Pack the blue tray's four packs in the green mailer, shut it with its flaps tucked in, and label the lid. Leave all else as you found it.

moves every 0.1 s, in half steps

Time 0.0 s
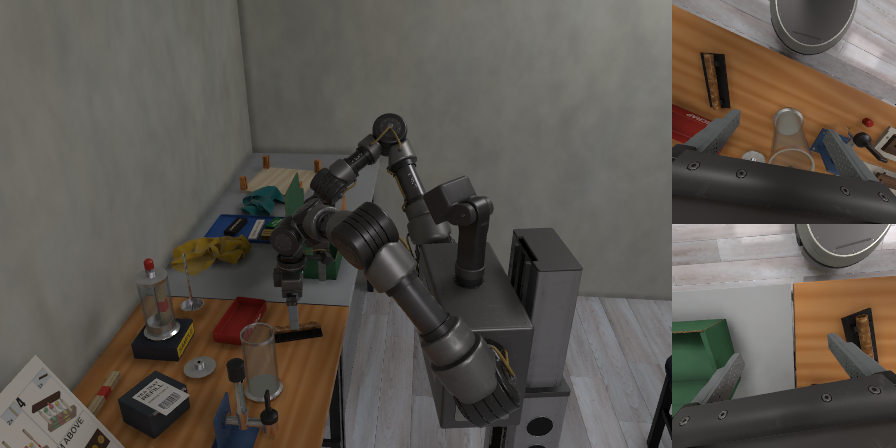C528 R483741633500600500502500400110e535642655 L468718545500600500502500400110e509635490

hold
R500496500 L500496500
R500490500e500490500 L500490500e500490500
R500480500e500480500 L500480500e500478500
R500468500e498468501 L500468500e499466498
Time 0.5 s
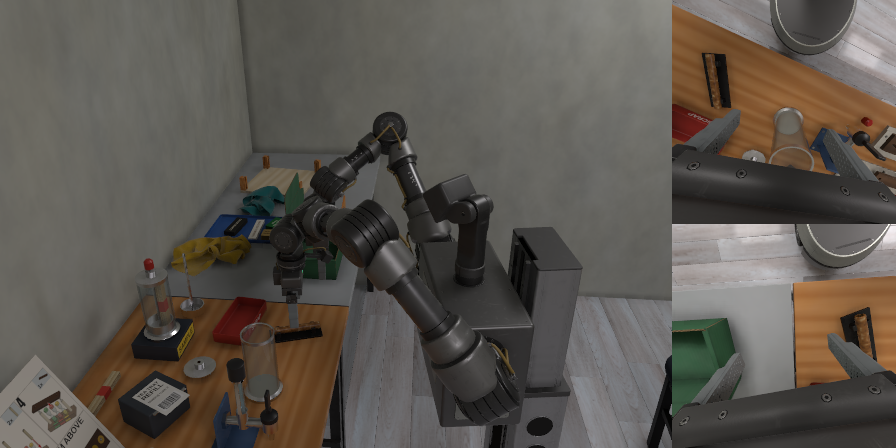C528 R483740633500600500502500400110e535640655 L468717545500600500502500400110e509633490

R502458499e500460500 L502458499e500458500
R501448497e502452499 L502448499e502452499
R501442497e505448497 L500440500e504450500
R500446500e503450498 L500446500e503452501
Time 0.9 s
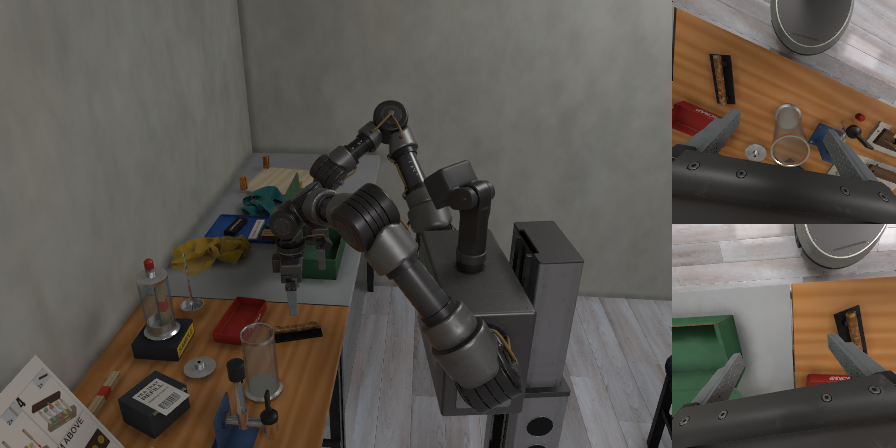C528 R483731633500600500502500400110e536632655 L469708545500600500502500400110e510624490

R500448500e502450499 L500450500e503452501
R500452500e500452500 L501454497e500452500
R500452500e500452500 L499452498e500452500
R500452500e500452500 L500452500e500452500
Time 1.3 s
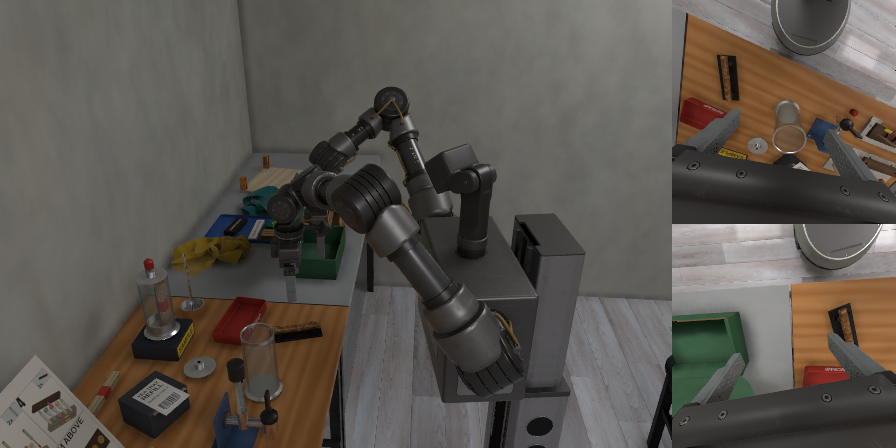C528 R483720633500600500502500400110e536622655 L468696545500600500502500400110e510615490

R500452500e500452500 L500452500e500454500
R500454500e500454500 L500454500e500454500
R500458500e498456501 L502458499e499456498
R500456500e500456500 L502456499e500456500
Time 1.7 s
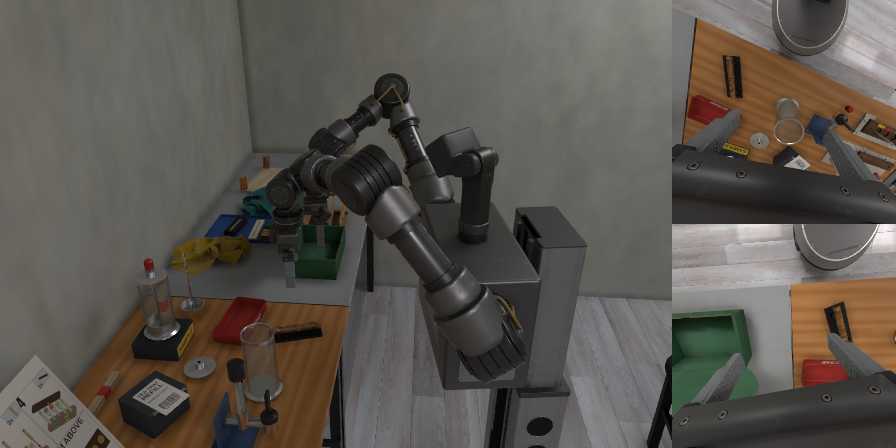C528 R483711633500600500502500400110e536613655 L468687545500600500502500400110e510606490

R500456500e500456500 L500456500e500456500
R502454499e500454500 L500454500e500454500
R501454497e498454501 L502454499e500454500
R499454498e498454501 L500454500e500454500
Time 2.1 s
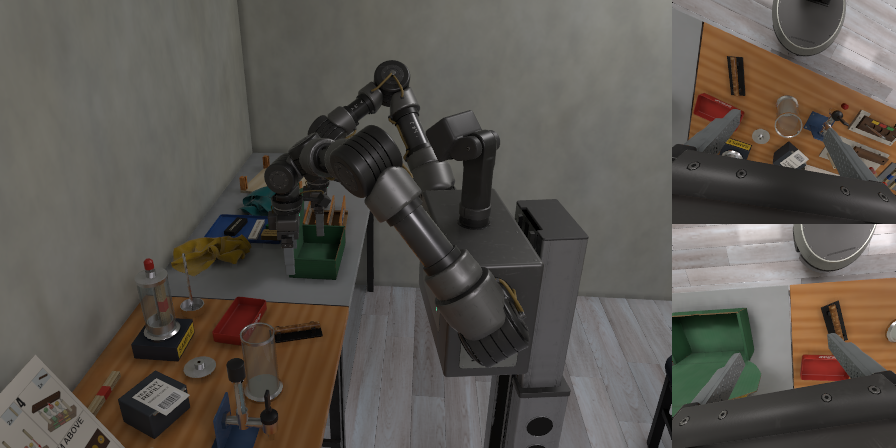C528 R483703633500600500502500400110e536604655 L469680545500600500502500400110e510597490

R500456500e498456501 L499456498e500456500
R500456500e500456500 L499456498e500456500
R500454500e500454500 L500454500e500456500
R500454500e500454500 L500454500e500454500
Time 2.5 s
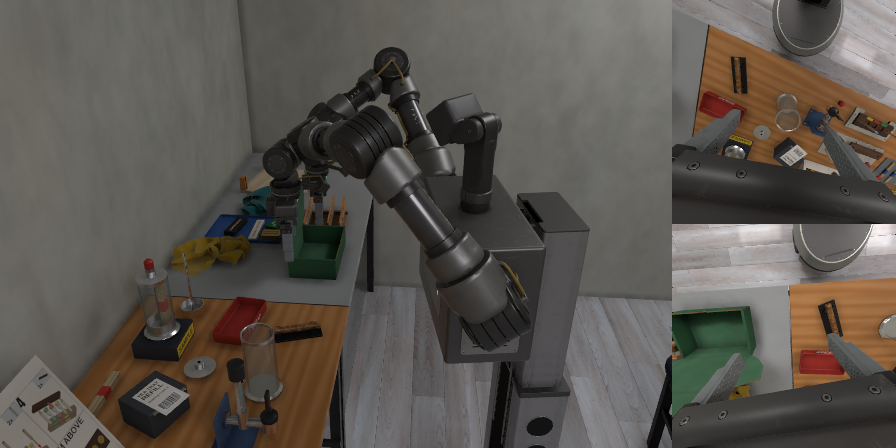C528 R483693633500600500502500400110e536595655 L468670545500600500502500400110e510588490

R502454499e500454500 L502454499e500454500
R502456499e500456500 L502456499e499456498
R500462500e497460502 L500462500e497458499
R500472500e493464504 L500472500e493464500
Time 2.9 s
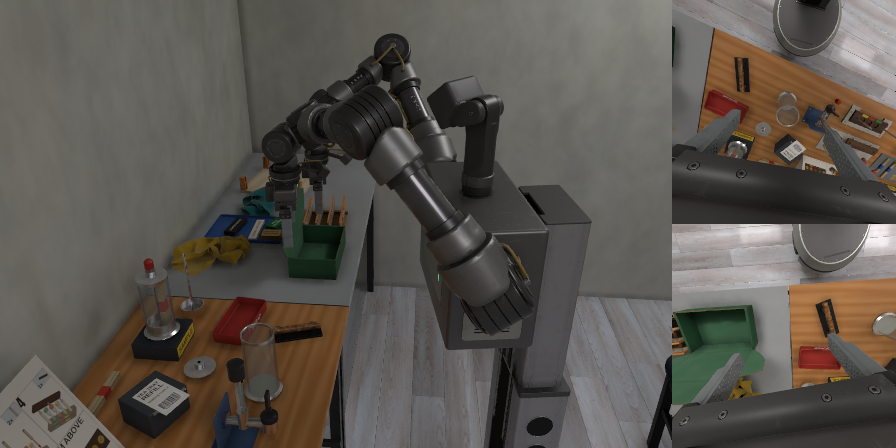C528 R483685633500600500502500400110e536587655 L469661545500600500502500400110e510579490

R500484500e495478503 L500484500e496476500
hold
hold
hold
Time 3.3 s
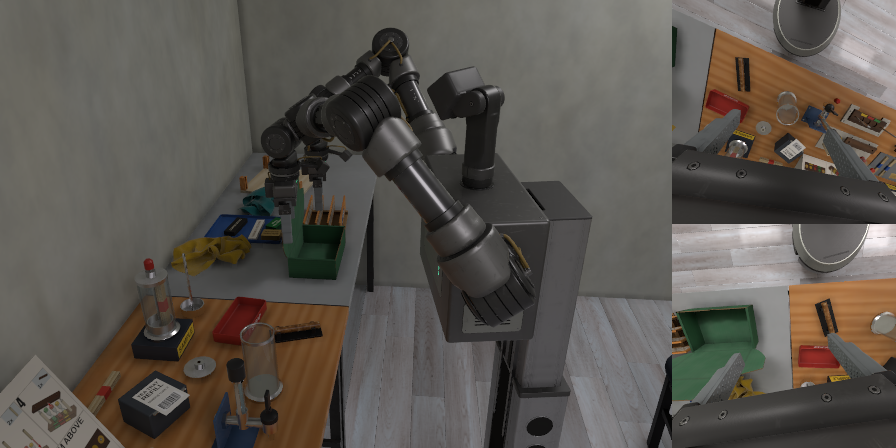C528 R483683634500600500502500400110e535584655 L468659545500600500502500400110e509576490

hold
hold
R499498498
B500500503
B499500510
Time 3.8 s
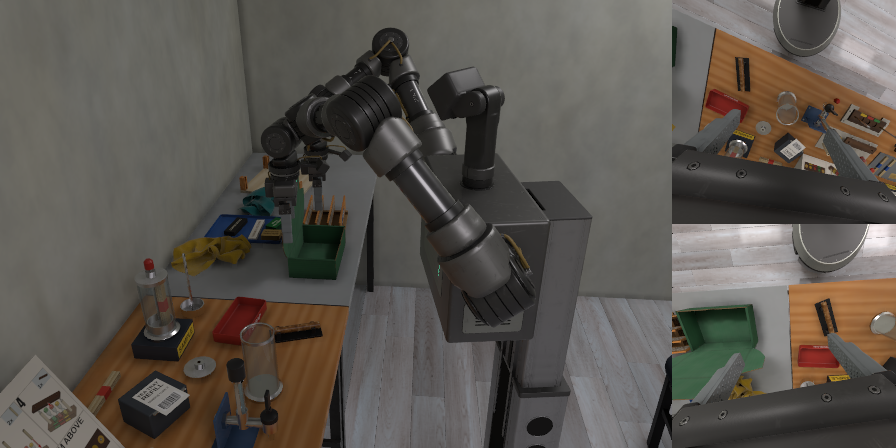C528 R482683633500600500502500400110e535584655 L469659545500600500502500400110e509576490

B497500520
L500498496 B496500530
B495500539
R500498496 B494500547
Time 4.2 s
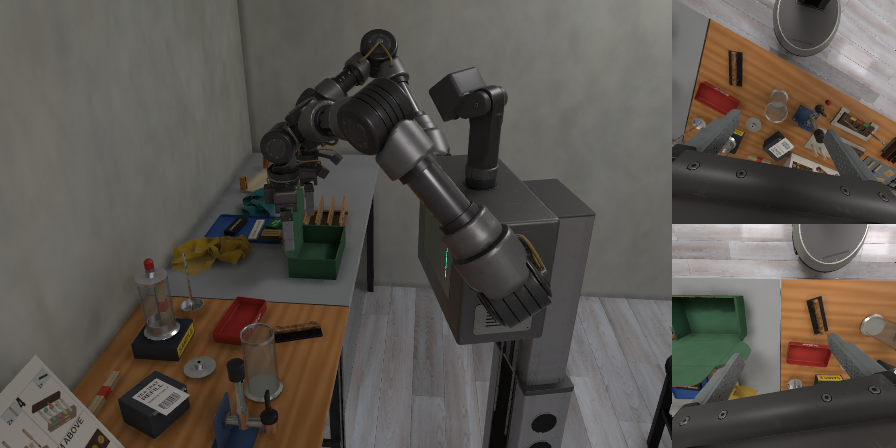C528 R475683624500600500511500401110e527584651 L469659534500600500511500401110e513576484

B493500554
B492500561
L501500497 B491499568
R501498497 B491499573
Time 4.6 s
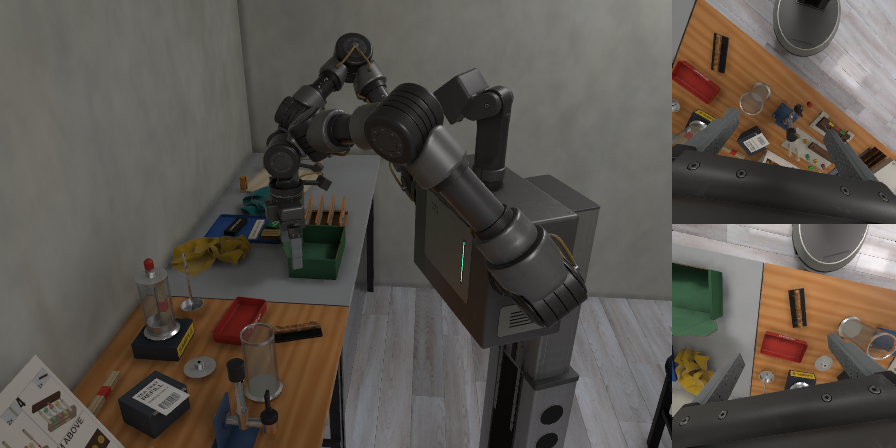C528 R462683603500600500529500404110e509584640 L472659514500600500529500404110e525576474

B490499577
B490499581
B489499584
B489499587
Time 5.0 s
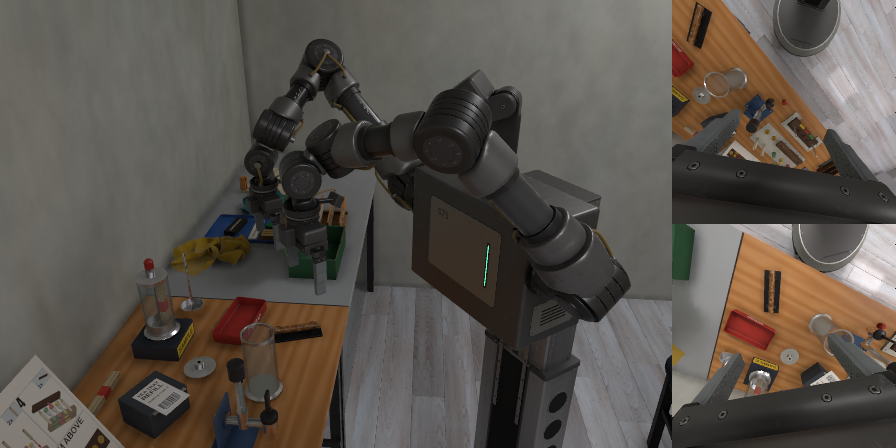C528 R451683574500600500550500413110e489584621 L482659489500600500550500413110e542576462

B489499588
R502498499 B489499587
B489499586
B489499583
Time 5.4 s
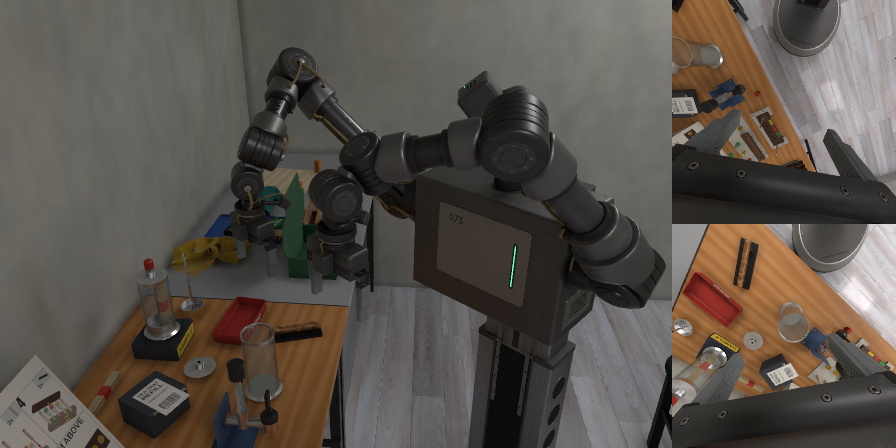C528 R448683541500600500570500428110e472584596 L498659467500600500570500428110e563576455

B490499581
B490499577
B491499572
B491499566
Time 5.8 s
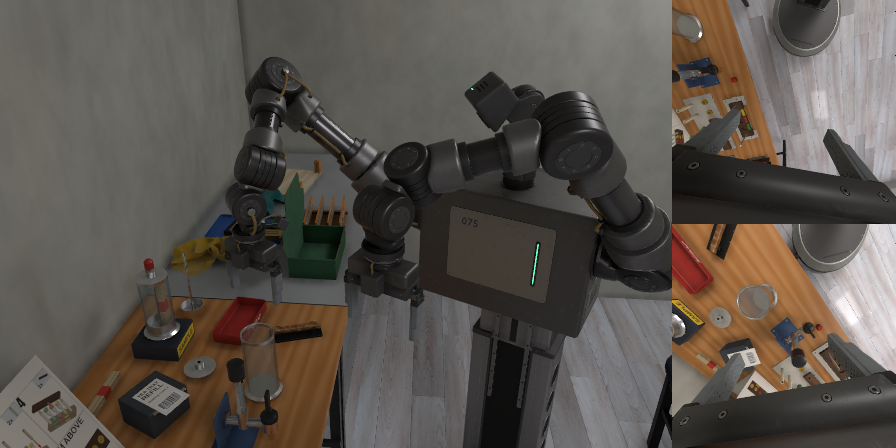C528 R451683515500600500582500443110e463584570 L515659452500600500582500443110e583576454

B492499559
R499500503 B493499551
B495500544
B496500535
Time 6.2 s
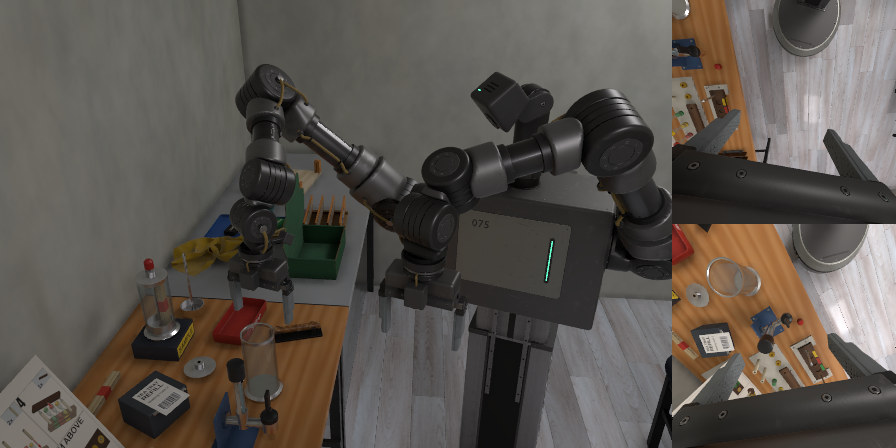C528 R457683496500600500590500457110e461584552 L530659444500600500590500457110e597576455

L497500502 B497500526
R498500501 B498500518
R499500503 B499500509
B497500505
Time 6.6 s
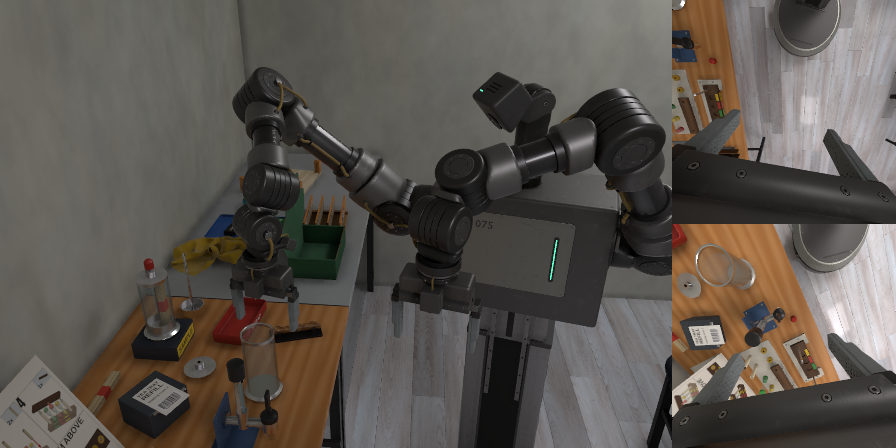C528 R459683489500600500592500462110e460584546 L535659441500600500592500462110e601576456

R499500503 B490500508
B482499515
B473499522
B466499528
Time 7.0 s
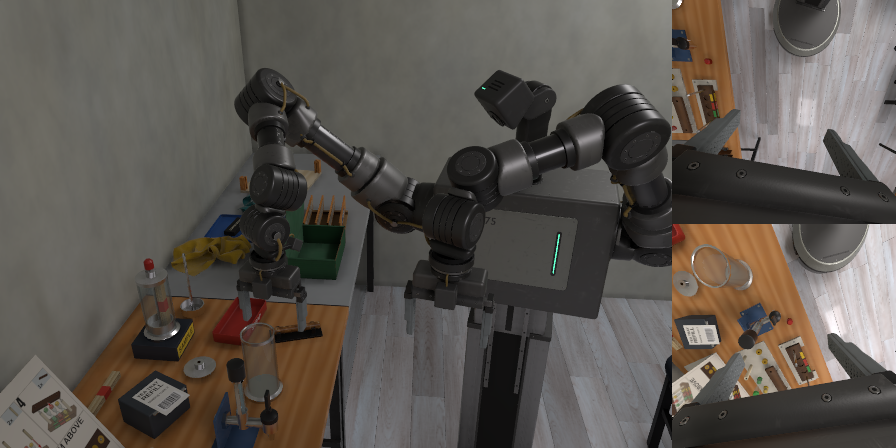C528 R464683490500600500594500466110e462584546 L542659445500600500594500466110e607576462

R506496503 B457499533
B451498541
B444498546
L501498502 B439497551
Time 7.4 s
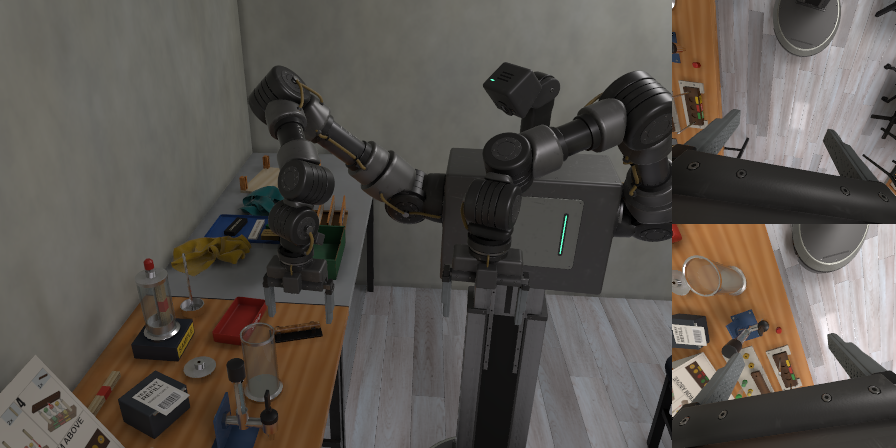C528 R478683494500600500597500478110e468584549 L560659459500600500598500478110e622576482

R503498501 B434497555
B430496560
B428496560
B426496562
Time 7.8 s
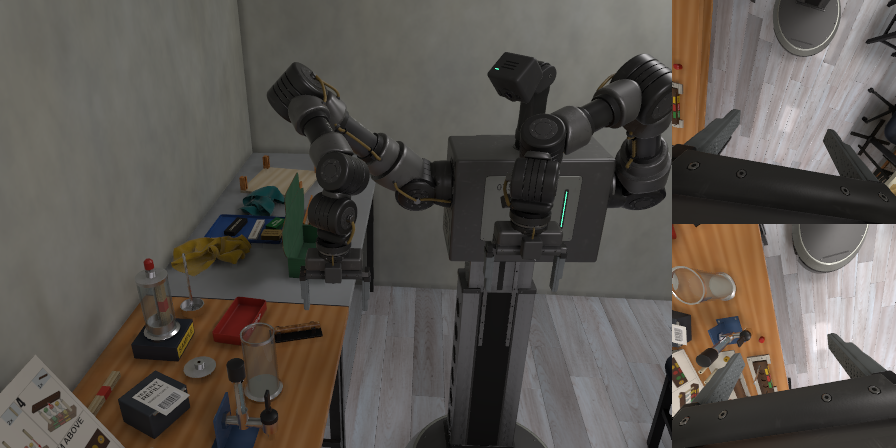C528 R496682501500600500600500495110e477584554 L584659481500600500600500495110e639576514

L498500501 B425495563
B424495564
B426495561
B427496559
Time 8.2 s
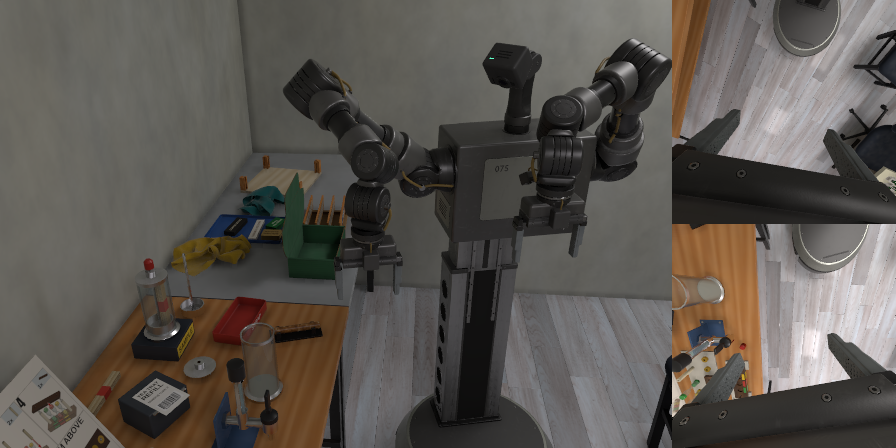C528 R512683511500600500599500511110e485584561 L601659505500600500599500511110e652576551

B431496557
B434496554
B440497550
B446497544
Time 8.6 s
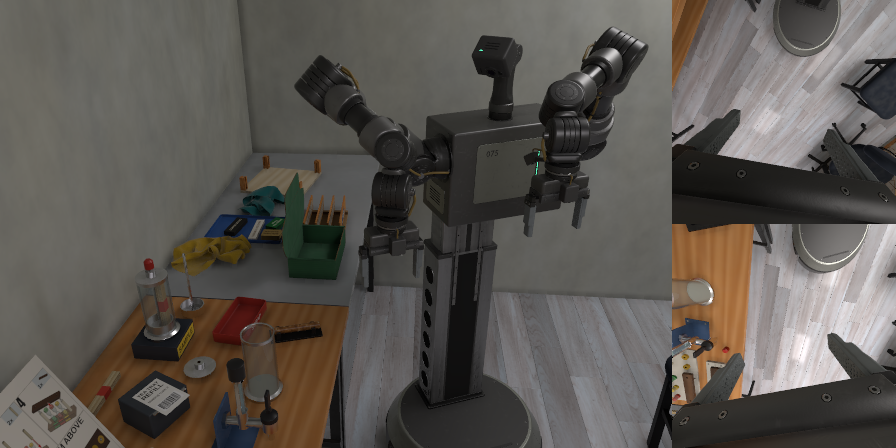C528 R526682526500600500596500528110e491584569 L615659536500600500596500528110e657576585

R498502497 B452497540
L500502496 B458498535
B466498526
B474499519
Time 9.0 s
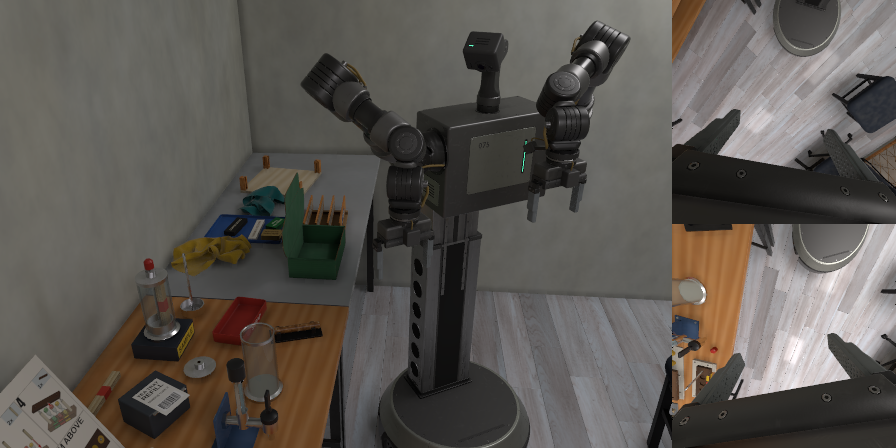C528 R533682534500600500593500538110e494584574 L621659553500600500593500538110e658576608

L498502497 B482499512
R498502497 B491499505
R498502497 B496499500
B493499493
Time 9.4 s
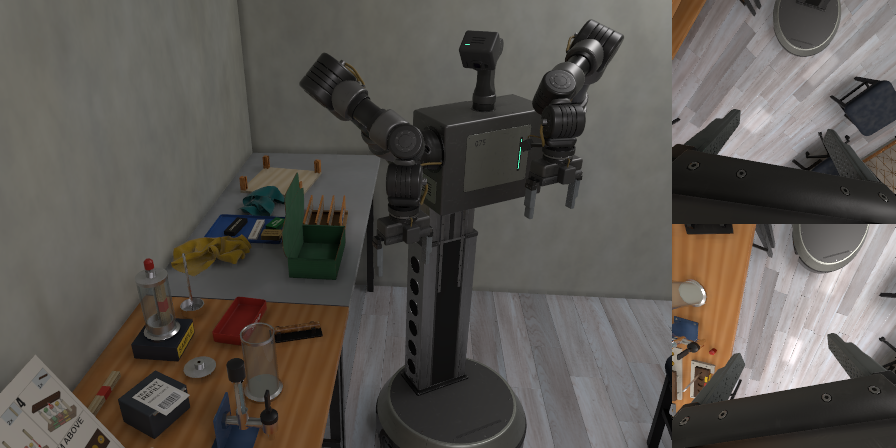C528 R533683537500600500592500538110e493584577 L620659556500600500592500538110e657576614

L501500497 B484499485
B475500474
B466501461
R493496511 L493494511 B458502450
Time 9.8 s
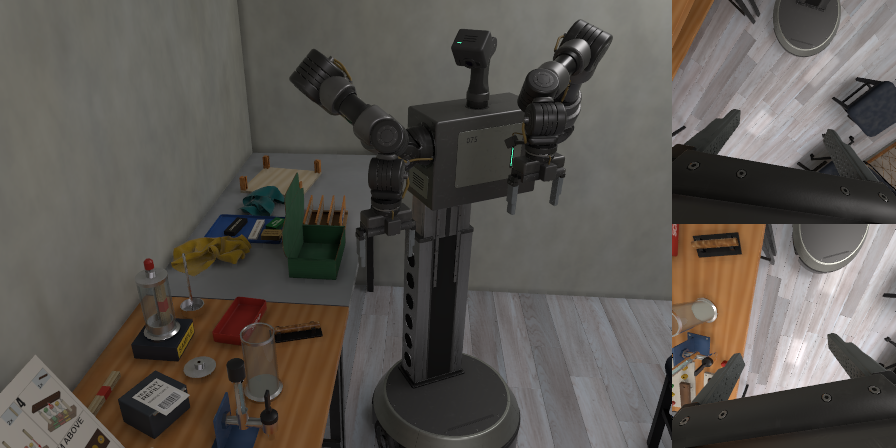C528 R521683551500600500595500532110e486584591 L610659565500600500595500533110e651576619

B451502443
R496500505 B445503437
L501500502 B439504431
L502500503 B434505426
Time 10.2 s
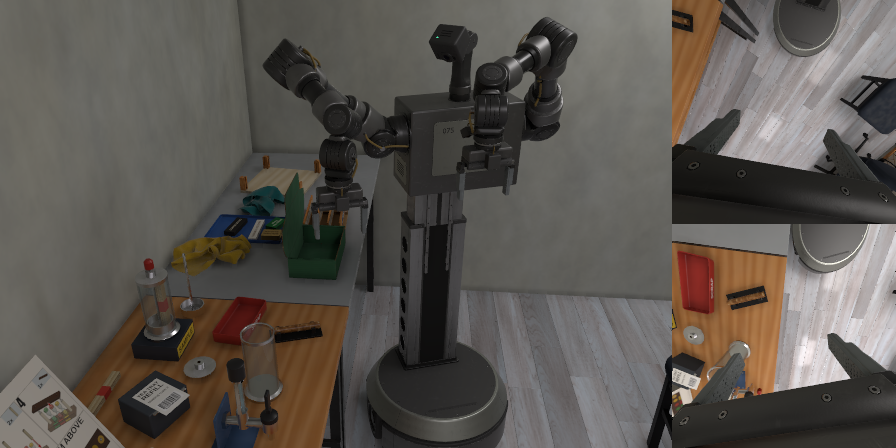C528 R494683587500600500599500516110e468584630 L584660585500600501599500516110e635576632

R500496507 B430506424
B428506422
L500498504 B425507422
B424507422
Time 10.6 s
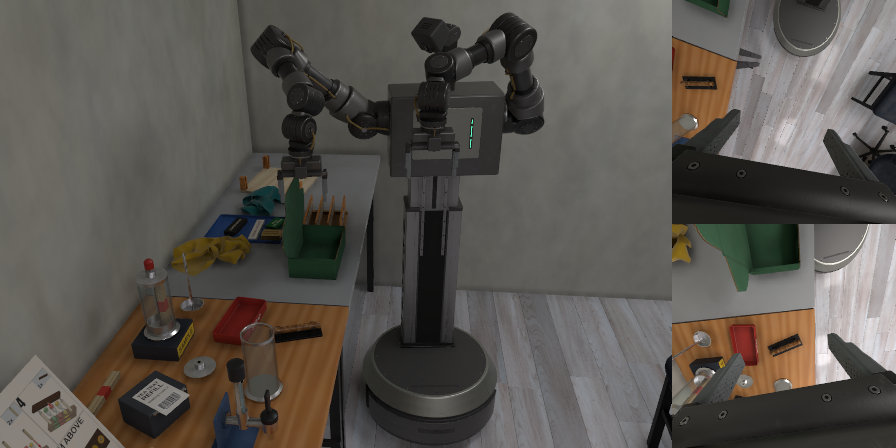C528 R472683634500600500600500497110e453584687 L560659615500600500600500497110e617576653

B423507423
B426507427
B427506429
B430506432
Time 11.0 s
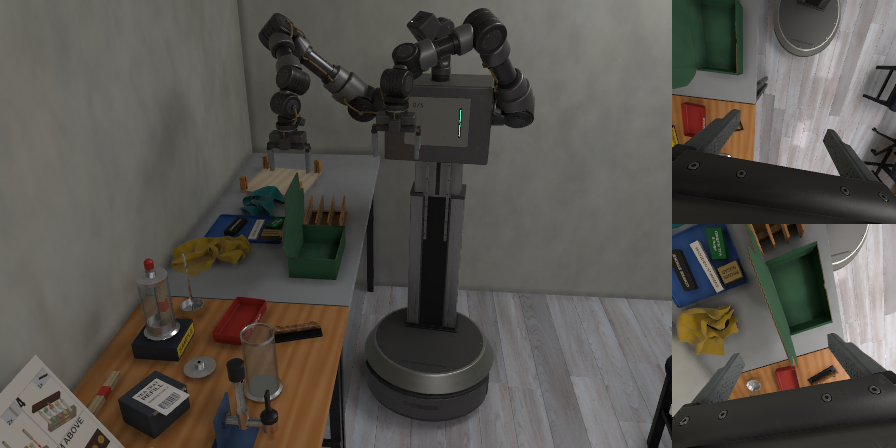C528 R458683698500600500596500473110e452584748 L539659659500600500596500473110e604576679

B435505438
B440505441
L504500495 B446504449
R503500494 B452504454
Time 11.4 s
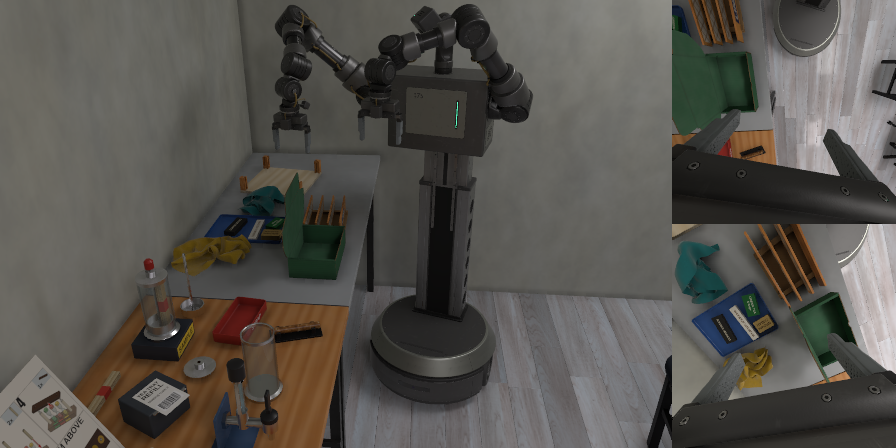C528 R458683745500600500590500457110e461584796 L531659692500600500590500457110e598576701

B459503462
R501500495 B468503470
B475502480
L500502493 B484502489
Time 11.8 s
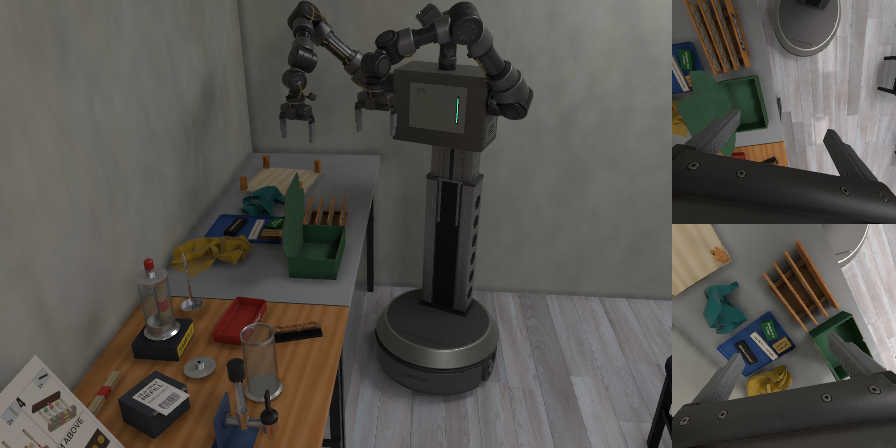C528 R462683769500600499586500449110e470584823 L529659710500600500586500449110e597576714

R499502491 B492502497
R501500490
hold
hold
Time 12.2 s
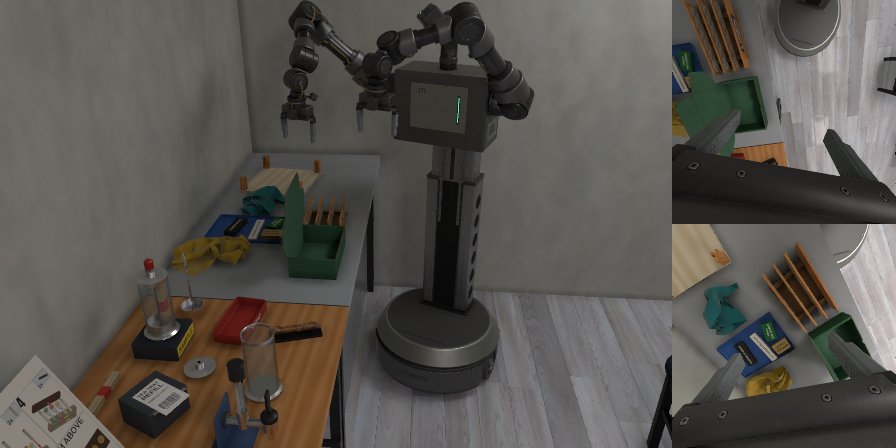C528 R462683768500600500586500449110e471584824 L530659709500600500586500449110e598576716

hold
hold
hold
hold
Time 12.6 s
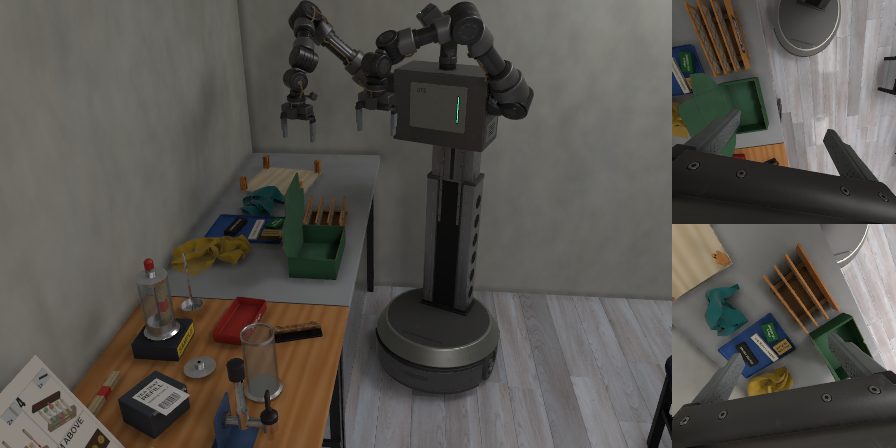C528 R462683769500600500586500449110e471584825 L530659711500600500586500449110e598576716

hold
hold
hold
B500500500
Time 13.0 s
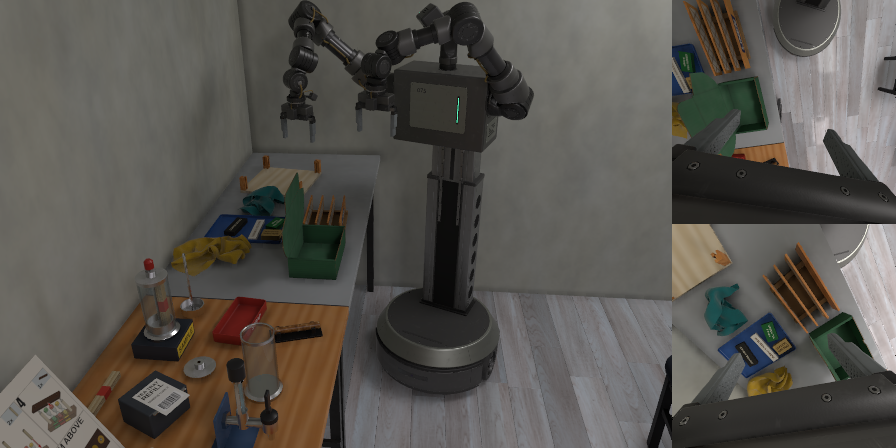C528 R462683769500600500586500449110e471584825 L529659710500600500586500449110e598576716

B507500497
B521500490
B535499480
B540498471
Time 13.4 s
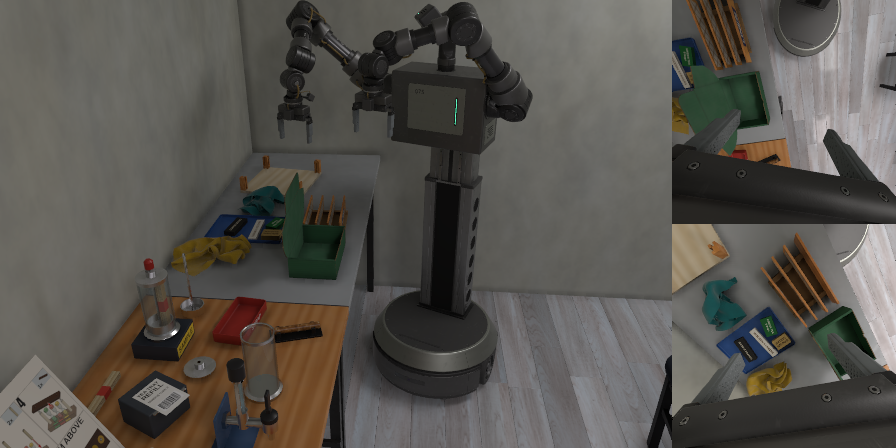C528 R458682763500600500585500447110e468584819 L525659704500600500585500448110e594576709

R490506492 L489506490 B533498474
B517499484
hold
hold
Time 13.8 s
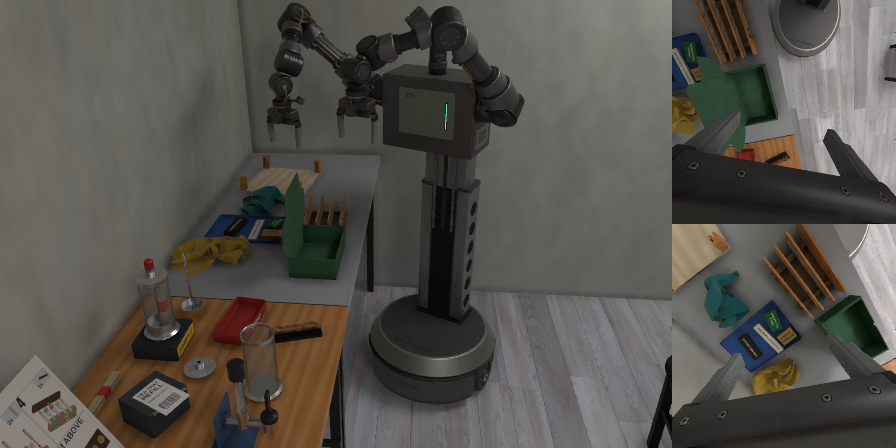C528 R451684762501600501583500444110e465584819 L514660700501600501583500444110e585576702

R518490515
hold
hold
hold
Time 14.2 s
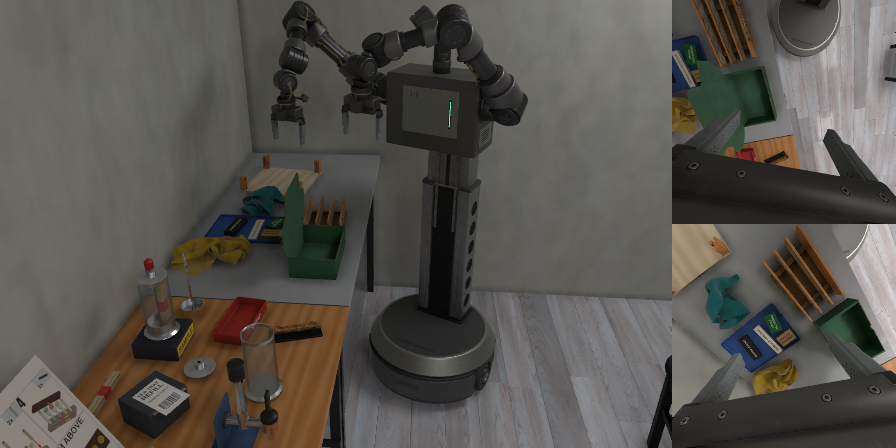C528 R453683762500600500583500444110e465584818 L517659700500600500583500444110e585576703

hold
hold
hold
hold
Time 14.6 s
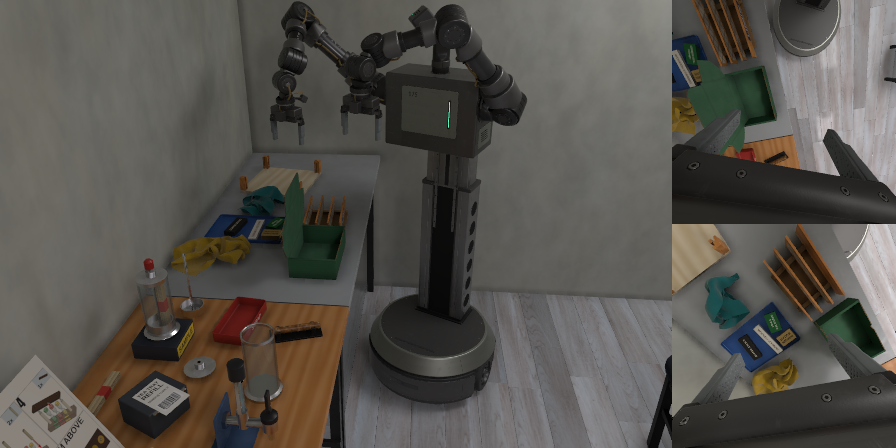C528 R453682763500600500583500444110e464584818 L517659701500600500583500444110e585576703

hold
R495502496
R492500502500498500500
R491496512498496501500
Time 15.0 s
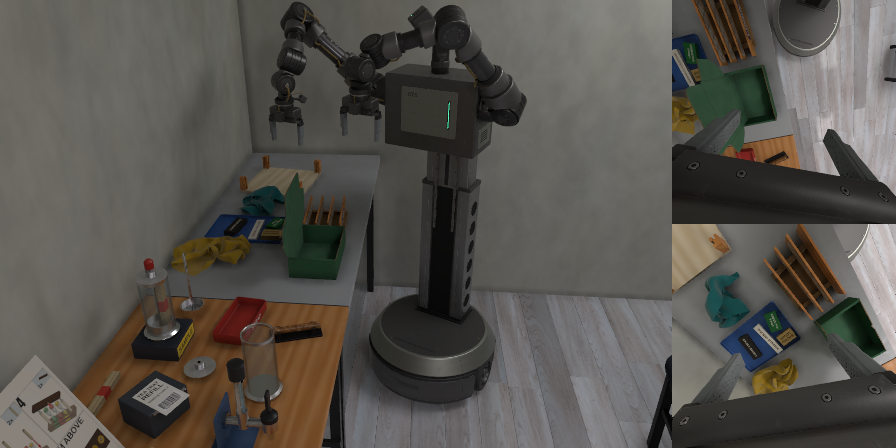C528 R451683763500600500584500445110e465584818 L516659700500600500583500444110e585576703

R487494521497494502500
R480494526495494503500
R473498530495492503500
R469500534493488504500e505512548
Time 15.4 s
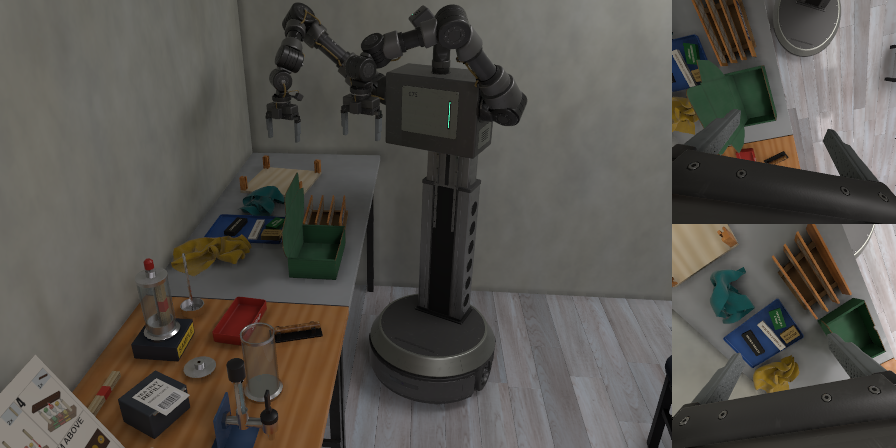C528 R448682768498600496586500449110e465586825 L517659701500600500583500444110e585576703

R469500542492484502500e508514553
R467502547492482502500
R470506552492480502500
R471514554490478503500
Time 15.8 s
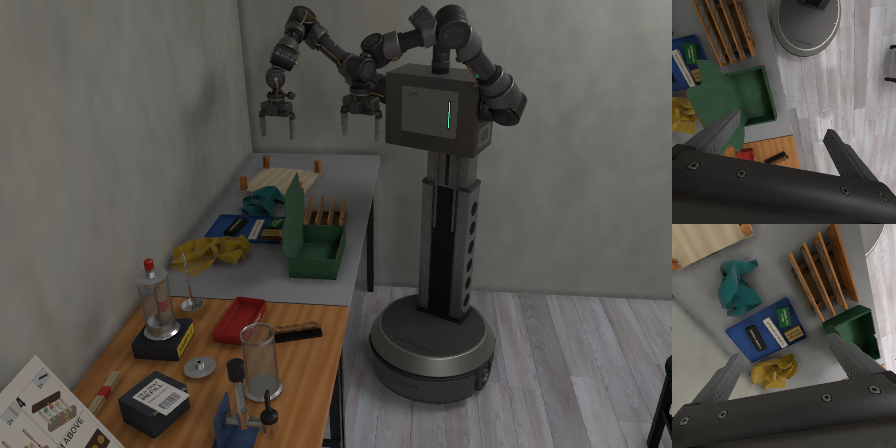C528 R441683777498599490592498461110e466590836 L517659701500600500583500444110e585576703

R472522556490474503500
R476530554490472503500e503552568
R481538551490466503500e499562566
R487546545490462503500e497568562
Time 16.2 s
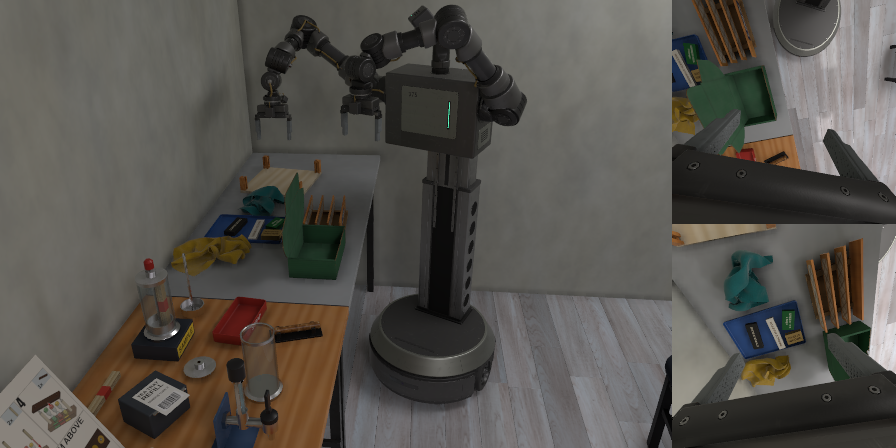C528 R437689788499598482598498481110e466600851 L517659701500600500583500444110e585576703

R493554539490458503500e495574554
R498562529489454502500e492582549
R505568516489448502500e487586538
R509572504489442504500e483588526
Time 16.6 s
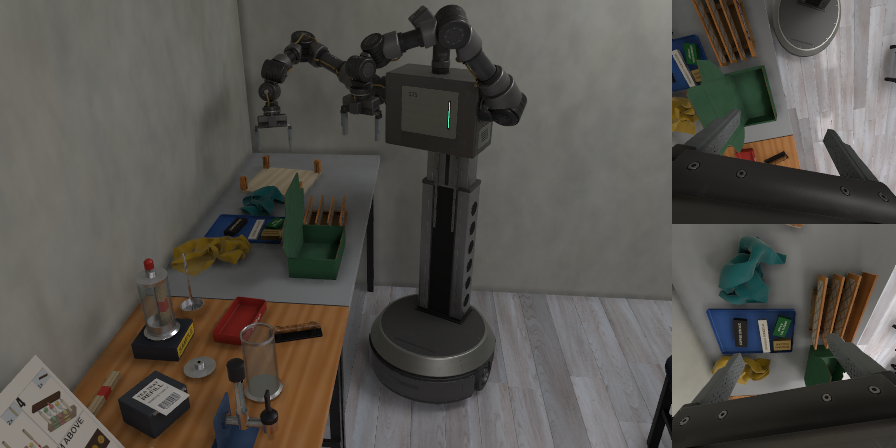C528 R437702793505597475599499514110e465616861 L517659701500600500583500444110e585576703

R515572494489438504500e480590517
R519572482489434504500e475588505
R520570472488430507500e472582488
R523566464489426509500e469576479
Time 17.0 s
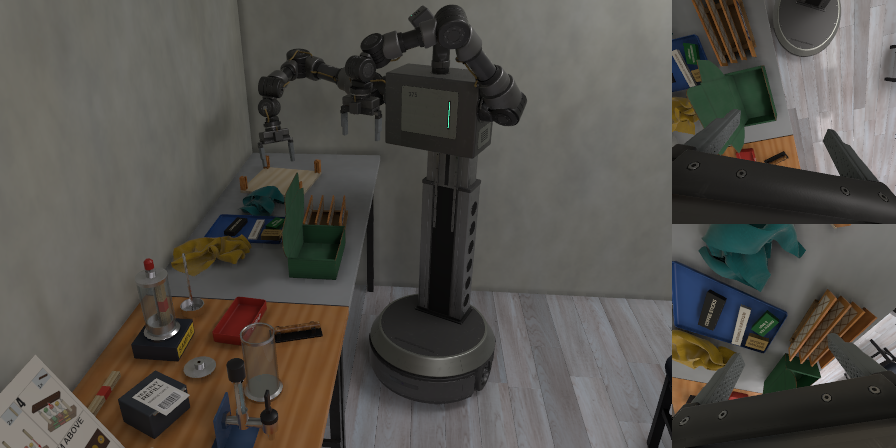C528 R440716789513595471583505556110e460633862 L517659701500600500583500444110e585576703

R523560456488424512500e467570468
R524554451489420513500e462564460
R521546448489420516500e464550451
R518538448491418517500
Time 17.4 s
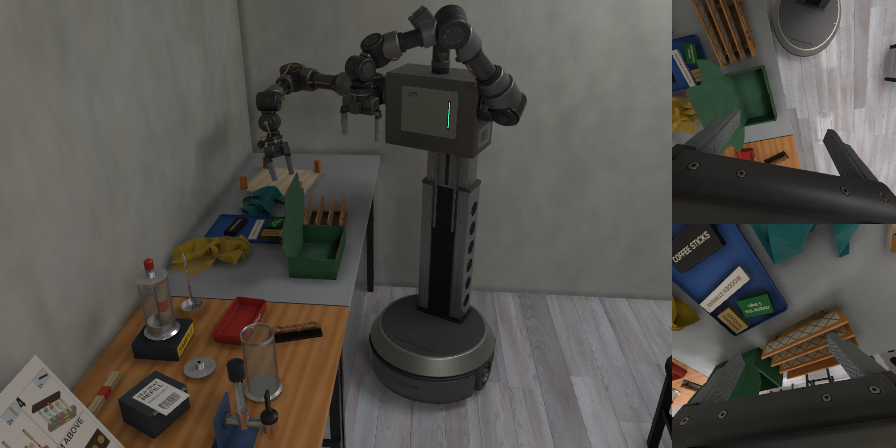C528 R444726779520594473541517589110e454645854 L517659701500600500583500444110e585576703

R513532451492420518500
R508524451492420518500e468520438 Le502500499
R504516456495422519500e471508438
R496506458496418521500e470494434
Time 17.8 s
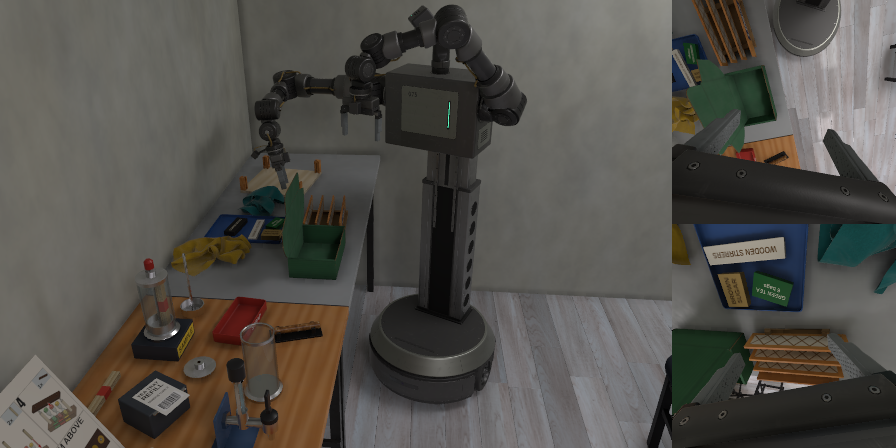C528 R446731771521596480488522597110e448650843 L517659701500600500583500444110e585576703

R489502462497420523500e472486433 Le499500498
R486498471500430521500e476482444
R481492476502436520500e483478447
R480488482504440519500e485474451
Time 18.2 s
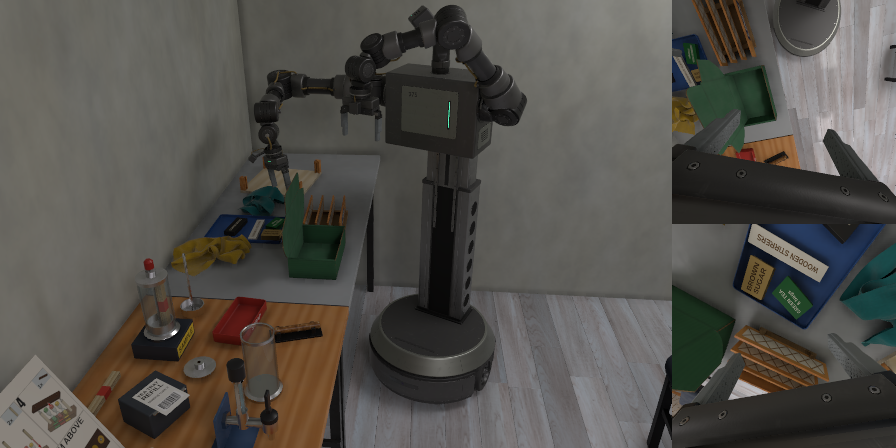C528 R442730765515598489442517580110e443647831 L517659700500600500583500444110e585576702

R477484485504446519500e488472460
R476484491506452518500e491472466
R477482493506458515500e493472469
R478482494505464513500e496474474
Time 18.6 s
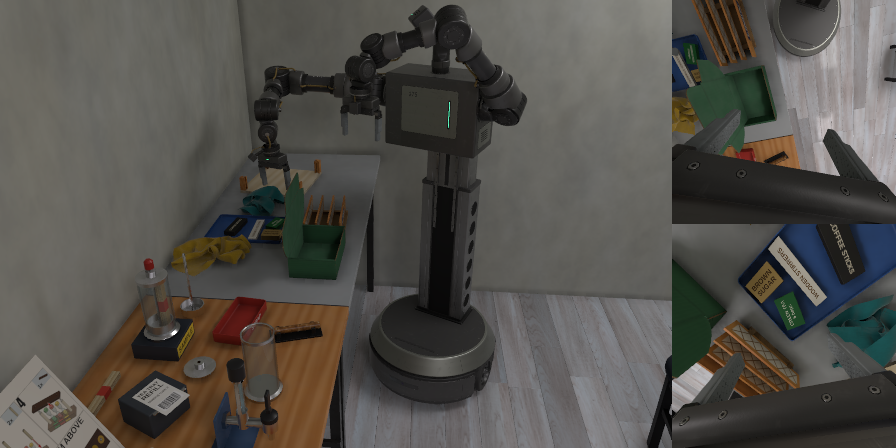C528 R438727763506600496419507558110e441641823 L517659701500600500583500444110e585576702

R481484495504470511500e498474480
R483486498505476509500
R487488498504484507500
R490492499503490505500
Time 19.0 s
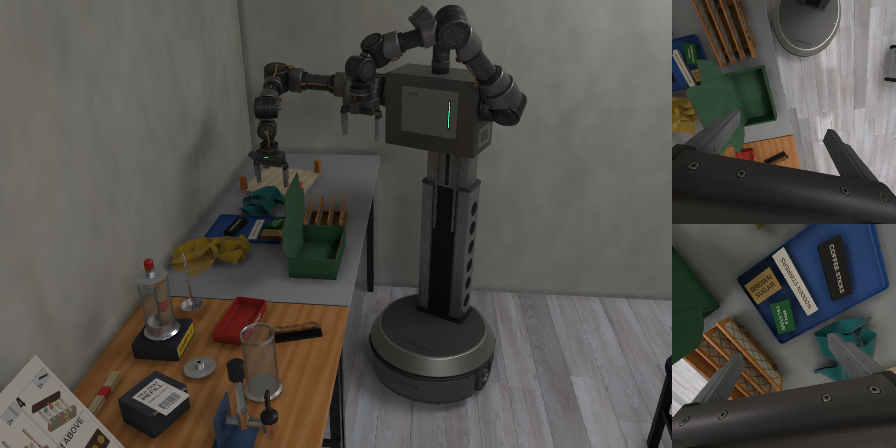C528 R435724763500600500411501545110e441637820 L517659701500600500583500444110e585576703

R496496500501494502500
hold
R502500499500500500500
R502500499
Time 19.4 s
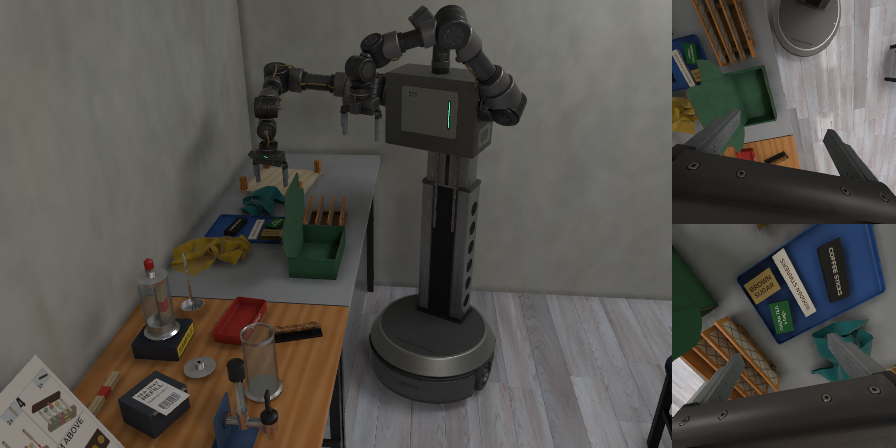C528 R434724763500600500410500543110e441637820 L517659701500600500583500444110e585576703

hold
hold
hold
R500516500500500500492
R500534500500500500475
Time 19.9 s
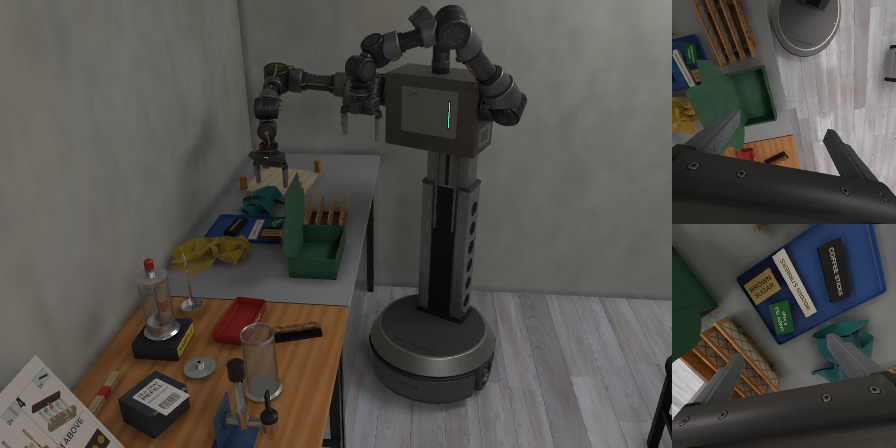C528 R434726763500600500410500543100e441637819 L517659701500600500583500444110e585576703

R501558502
R500570500500500500476e496520489
R500580500e495522480
R500576500498500501491e497532483
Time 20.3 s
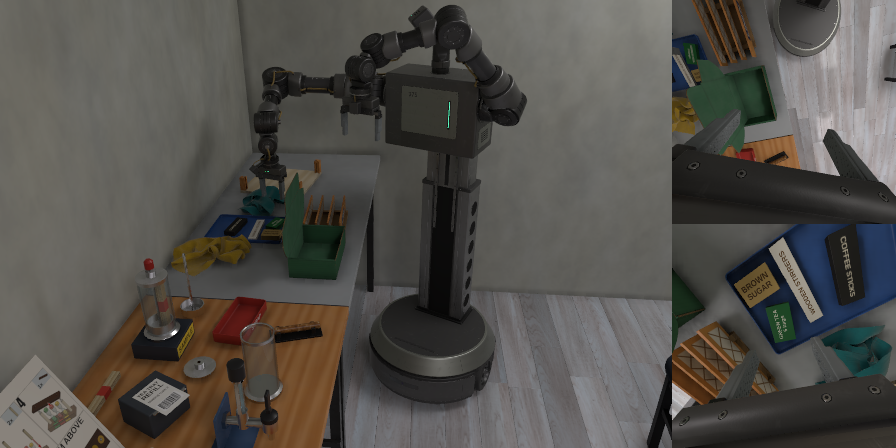C528 R434740763500600500410500543063e440641816 L517659701500600500583500444110e585576703

R502562499
R500544500
R499520498
R500506500500500500500
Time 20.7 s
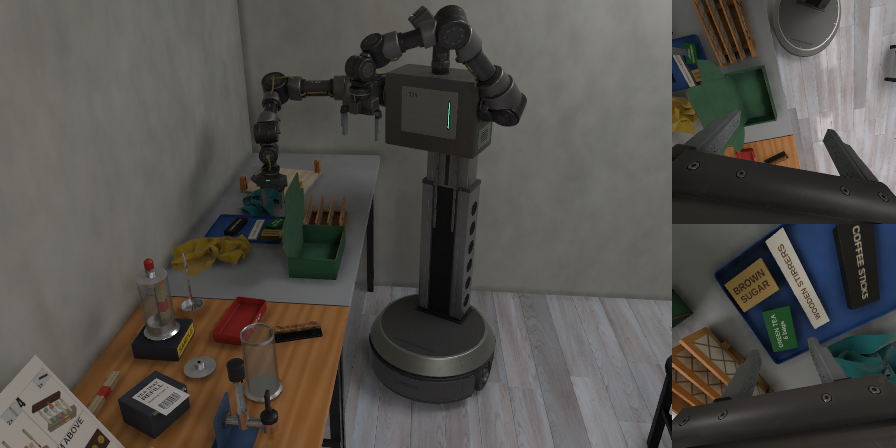C528 R434747763500600500410500543062e439646814 L517659701500600500583500444110e585576703

R502500499
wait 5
R502498499
hold
hold
hold
R499518498
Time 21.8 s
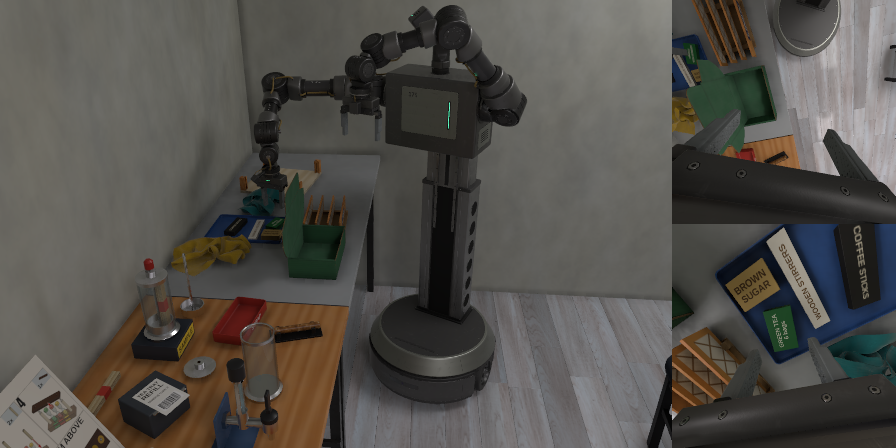C528 R434747762500600500410500543062e439646814 L517659701500600500583500444110e585577703

R500536496
R500554496
R500560496
R499562498
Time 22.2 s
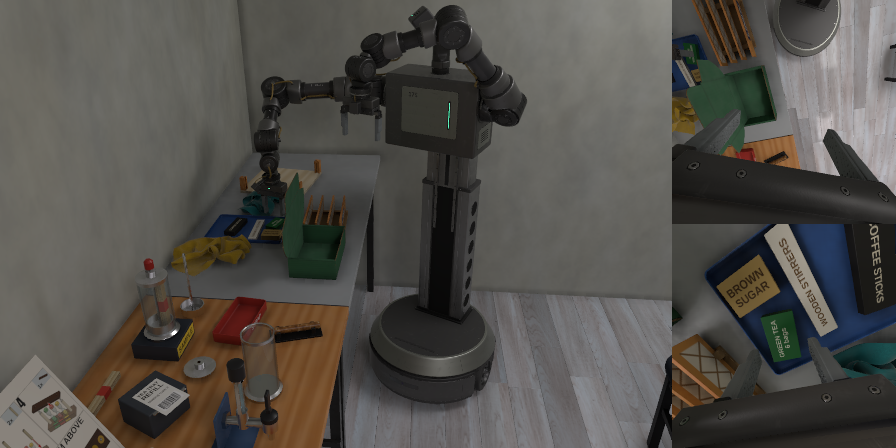C528 R434756762500600500410500543062e439650810 L517659701500600500583500444110e585576703

R502554499e502536487
R503546501e502534492
R501540502
R500524500
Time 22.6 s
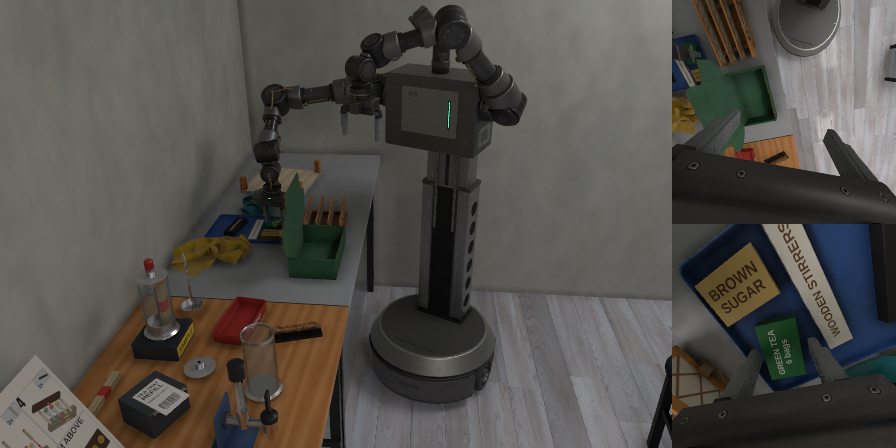C528 R434766762500600500410500543062e439657808 L517659701500600500583500444110e585576702

hold
R500500500
R500500500500500500497
R500500500500500500497
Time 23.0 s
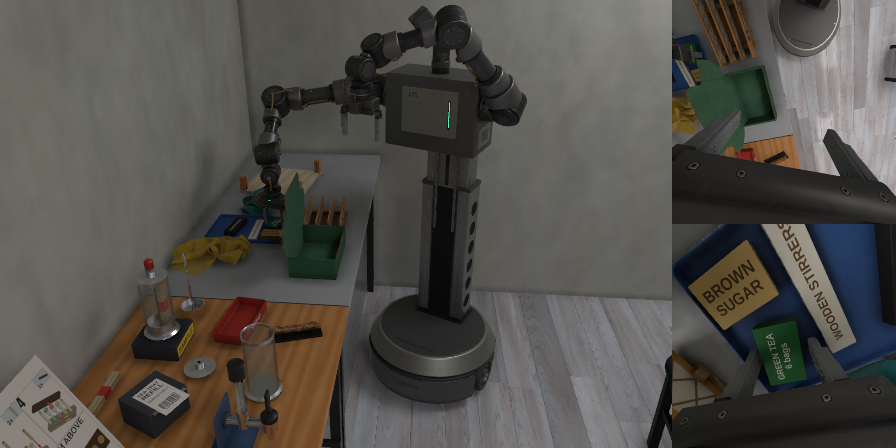C528 R434768761500600500410500543059e439657807 L517659701500600500583500444110e585576703

hold
R500498500500500500497
hold
R500498500500500500497
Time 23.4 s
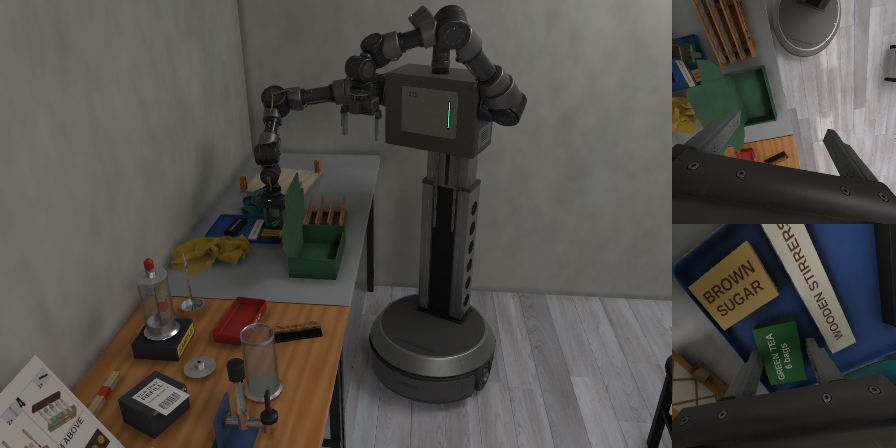C528 R434767761500600500410500543053e439657807 L517659701500600500583500444110e585576703

hold
R500500500500500500497
hold
R503500501500500500497
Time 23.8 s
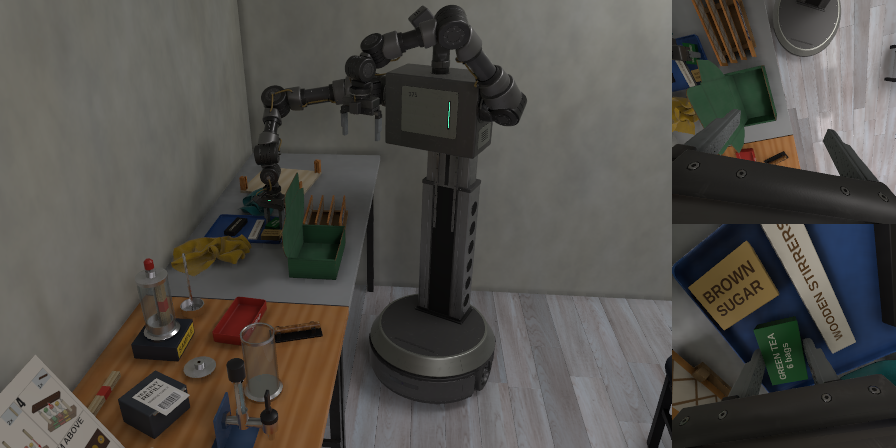C528 R434767761500600500410500543048e439657807 L517659701500600500583500444110e585576703

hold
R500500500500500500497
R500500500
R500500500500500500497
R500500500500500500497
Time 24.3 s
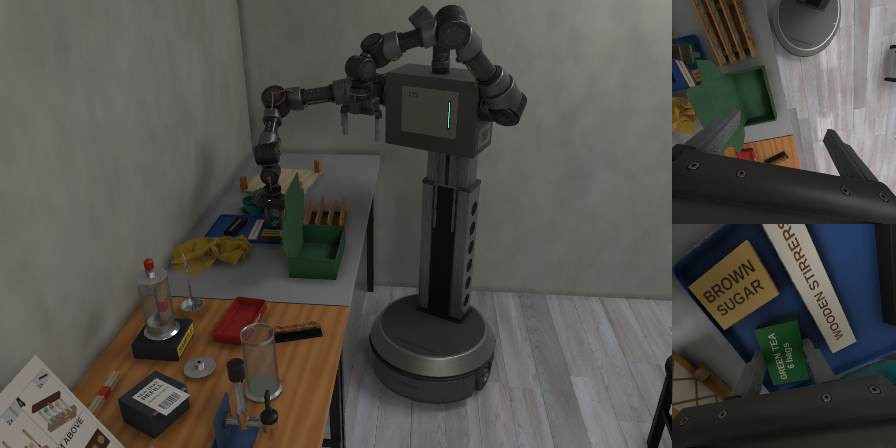C528 R434767761500600500410500543047e439657807 L517659701500600500583500444110e585576703

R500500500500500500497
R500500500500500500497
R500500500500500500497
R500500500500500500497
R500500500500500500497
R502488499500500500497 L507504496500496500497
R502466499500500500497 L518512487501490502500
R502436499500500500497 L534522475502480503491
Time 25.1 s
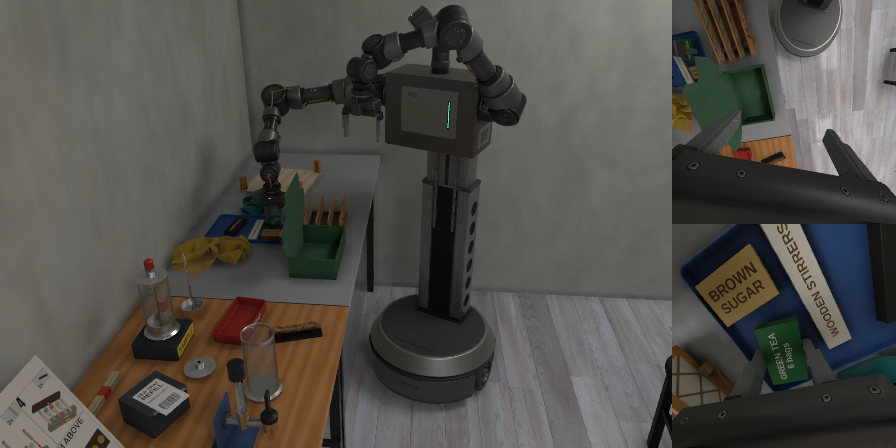C528 R434764762500600500410500543047e439656808 L519661699499600500585501448102e586576701

R503408498500500500497 L549532464503472505500
R511394498500502500500 L560538456501466506493
R522392498500504500500 L565542453501462506500
R527412498502514499500 L564542451501462506493
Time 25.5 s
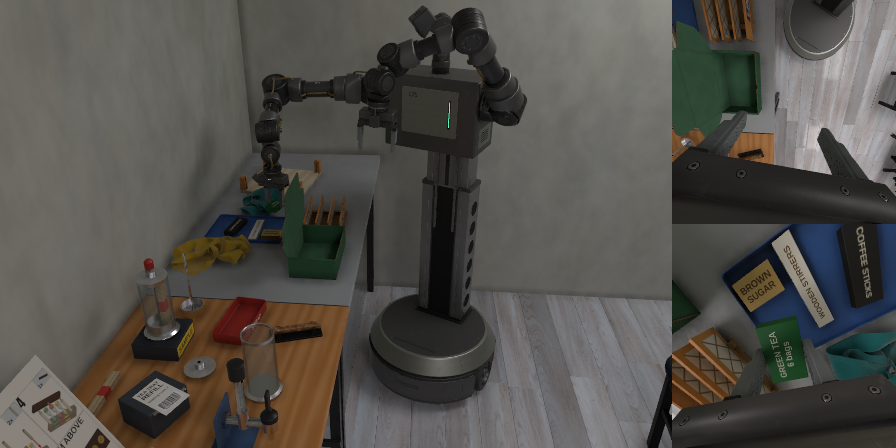C528 R436746761500600499410500544047e440648815 L528667692496600501594504466094e595577687

R527440498502526499500 L562542452504462507500
R524462497502536499500 L562542452504462507493
R527470498500542500500e503486501 L562544452503460505500
R528470497500542500497e502486499 L562544452503462505493
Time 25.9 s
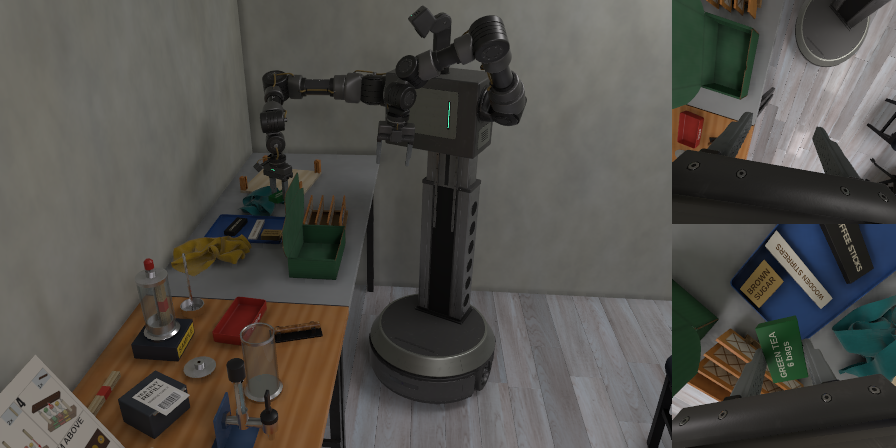C528 R442736761500600500424500566047e440645817 L542677681491600501599509496074e606581673

R532472500500542500497e502486499 L564544451501462506500
R534474499500540500497 L564542451501462506493e559520451
R536474498500540500497 L564542451501462506500e559520454
R536474498502542499497 L564542451504460507494e559522454
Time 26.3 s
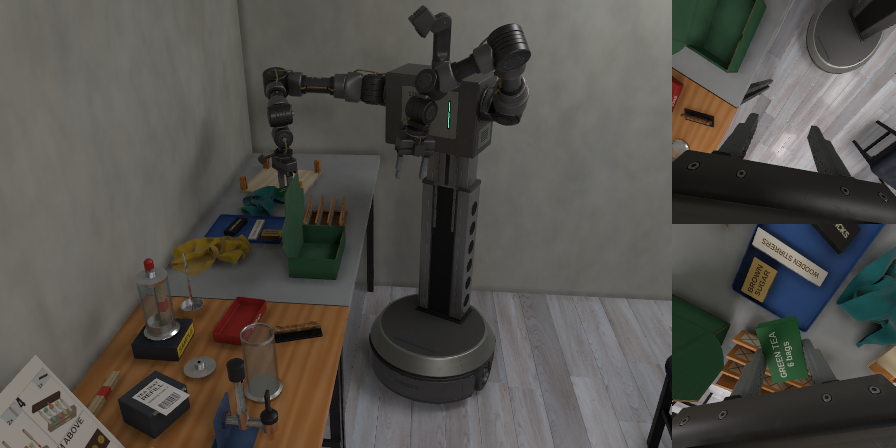C528 R448730761500600499445500584047e440641817 L554685672486599500597514521060e618585663

R536476498502542499497e500480488 L565544453504462507500e563534454
R536474495500542500497e501474486 L564544451503460505493e567544452
R539476496500540500497e502478487 L564544451501462506500e571558447
R539476496500540500497e499484487 L564544451501462506493e573562450
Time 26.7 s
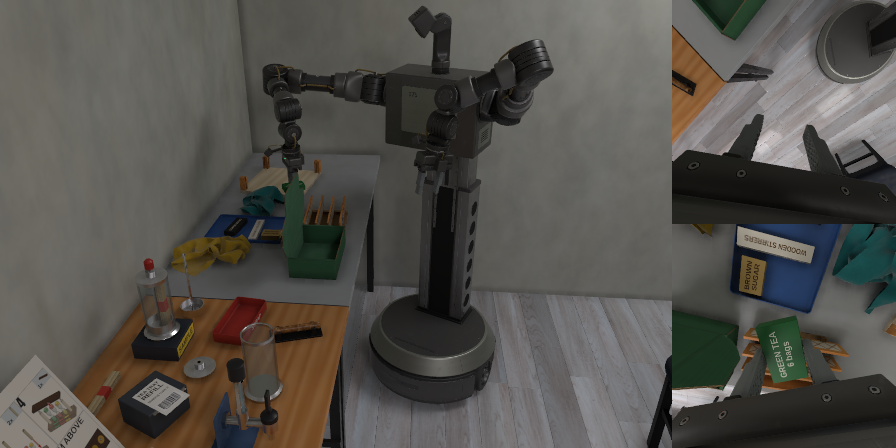C528 R454726760500600500468500595047e440638815 L565693663482598498588517544053e631594653

R538476494500540500497e500482484 L564542451501462506500e575558458
R535476493500542500497e501478481 L564542451503462505493e575558465
R534476491501542497497e501478478 L564542451503462505500e580566467
R536476490501542497497e500478477 L562542452501462506494e580568474
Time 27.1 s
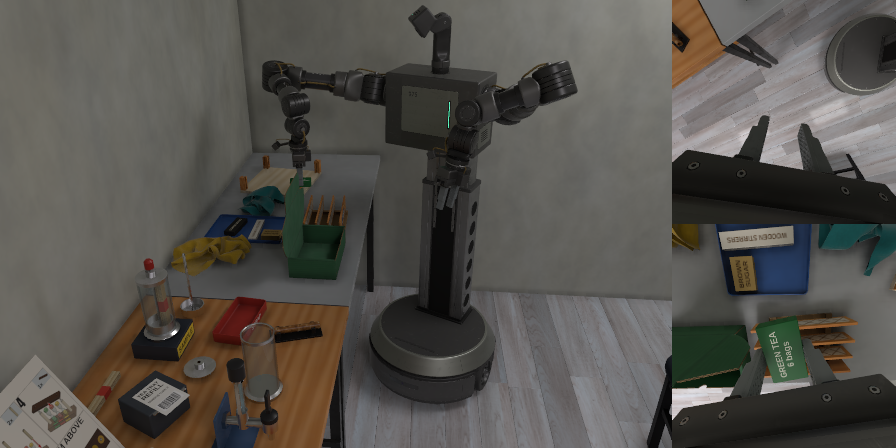C528 R462721758500600500498500600047e440634811 L579702652479598494571519568033e646606645

R536478490500540500500e503470473 L560542453501464506500e574558484
R536478490500540500497e505464469 L552536458501468506497e565546492
R535476489500542500497 L540526469502476503500e552544493
R536478486500542500497 L524516481501484502500e535536493
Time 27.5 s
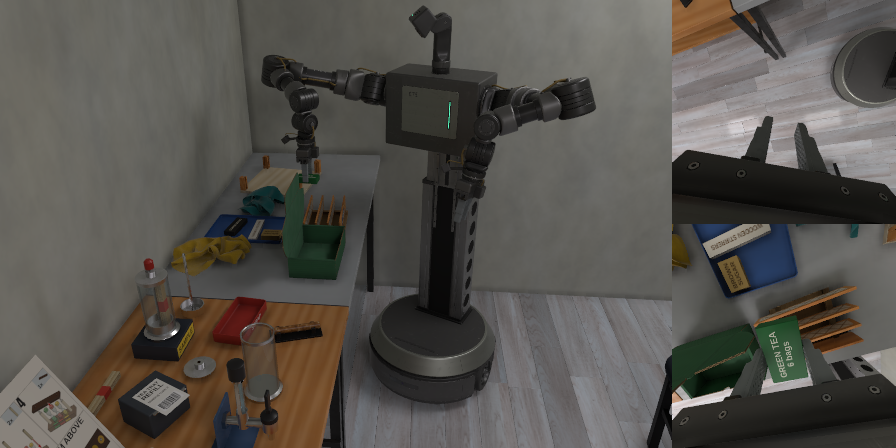C528 R470716756500600500526500597047e441627806 L589709645477597491556521580030e659616643

R534478487500542500500 L511508491
R535478484500540500500
R533480485501540497500
R536480486501540497500
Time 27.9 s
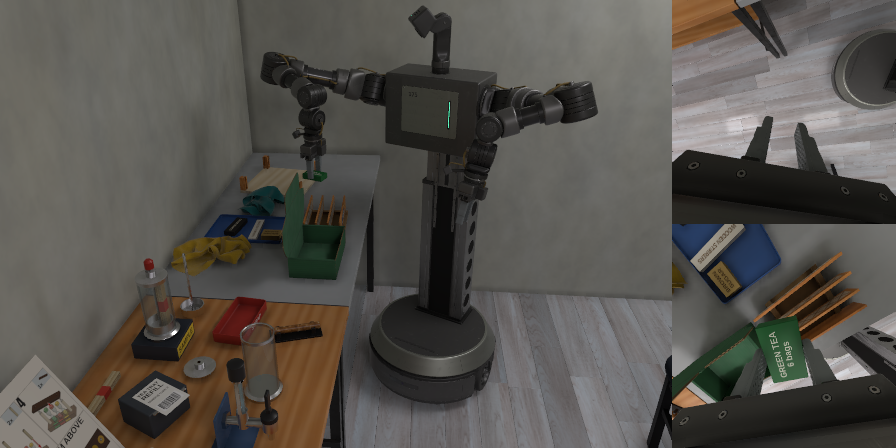C528 R476712753500600500552500586047e442623799 L589709644477597491554521582030e661619642

R537478483500542500500
R537478483500542500500
R535480481500542500500
R533480481500542500500e512470465
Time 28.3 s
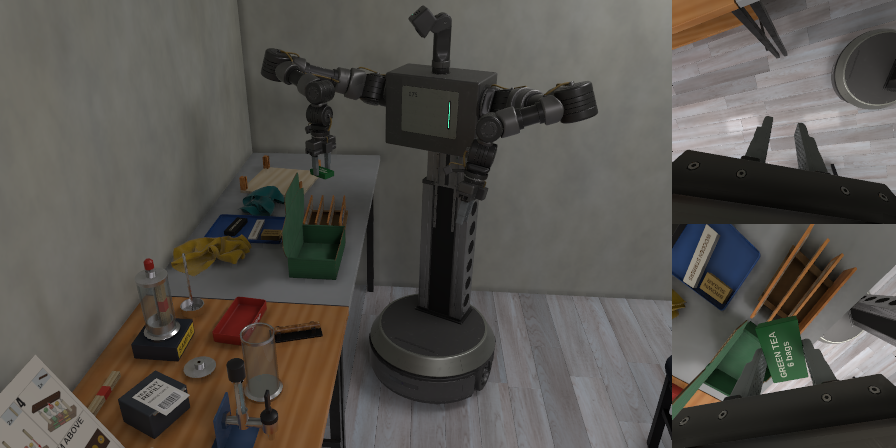C528 R482709750500600500571500570047e444619792 L590709644477597491554521582030e661619642

R529482483500540500500e515470466
R526484485500540500500e515474470
R526486485500542500500e513478471
R523486484500542500500
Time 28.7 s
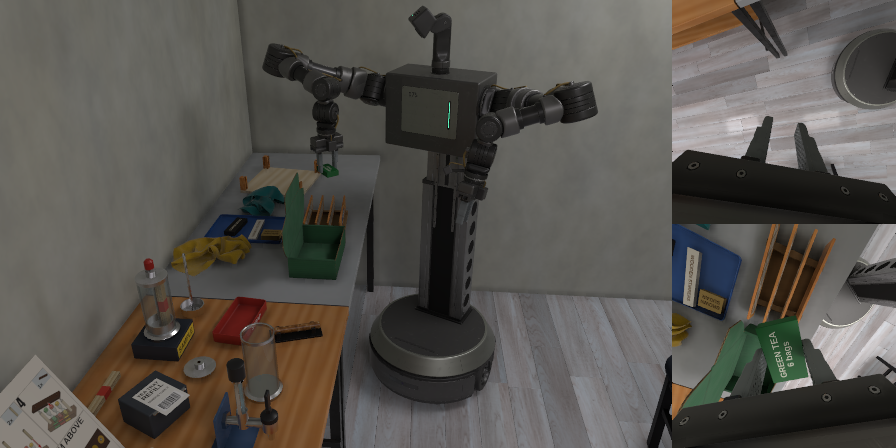C528 R488705746499600500589500545047e447613785 L589709644477597491554521582030e661619642

R520488483499542498500
R520490479499540498500
R522490473500540500500
R517494467500540500500
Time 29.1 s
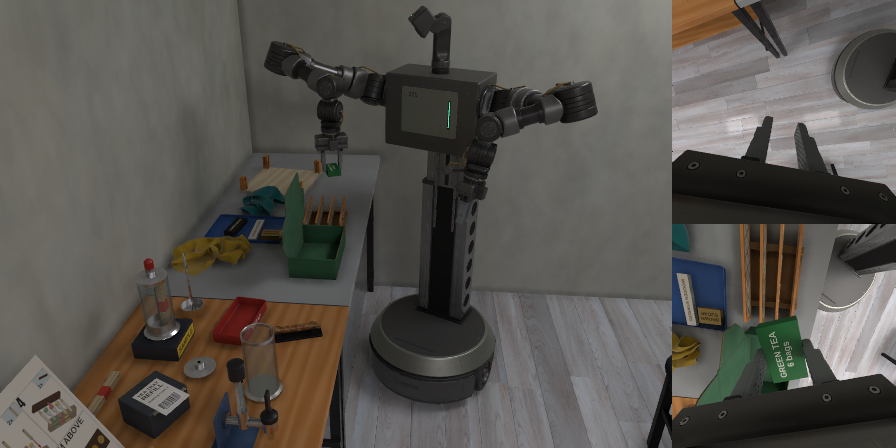C528 R492703742500600500598500518047e449610779 L589709644477597491554521582030e661619642

R505504462500540500500
R495518459500540500500
R488530456500542500500
R486546445500534500500e505530453
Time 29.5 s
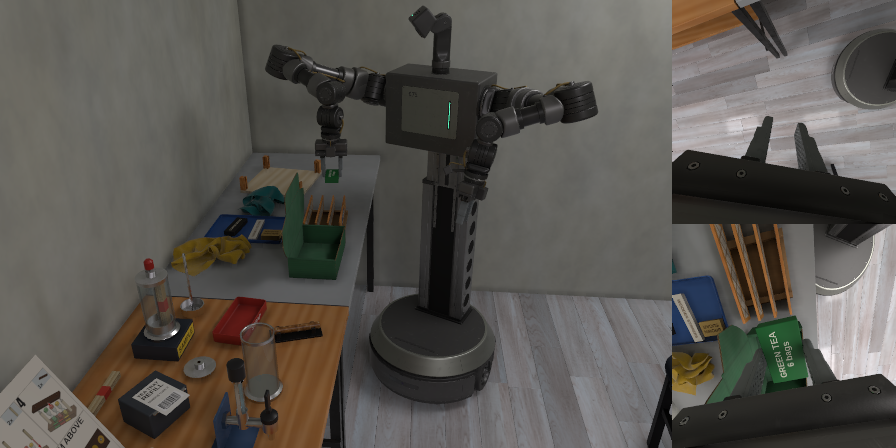C528 R492707734500600501600500491047e451612772 L589709644477597491554521582030e661619642

R487564431499518498500e509542441
R488578421498506501497
R491584422498502501497
R494574431498500501497
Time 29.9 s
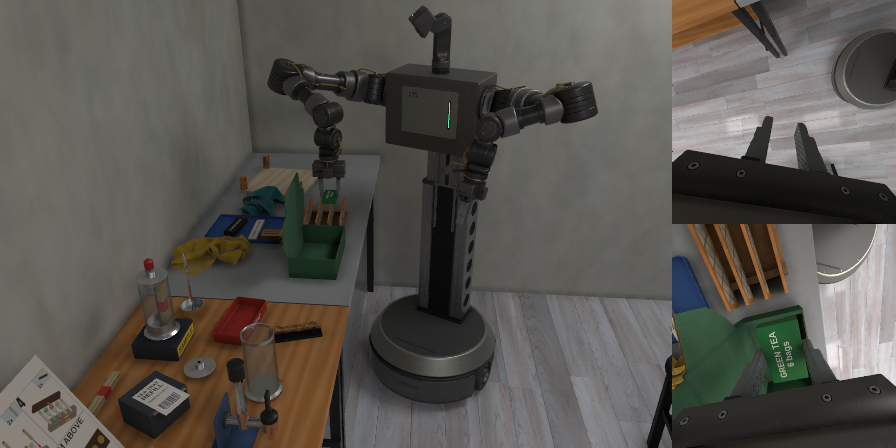C528 R490720720500600500599500485047e453622760 L589710644477597491554521582030e661619642

R496558449498500501497
R496536470498498501497
R499518487498498501497
R500504496499498498497
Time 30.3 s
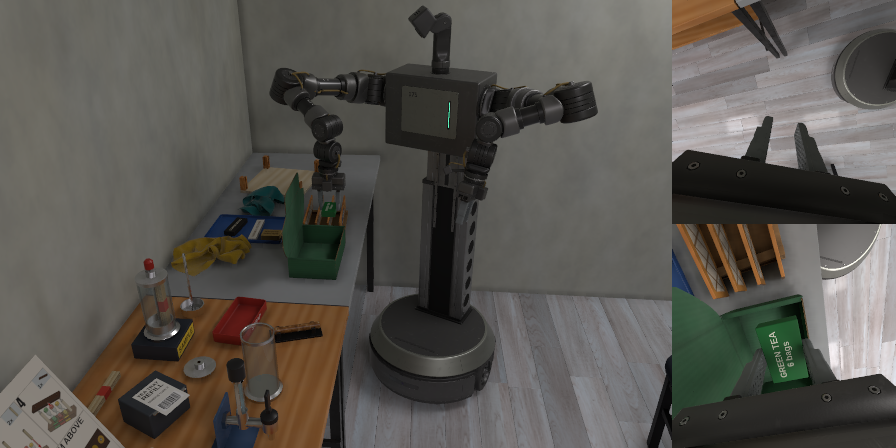C528 R489729713500600500599500485047e455629753 L589709644477597491554521582030e661619642

R500498500499500498497
hold
R500502500
R496516493
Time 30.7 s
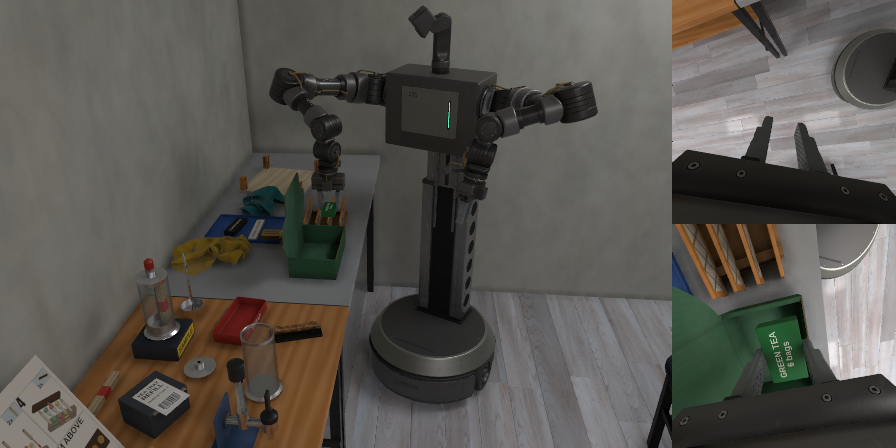C528 R489729713501600500599499485047e454629754 L589709644477597491554521582030e661619642

R492532486501500502500
R486554476
R483574468500500500497e510548473
R482588469500500500497e510558473
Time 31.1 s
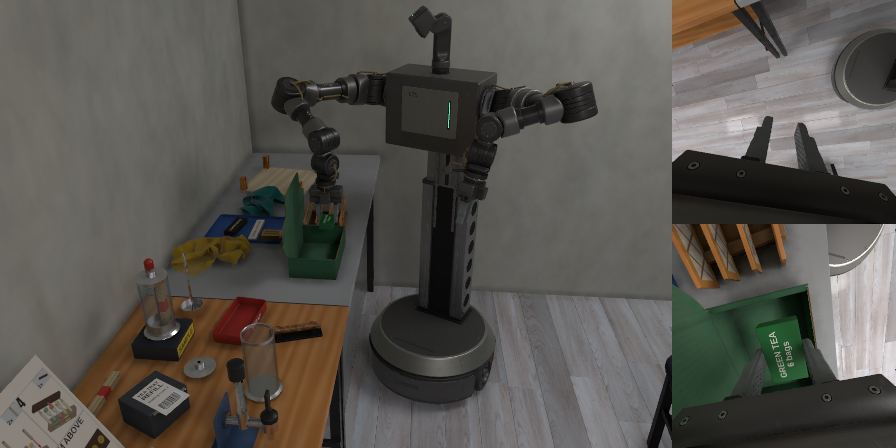C528 R486740708500600501599500485047e456636750 L589710644477597491554521582030e661619642

R482594473e511568475
R490598483
R496594493e506586494
R499578498
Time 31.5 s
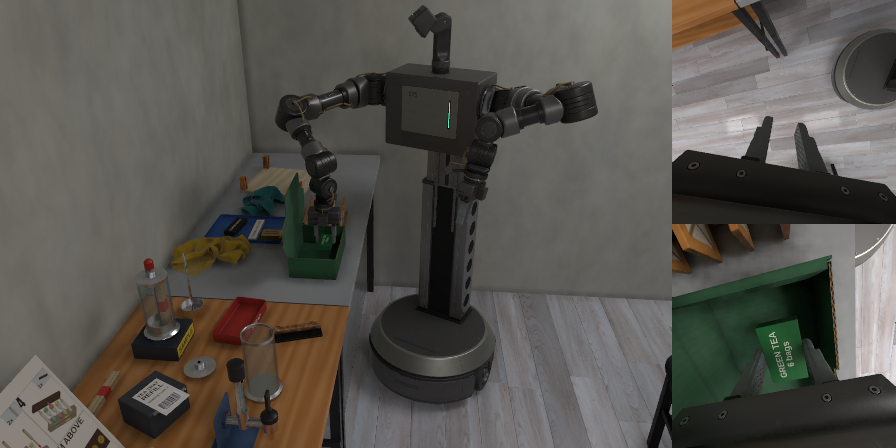C528 R484759705500600501599500485047e458651746 L589710644477597491554521582030e661619642

R500560500
R500544500
R501532502
R501518502
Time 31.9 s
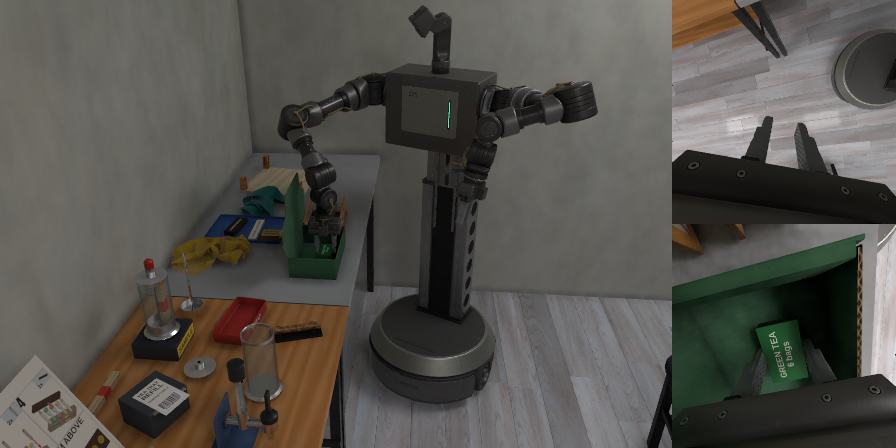C528 R484767705500600500599500485047e459659746 L589709644477597491554521582030e661619642

hold
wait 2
R501504502500500500512
hold
hold
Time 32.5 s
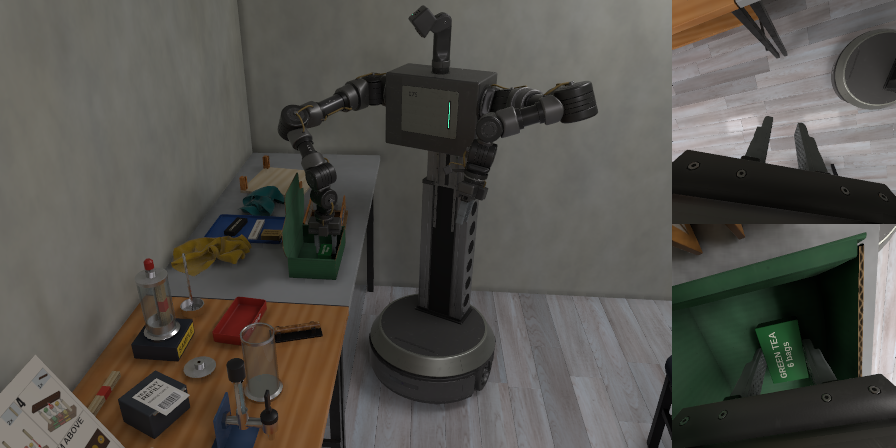C528 R484767705500600500599500485052e459660746 L589709644477597491554521582030e661619642

hold
hold
hold
R500486500
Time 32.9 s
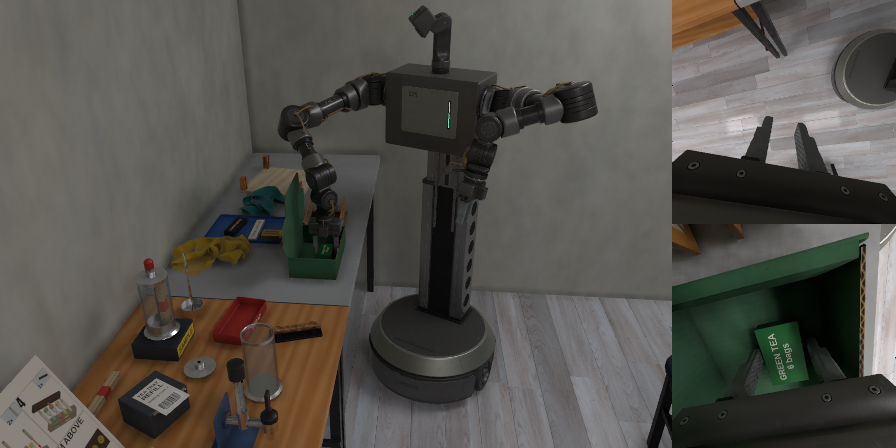C528 R484768705500600500599500485059e459660746 L589709644477597491554521582030e661619642

R500466500
R499436498
R500408500e485432514
R502388503e485416514
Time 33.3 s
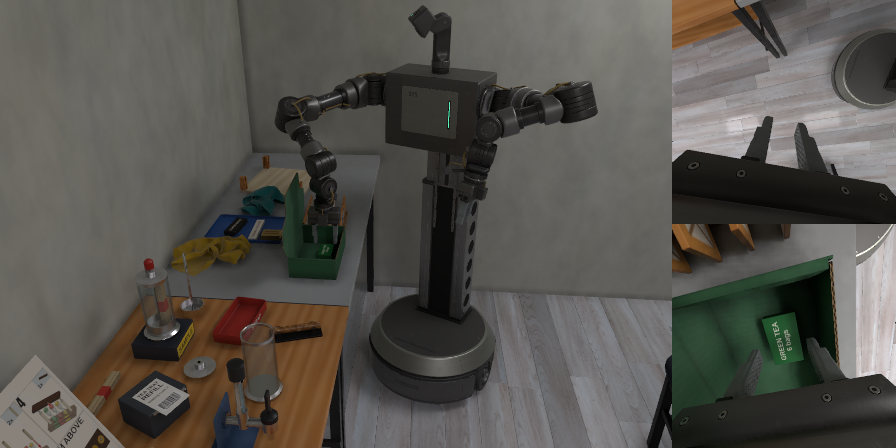C528 R484754705500600500599500485059e457652747 L589709644477597491554521582030e661619642

R505380516e482414525
R508386533e479418535
R512392551e478420545
R515398565e478424553
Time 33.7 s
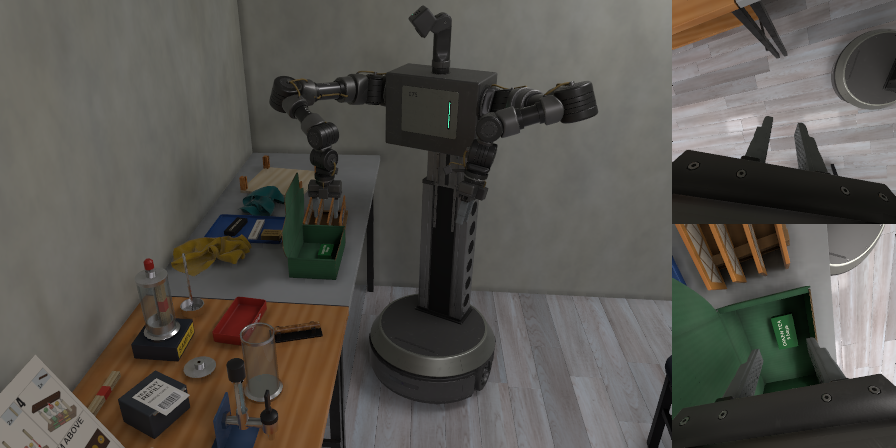C528 R486734710500600500599500485059e454636753 L589709644477597491554521582030e661619642

R518402573e481430555
R516402574e483430561
R513400574e487428565
R504402565502494499500e492426570
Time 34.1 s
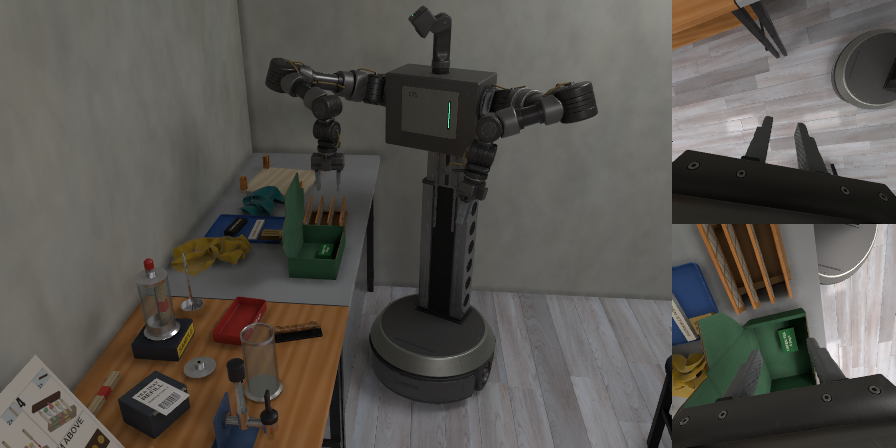C528 R489712726499600499599500485059e450622765 L589710644477597491554521582030e661619642

R491408552502482499500e503416568
R476416538502470499500e504426570
R463426524502464499500e502446566
R451442515502460499500e496470560
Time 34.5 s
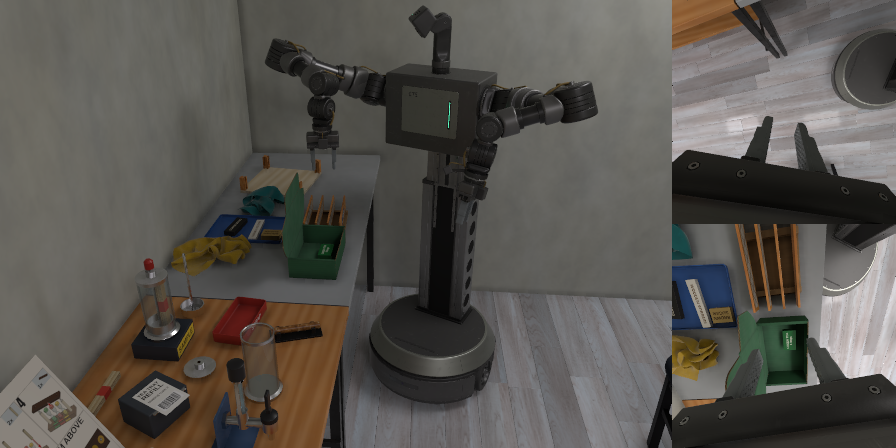C528 R484696733500600500600500505059e450608779 L590709644477597491554521582030e661619642

R439460510502458499500e500474551
R433480509500458500503e500482544
R435498508500458500500e495496535
R438512509500458500500e489512529
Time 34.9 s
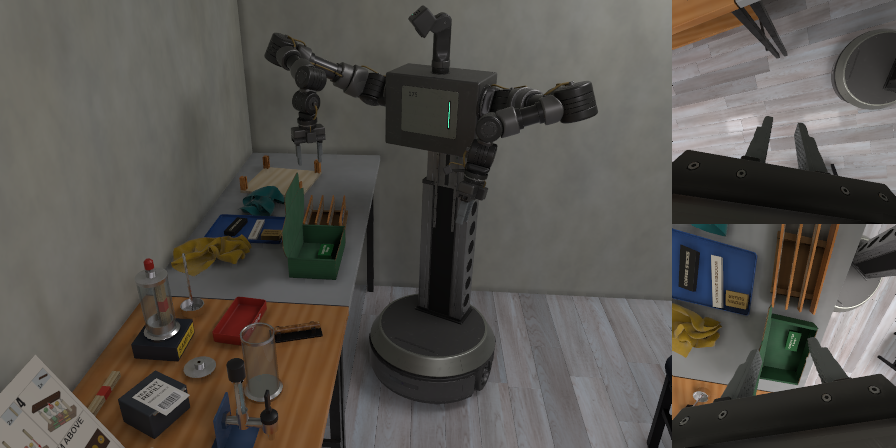C528 R473693735501600500595500530062e450605789 L589709644477597491554521582030e661619642

R435524508501458502500
R431534508499458503500
R429540509498458501500
R430544511500458500500
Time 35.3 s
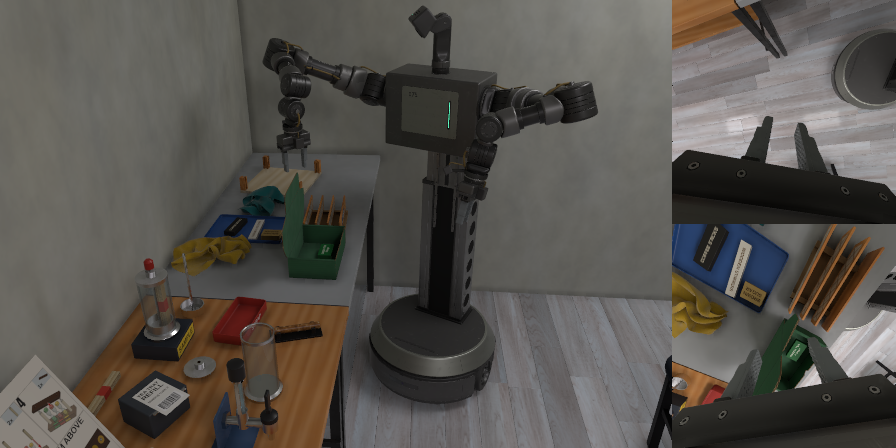C528 R458700736501600500581500559062e447611793 L589709644477597491554521582030e661619642

R434548511500458500500
R440554508501458502500
R444558507499458503500
R450562506499460503500
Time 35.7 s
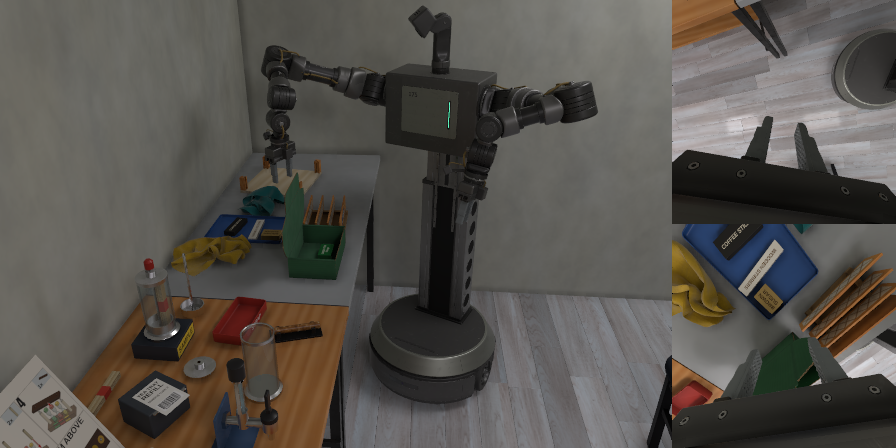C528 R446711738500600500561500579062e444617794 L589709644477597491554521582030e661619642

R456566507498458501500e484552505
R460570507500458500500e483562503
R465574507500458500500e486564499
R470574504500458500503e490556494
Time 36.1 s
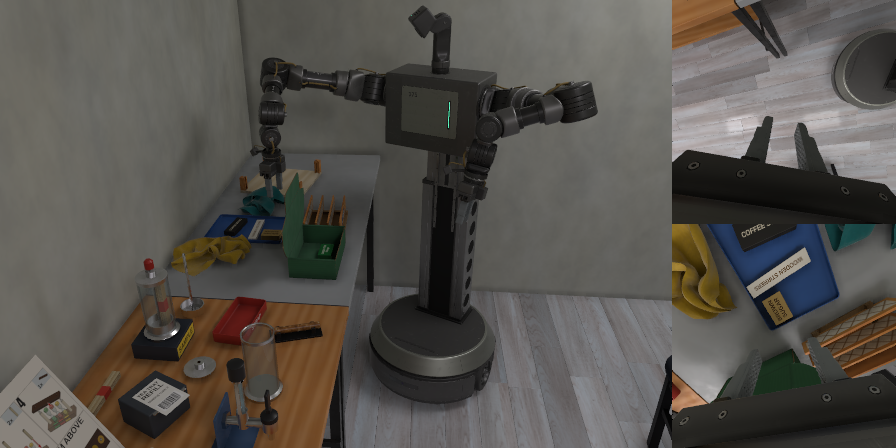C528 R438725739500600501537499593062e441628794 L589709644477597491554521582030e661619642

R473572502498458501500e492552498
R478572502498464501500e492554495
R480578505498472501500
R483574503500482500500
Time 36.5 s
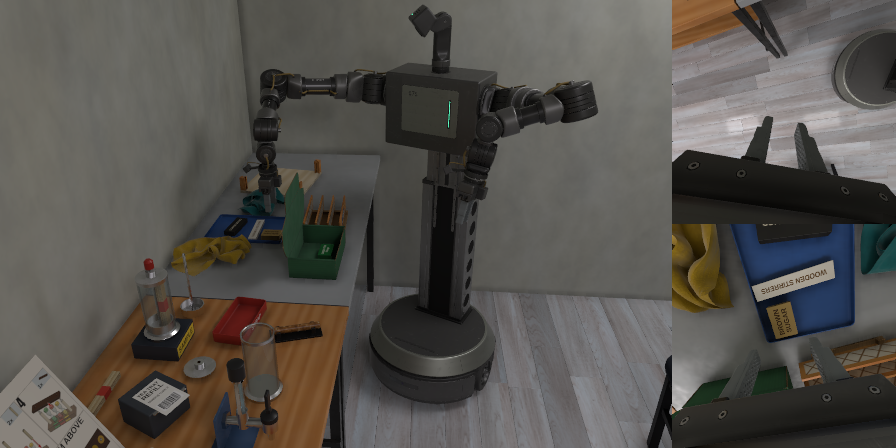C528 R434737740500600500517500599065e440639793 L589709644477597491554521582030e661618642

R489566502
R495546499
hold
hold
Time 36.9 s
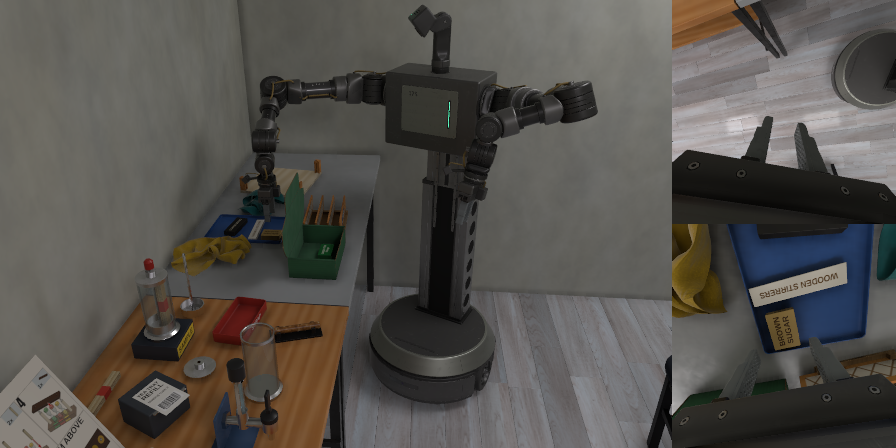C528 R433747740500600500513500599065e440644791 L589710644477597491554521582030e661619642

hold
R501500502
hold
hold
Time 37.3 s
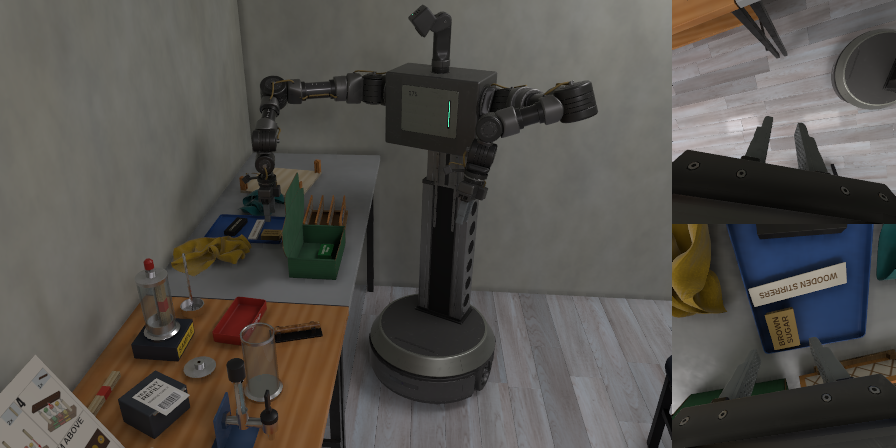C528 R433747740500600500513500599065e440644791 L589709644477597491554521582030e661619642

hold
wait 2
R499518503
R499538503500498500500
R499556505e500540493
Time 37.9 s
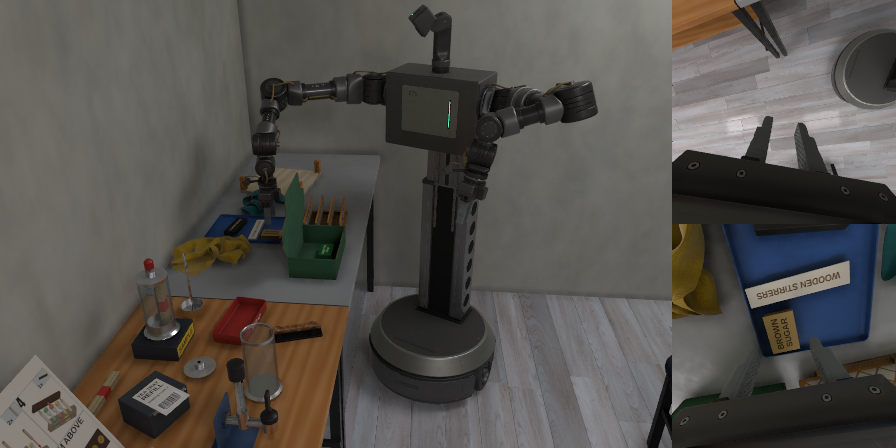C528 R433752740500600500512500599065e440646790 L589709644477597491554521582030e661619642

R498560504e501548495
R499560503e503546494
R500554500e505534488
R500548500
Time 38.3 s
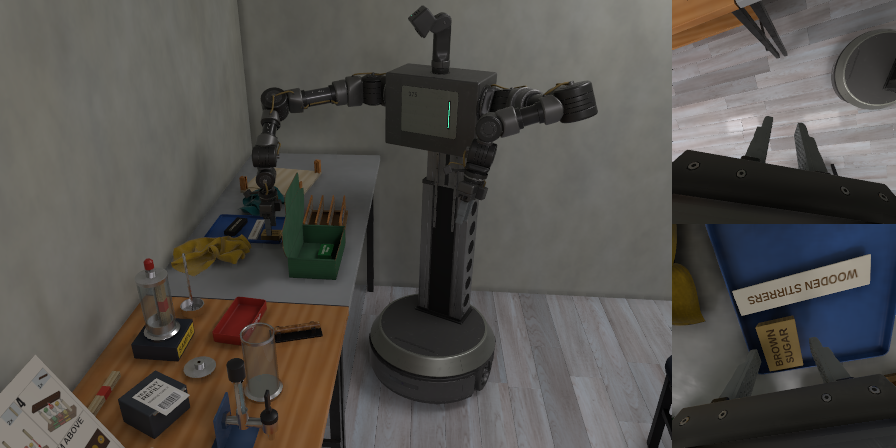C528 R432762741501600500512500599065e440655788 L589709644477597491554521582030e661619642

R500540500
R500524500 L500500500
hold
hold
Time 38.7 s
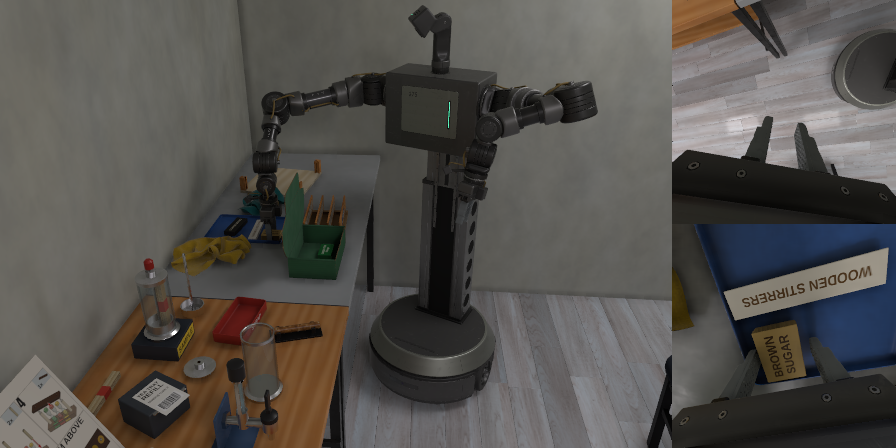C528 R432768741500600500512500599065e441658787 L589709644477597491554521582030e661619642

R500500500498500501497
R500500500
R500500500500500500497
R500500500500500500497
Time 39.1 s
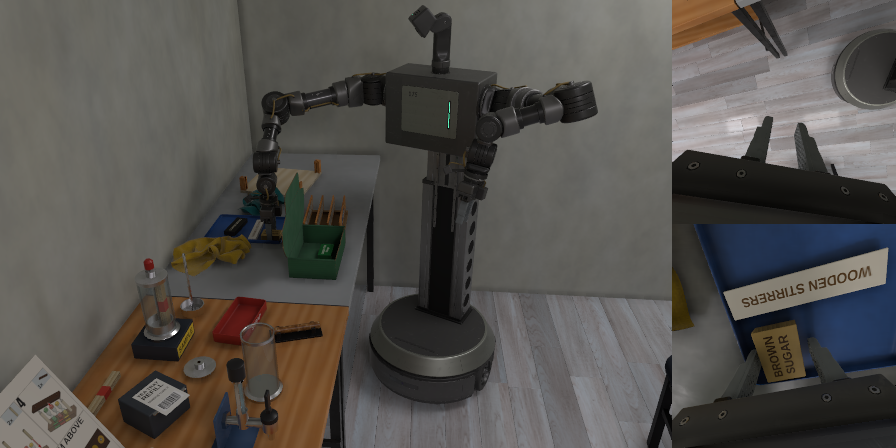C528 R432768741500600500512500599059e441658787 L589709644477597491554521582030e661619642

hold
R500500500500500500497
hold
R500498500500500500497
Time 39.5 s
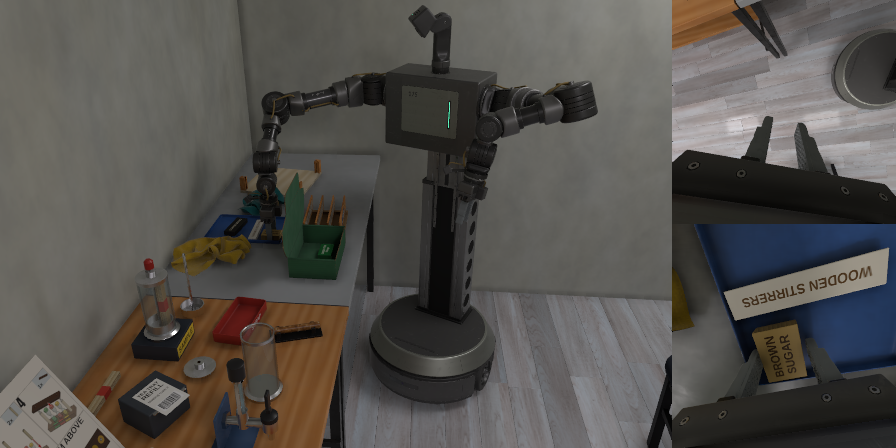C528 R432768741500600500512500599053e441658787 L589709644477597491554521582030e661619642

hold
R500500500500500500497
R500500500
R500500500500500500497
hold
R500500500500500500497
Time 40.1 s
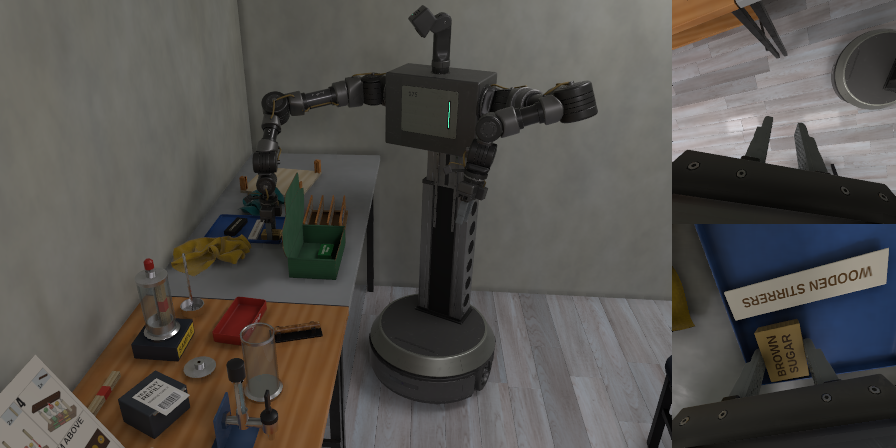C528 R432768741500600500512500599049e441658787 L589709644477597491554521582030e661619642

R500500500500500500497
R500500500500500500497
R500500500500500500497
R500500500500500500497
R500500500500500500497
R501500502500500500497
R501488502500500500497
R500466500500500500497
R499434498500500500497
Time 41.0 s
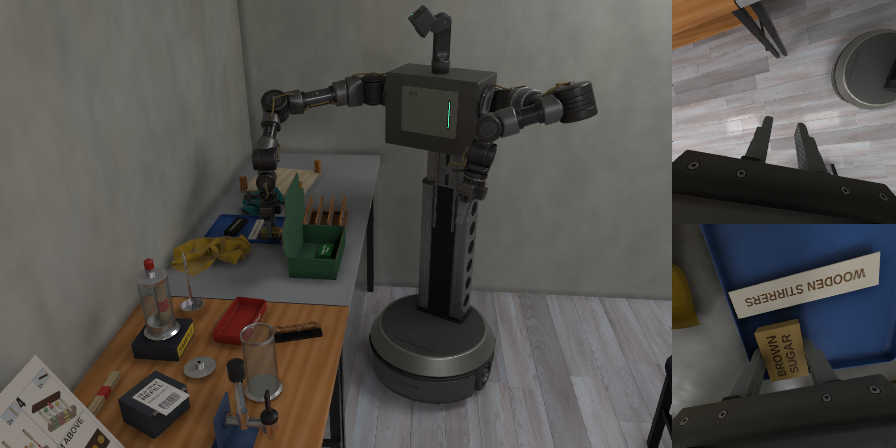C528 R432764741500600500512500599049e441657788 L589709644477597491554521582030e661619642

R502404499500500500497
R504386500500498500497
R509380499500494500497e497432527
R513382499502486499497e499430522
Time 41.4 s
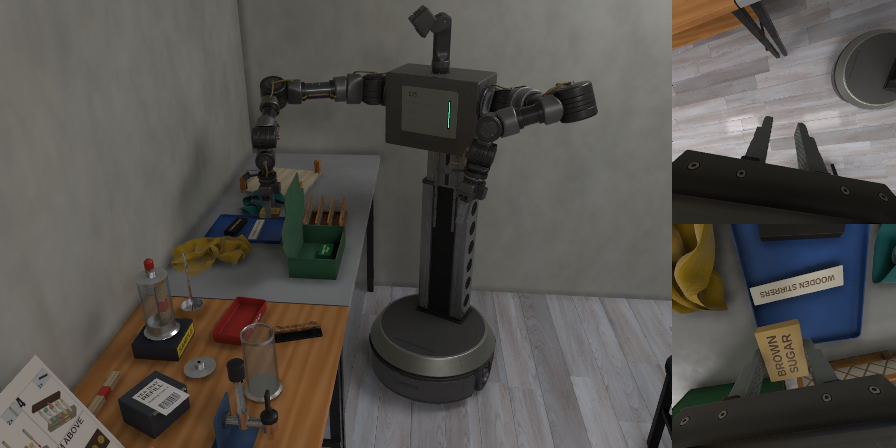C528 R433745741500600499511501599049e439645794 L589709644477597491554521582030e661619642

R520386498502472499497e503432517
R526390496502462499497
R528394497500458500497
R531392493500458500497e510434506
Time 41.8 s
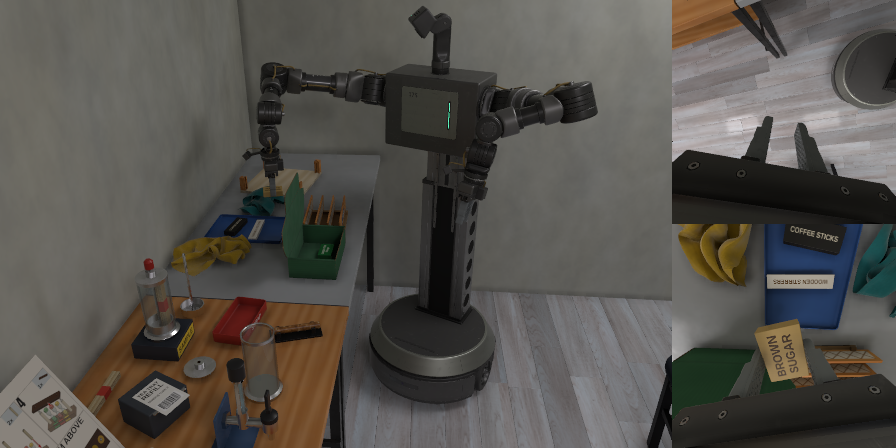C528 R437723740500600499488501599049e440633798 L589709644477597491554521582030e661619642

R532394495502458499497e514426501
R537396492502458499497e520416495
R544404493502458499497e524418497
R555410491500458500497e526426496
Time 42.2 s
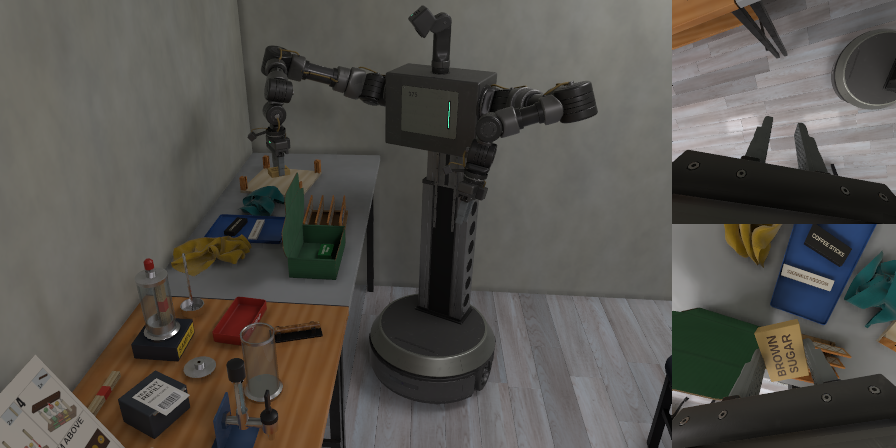C528 R446701739500600500457500590049e444618798 L589709644477597491554521582030e661619642

R564418490500458500497e528428493
R573426490500458500500e528436488
R582434489502458499497e529440483
R588446488502458499497e526452480
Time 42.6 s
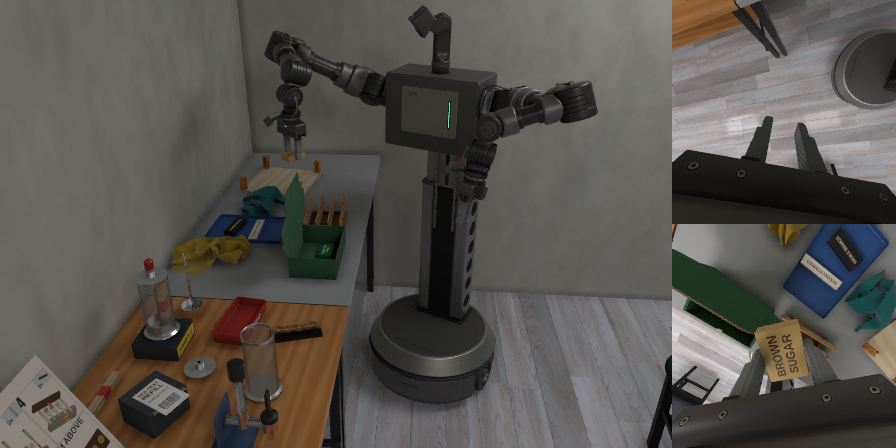C528 R460686737499600500434500575049e449605796 L589709644477597491554521582030e661619642

R589458485502458499500e524458477
R584476485499458498497e520470472
R579496488499458498497
R571522491499458498497
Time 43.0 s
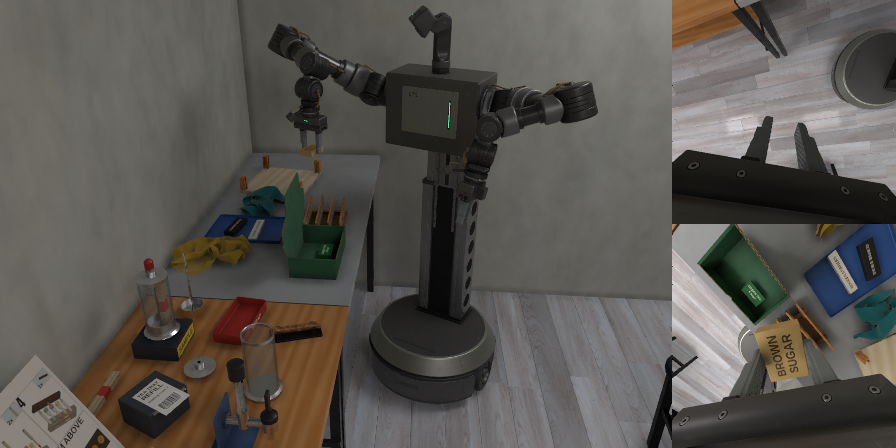C528 R477683734499600500415500553049e453598791 L589709644477597491554521582030e661619642

R562548491502460499497
R553572487502460499497
R544588484500458500497
R534596475499462498497
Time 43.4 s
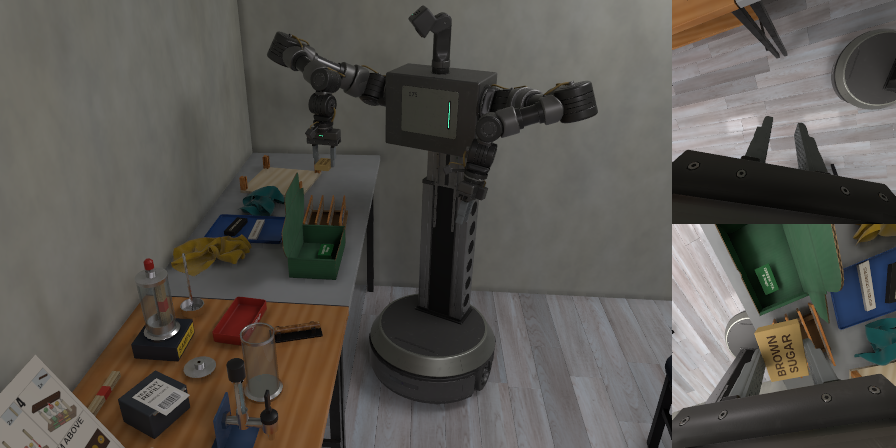C528 R487697732499600500404499527049e453603779 L589709644477597491554521582030e661619642

R527596463499468498500
R517594446499478498500
R508590426498490501497
R499586415498498501497
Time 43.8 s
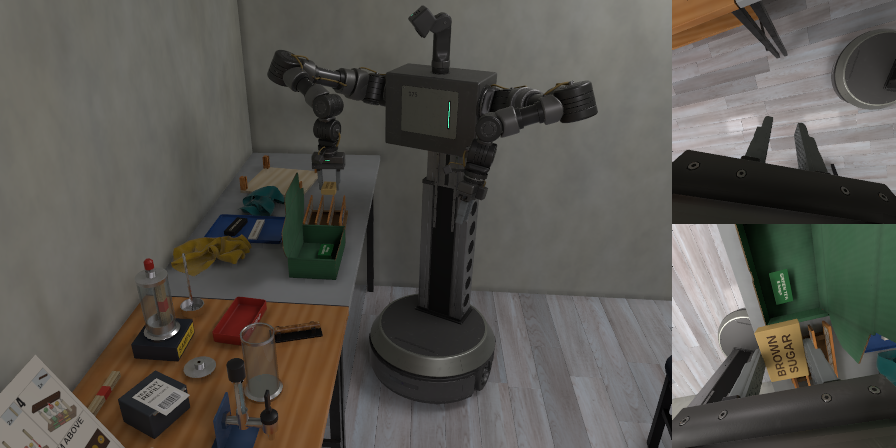C528 R490716720500600500401500514049e454616763 L589709644477597491554521582030e661619642

R496580410498500501497
R493564421500500500497
R491548438498502501497
R493530460498502501497
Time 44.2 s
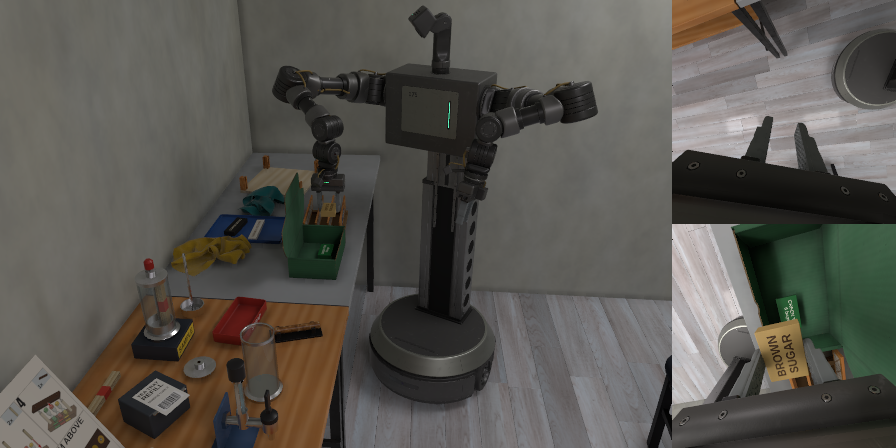C528 R489727707500600501401500514049e458626750 L589709644477597491554521582030e661619642

R496514481498502501497
R497500495498500501497
R500498500497500499497
R500498500499500498497
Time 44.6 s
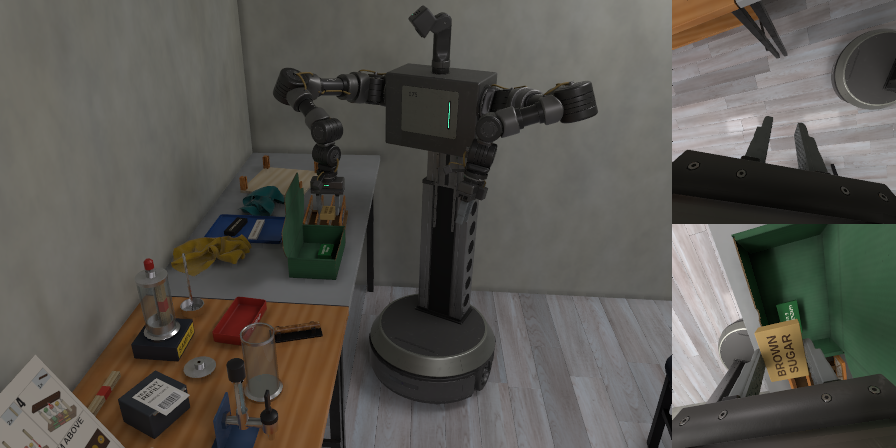C528 R488729705500600500401500515049e459628748 L589709644477597491554521582030e661619642

R500500500500500500497
R499500498500500500497
R495512487
R489526469
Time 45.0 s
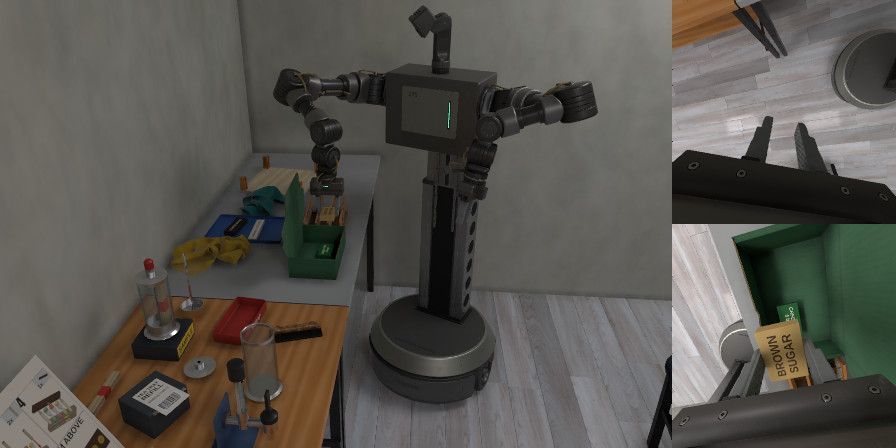C528 R487730703500600500401500515049e459629748 L589709644477597491554521582030e661619642

R482548446500500500497e525532460
R478562427500500500497
R476576424500500500497
R479584429498500501497
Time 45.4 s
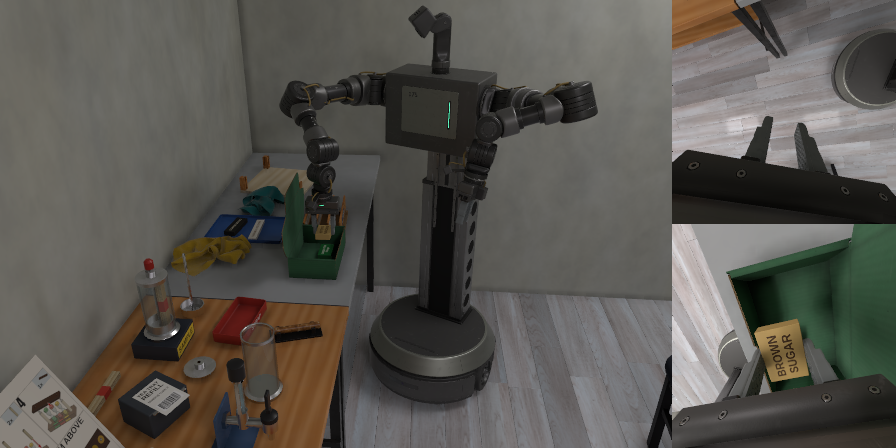C528 R483743690501600500401501515049e464637739 L589709644477597491554521582030e661619642

R482596450498500501497
R490600471498500501497
R496592489
R499576498
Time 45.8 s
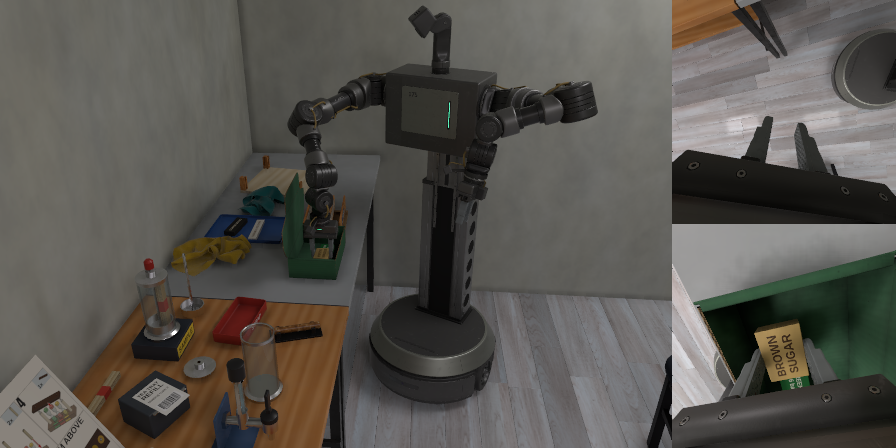C528 R482761684500600500401500515049e471652732 L589709644477597491554521582030e661619642

R500554500e508552498
R501540502e504544502
R500522500e503526501
hold
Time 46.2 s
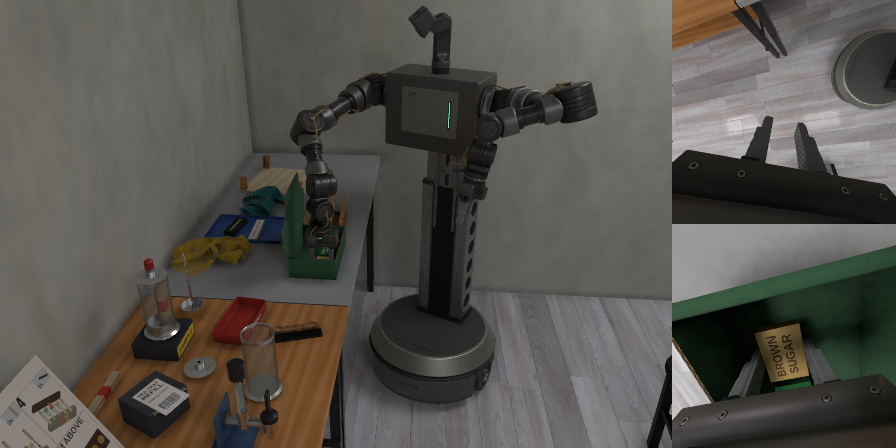C528 R481768684500600500401500515049e472661732 L589709644477597491554521582030e661619642

hold
hold
R501500502500500500512
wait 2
R500500500
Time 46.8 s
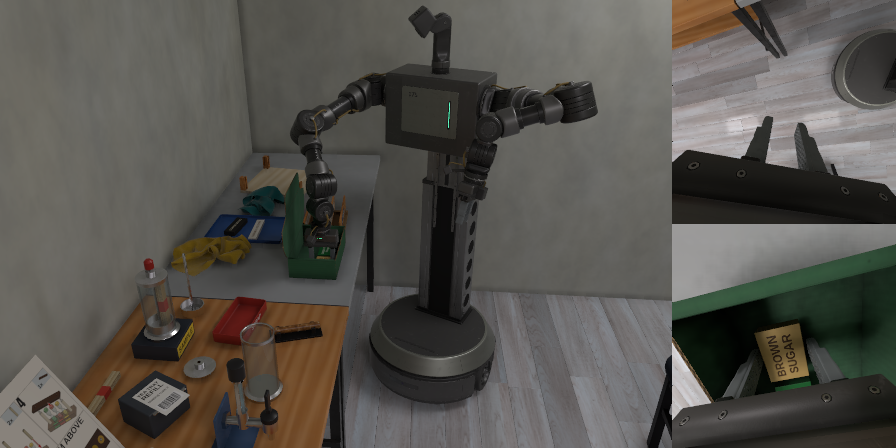C528 R482768684500600500401500515061e472661732 L589709644477597491554521582030e661619642

hold
hold
R500488500
R500468500
R500438500
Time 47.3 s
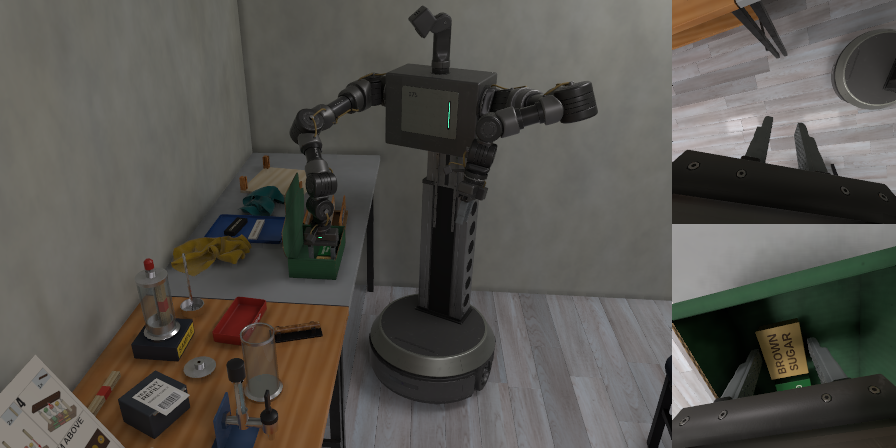C528 R481766684500600500401500515061e471659733 L589709644477597491554521582030e661619642

R500410500
R500392507
R504384519
R508394542
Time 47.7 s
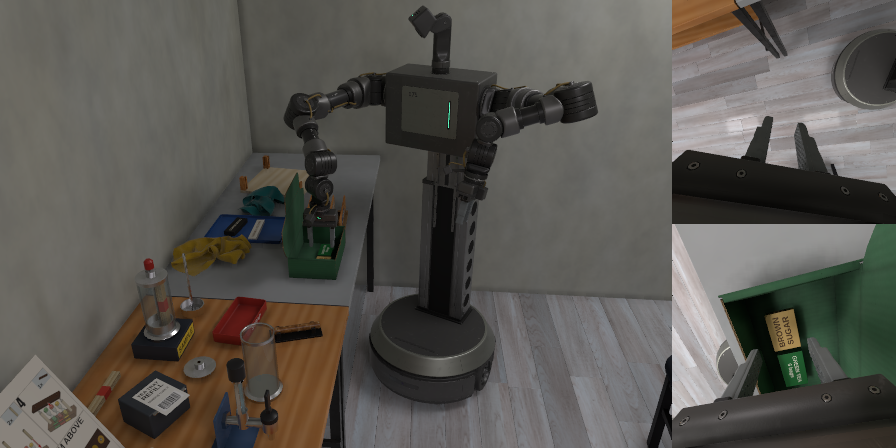C528 R482746686500600499401500515061e466645736 L589709644477597491554521582030e661619642

R512406565
R516420586e460434558
R518426594
R521428599
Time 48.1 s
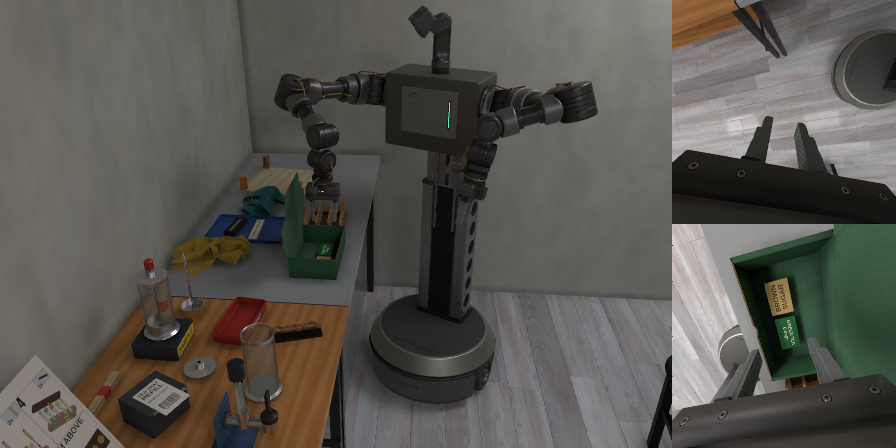C528 R485729700500600499401500515061e458631748 L589709644477597491554521582030e661619642

R520430597
R518432598
R517432599
R504432597
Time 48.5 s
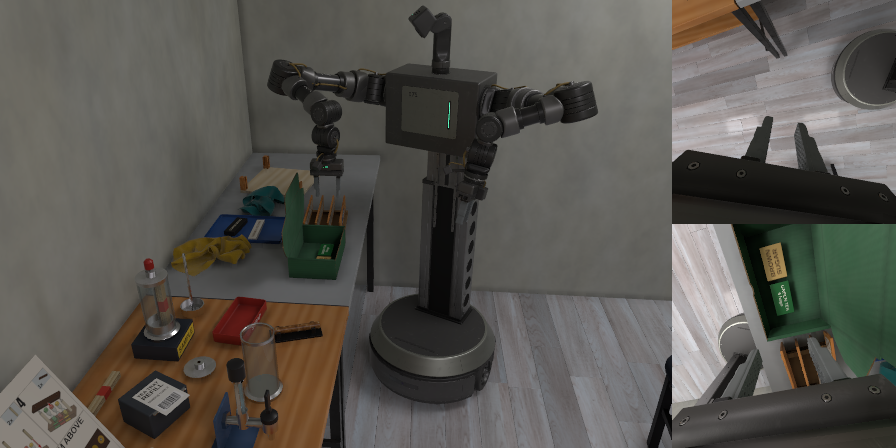C528 R488715719500600499401500515061e452622762 L589709644477597491554521582030e661619642

R483432593e479450591
R453440581502502499500
R420456561502504499500
R397478546502506499500e478496601
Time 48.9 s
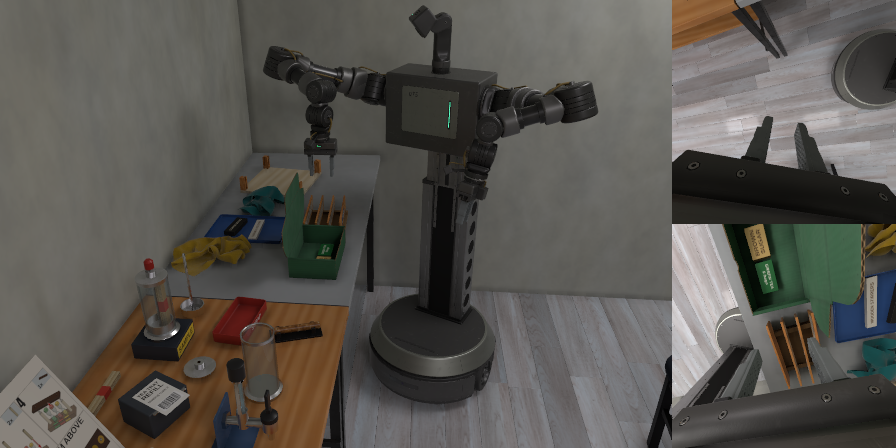C528 R480704735500600499401500516061e447615782 L590709644477597491554521582030e661619642

R387498536502506499500e483506586
R385512533
R387524532501504502500
R388532531501504502500
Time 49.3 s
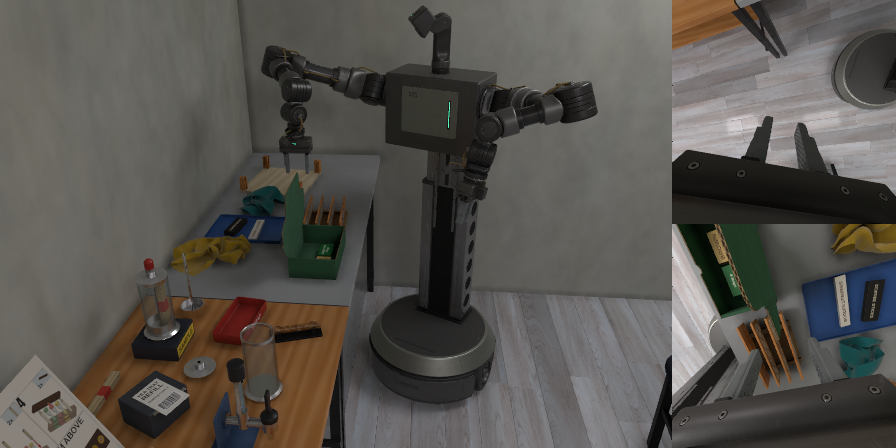C528 R458705741501600500402501519061e443618798 L589709644477597491554521582030e661619642

R387538532501506502500
R388538531
R388540531501504502500e494524525
R390540530501504502497e495522515
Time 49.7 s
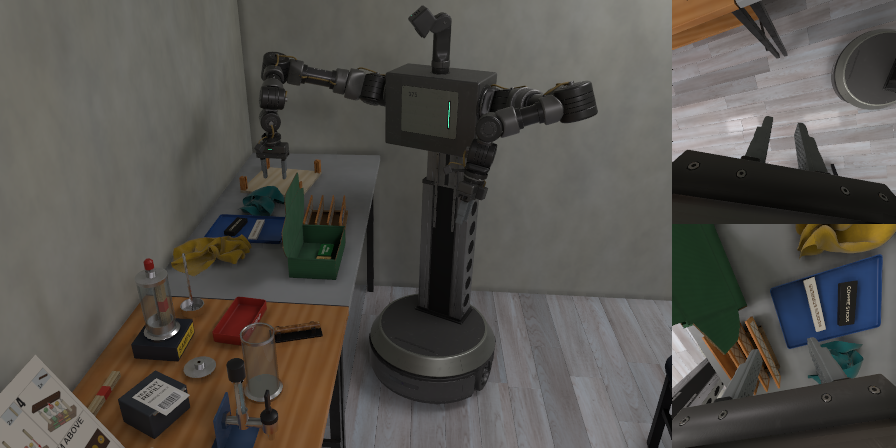C528 R439711747501600500402501521061e441625805 L589709644477597491554521582030e661619642

R390544530499506503500e495524503
R394550530499506503500
R394558530
R400566527499504503500e492550482
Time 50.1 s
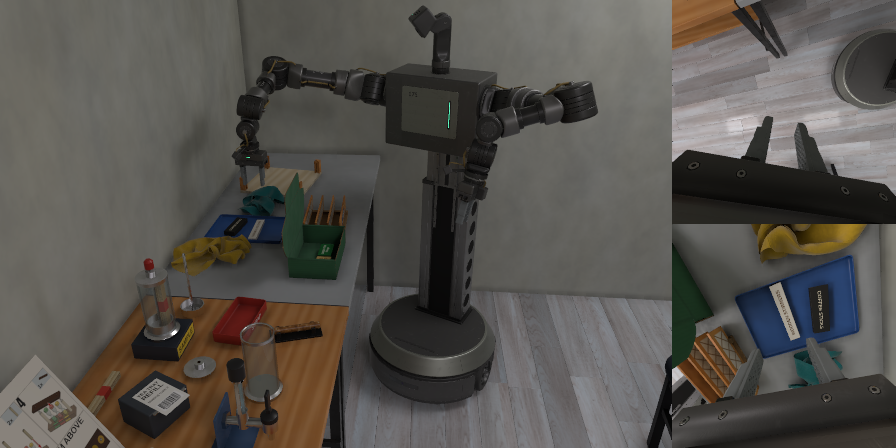C528 R416721754501600500403501525058e440630805 L589709644477597491554521582030e661619642

R406576525499504503500e491566473
R420584522500504500500e493570465
R431590517500504500500e495576456
R449584512
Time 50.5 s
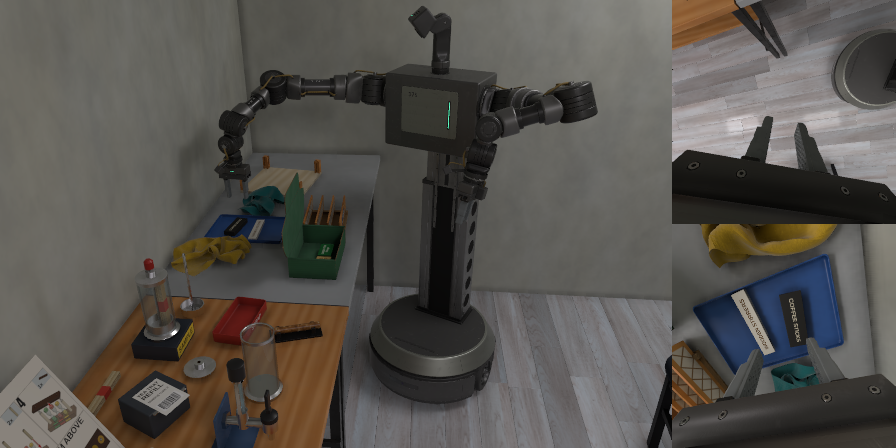C528 R401735758501600500404501527058e439643799 L589709644477597491554521582030e661619642

R471572506
R489548502499500503500
R499522498
hold
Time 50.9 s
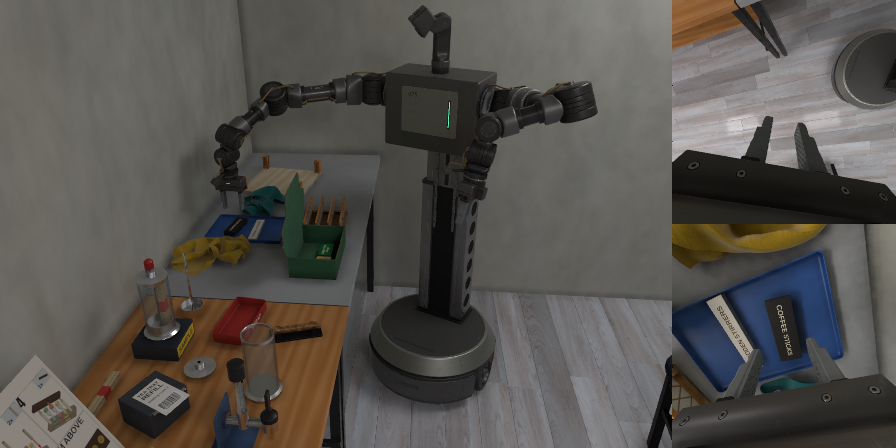C528 R396747760500600500404500528058e439650794 L589709644477597491554521582030e661619642

hold
hold
R500518500
R499538503
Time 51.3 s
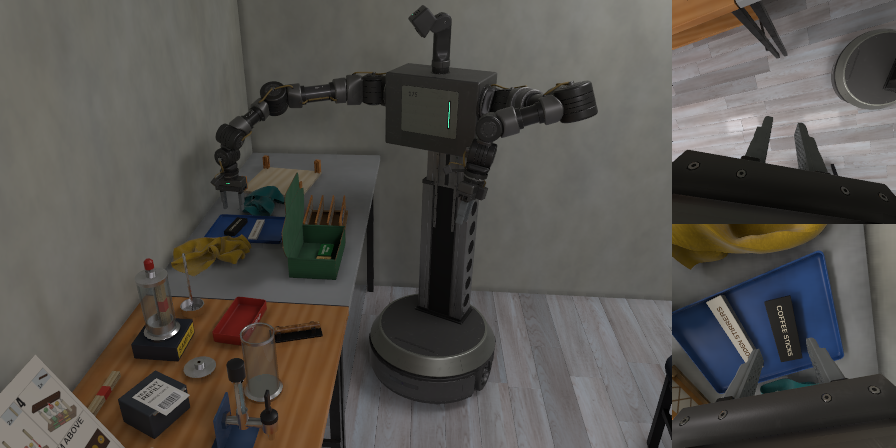C528 R396747760500600500404500528058e439651794 L589709644477597491554521582030e661619642

R500556504
R499562503
R501562502
R501554502
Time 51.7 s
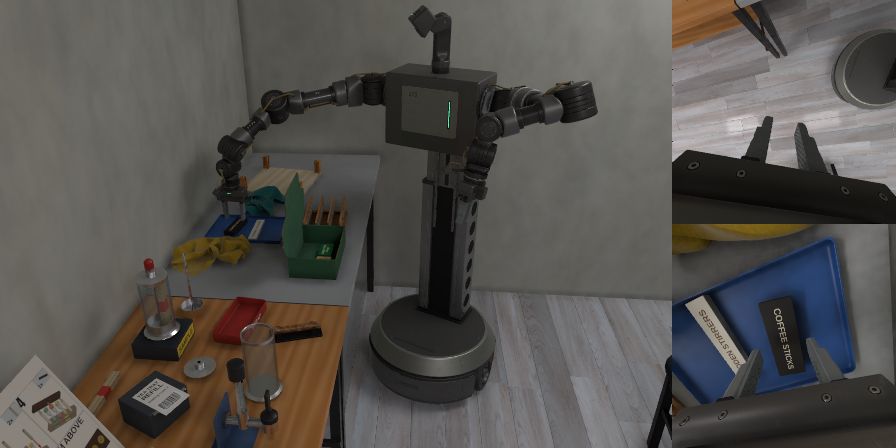C528 R396760760500600500404500528058e440659791 L589709644477597491554521582030e661619642

R500546500
R500538500
R500524500
hold
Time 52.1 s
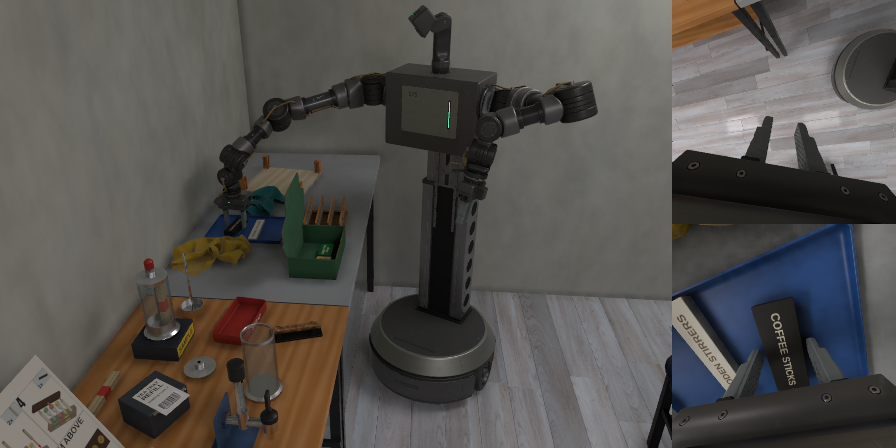C528 R396767760500600500404500528058e442665788 L589709644477597491554521582030e661619642

hold
R500498500500502500497
hold
hold
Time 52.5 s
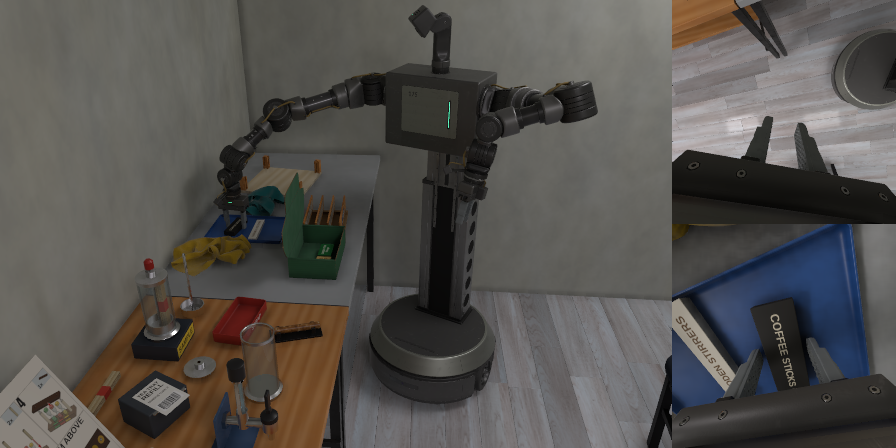C528 R396767760500600500404500529056e442665788 L589709644477597491554521582030e661619642

R501500502500500500497
R501500502500500500497
R500500500500500500497
R500500500500500500497
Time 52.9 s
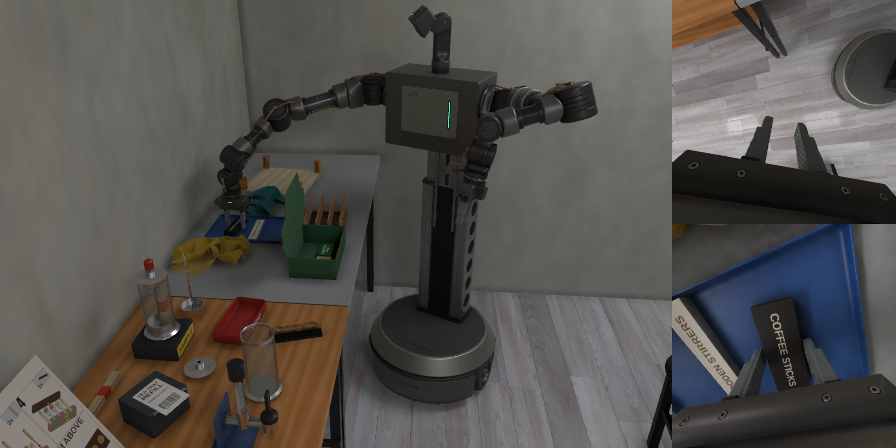C528 R396768760500600500404500529050e442665788 L589709644477597491554521582030e661619642

R500500500500500500497
R500500500500500500497
R500500500500500500497
R500500500500500500497
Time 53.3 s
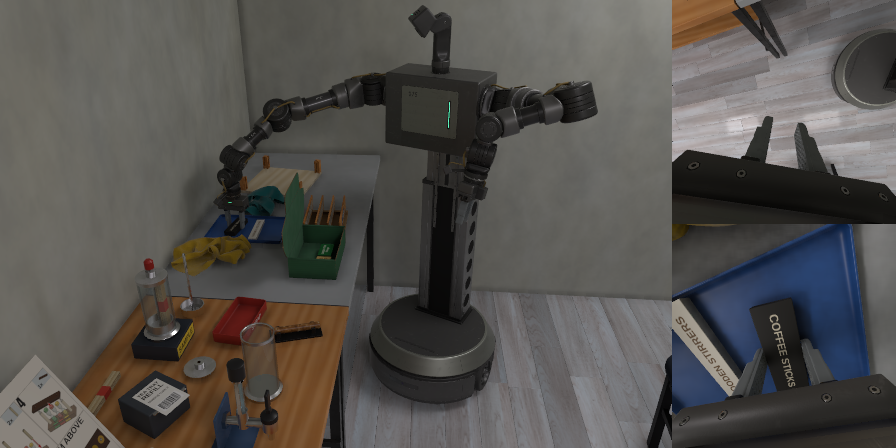C528 R396768760500600500404500529044e442665788 L589709644477597491554521582030e661619642

R500500500500500500497
hold
R500500500500500500497
R501500502500500500497
R501500502500500500497
R500500500500500500497
R500500500500500500497
R500500500500500500497
R500500500500500500497
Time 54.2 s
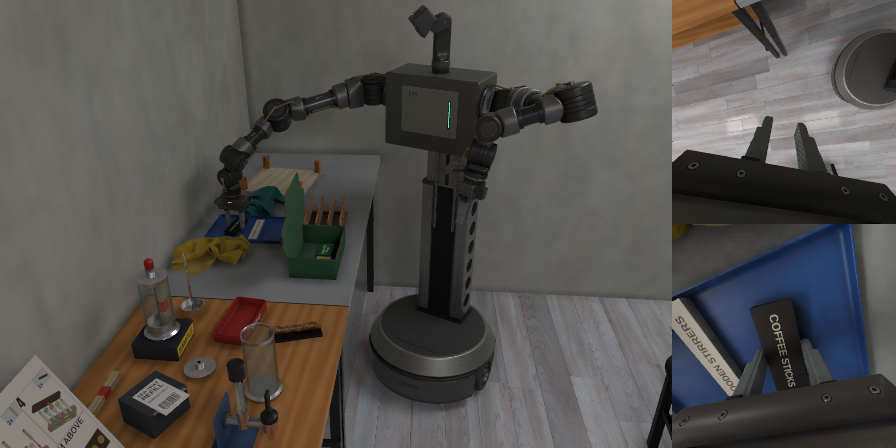C528 R396768760500600500404500529044e442665788 L589709644477597491554521582030e661619642

R500488500500500500497
R500468500500500500497
R500438500500500500497
R502410499500500500497
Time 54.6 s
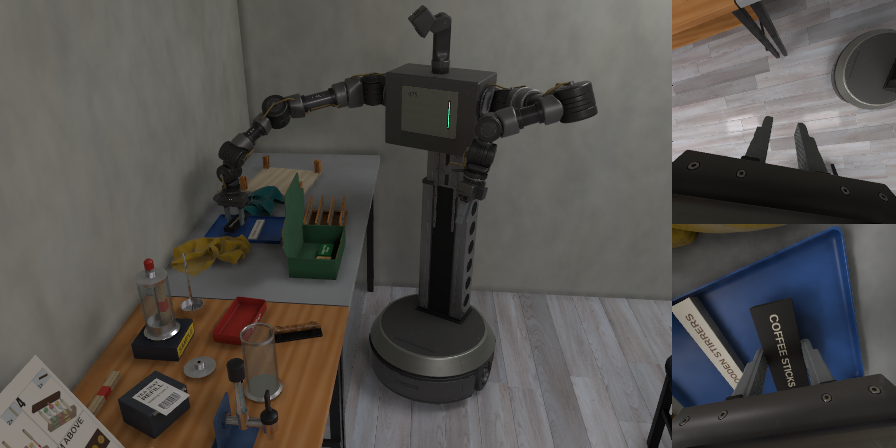C528 R396762760500600500404500529044e441660790 L589709644477597491554521582030e661619642

R509390499500500500497
R522384498500498500497
R540388497500498500497
R559398498502498499497
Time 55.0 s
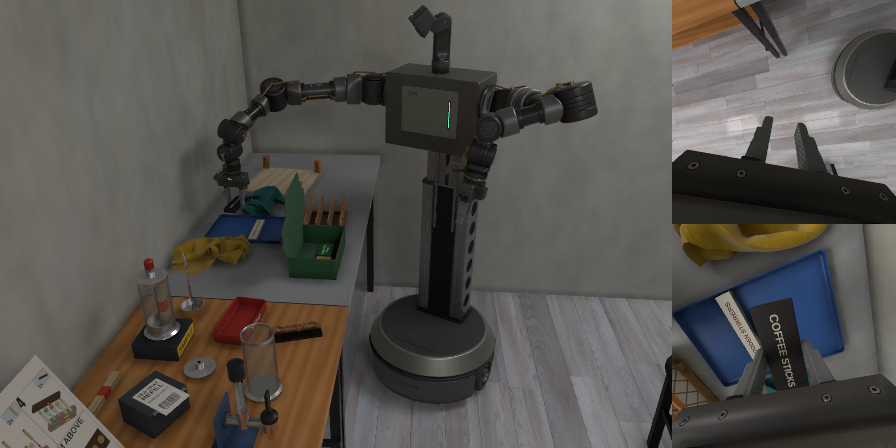C528 R399741760499600500404500528044e439646801 L589709644477597491554521582030e661619642

R575408498502496499497
R586416496502496499497e505452553
R589420494499496498497e507452544
R593422492499496498497e509452534
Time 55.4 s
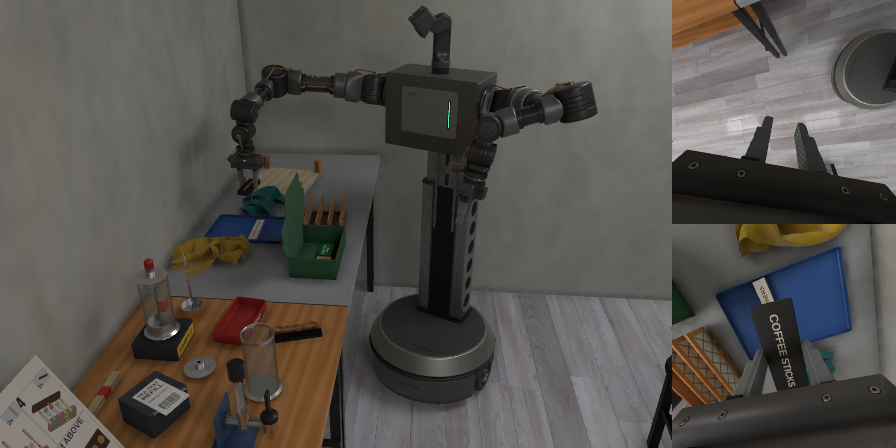C528 R415724759499600500403499526044e440637812 L589709644477597491554521582030e661619642

R596424490501496497497e510448524
R601430490502496499497e510450513
R601436487502496499497e511446503
R604442480501496497497e509452492
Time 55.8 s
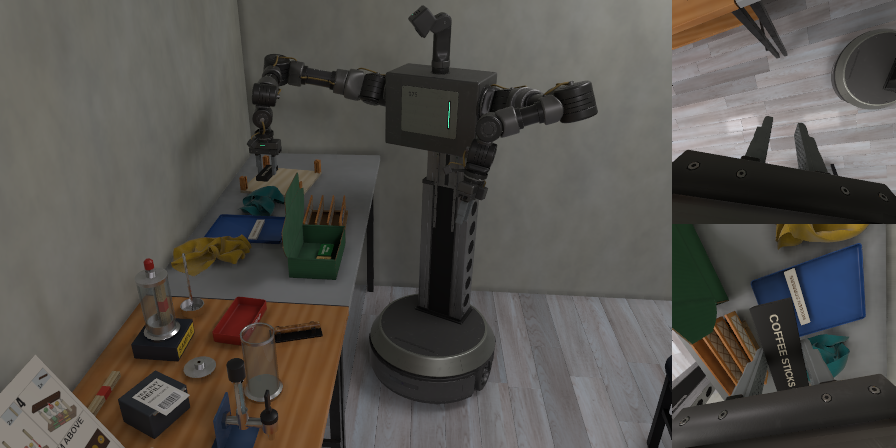C528 R434710757499600500403499523044e442627815 L589709644477597491554521582030e661619642

R606448475501496497497e510450478
R608454471501496497497e514442464
R612458469502496499497
R613460468501496497497
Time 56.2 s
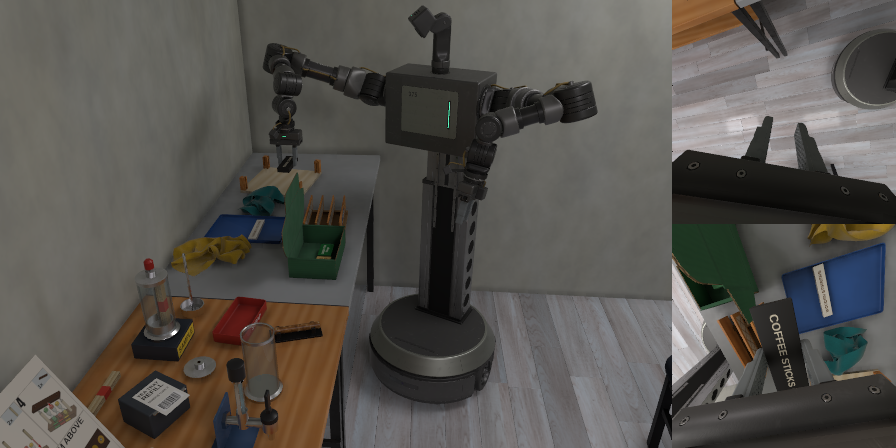C528 R454700752499600500402499521044e444616810 L589709644477597491554521582030e661619642

R613462468501496497497
R612464466501496497497
R612474462501496497497e529446418
R610490454501496497497
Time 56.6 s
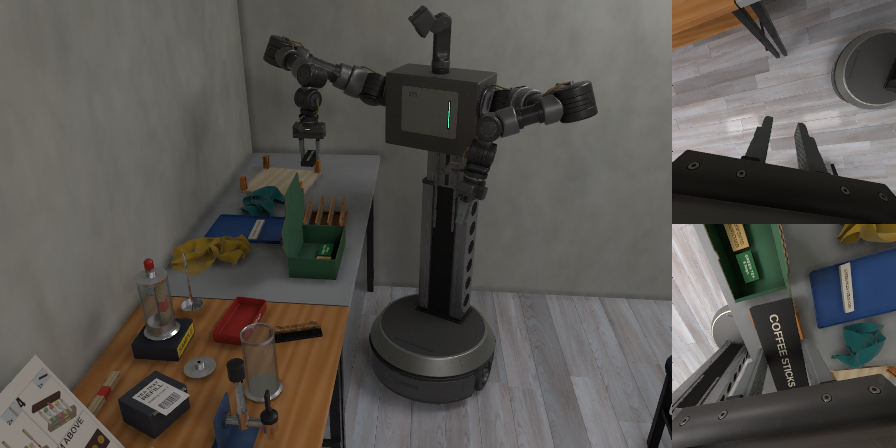C528 R475693745499600500402499518044e448607797 L589709644477597491554521582030e661619642

R593520445501496497497
R569556436501496497500
R540582430
R518592424499498498500
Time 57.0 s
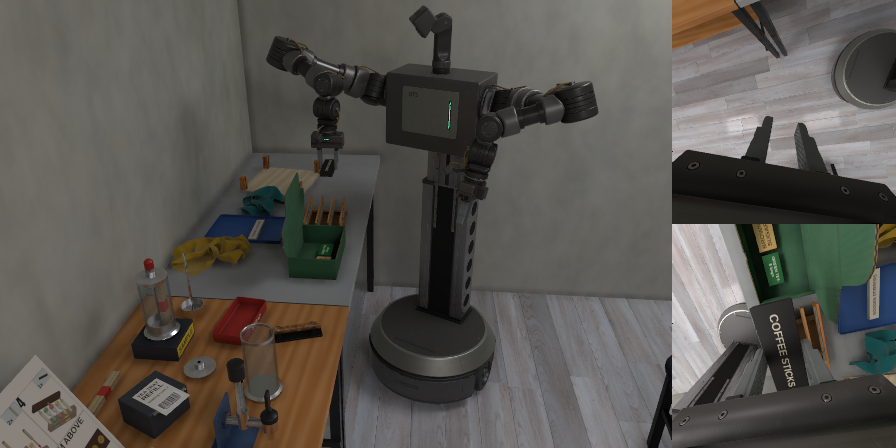C528 R490701734500600500401500516044e452608776 L590709644477597491554521582030e661619642

R505590418
R499584412
R496578410
R494576411500500500497
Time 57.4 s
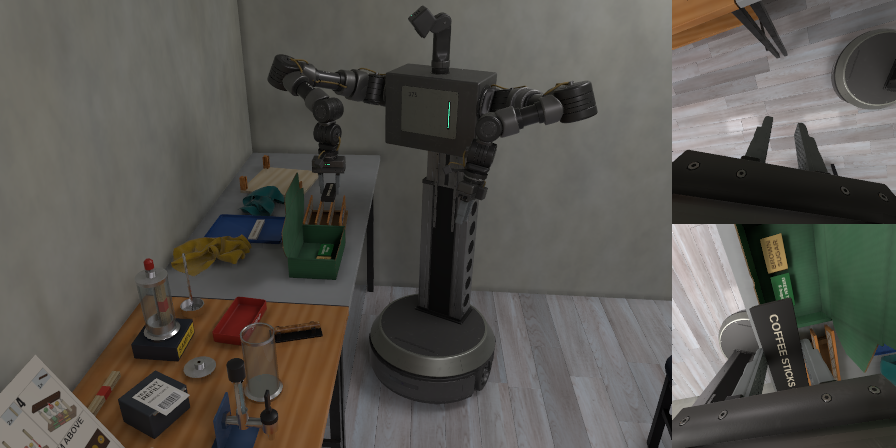C528 R489718718500600500401500515044e454620759 L589709644477597491554521582030e661619642

R494566422500500500497
R494552439498500501497
R496532461498500501497
R499514482498500501497
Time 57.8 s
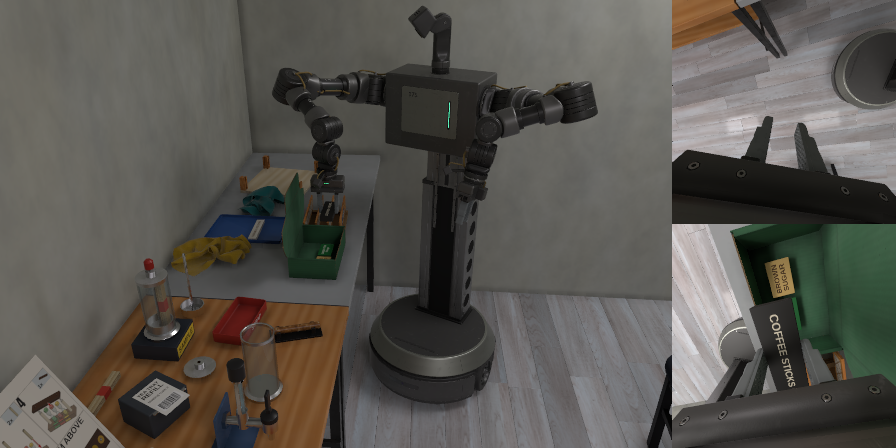C528 R488728705500600501401500515044e458629749 L589709644477597491554521582030e661619642

hold
hold
hold
R495518491500500500497
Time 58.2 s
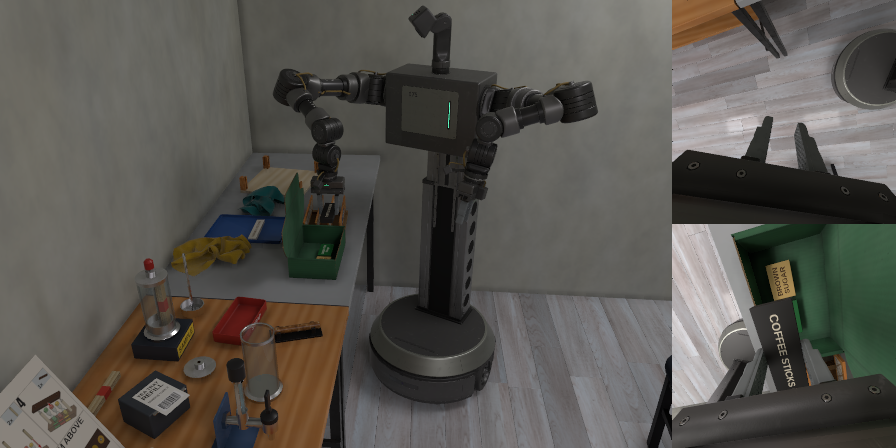C528 R488728705500600500401500515044e458629748 L589709644477597491554521582030e661619642

R489540481500500500497
R481566467500500500497
R477584460500500500497
R479600464500500500497
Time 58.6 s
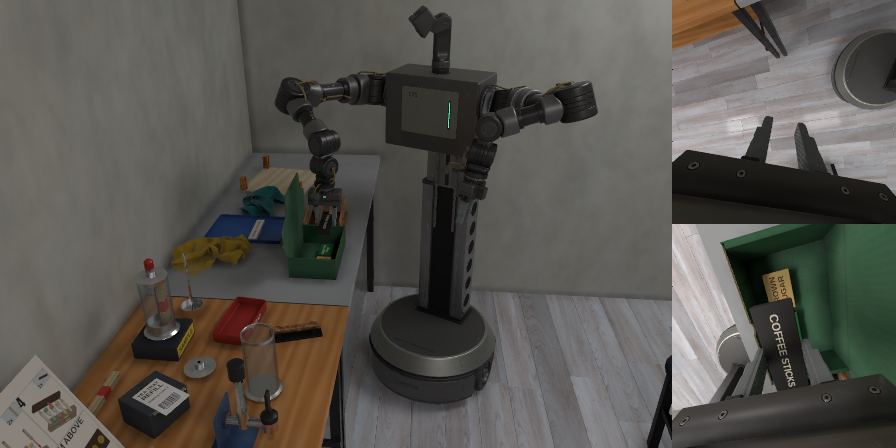C528 R485740699500600500401500515044e460637744 L589709644477597491554521582030e661619642

R484604472500500500497
R491592484498500501497e517564481
R497574495498500501497e513548487
R500554500
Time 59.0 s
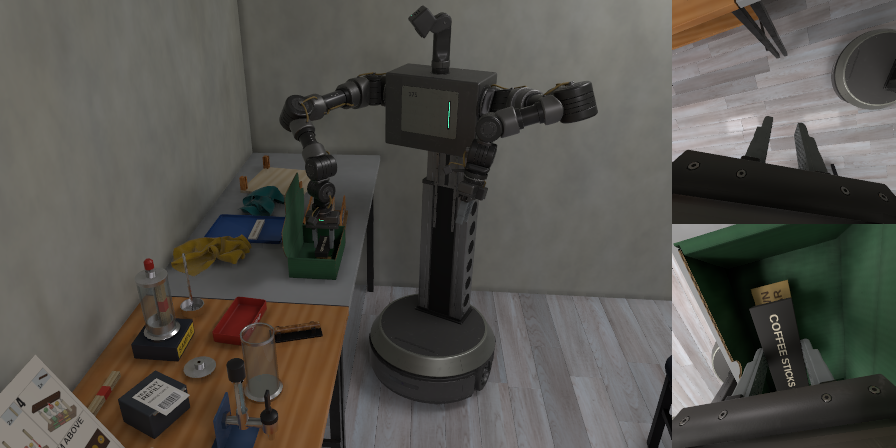C528 R483758695500600500401500515044e463650740 L589709644477597491554521582030e661619642

R501540502
R501522502
R500508500
hold
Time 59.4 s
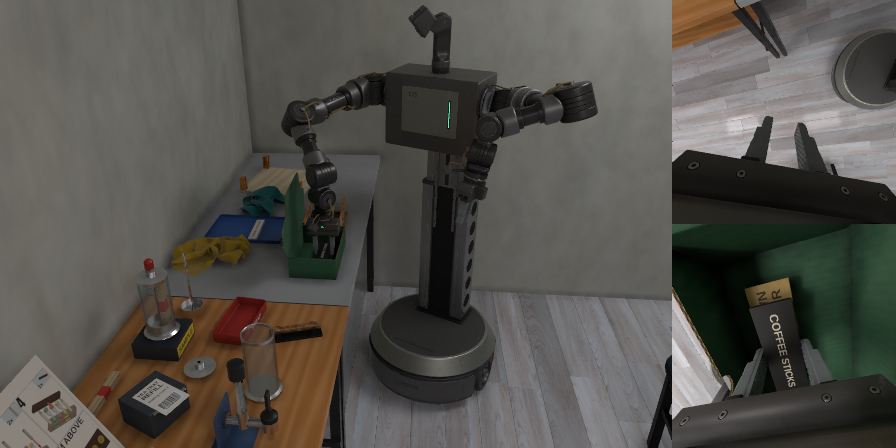C528 R483763695500600500401500515044e464654739 L589709644477597491554521582030e661619642

hold
R500502500500500500512
hold
hold
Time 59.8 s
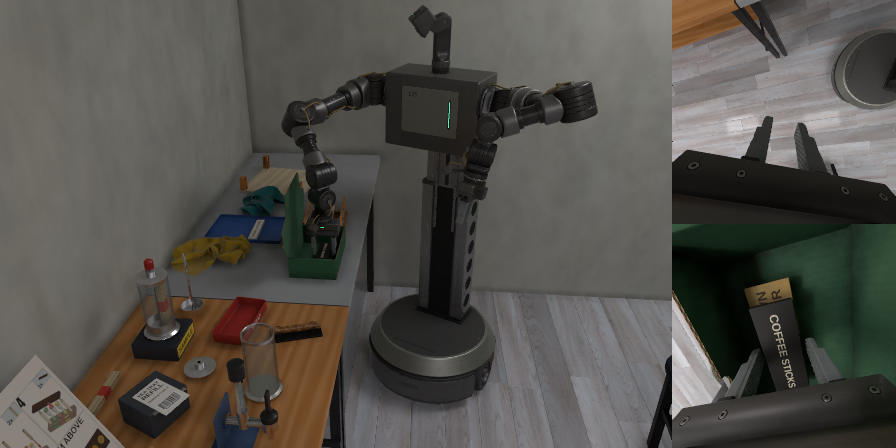C528 R483763695500600500401500515056e464654739 L589709644477597491554521582030e661619642

hold
R501494502
R501476502
R500452500
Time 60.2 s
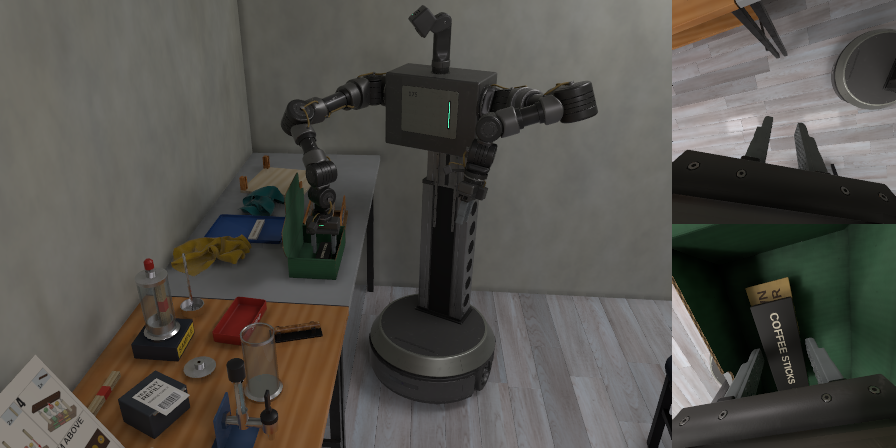C528 R483761696500600500401500515056e464653739 L589709644477597491554521582030e661619642

R500422500
R501398506
R505388525
R510390545e473416544
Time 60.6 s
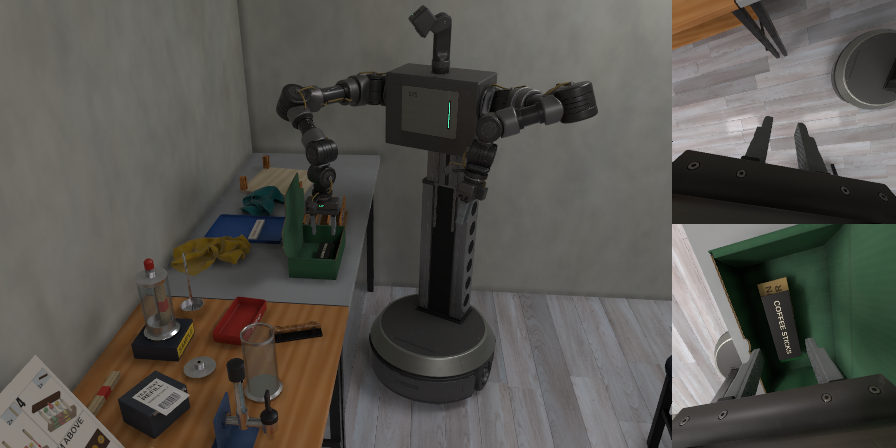C528 R484741698499600500401499515056e460641743 L589709644477597491554521582030e661619642

R514402568e470420555
R517412580
R518416587
R518416589
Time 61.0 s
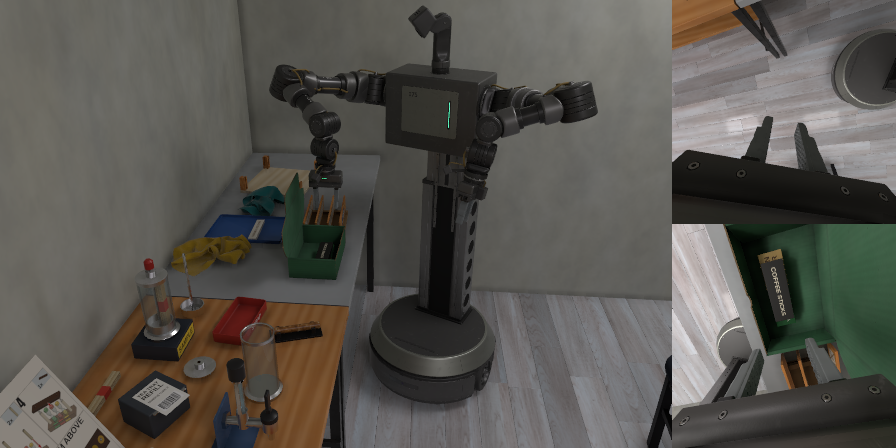C528 R487723714499600499401499515056e455626754 L589709644477597491554521582030e661619642

R516416590
R511418589
R486422583e479444591
R457430574502498499496e479454603
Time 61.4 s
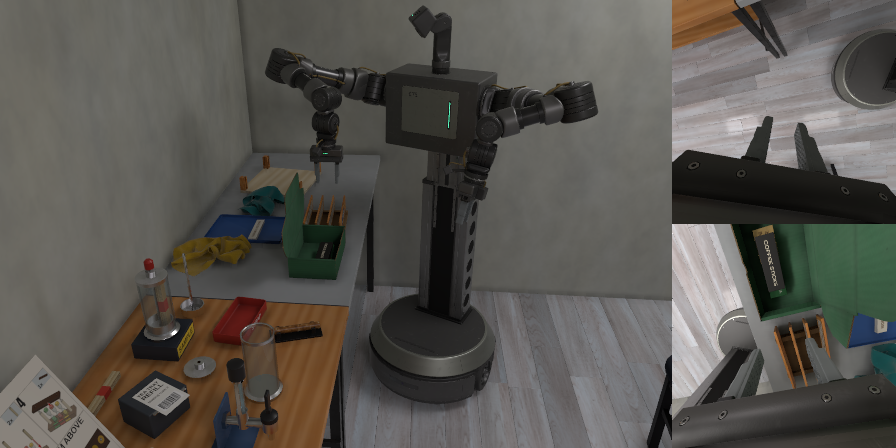C528 R487708730499600499401499515056e451615770 L590709644477597491554521582030e661619642

R422454557e473480608
R398480544e472506602
R385510533e472528583
R384528528502498499497e476536570
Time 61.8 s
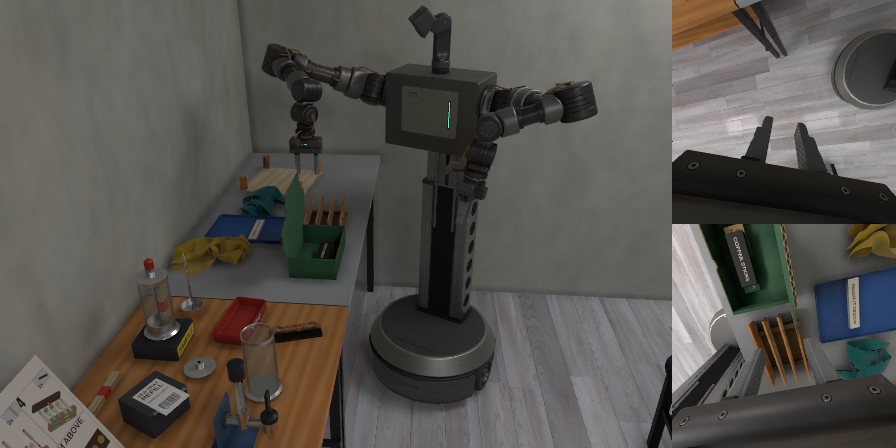C528 R467705739500600500401500514049e445615790 L589709644477597491554521582030e661619642

R389540528500498500497e481540558
R390546530501498502496e484540549
R392550529e487538538
R391554527
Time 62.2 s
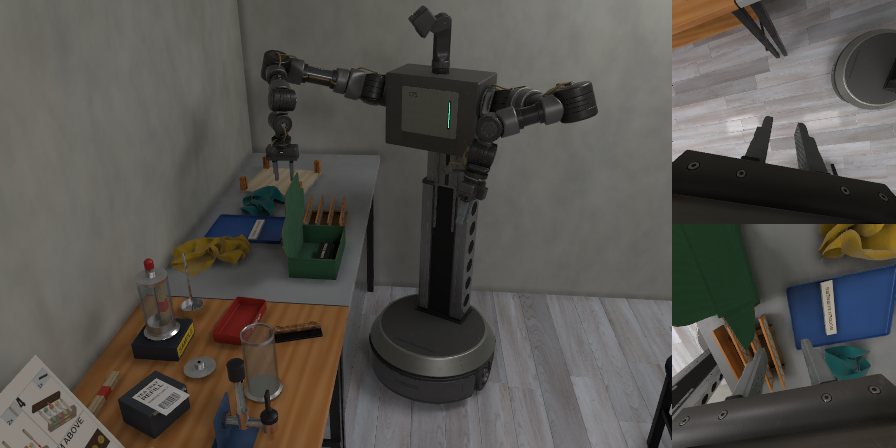C528 R446714744501600500401501513045e442622800 L589709644477597491554521582030e661619642

R395562527
R399568525498498501500
R406578522e490552503
R416586519499498503500e490568494
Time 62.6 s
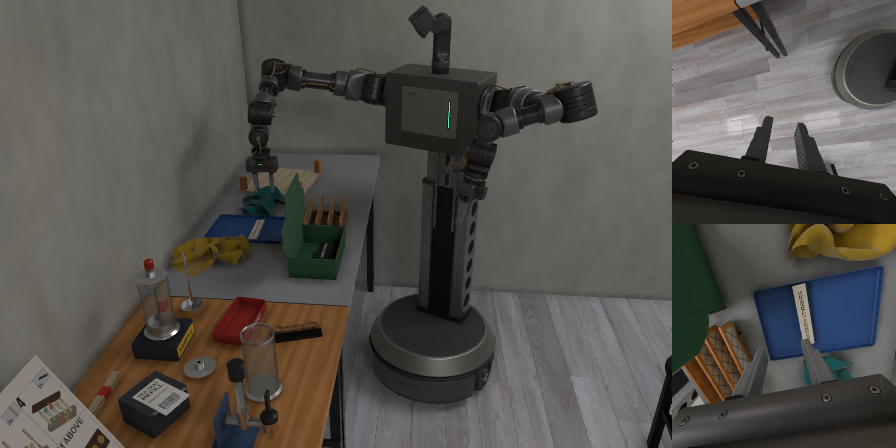C528 R427727749501600500401501512045e440631803 L589709644477597491554521582030e661619642

R431596517e491572489
R445596514
R466584509
R485564502
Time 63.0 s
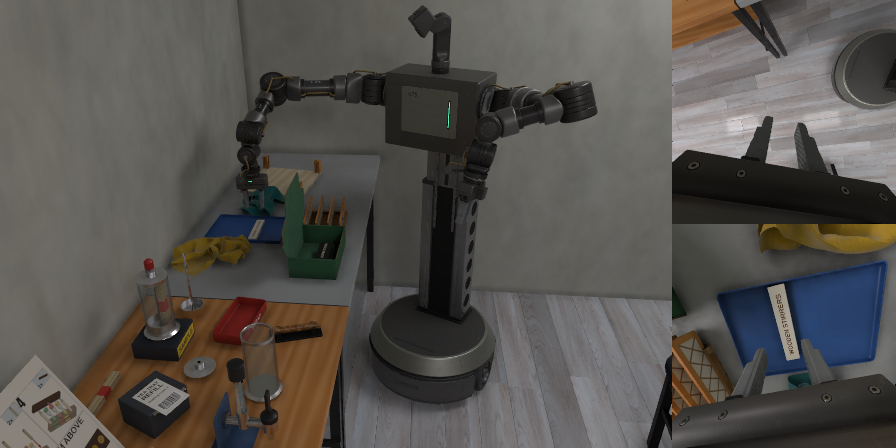C528 R417744752500600500401500511045e439643800 L589709644477597491554521582030e661619642

R496534498
R501512497
hold
hold
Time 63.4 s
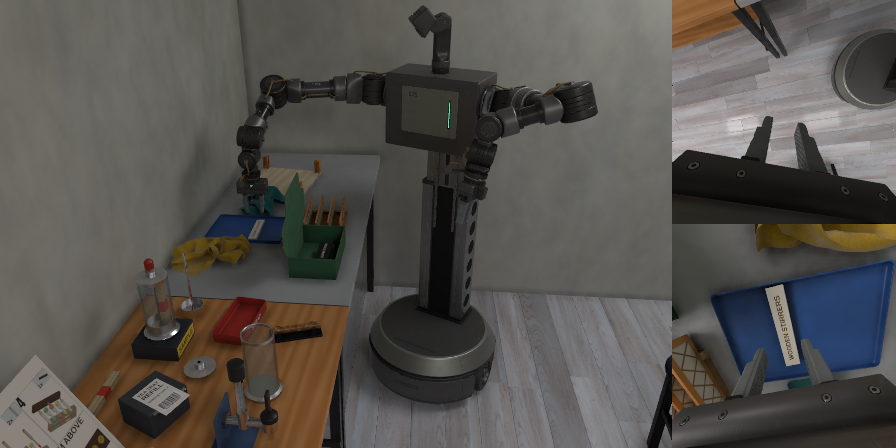C528 R417747752500600500401500511045e439645799 L589709644477597491554521582030e661619642

hold
hold
hold
R499498498
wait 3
R500518500
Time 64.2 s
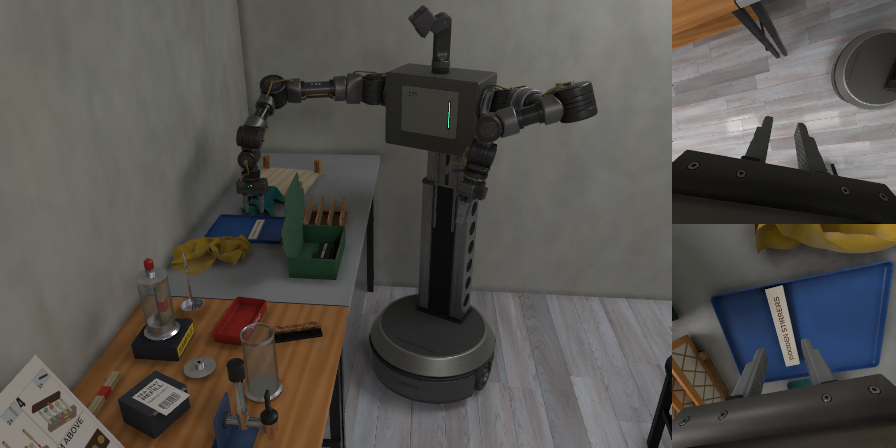C528 R417747751500600500401500512045e439645799 L589709644477597491554521582030e661619642

R500538500
R498558501e500546488
R497564499
R497564499
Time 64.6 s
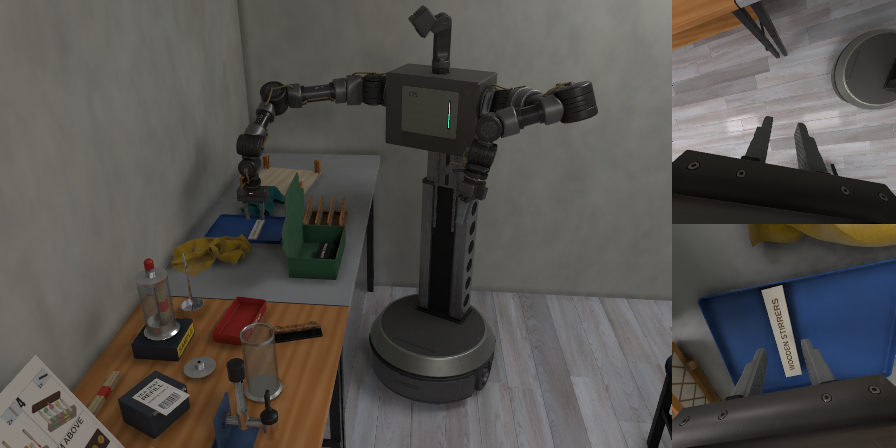C528 R417757751500600500401500512045e439652797 L589709644477597491554521582030e661619642

R497556499
R500546500
R501538502
R500522500
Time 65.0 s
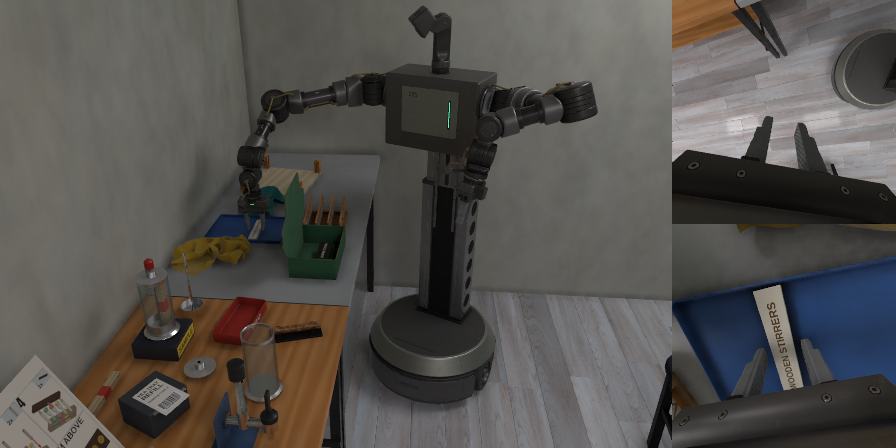C528 R416767751500600500401500512045e440658794 L589709644477597491554521582030e661619642

hold
hold
R502500499500500500497
hold
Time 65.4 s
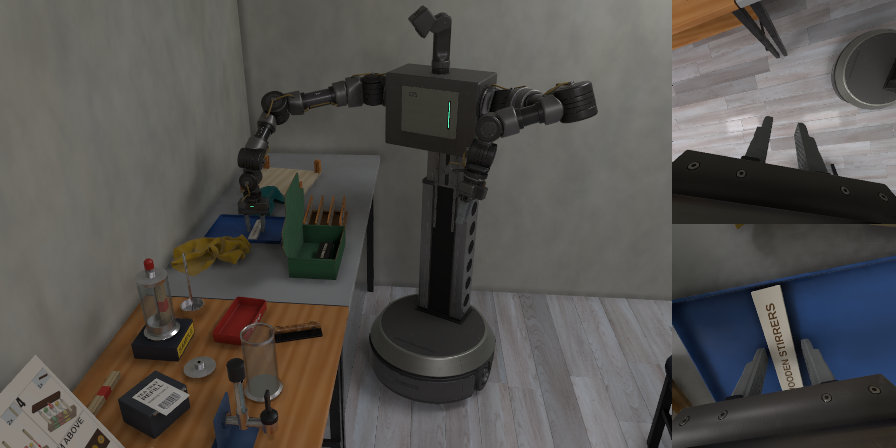C528 R416768751500600500401500512045e440659793 L589709644477597491554521582030e661619642

hold
R500498500500500500497
R498498501500500500497
R498498501500500500497
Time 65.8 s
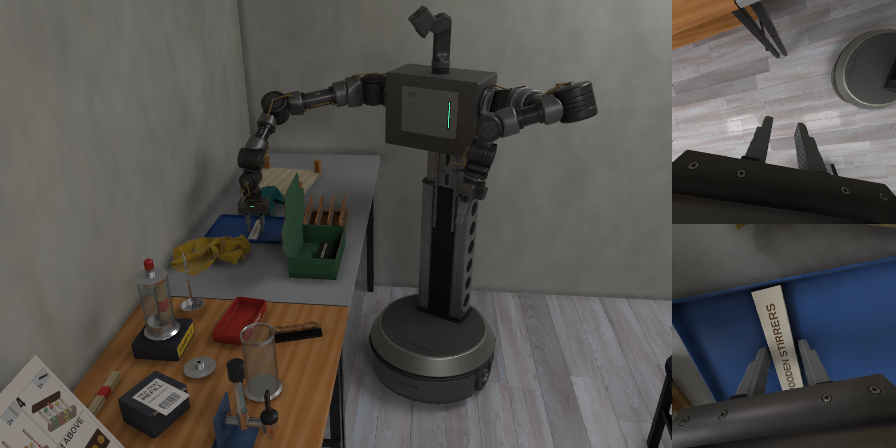C528 R416768751500600500401500511037e440659793 L589709644477597491554521582030e661619642

R500500500500500500497
R502500499500500500497
R502500499500500500497
R500500500500500500497
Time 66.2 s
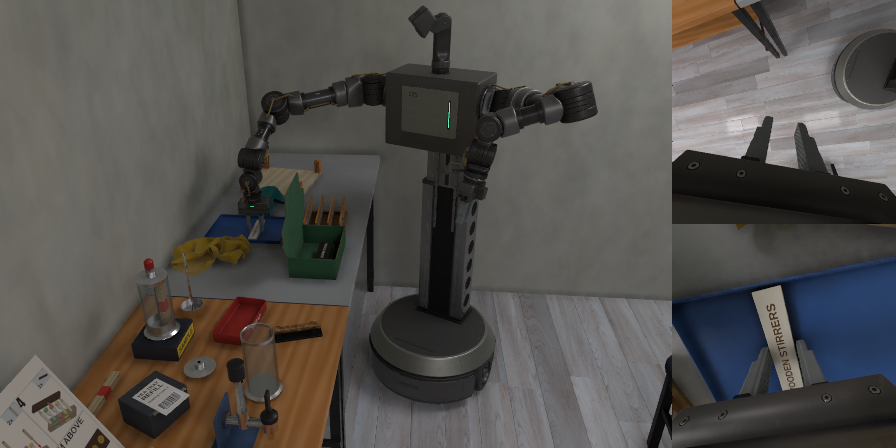C528 R416768751500600500401500511033e440659793 L589709644477597491554521582030e661619642

R500500500500500500497
R501500502500500500497
R501500502500500500497
hold
R500500500500500500497
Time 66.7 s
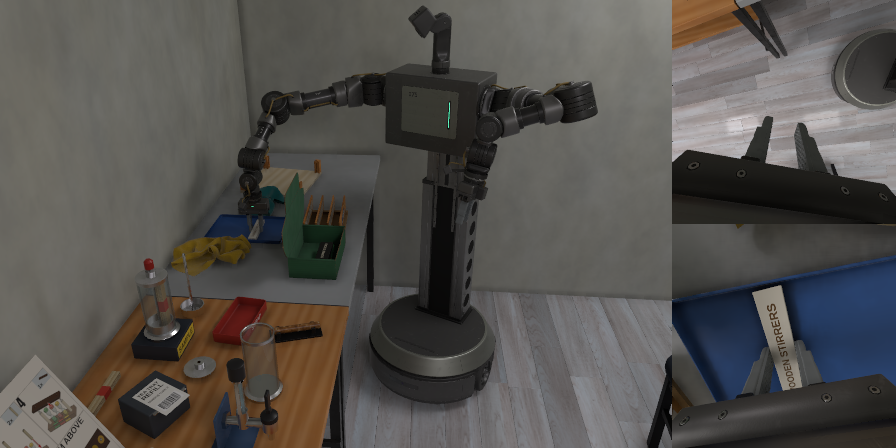C528 R416768751500600500401500511029e440659793 L589709644477597491554521582030e661619642

R500500500500500500497
R500500500500500500497
R500500500500500500497
R500500500500500500497
R500500500500500500497
R500488500500500500497
R500468500500500500497
R499438498500500500497
R500412500500500500497
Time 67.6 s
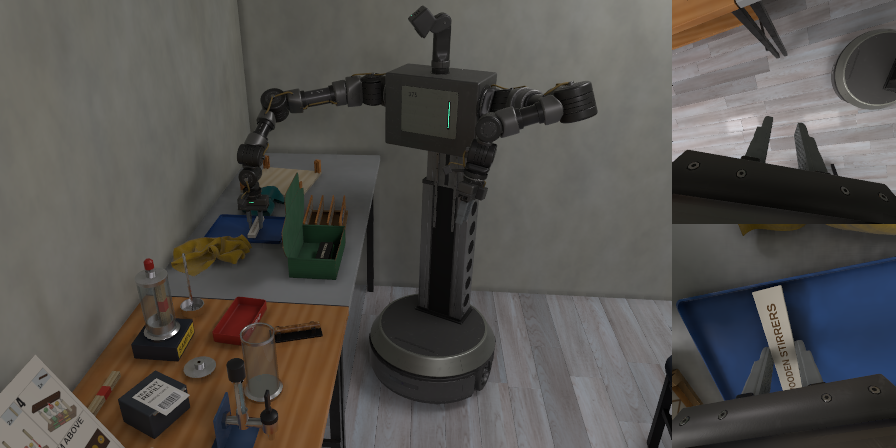C528 R416762751500600500401500511029e440656795 L589709644477597491554521582030e661619642

R504394500500500500497
R509386499500500500497
R516382495502500499497e500436523
R522384494502500499497e502438522
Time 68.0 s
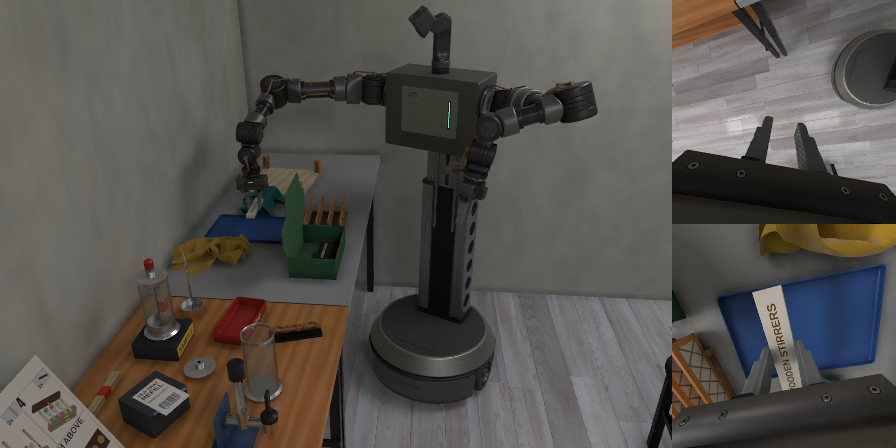C528 R418741751500600500401500512029e439644802 L589709644477597491554521582030e661619642

R530386492502500499497e504440519
R536390490500500500497e506440515
R541390490502502499497e510432508
R543388491502502499497e514422504
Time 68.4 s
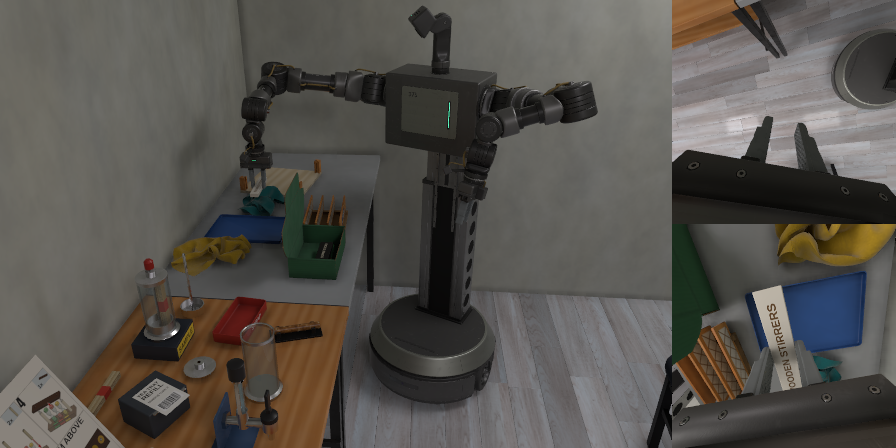C528 R424719749499600500401499512029e440632805 L589709644477597491554521582030e661619642

R548392488502502499497e517420502
R556396485500500500497e521420500
R569406483502500499497e524420493
R580416478501500497497e523430489
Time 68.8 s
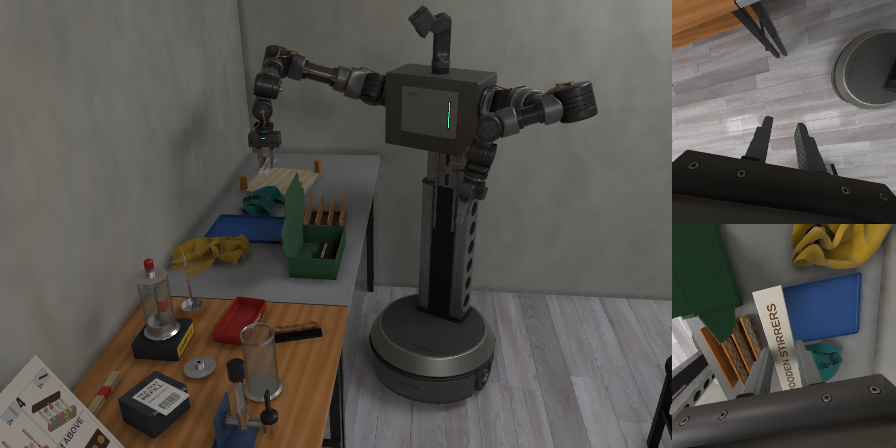C528 R433701747499600500401499512029e444617806 L589709644477597491554521582030e661619642

R591428477501502497500e527432482
R599440474e527436479
R605448473e528442472
R608454471e526452466
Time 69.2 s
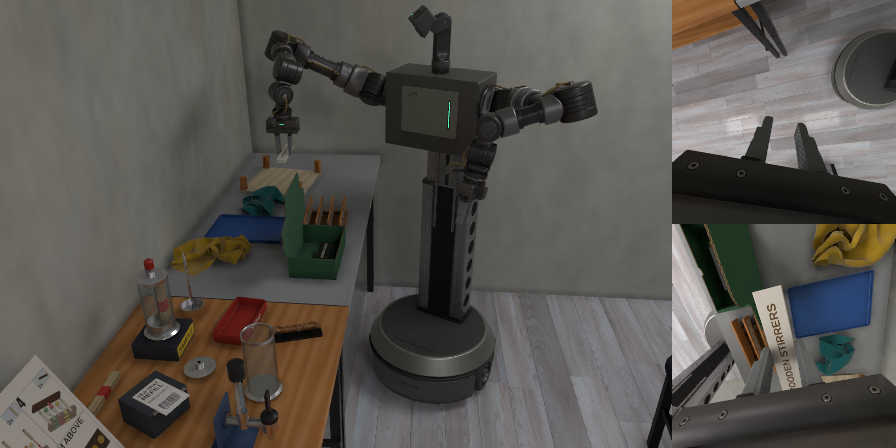C528 R453686742499600500401499513029e449604802 L589709644477597491554521582030e661619642

R608468471e524462458
R612488469e521470448
R607522472499502498500e515488438
R595558477501502497497
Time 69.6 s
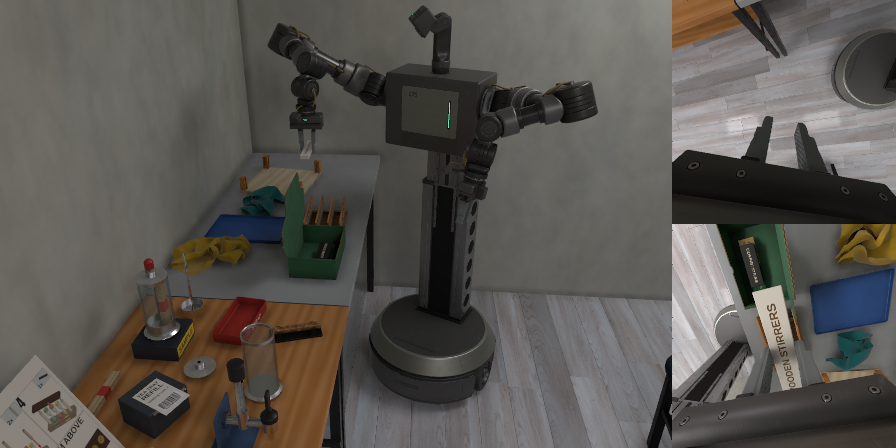C528 R474683737499600500401499514029e453598793 L589709644477597491554521582030e661619642

R576584476
R562598471
R548602463499502498500
R536602451
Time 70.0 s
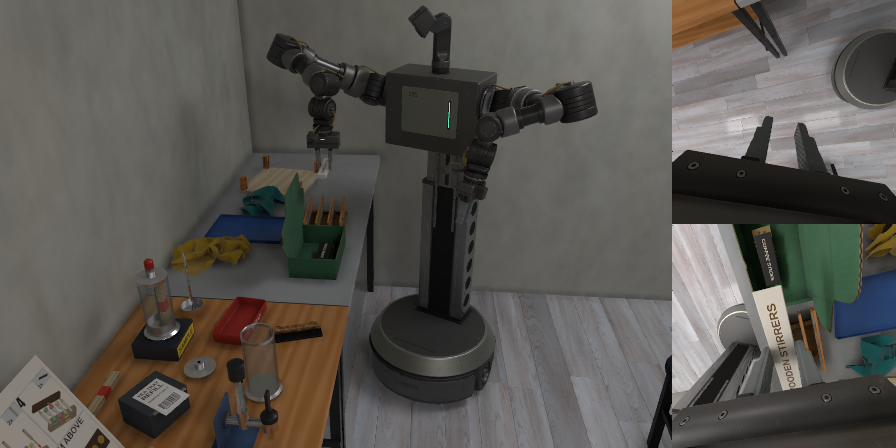C528 R487700731500600501401500514029e453606775 L589709644477597491554521582030e661619642

R523596436
R510588422
R500580417
R493574416498500501497
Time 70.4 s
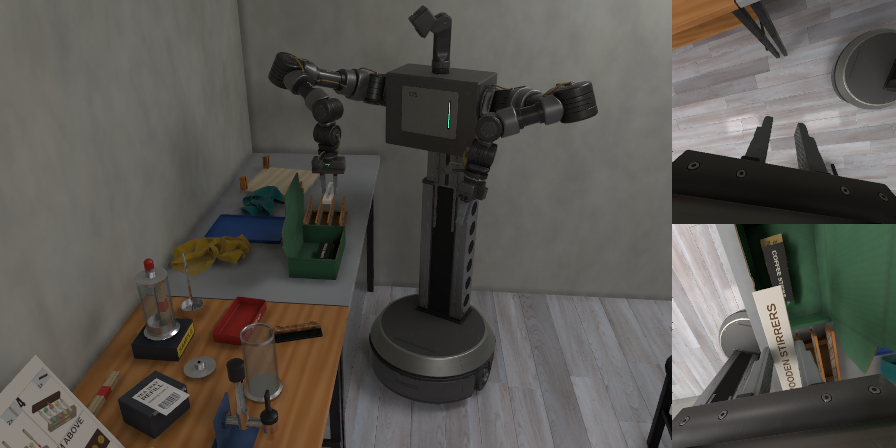C528 R489718717500600501401500515029e455619758 L589709644477597491554521582030e661619642

R493564425498500501497
R493546441498500501497
R497528463498500501497
R497512483
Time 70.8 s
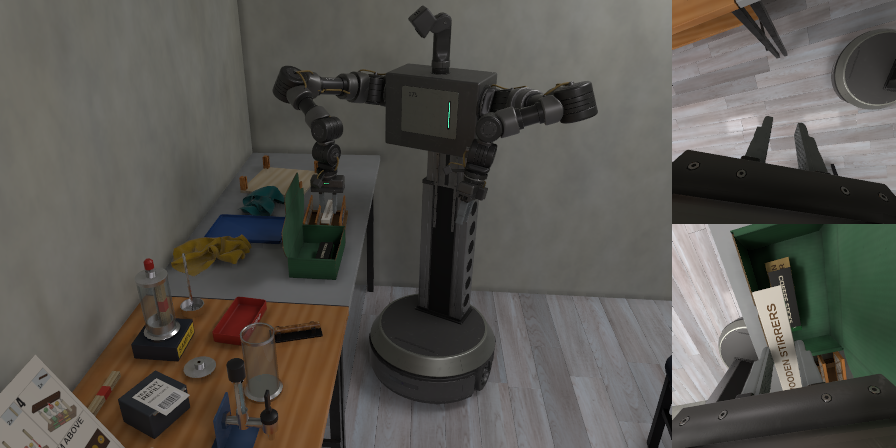C528 R488728706500600501401500515029e459627748 L589709644477597491554521582030e661619642

hold
hold
hold
R500498500500500500497
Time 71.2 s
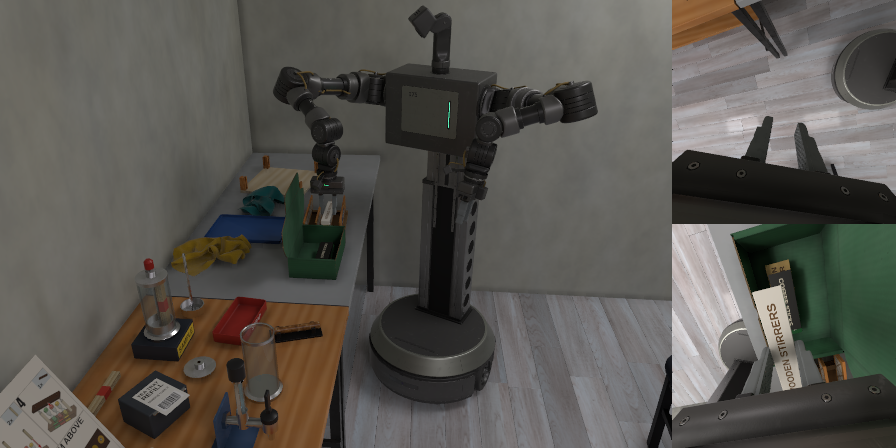C528 R488729705500600500401500515029e459627748 L589709644477597491554521582030e661619642

R500498500500500500497
R500500500500500500497
R500500500500500500497
R500500500500500500497
R500498500500500500497
R500500500500500500497
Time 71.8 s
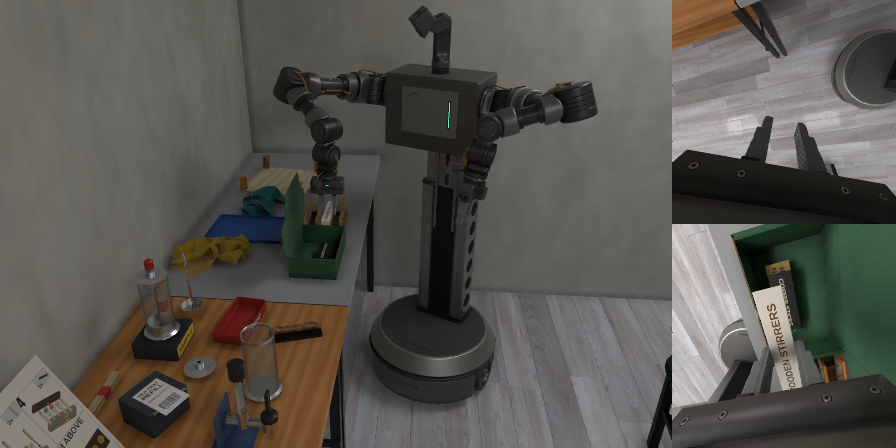C528 R488728705500600500401500515029e459627748 L589709644477597491554521582030e661619642

R499502498500500500497
R496516493500500500497
R490532483
R483556471
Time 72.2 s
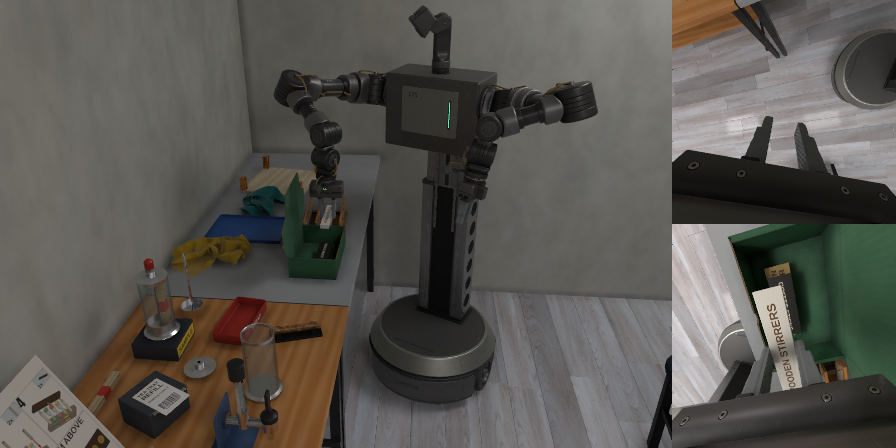C528 R487733703500600500401500515029e459629747 L589709644477597491554521582030e661619642

R478574462
R479588464e517560467
R484590470
R490580483
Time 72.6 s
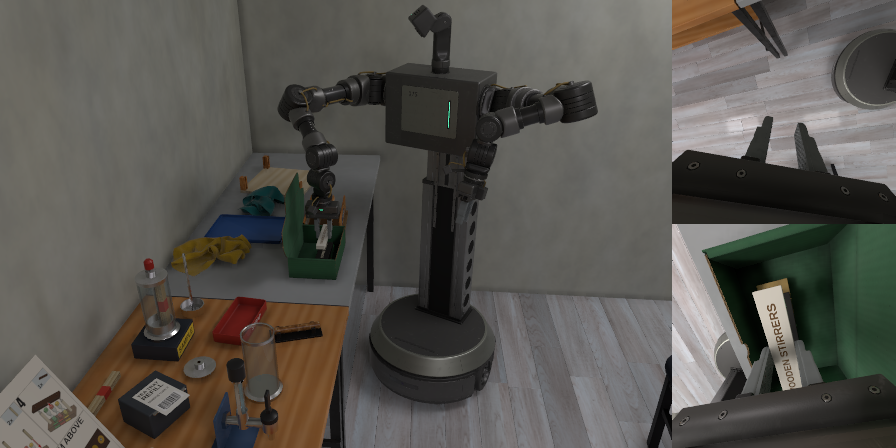C528 R483747696500600501401500515029e462641741 L589709644477597491554521582030e661618642

R497564495
R500546500
R501534502
R500520500
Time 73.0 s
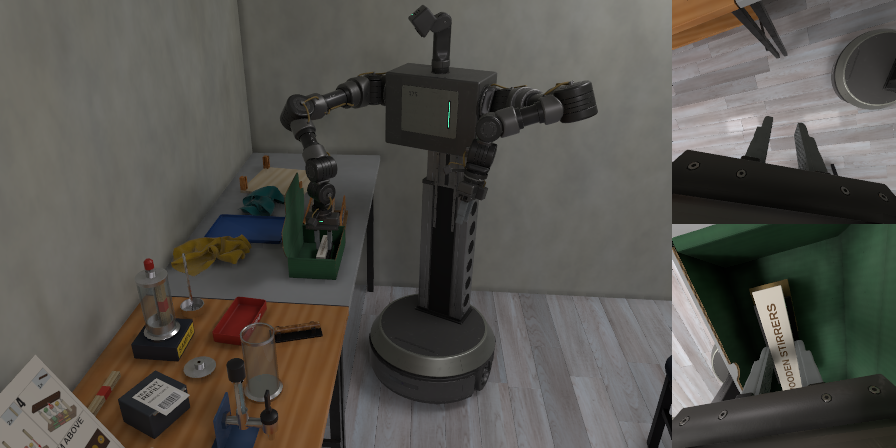C528 R483758696500600500401500515029e464649739 L589709644477597491554521582030e661619642

hold
hold
hold
R500500500500500500512 L500480500
R500496500 L500456500
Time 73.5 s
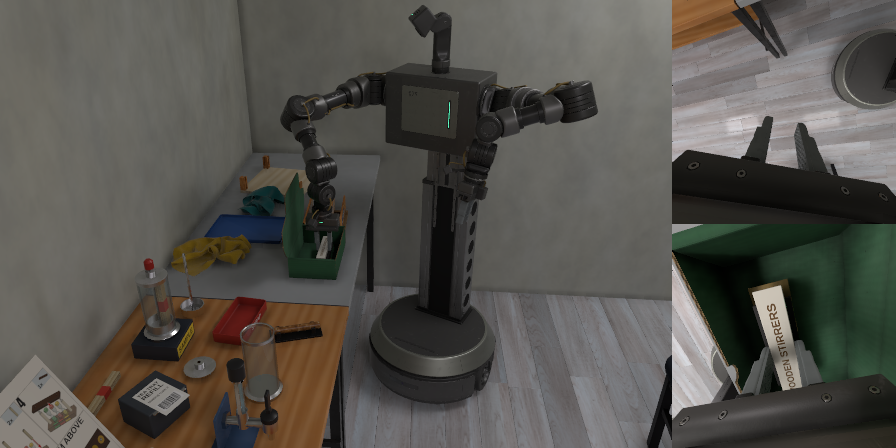C528 R483759695500600500401500515029e464650739 L589709644477597491554521582030e661618643

R500478500 L500424500
R501454502 L500406500
R504422500 L500396500
R513402499 L501398502e514444531
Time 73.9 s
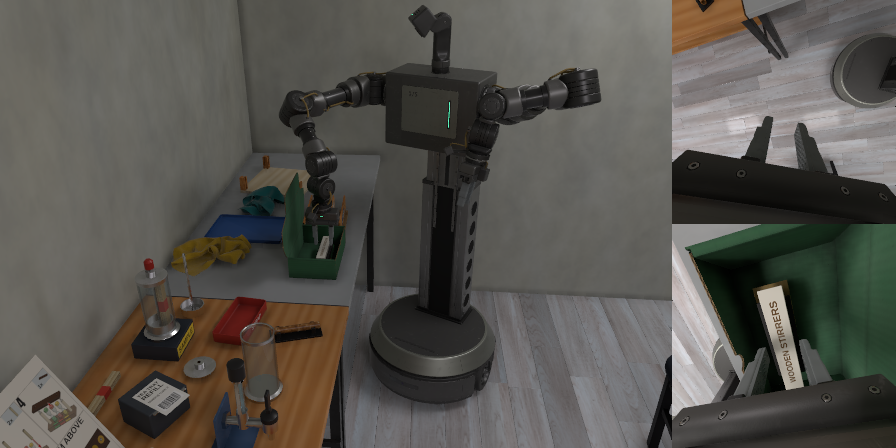C528 R483751695500600500401500515041e463644740 L589692644477597491554521582030e665609647

R526390496 L501416502e510452529
R542392496 L500440500
R546394499500498500500e515420503 L500468500
R540402504500494500500
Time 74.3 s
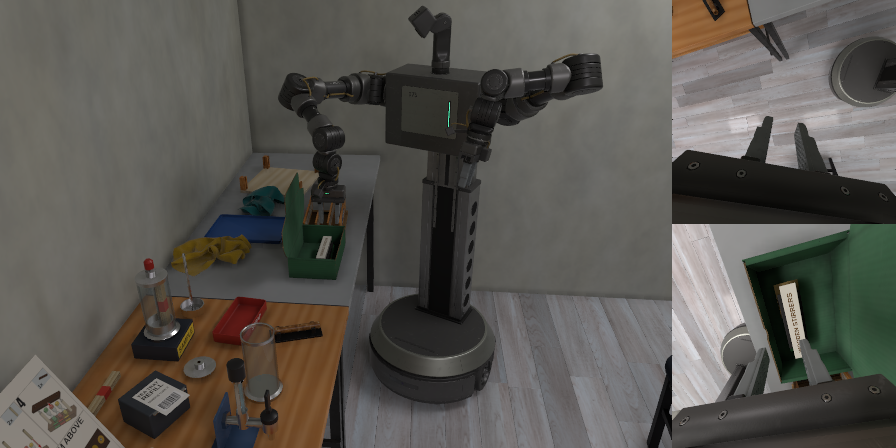C528 R490730695500600500401500515041e464629741 L589679644477597491554521582030e666602651

R522416510497482502500
R504436519495468503497
R487446526493462504500
R478448529493460504500
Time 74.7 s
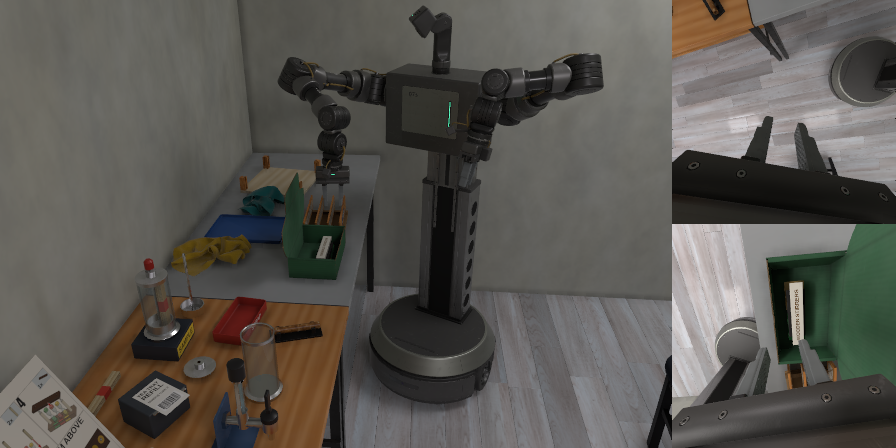C528 R492715698498600496400498497038e463618747 L590679644477597491554521582030e666602651

R474448531493460504500
R474448531493460504500
R474448531493462504500
R474448531493462504496
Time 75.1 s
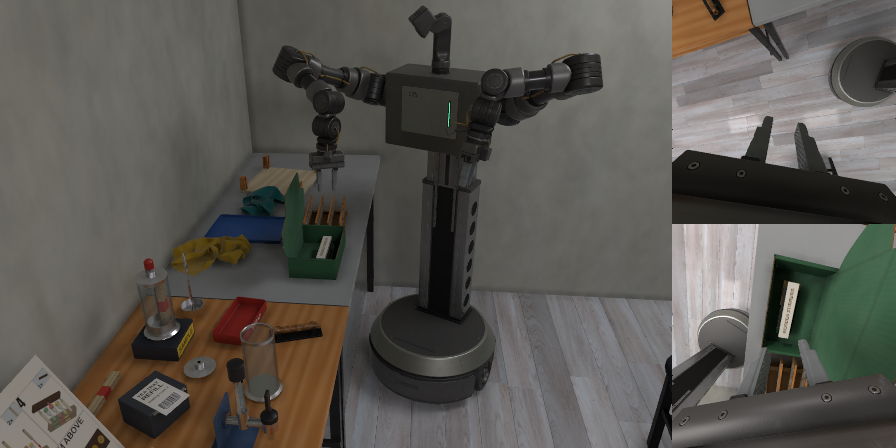C528 R487706703497600491404495474038e459610758 L589679644477597491554521582030e666602651

R474450531491460505500e485462565
R474448531491460505500e486464566
R474448531494462506500
R475448533494462506500 L500500500
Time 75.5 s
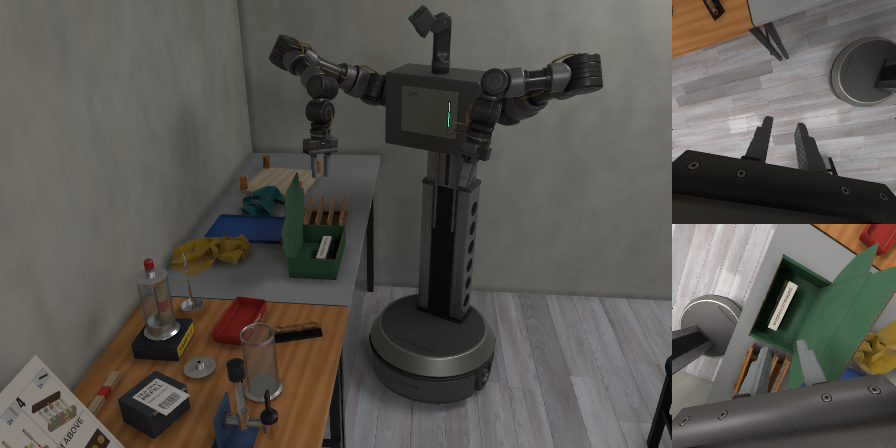C528 R482695710497599484416488447034e456603771 L589679644477597491554521582030e666602651

R477448532493460504500
R476448530493460504496
R476450530493462504500
R478454529493466504500
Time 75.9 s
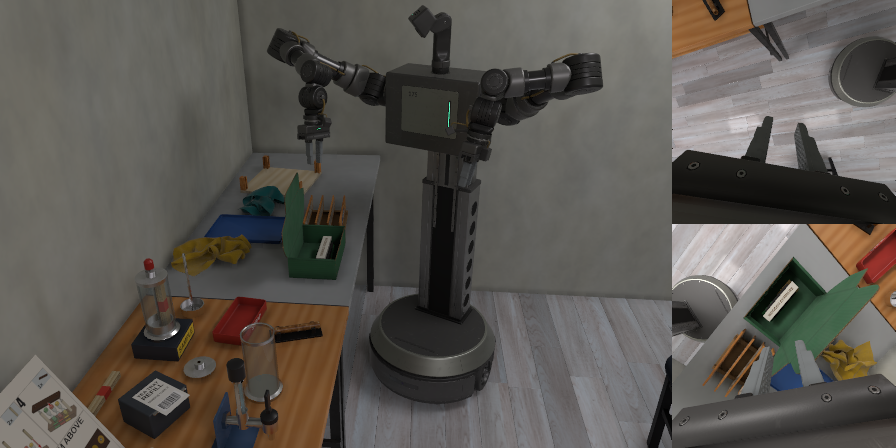C528 R477685716499598478434483427030e453600785 L589679644477597491554521582030e666602651

R482462525493472504500
R487472517495480503500
R493484509498488501500
hold
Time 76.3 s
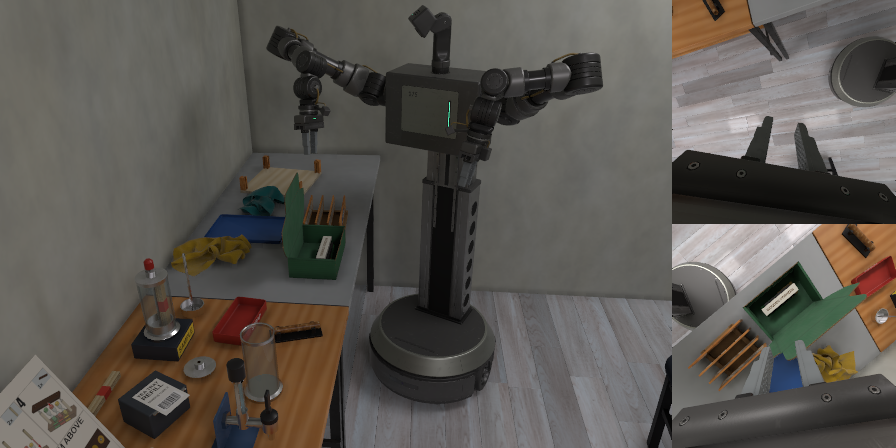C528 R474679720500597475446479419030e452600794 L589679644477597491554521582030e666602651

hold
hold
hold
B501500503
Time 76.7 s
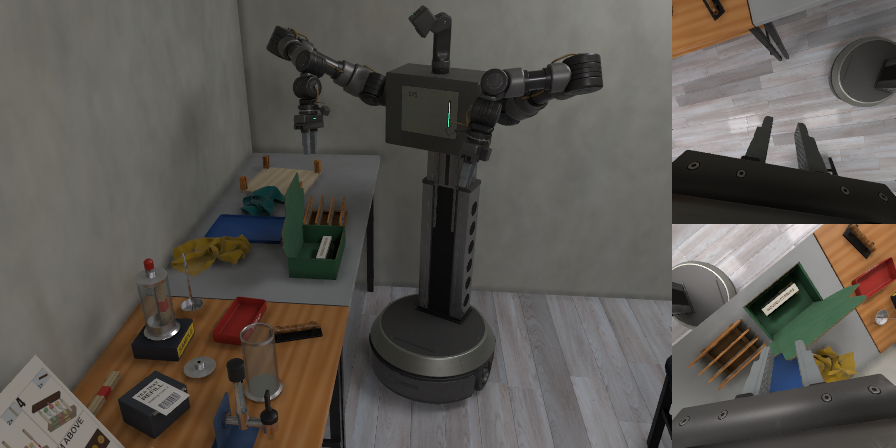C528 R474679720501597475446479418030e452600794 L589679644477597491554521582030e666602651

B501500512
B500500526
R502500496 L503500498 B500500540
B500500551
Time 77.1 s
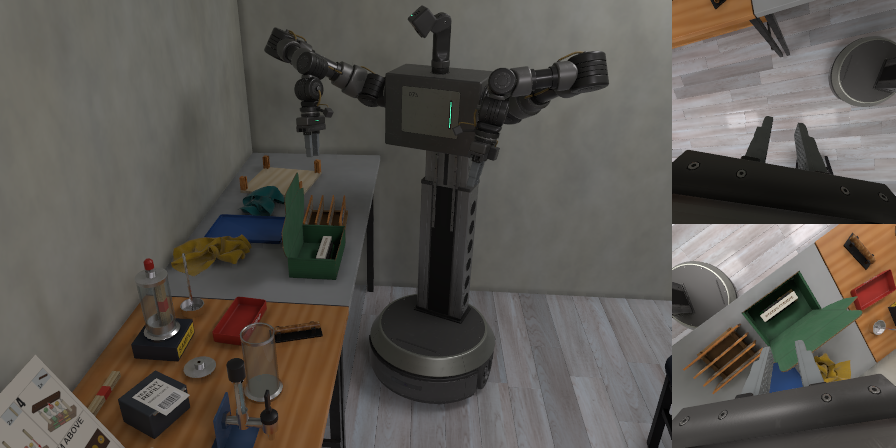C528 R478679712502597475451479415030e451600785 L598679644478597489549521585030e674602655

B500500561
R503500498 L504500500 B500500571
B501500576
B501500579
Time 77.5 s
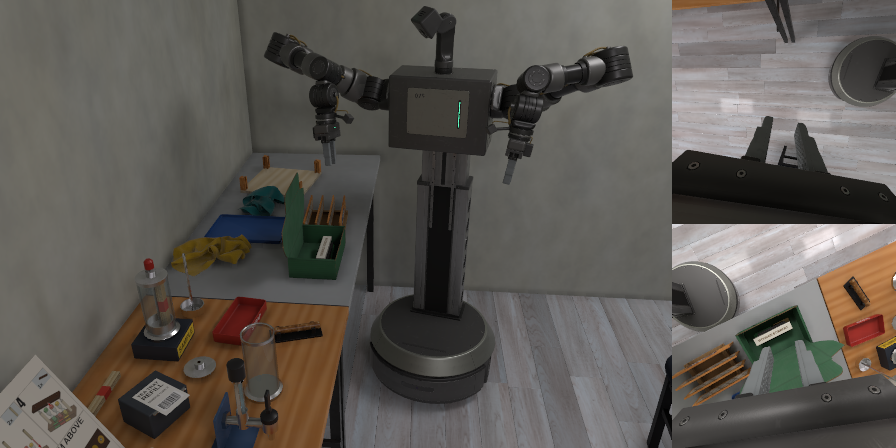C528 R492679694506597476466479408030e453600756 L621679646480597486534521592030e698602673

B501500580
B501500579
L501500502 B501500574
B501500568
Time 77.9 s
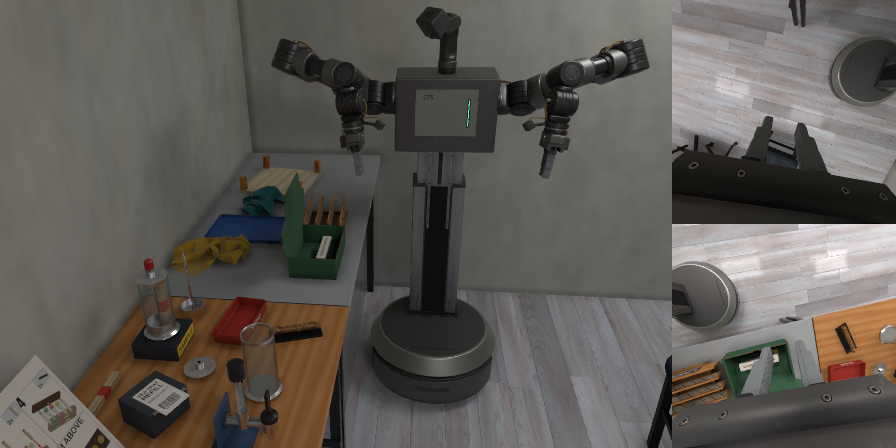C528 R517679670512597478490479403030e463600725 L655679656484597481510521597030e719602698

B501500559
B501500550
R497500502 L497500499 B500500537
B500500524
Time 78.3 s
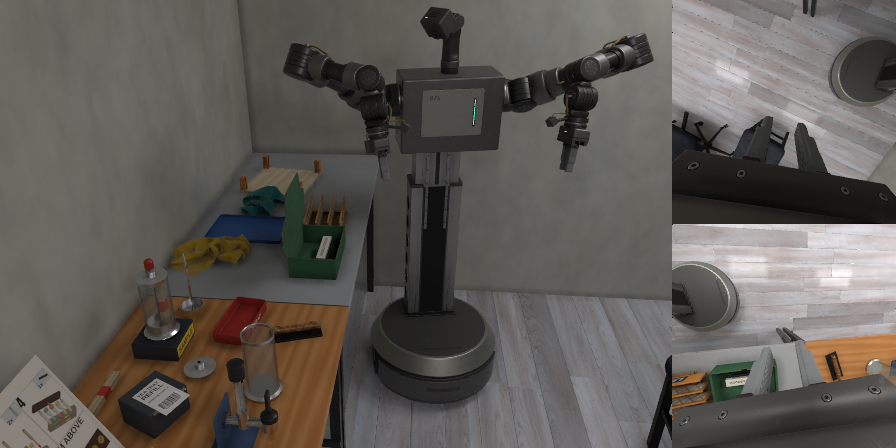C528 R535679659515597480504479402030e473600706 L673679666487597479496521598030e731602717

L496498500 B501500510
R496500500 L495498499 B505500501
R495500499500500500500 B512500499
R496502498 B520500501
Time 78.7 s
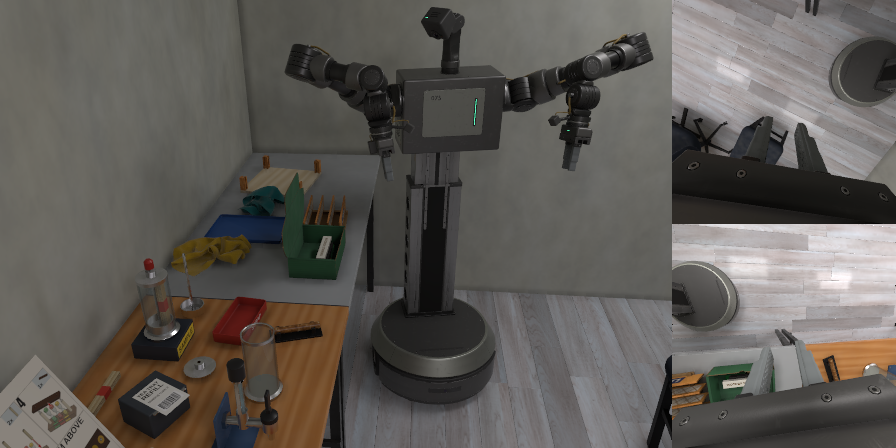C528 R535678658515597480505479402030e473600703 L673678665487597478495521598030e731602716

B529500504
B536500506
B544500506
B550501506
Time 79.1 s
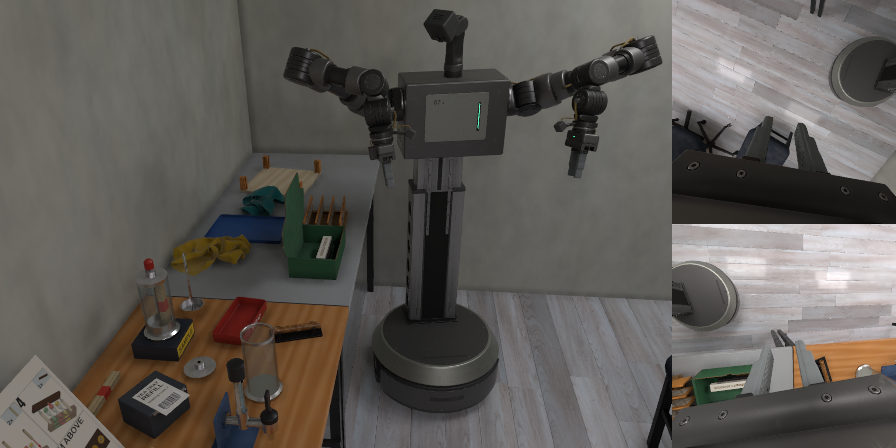C528 R536679644515597480505479402030e474600689 L673679650487597479495521598030e731602701

B556501506
B562501505
B567501503
B570501502
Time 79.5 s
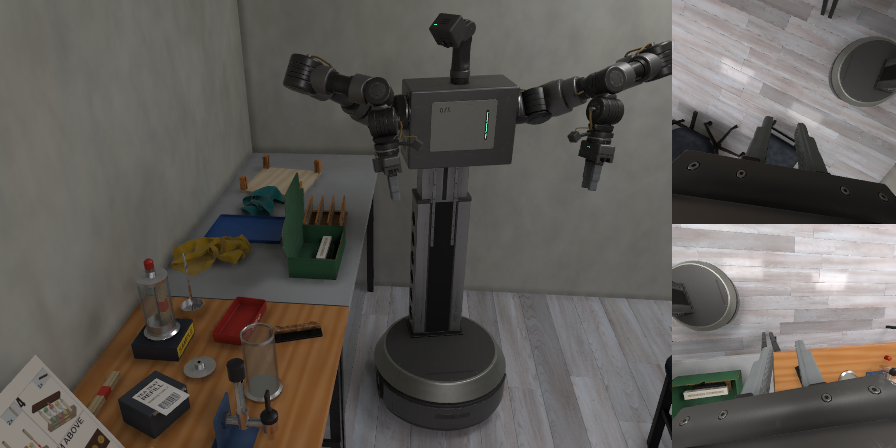C528 R537679618515597480505479402030e475600663 L675679626487597479495521598030e733602677

B573501502
B575501501
B576501501
B574501499
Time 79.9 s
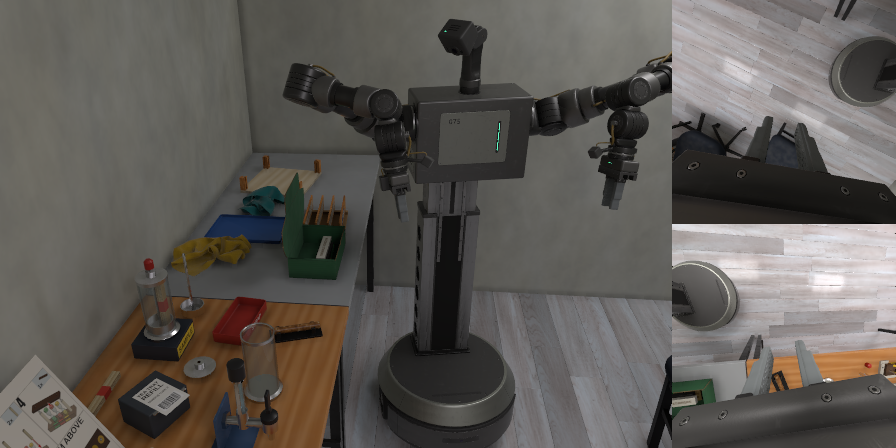C528 R540679587515597480506479402030e477600633 L677679596487597479494521598030e735602648

B574501499
B572501498
B568501498
B565500498
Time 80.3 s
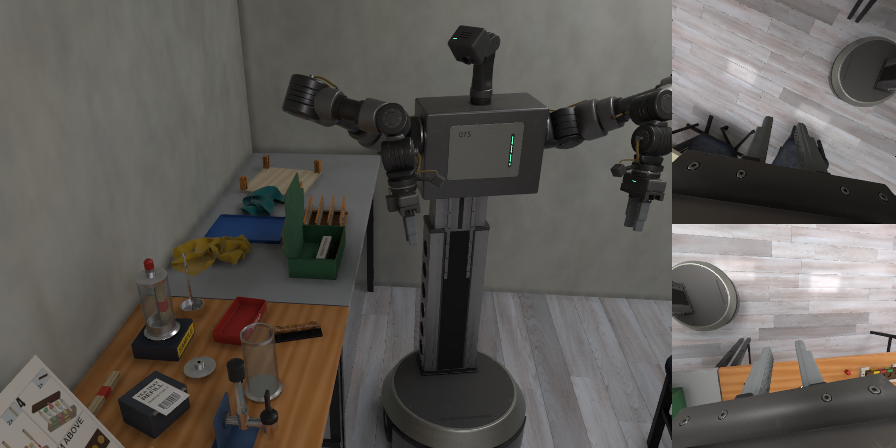C528 R541679558515597481506479402030e479600603 L679679566487597479494521598030e736602618

B560500498
B555500498
B548500500
B540500499
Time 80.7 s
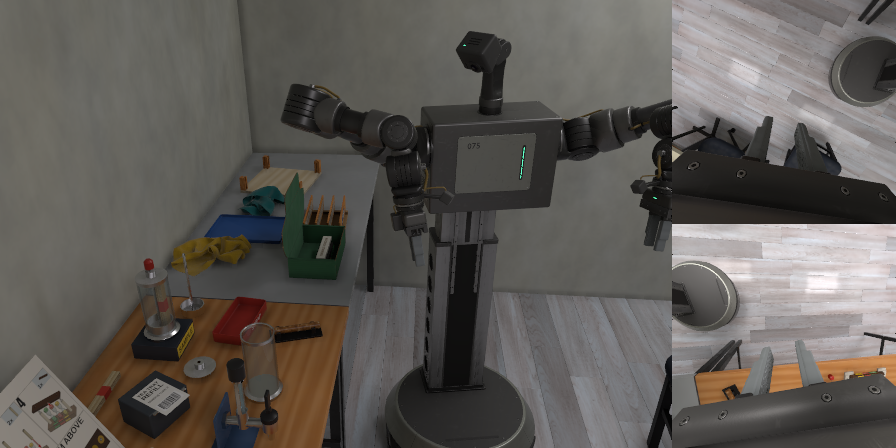C528 R542679535515597481506480402030e480600581 L680679543487597479494520598030e737602595

B532500500
B525500500
B517500500
hold
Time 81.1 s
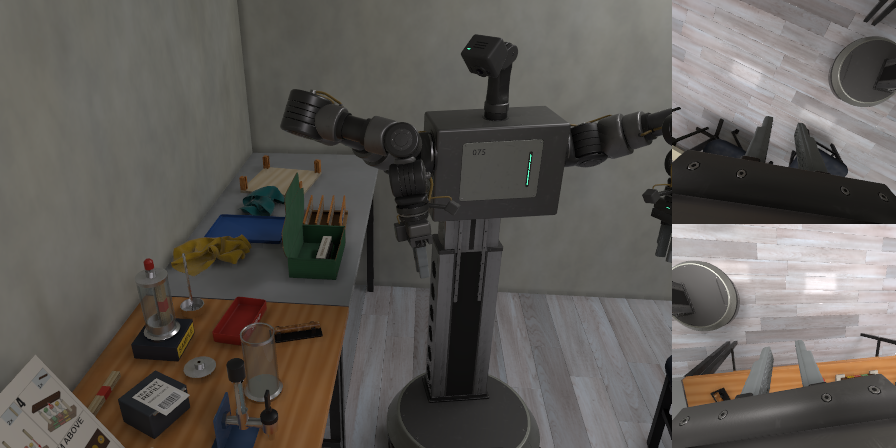C528 R543679524515597481506480402030e480600570 L681679532487597479494520598030e738602584

B502500498
B500500493
B500500487
B499500481
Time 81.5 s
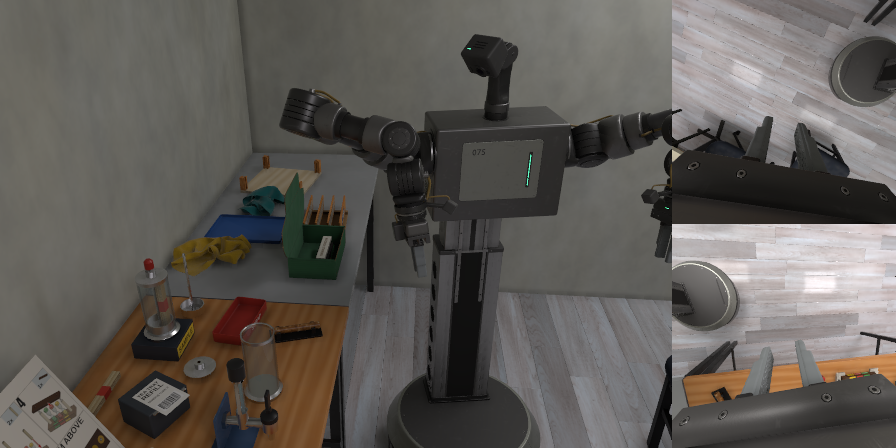C528 R541679525515597480504479402030e479600571 L679679531487597479496521598030e737602581

B500500476
L497500499 B500500470
R498500501 B500500464
B500500459
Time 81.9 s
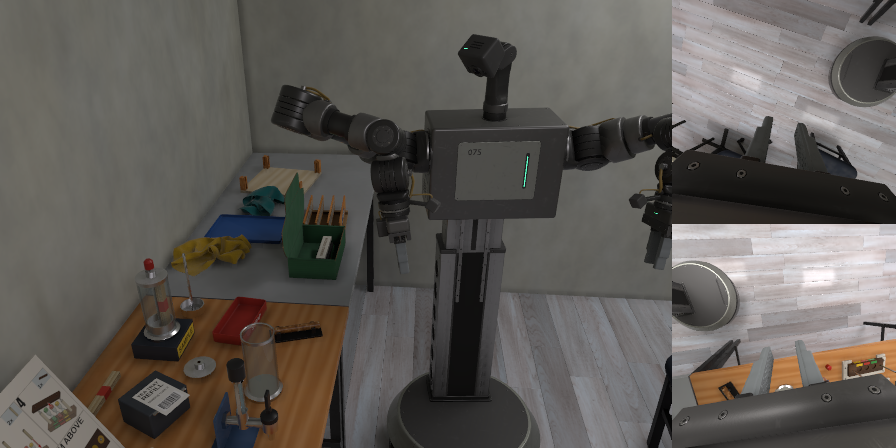C528 R531679530513597479496479402030e474600582 L669679525485597480504521598030e731602571

L498498501 B500500454
R498500501 B500500450
B500500444
R498500501 B500500439
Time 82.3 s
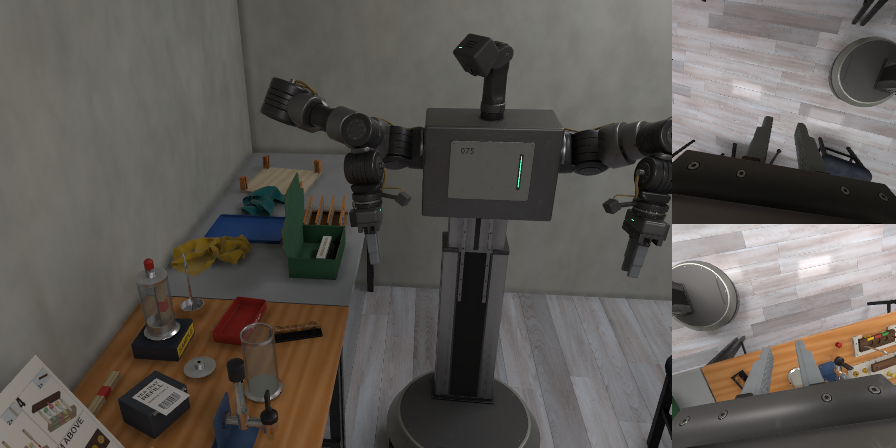C528 R515679542510597477482479404030e466600601 L651679517482597482518521596030e719602553

L498500501 B500500435
B500500432
B500500429
R498500501 B500500425
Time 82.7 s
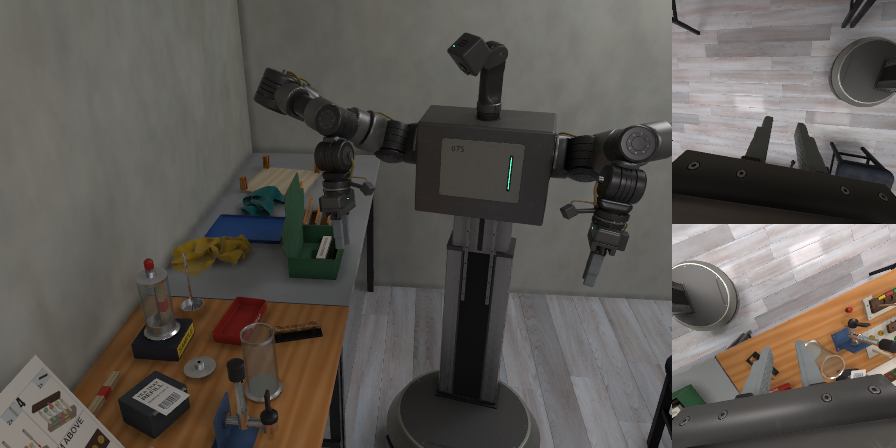C528 R497679561506597476464479409030e459600629 L625679511479597486536521591030e699602533

L500500500 B500500420
B500500418
B500500416
B500500414
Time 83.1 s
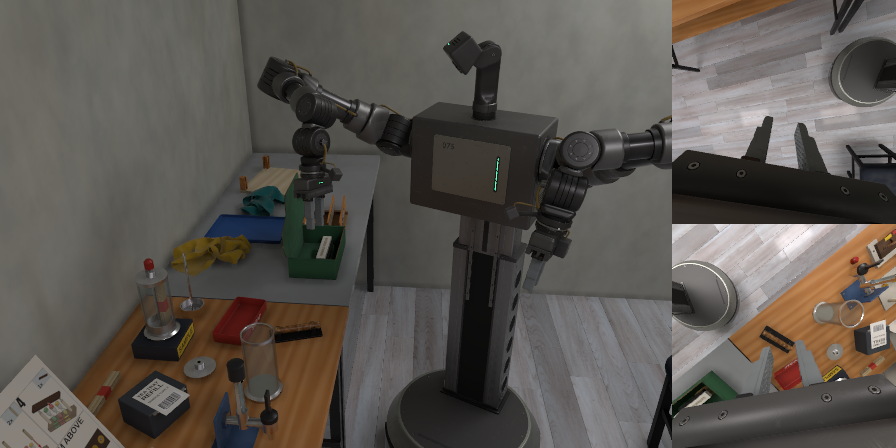C528 R480679589500597475444479420030e459600663 L593679509477597491556521580030e670602515

R501498502 B500500412
B500500410
B500500410
R501500502 B500500409
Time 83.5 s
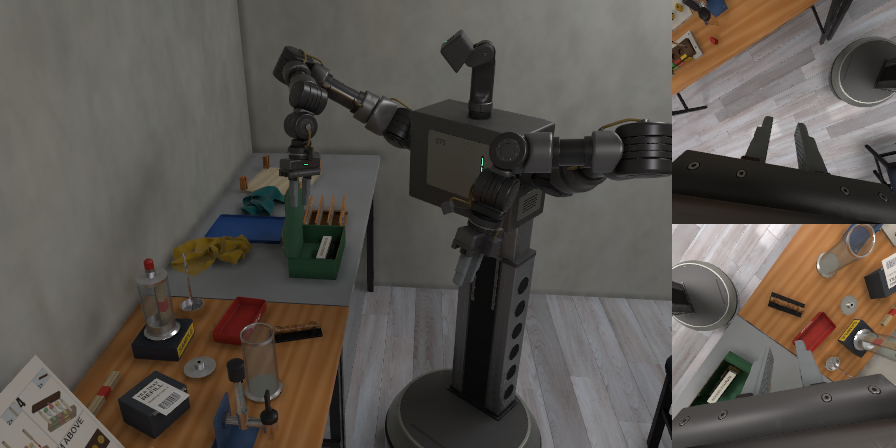C528 R469679622494597476426479436030e468600699 L559679517475597497574521564030e634602502

B500500408
B500500408
L499498503 B499500410
B499500410
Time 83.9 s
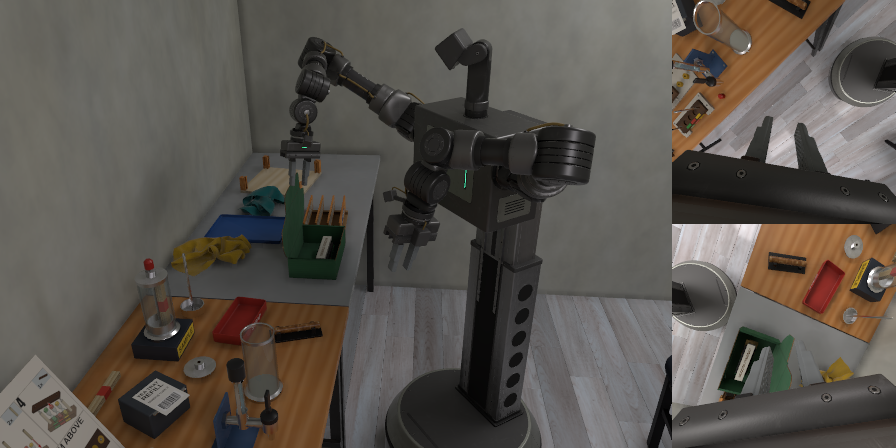C528 R467679658488597478412479458030e486600733 L526679533476597504588521542030e596602500

B500500411
B501500412
B500500414
B500500416
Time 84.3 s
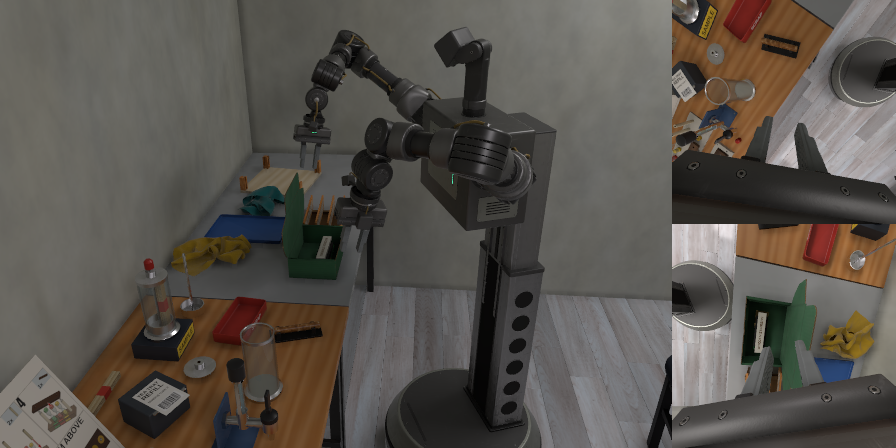C528 R475679692483597482404479481030e511600760 L500679557477597510596521519030e559602507

L502500499 B500500420
B500500421
B500500425
B500500428
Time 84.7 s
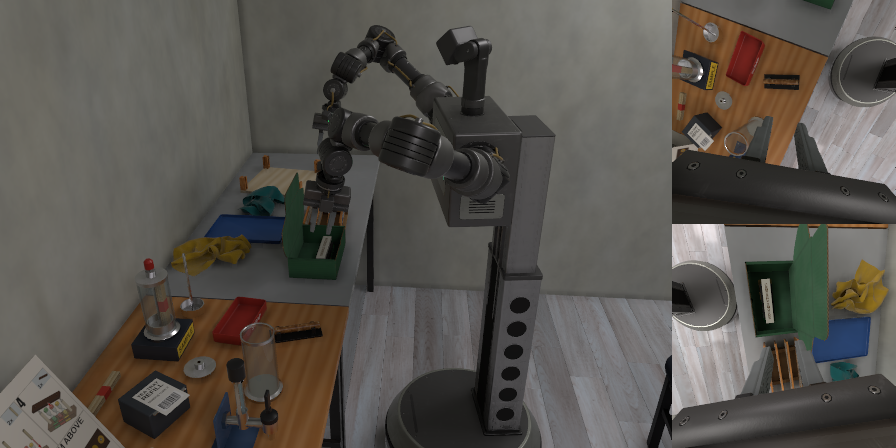C528 R488679720479597487402479503030e539600778 L483679582480597515598521497030e529602520

B500500434
R499500498 B500500438
B500500442
B500500446
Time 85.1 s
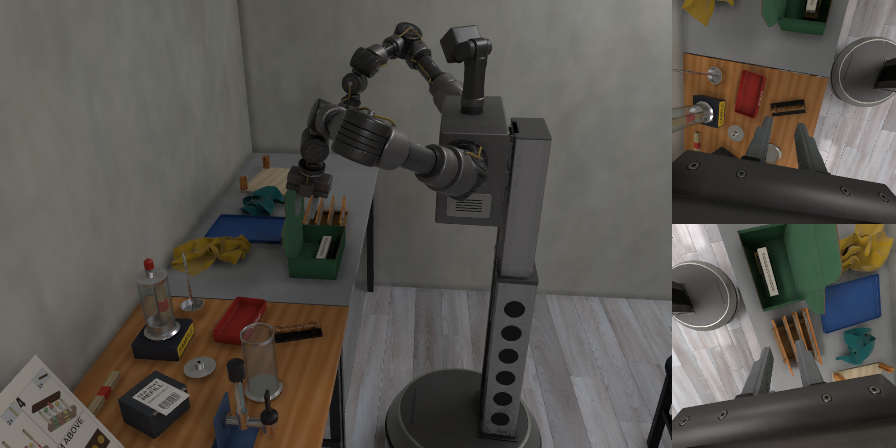C528 R503679740477597491404479521030e564600788 L473679605483597518596521479030e507602536

L501500497 B500500450
B500500457
B500500461
R499498498 B500500467
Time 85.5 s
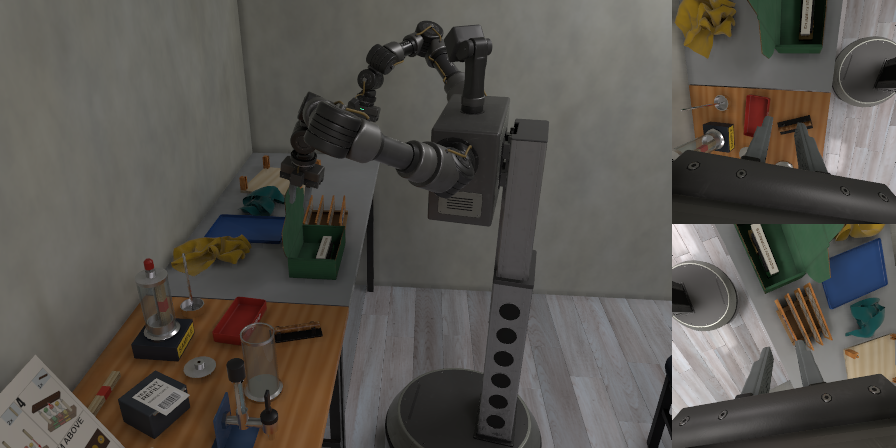C528 R515679751476597493408479532030e582600792 L469679621485597520593521468030e494602549

L501500497 B500500472
B500500478
R499500498 B500500484
R498500497 L501500497 B500500490
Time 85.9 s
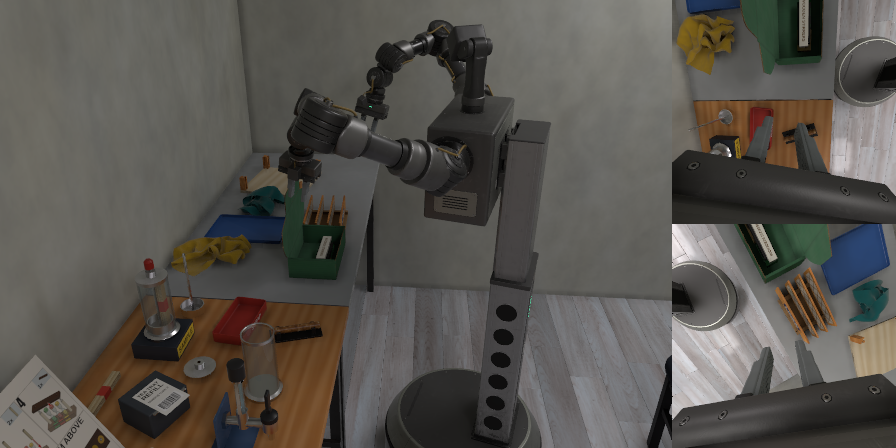C528 R523679758475597495410479539030e592600793 L468679631487597521590521461030e488602557

hold
R499500498
hold
hold
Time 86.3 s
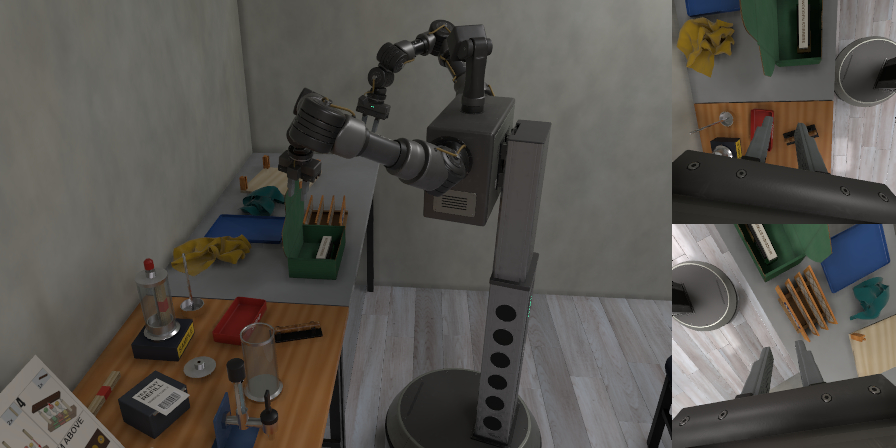C528 R524679758476597496411479540030e593600793 L468679632487597521589521460030e487602558

hold
R485510495499498498500 L500514512499496498500
R469522486500494496500 L496532525497492495500
R444536475500490493500 L493554543495488491500
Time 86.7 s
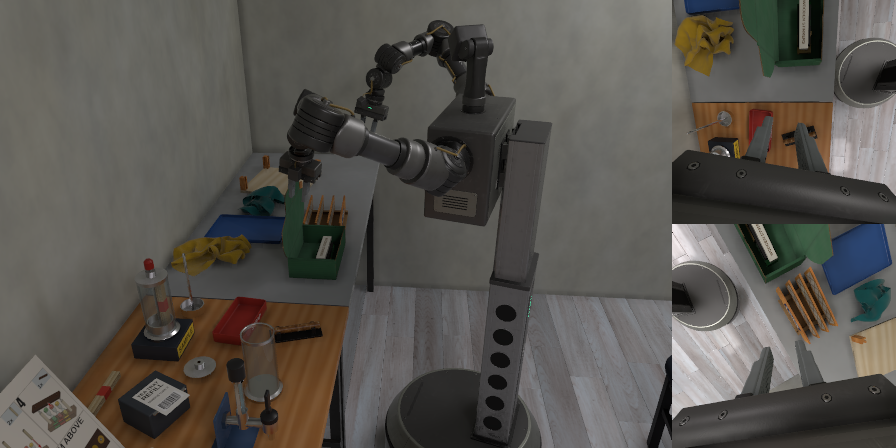C528 R522680758476597495410480539030e589600792 L468680633487597521590520462030e485603561

R426546469501488490500 L490568557493484488500
R417554465500488488500 L490578566492480486500
R413558463498486489500 L489582569492478486500
R415558462499486491500 L487582568491476484500
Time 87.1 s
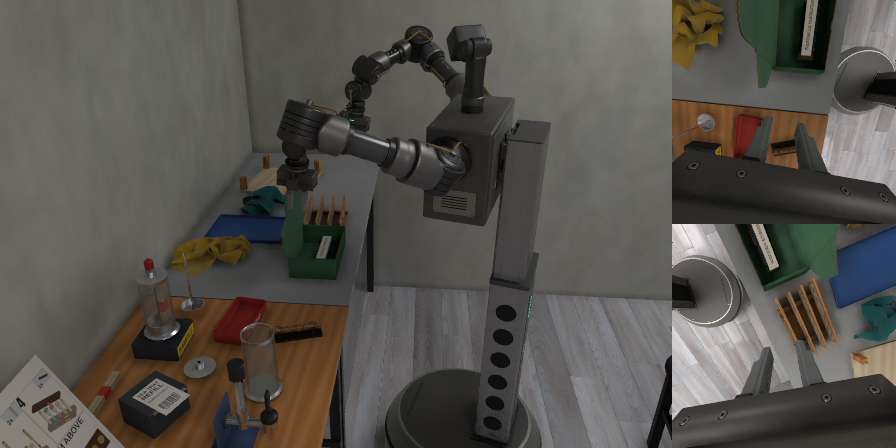C528 R506690751485599493406487531030e569604784 L466696646494599514596509473030e477608578

R417556461499486491500 L476578565491476484500e469546602
R415554462501486490500 L459568557494484490500e478542589
R413554463500486488500 L444556547497492495500e485538569
R411552467500486488500 L445536528e490530543
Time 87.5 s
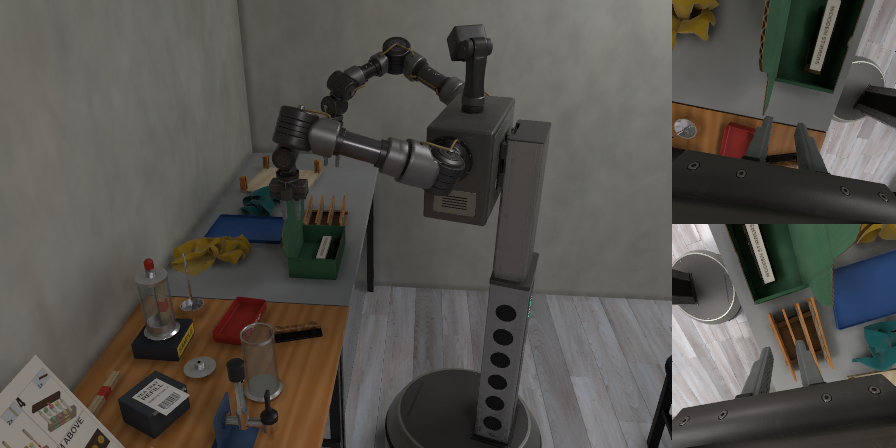C528 R489702743493599492402495521030e549611771 L459710658501600508599500484030e472617596

R410550469499486491500 L453520514e495520526
R409544479500490496500 L473506505e499506510
R412534489
R426522500
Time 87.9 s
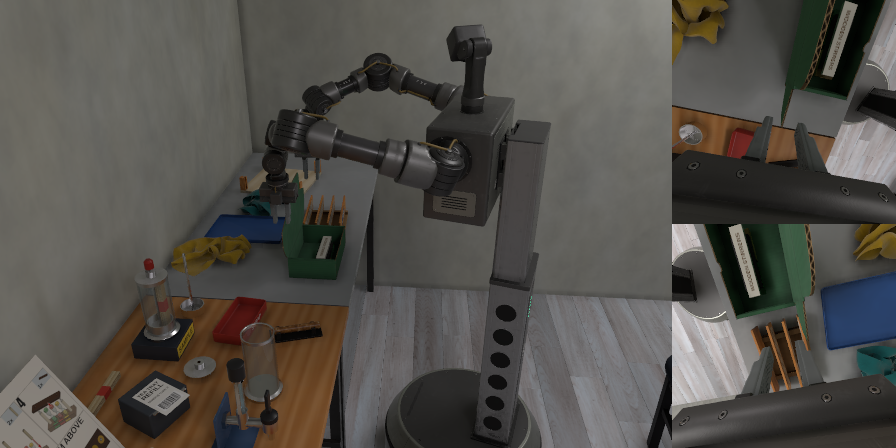C528 R471711739499600491401500515030e533621753 L452713660501600508599500485030e471619600

R446514504
R471506506
hold
R498498501500500500500
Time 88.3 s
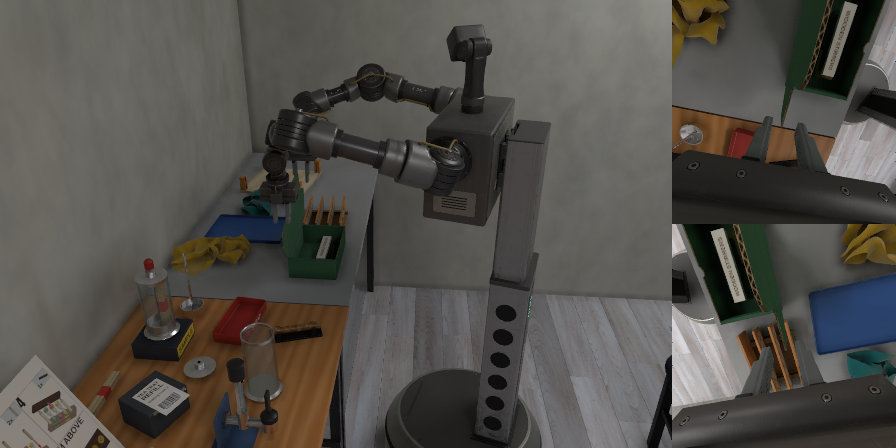C528 R464713739498600491401500515030e528626745 L452712660501600508599500484030e471619600

hold
hold
hold
hold
R501500502 L500500500500498500500
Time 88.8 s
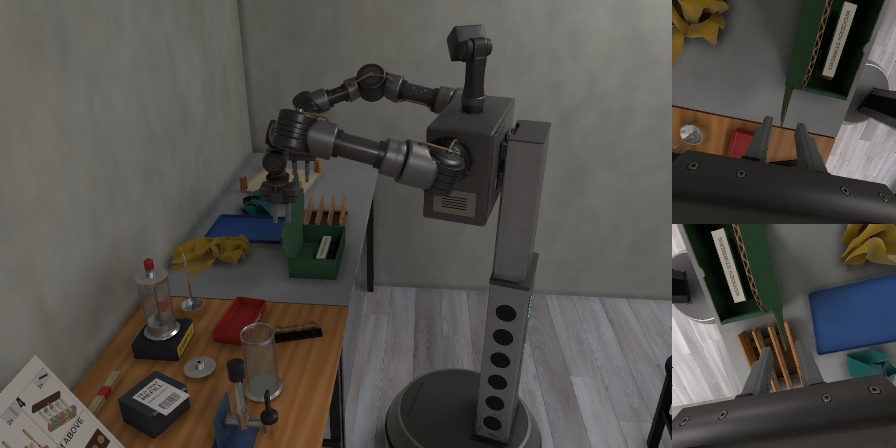C528 R464712739498600491401500515030e528626745 L452712660501600508599500484030e471619600

R504500502
hold
hold
R502498499
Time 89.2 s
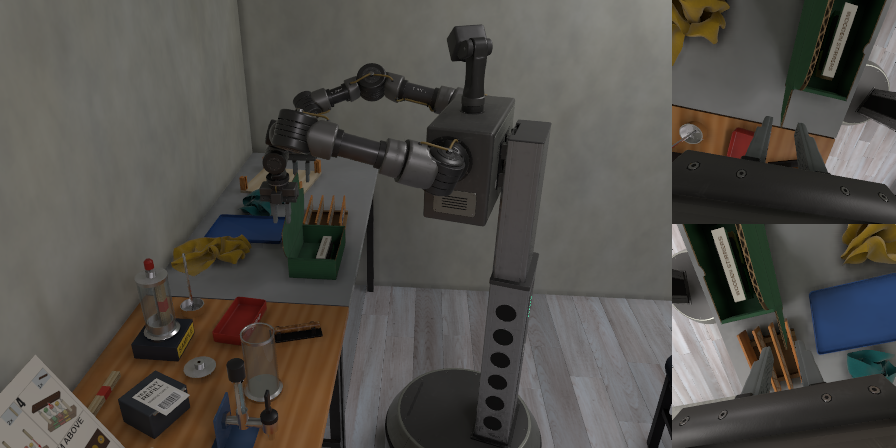C528 R464712740498600491401500515030e528626745 L452712660501600508599500485030e471619600

hold
hold
R501514497502500499492 L502512499500500500492
R502528496 L503526501499498498500
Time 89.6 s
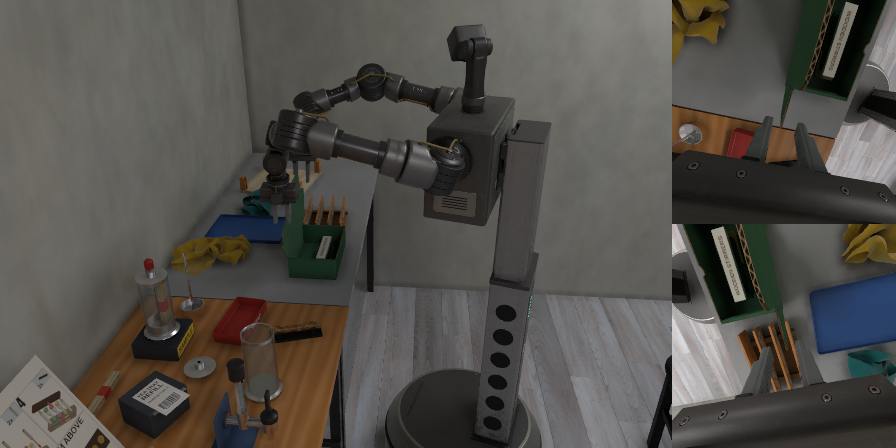C528 R465714739499600492401500515025e528626745 L453714660501600508599500485030e471620600

R503542494 L503540501
R500546496 L499546503
R500544496 L499544503
R501532497500502500500 L501534502
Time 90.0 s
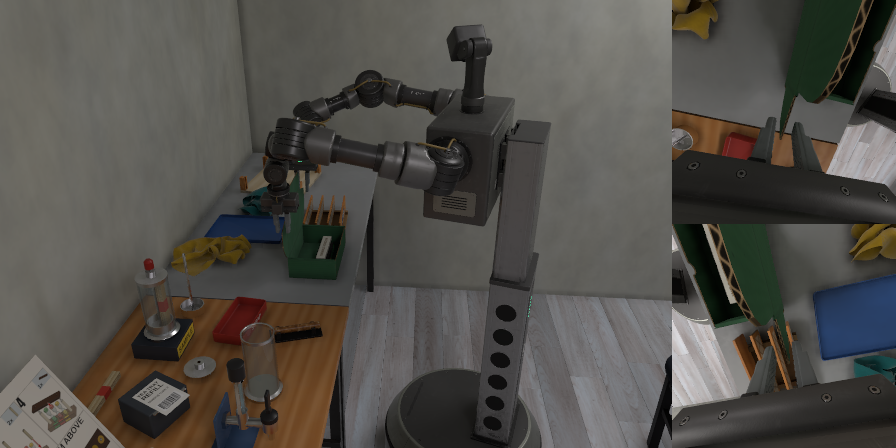C528 R465722738499600492401500515022e527632745 L452722660502600508599499486022e470625602

R501518497e497524502 L501518502
Re498514501
hold
R501500502500500500478 L502500499500500500478
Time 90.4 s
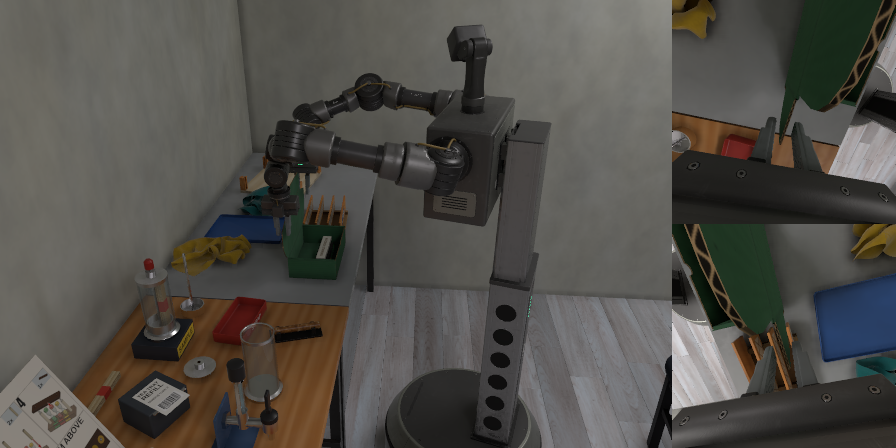C528 R465724738499600492401500516022e527634745 L453724660502600508599499486022e470627602

hold
hold
hold
hold
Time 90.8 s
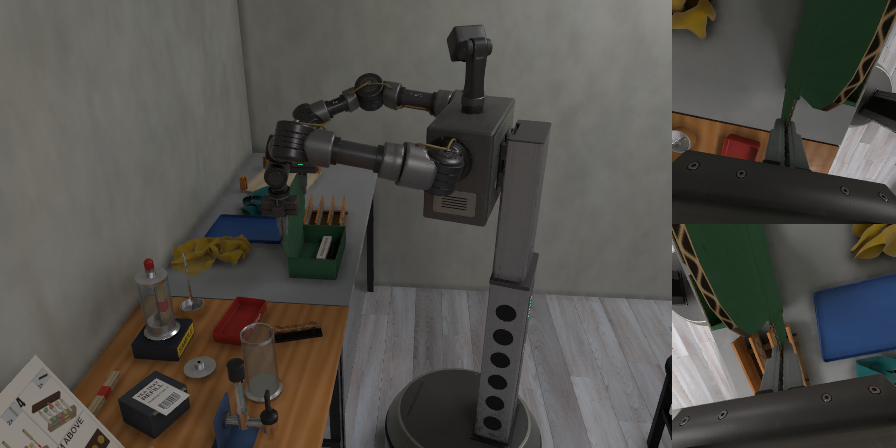C528 R465724738499600492401500516002e527634745 L453724660502600508599500486002e470627602

hold
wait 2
R504498500500506500500 L503498501502492499500
R506498499500514500500 L507498500502484499500
R510498497500526500500 L510498501500474500500
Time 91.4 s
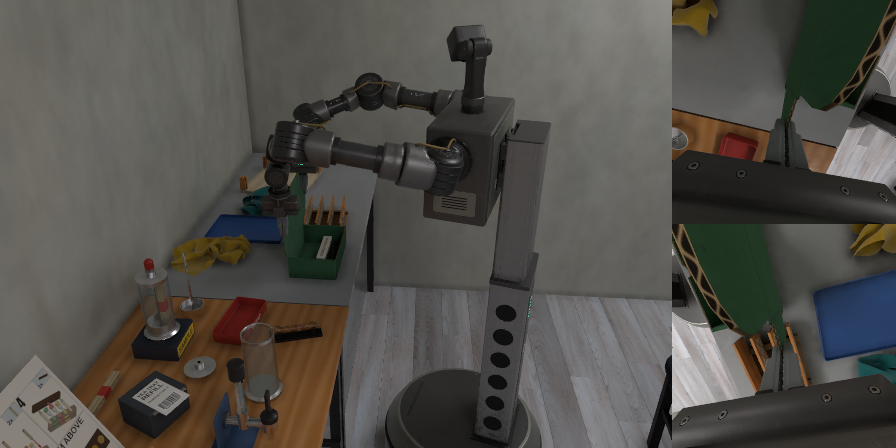C528 R465724738499600492402500518002e527634746 L453724660501600508599500489002e469627602

R511500496500532500500 L513500502500468500500
R515500494500538500500 L515500503500462500500
R517500493500540500500 L518500503500460500500
R516498491500540500500 L518498503500460500500
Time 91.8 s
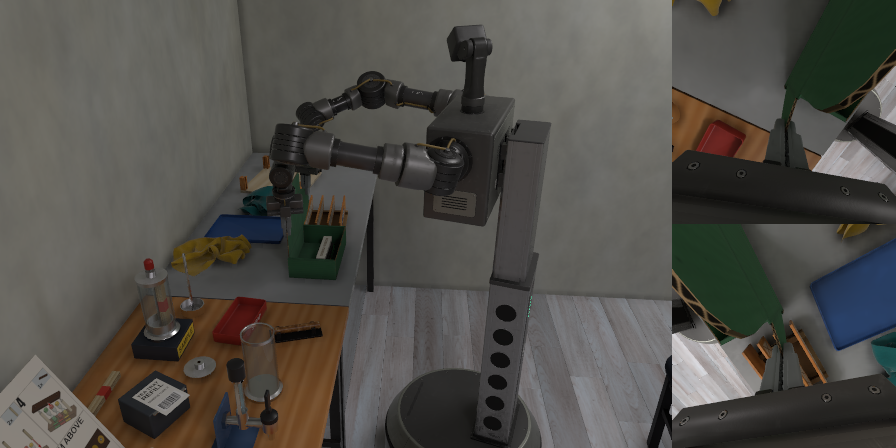C528 R468724737496600493409500542002e529634751 L456724660499600508599500514002e469628601

R516498491499540498500 L516498504502460499500
R515498489500540500500 L515498505502460499500
R512500488500542500500 L516500507500458500500
R512500488498542501500 L514500508500458500500e501500509
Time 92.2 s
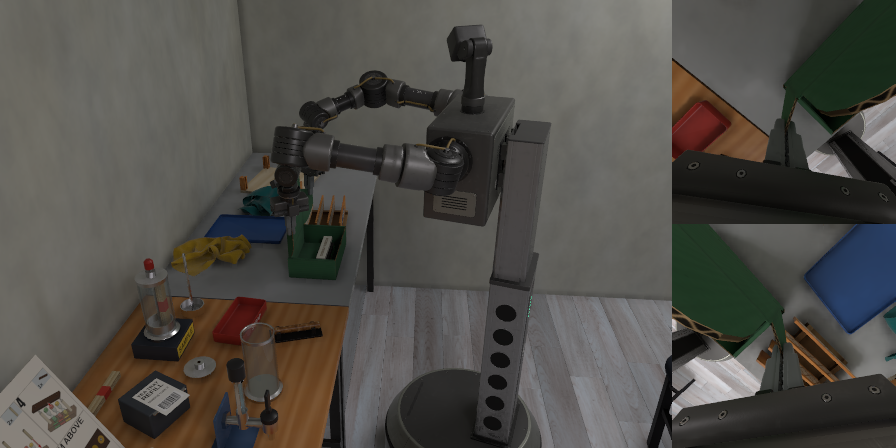C528 R470723736495600494422500563002e531635755 L458724661497600508593500537002e469630601

R512500488498540501500 L515500510500460500500
R511500487500540500500 L515500510500462500500
R510500485500540500500 L515500510500460500500
R510500485499540498500 L513500511500460500500
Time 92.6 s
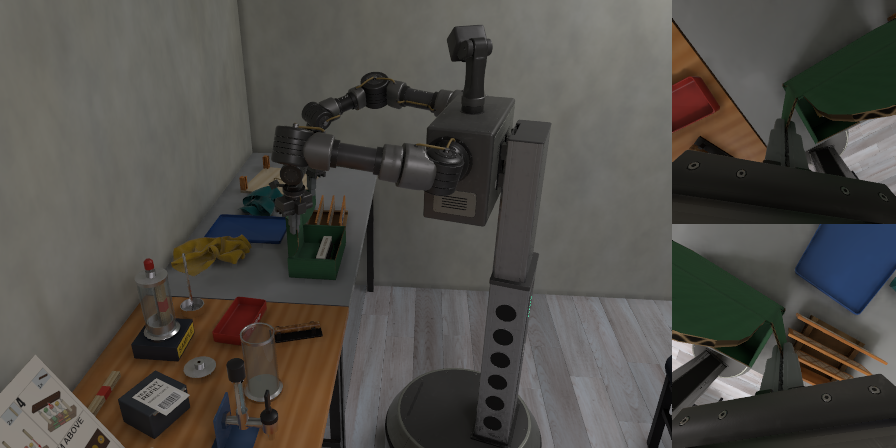C528 R472724734493600495443500582002e532636757 L461724663495600506579500561002e469630603

R508500486500540500500 L512500512500460500500
R505500485500540500500 L510498513500460500500
R505498485500540500500e498500497 L510498513500460500500
R504500484500540500500e498490492 L510500513500460500500
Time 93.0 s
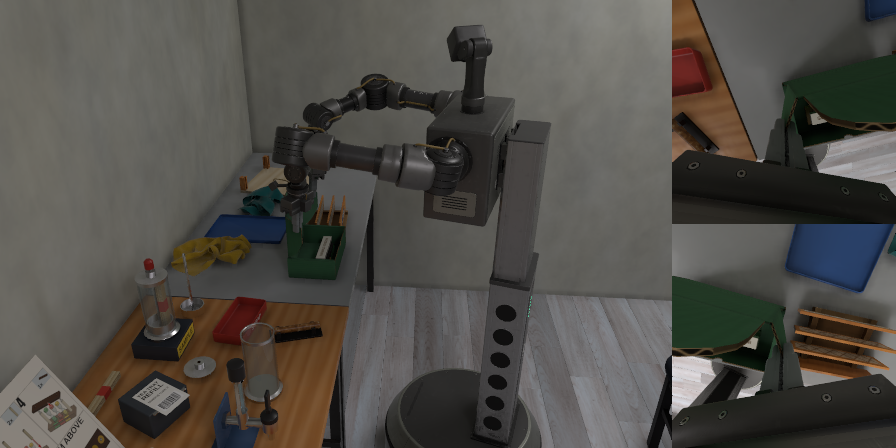C528 R474724730492600498470500595002e532637758 L463724665493600504557500582002e469631606

R504500484500540500500 L510500513500460500500
R504500484500540500500 L508500514500460500500
R503500485500540500500e494498490 L506500515500460500500e503500521
R503500485500540500500e495492487 L506500515500460500500e504490523
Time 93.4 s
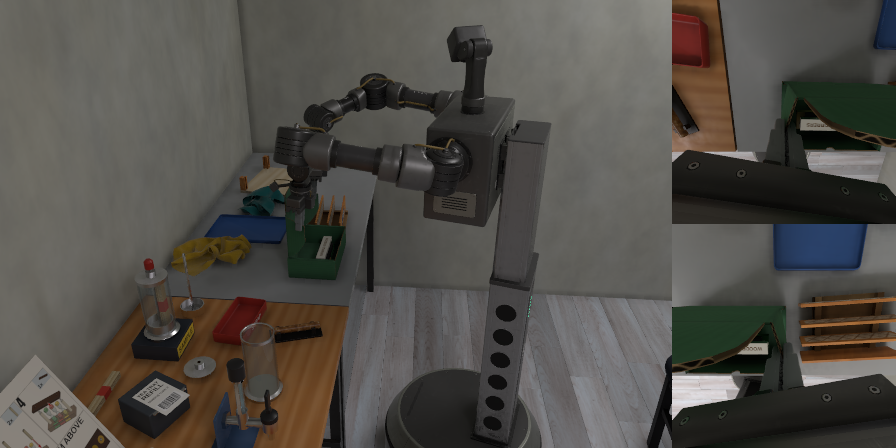C528 R474724727491600500497500600002e531637756 L465724668492600503532500595002e470632610

R503500485498538501500e496494489 L508500514501462502500e506484526
R509504488501532509500 L512504509502468508500e506488522
R517510490501524518500 L519508505504478519500
R525516492503514528500 L526514501506488529500
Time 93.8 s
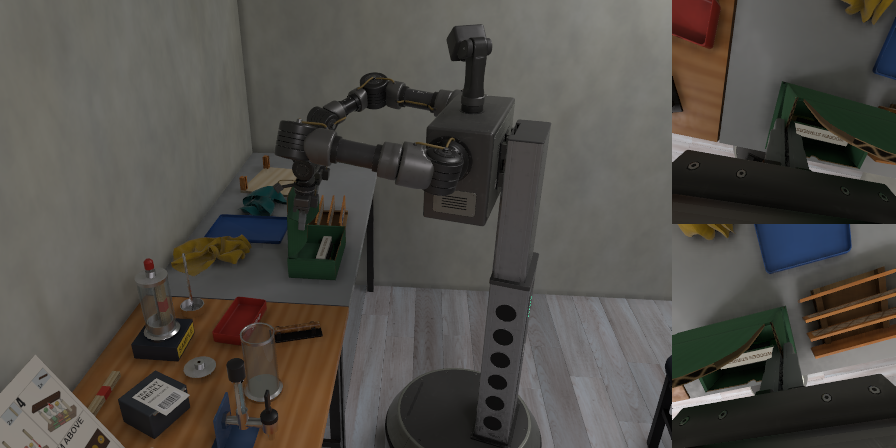C528 R476724725485599503519500598002e532636757 L467725670486599502511500599002e471630614

R532520495504506535500 L531520498504494535500
R535524496505502536500 L535524496504498539500e516498558
R533526497505498536500e526538545 L534526494504502539500e526490580
R533530497506496538500 L533528492504504539500e540490604
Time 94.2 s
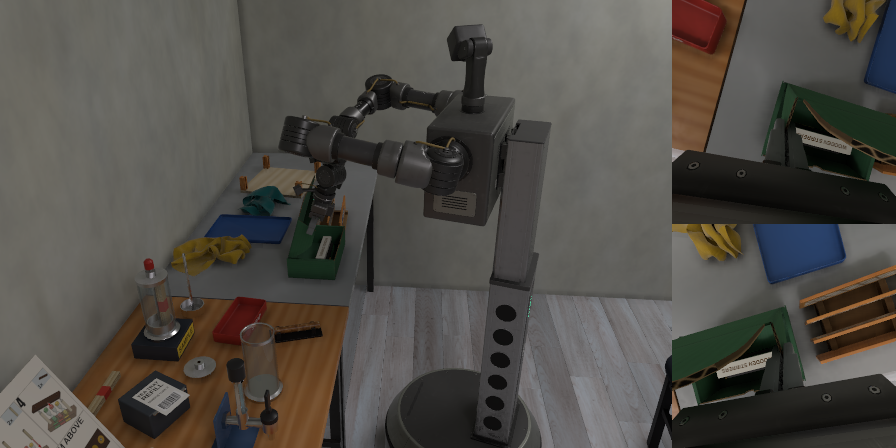C528 R481728724464593506521501598002e537641767 L472728669464593505509498600002e473630624

R532532500508494537500 L530530492502504538500e553504622
R528530500509494534500 L525530492501506537500e566514633
R523528500509492532500 L521526492500506535500e574524630
R516522500507494524500 L515520494500506528500e570530607
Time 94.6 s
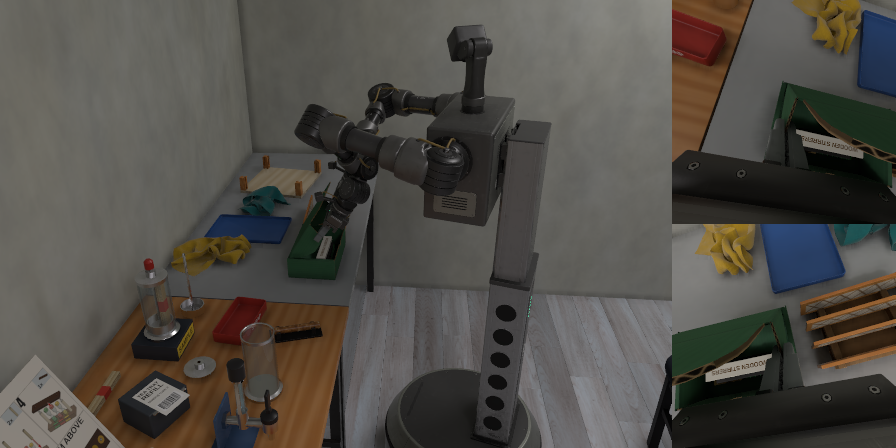C528 R487734723439579510516500599002e541650772 L478734668440579509515500599002e485632648

R512518500506496518500 L511516496500504521500e555536577
R507508500502498508500 L505508497500502512500
L502504499
hold
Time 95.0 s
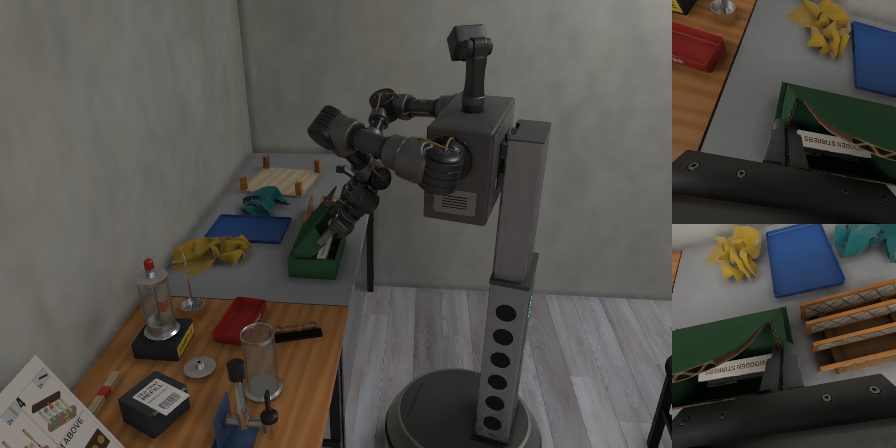C528 R489736723432573510514499599002e542655773 L480736667433573511517501598002e492636658

hold
L500500500501498502520
hold
hold
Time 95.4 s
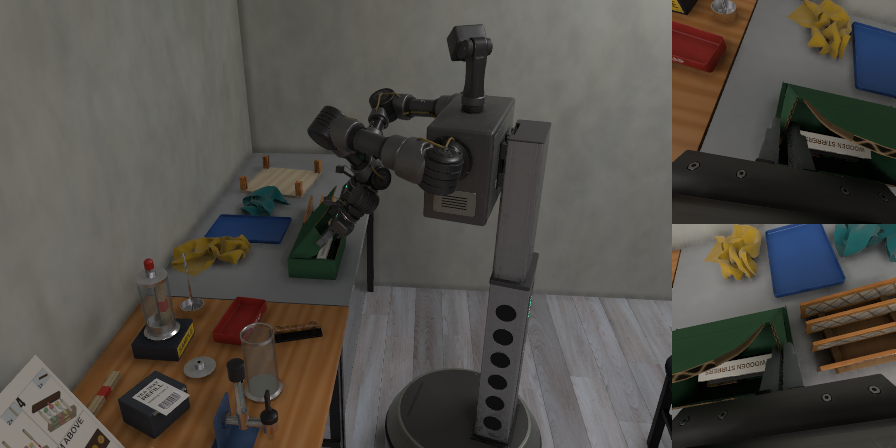C528 R489736723433573510514499599002e542655773 L480736667433573511517501599019e492637658

hold
L507490496e510490508
L520474491e532466527
L528466484504500495503e531452521
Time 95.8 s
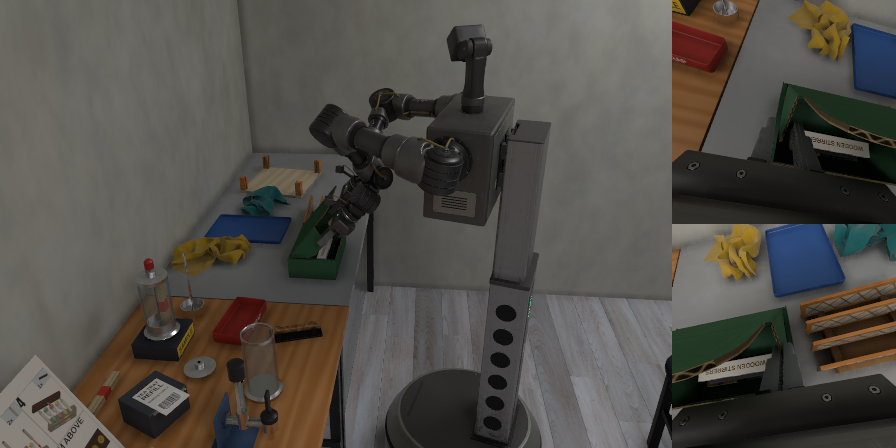C528 R489736723433574510514499599002e542654773 L481734667433573511516501599022e495634661

L525470479512498486500
L515478475520498479500
L505486474526496473500
L501492474528498469500
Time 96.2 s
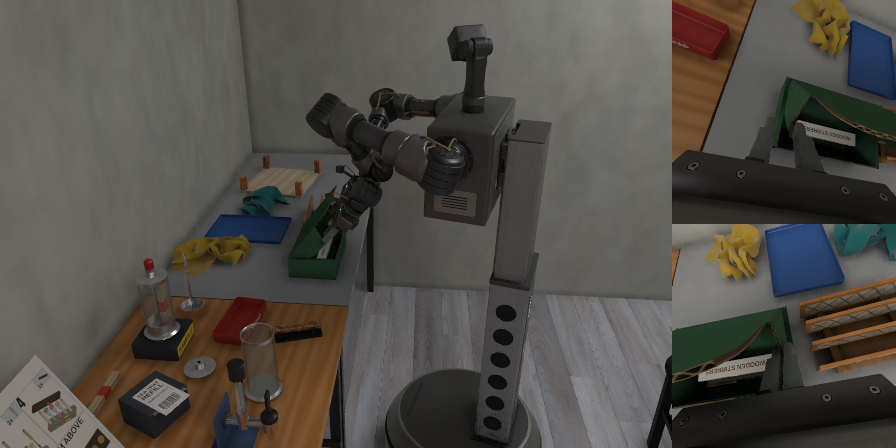C528 R489736723433574510514499599002e542654773 L485730662441579519514488598025e489626652

L502492476530498468500
L502490476530498468500e399530276
L502490476531496470500e419556255
L498490478529496471500
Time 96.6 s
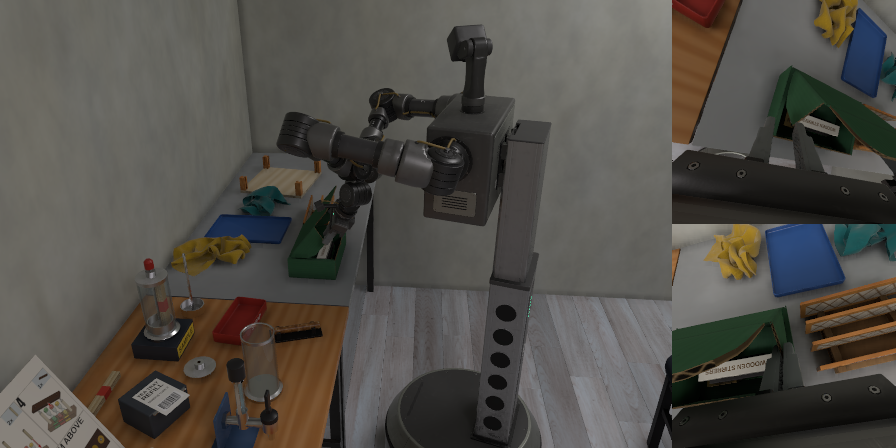C528 R489736723433574510514499599002e542655773 L485728658458584534507466594025e471629613

L499488482529498471500
L500486488531498470500
L500486493531498470500
L501486497531498470500
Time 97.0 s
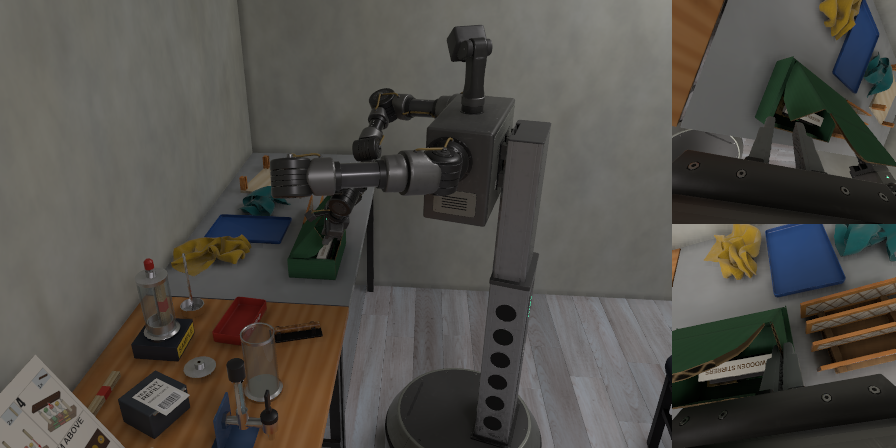C528 R489736723433574510514499599002e542655773 L485726655472583548498450586025e470642573

L500488500531498470500
L499488503531498470500
L500488504531498470500
L500486504531498470503
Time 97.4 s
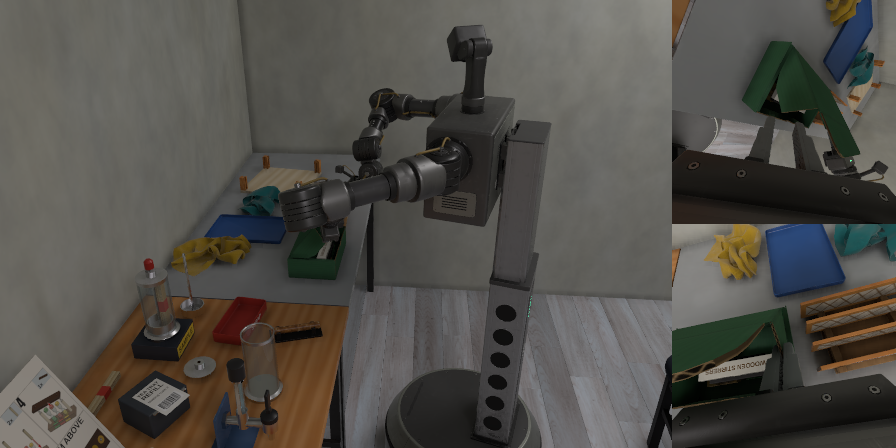C528 R489736723433574510514499599002e542655773 L485723655487576563485435575025e477651552

L500486504531498470500e533520446
L500486507529498471500e527518459
L498486508529498471500
L498486508531498470500
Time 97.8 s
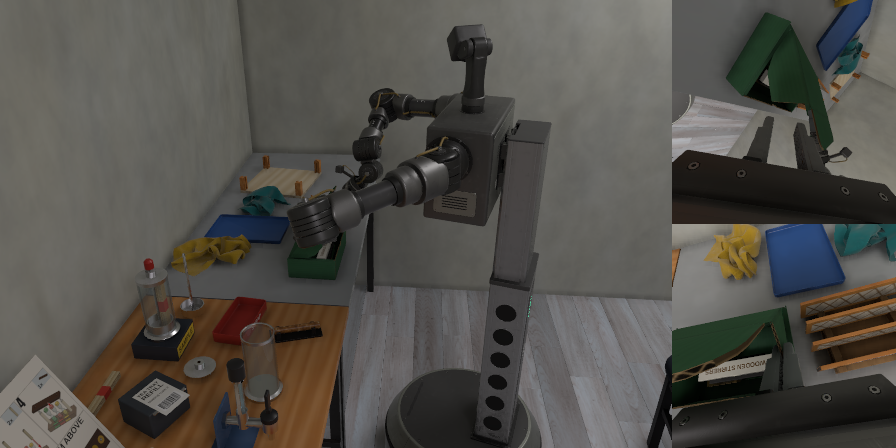C528 R489736723433574510514499599002e542655773 L485720657501561579468425558028e483655543

L500484507531498470500
L500482507530498468500
L498482508528498469500
L498484508529496471500
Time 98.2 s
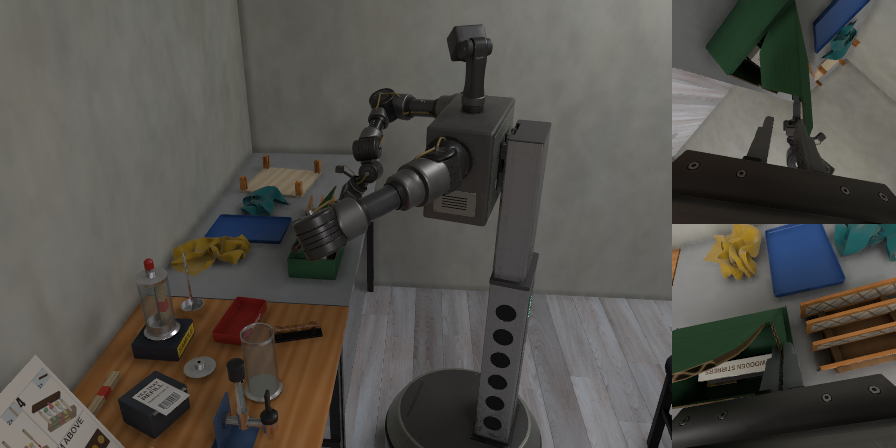C528 R489736723433574510514499599002e542655773 L485717658511543590451424542028e486660539

L498484508529496471500
L498486508529496471503
L499486510529498471500
L499486510529498471500
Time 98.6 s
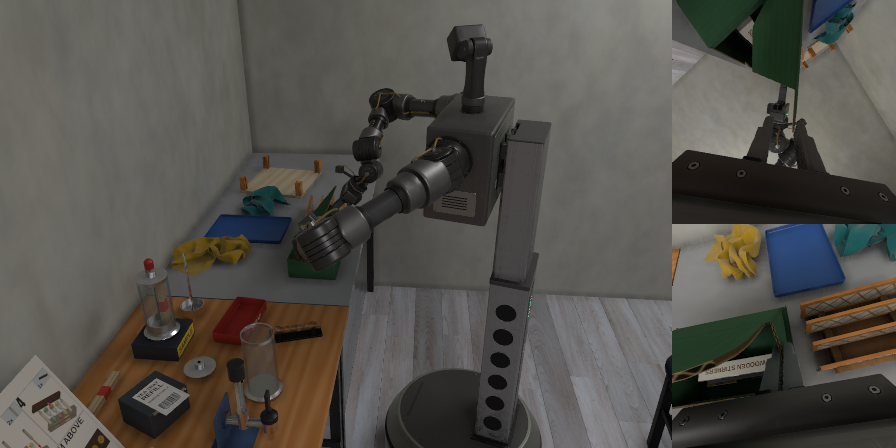C528 R489736723433574510514499599002e542655773 L484714659514525596437427528028e488666539

L500486512528498472500
L500490512525496476500e499534514
L502492511519498482500
L501496506512498488500
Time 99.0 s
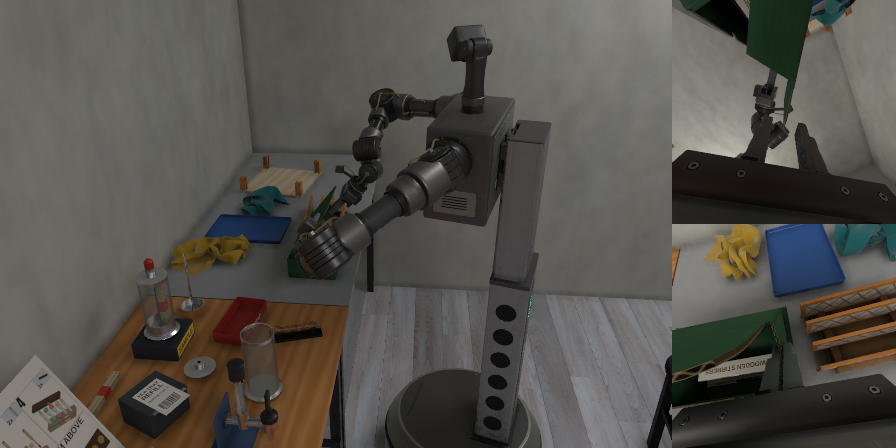C528 R489736723433574511514499599002e542655773 L484712662515503599424437514031e488673541

L500496504506500494500
L501500502
hold
hold
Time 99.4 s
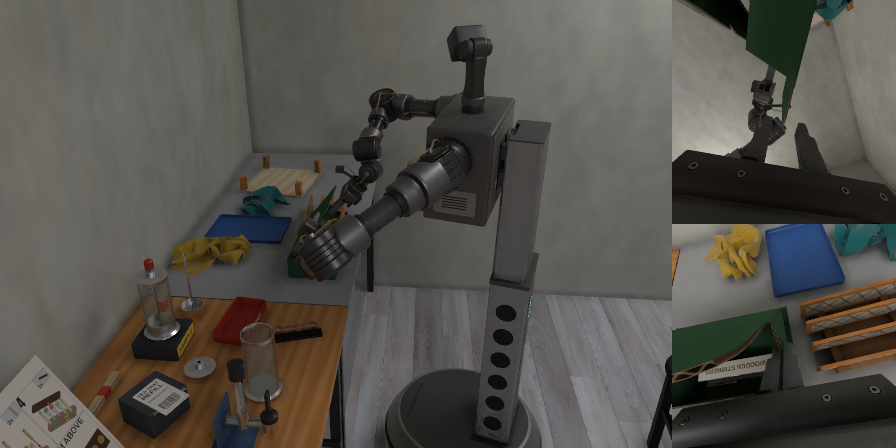C528 R489736723433574511514499599002e542655773 L484712662516500599422438512031e488674542

L501500509500500496491
L502498520499500491500
L506498534498500489500
L506498543498500492500
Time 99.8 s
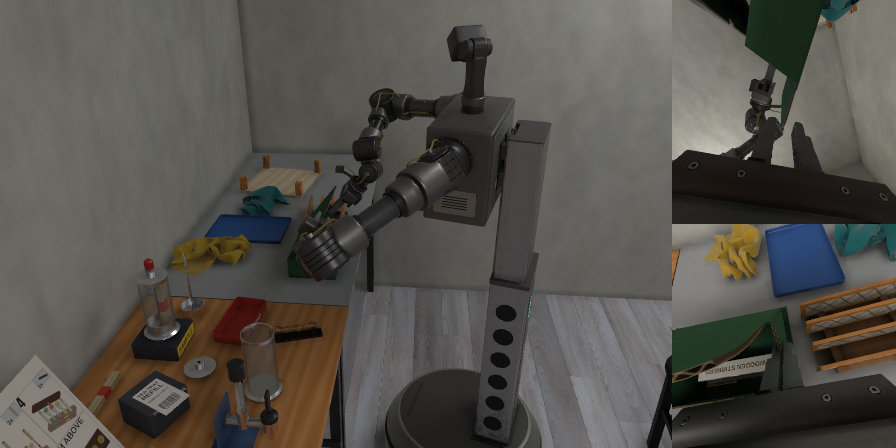C528 R489736723433574511514499599002e542655773 L485711666516500599419443513022e487676544

L506498543
L506500534
L504500519
L502500508
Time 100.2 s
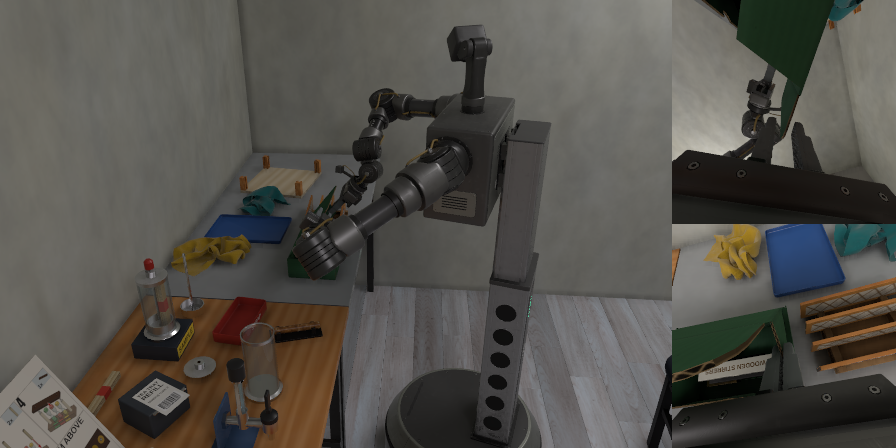C528 R489736723433574510514499599002e542655773 L486711672516500599418444513022e485678549

hold
L500500500500500500478
hold
hold
hold
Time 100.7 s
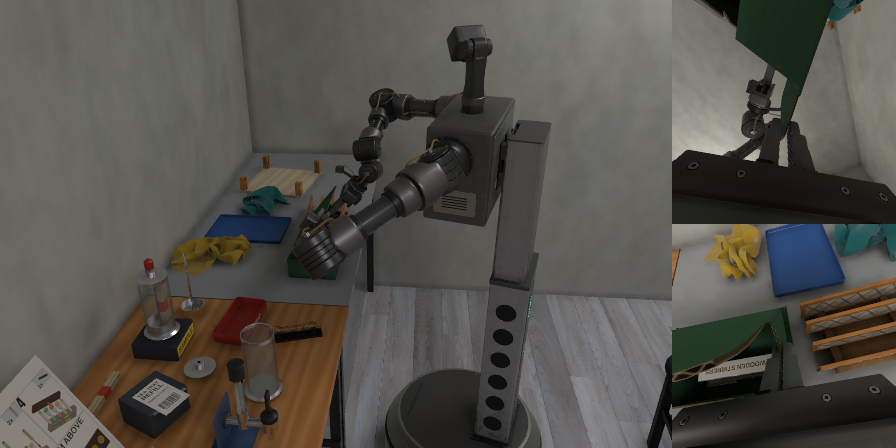C528 R489736723433574510514499599002e542655773 L486711672516500599418444513004e485678549

hold
R500500500 L503502501499500498500
hold
L502502499
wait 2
R500500500500500500520
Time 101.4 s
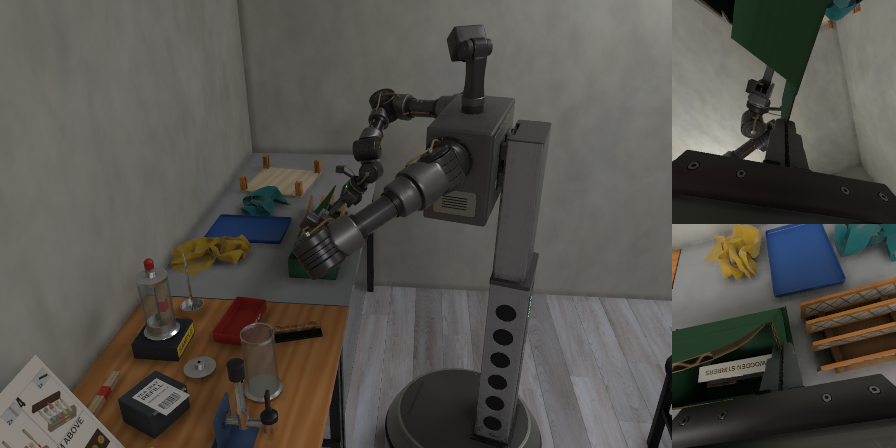C528 R489736723433573510514499599002e542655773 L486711672515500599419443513002e485678549

hold
hold
hold
hold
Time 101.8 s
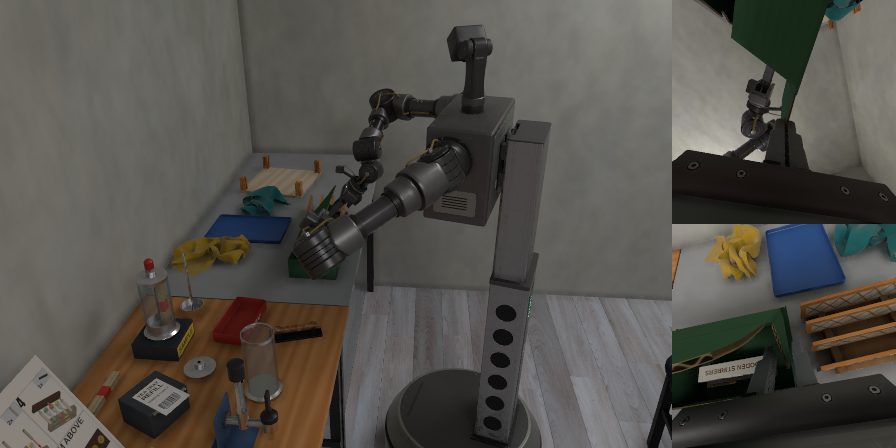C528 R489736723433573510514499599022e542655773 L486711672515500599419443513002e485678549

hold
R507492500
R521480504497498499500
R528470512495496496500 L502504499502500503500
R526466520491494493500 L506506499503500512500
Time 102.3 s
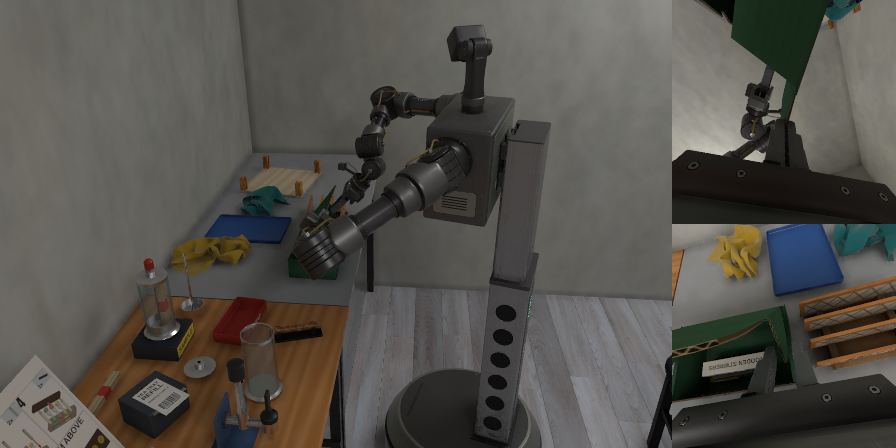C528 R492733724433574508513500599022e544652776 L486711672515500599419443513002e485678549

R513468530487490487500 L509510499504500523500
R498468540483486480500 L512512497505500532500
R491468540481486476497 L512514497505500536500
R497472527482486481500 L512514497506500538500
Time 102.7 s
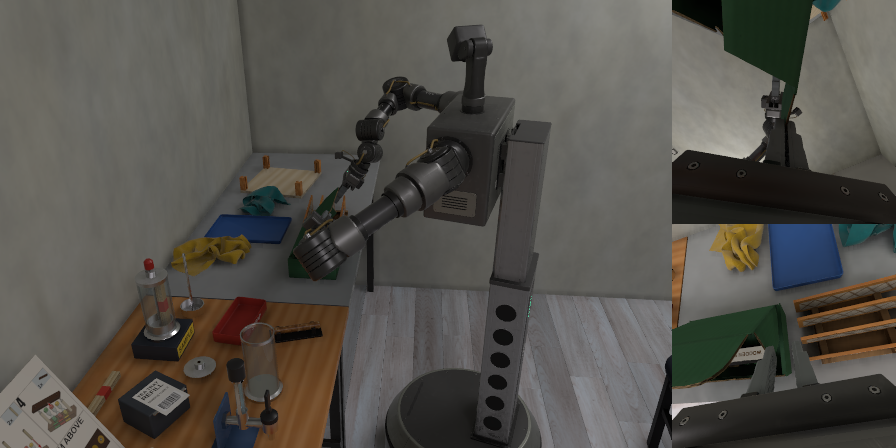C528 R493727731442582496506509599022e556647787 L488713672515500599431428511002e485679549

R508476509483488482500 L511516498505500541500e499502505
R516478500485488483494 L510516497506500543500e497500506
R523478491486490485500 L508516498506500543500
R533478481486490485500 L508516498506500543500
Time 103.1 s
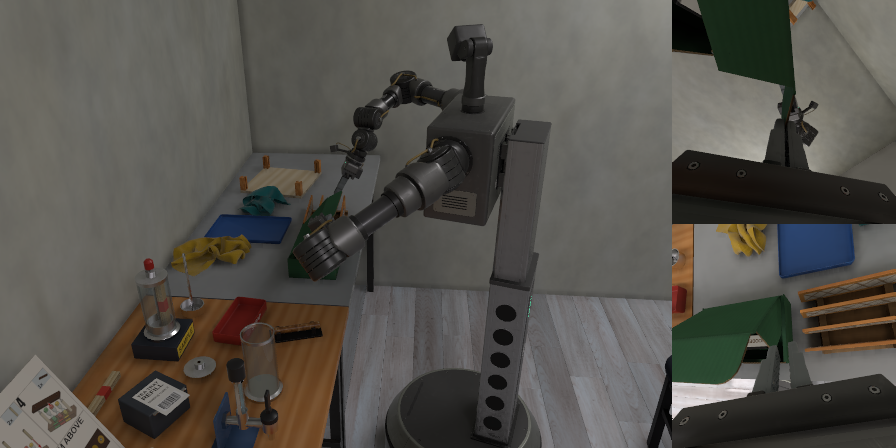C528 R496722732453586483499519598013e562643792 L490716672515500599453412508002e485679550

R539478468485488486495 L507516500506500543500
R539480463485488486500 L506516499508500542500
R537484460485488486500 L506516499508500542500
R534484459485490486500 L504516500507500540500
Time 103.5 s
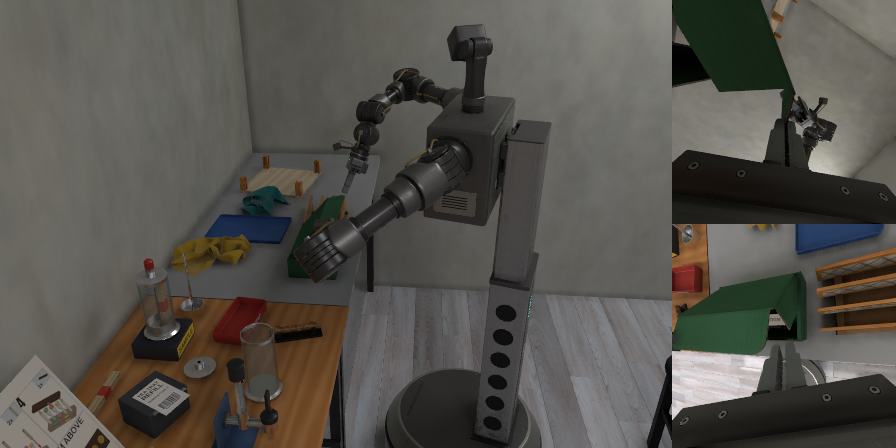C528 R502719726462588472495528596006e564641793 L491719671516500599476403504002e485681551

R527492456488492491500e496494498 L503518501505500541500
R518500452493496500500 L502518499506500543500
R508508447495498508500 L502518499506498543500e496504509
R501510446497500511500 L500516500505498541500
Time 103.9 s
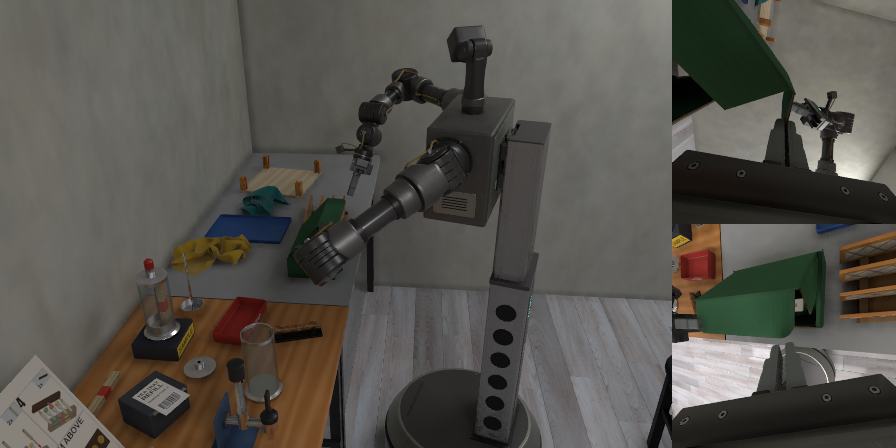C528 R507718716466587464491535593006e562641792 L492723671515500599506400499002e485683552

R496514446497500511500 L498518501505500541500
R495518447498500513500 L497518502506502543500
R493520448498500513500 L496518500506500543500
R491520449497500511500 L496516500507500540500
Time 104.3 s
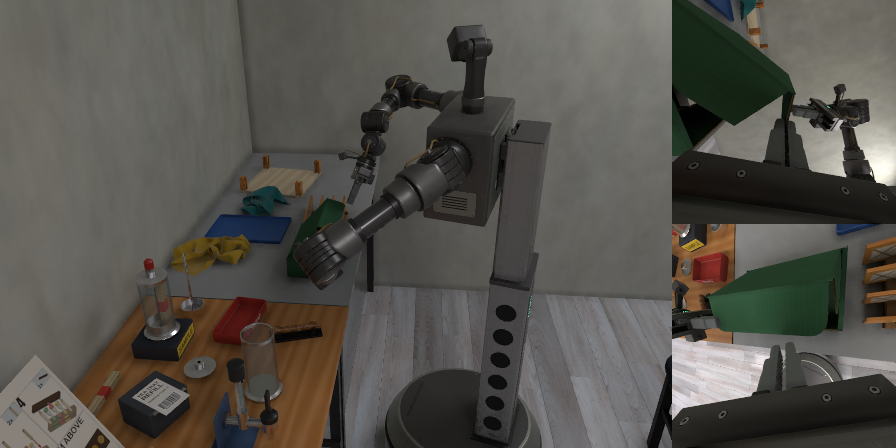C528 R506721706459583463488536593006e556646787 L491726671515500599534406495002e485684554

R490518452499500510500 L496516500507500540500
R490516452499500510500 L496516500507500540500
R491516461498502508500 L494514501505500541500
R491518473499502505500 L491514501505500541500
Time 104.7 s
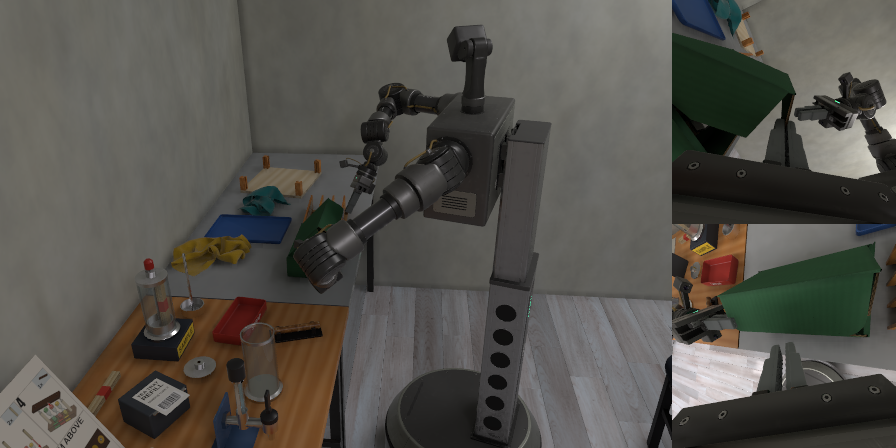C528 R504725696454580462486536592006e550652782 L490729672515500599557418491002e485685555

R492518486 L497514499504500530500
R493516492499500503500 L511514498502500511500
R492516495 L521516497499500494500
R492516498 L526518496498500485500
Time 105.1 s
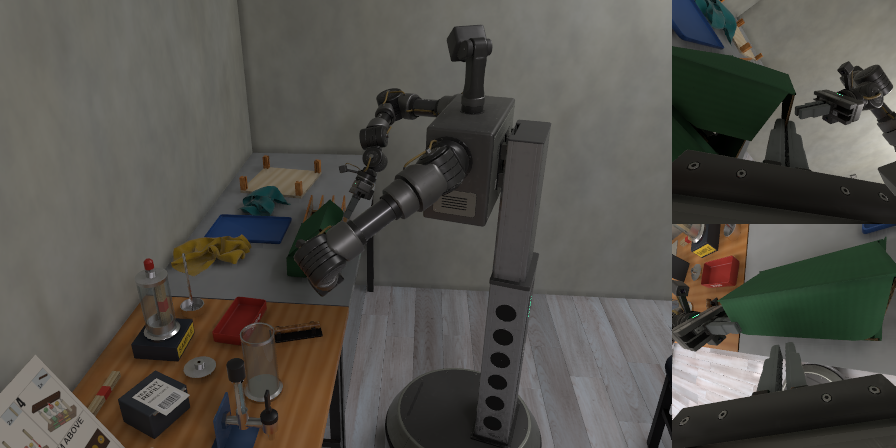C528 R502728694452579462486536592006e549657781 L491732671515500599565425490002e485687556

R491516501 L526520496497500483500e505512504
R492518502 L524520497498500485500
R490516503 L517514497498500489500
R491516501e499508498
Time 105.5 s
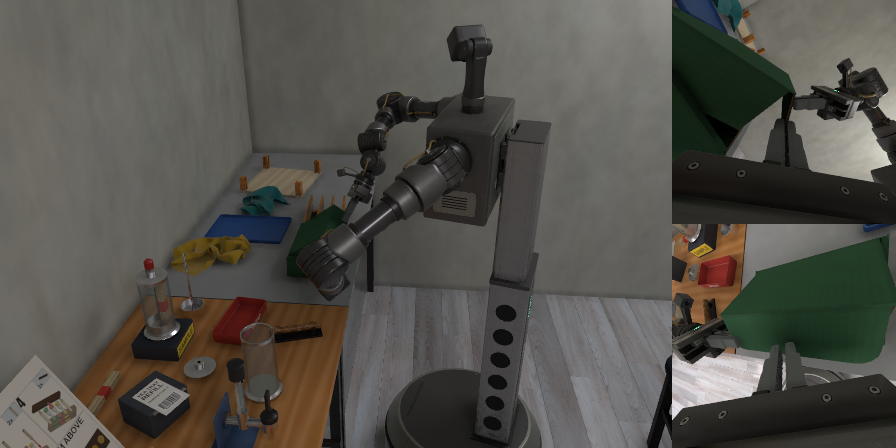C528 R501731694452579462486536592006e549660780 L496735671515500599558419492002e486689556

R493512500
L502500499500502500500
R500502500
hold
hold
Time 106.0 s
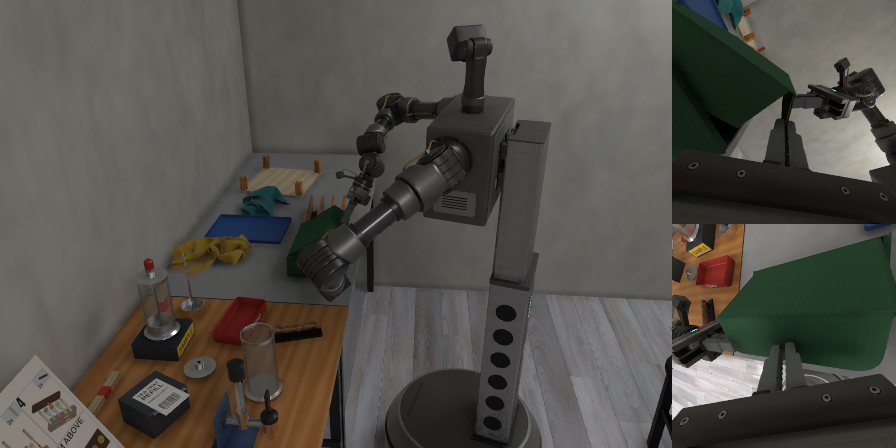C528 R500733694452579462486536592006e549660780 L496736671515500599557418492002e487690556

L503498501500500500513
hold
hold
L501498497
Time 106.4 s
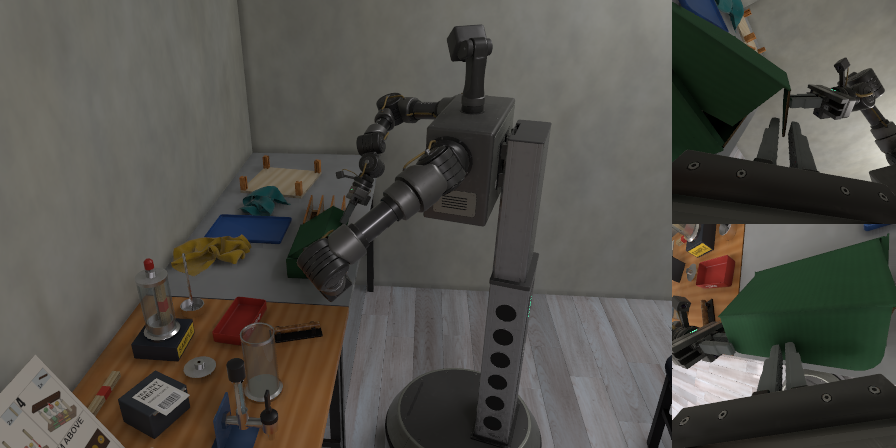C528 R500733695452579462486536592006e549660780 L496735671514500599556418492014e487690556

L497498479
L492498458
L482492453491498501500
L472484463480496502495
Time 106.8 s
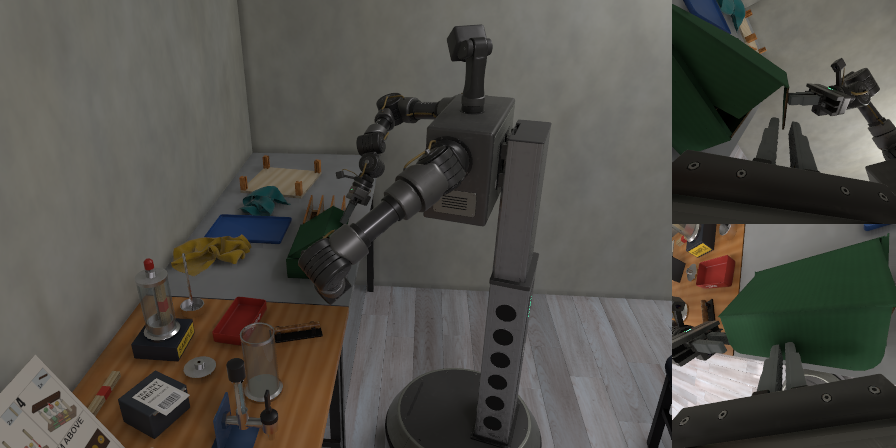C528 R500733695452579462486536592006e549660780 L495735664514502599557418493015e488686551

L460472479471494506500
L454468490465492507493
L450468497460492507500
L449474504459492505500
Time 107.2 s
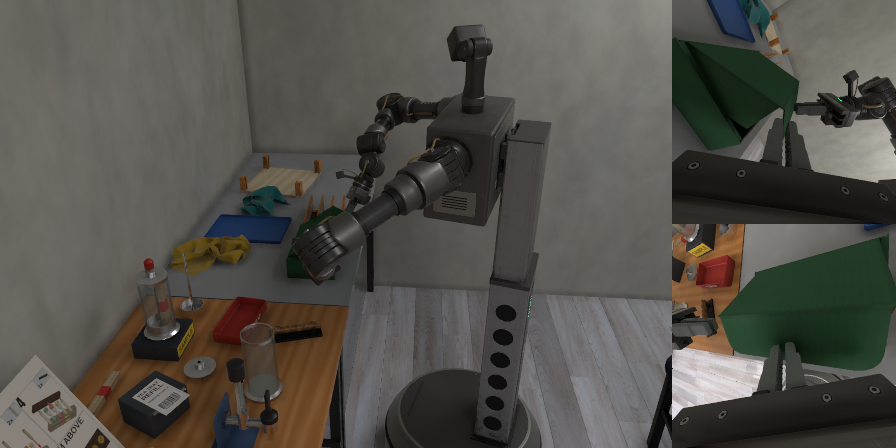C528 R500733695452579462486536592006e549660780 L486729662509524597560421514006e485672545

L444488524459492505500e464434530
L439502543459490505500e454444560
L435516559459490505500e447454587
L436526568459490505500e446458606
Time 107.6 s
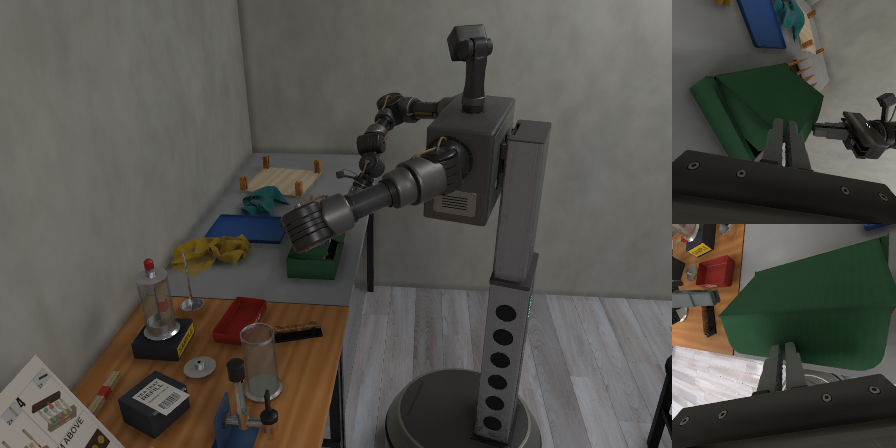C528 R500733694452579462486536592006e549660780 L476728667503547588561429536006e477661555

L434530573459490505500
L434528573460490507500
L435528571458490508500
L438530569460492507500
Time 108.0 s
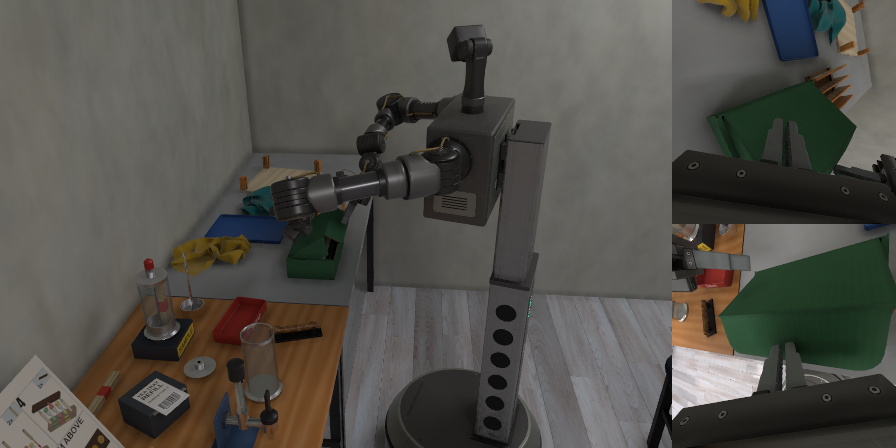C528 R500733694452579462486536592006e549660780 L462735683494571570560446559006e469653579

L445540567462492506500
L452554565465492504500
L465564560473494505500
L480570549479494503500e515530609
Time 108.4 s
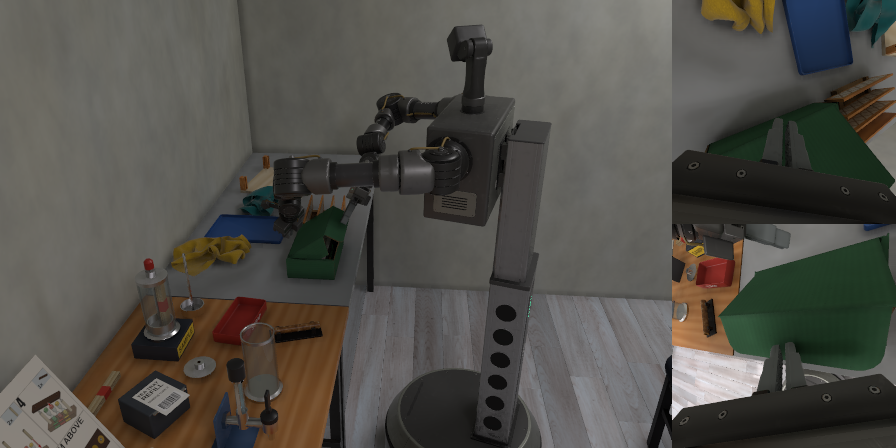C528 R500733695452579462486536592006e549660780 L452744696489585552559464572006e468653607

L494564534e515532570
L504552523
L505530509
L504512502
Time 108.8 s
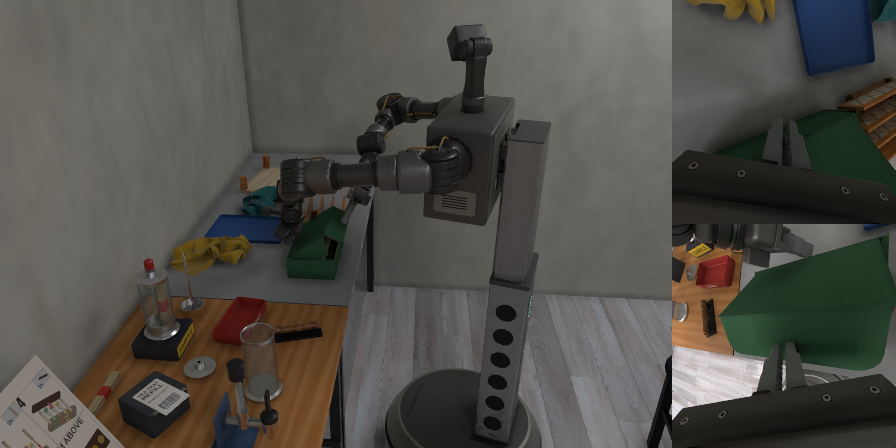C528 R500733695452579462486536592006e549660780 L452754701487587547558468575006e470658617

hold
hold
hold
R500508500 L504500500
R501516502 L508500498
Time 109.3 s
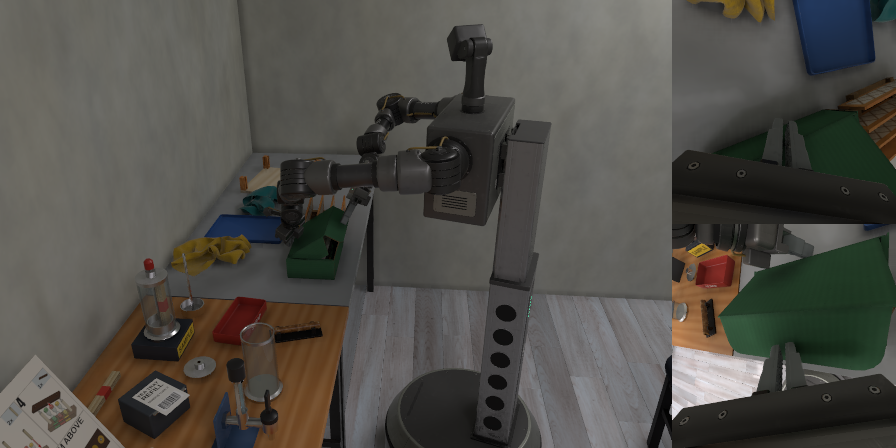C528 R500734695452579462486536592006e549661780 L452754701487587548558468575006e470659617

R499522503 L508500498
R495520503
R490520503
R486520504
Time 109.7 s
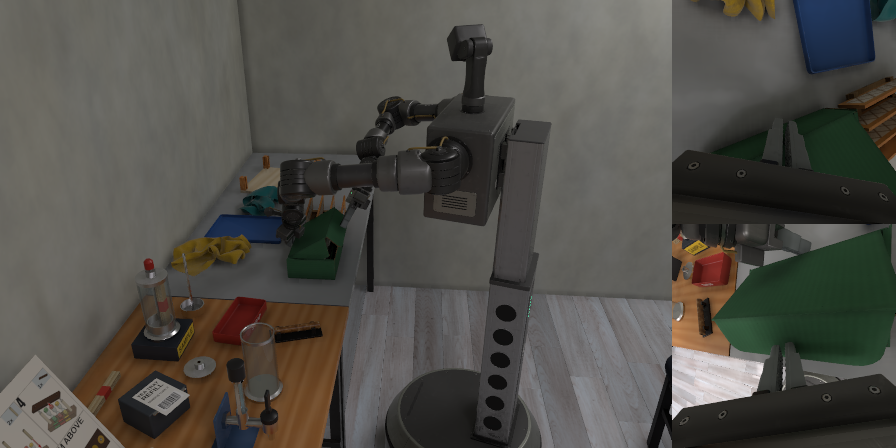C528 R499737695452579462486536592006e550664780 L453754700487587548558468575006e470658616

R483520503
R483520503
R481516504
R481514504501500502500
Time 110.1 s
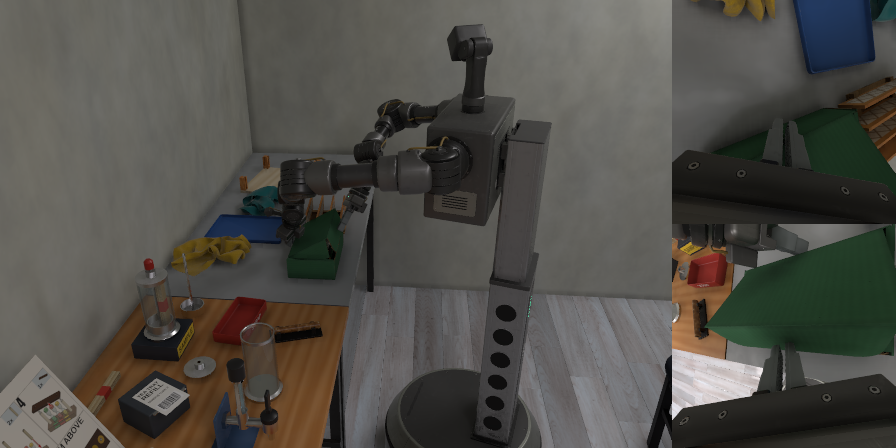C528 R496740695452579462486536592006e550666779 L453754700487587548558468575005e470659616

R485508502
R492506502
hold
hold
R497504502500500500500
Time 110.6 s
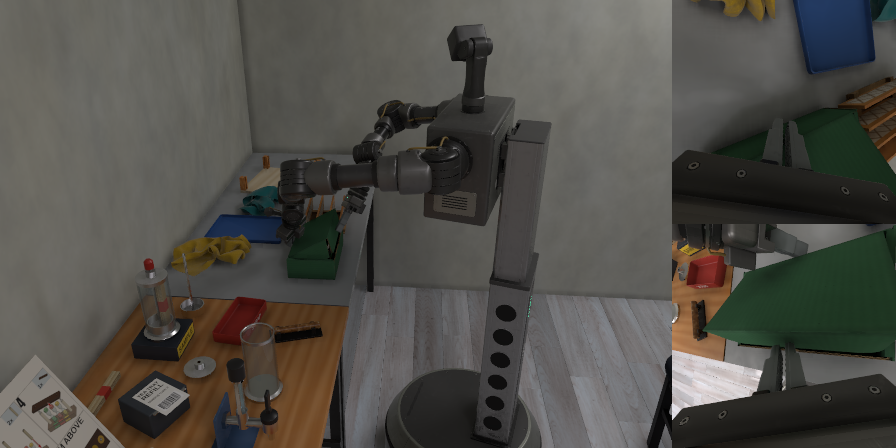C528 R495741695452579462485536592006e550667779 L453754700487587548558468575005e470658616

R497506502500498500500
R497506502
R498508501
R501516502
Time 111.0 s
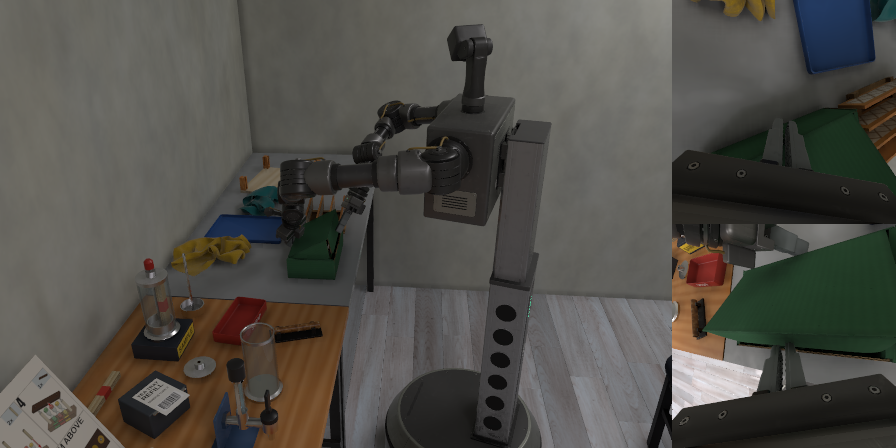C528 R495742695452579461484536592006e550668779 L453754700487587548558468575005e470658616

R503524501
R504528500
R505528501
R507522500
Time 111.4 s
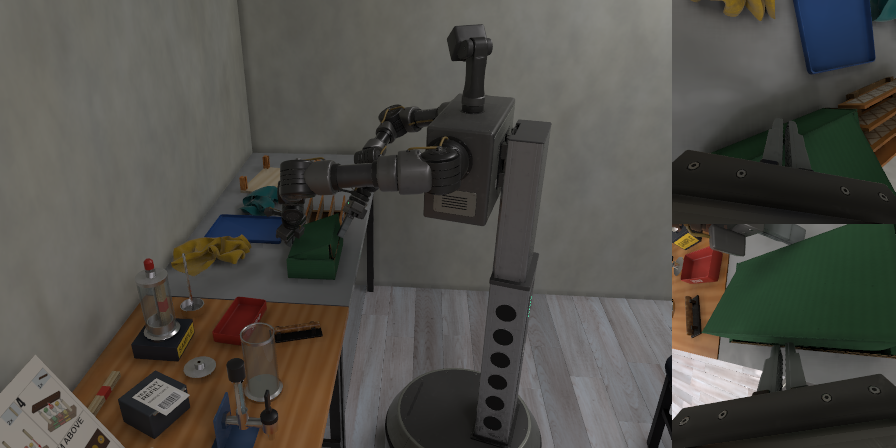C528 R497746695452579461484536592006e552672779 L453754700487587547558468575005e470658616

R507516500 L502500499
L492500502
L483500503
L483500503
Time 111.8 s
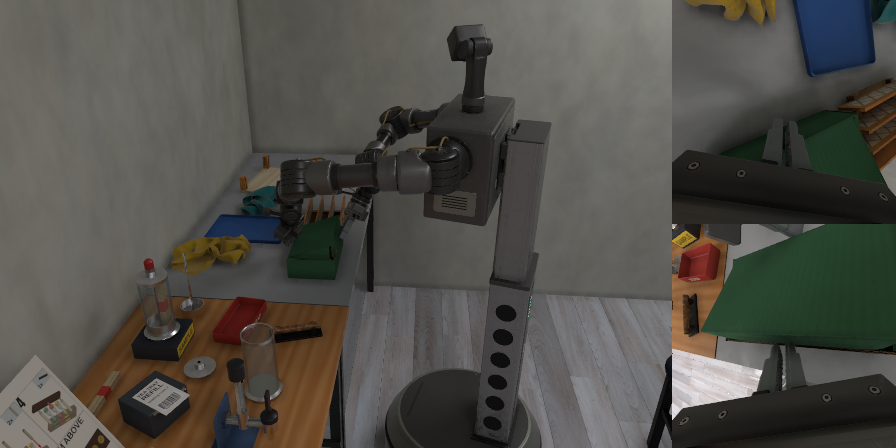C528 R498748695452579461484536592006e552673779 L451754701487587548558468575006e470659617

L491500501
hold
hold
L500484500
L500464500500498500500
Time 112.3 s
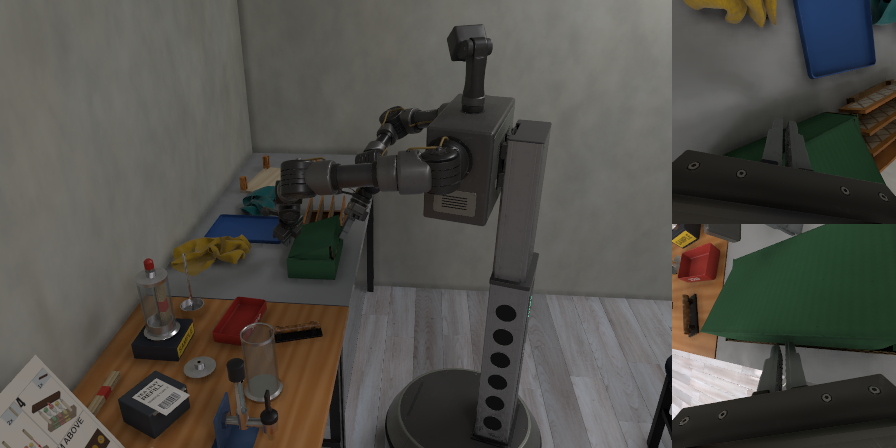C528 R498748695452579461485536592006e552673779 L450754701487587547558468575006e470658617

L506440499
L520432495500498500500
L549442489
L574464484e493464481
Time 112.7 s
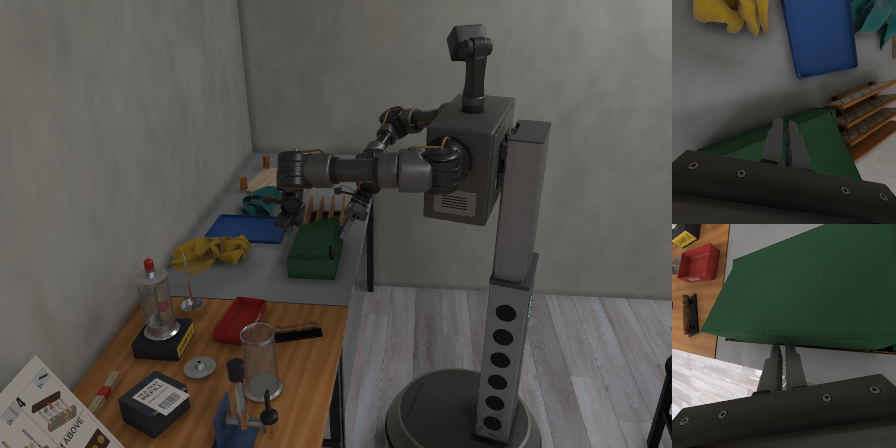C528 R498748695452579461485536592006e552673779 L454742700486587548557467576006e469650613

L582488482
L571502486
L551514491
R503500501 L534524494
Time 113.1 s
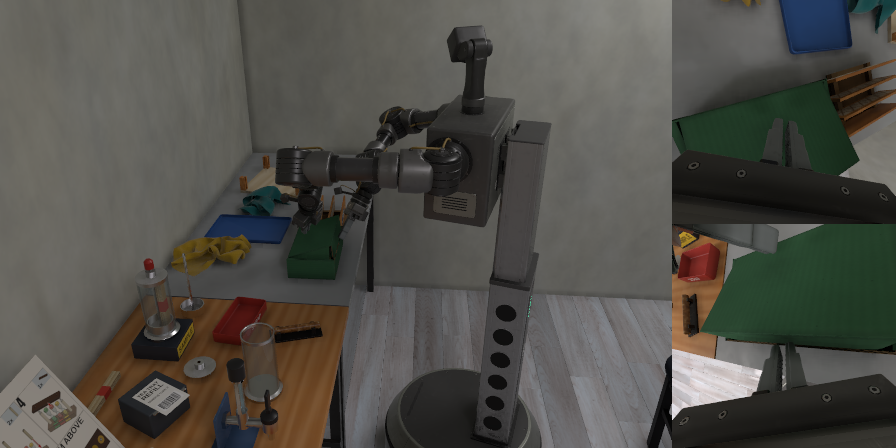C528 R498748695452579461485536592006e552673779 L468741697486587548557468576006e469648611

R516496504e505490504 L521526497
R531486510e516486519 L511524498
R538462522e522468529 L506520499
R536442534 L506526499
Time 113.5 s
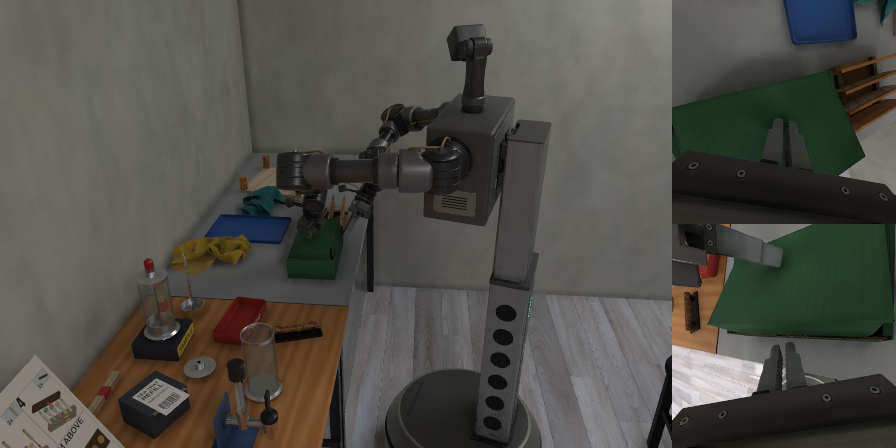C528 R501747697452579461485536592006e555671782 L471745697486587548557467576005e469651612

R525426543 L504522500
R515424542 L503522501
R508434533 L500518500
R504454523 L500518500
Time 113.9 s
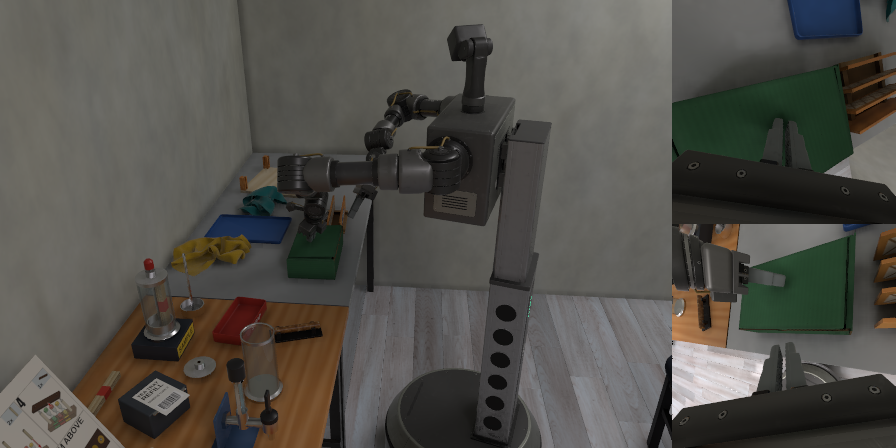C528 R507731705452578461485536592006e560659790 L472749697486587548557468576006e469654612

R501478513 L500514500
hold
L500508500
R500500500
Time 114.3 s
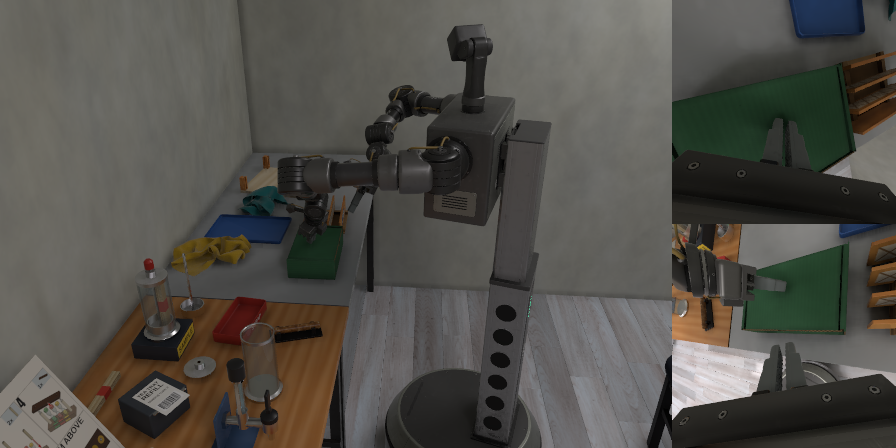C528 R507728707452579461485536592006e561656791 L472750697486587548557468576006e469655612

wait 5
R498500501
hold
hold
hold
L500484500
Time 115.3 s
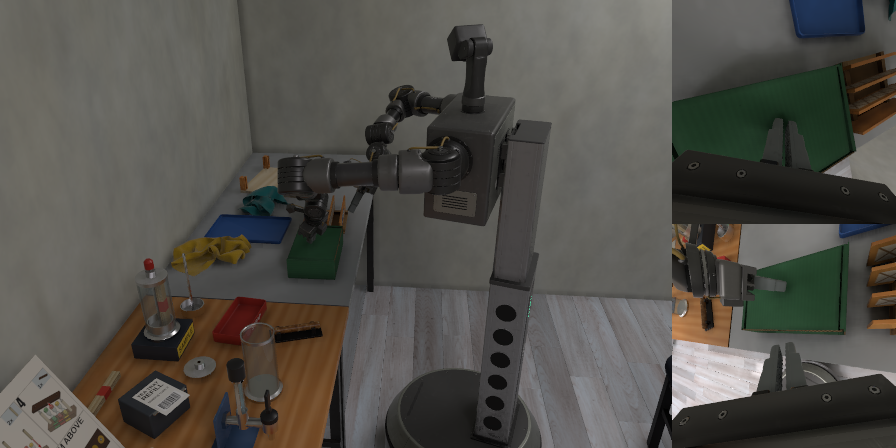C528 R507728707452579461485536592006e561656791 L472750697486587548557468576006e469655612

L500458500
L497420499
R500500500 L495400491500498500505
L476406463497490499500e497418467
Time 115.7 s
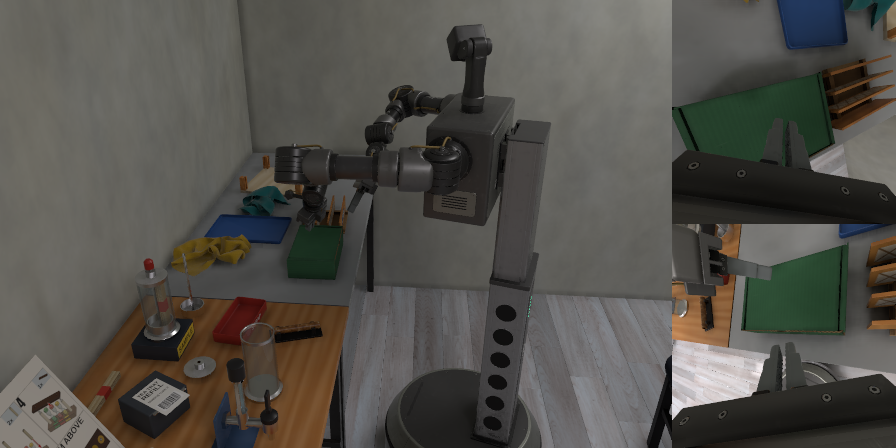C528 R506728707452579461485536592006e561656791 L471735696486587548556467576011e468646610

L458432432494480497510e497432448
L441464407492474495500
L436486399492472495505
L432498392492470495500
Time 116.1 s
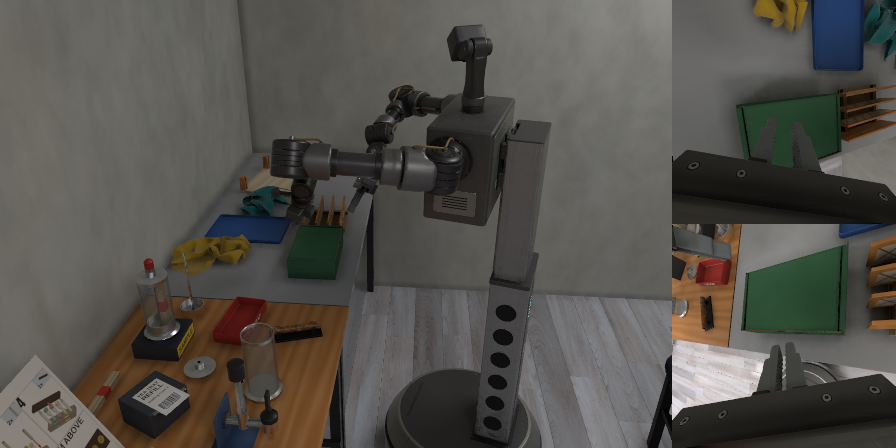C528 R506728707452579461485536592006e561656791 L460728678481589540541470586021e468636597

L433500391492470495505
L434498392491470496500e507488424
L436498391492470498505e509488432
L441498391493470500500e512488430
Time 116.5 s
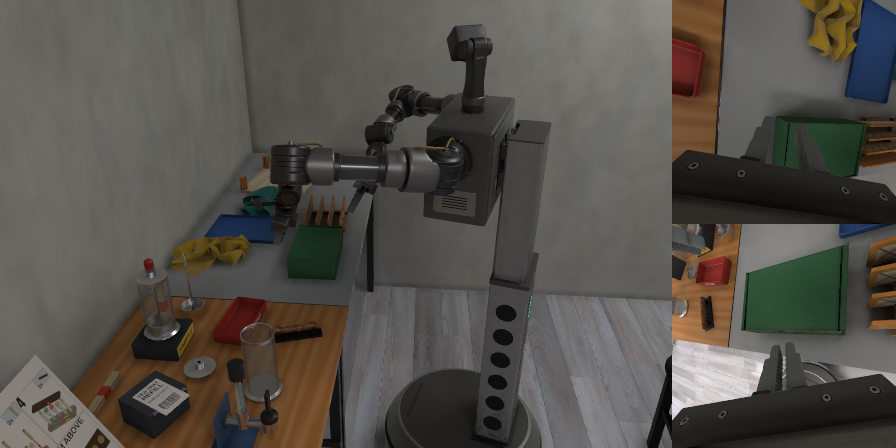C528 R507728707452579461485536592006e561656791 L447728656475592531522474594031e469635582

L442500386496470500504e515494426
L447498385497470502500
L450496383497470502503
L453498381498468504500
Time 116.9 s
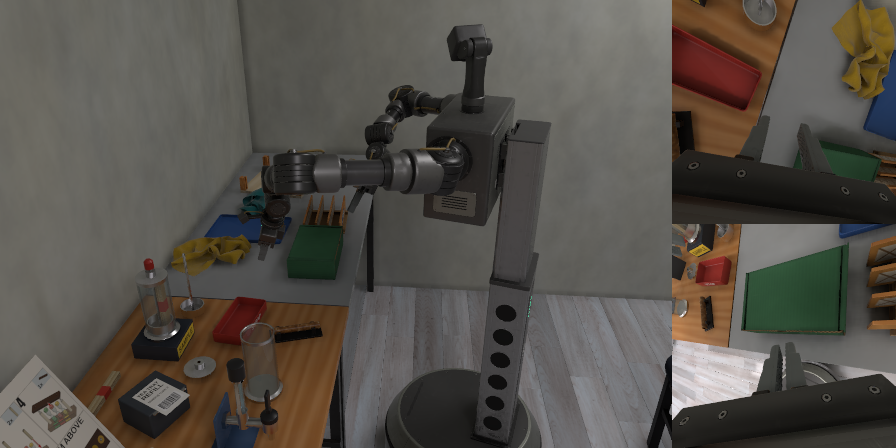C528 R506728707452579461485536592006e561656791 L436727634469592523502476597038e472634567

L454498383498468504504
L455498385496470505500
L454496383496470505504e529516434
L453496381496470505500e531518435
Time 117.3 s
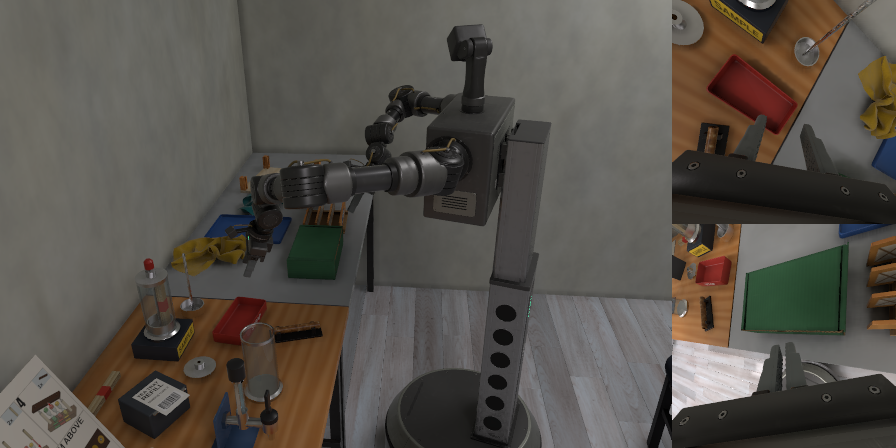C528 R506729707452579461485536592006e561656791 L427727611462591515483478596046e478636553

L455498380498468504504e531512442
L455498380498468504500e529508451
L456496382498468504504e529504455
L456496382496470505500e526506461
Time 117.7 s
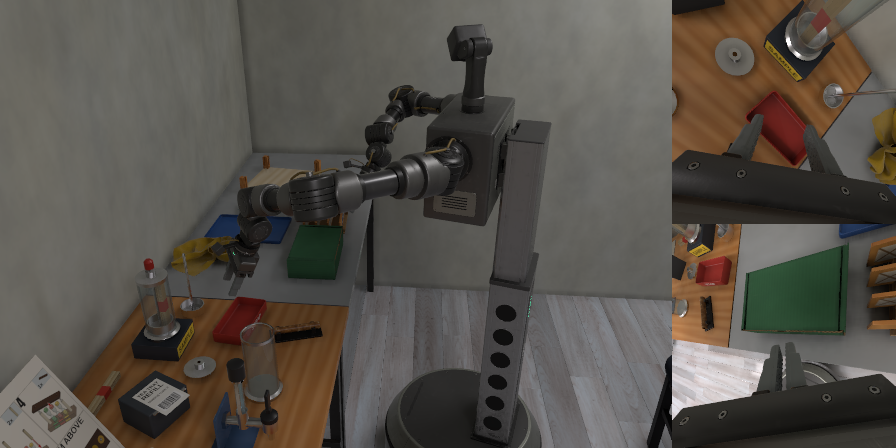C528 R506728707452579461485536592006e561656791 L418726587458591505463478590054e484638542

L456496382496470505504e523506468
L456498382496470505500e516506476
L456496382498470504504e514508480
L458496381498470504500e511510484
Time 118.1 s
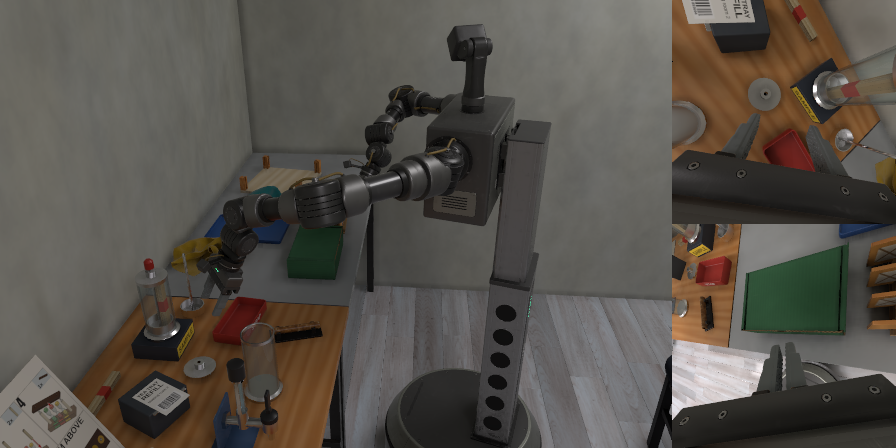C528 R506728707452579461485536592006e561656791 L410726564456590494446479582062e487640537

L464496380498468504500e513518483
L469496379497468506500e511518484
L472496377498470508500e511516484
L477496374498470513500e516512479
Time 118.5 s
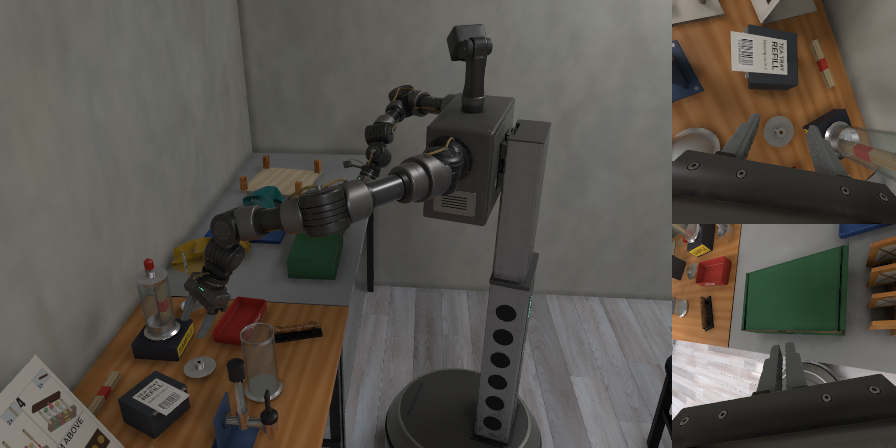C528 R506729707452579461485536592006e561656791 L403725540455588484431477569062e489643534

L483496376498470513500e517512481
L485502376499470514500e510512485
L483514380499470514500
L481540397499476510500
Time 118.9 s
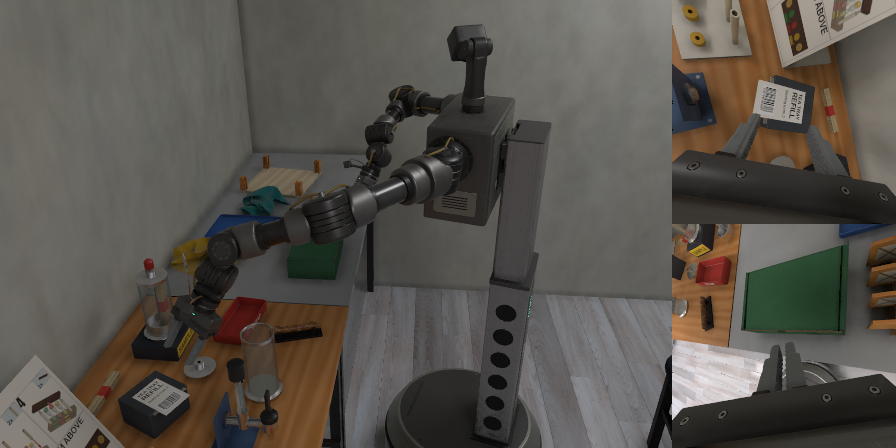C528 R507728707452579461485536592006e561656791 L400727516451583474421470554062e492645531

L478560420500484507500
L480566454
L484556477
L491532496
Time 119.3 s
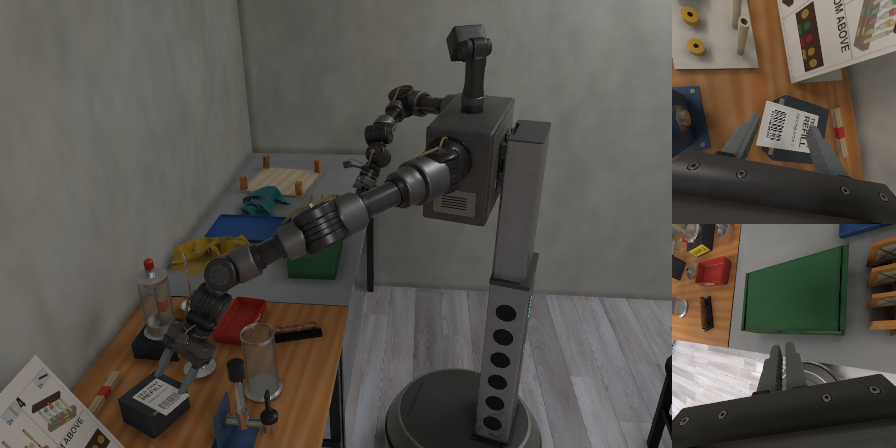C528 R506729707452579461485536592006e561656791 L397737507451583472419469550062e487654537

L497512499
L501500502
hold
hold
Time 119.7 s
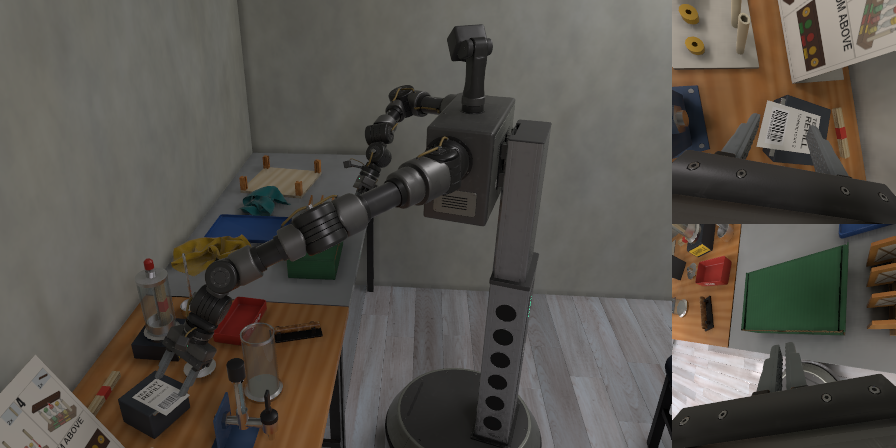C528 R507728707452579461485536592006e561656791 L397739507451582472419469550062e486656538

L498512504
L495524508
L495540508
L497546506500502500500
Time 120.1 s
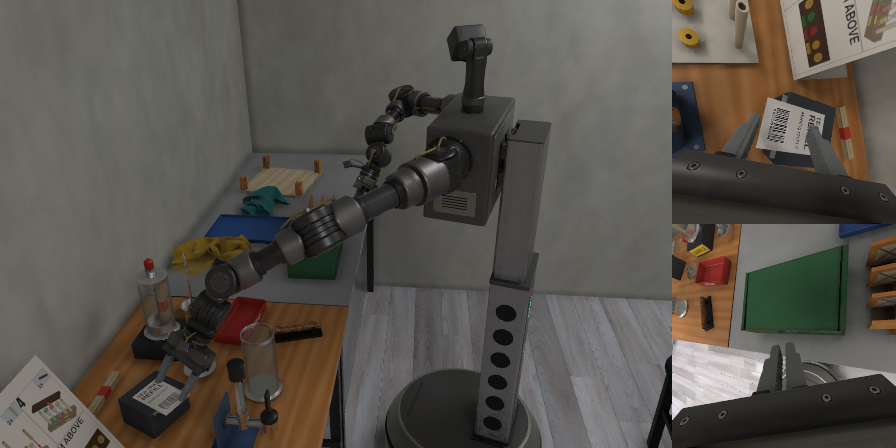C528 R506729707452579461485536592006e561656791 L396744508451582472419469550062e485659541

L499544505
L499532503
L493518504
L488504507
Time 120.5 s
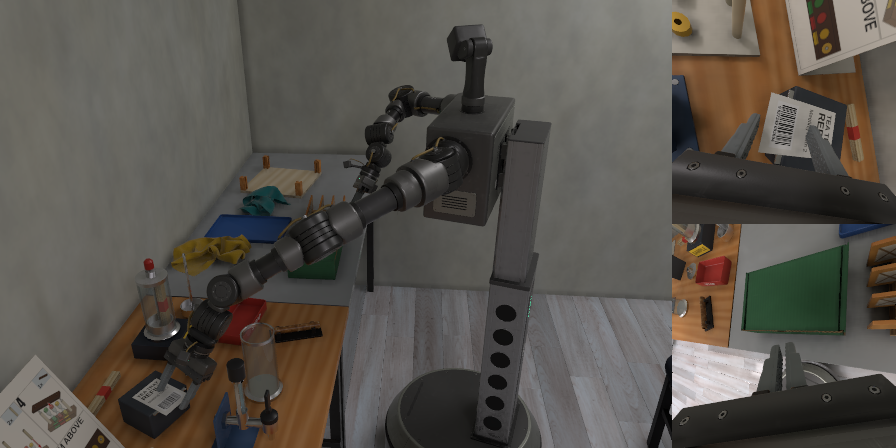C528 R506728707452579461485536592006e561656791 L395750509451582472420469551062e484665545

L487488510
L491476505
L491470505
L486474508
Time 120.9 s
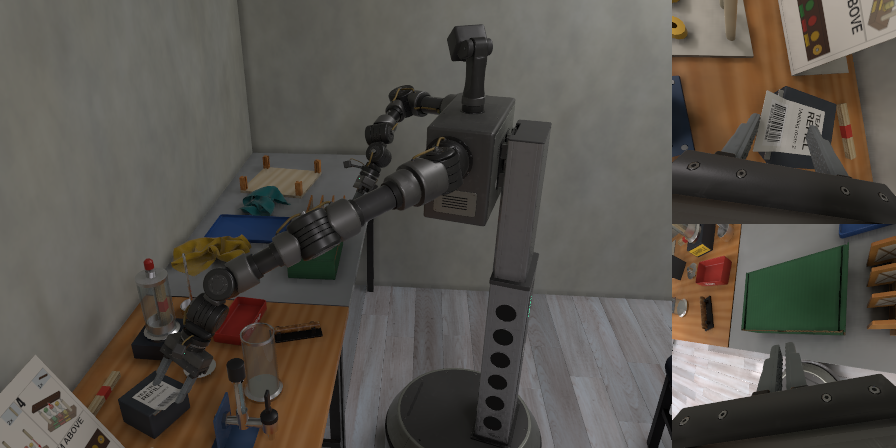C528 R507728707452579461484536592006e561656791 L393746510451582472420469551062e482663546

L482480513
L479484515500500500468
L496492505
L515502489500500500460
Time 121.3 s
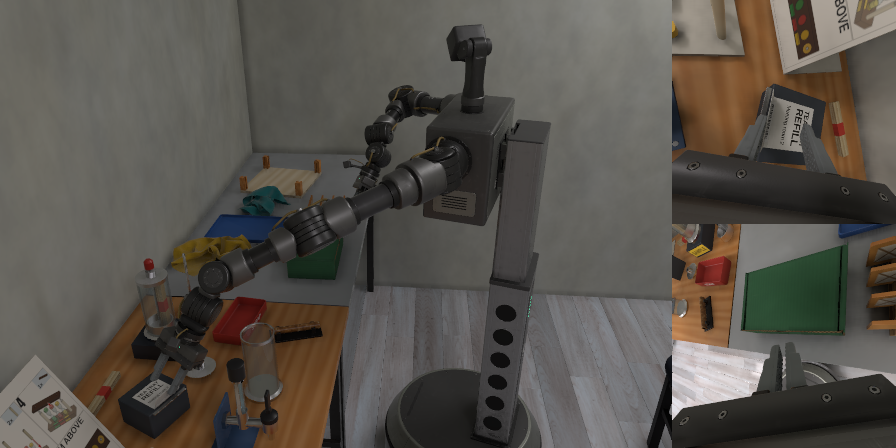C528 R506729707452579461485536592006e561656791 L391744512451583472420469551038e480663549

L522504482500500500467
L518504487500500500469
L514504492
L510504497
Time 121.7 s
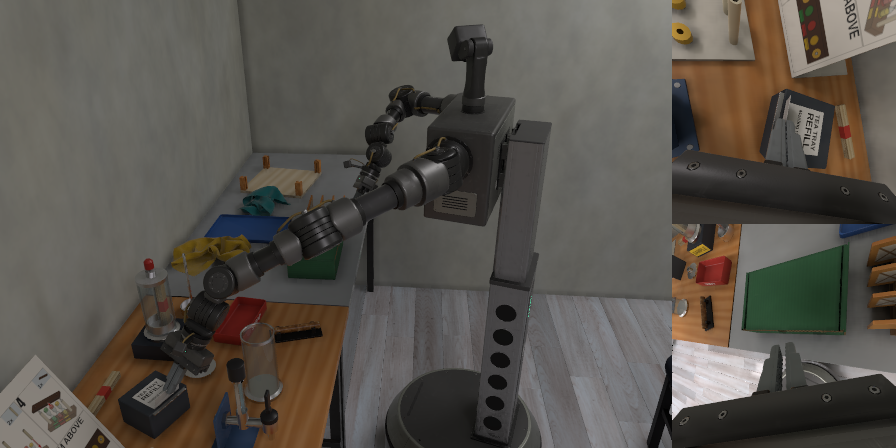C528 R507728707452579461484536592006e561656791 L394744509451582472420469551000e483661544

L504502500
hold
hold
R498500501500504496500 L501484502
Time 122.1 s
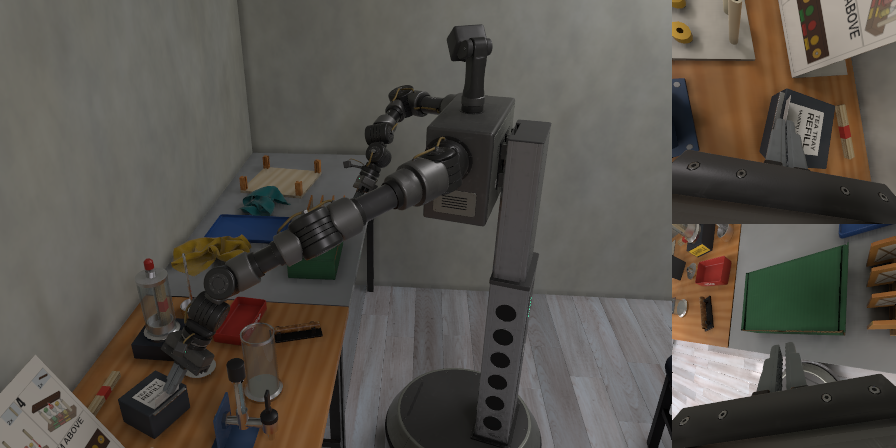C528 R506729707452579461485536592006e561656791 L394745509451582472420469551000e484661543

R493500504497512490503 L498466504
R486500508494520485500 L494448506
R483502510492526482506 L491442505
R481502511492530479500 L491436505
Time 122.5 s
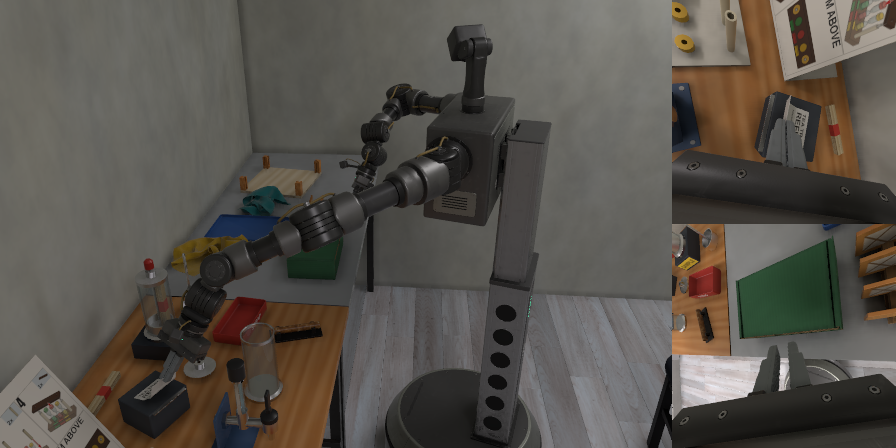C528 R504729708455581464499540592012e559654789 L393736510451582472420469551000e484655541

R481502511491532477500e476476486 L494430506
R481502511491532477500 L504422519500502500500e519442473
R481502511491532477505 L519422535501506502500
R483500510490532478500 L535440568504512502500
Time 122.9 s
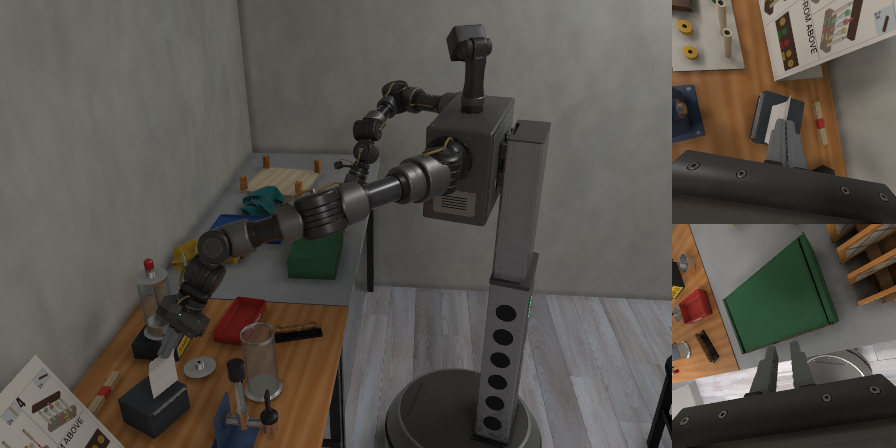C528 R500729710461586468528544585017e554650786 L395720515449582474421468553000e488645536

R483500510490532478503 L549466594505516501500
R481502511491532477500 L551486611505520501500
R478502510490530476500 L552492616505520501500
R479502512491530477500 L549494615505520501500
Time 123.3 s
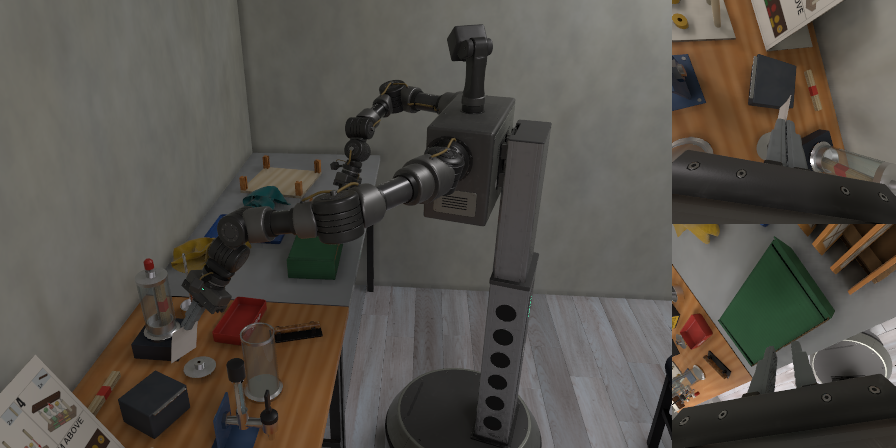C528 R496730712468590469552543574020e551649783 L405717536446582483429466561000e497642526

R481502511491532477504 L552494616505520501500e519494484
R483502510492532479500 L555494616505522501500
R483502510493532481500 L553494615505520501500
R481502511496534481500 L553494615505520501500
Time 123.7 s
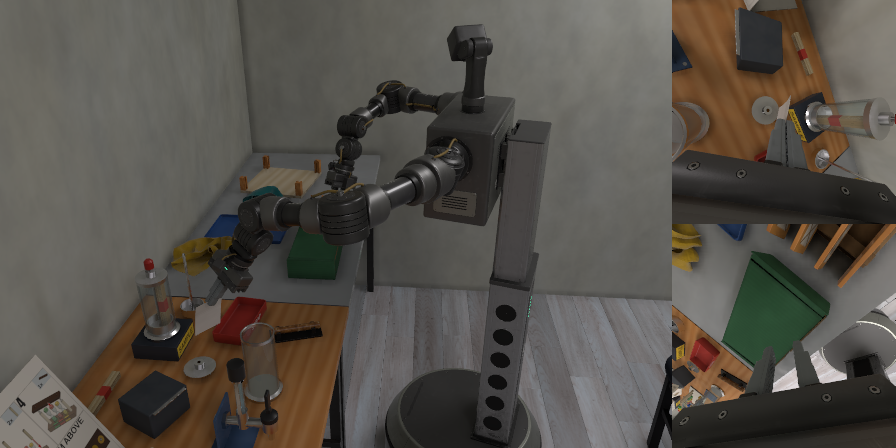C528 R493730714474592471570539560024e548649780 L414715555443582492437463569000e500642523

R479502512498536480500 L552496616505520501500
R479502512500536479500 L551494614507520500500
R481502511501534481503 L552494613507520500500e479490519
R481500511501534481500 L553494615505520501500e476484526
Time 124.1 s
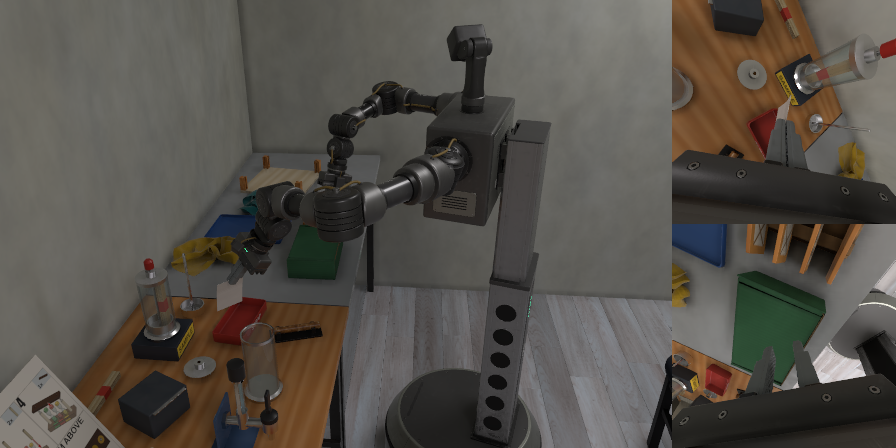C528 R488731717481595476588527538027e544648776 L425714580441581504449459575000e497641526

R481500511501536481500 L555494616505522501500e468484533
R479502512501536481500 L555494616505522501500e463484540
R481504511499534482500 L553492615505520501500e462482546
R481502511499534482500 L554492612505520501500e457486553
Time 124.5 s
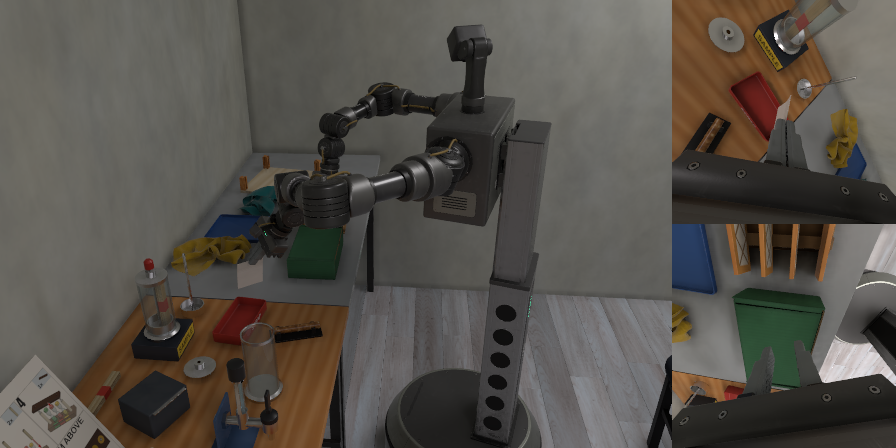C528 R485731719488597479598516515027e540648771 L436712603441580515460456580000e490637533

R483500510499536482500 L555492614505520501500e455482561
R483500510501534481503 L555492614505520501500e450484573
R483500507499532482500 L553492615505520501500e451478582
R485500506499526487500 L553492615505520501500e451480591
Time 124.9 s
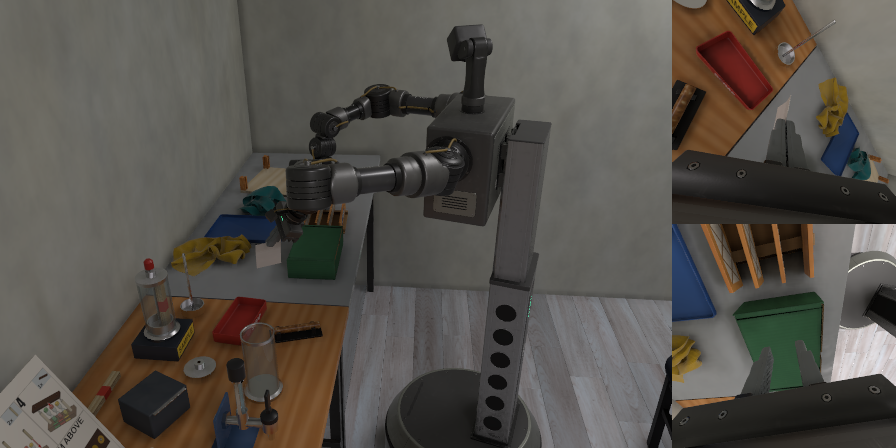C528 R481731721495598480600503492030e536648765 L447711625443578526472452583000e481634547

R490502506499518491500 L555492614505520501500e456476598
R496500505501510495500 L557492613505520501500
R499500503 L557490613506520503500
L556490615506520503500
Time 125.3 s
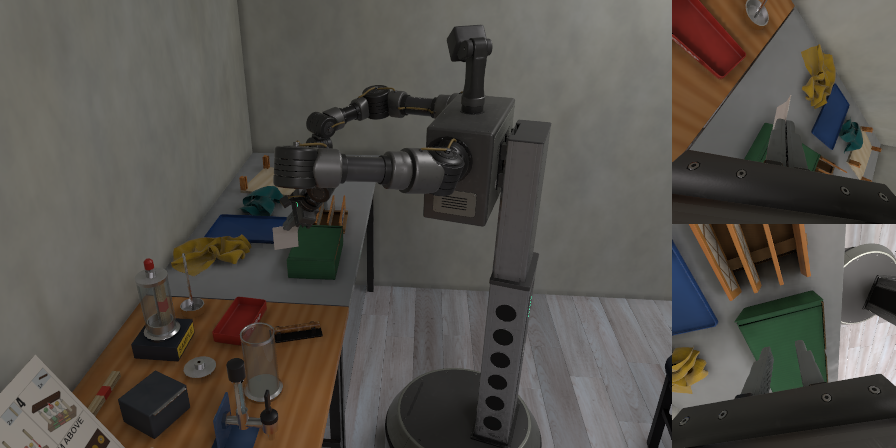C528 R480731721498598481599500486030e534648762 L458709647446576536484449584000e473630568

L555492614505520501500
L555492614504522502500e485482620
L557490613504522502500e493482618
L557490613506520503500e499488612
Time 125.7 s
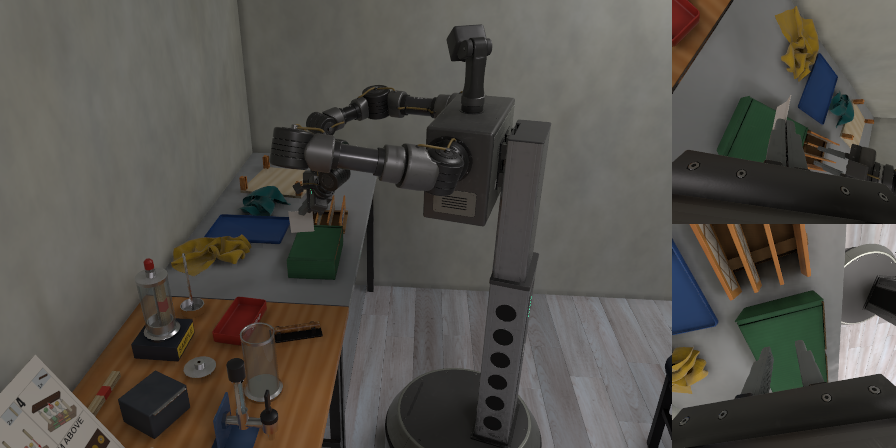C528 R480731721498598481599500486030e534648762 L467708666450574544496447585000e469627591

L555494614505520501500e502500603
L550506612505522501500e503522591
L542522607505522501500e501544576
L526550596505516501500e499568561
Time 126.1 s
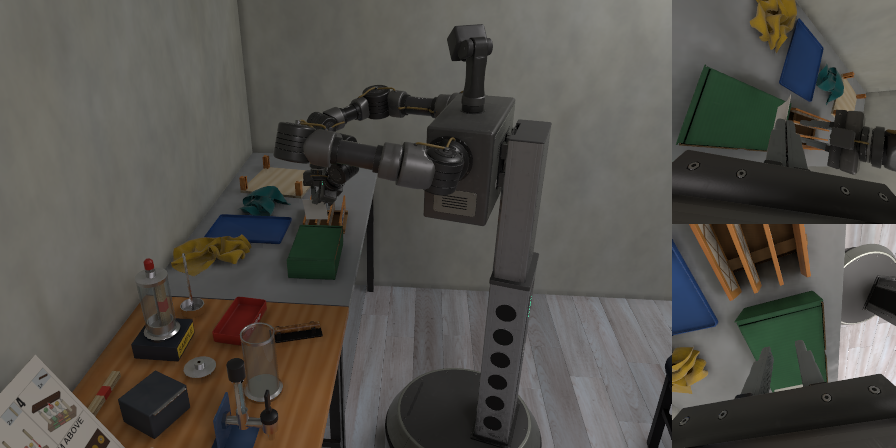C528 R480731721497598481599500486030e534648762 L478710691457572554509443582000e470630610

L508568577e499578549
L494570550e497574530
L490556527e497554511
L492530510e496532498
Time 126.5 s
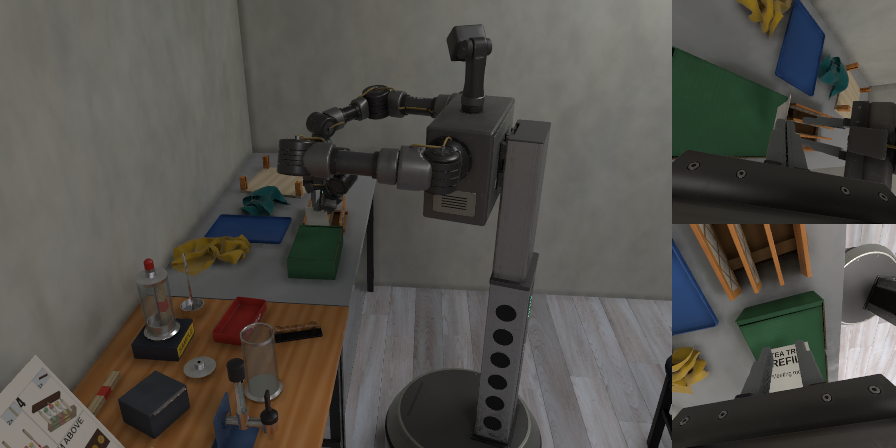C528 R480731722497598481599500486030e534648762 L477722701457571556511443581000e470643617

L497512499
hold
hold
hold
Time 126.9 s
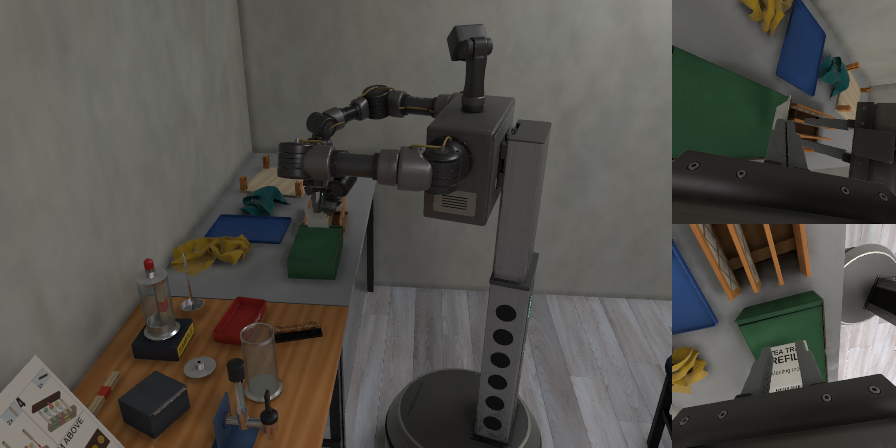C528 R480731721497598481599500486030e534648762 L477723700457571556511443581000e470645617

hold
L499516498500498500500
L500534496
L500544493500498500500
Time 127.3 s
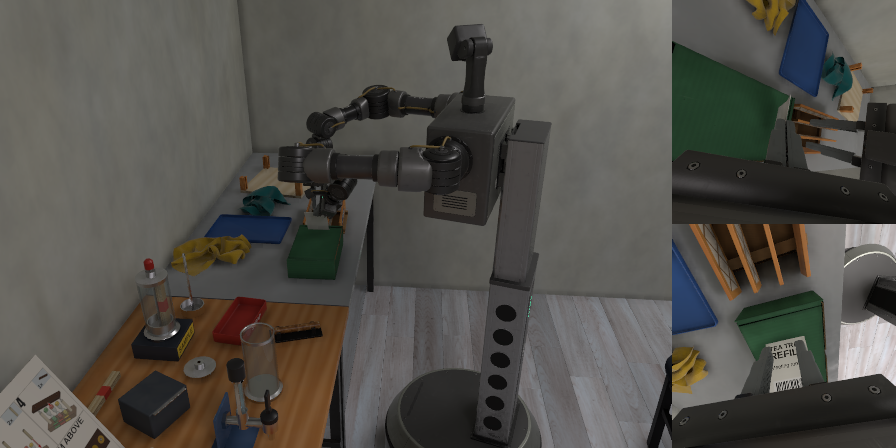C528 R480731721497598481599500486030e534648762 L477727700457571555510443581000e470648617

L498538489
L499532482
R501502497 L497528476
R500512484 L497526472
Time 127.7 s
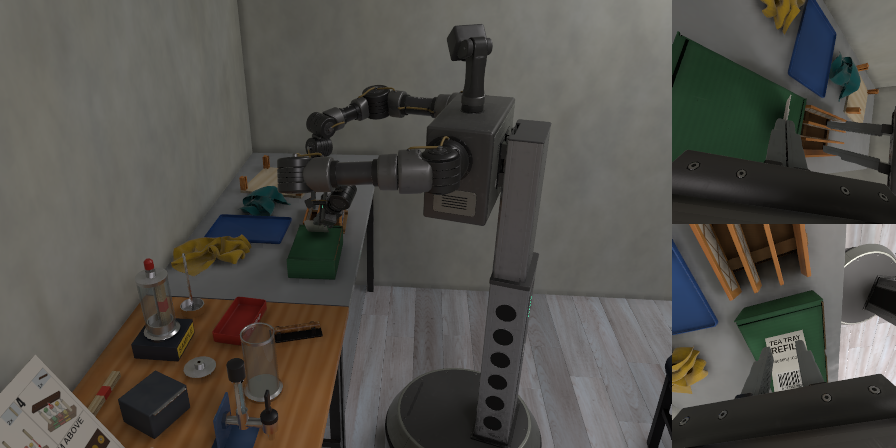C528 R480731721497598481599500486030e534648762 L477733696457571555510443581000e469654613

R498528469500498500500 L497526472e497516472
R493546448 L498530473
R490558436 L497532476
R490560436 L498532480
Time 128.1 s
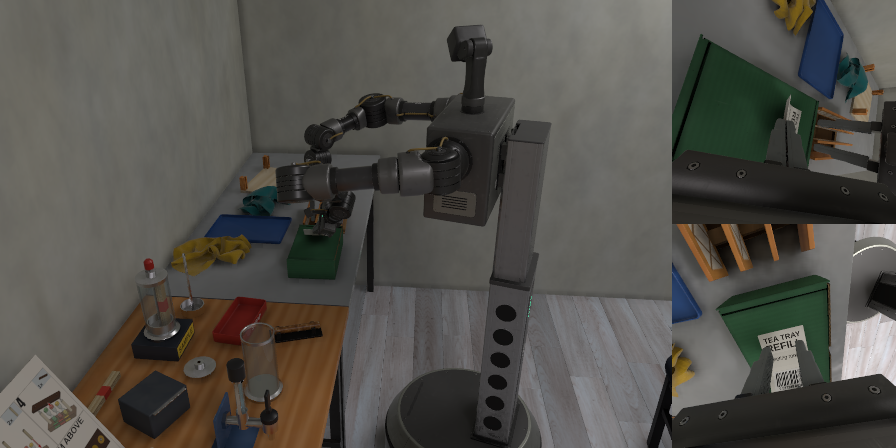C528 R479741711498598481599500487030e531654756 L476739692457571555510443581000e469658607

R495554447500498500500 L499534482
R496544465e490524467 L498534485
R499536482e495516480 L500532488
R500530496 L499520494
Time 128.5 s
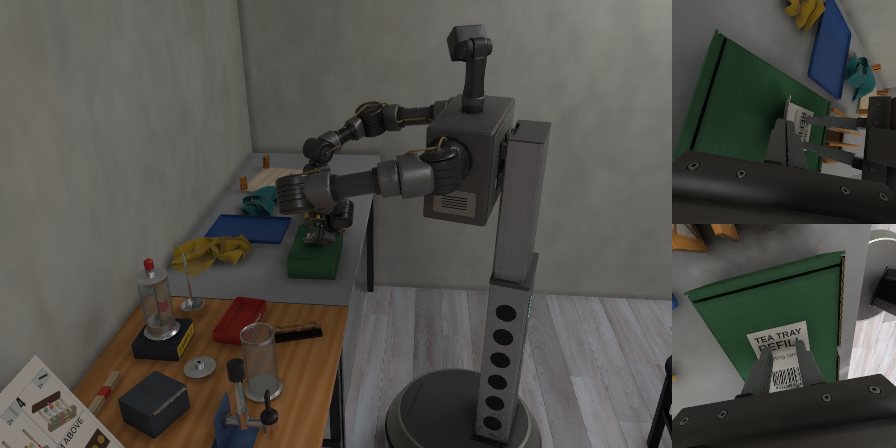C528 R478749705498598481599499488030e528659748 L476746689457571555510443581000e469663603

R502526499
R500518500
hold
hold
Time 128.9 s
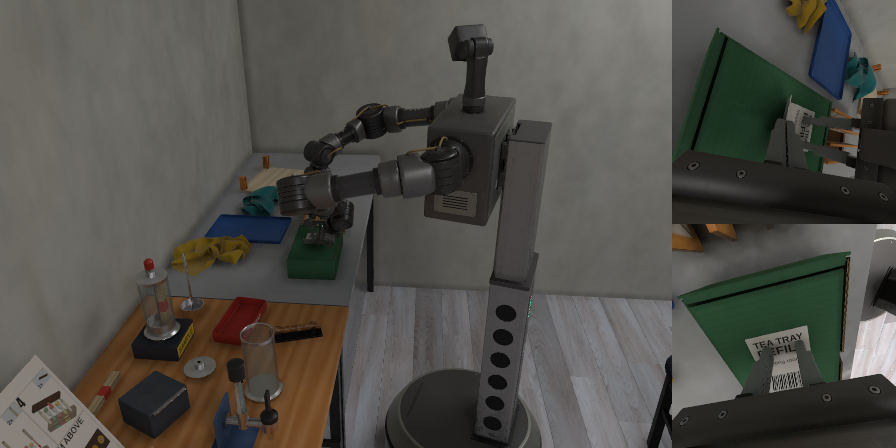C528 R478751705497598481599500488030e528661748 L476746689456571556510442581000e469664602

L500502500500500500512
hold
hold
hold
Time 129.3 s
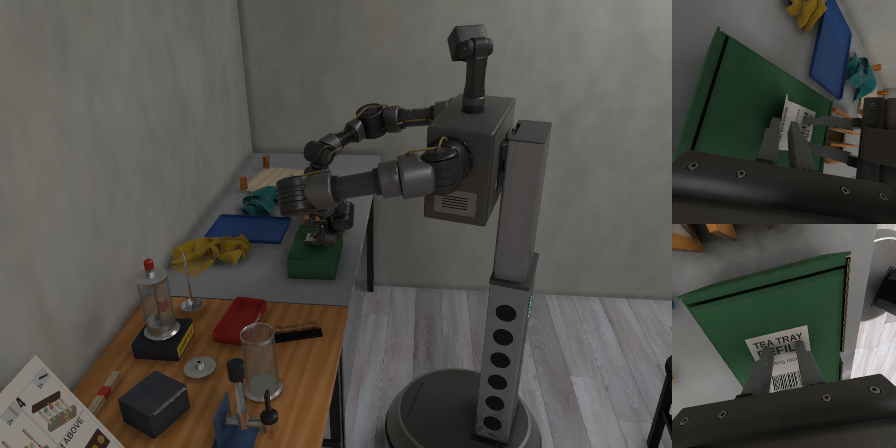C528 R478751705497598481599500488030e528661748 L476746689456571556510442581012e469665602

L498500497
L497500483
L494500466500500500505
L492494451
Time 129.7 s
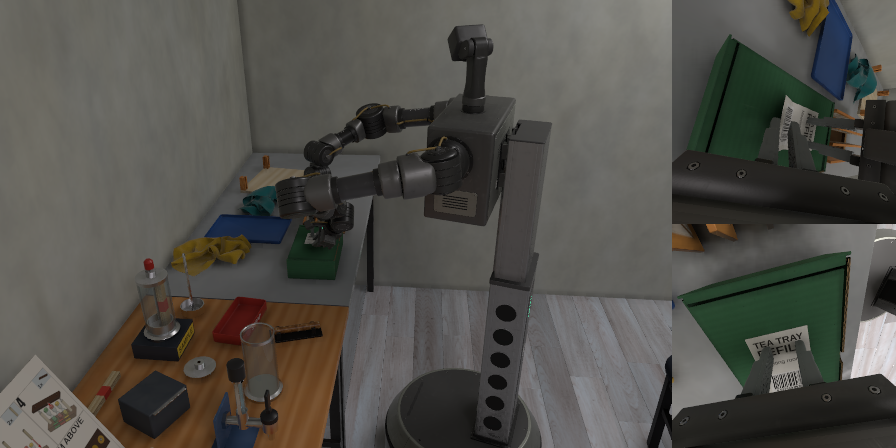C528 R478751705497598481599500488030e528661748 L476746686456571556510442581012e469664599

L491484445500500500531e498480445
L490462443
R499508498 L491438441499500498540
R499498494 L489420434499500498529
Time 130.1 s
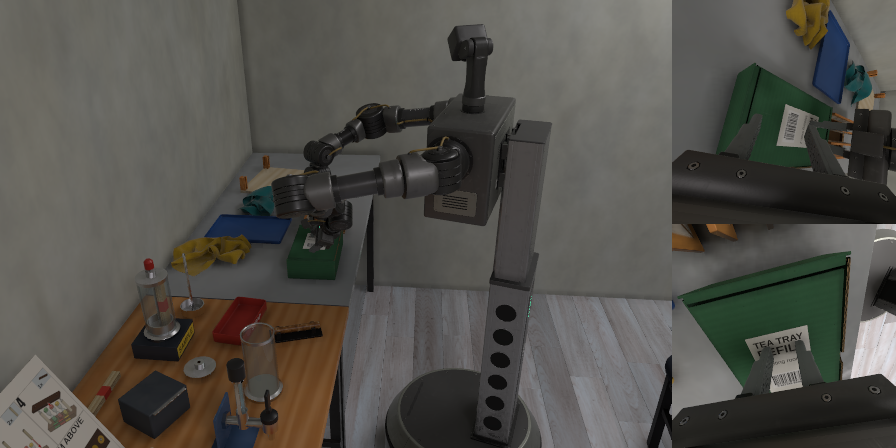C528 R478751705497598481599500488030e528661748 L474737673457571556510442581064e468658587

R497488483 L489412430500500500540e504414428
R495486464 L490414432500500500527e510414429
R496492449 L492420435500500500525
R499508459 L493432448
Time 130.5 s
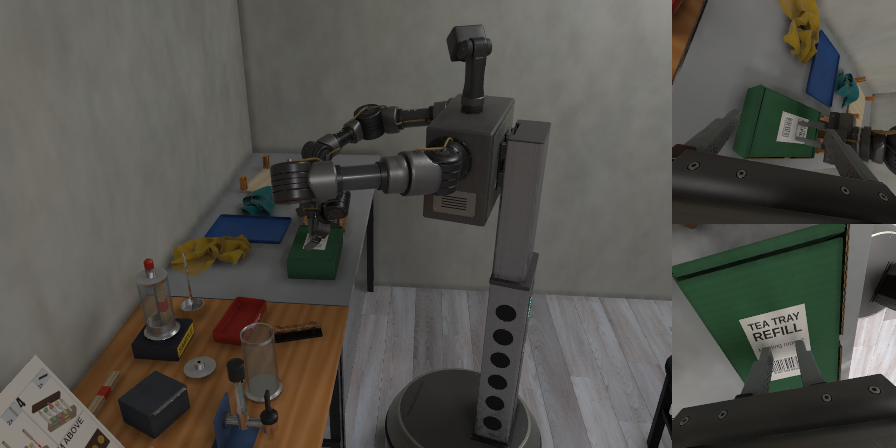C528 R477749698498598481599500488030e526660744 L472721660457571556510442581110e470642573

R500520477 L497454463
R500518496 L497476483
R497506499 L498492497
R497496495
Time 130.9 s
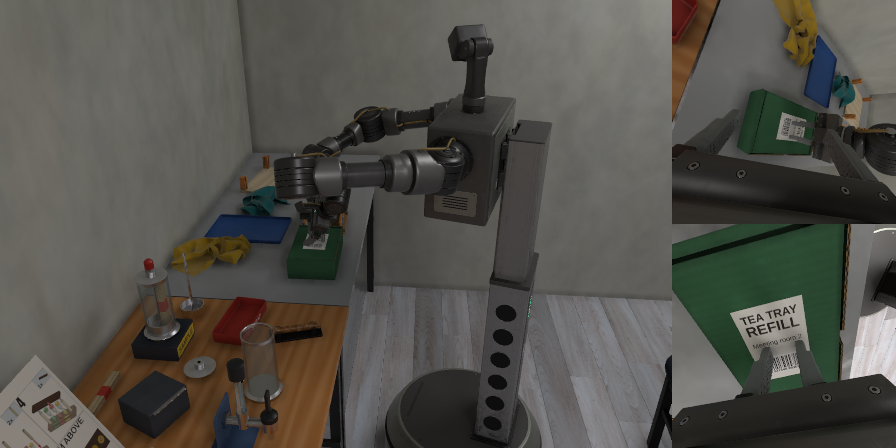C528 R477751696498598481599500488030e526661741 L472716656457571556510442581110e472637566

R495488484
R494486462
R495494447
R498508453
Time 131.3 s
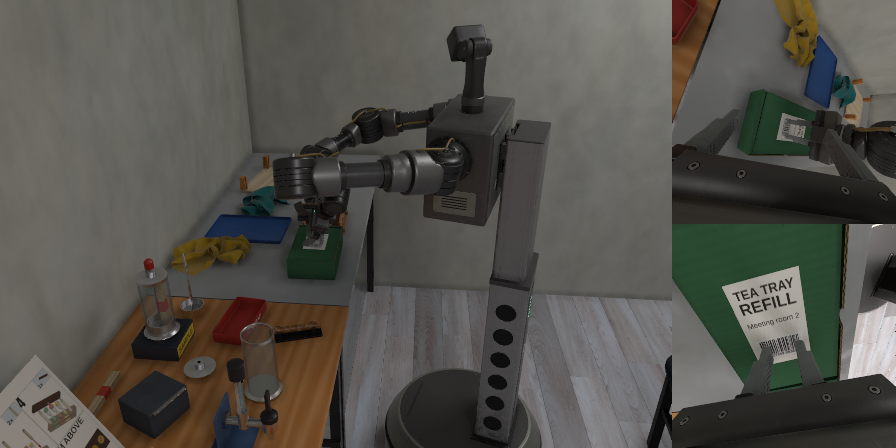C528 R476749688498598481599500488030e524661736 L472716656457571556510442581110e472637567

R497520476
R499516494
R500508500
hold
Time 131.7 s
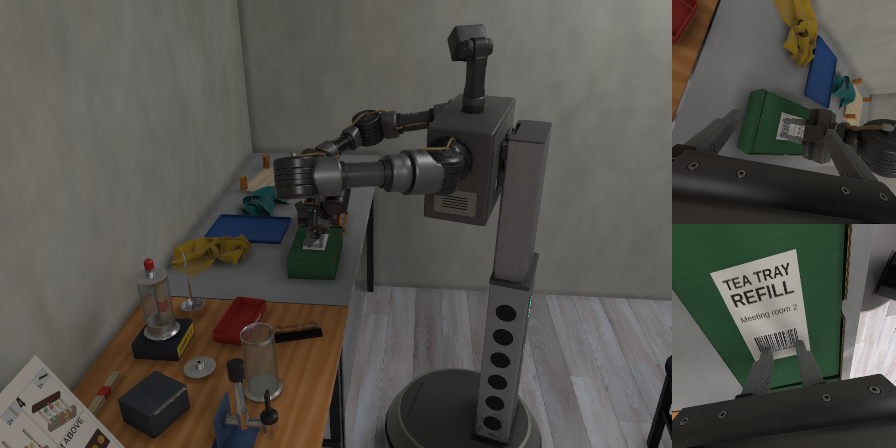C528 R476751687498598481599500488030e524662733 L472716656456571556510442581110e472637567

R500508500500500500500
hold
hold
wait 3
L496500500
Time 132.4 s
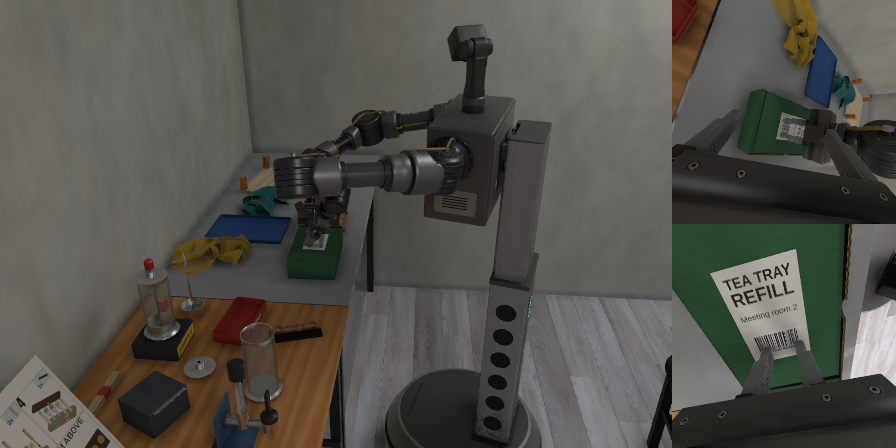C528 R476751687497598481599501488030e524662734 L472716656456571556510442581110e472637567

hold
hold
hold
R500488500
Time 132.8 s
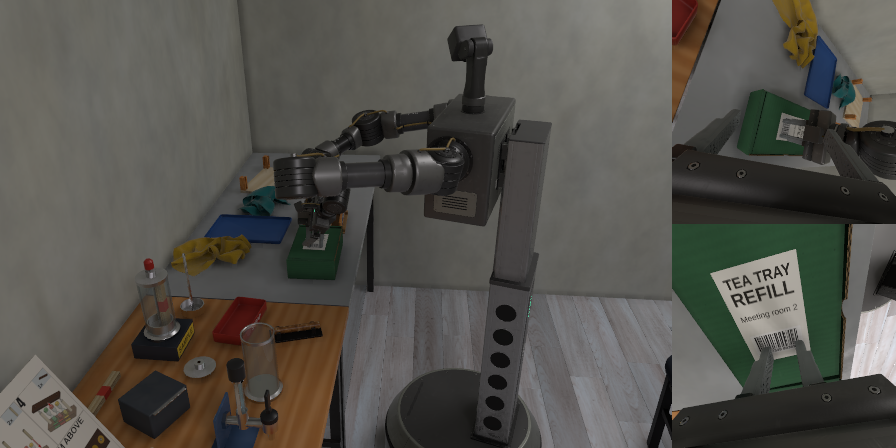C528 R476751687497598481599501488030e524662734 L472716656456571556510442581110e472637567

R500464504499500498514
R501434518
R505418536500500500540
R509416562500500500535
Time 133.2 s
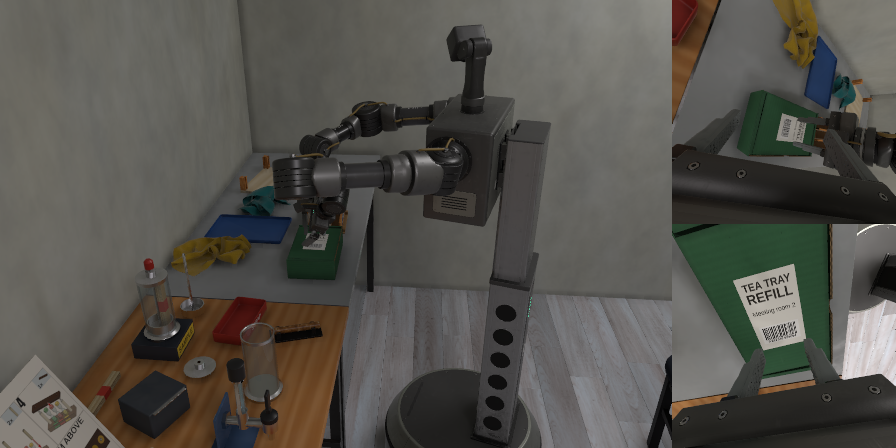C528 R476738691497598481599500488059e524656739 L471716656457571556510442581110e472637566

R512424579500500500540e521438571
R511430586499500498532e522434573
R510436580499500498530
R507448563e522454545
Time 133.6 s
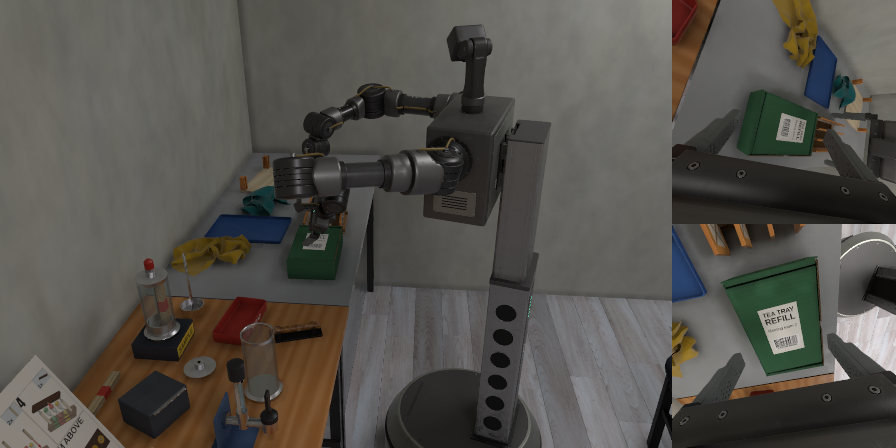C528 R478725707498598480599500487110e529644752 L472716656457571556510442581110e472637566

R506462545e518458534
R504480526e510472517
Re504488507 L500500500
hold
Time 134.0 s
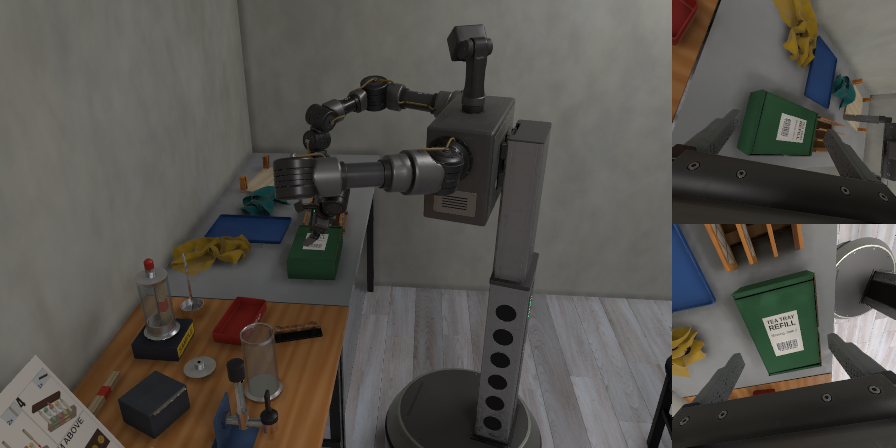C528 R479721712498598480599500488110e531638756 L472716656457571556510442581110e472637566

hold
hold
hold
hold
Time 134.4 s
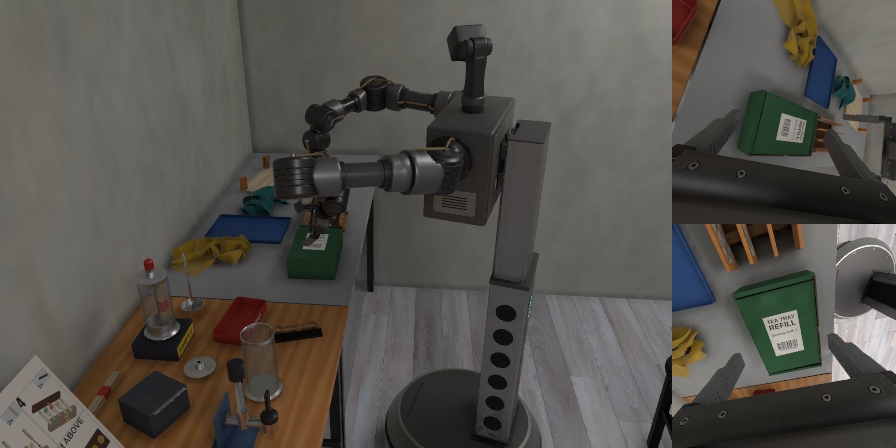C528 R479721711498598480599500488110e531638756 L472716656457571556510442581110e472637567

R502500499
hold
R502500499
hold
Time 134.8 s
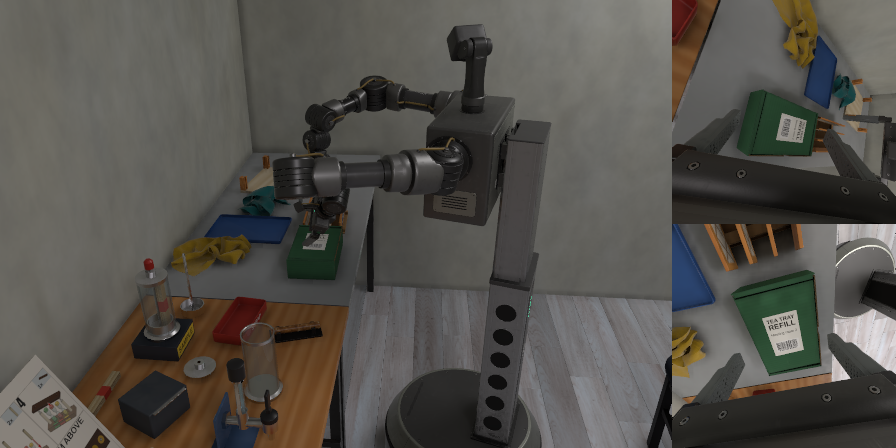C528 R479721711498598480599500488110e531638756 L472716656457571556510442581110e472637567

hold
hold
hold
hold
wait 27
done
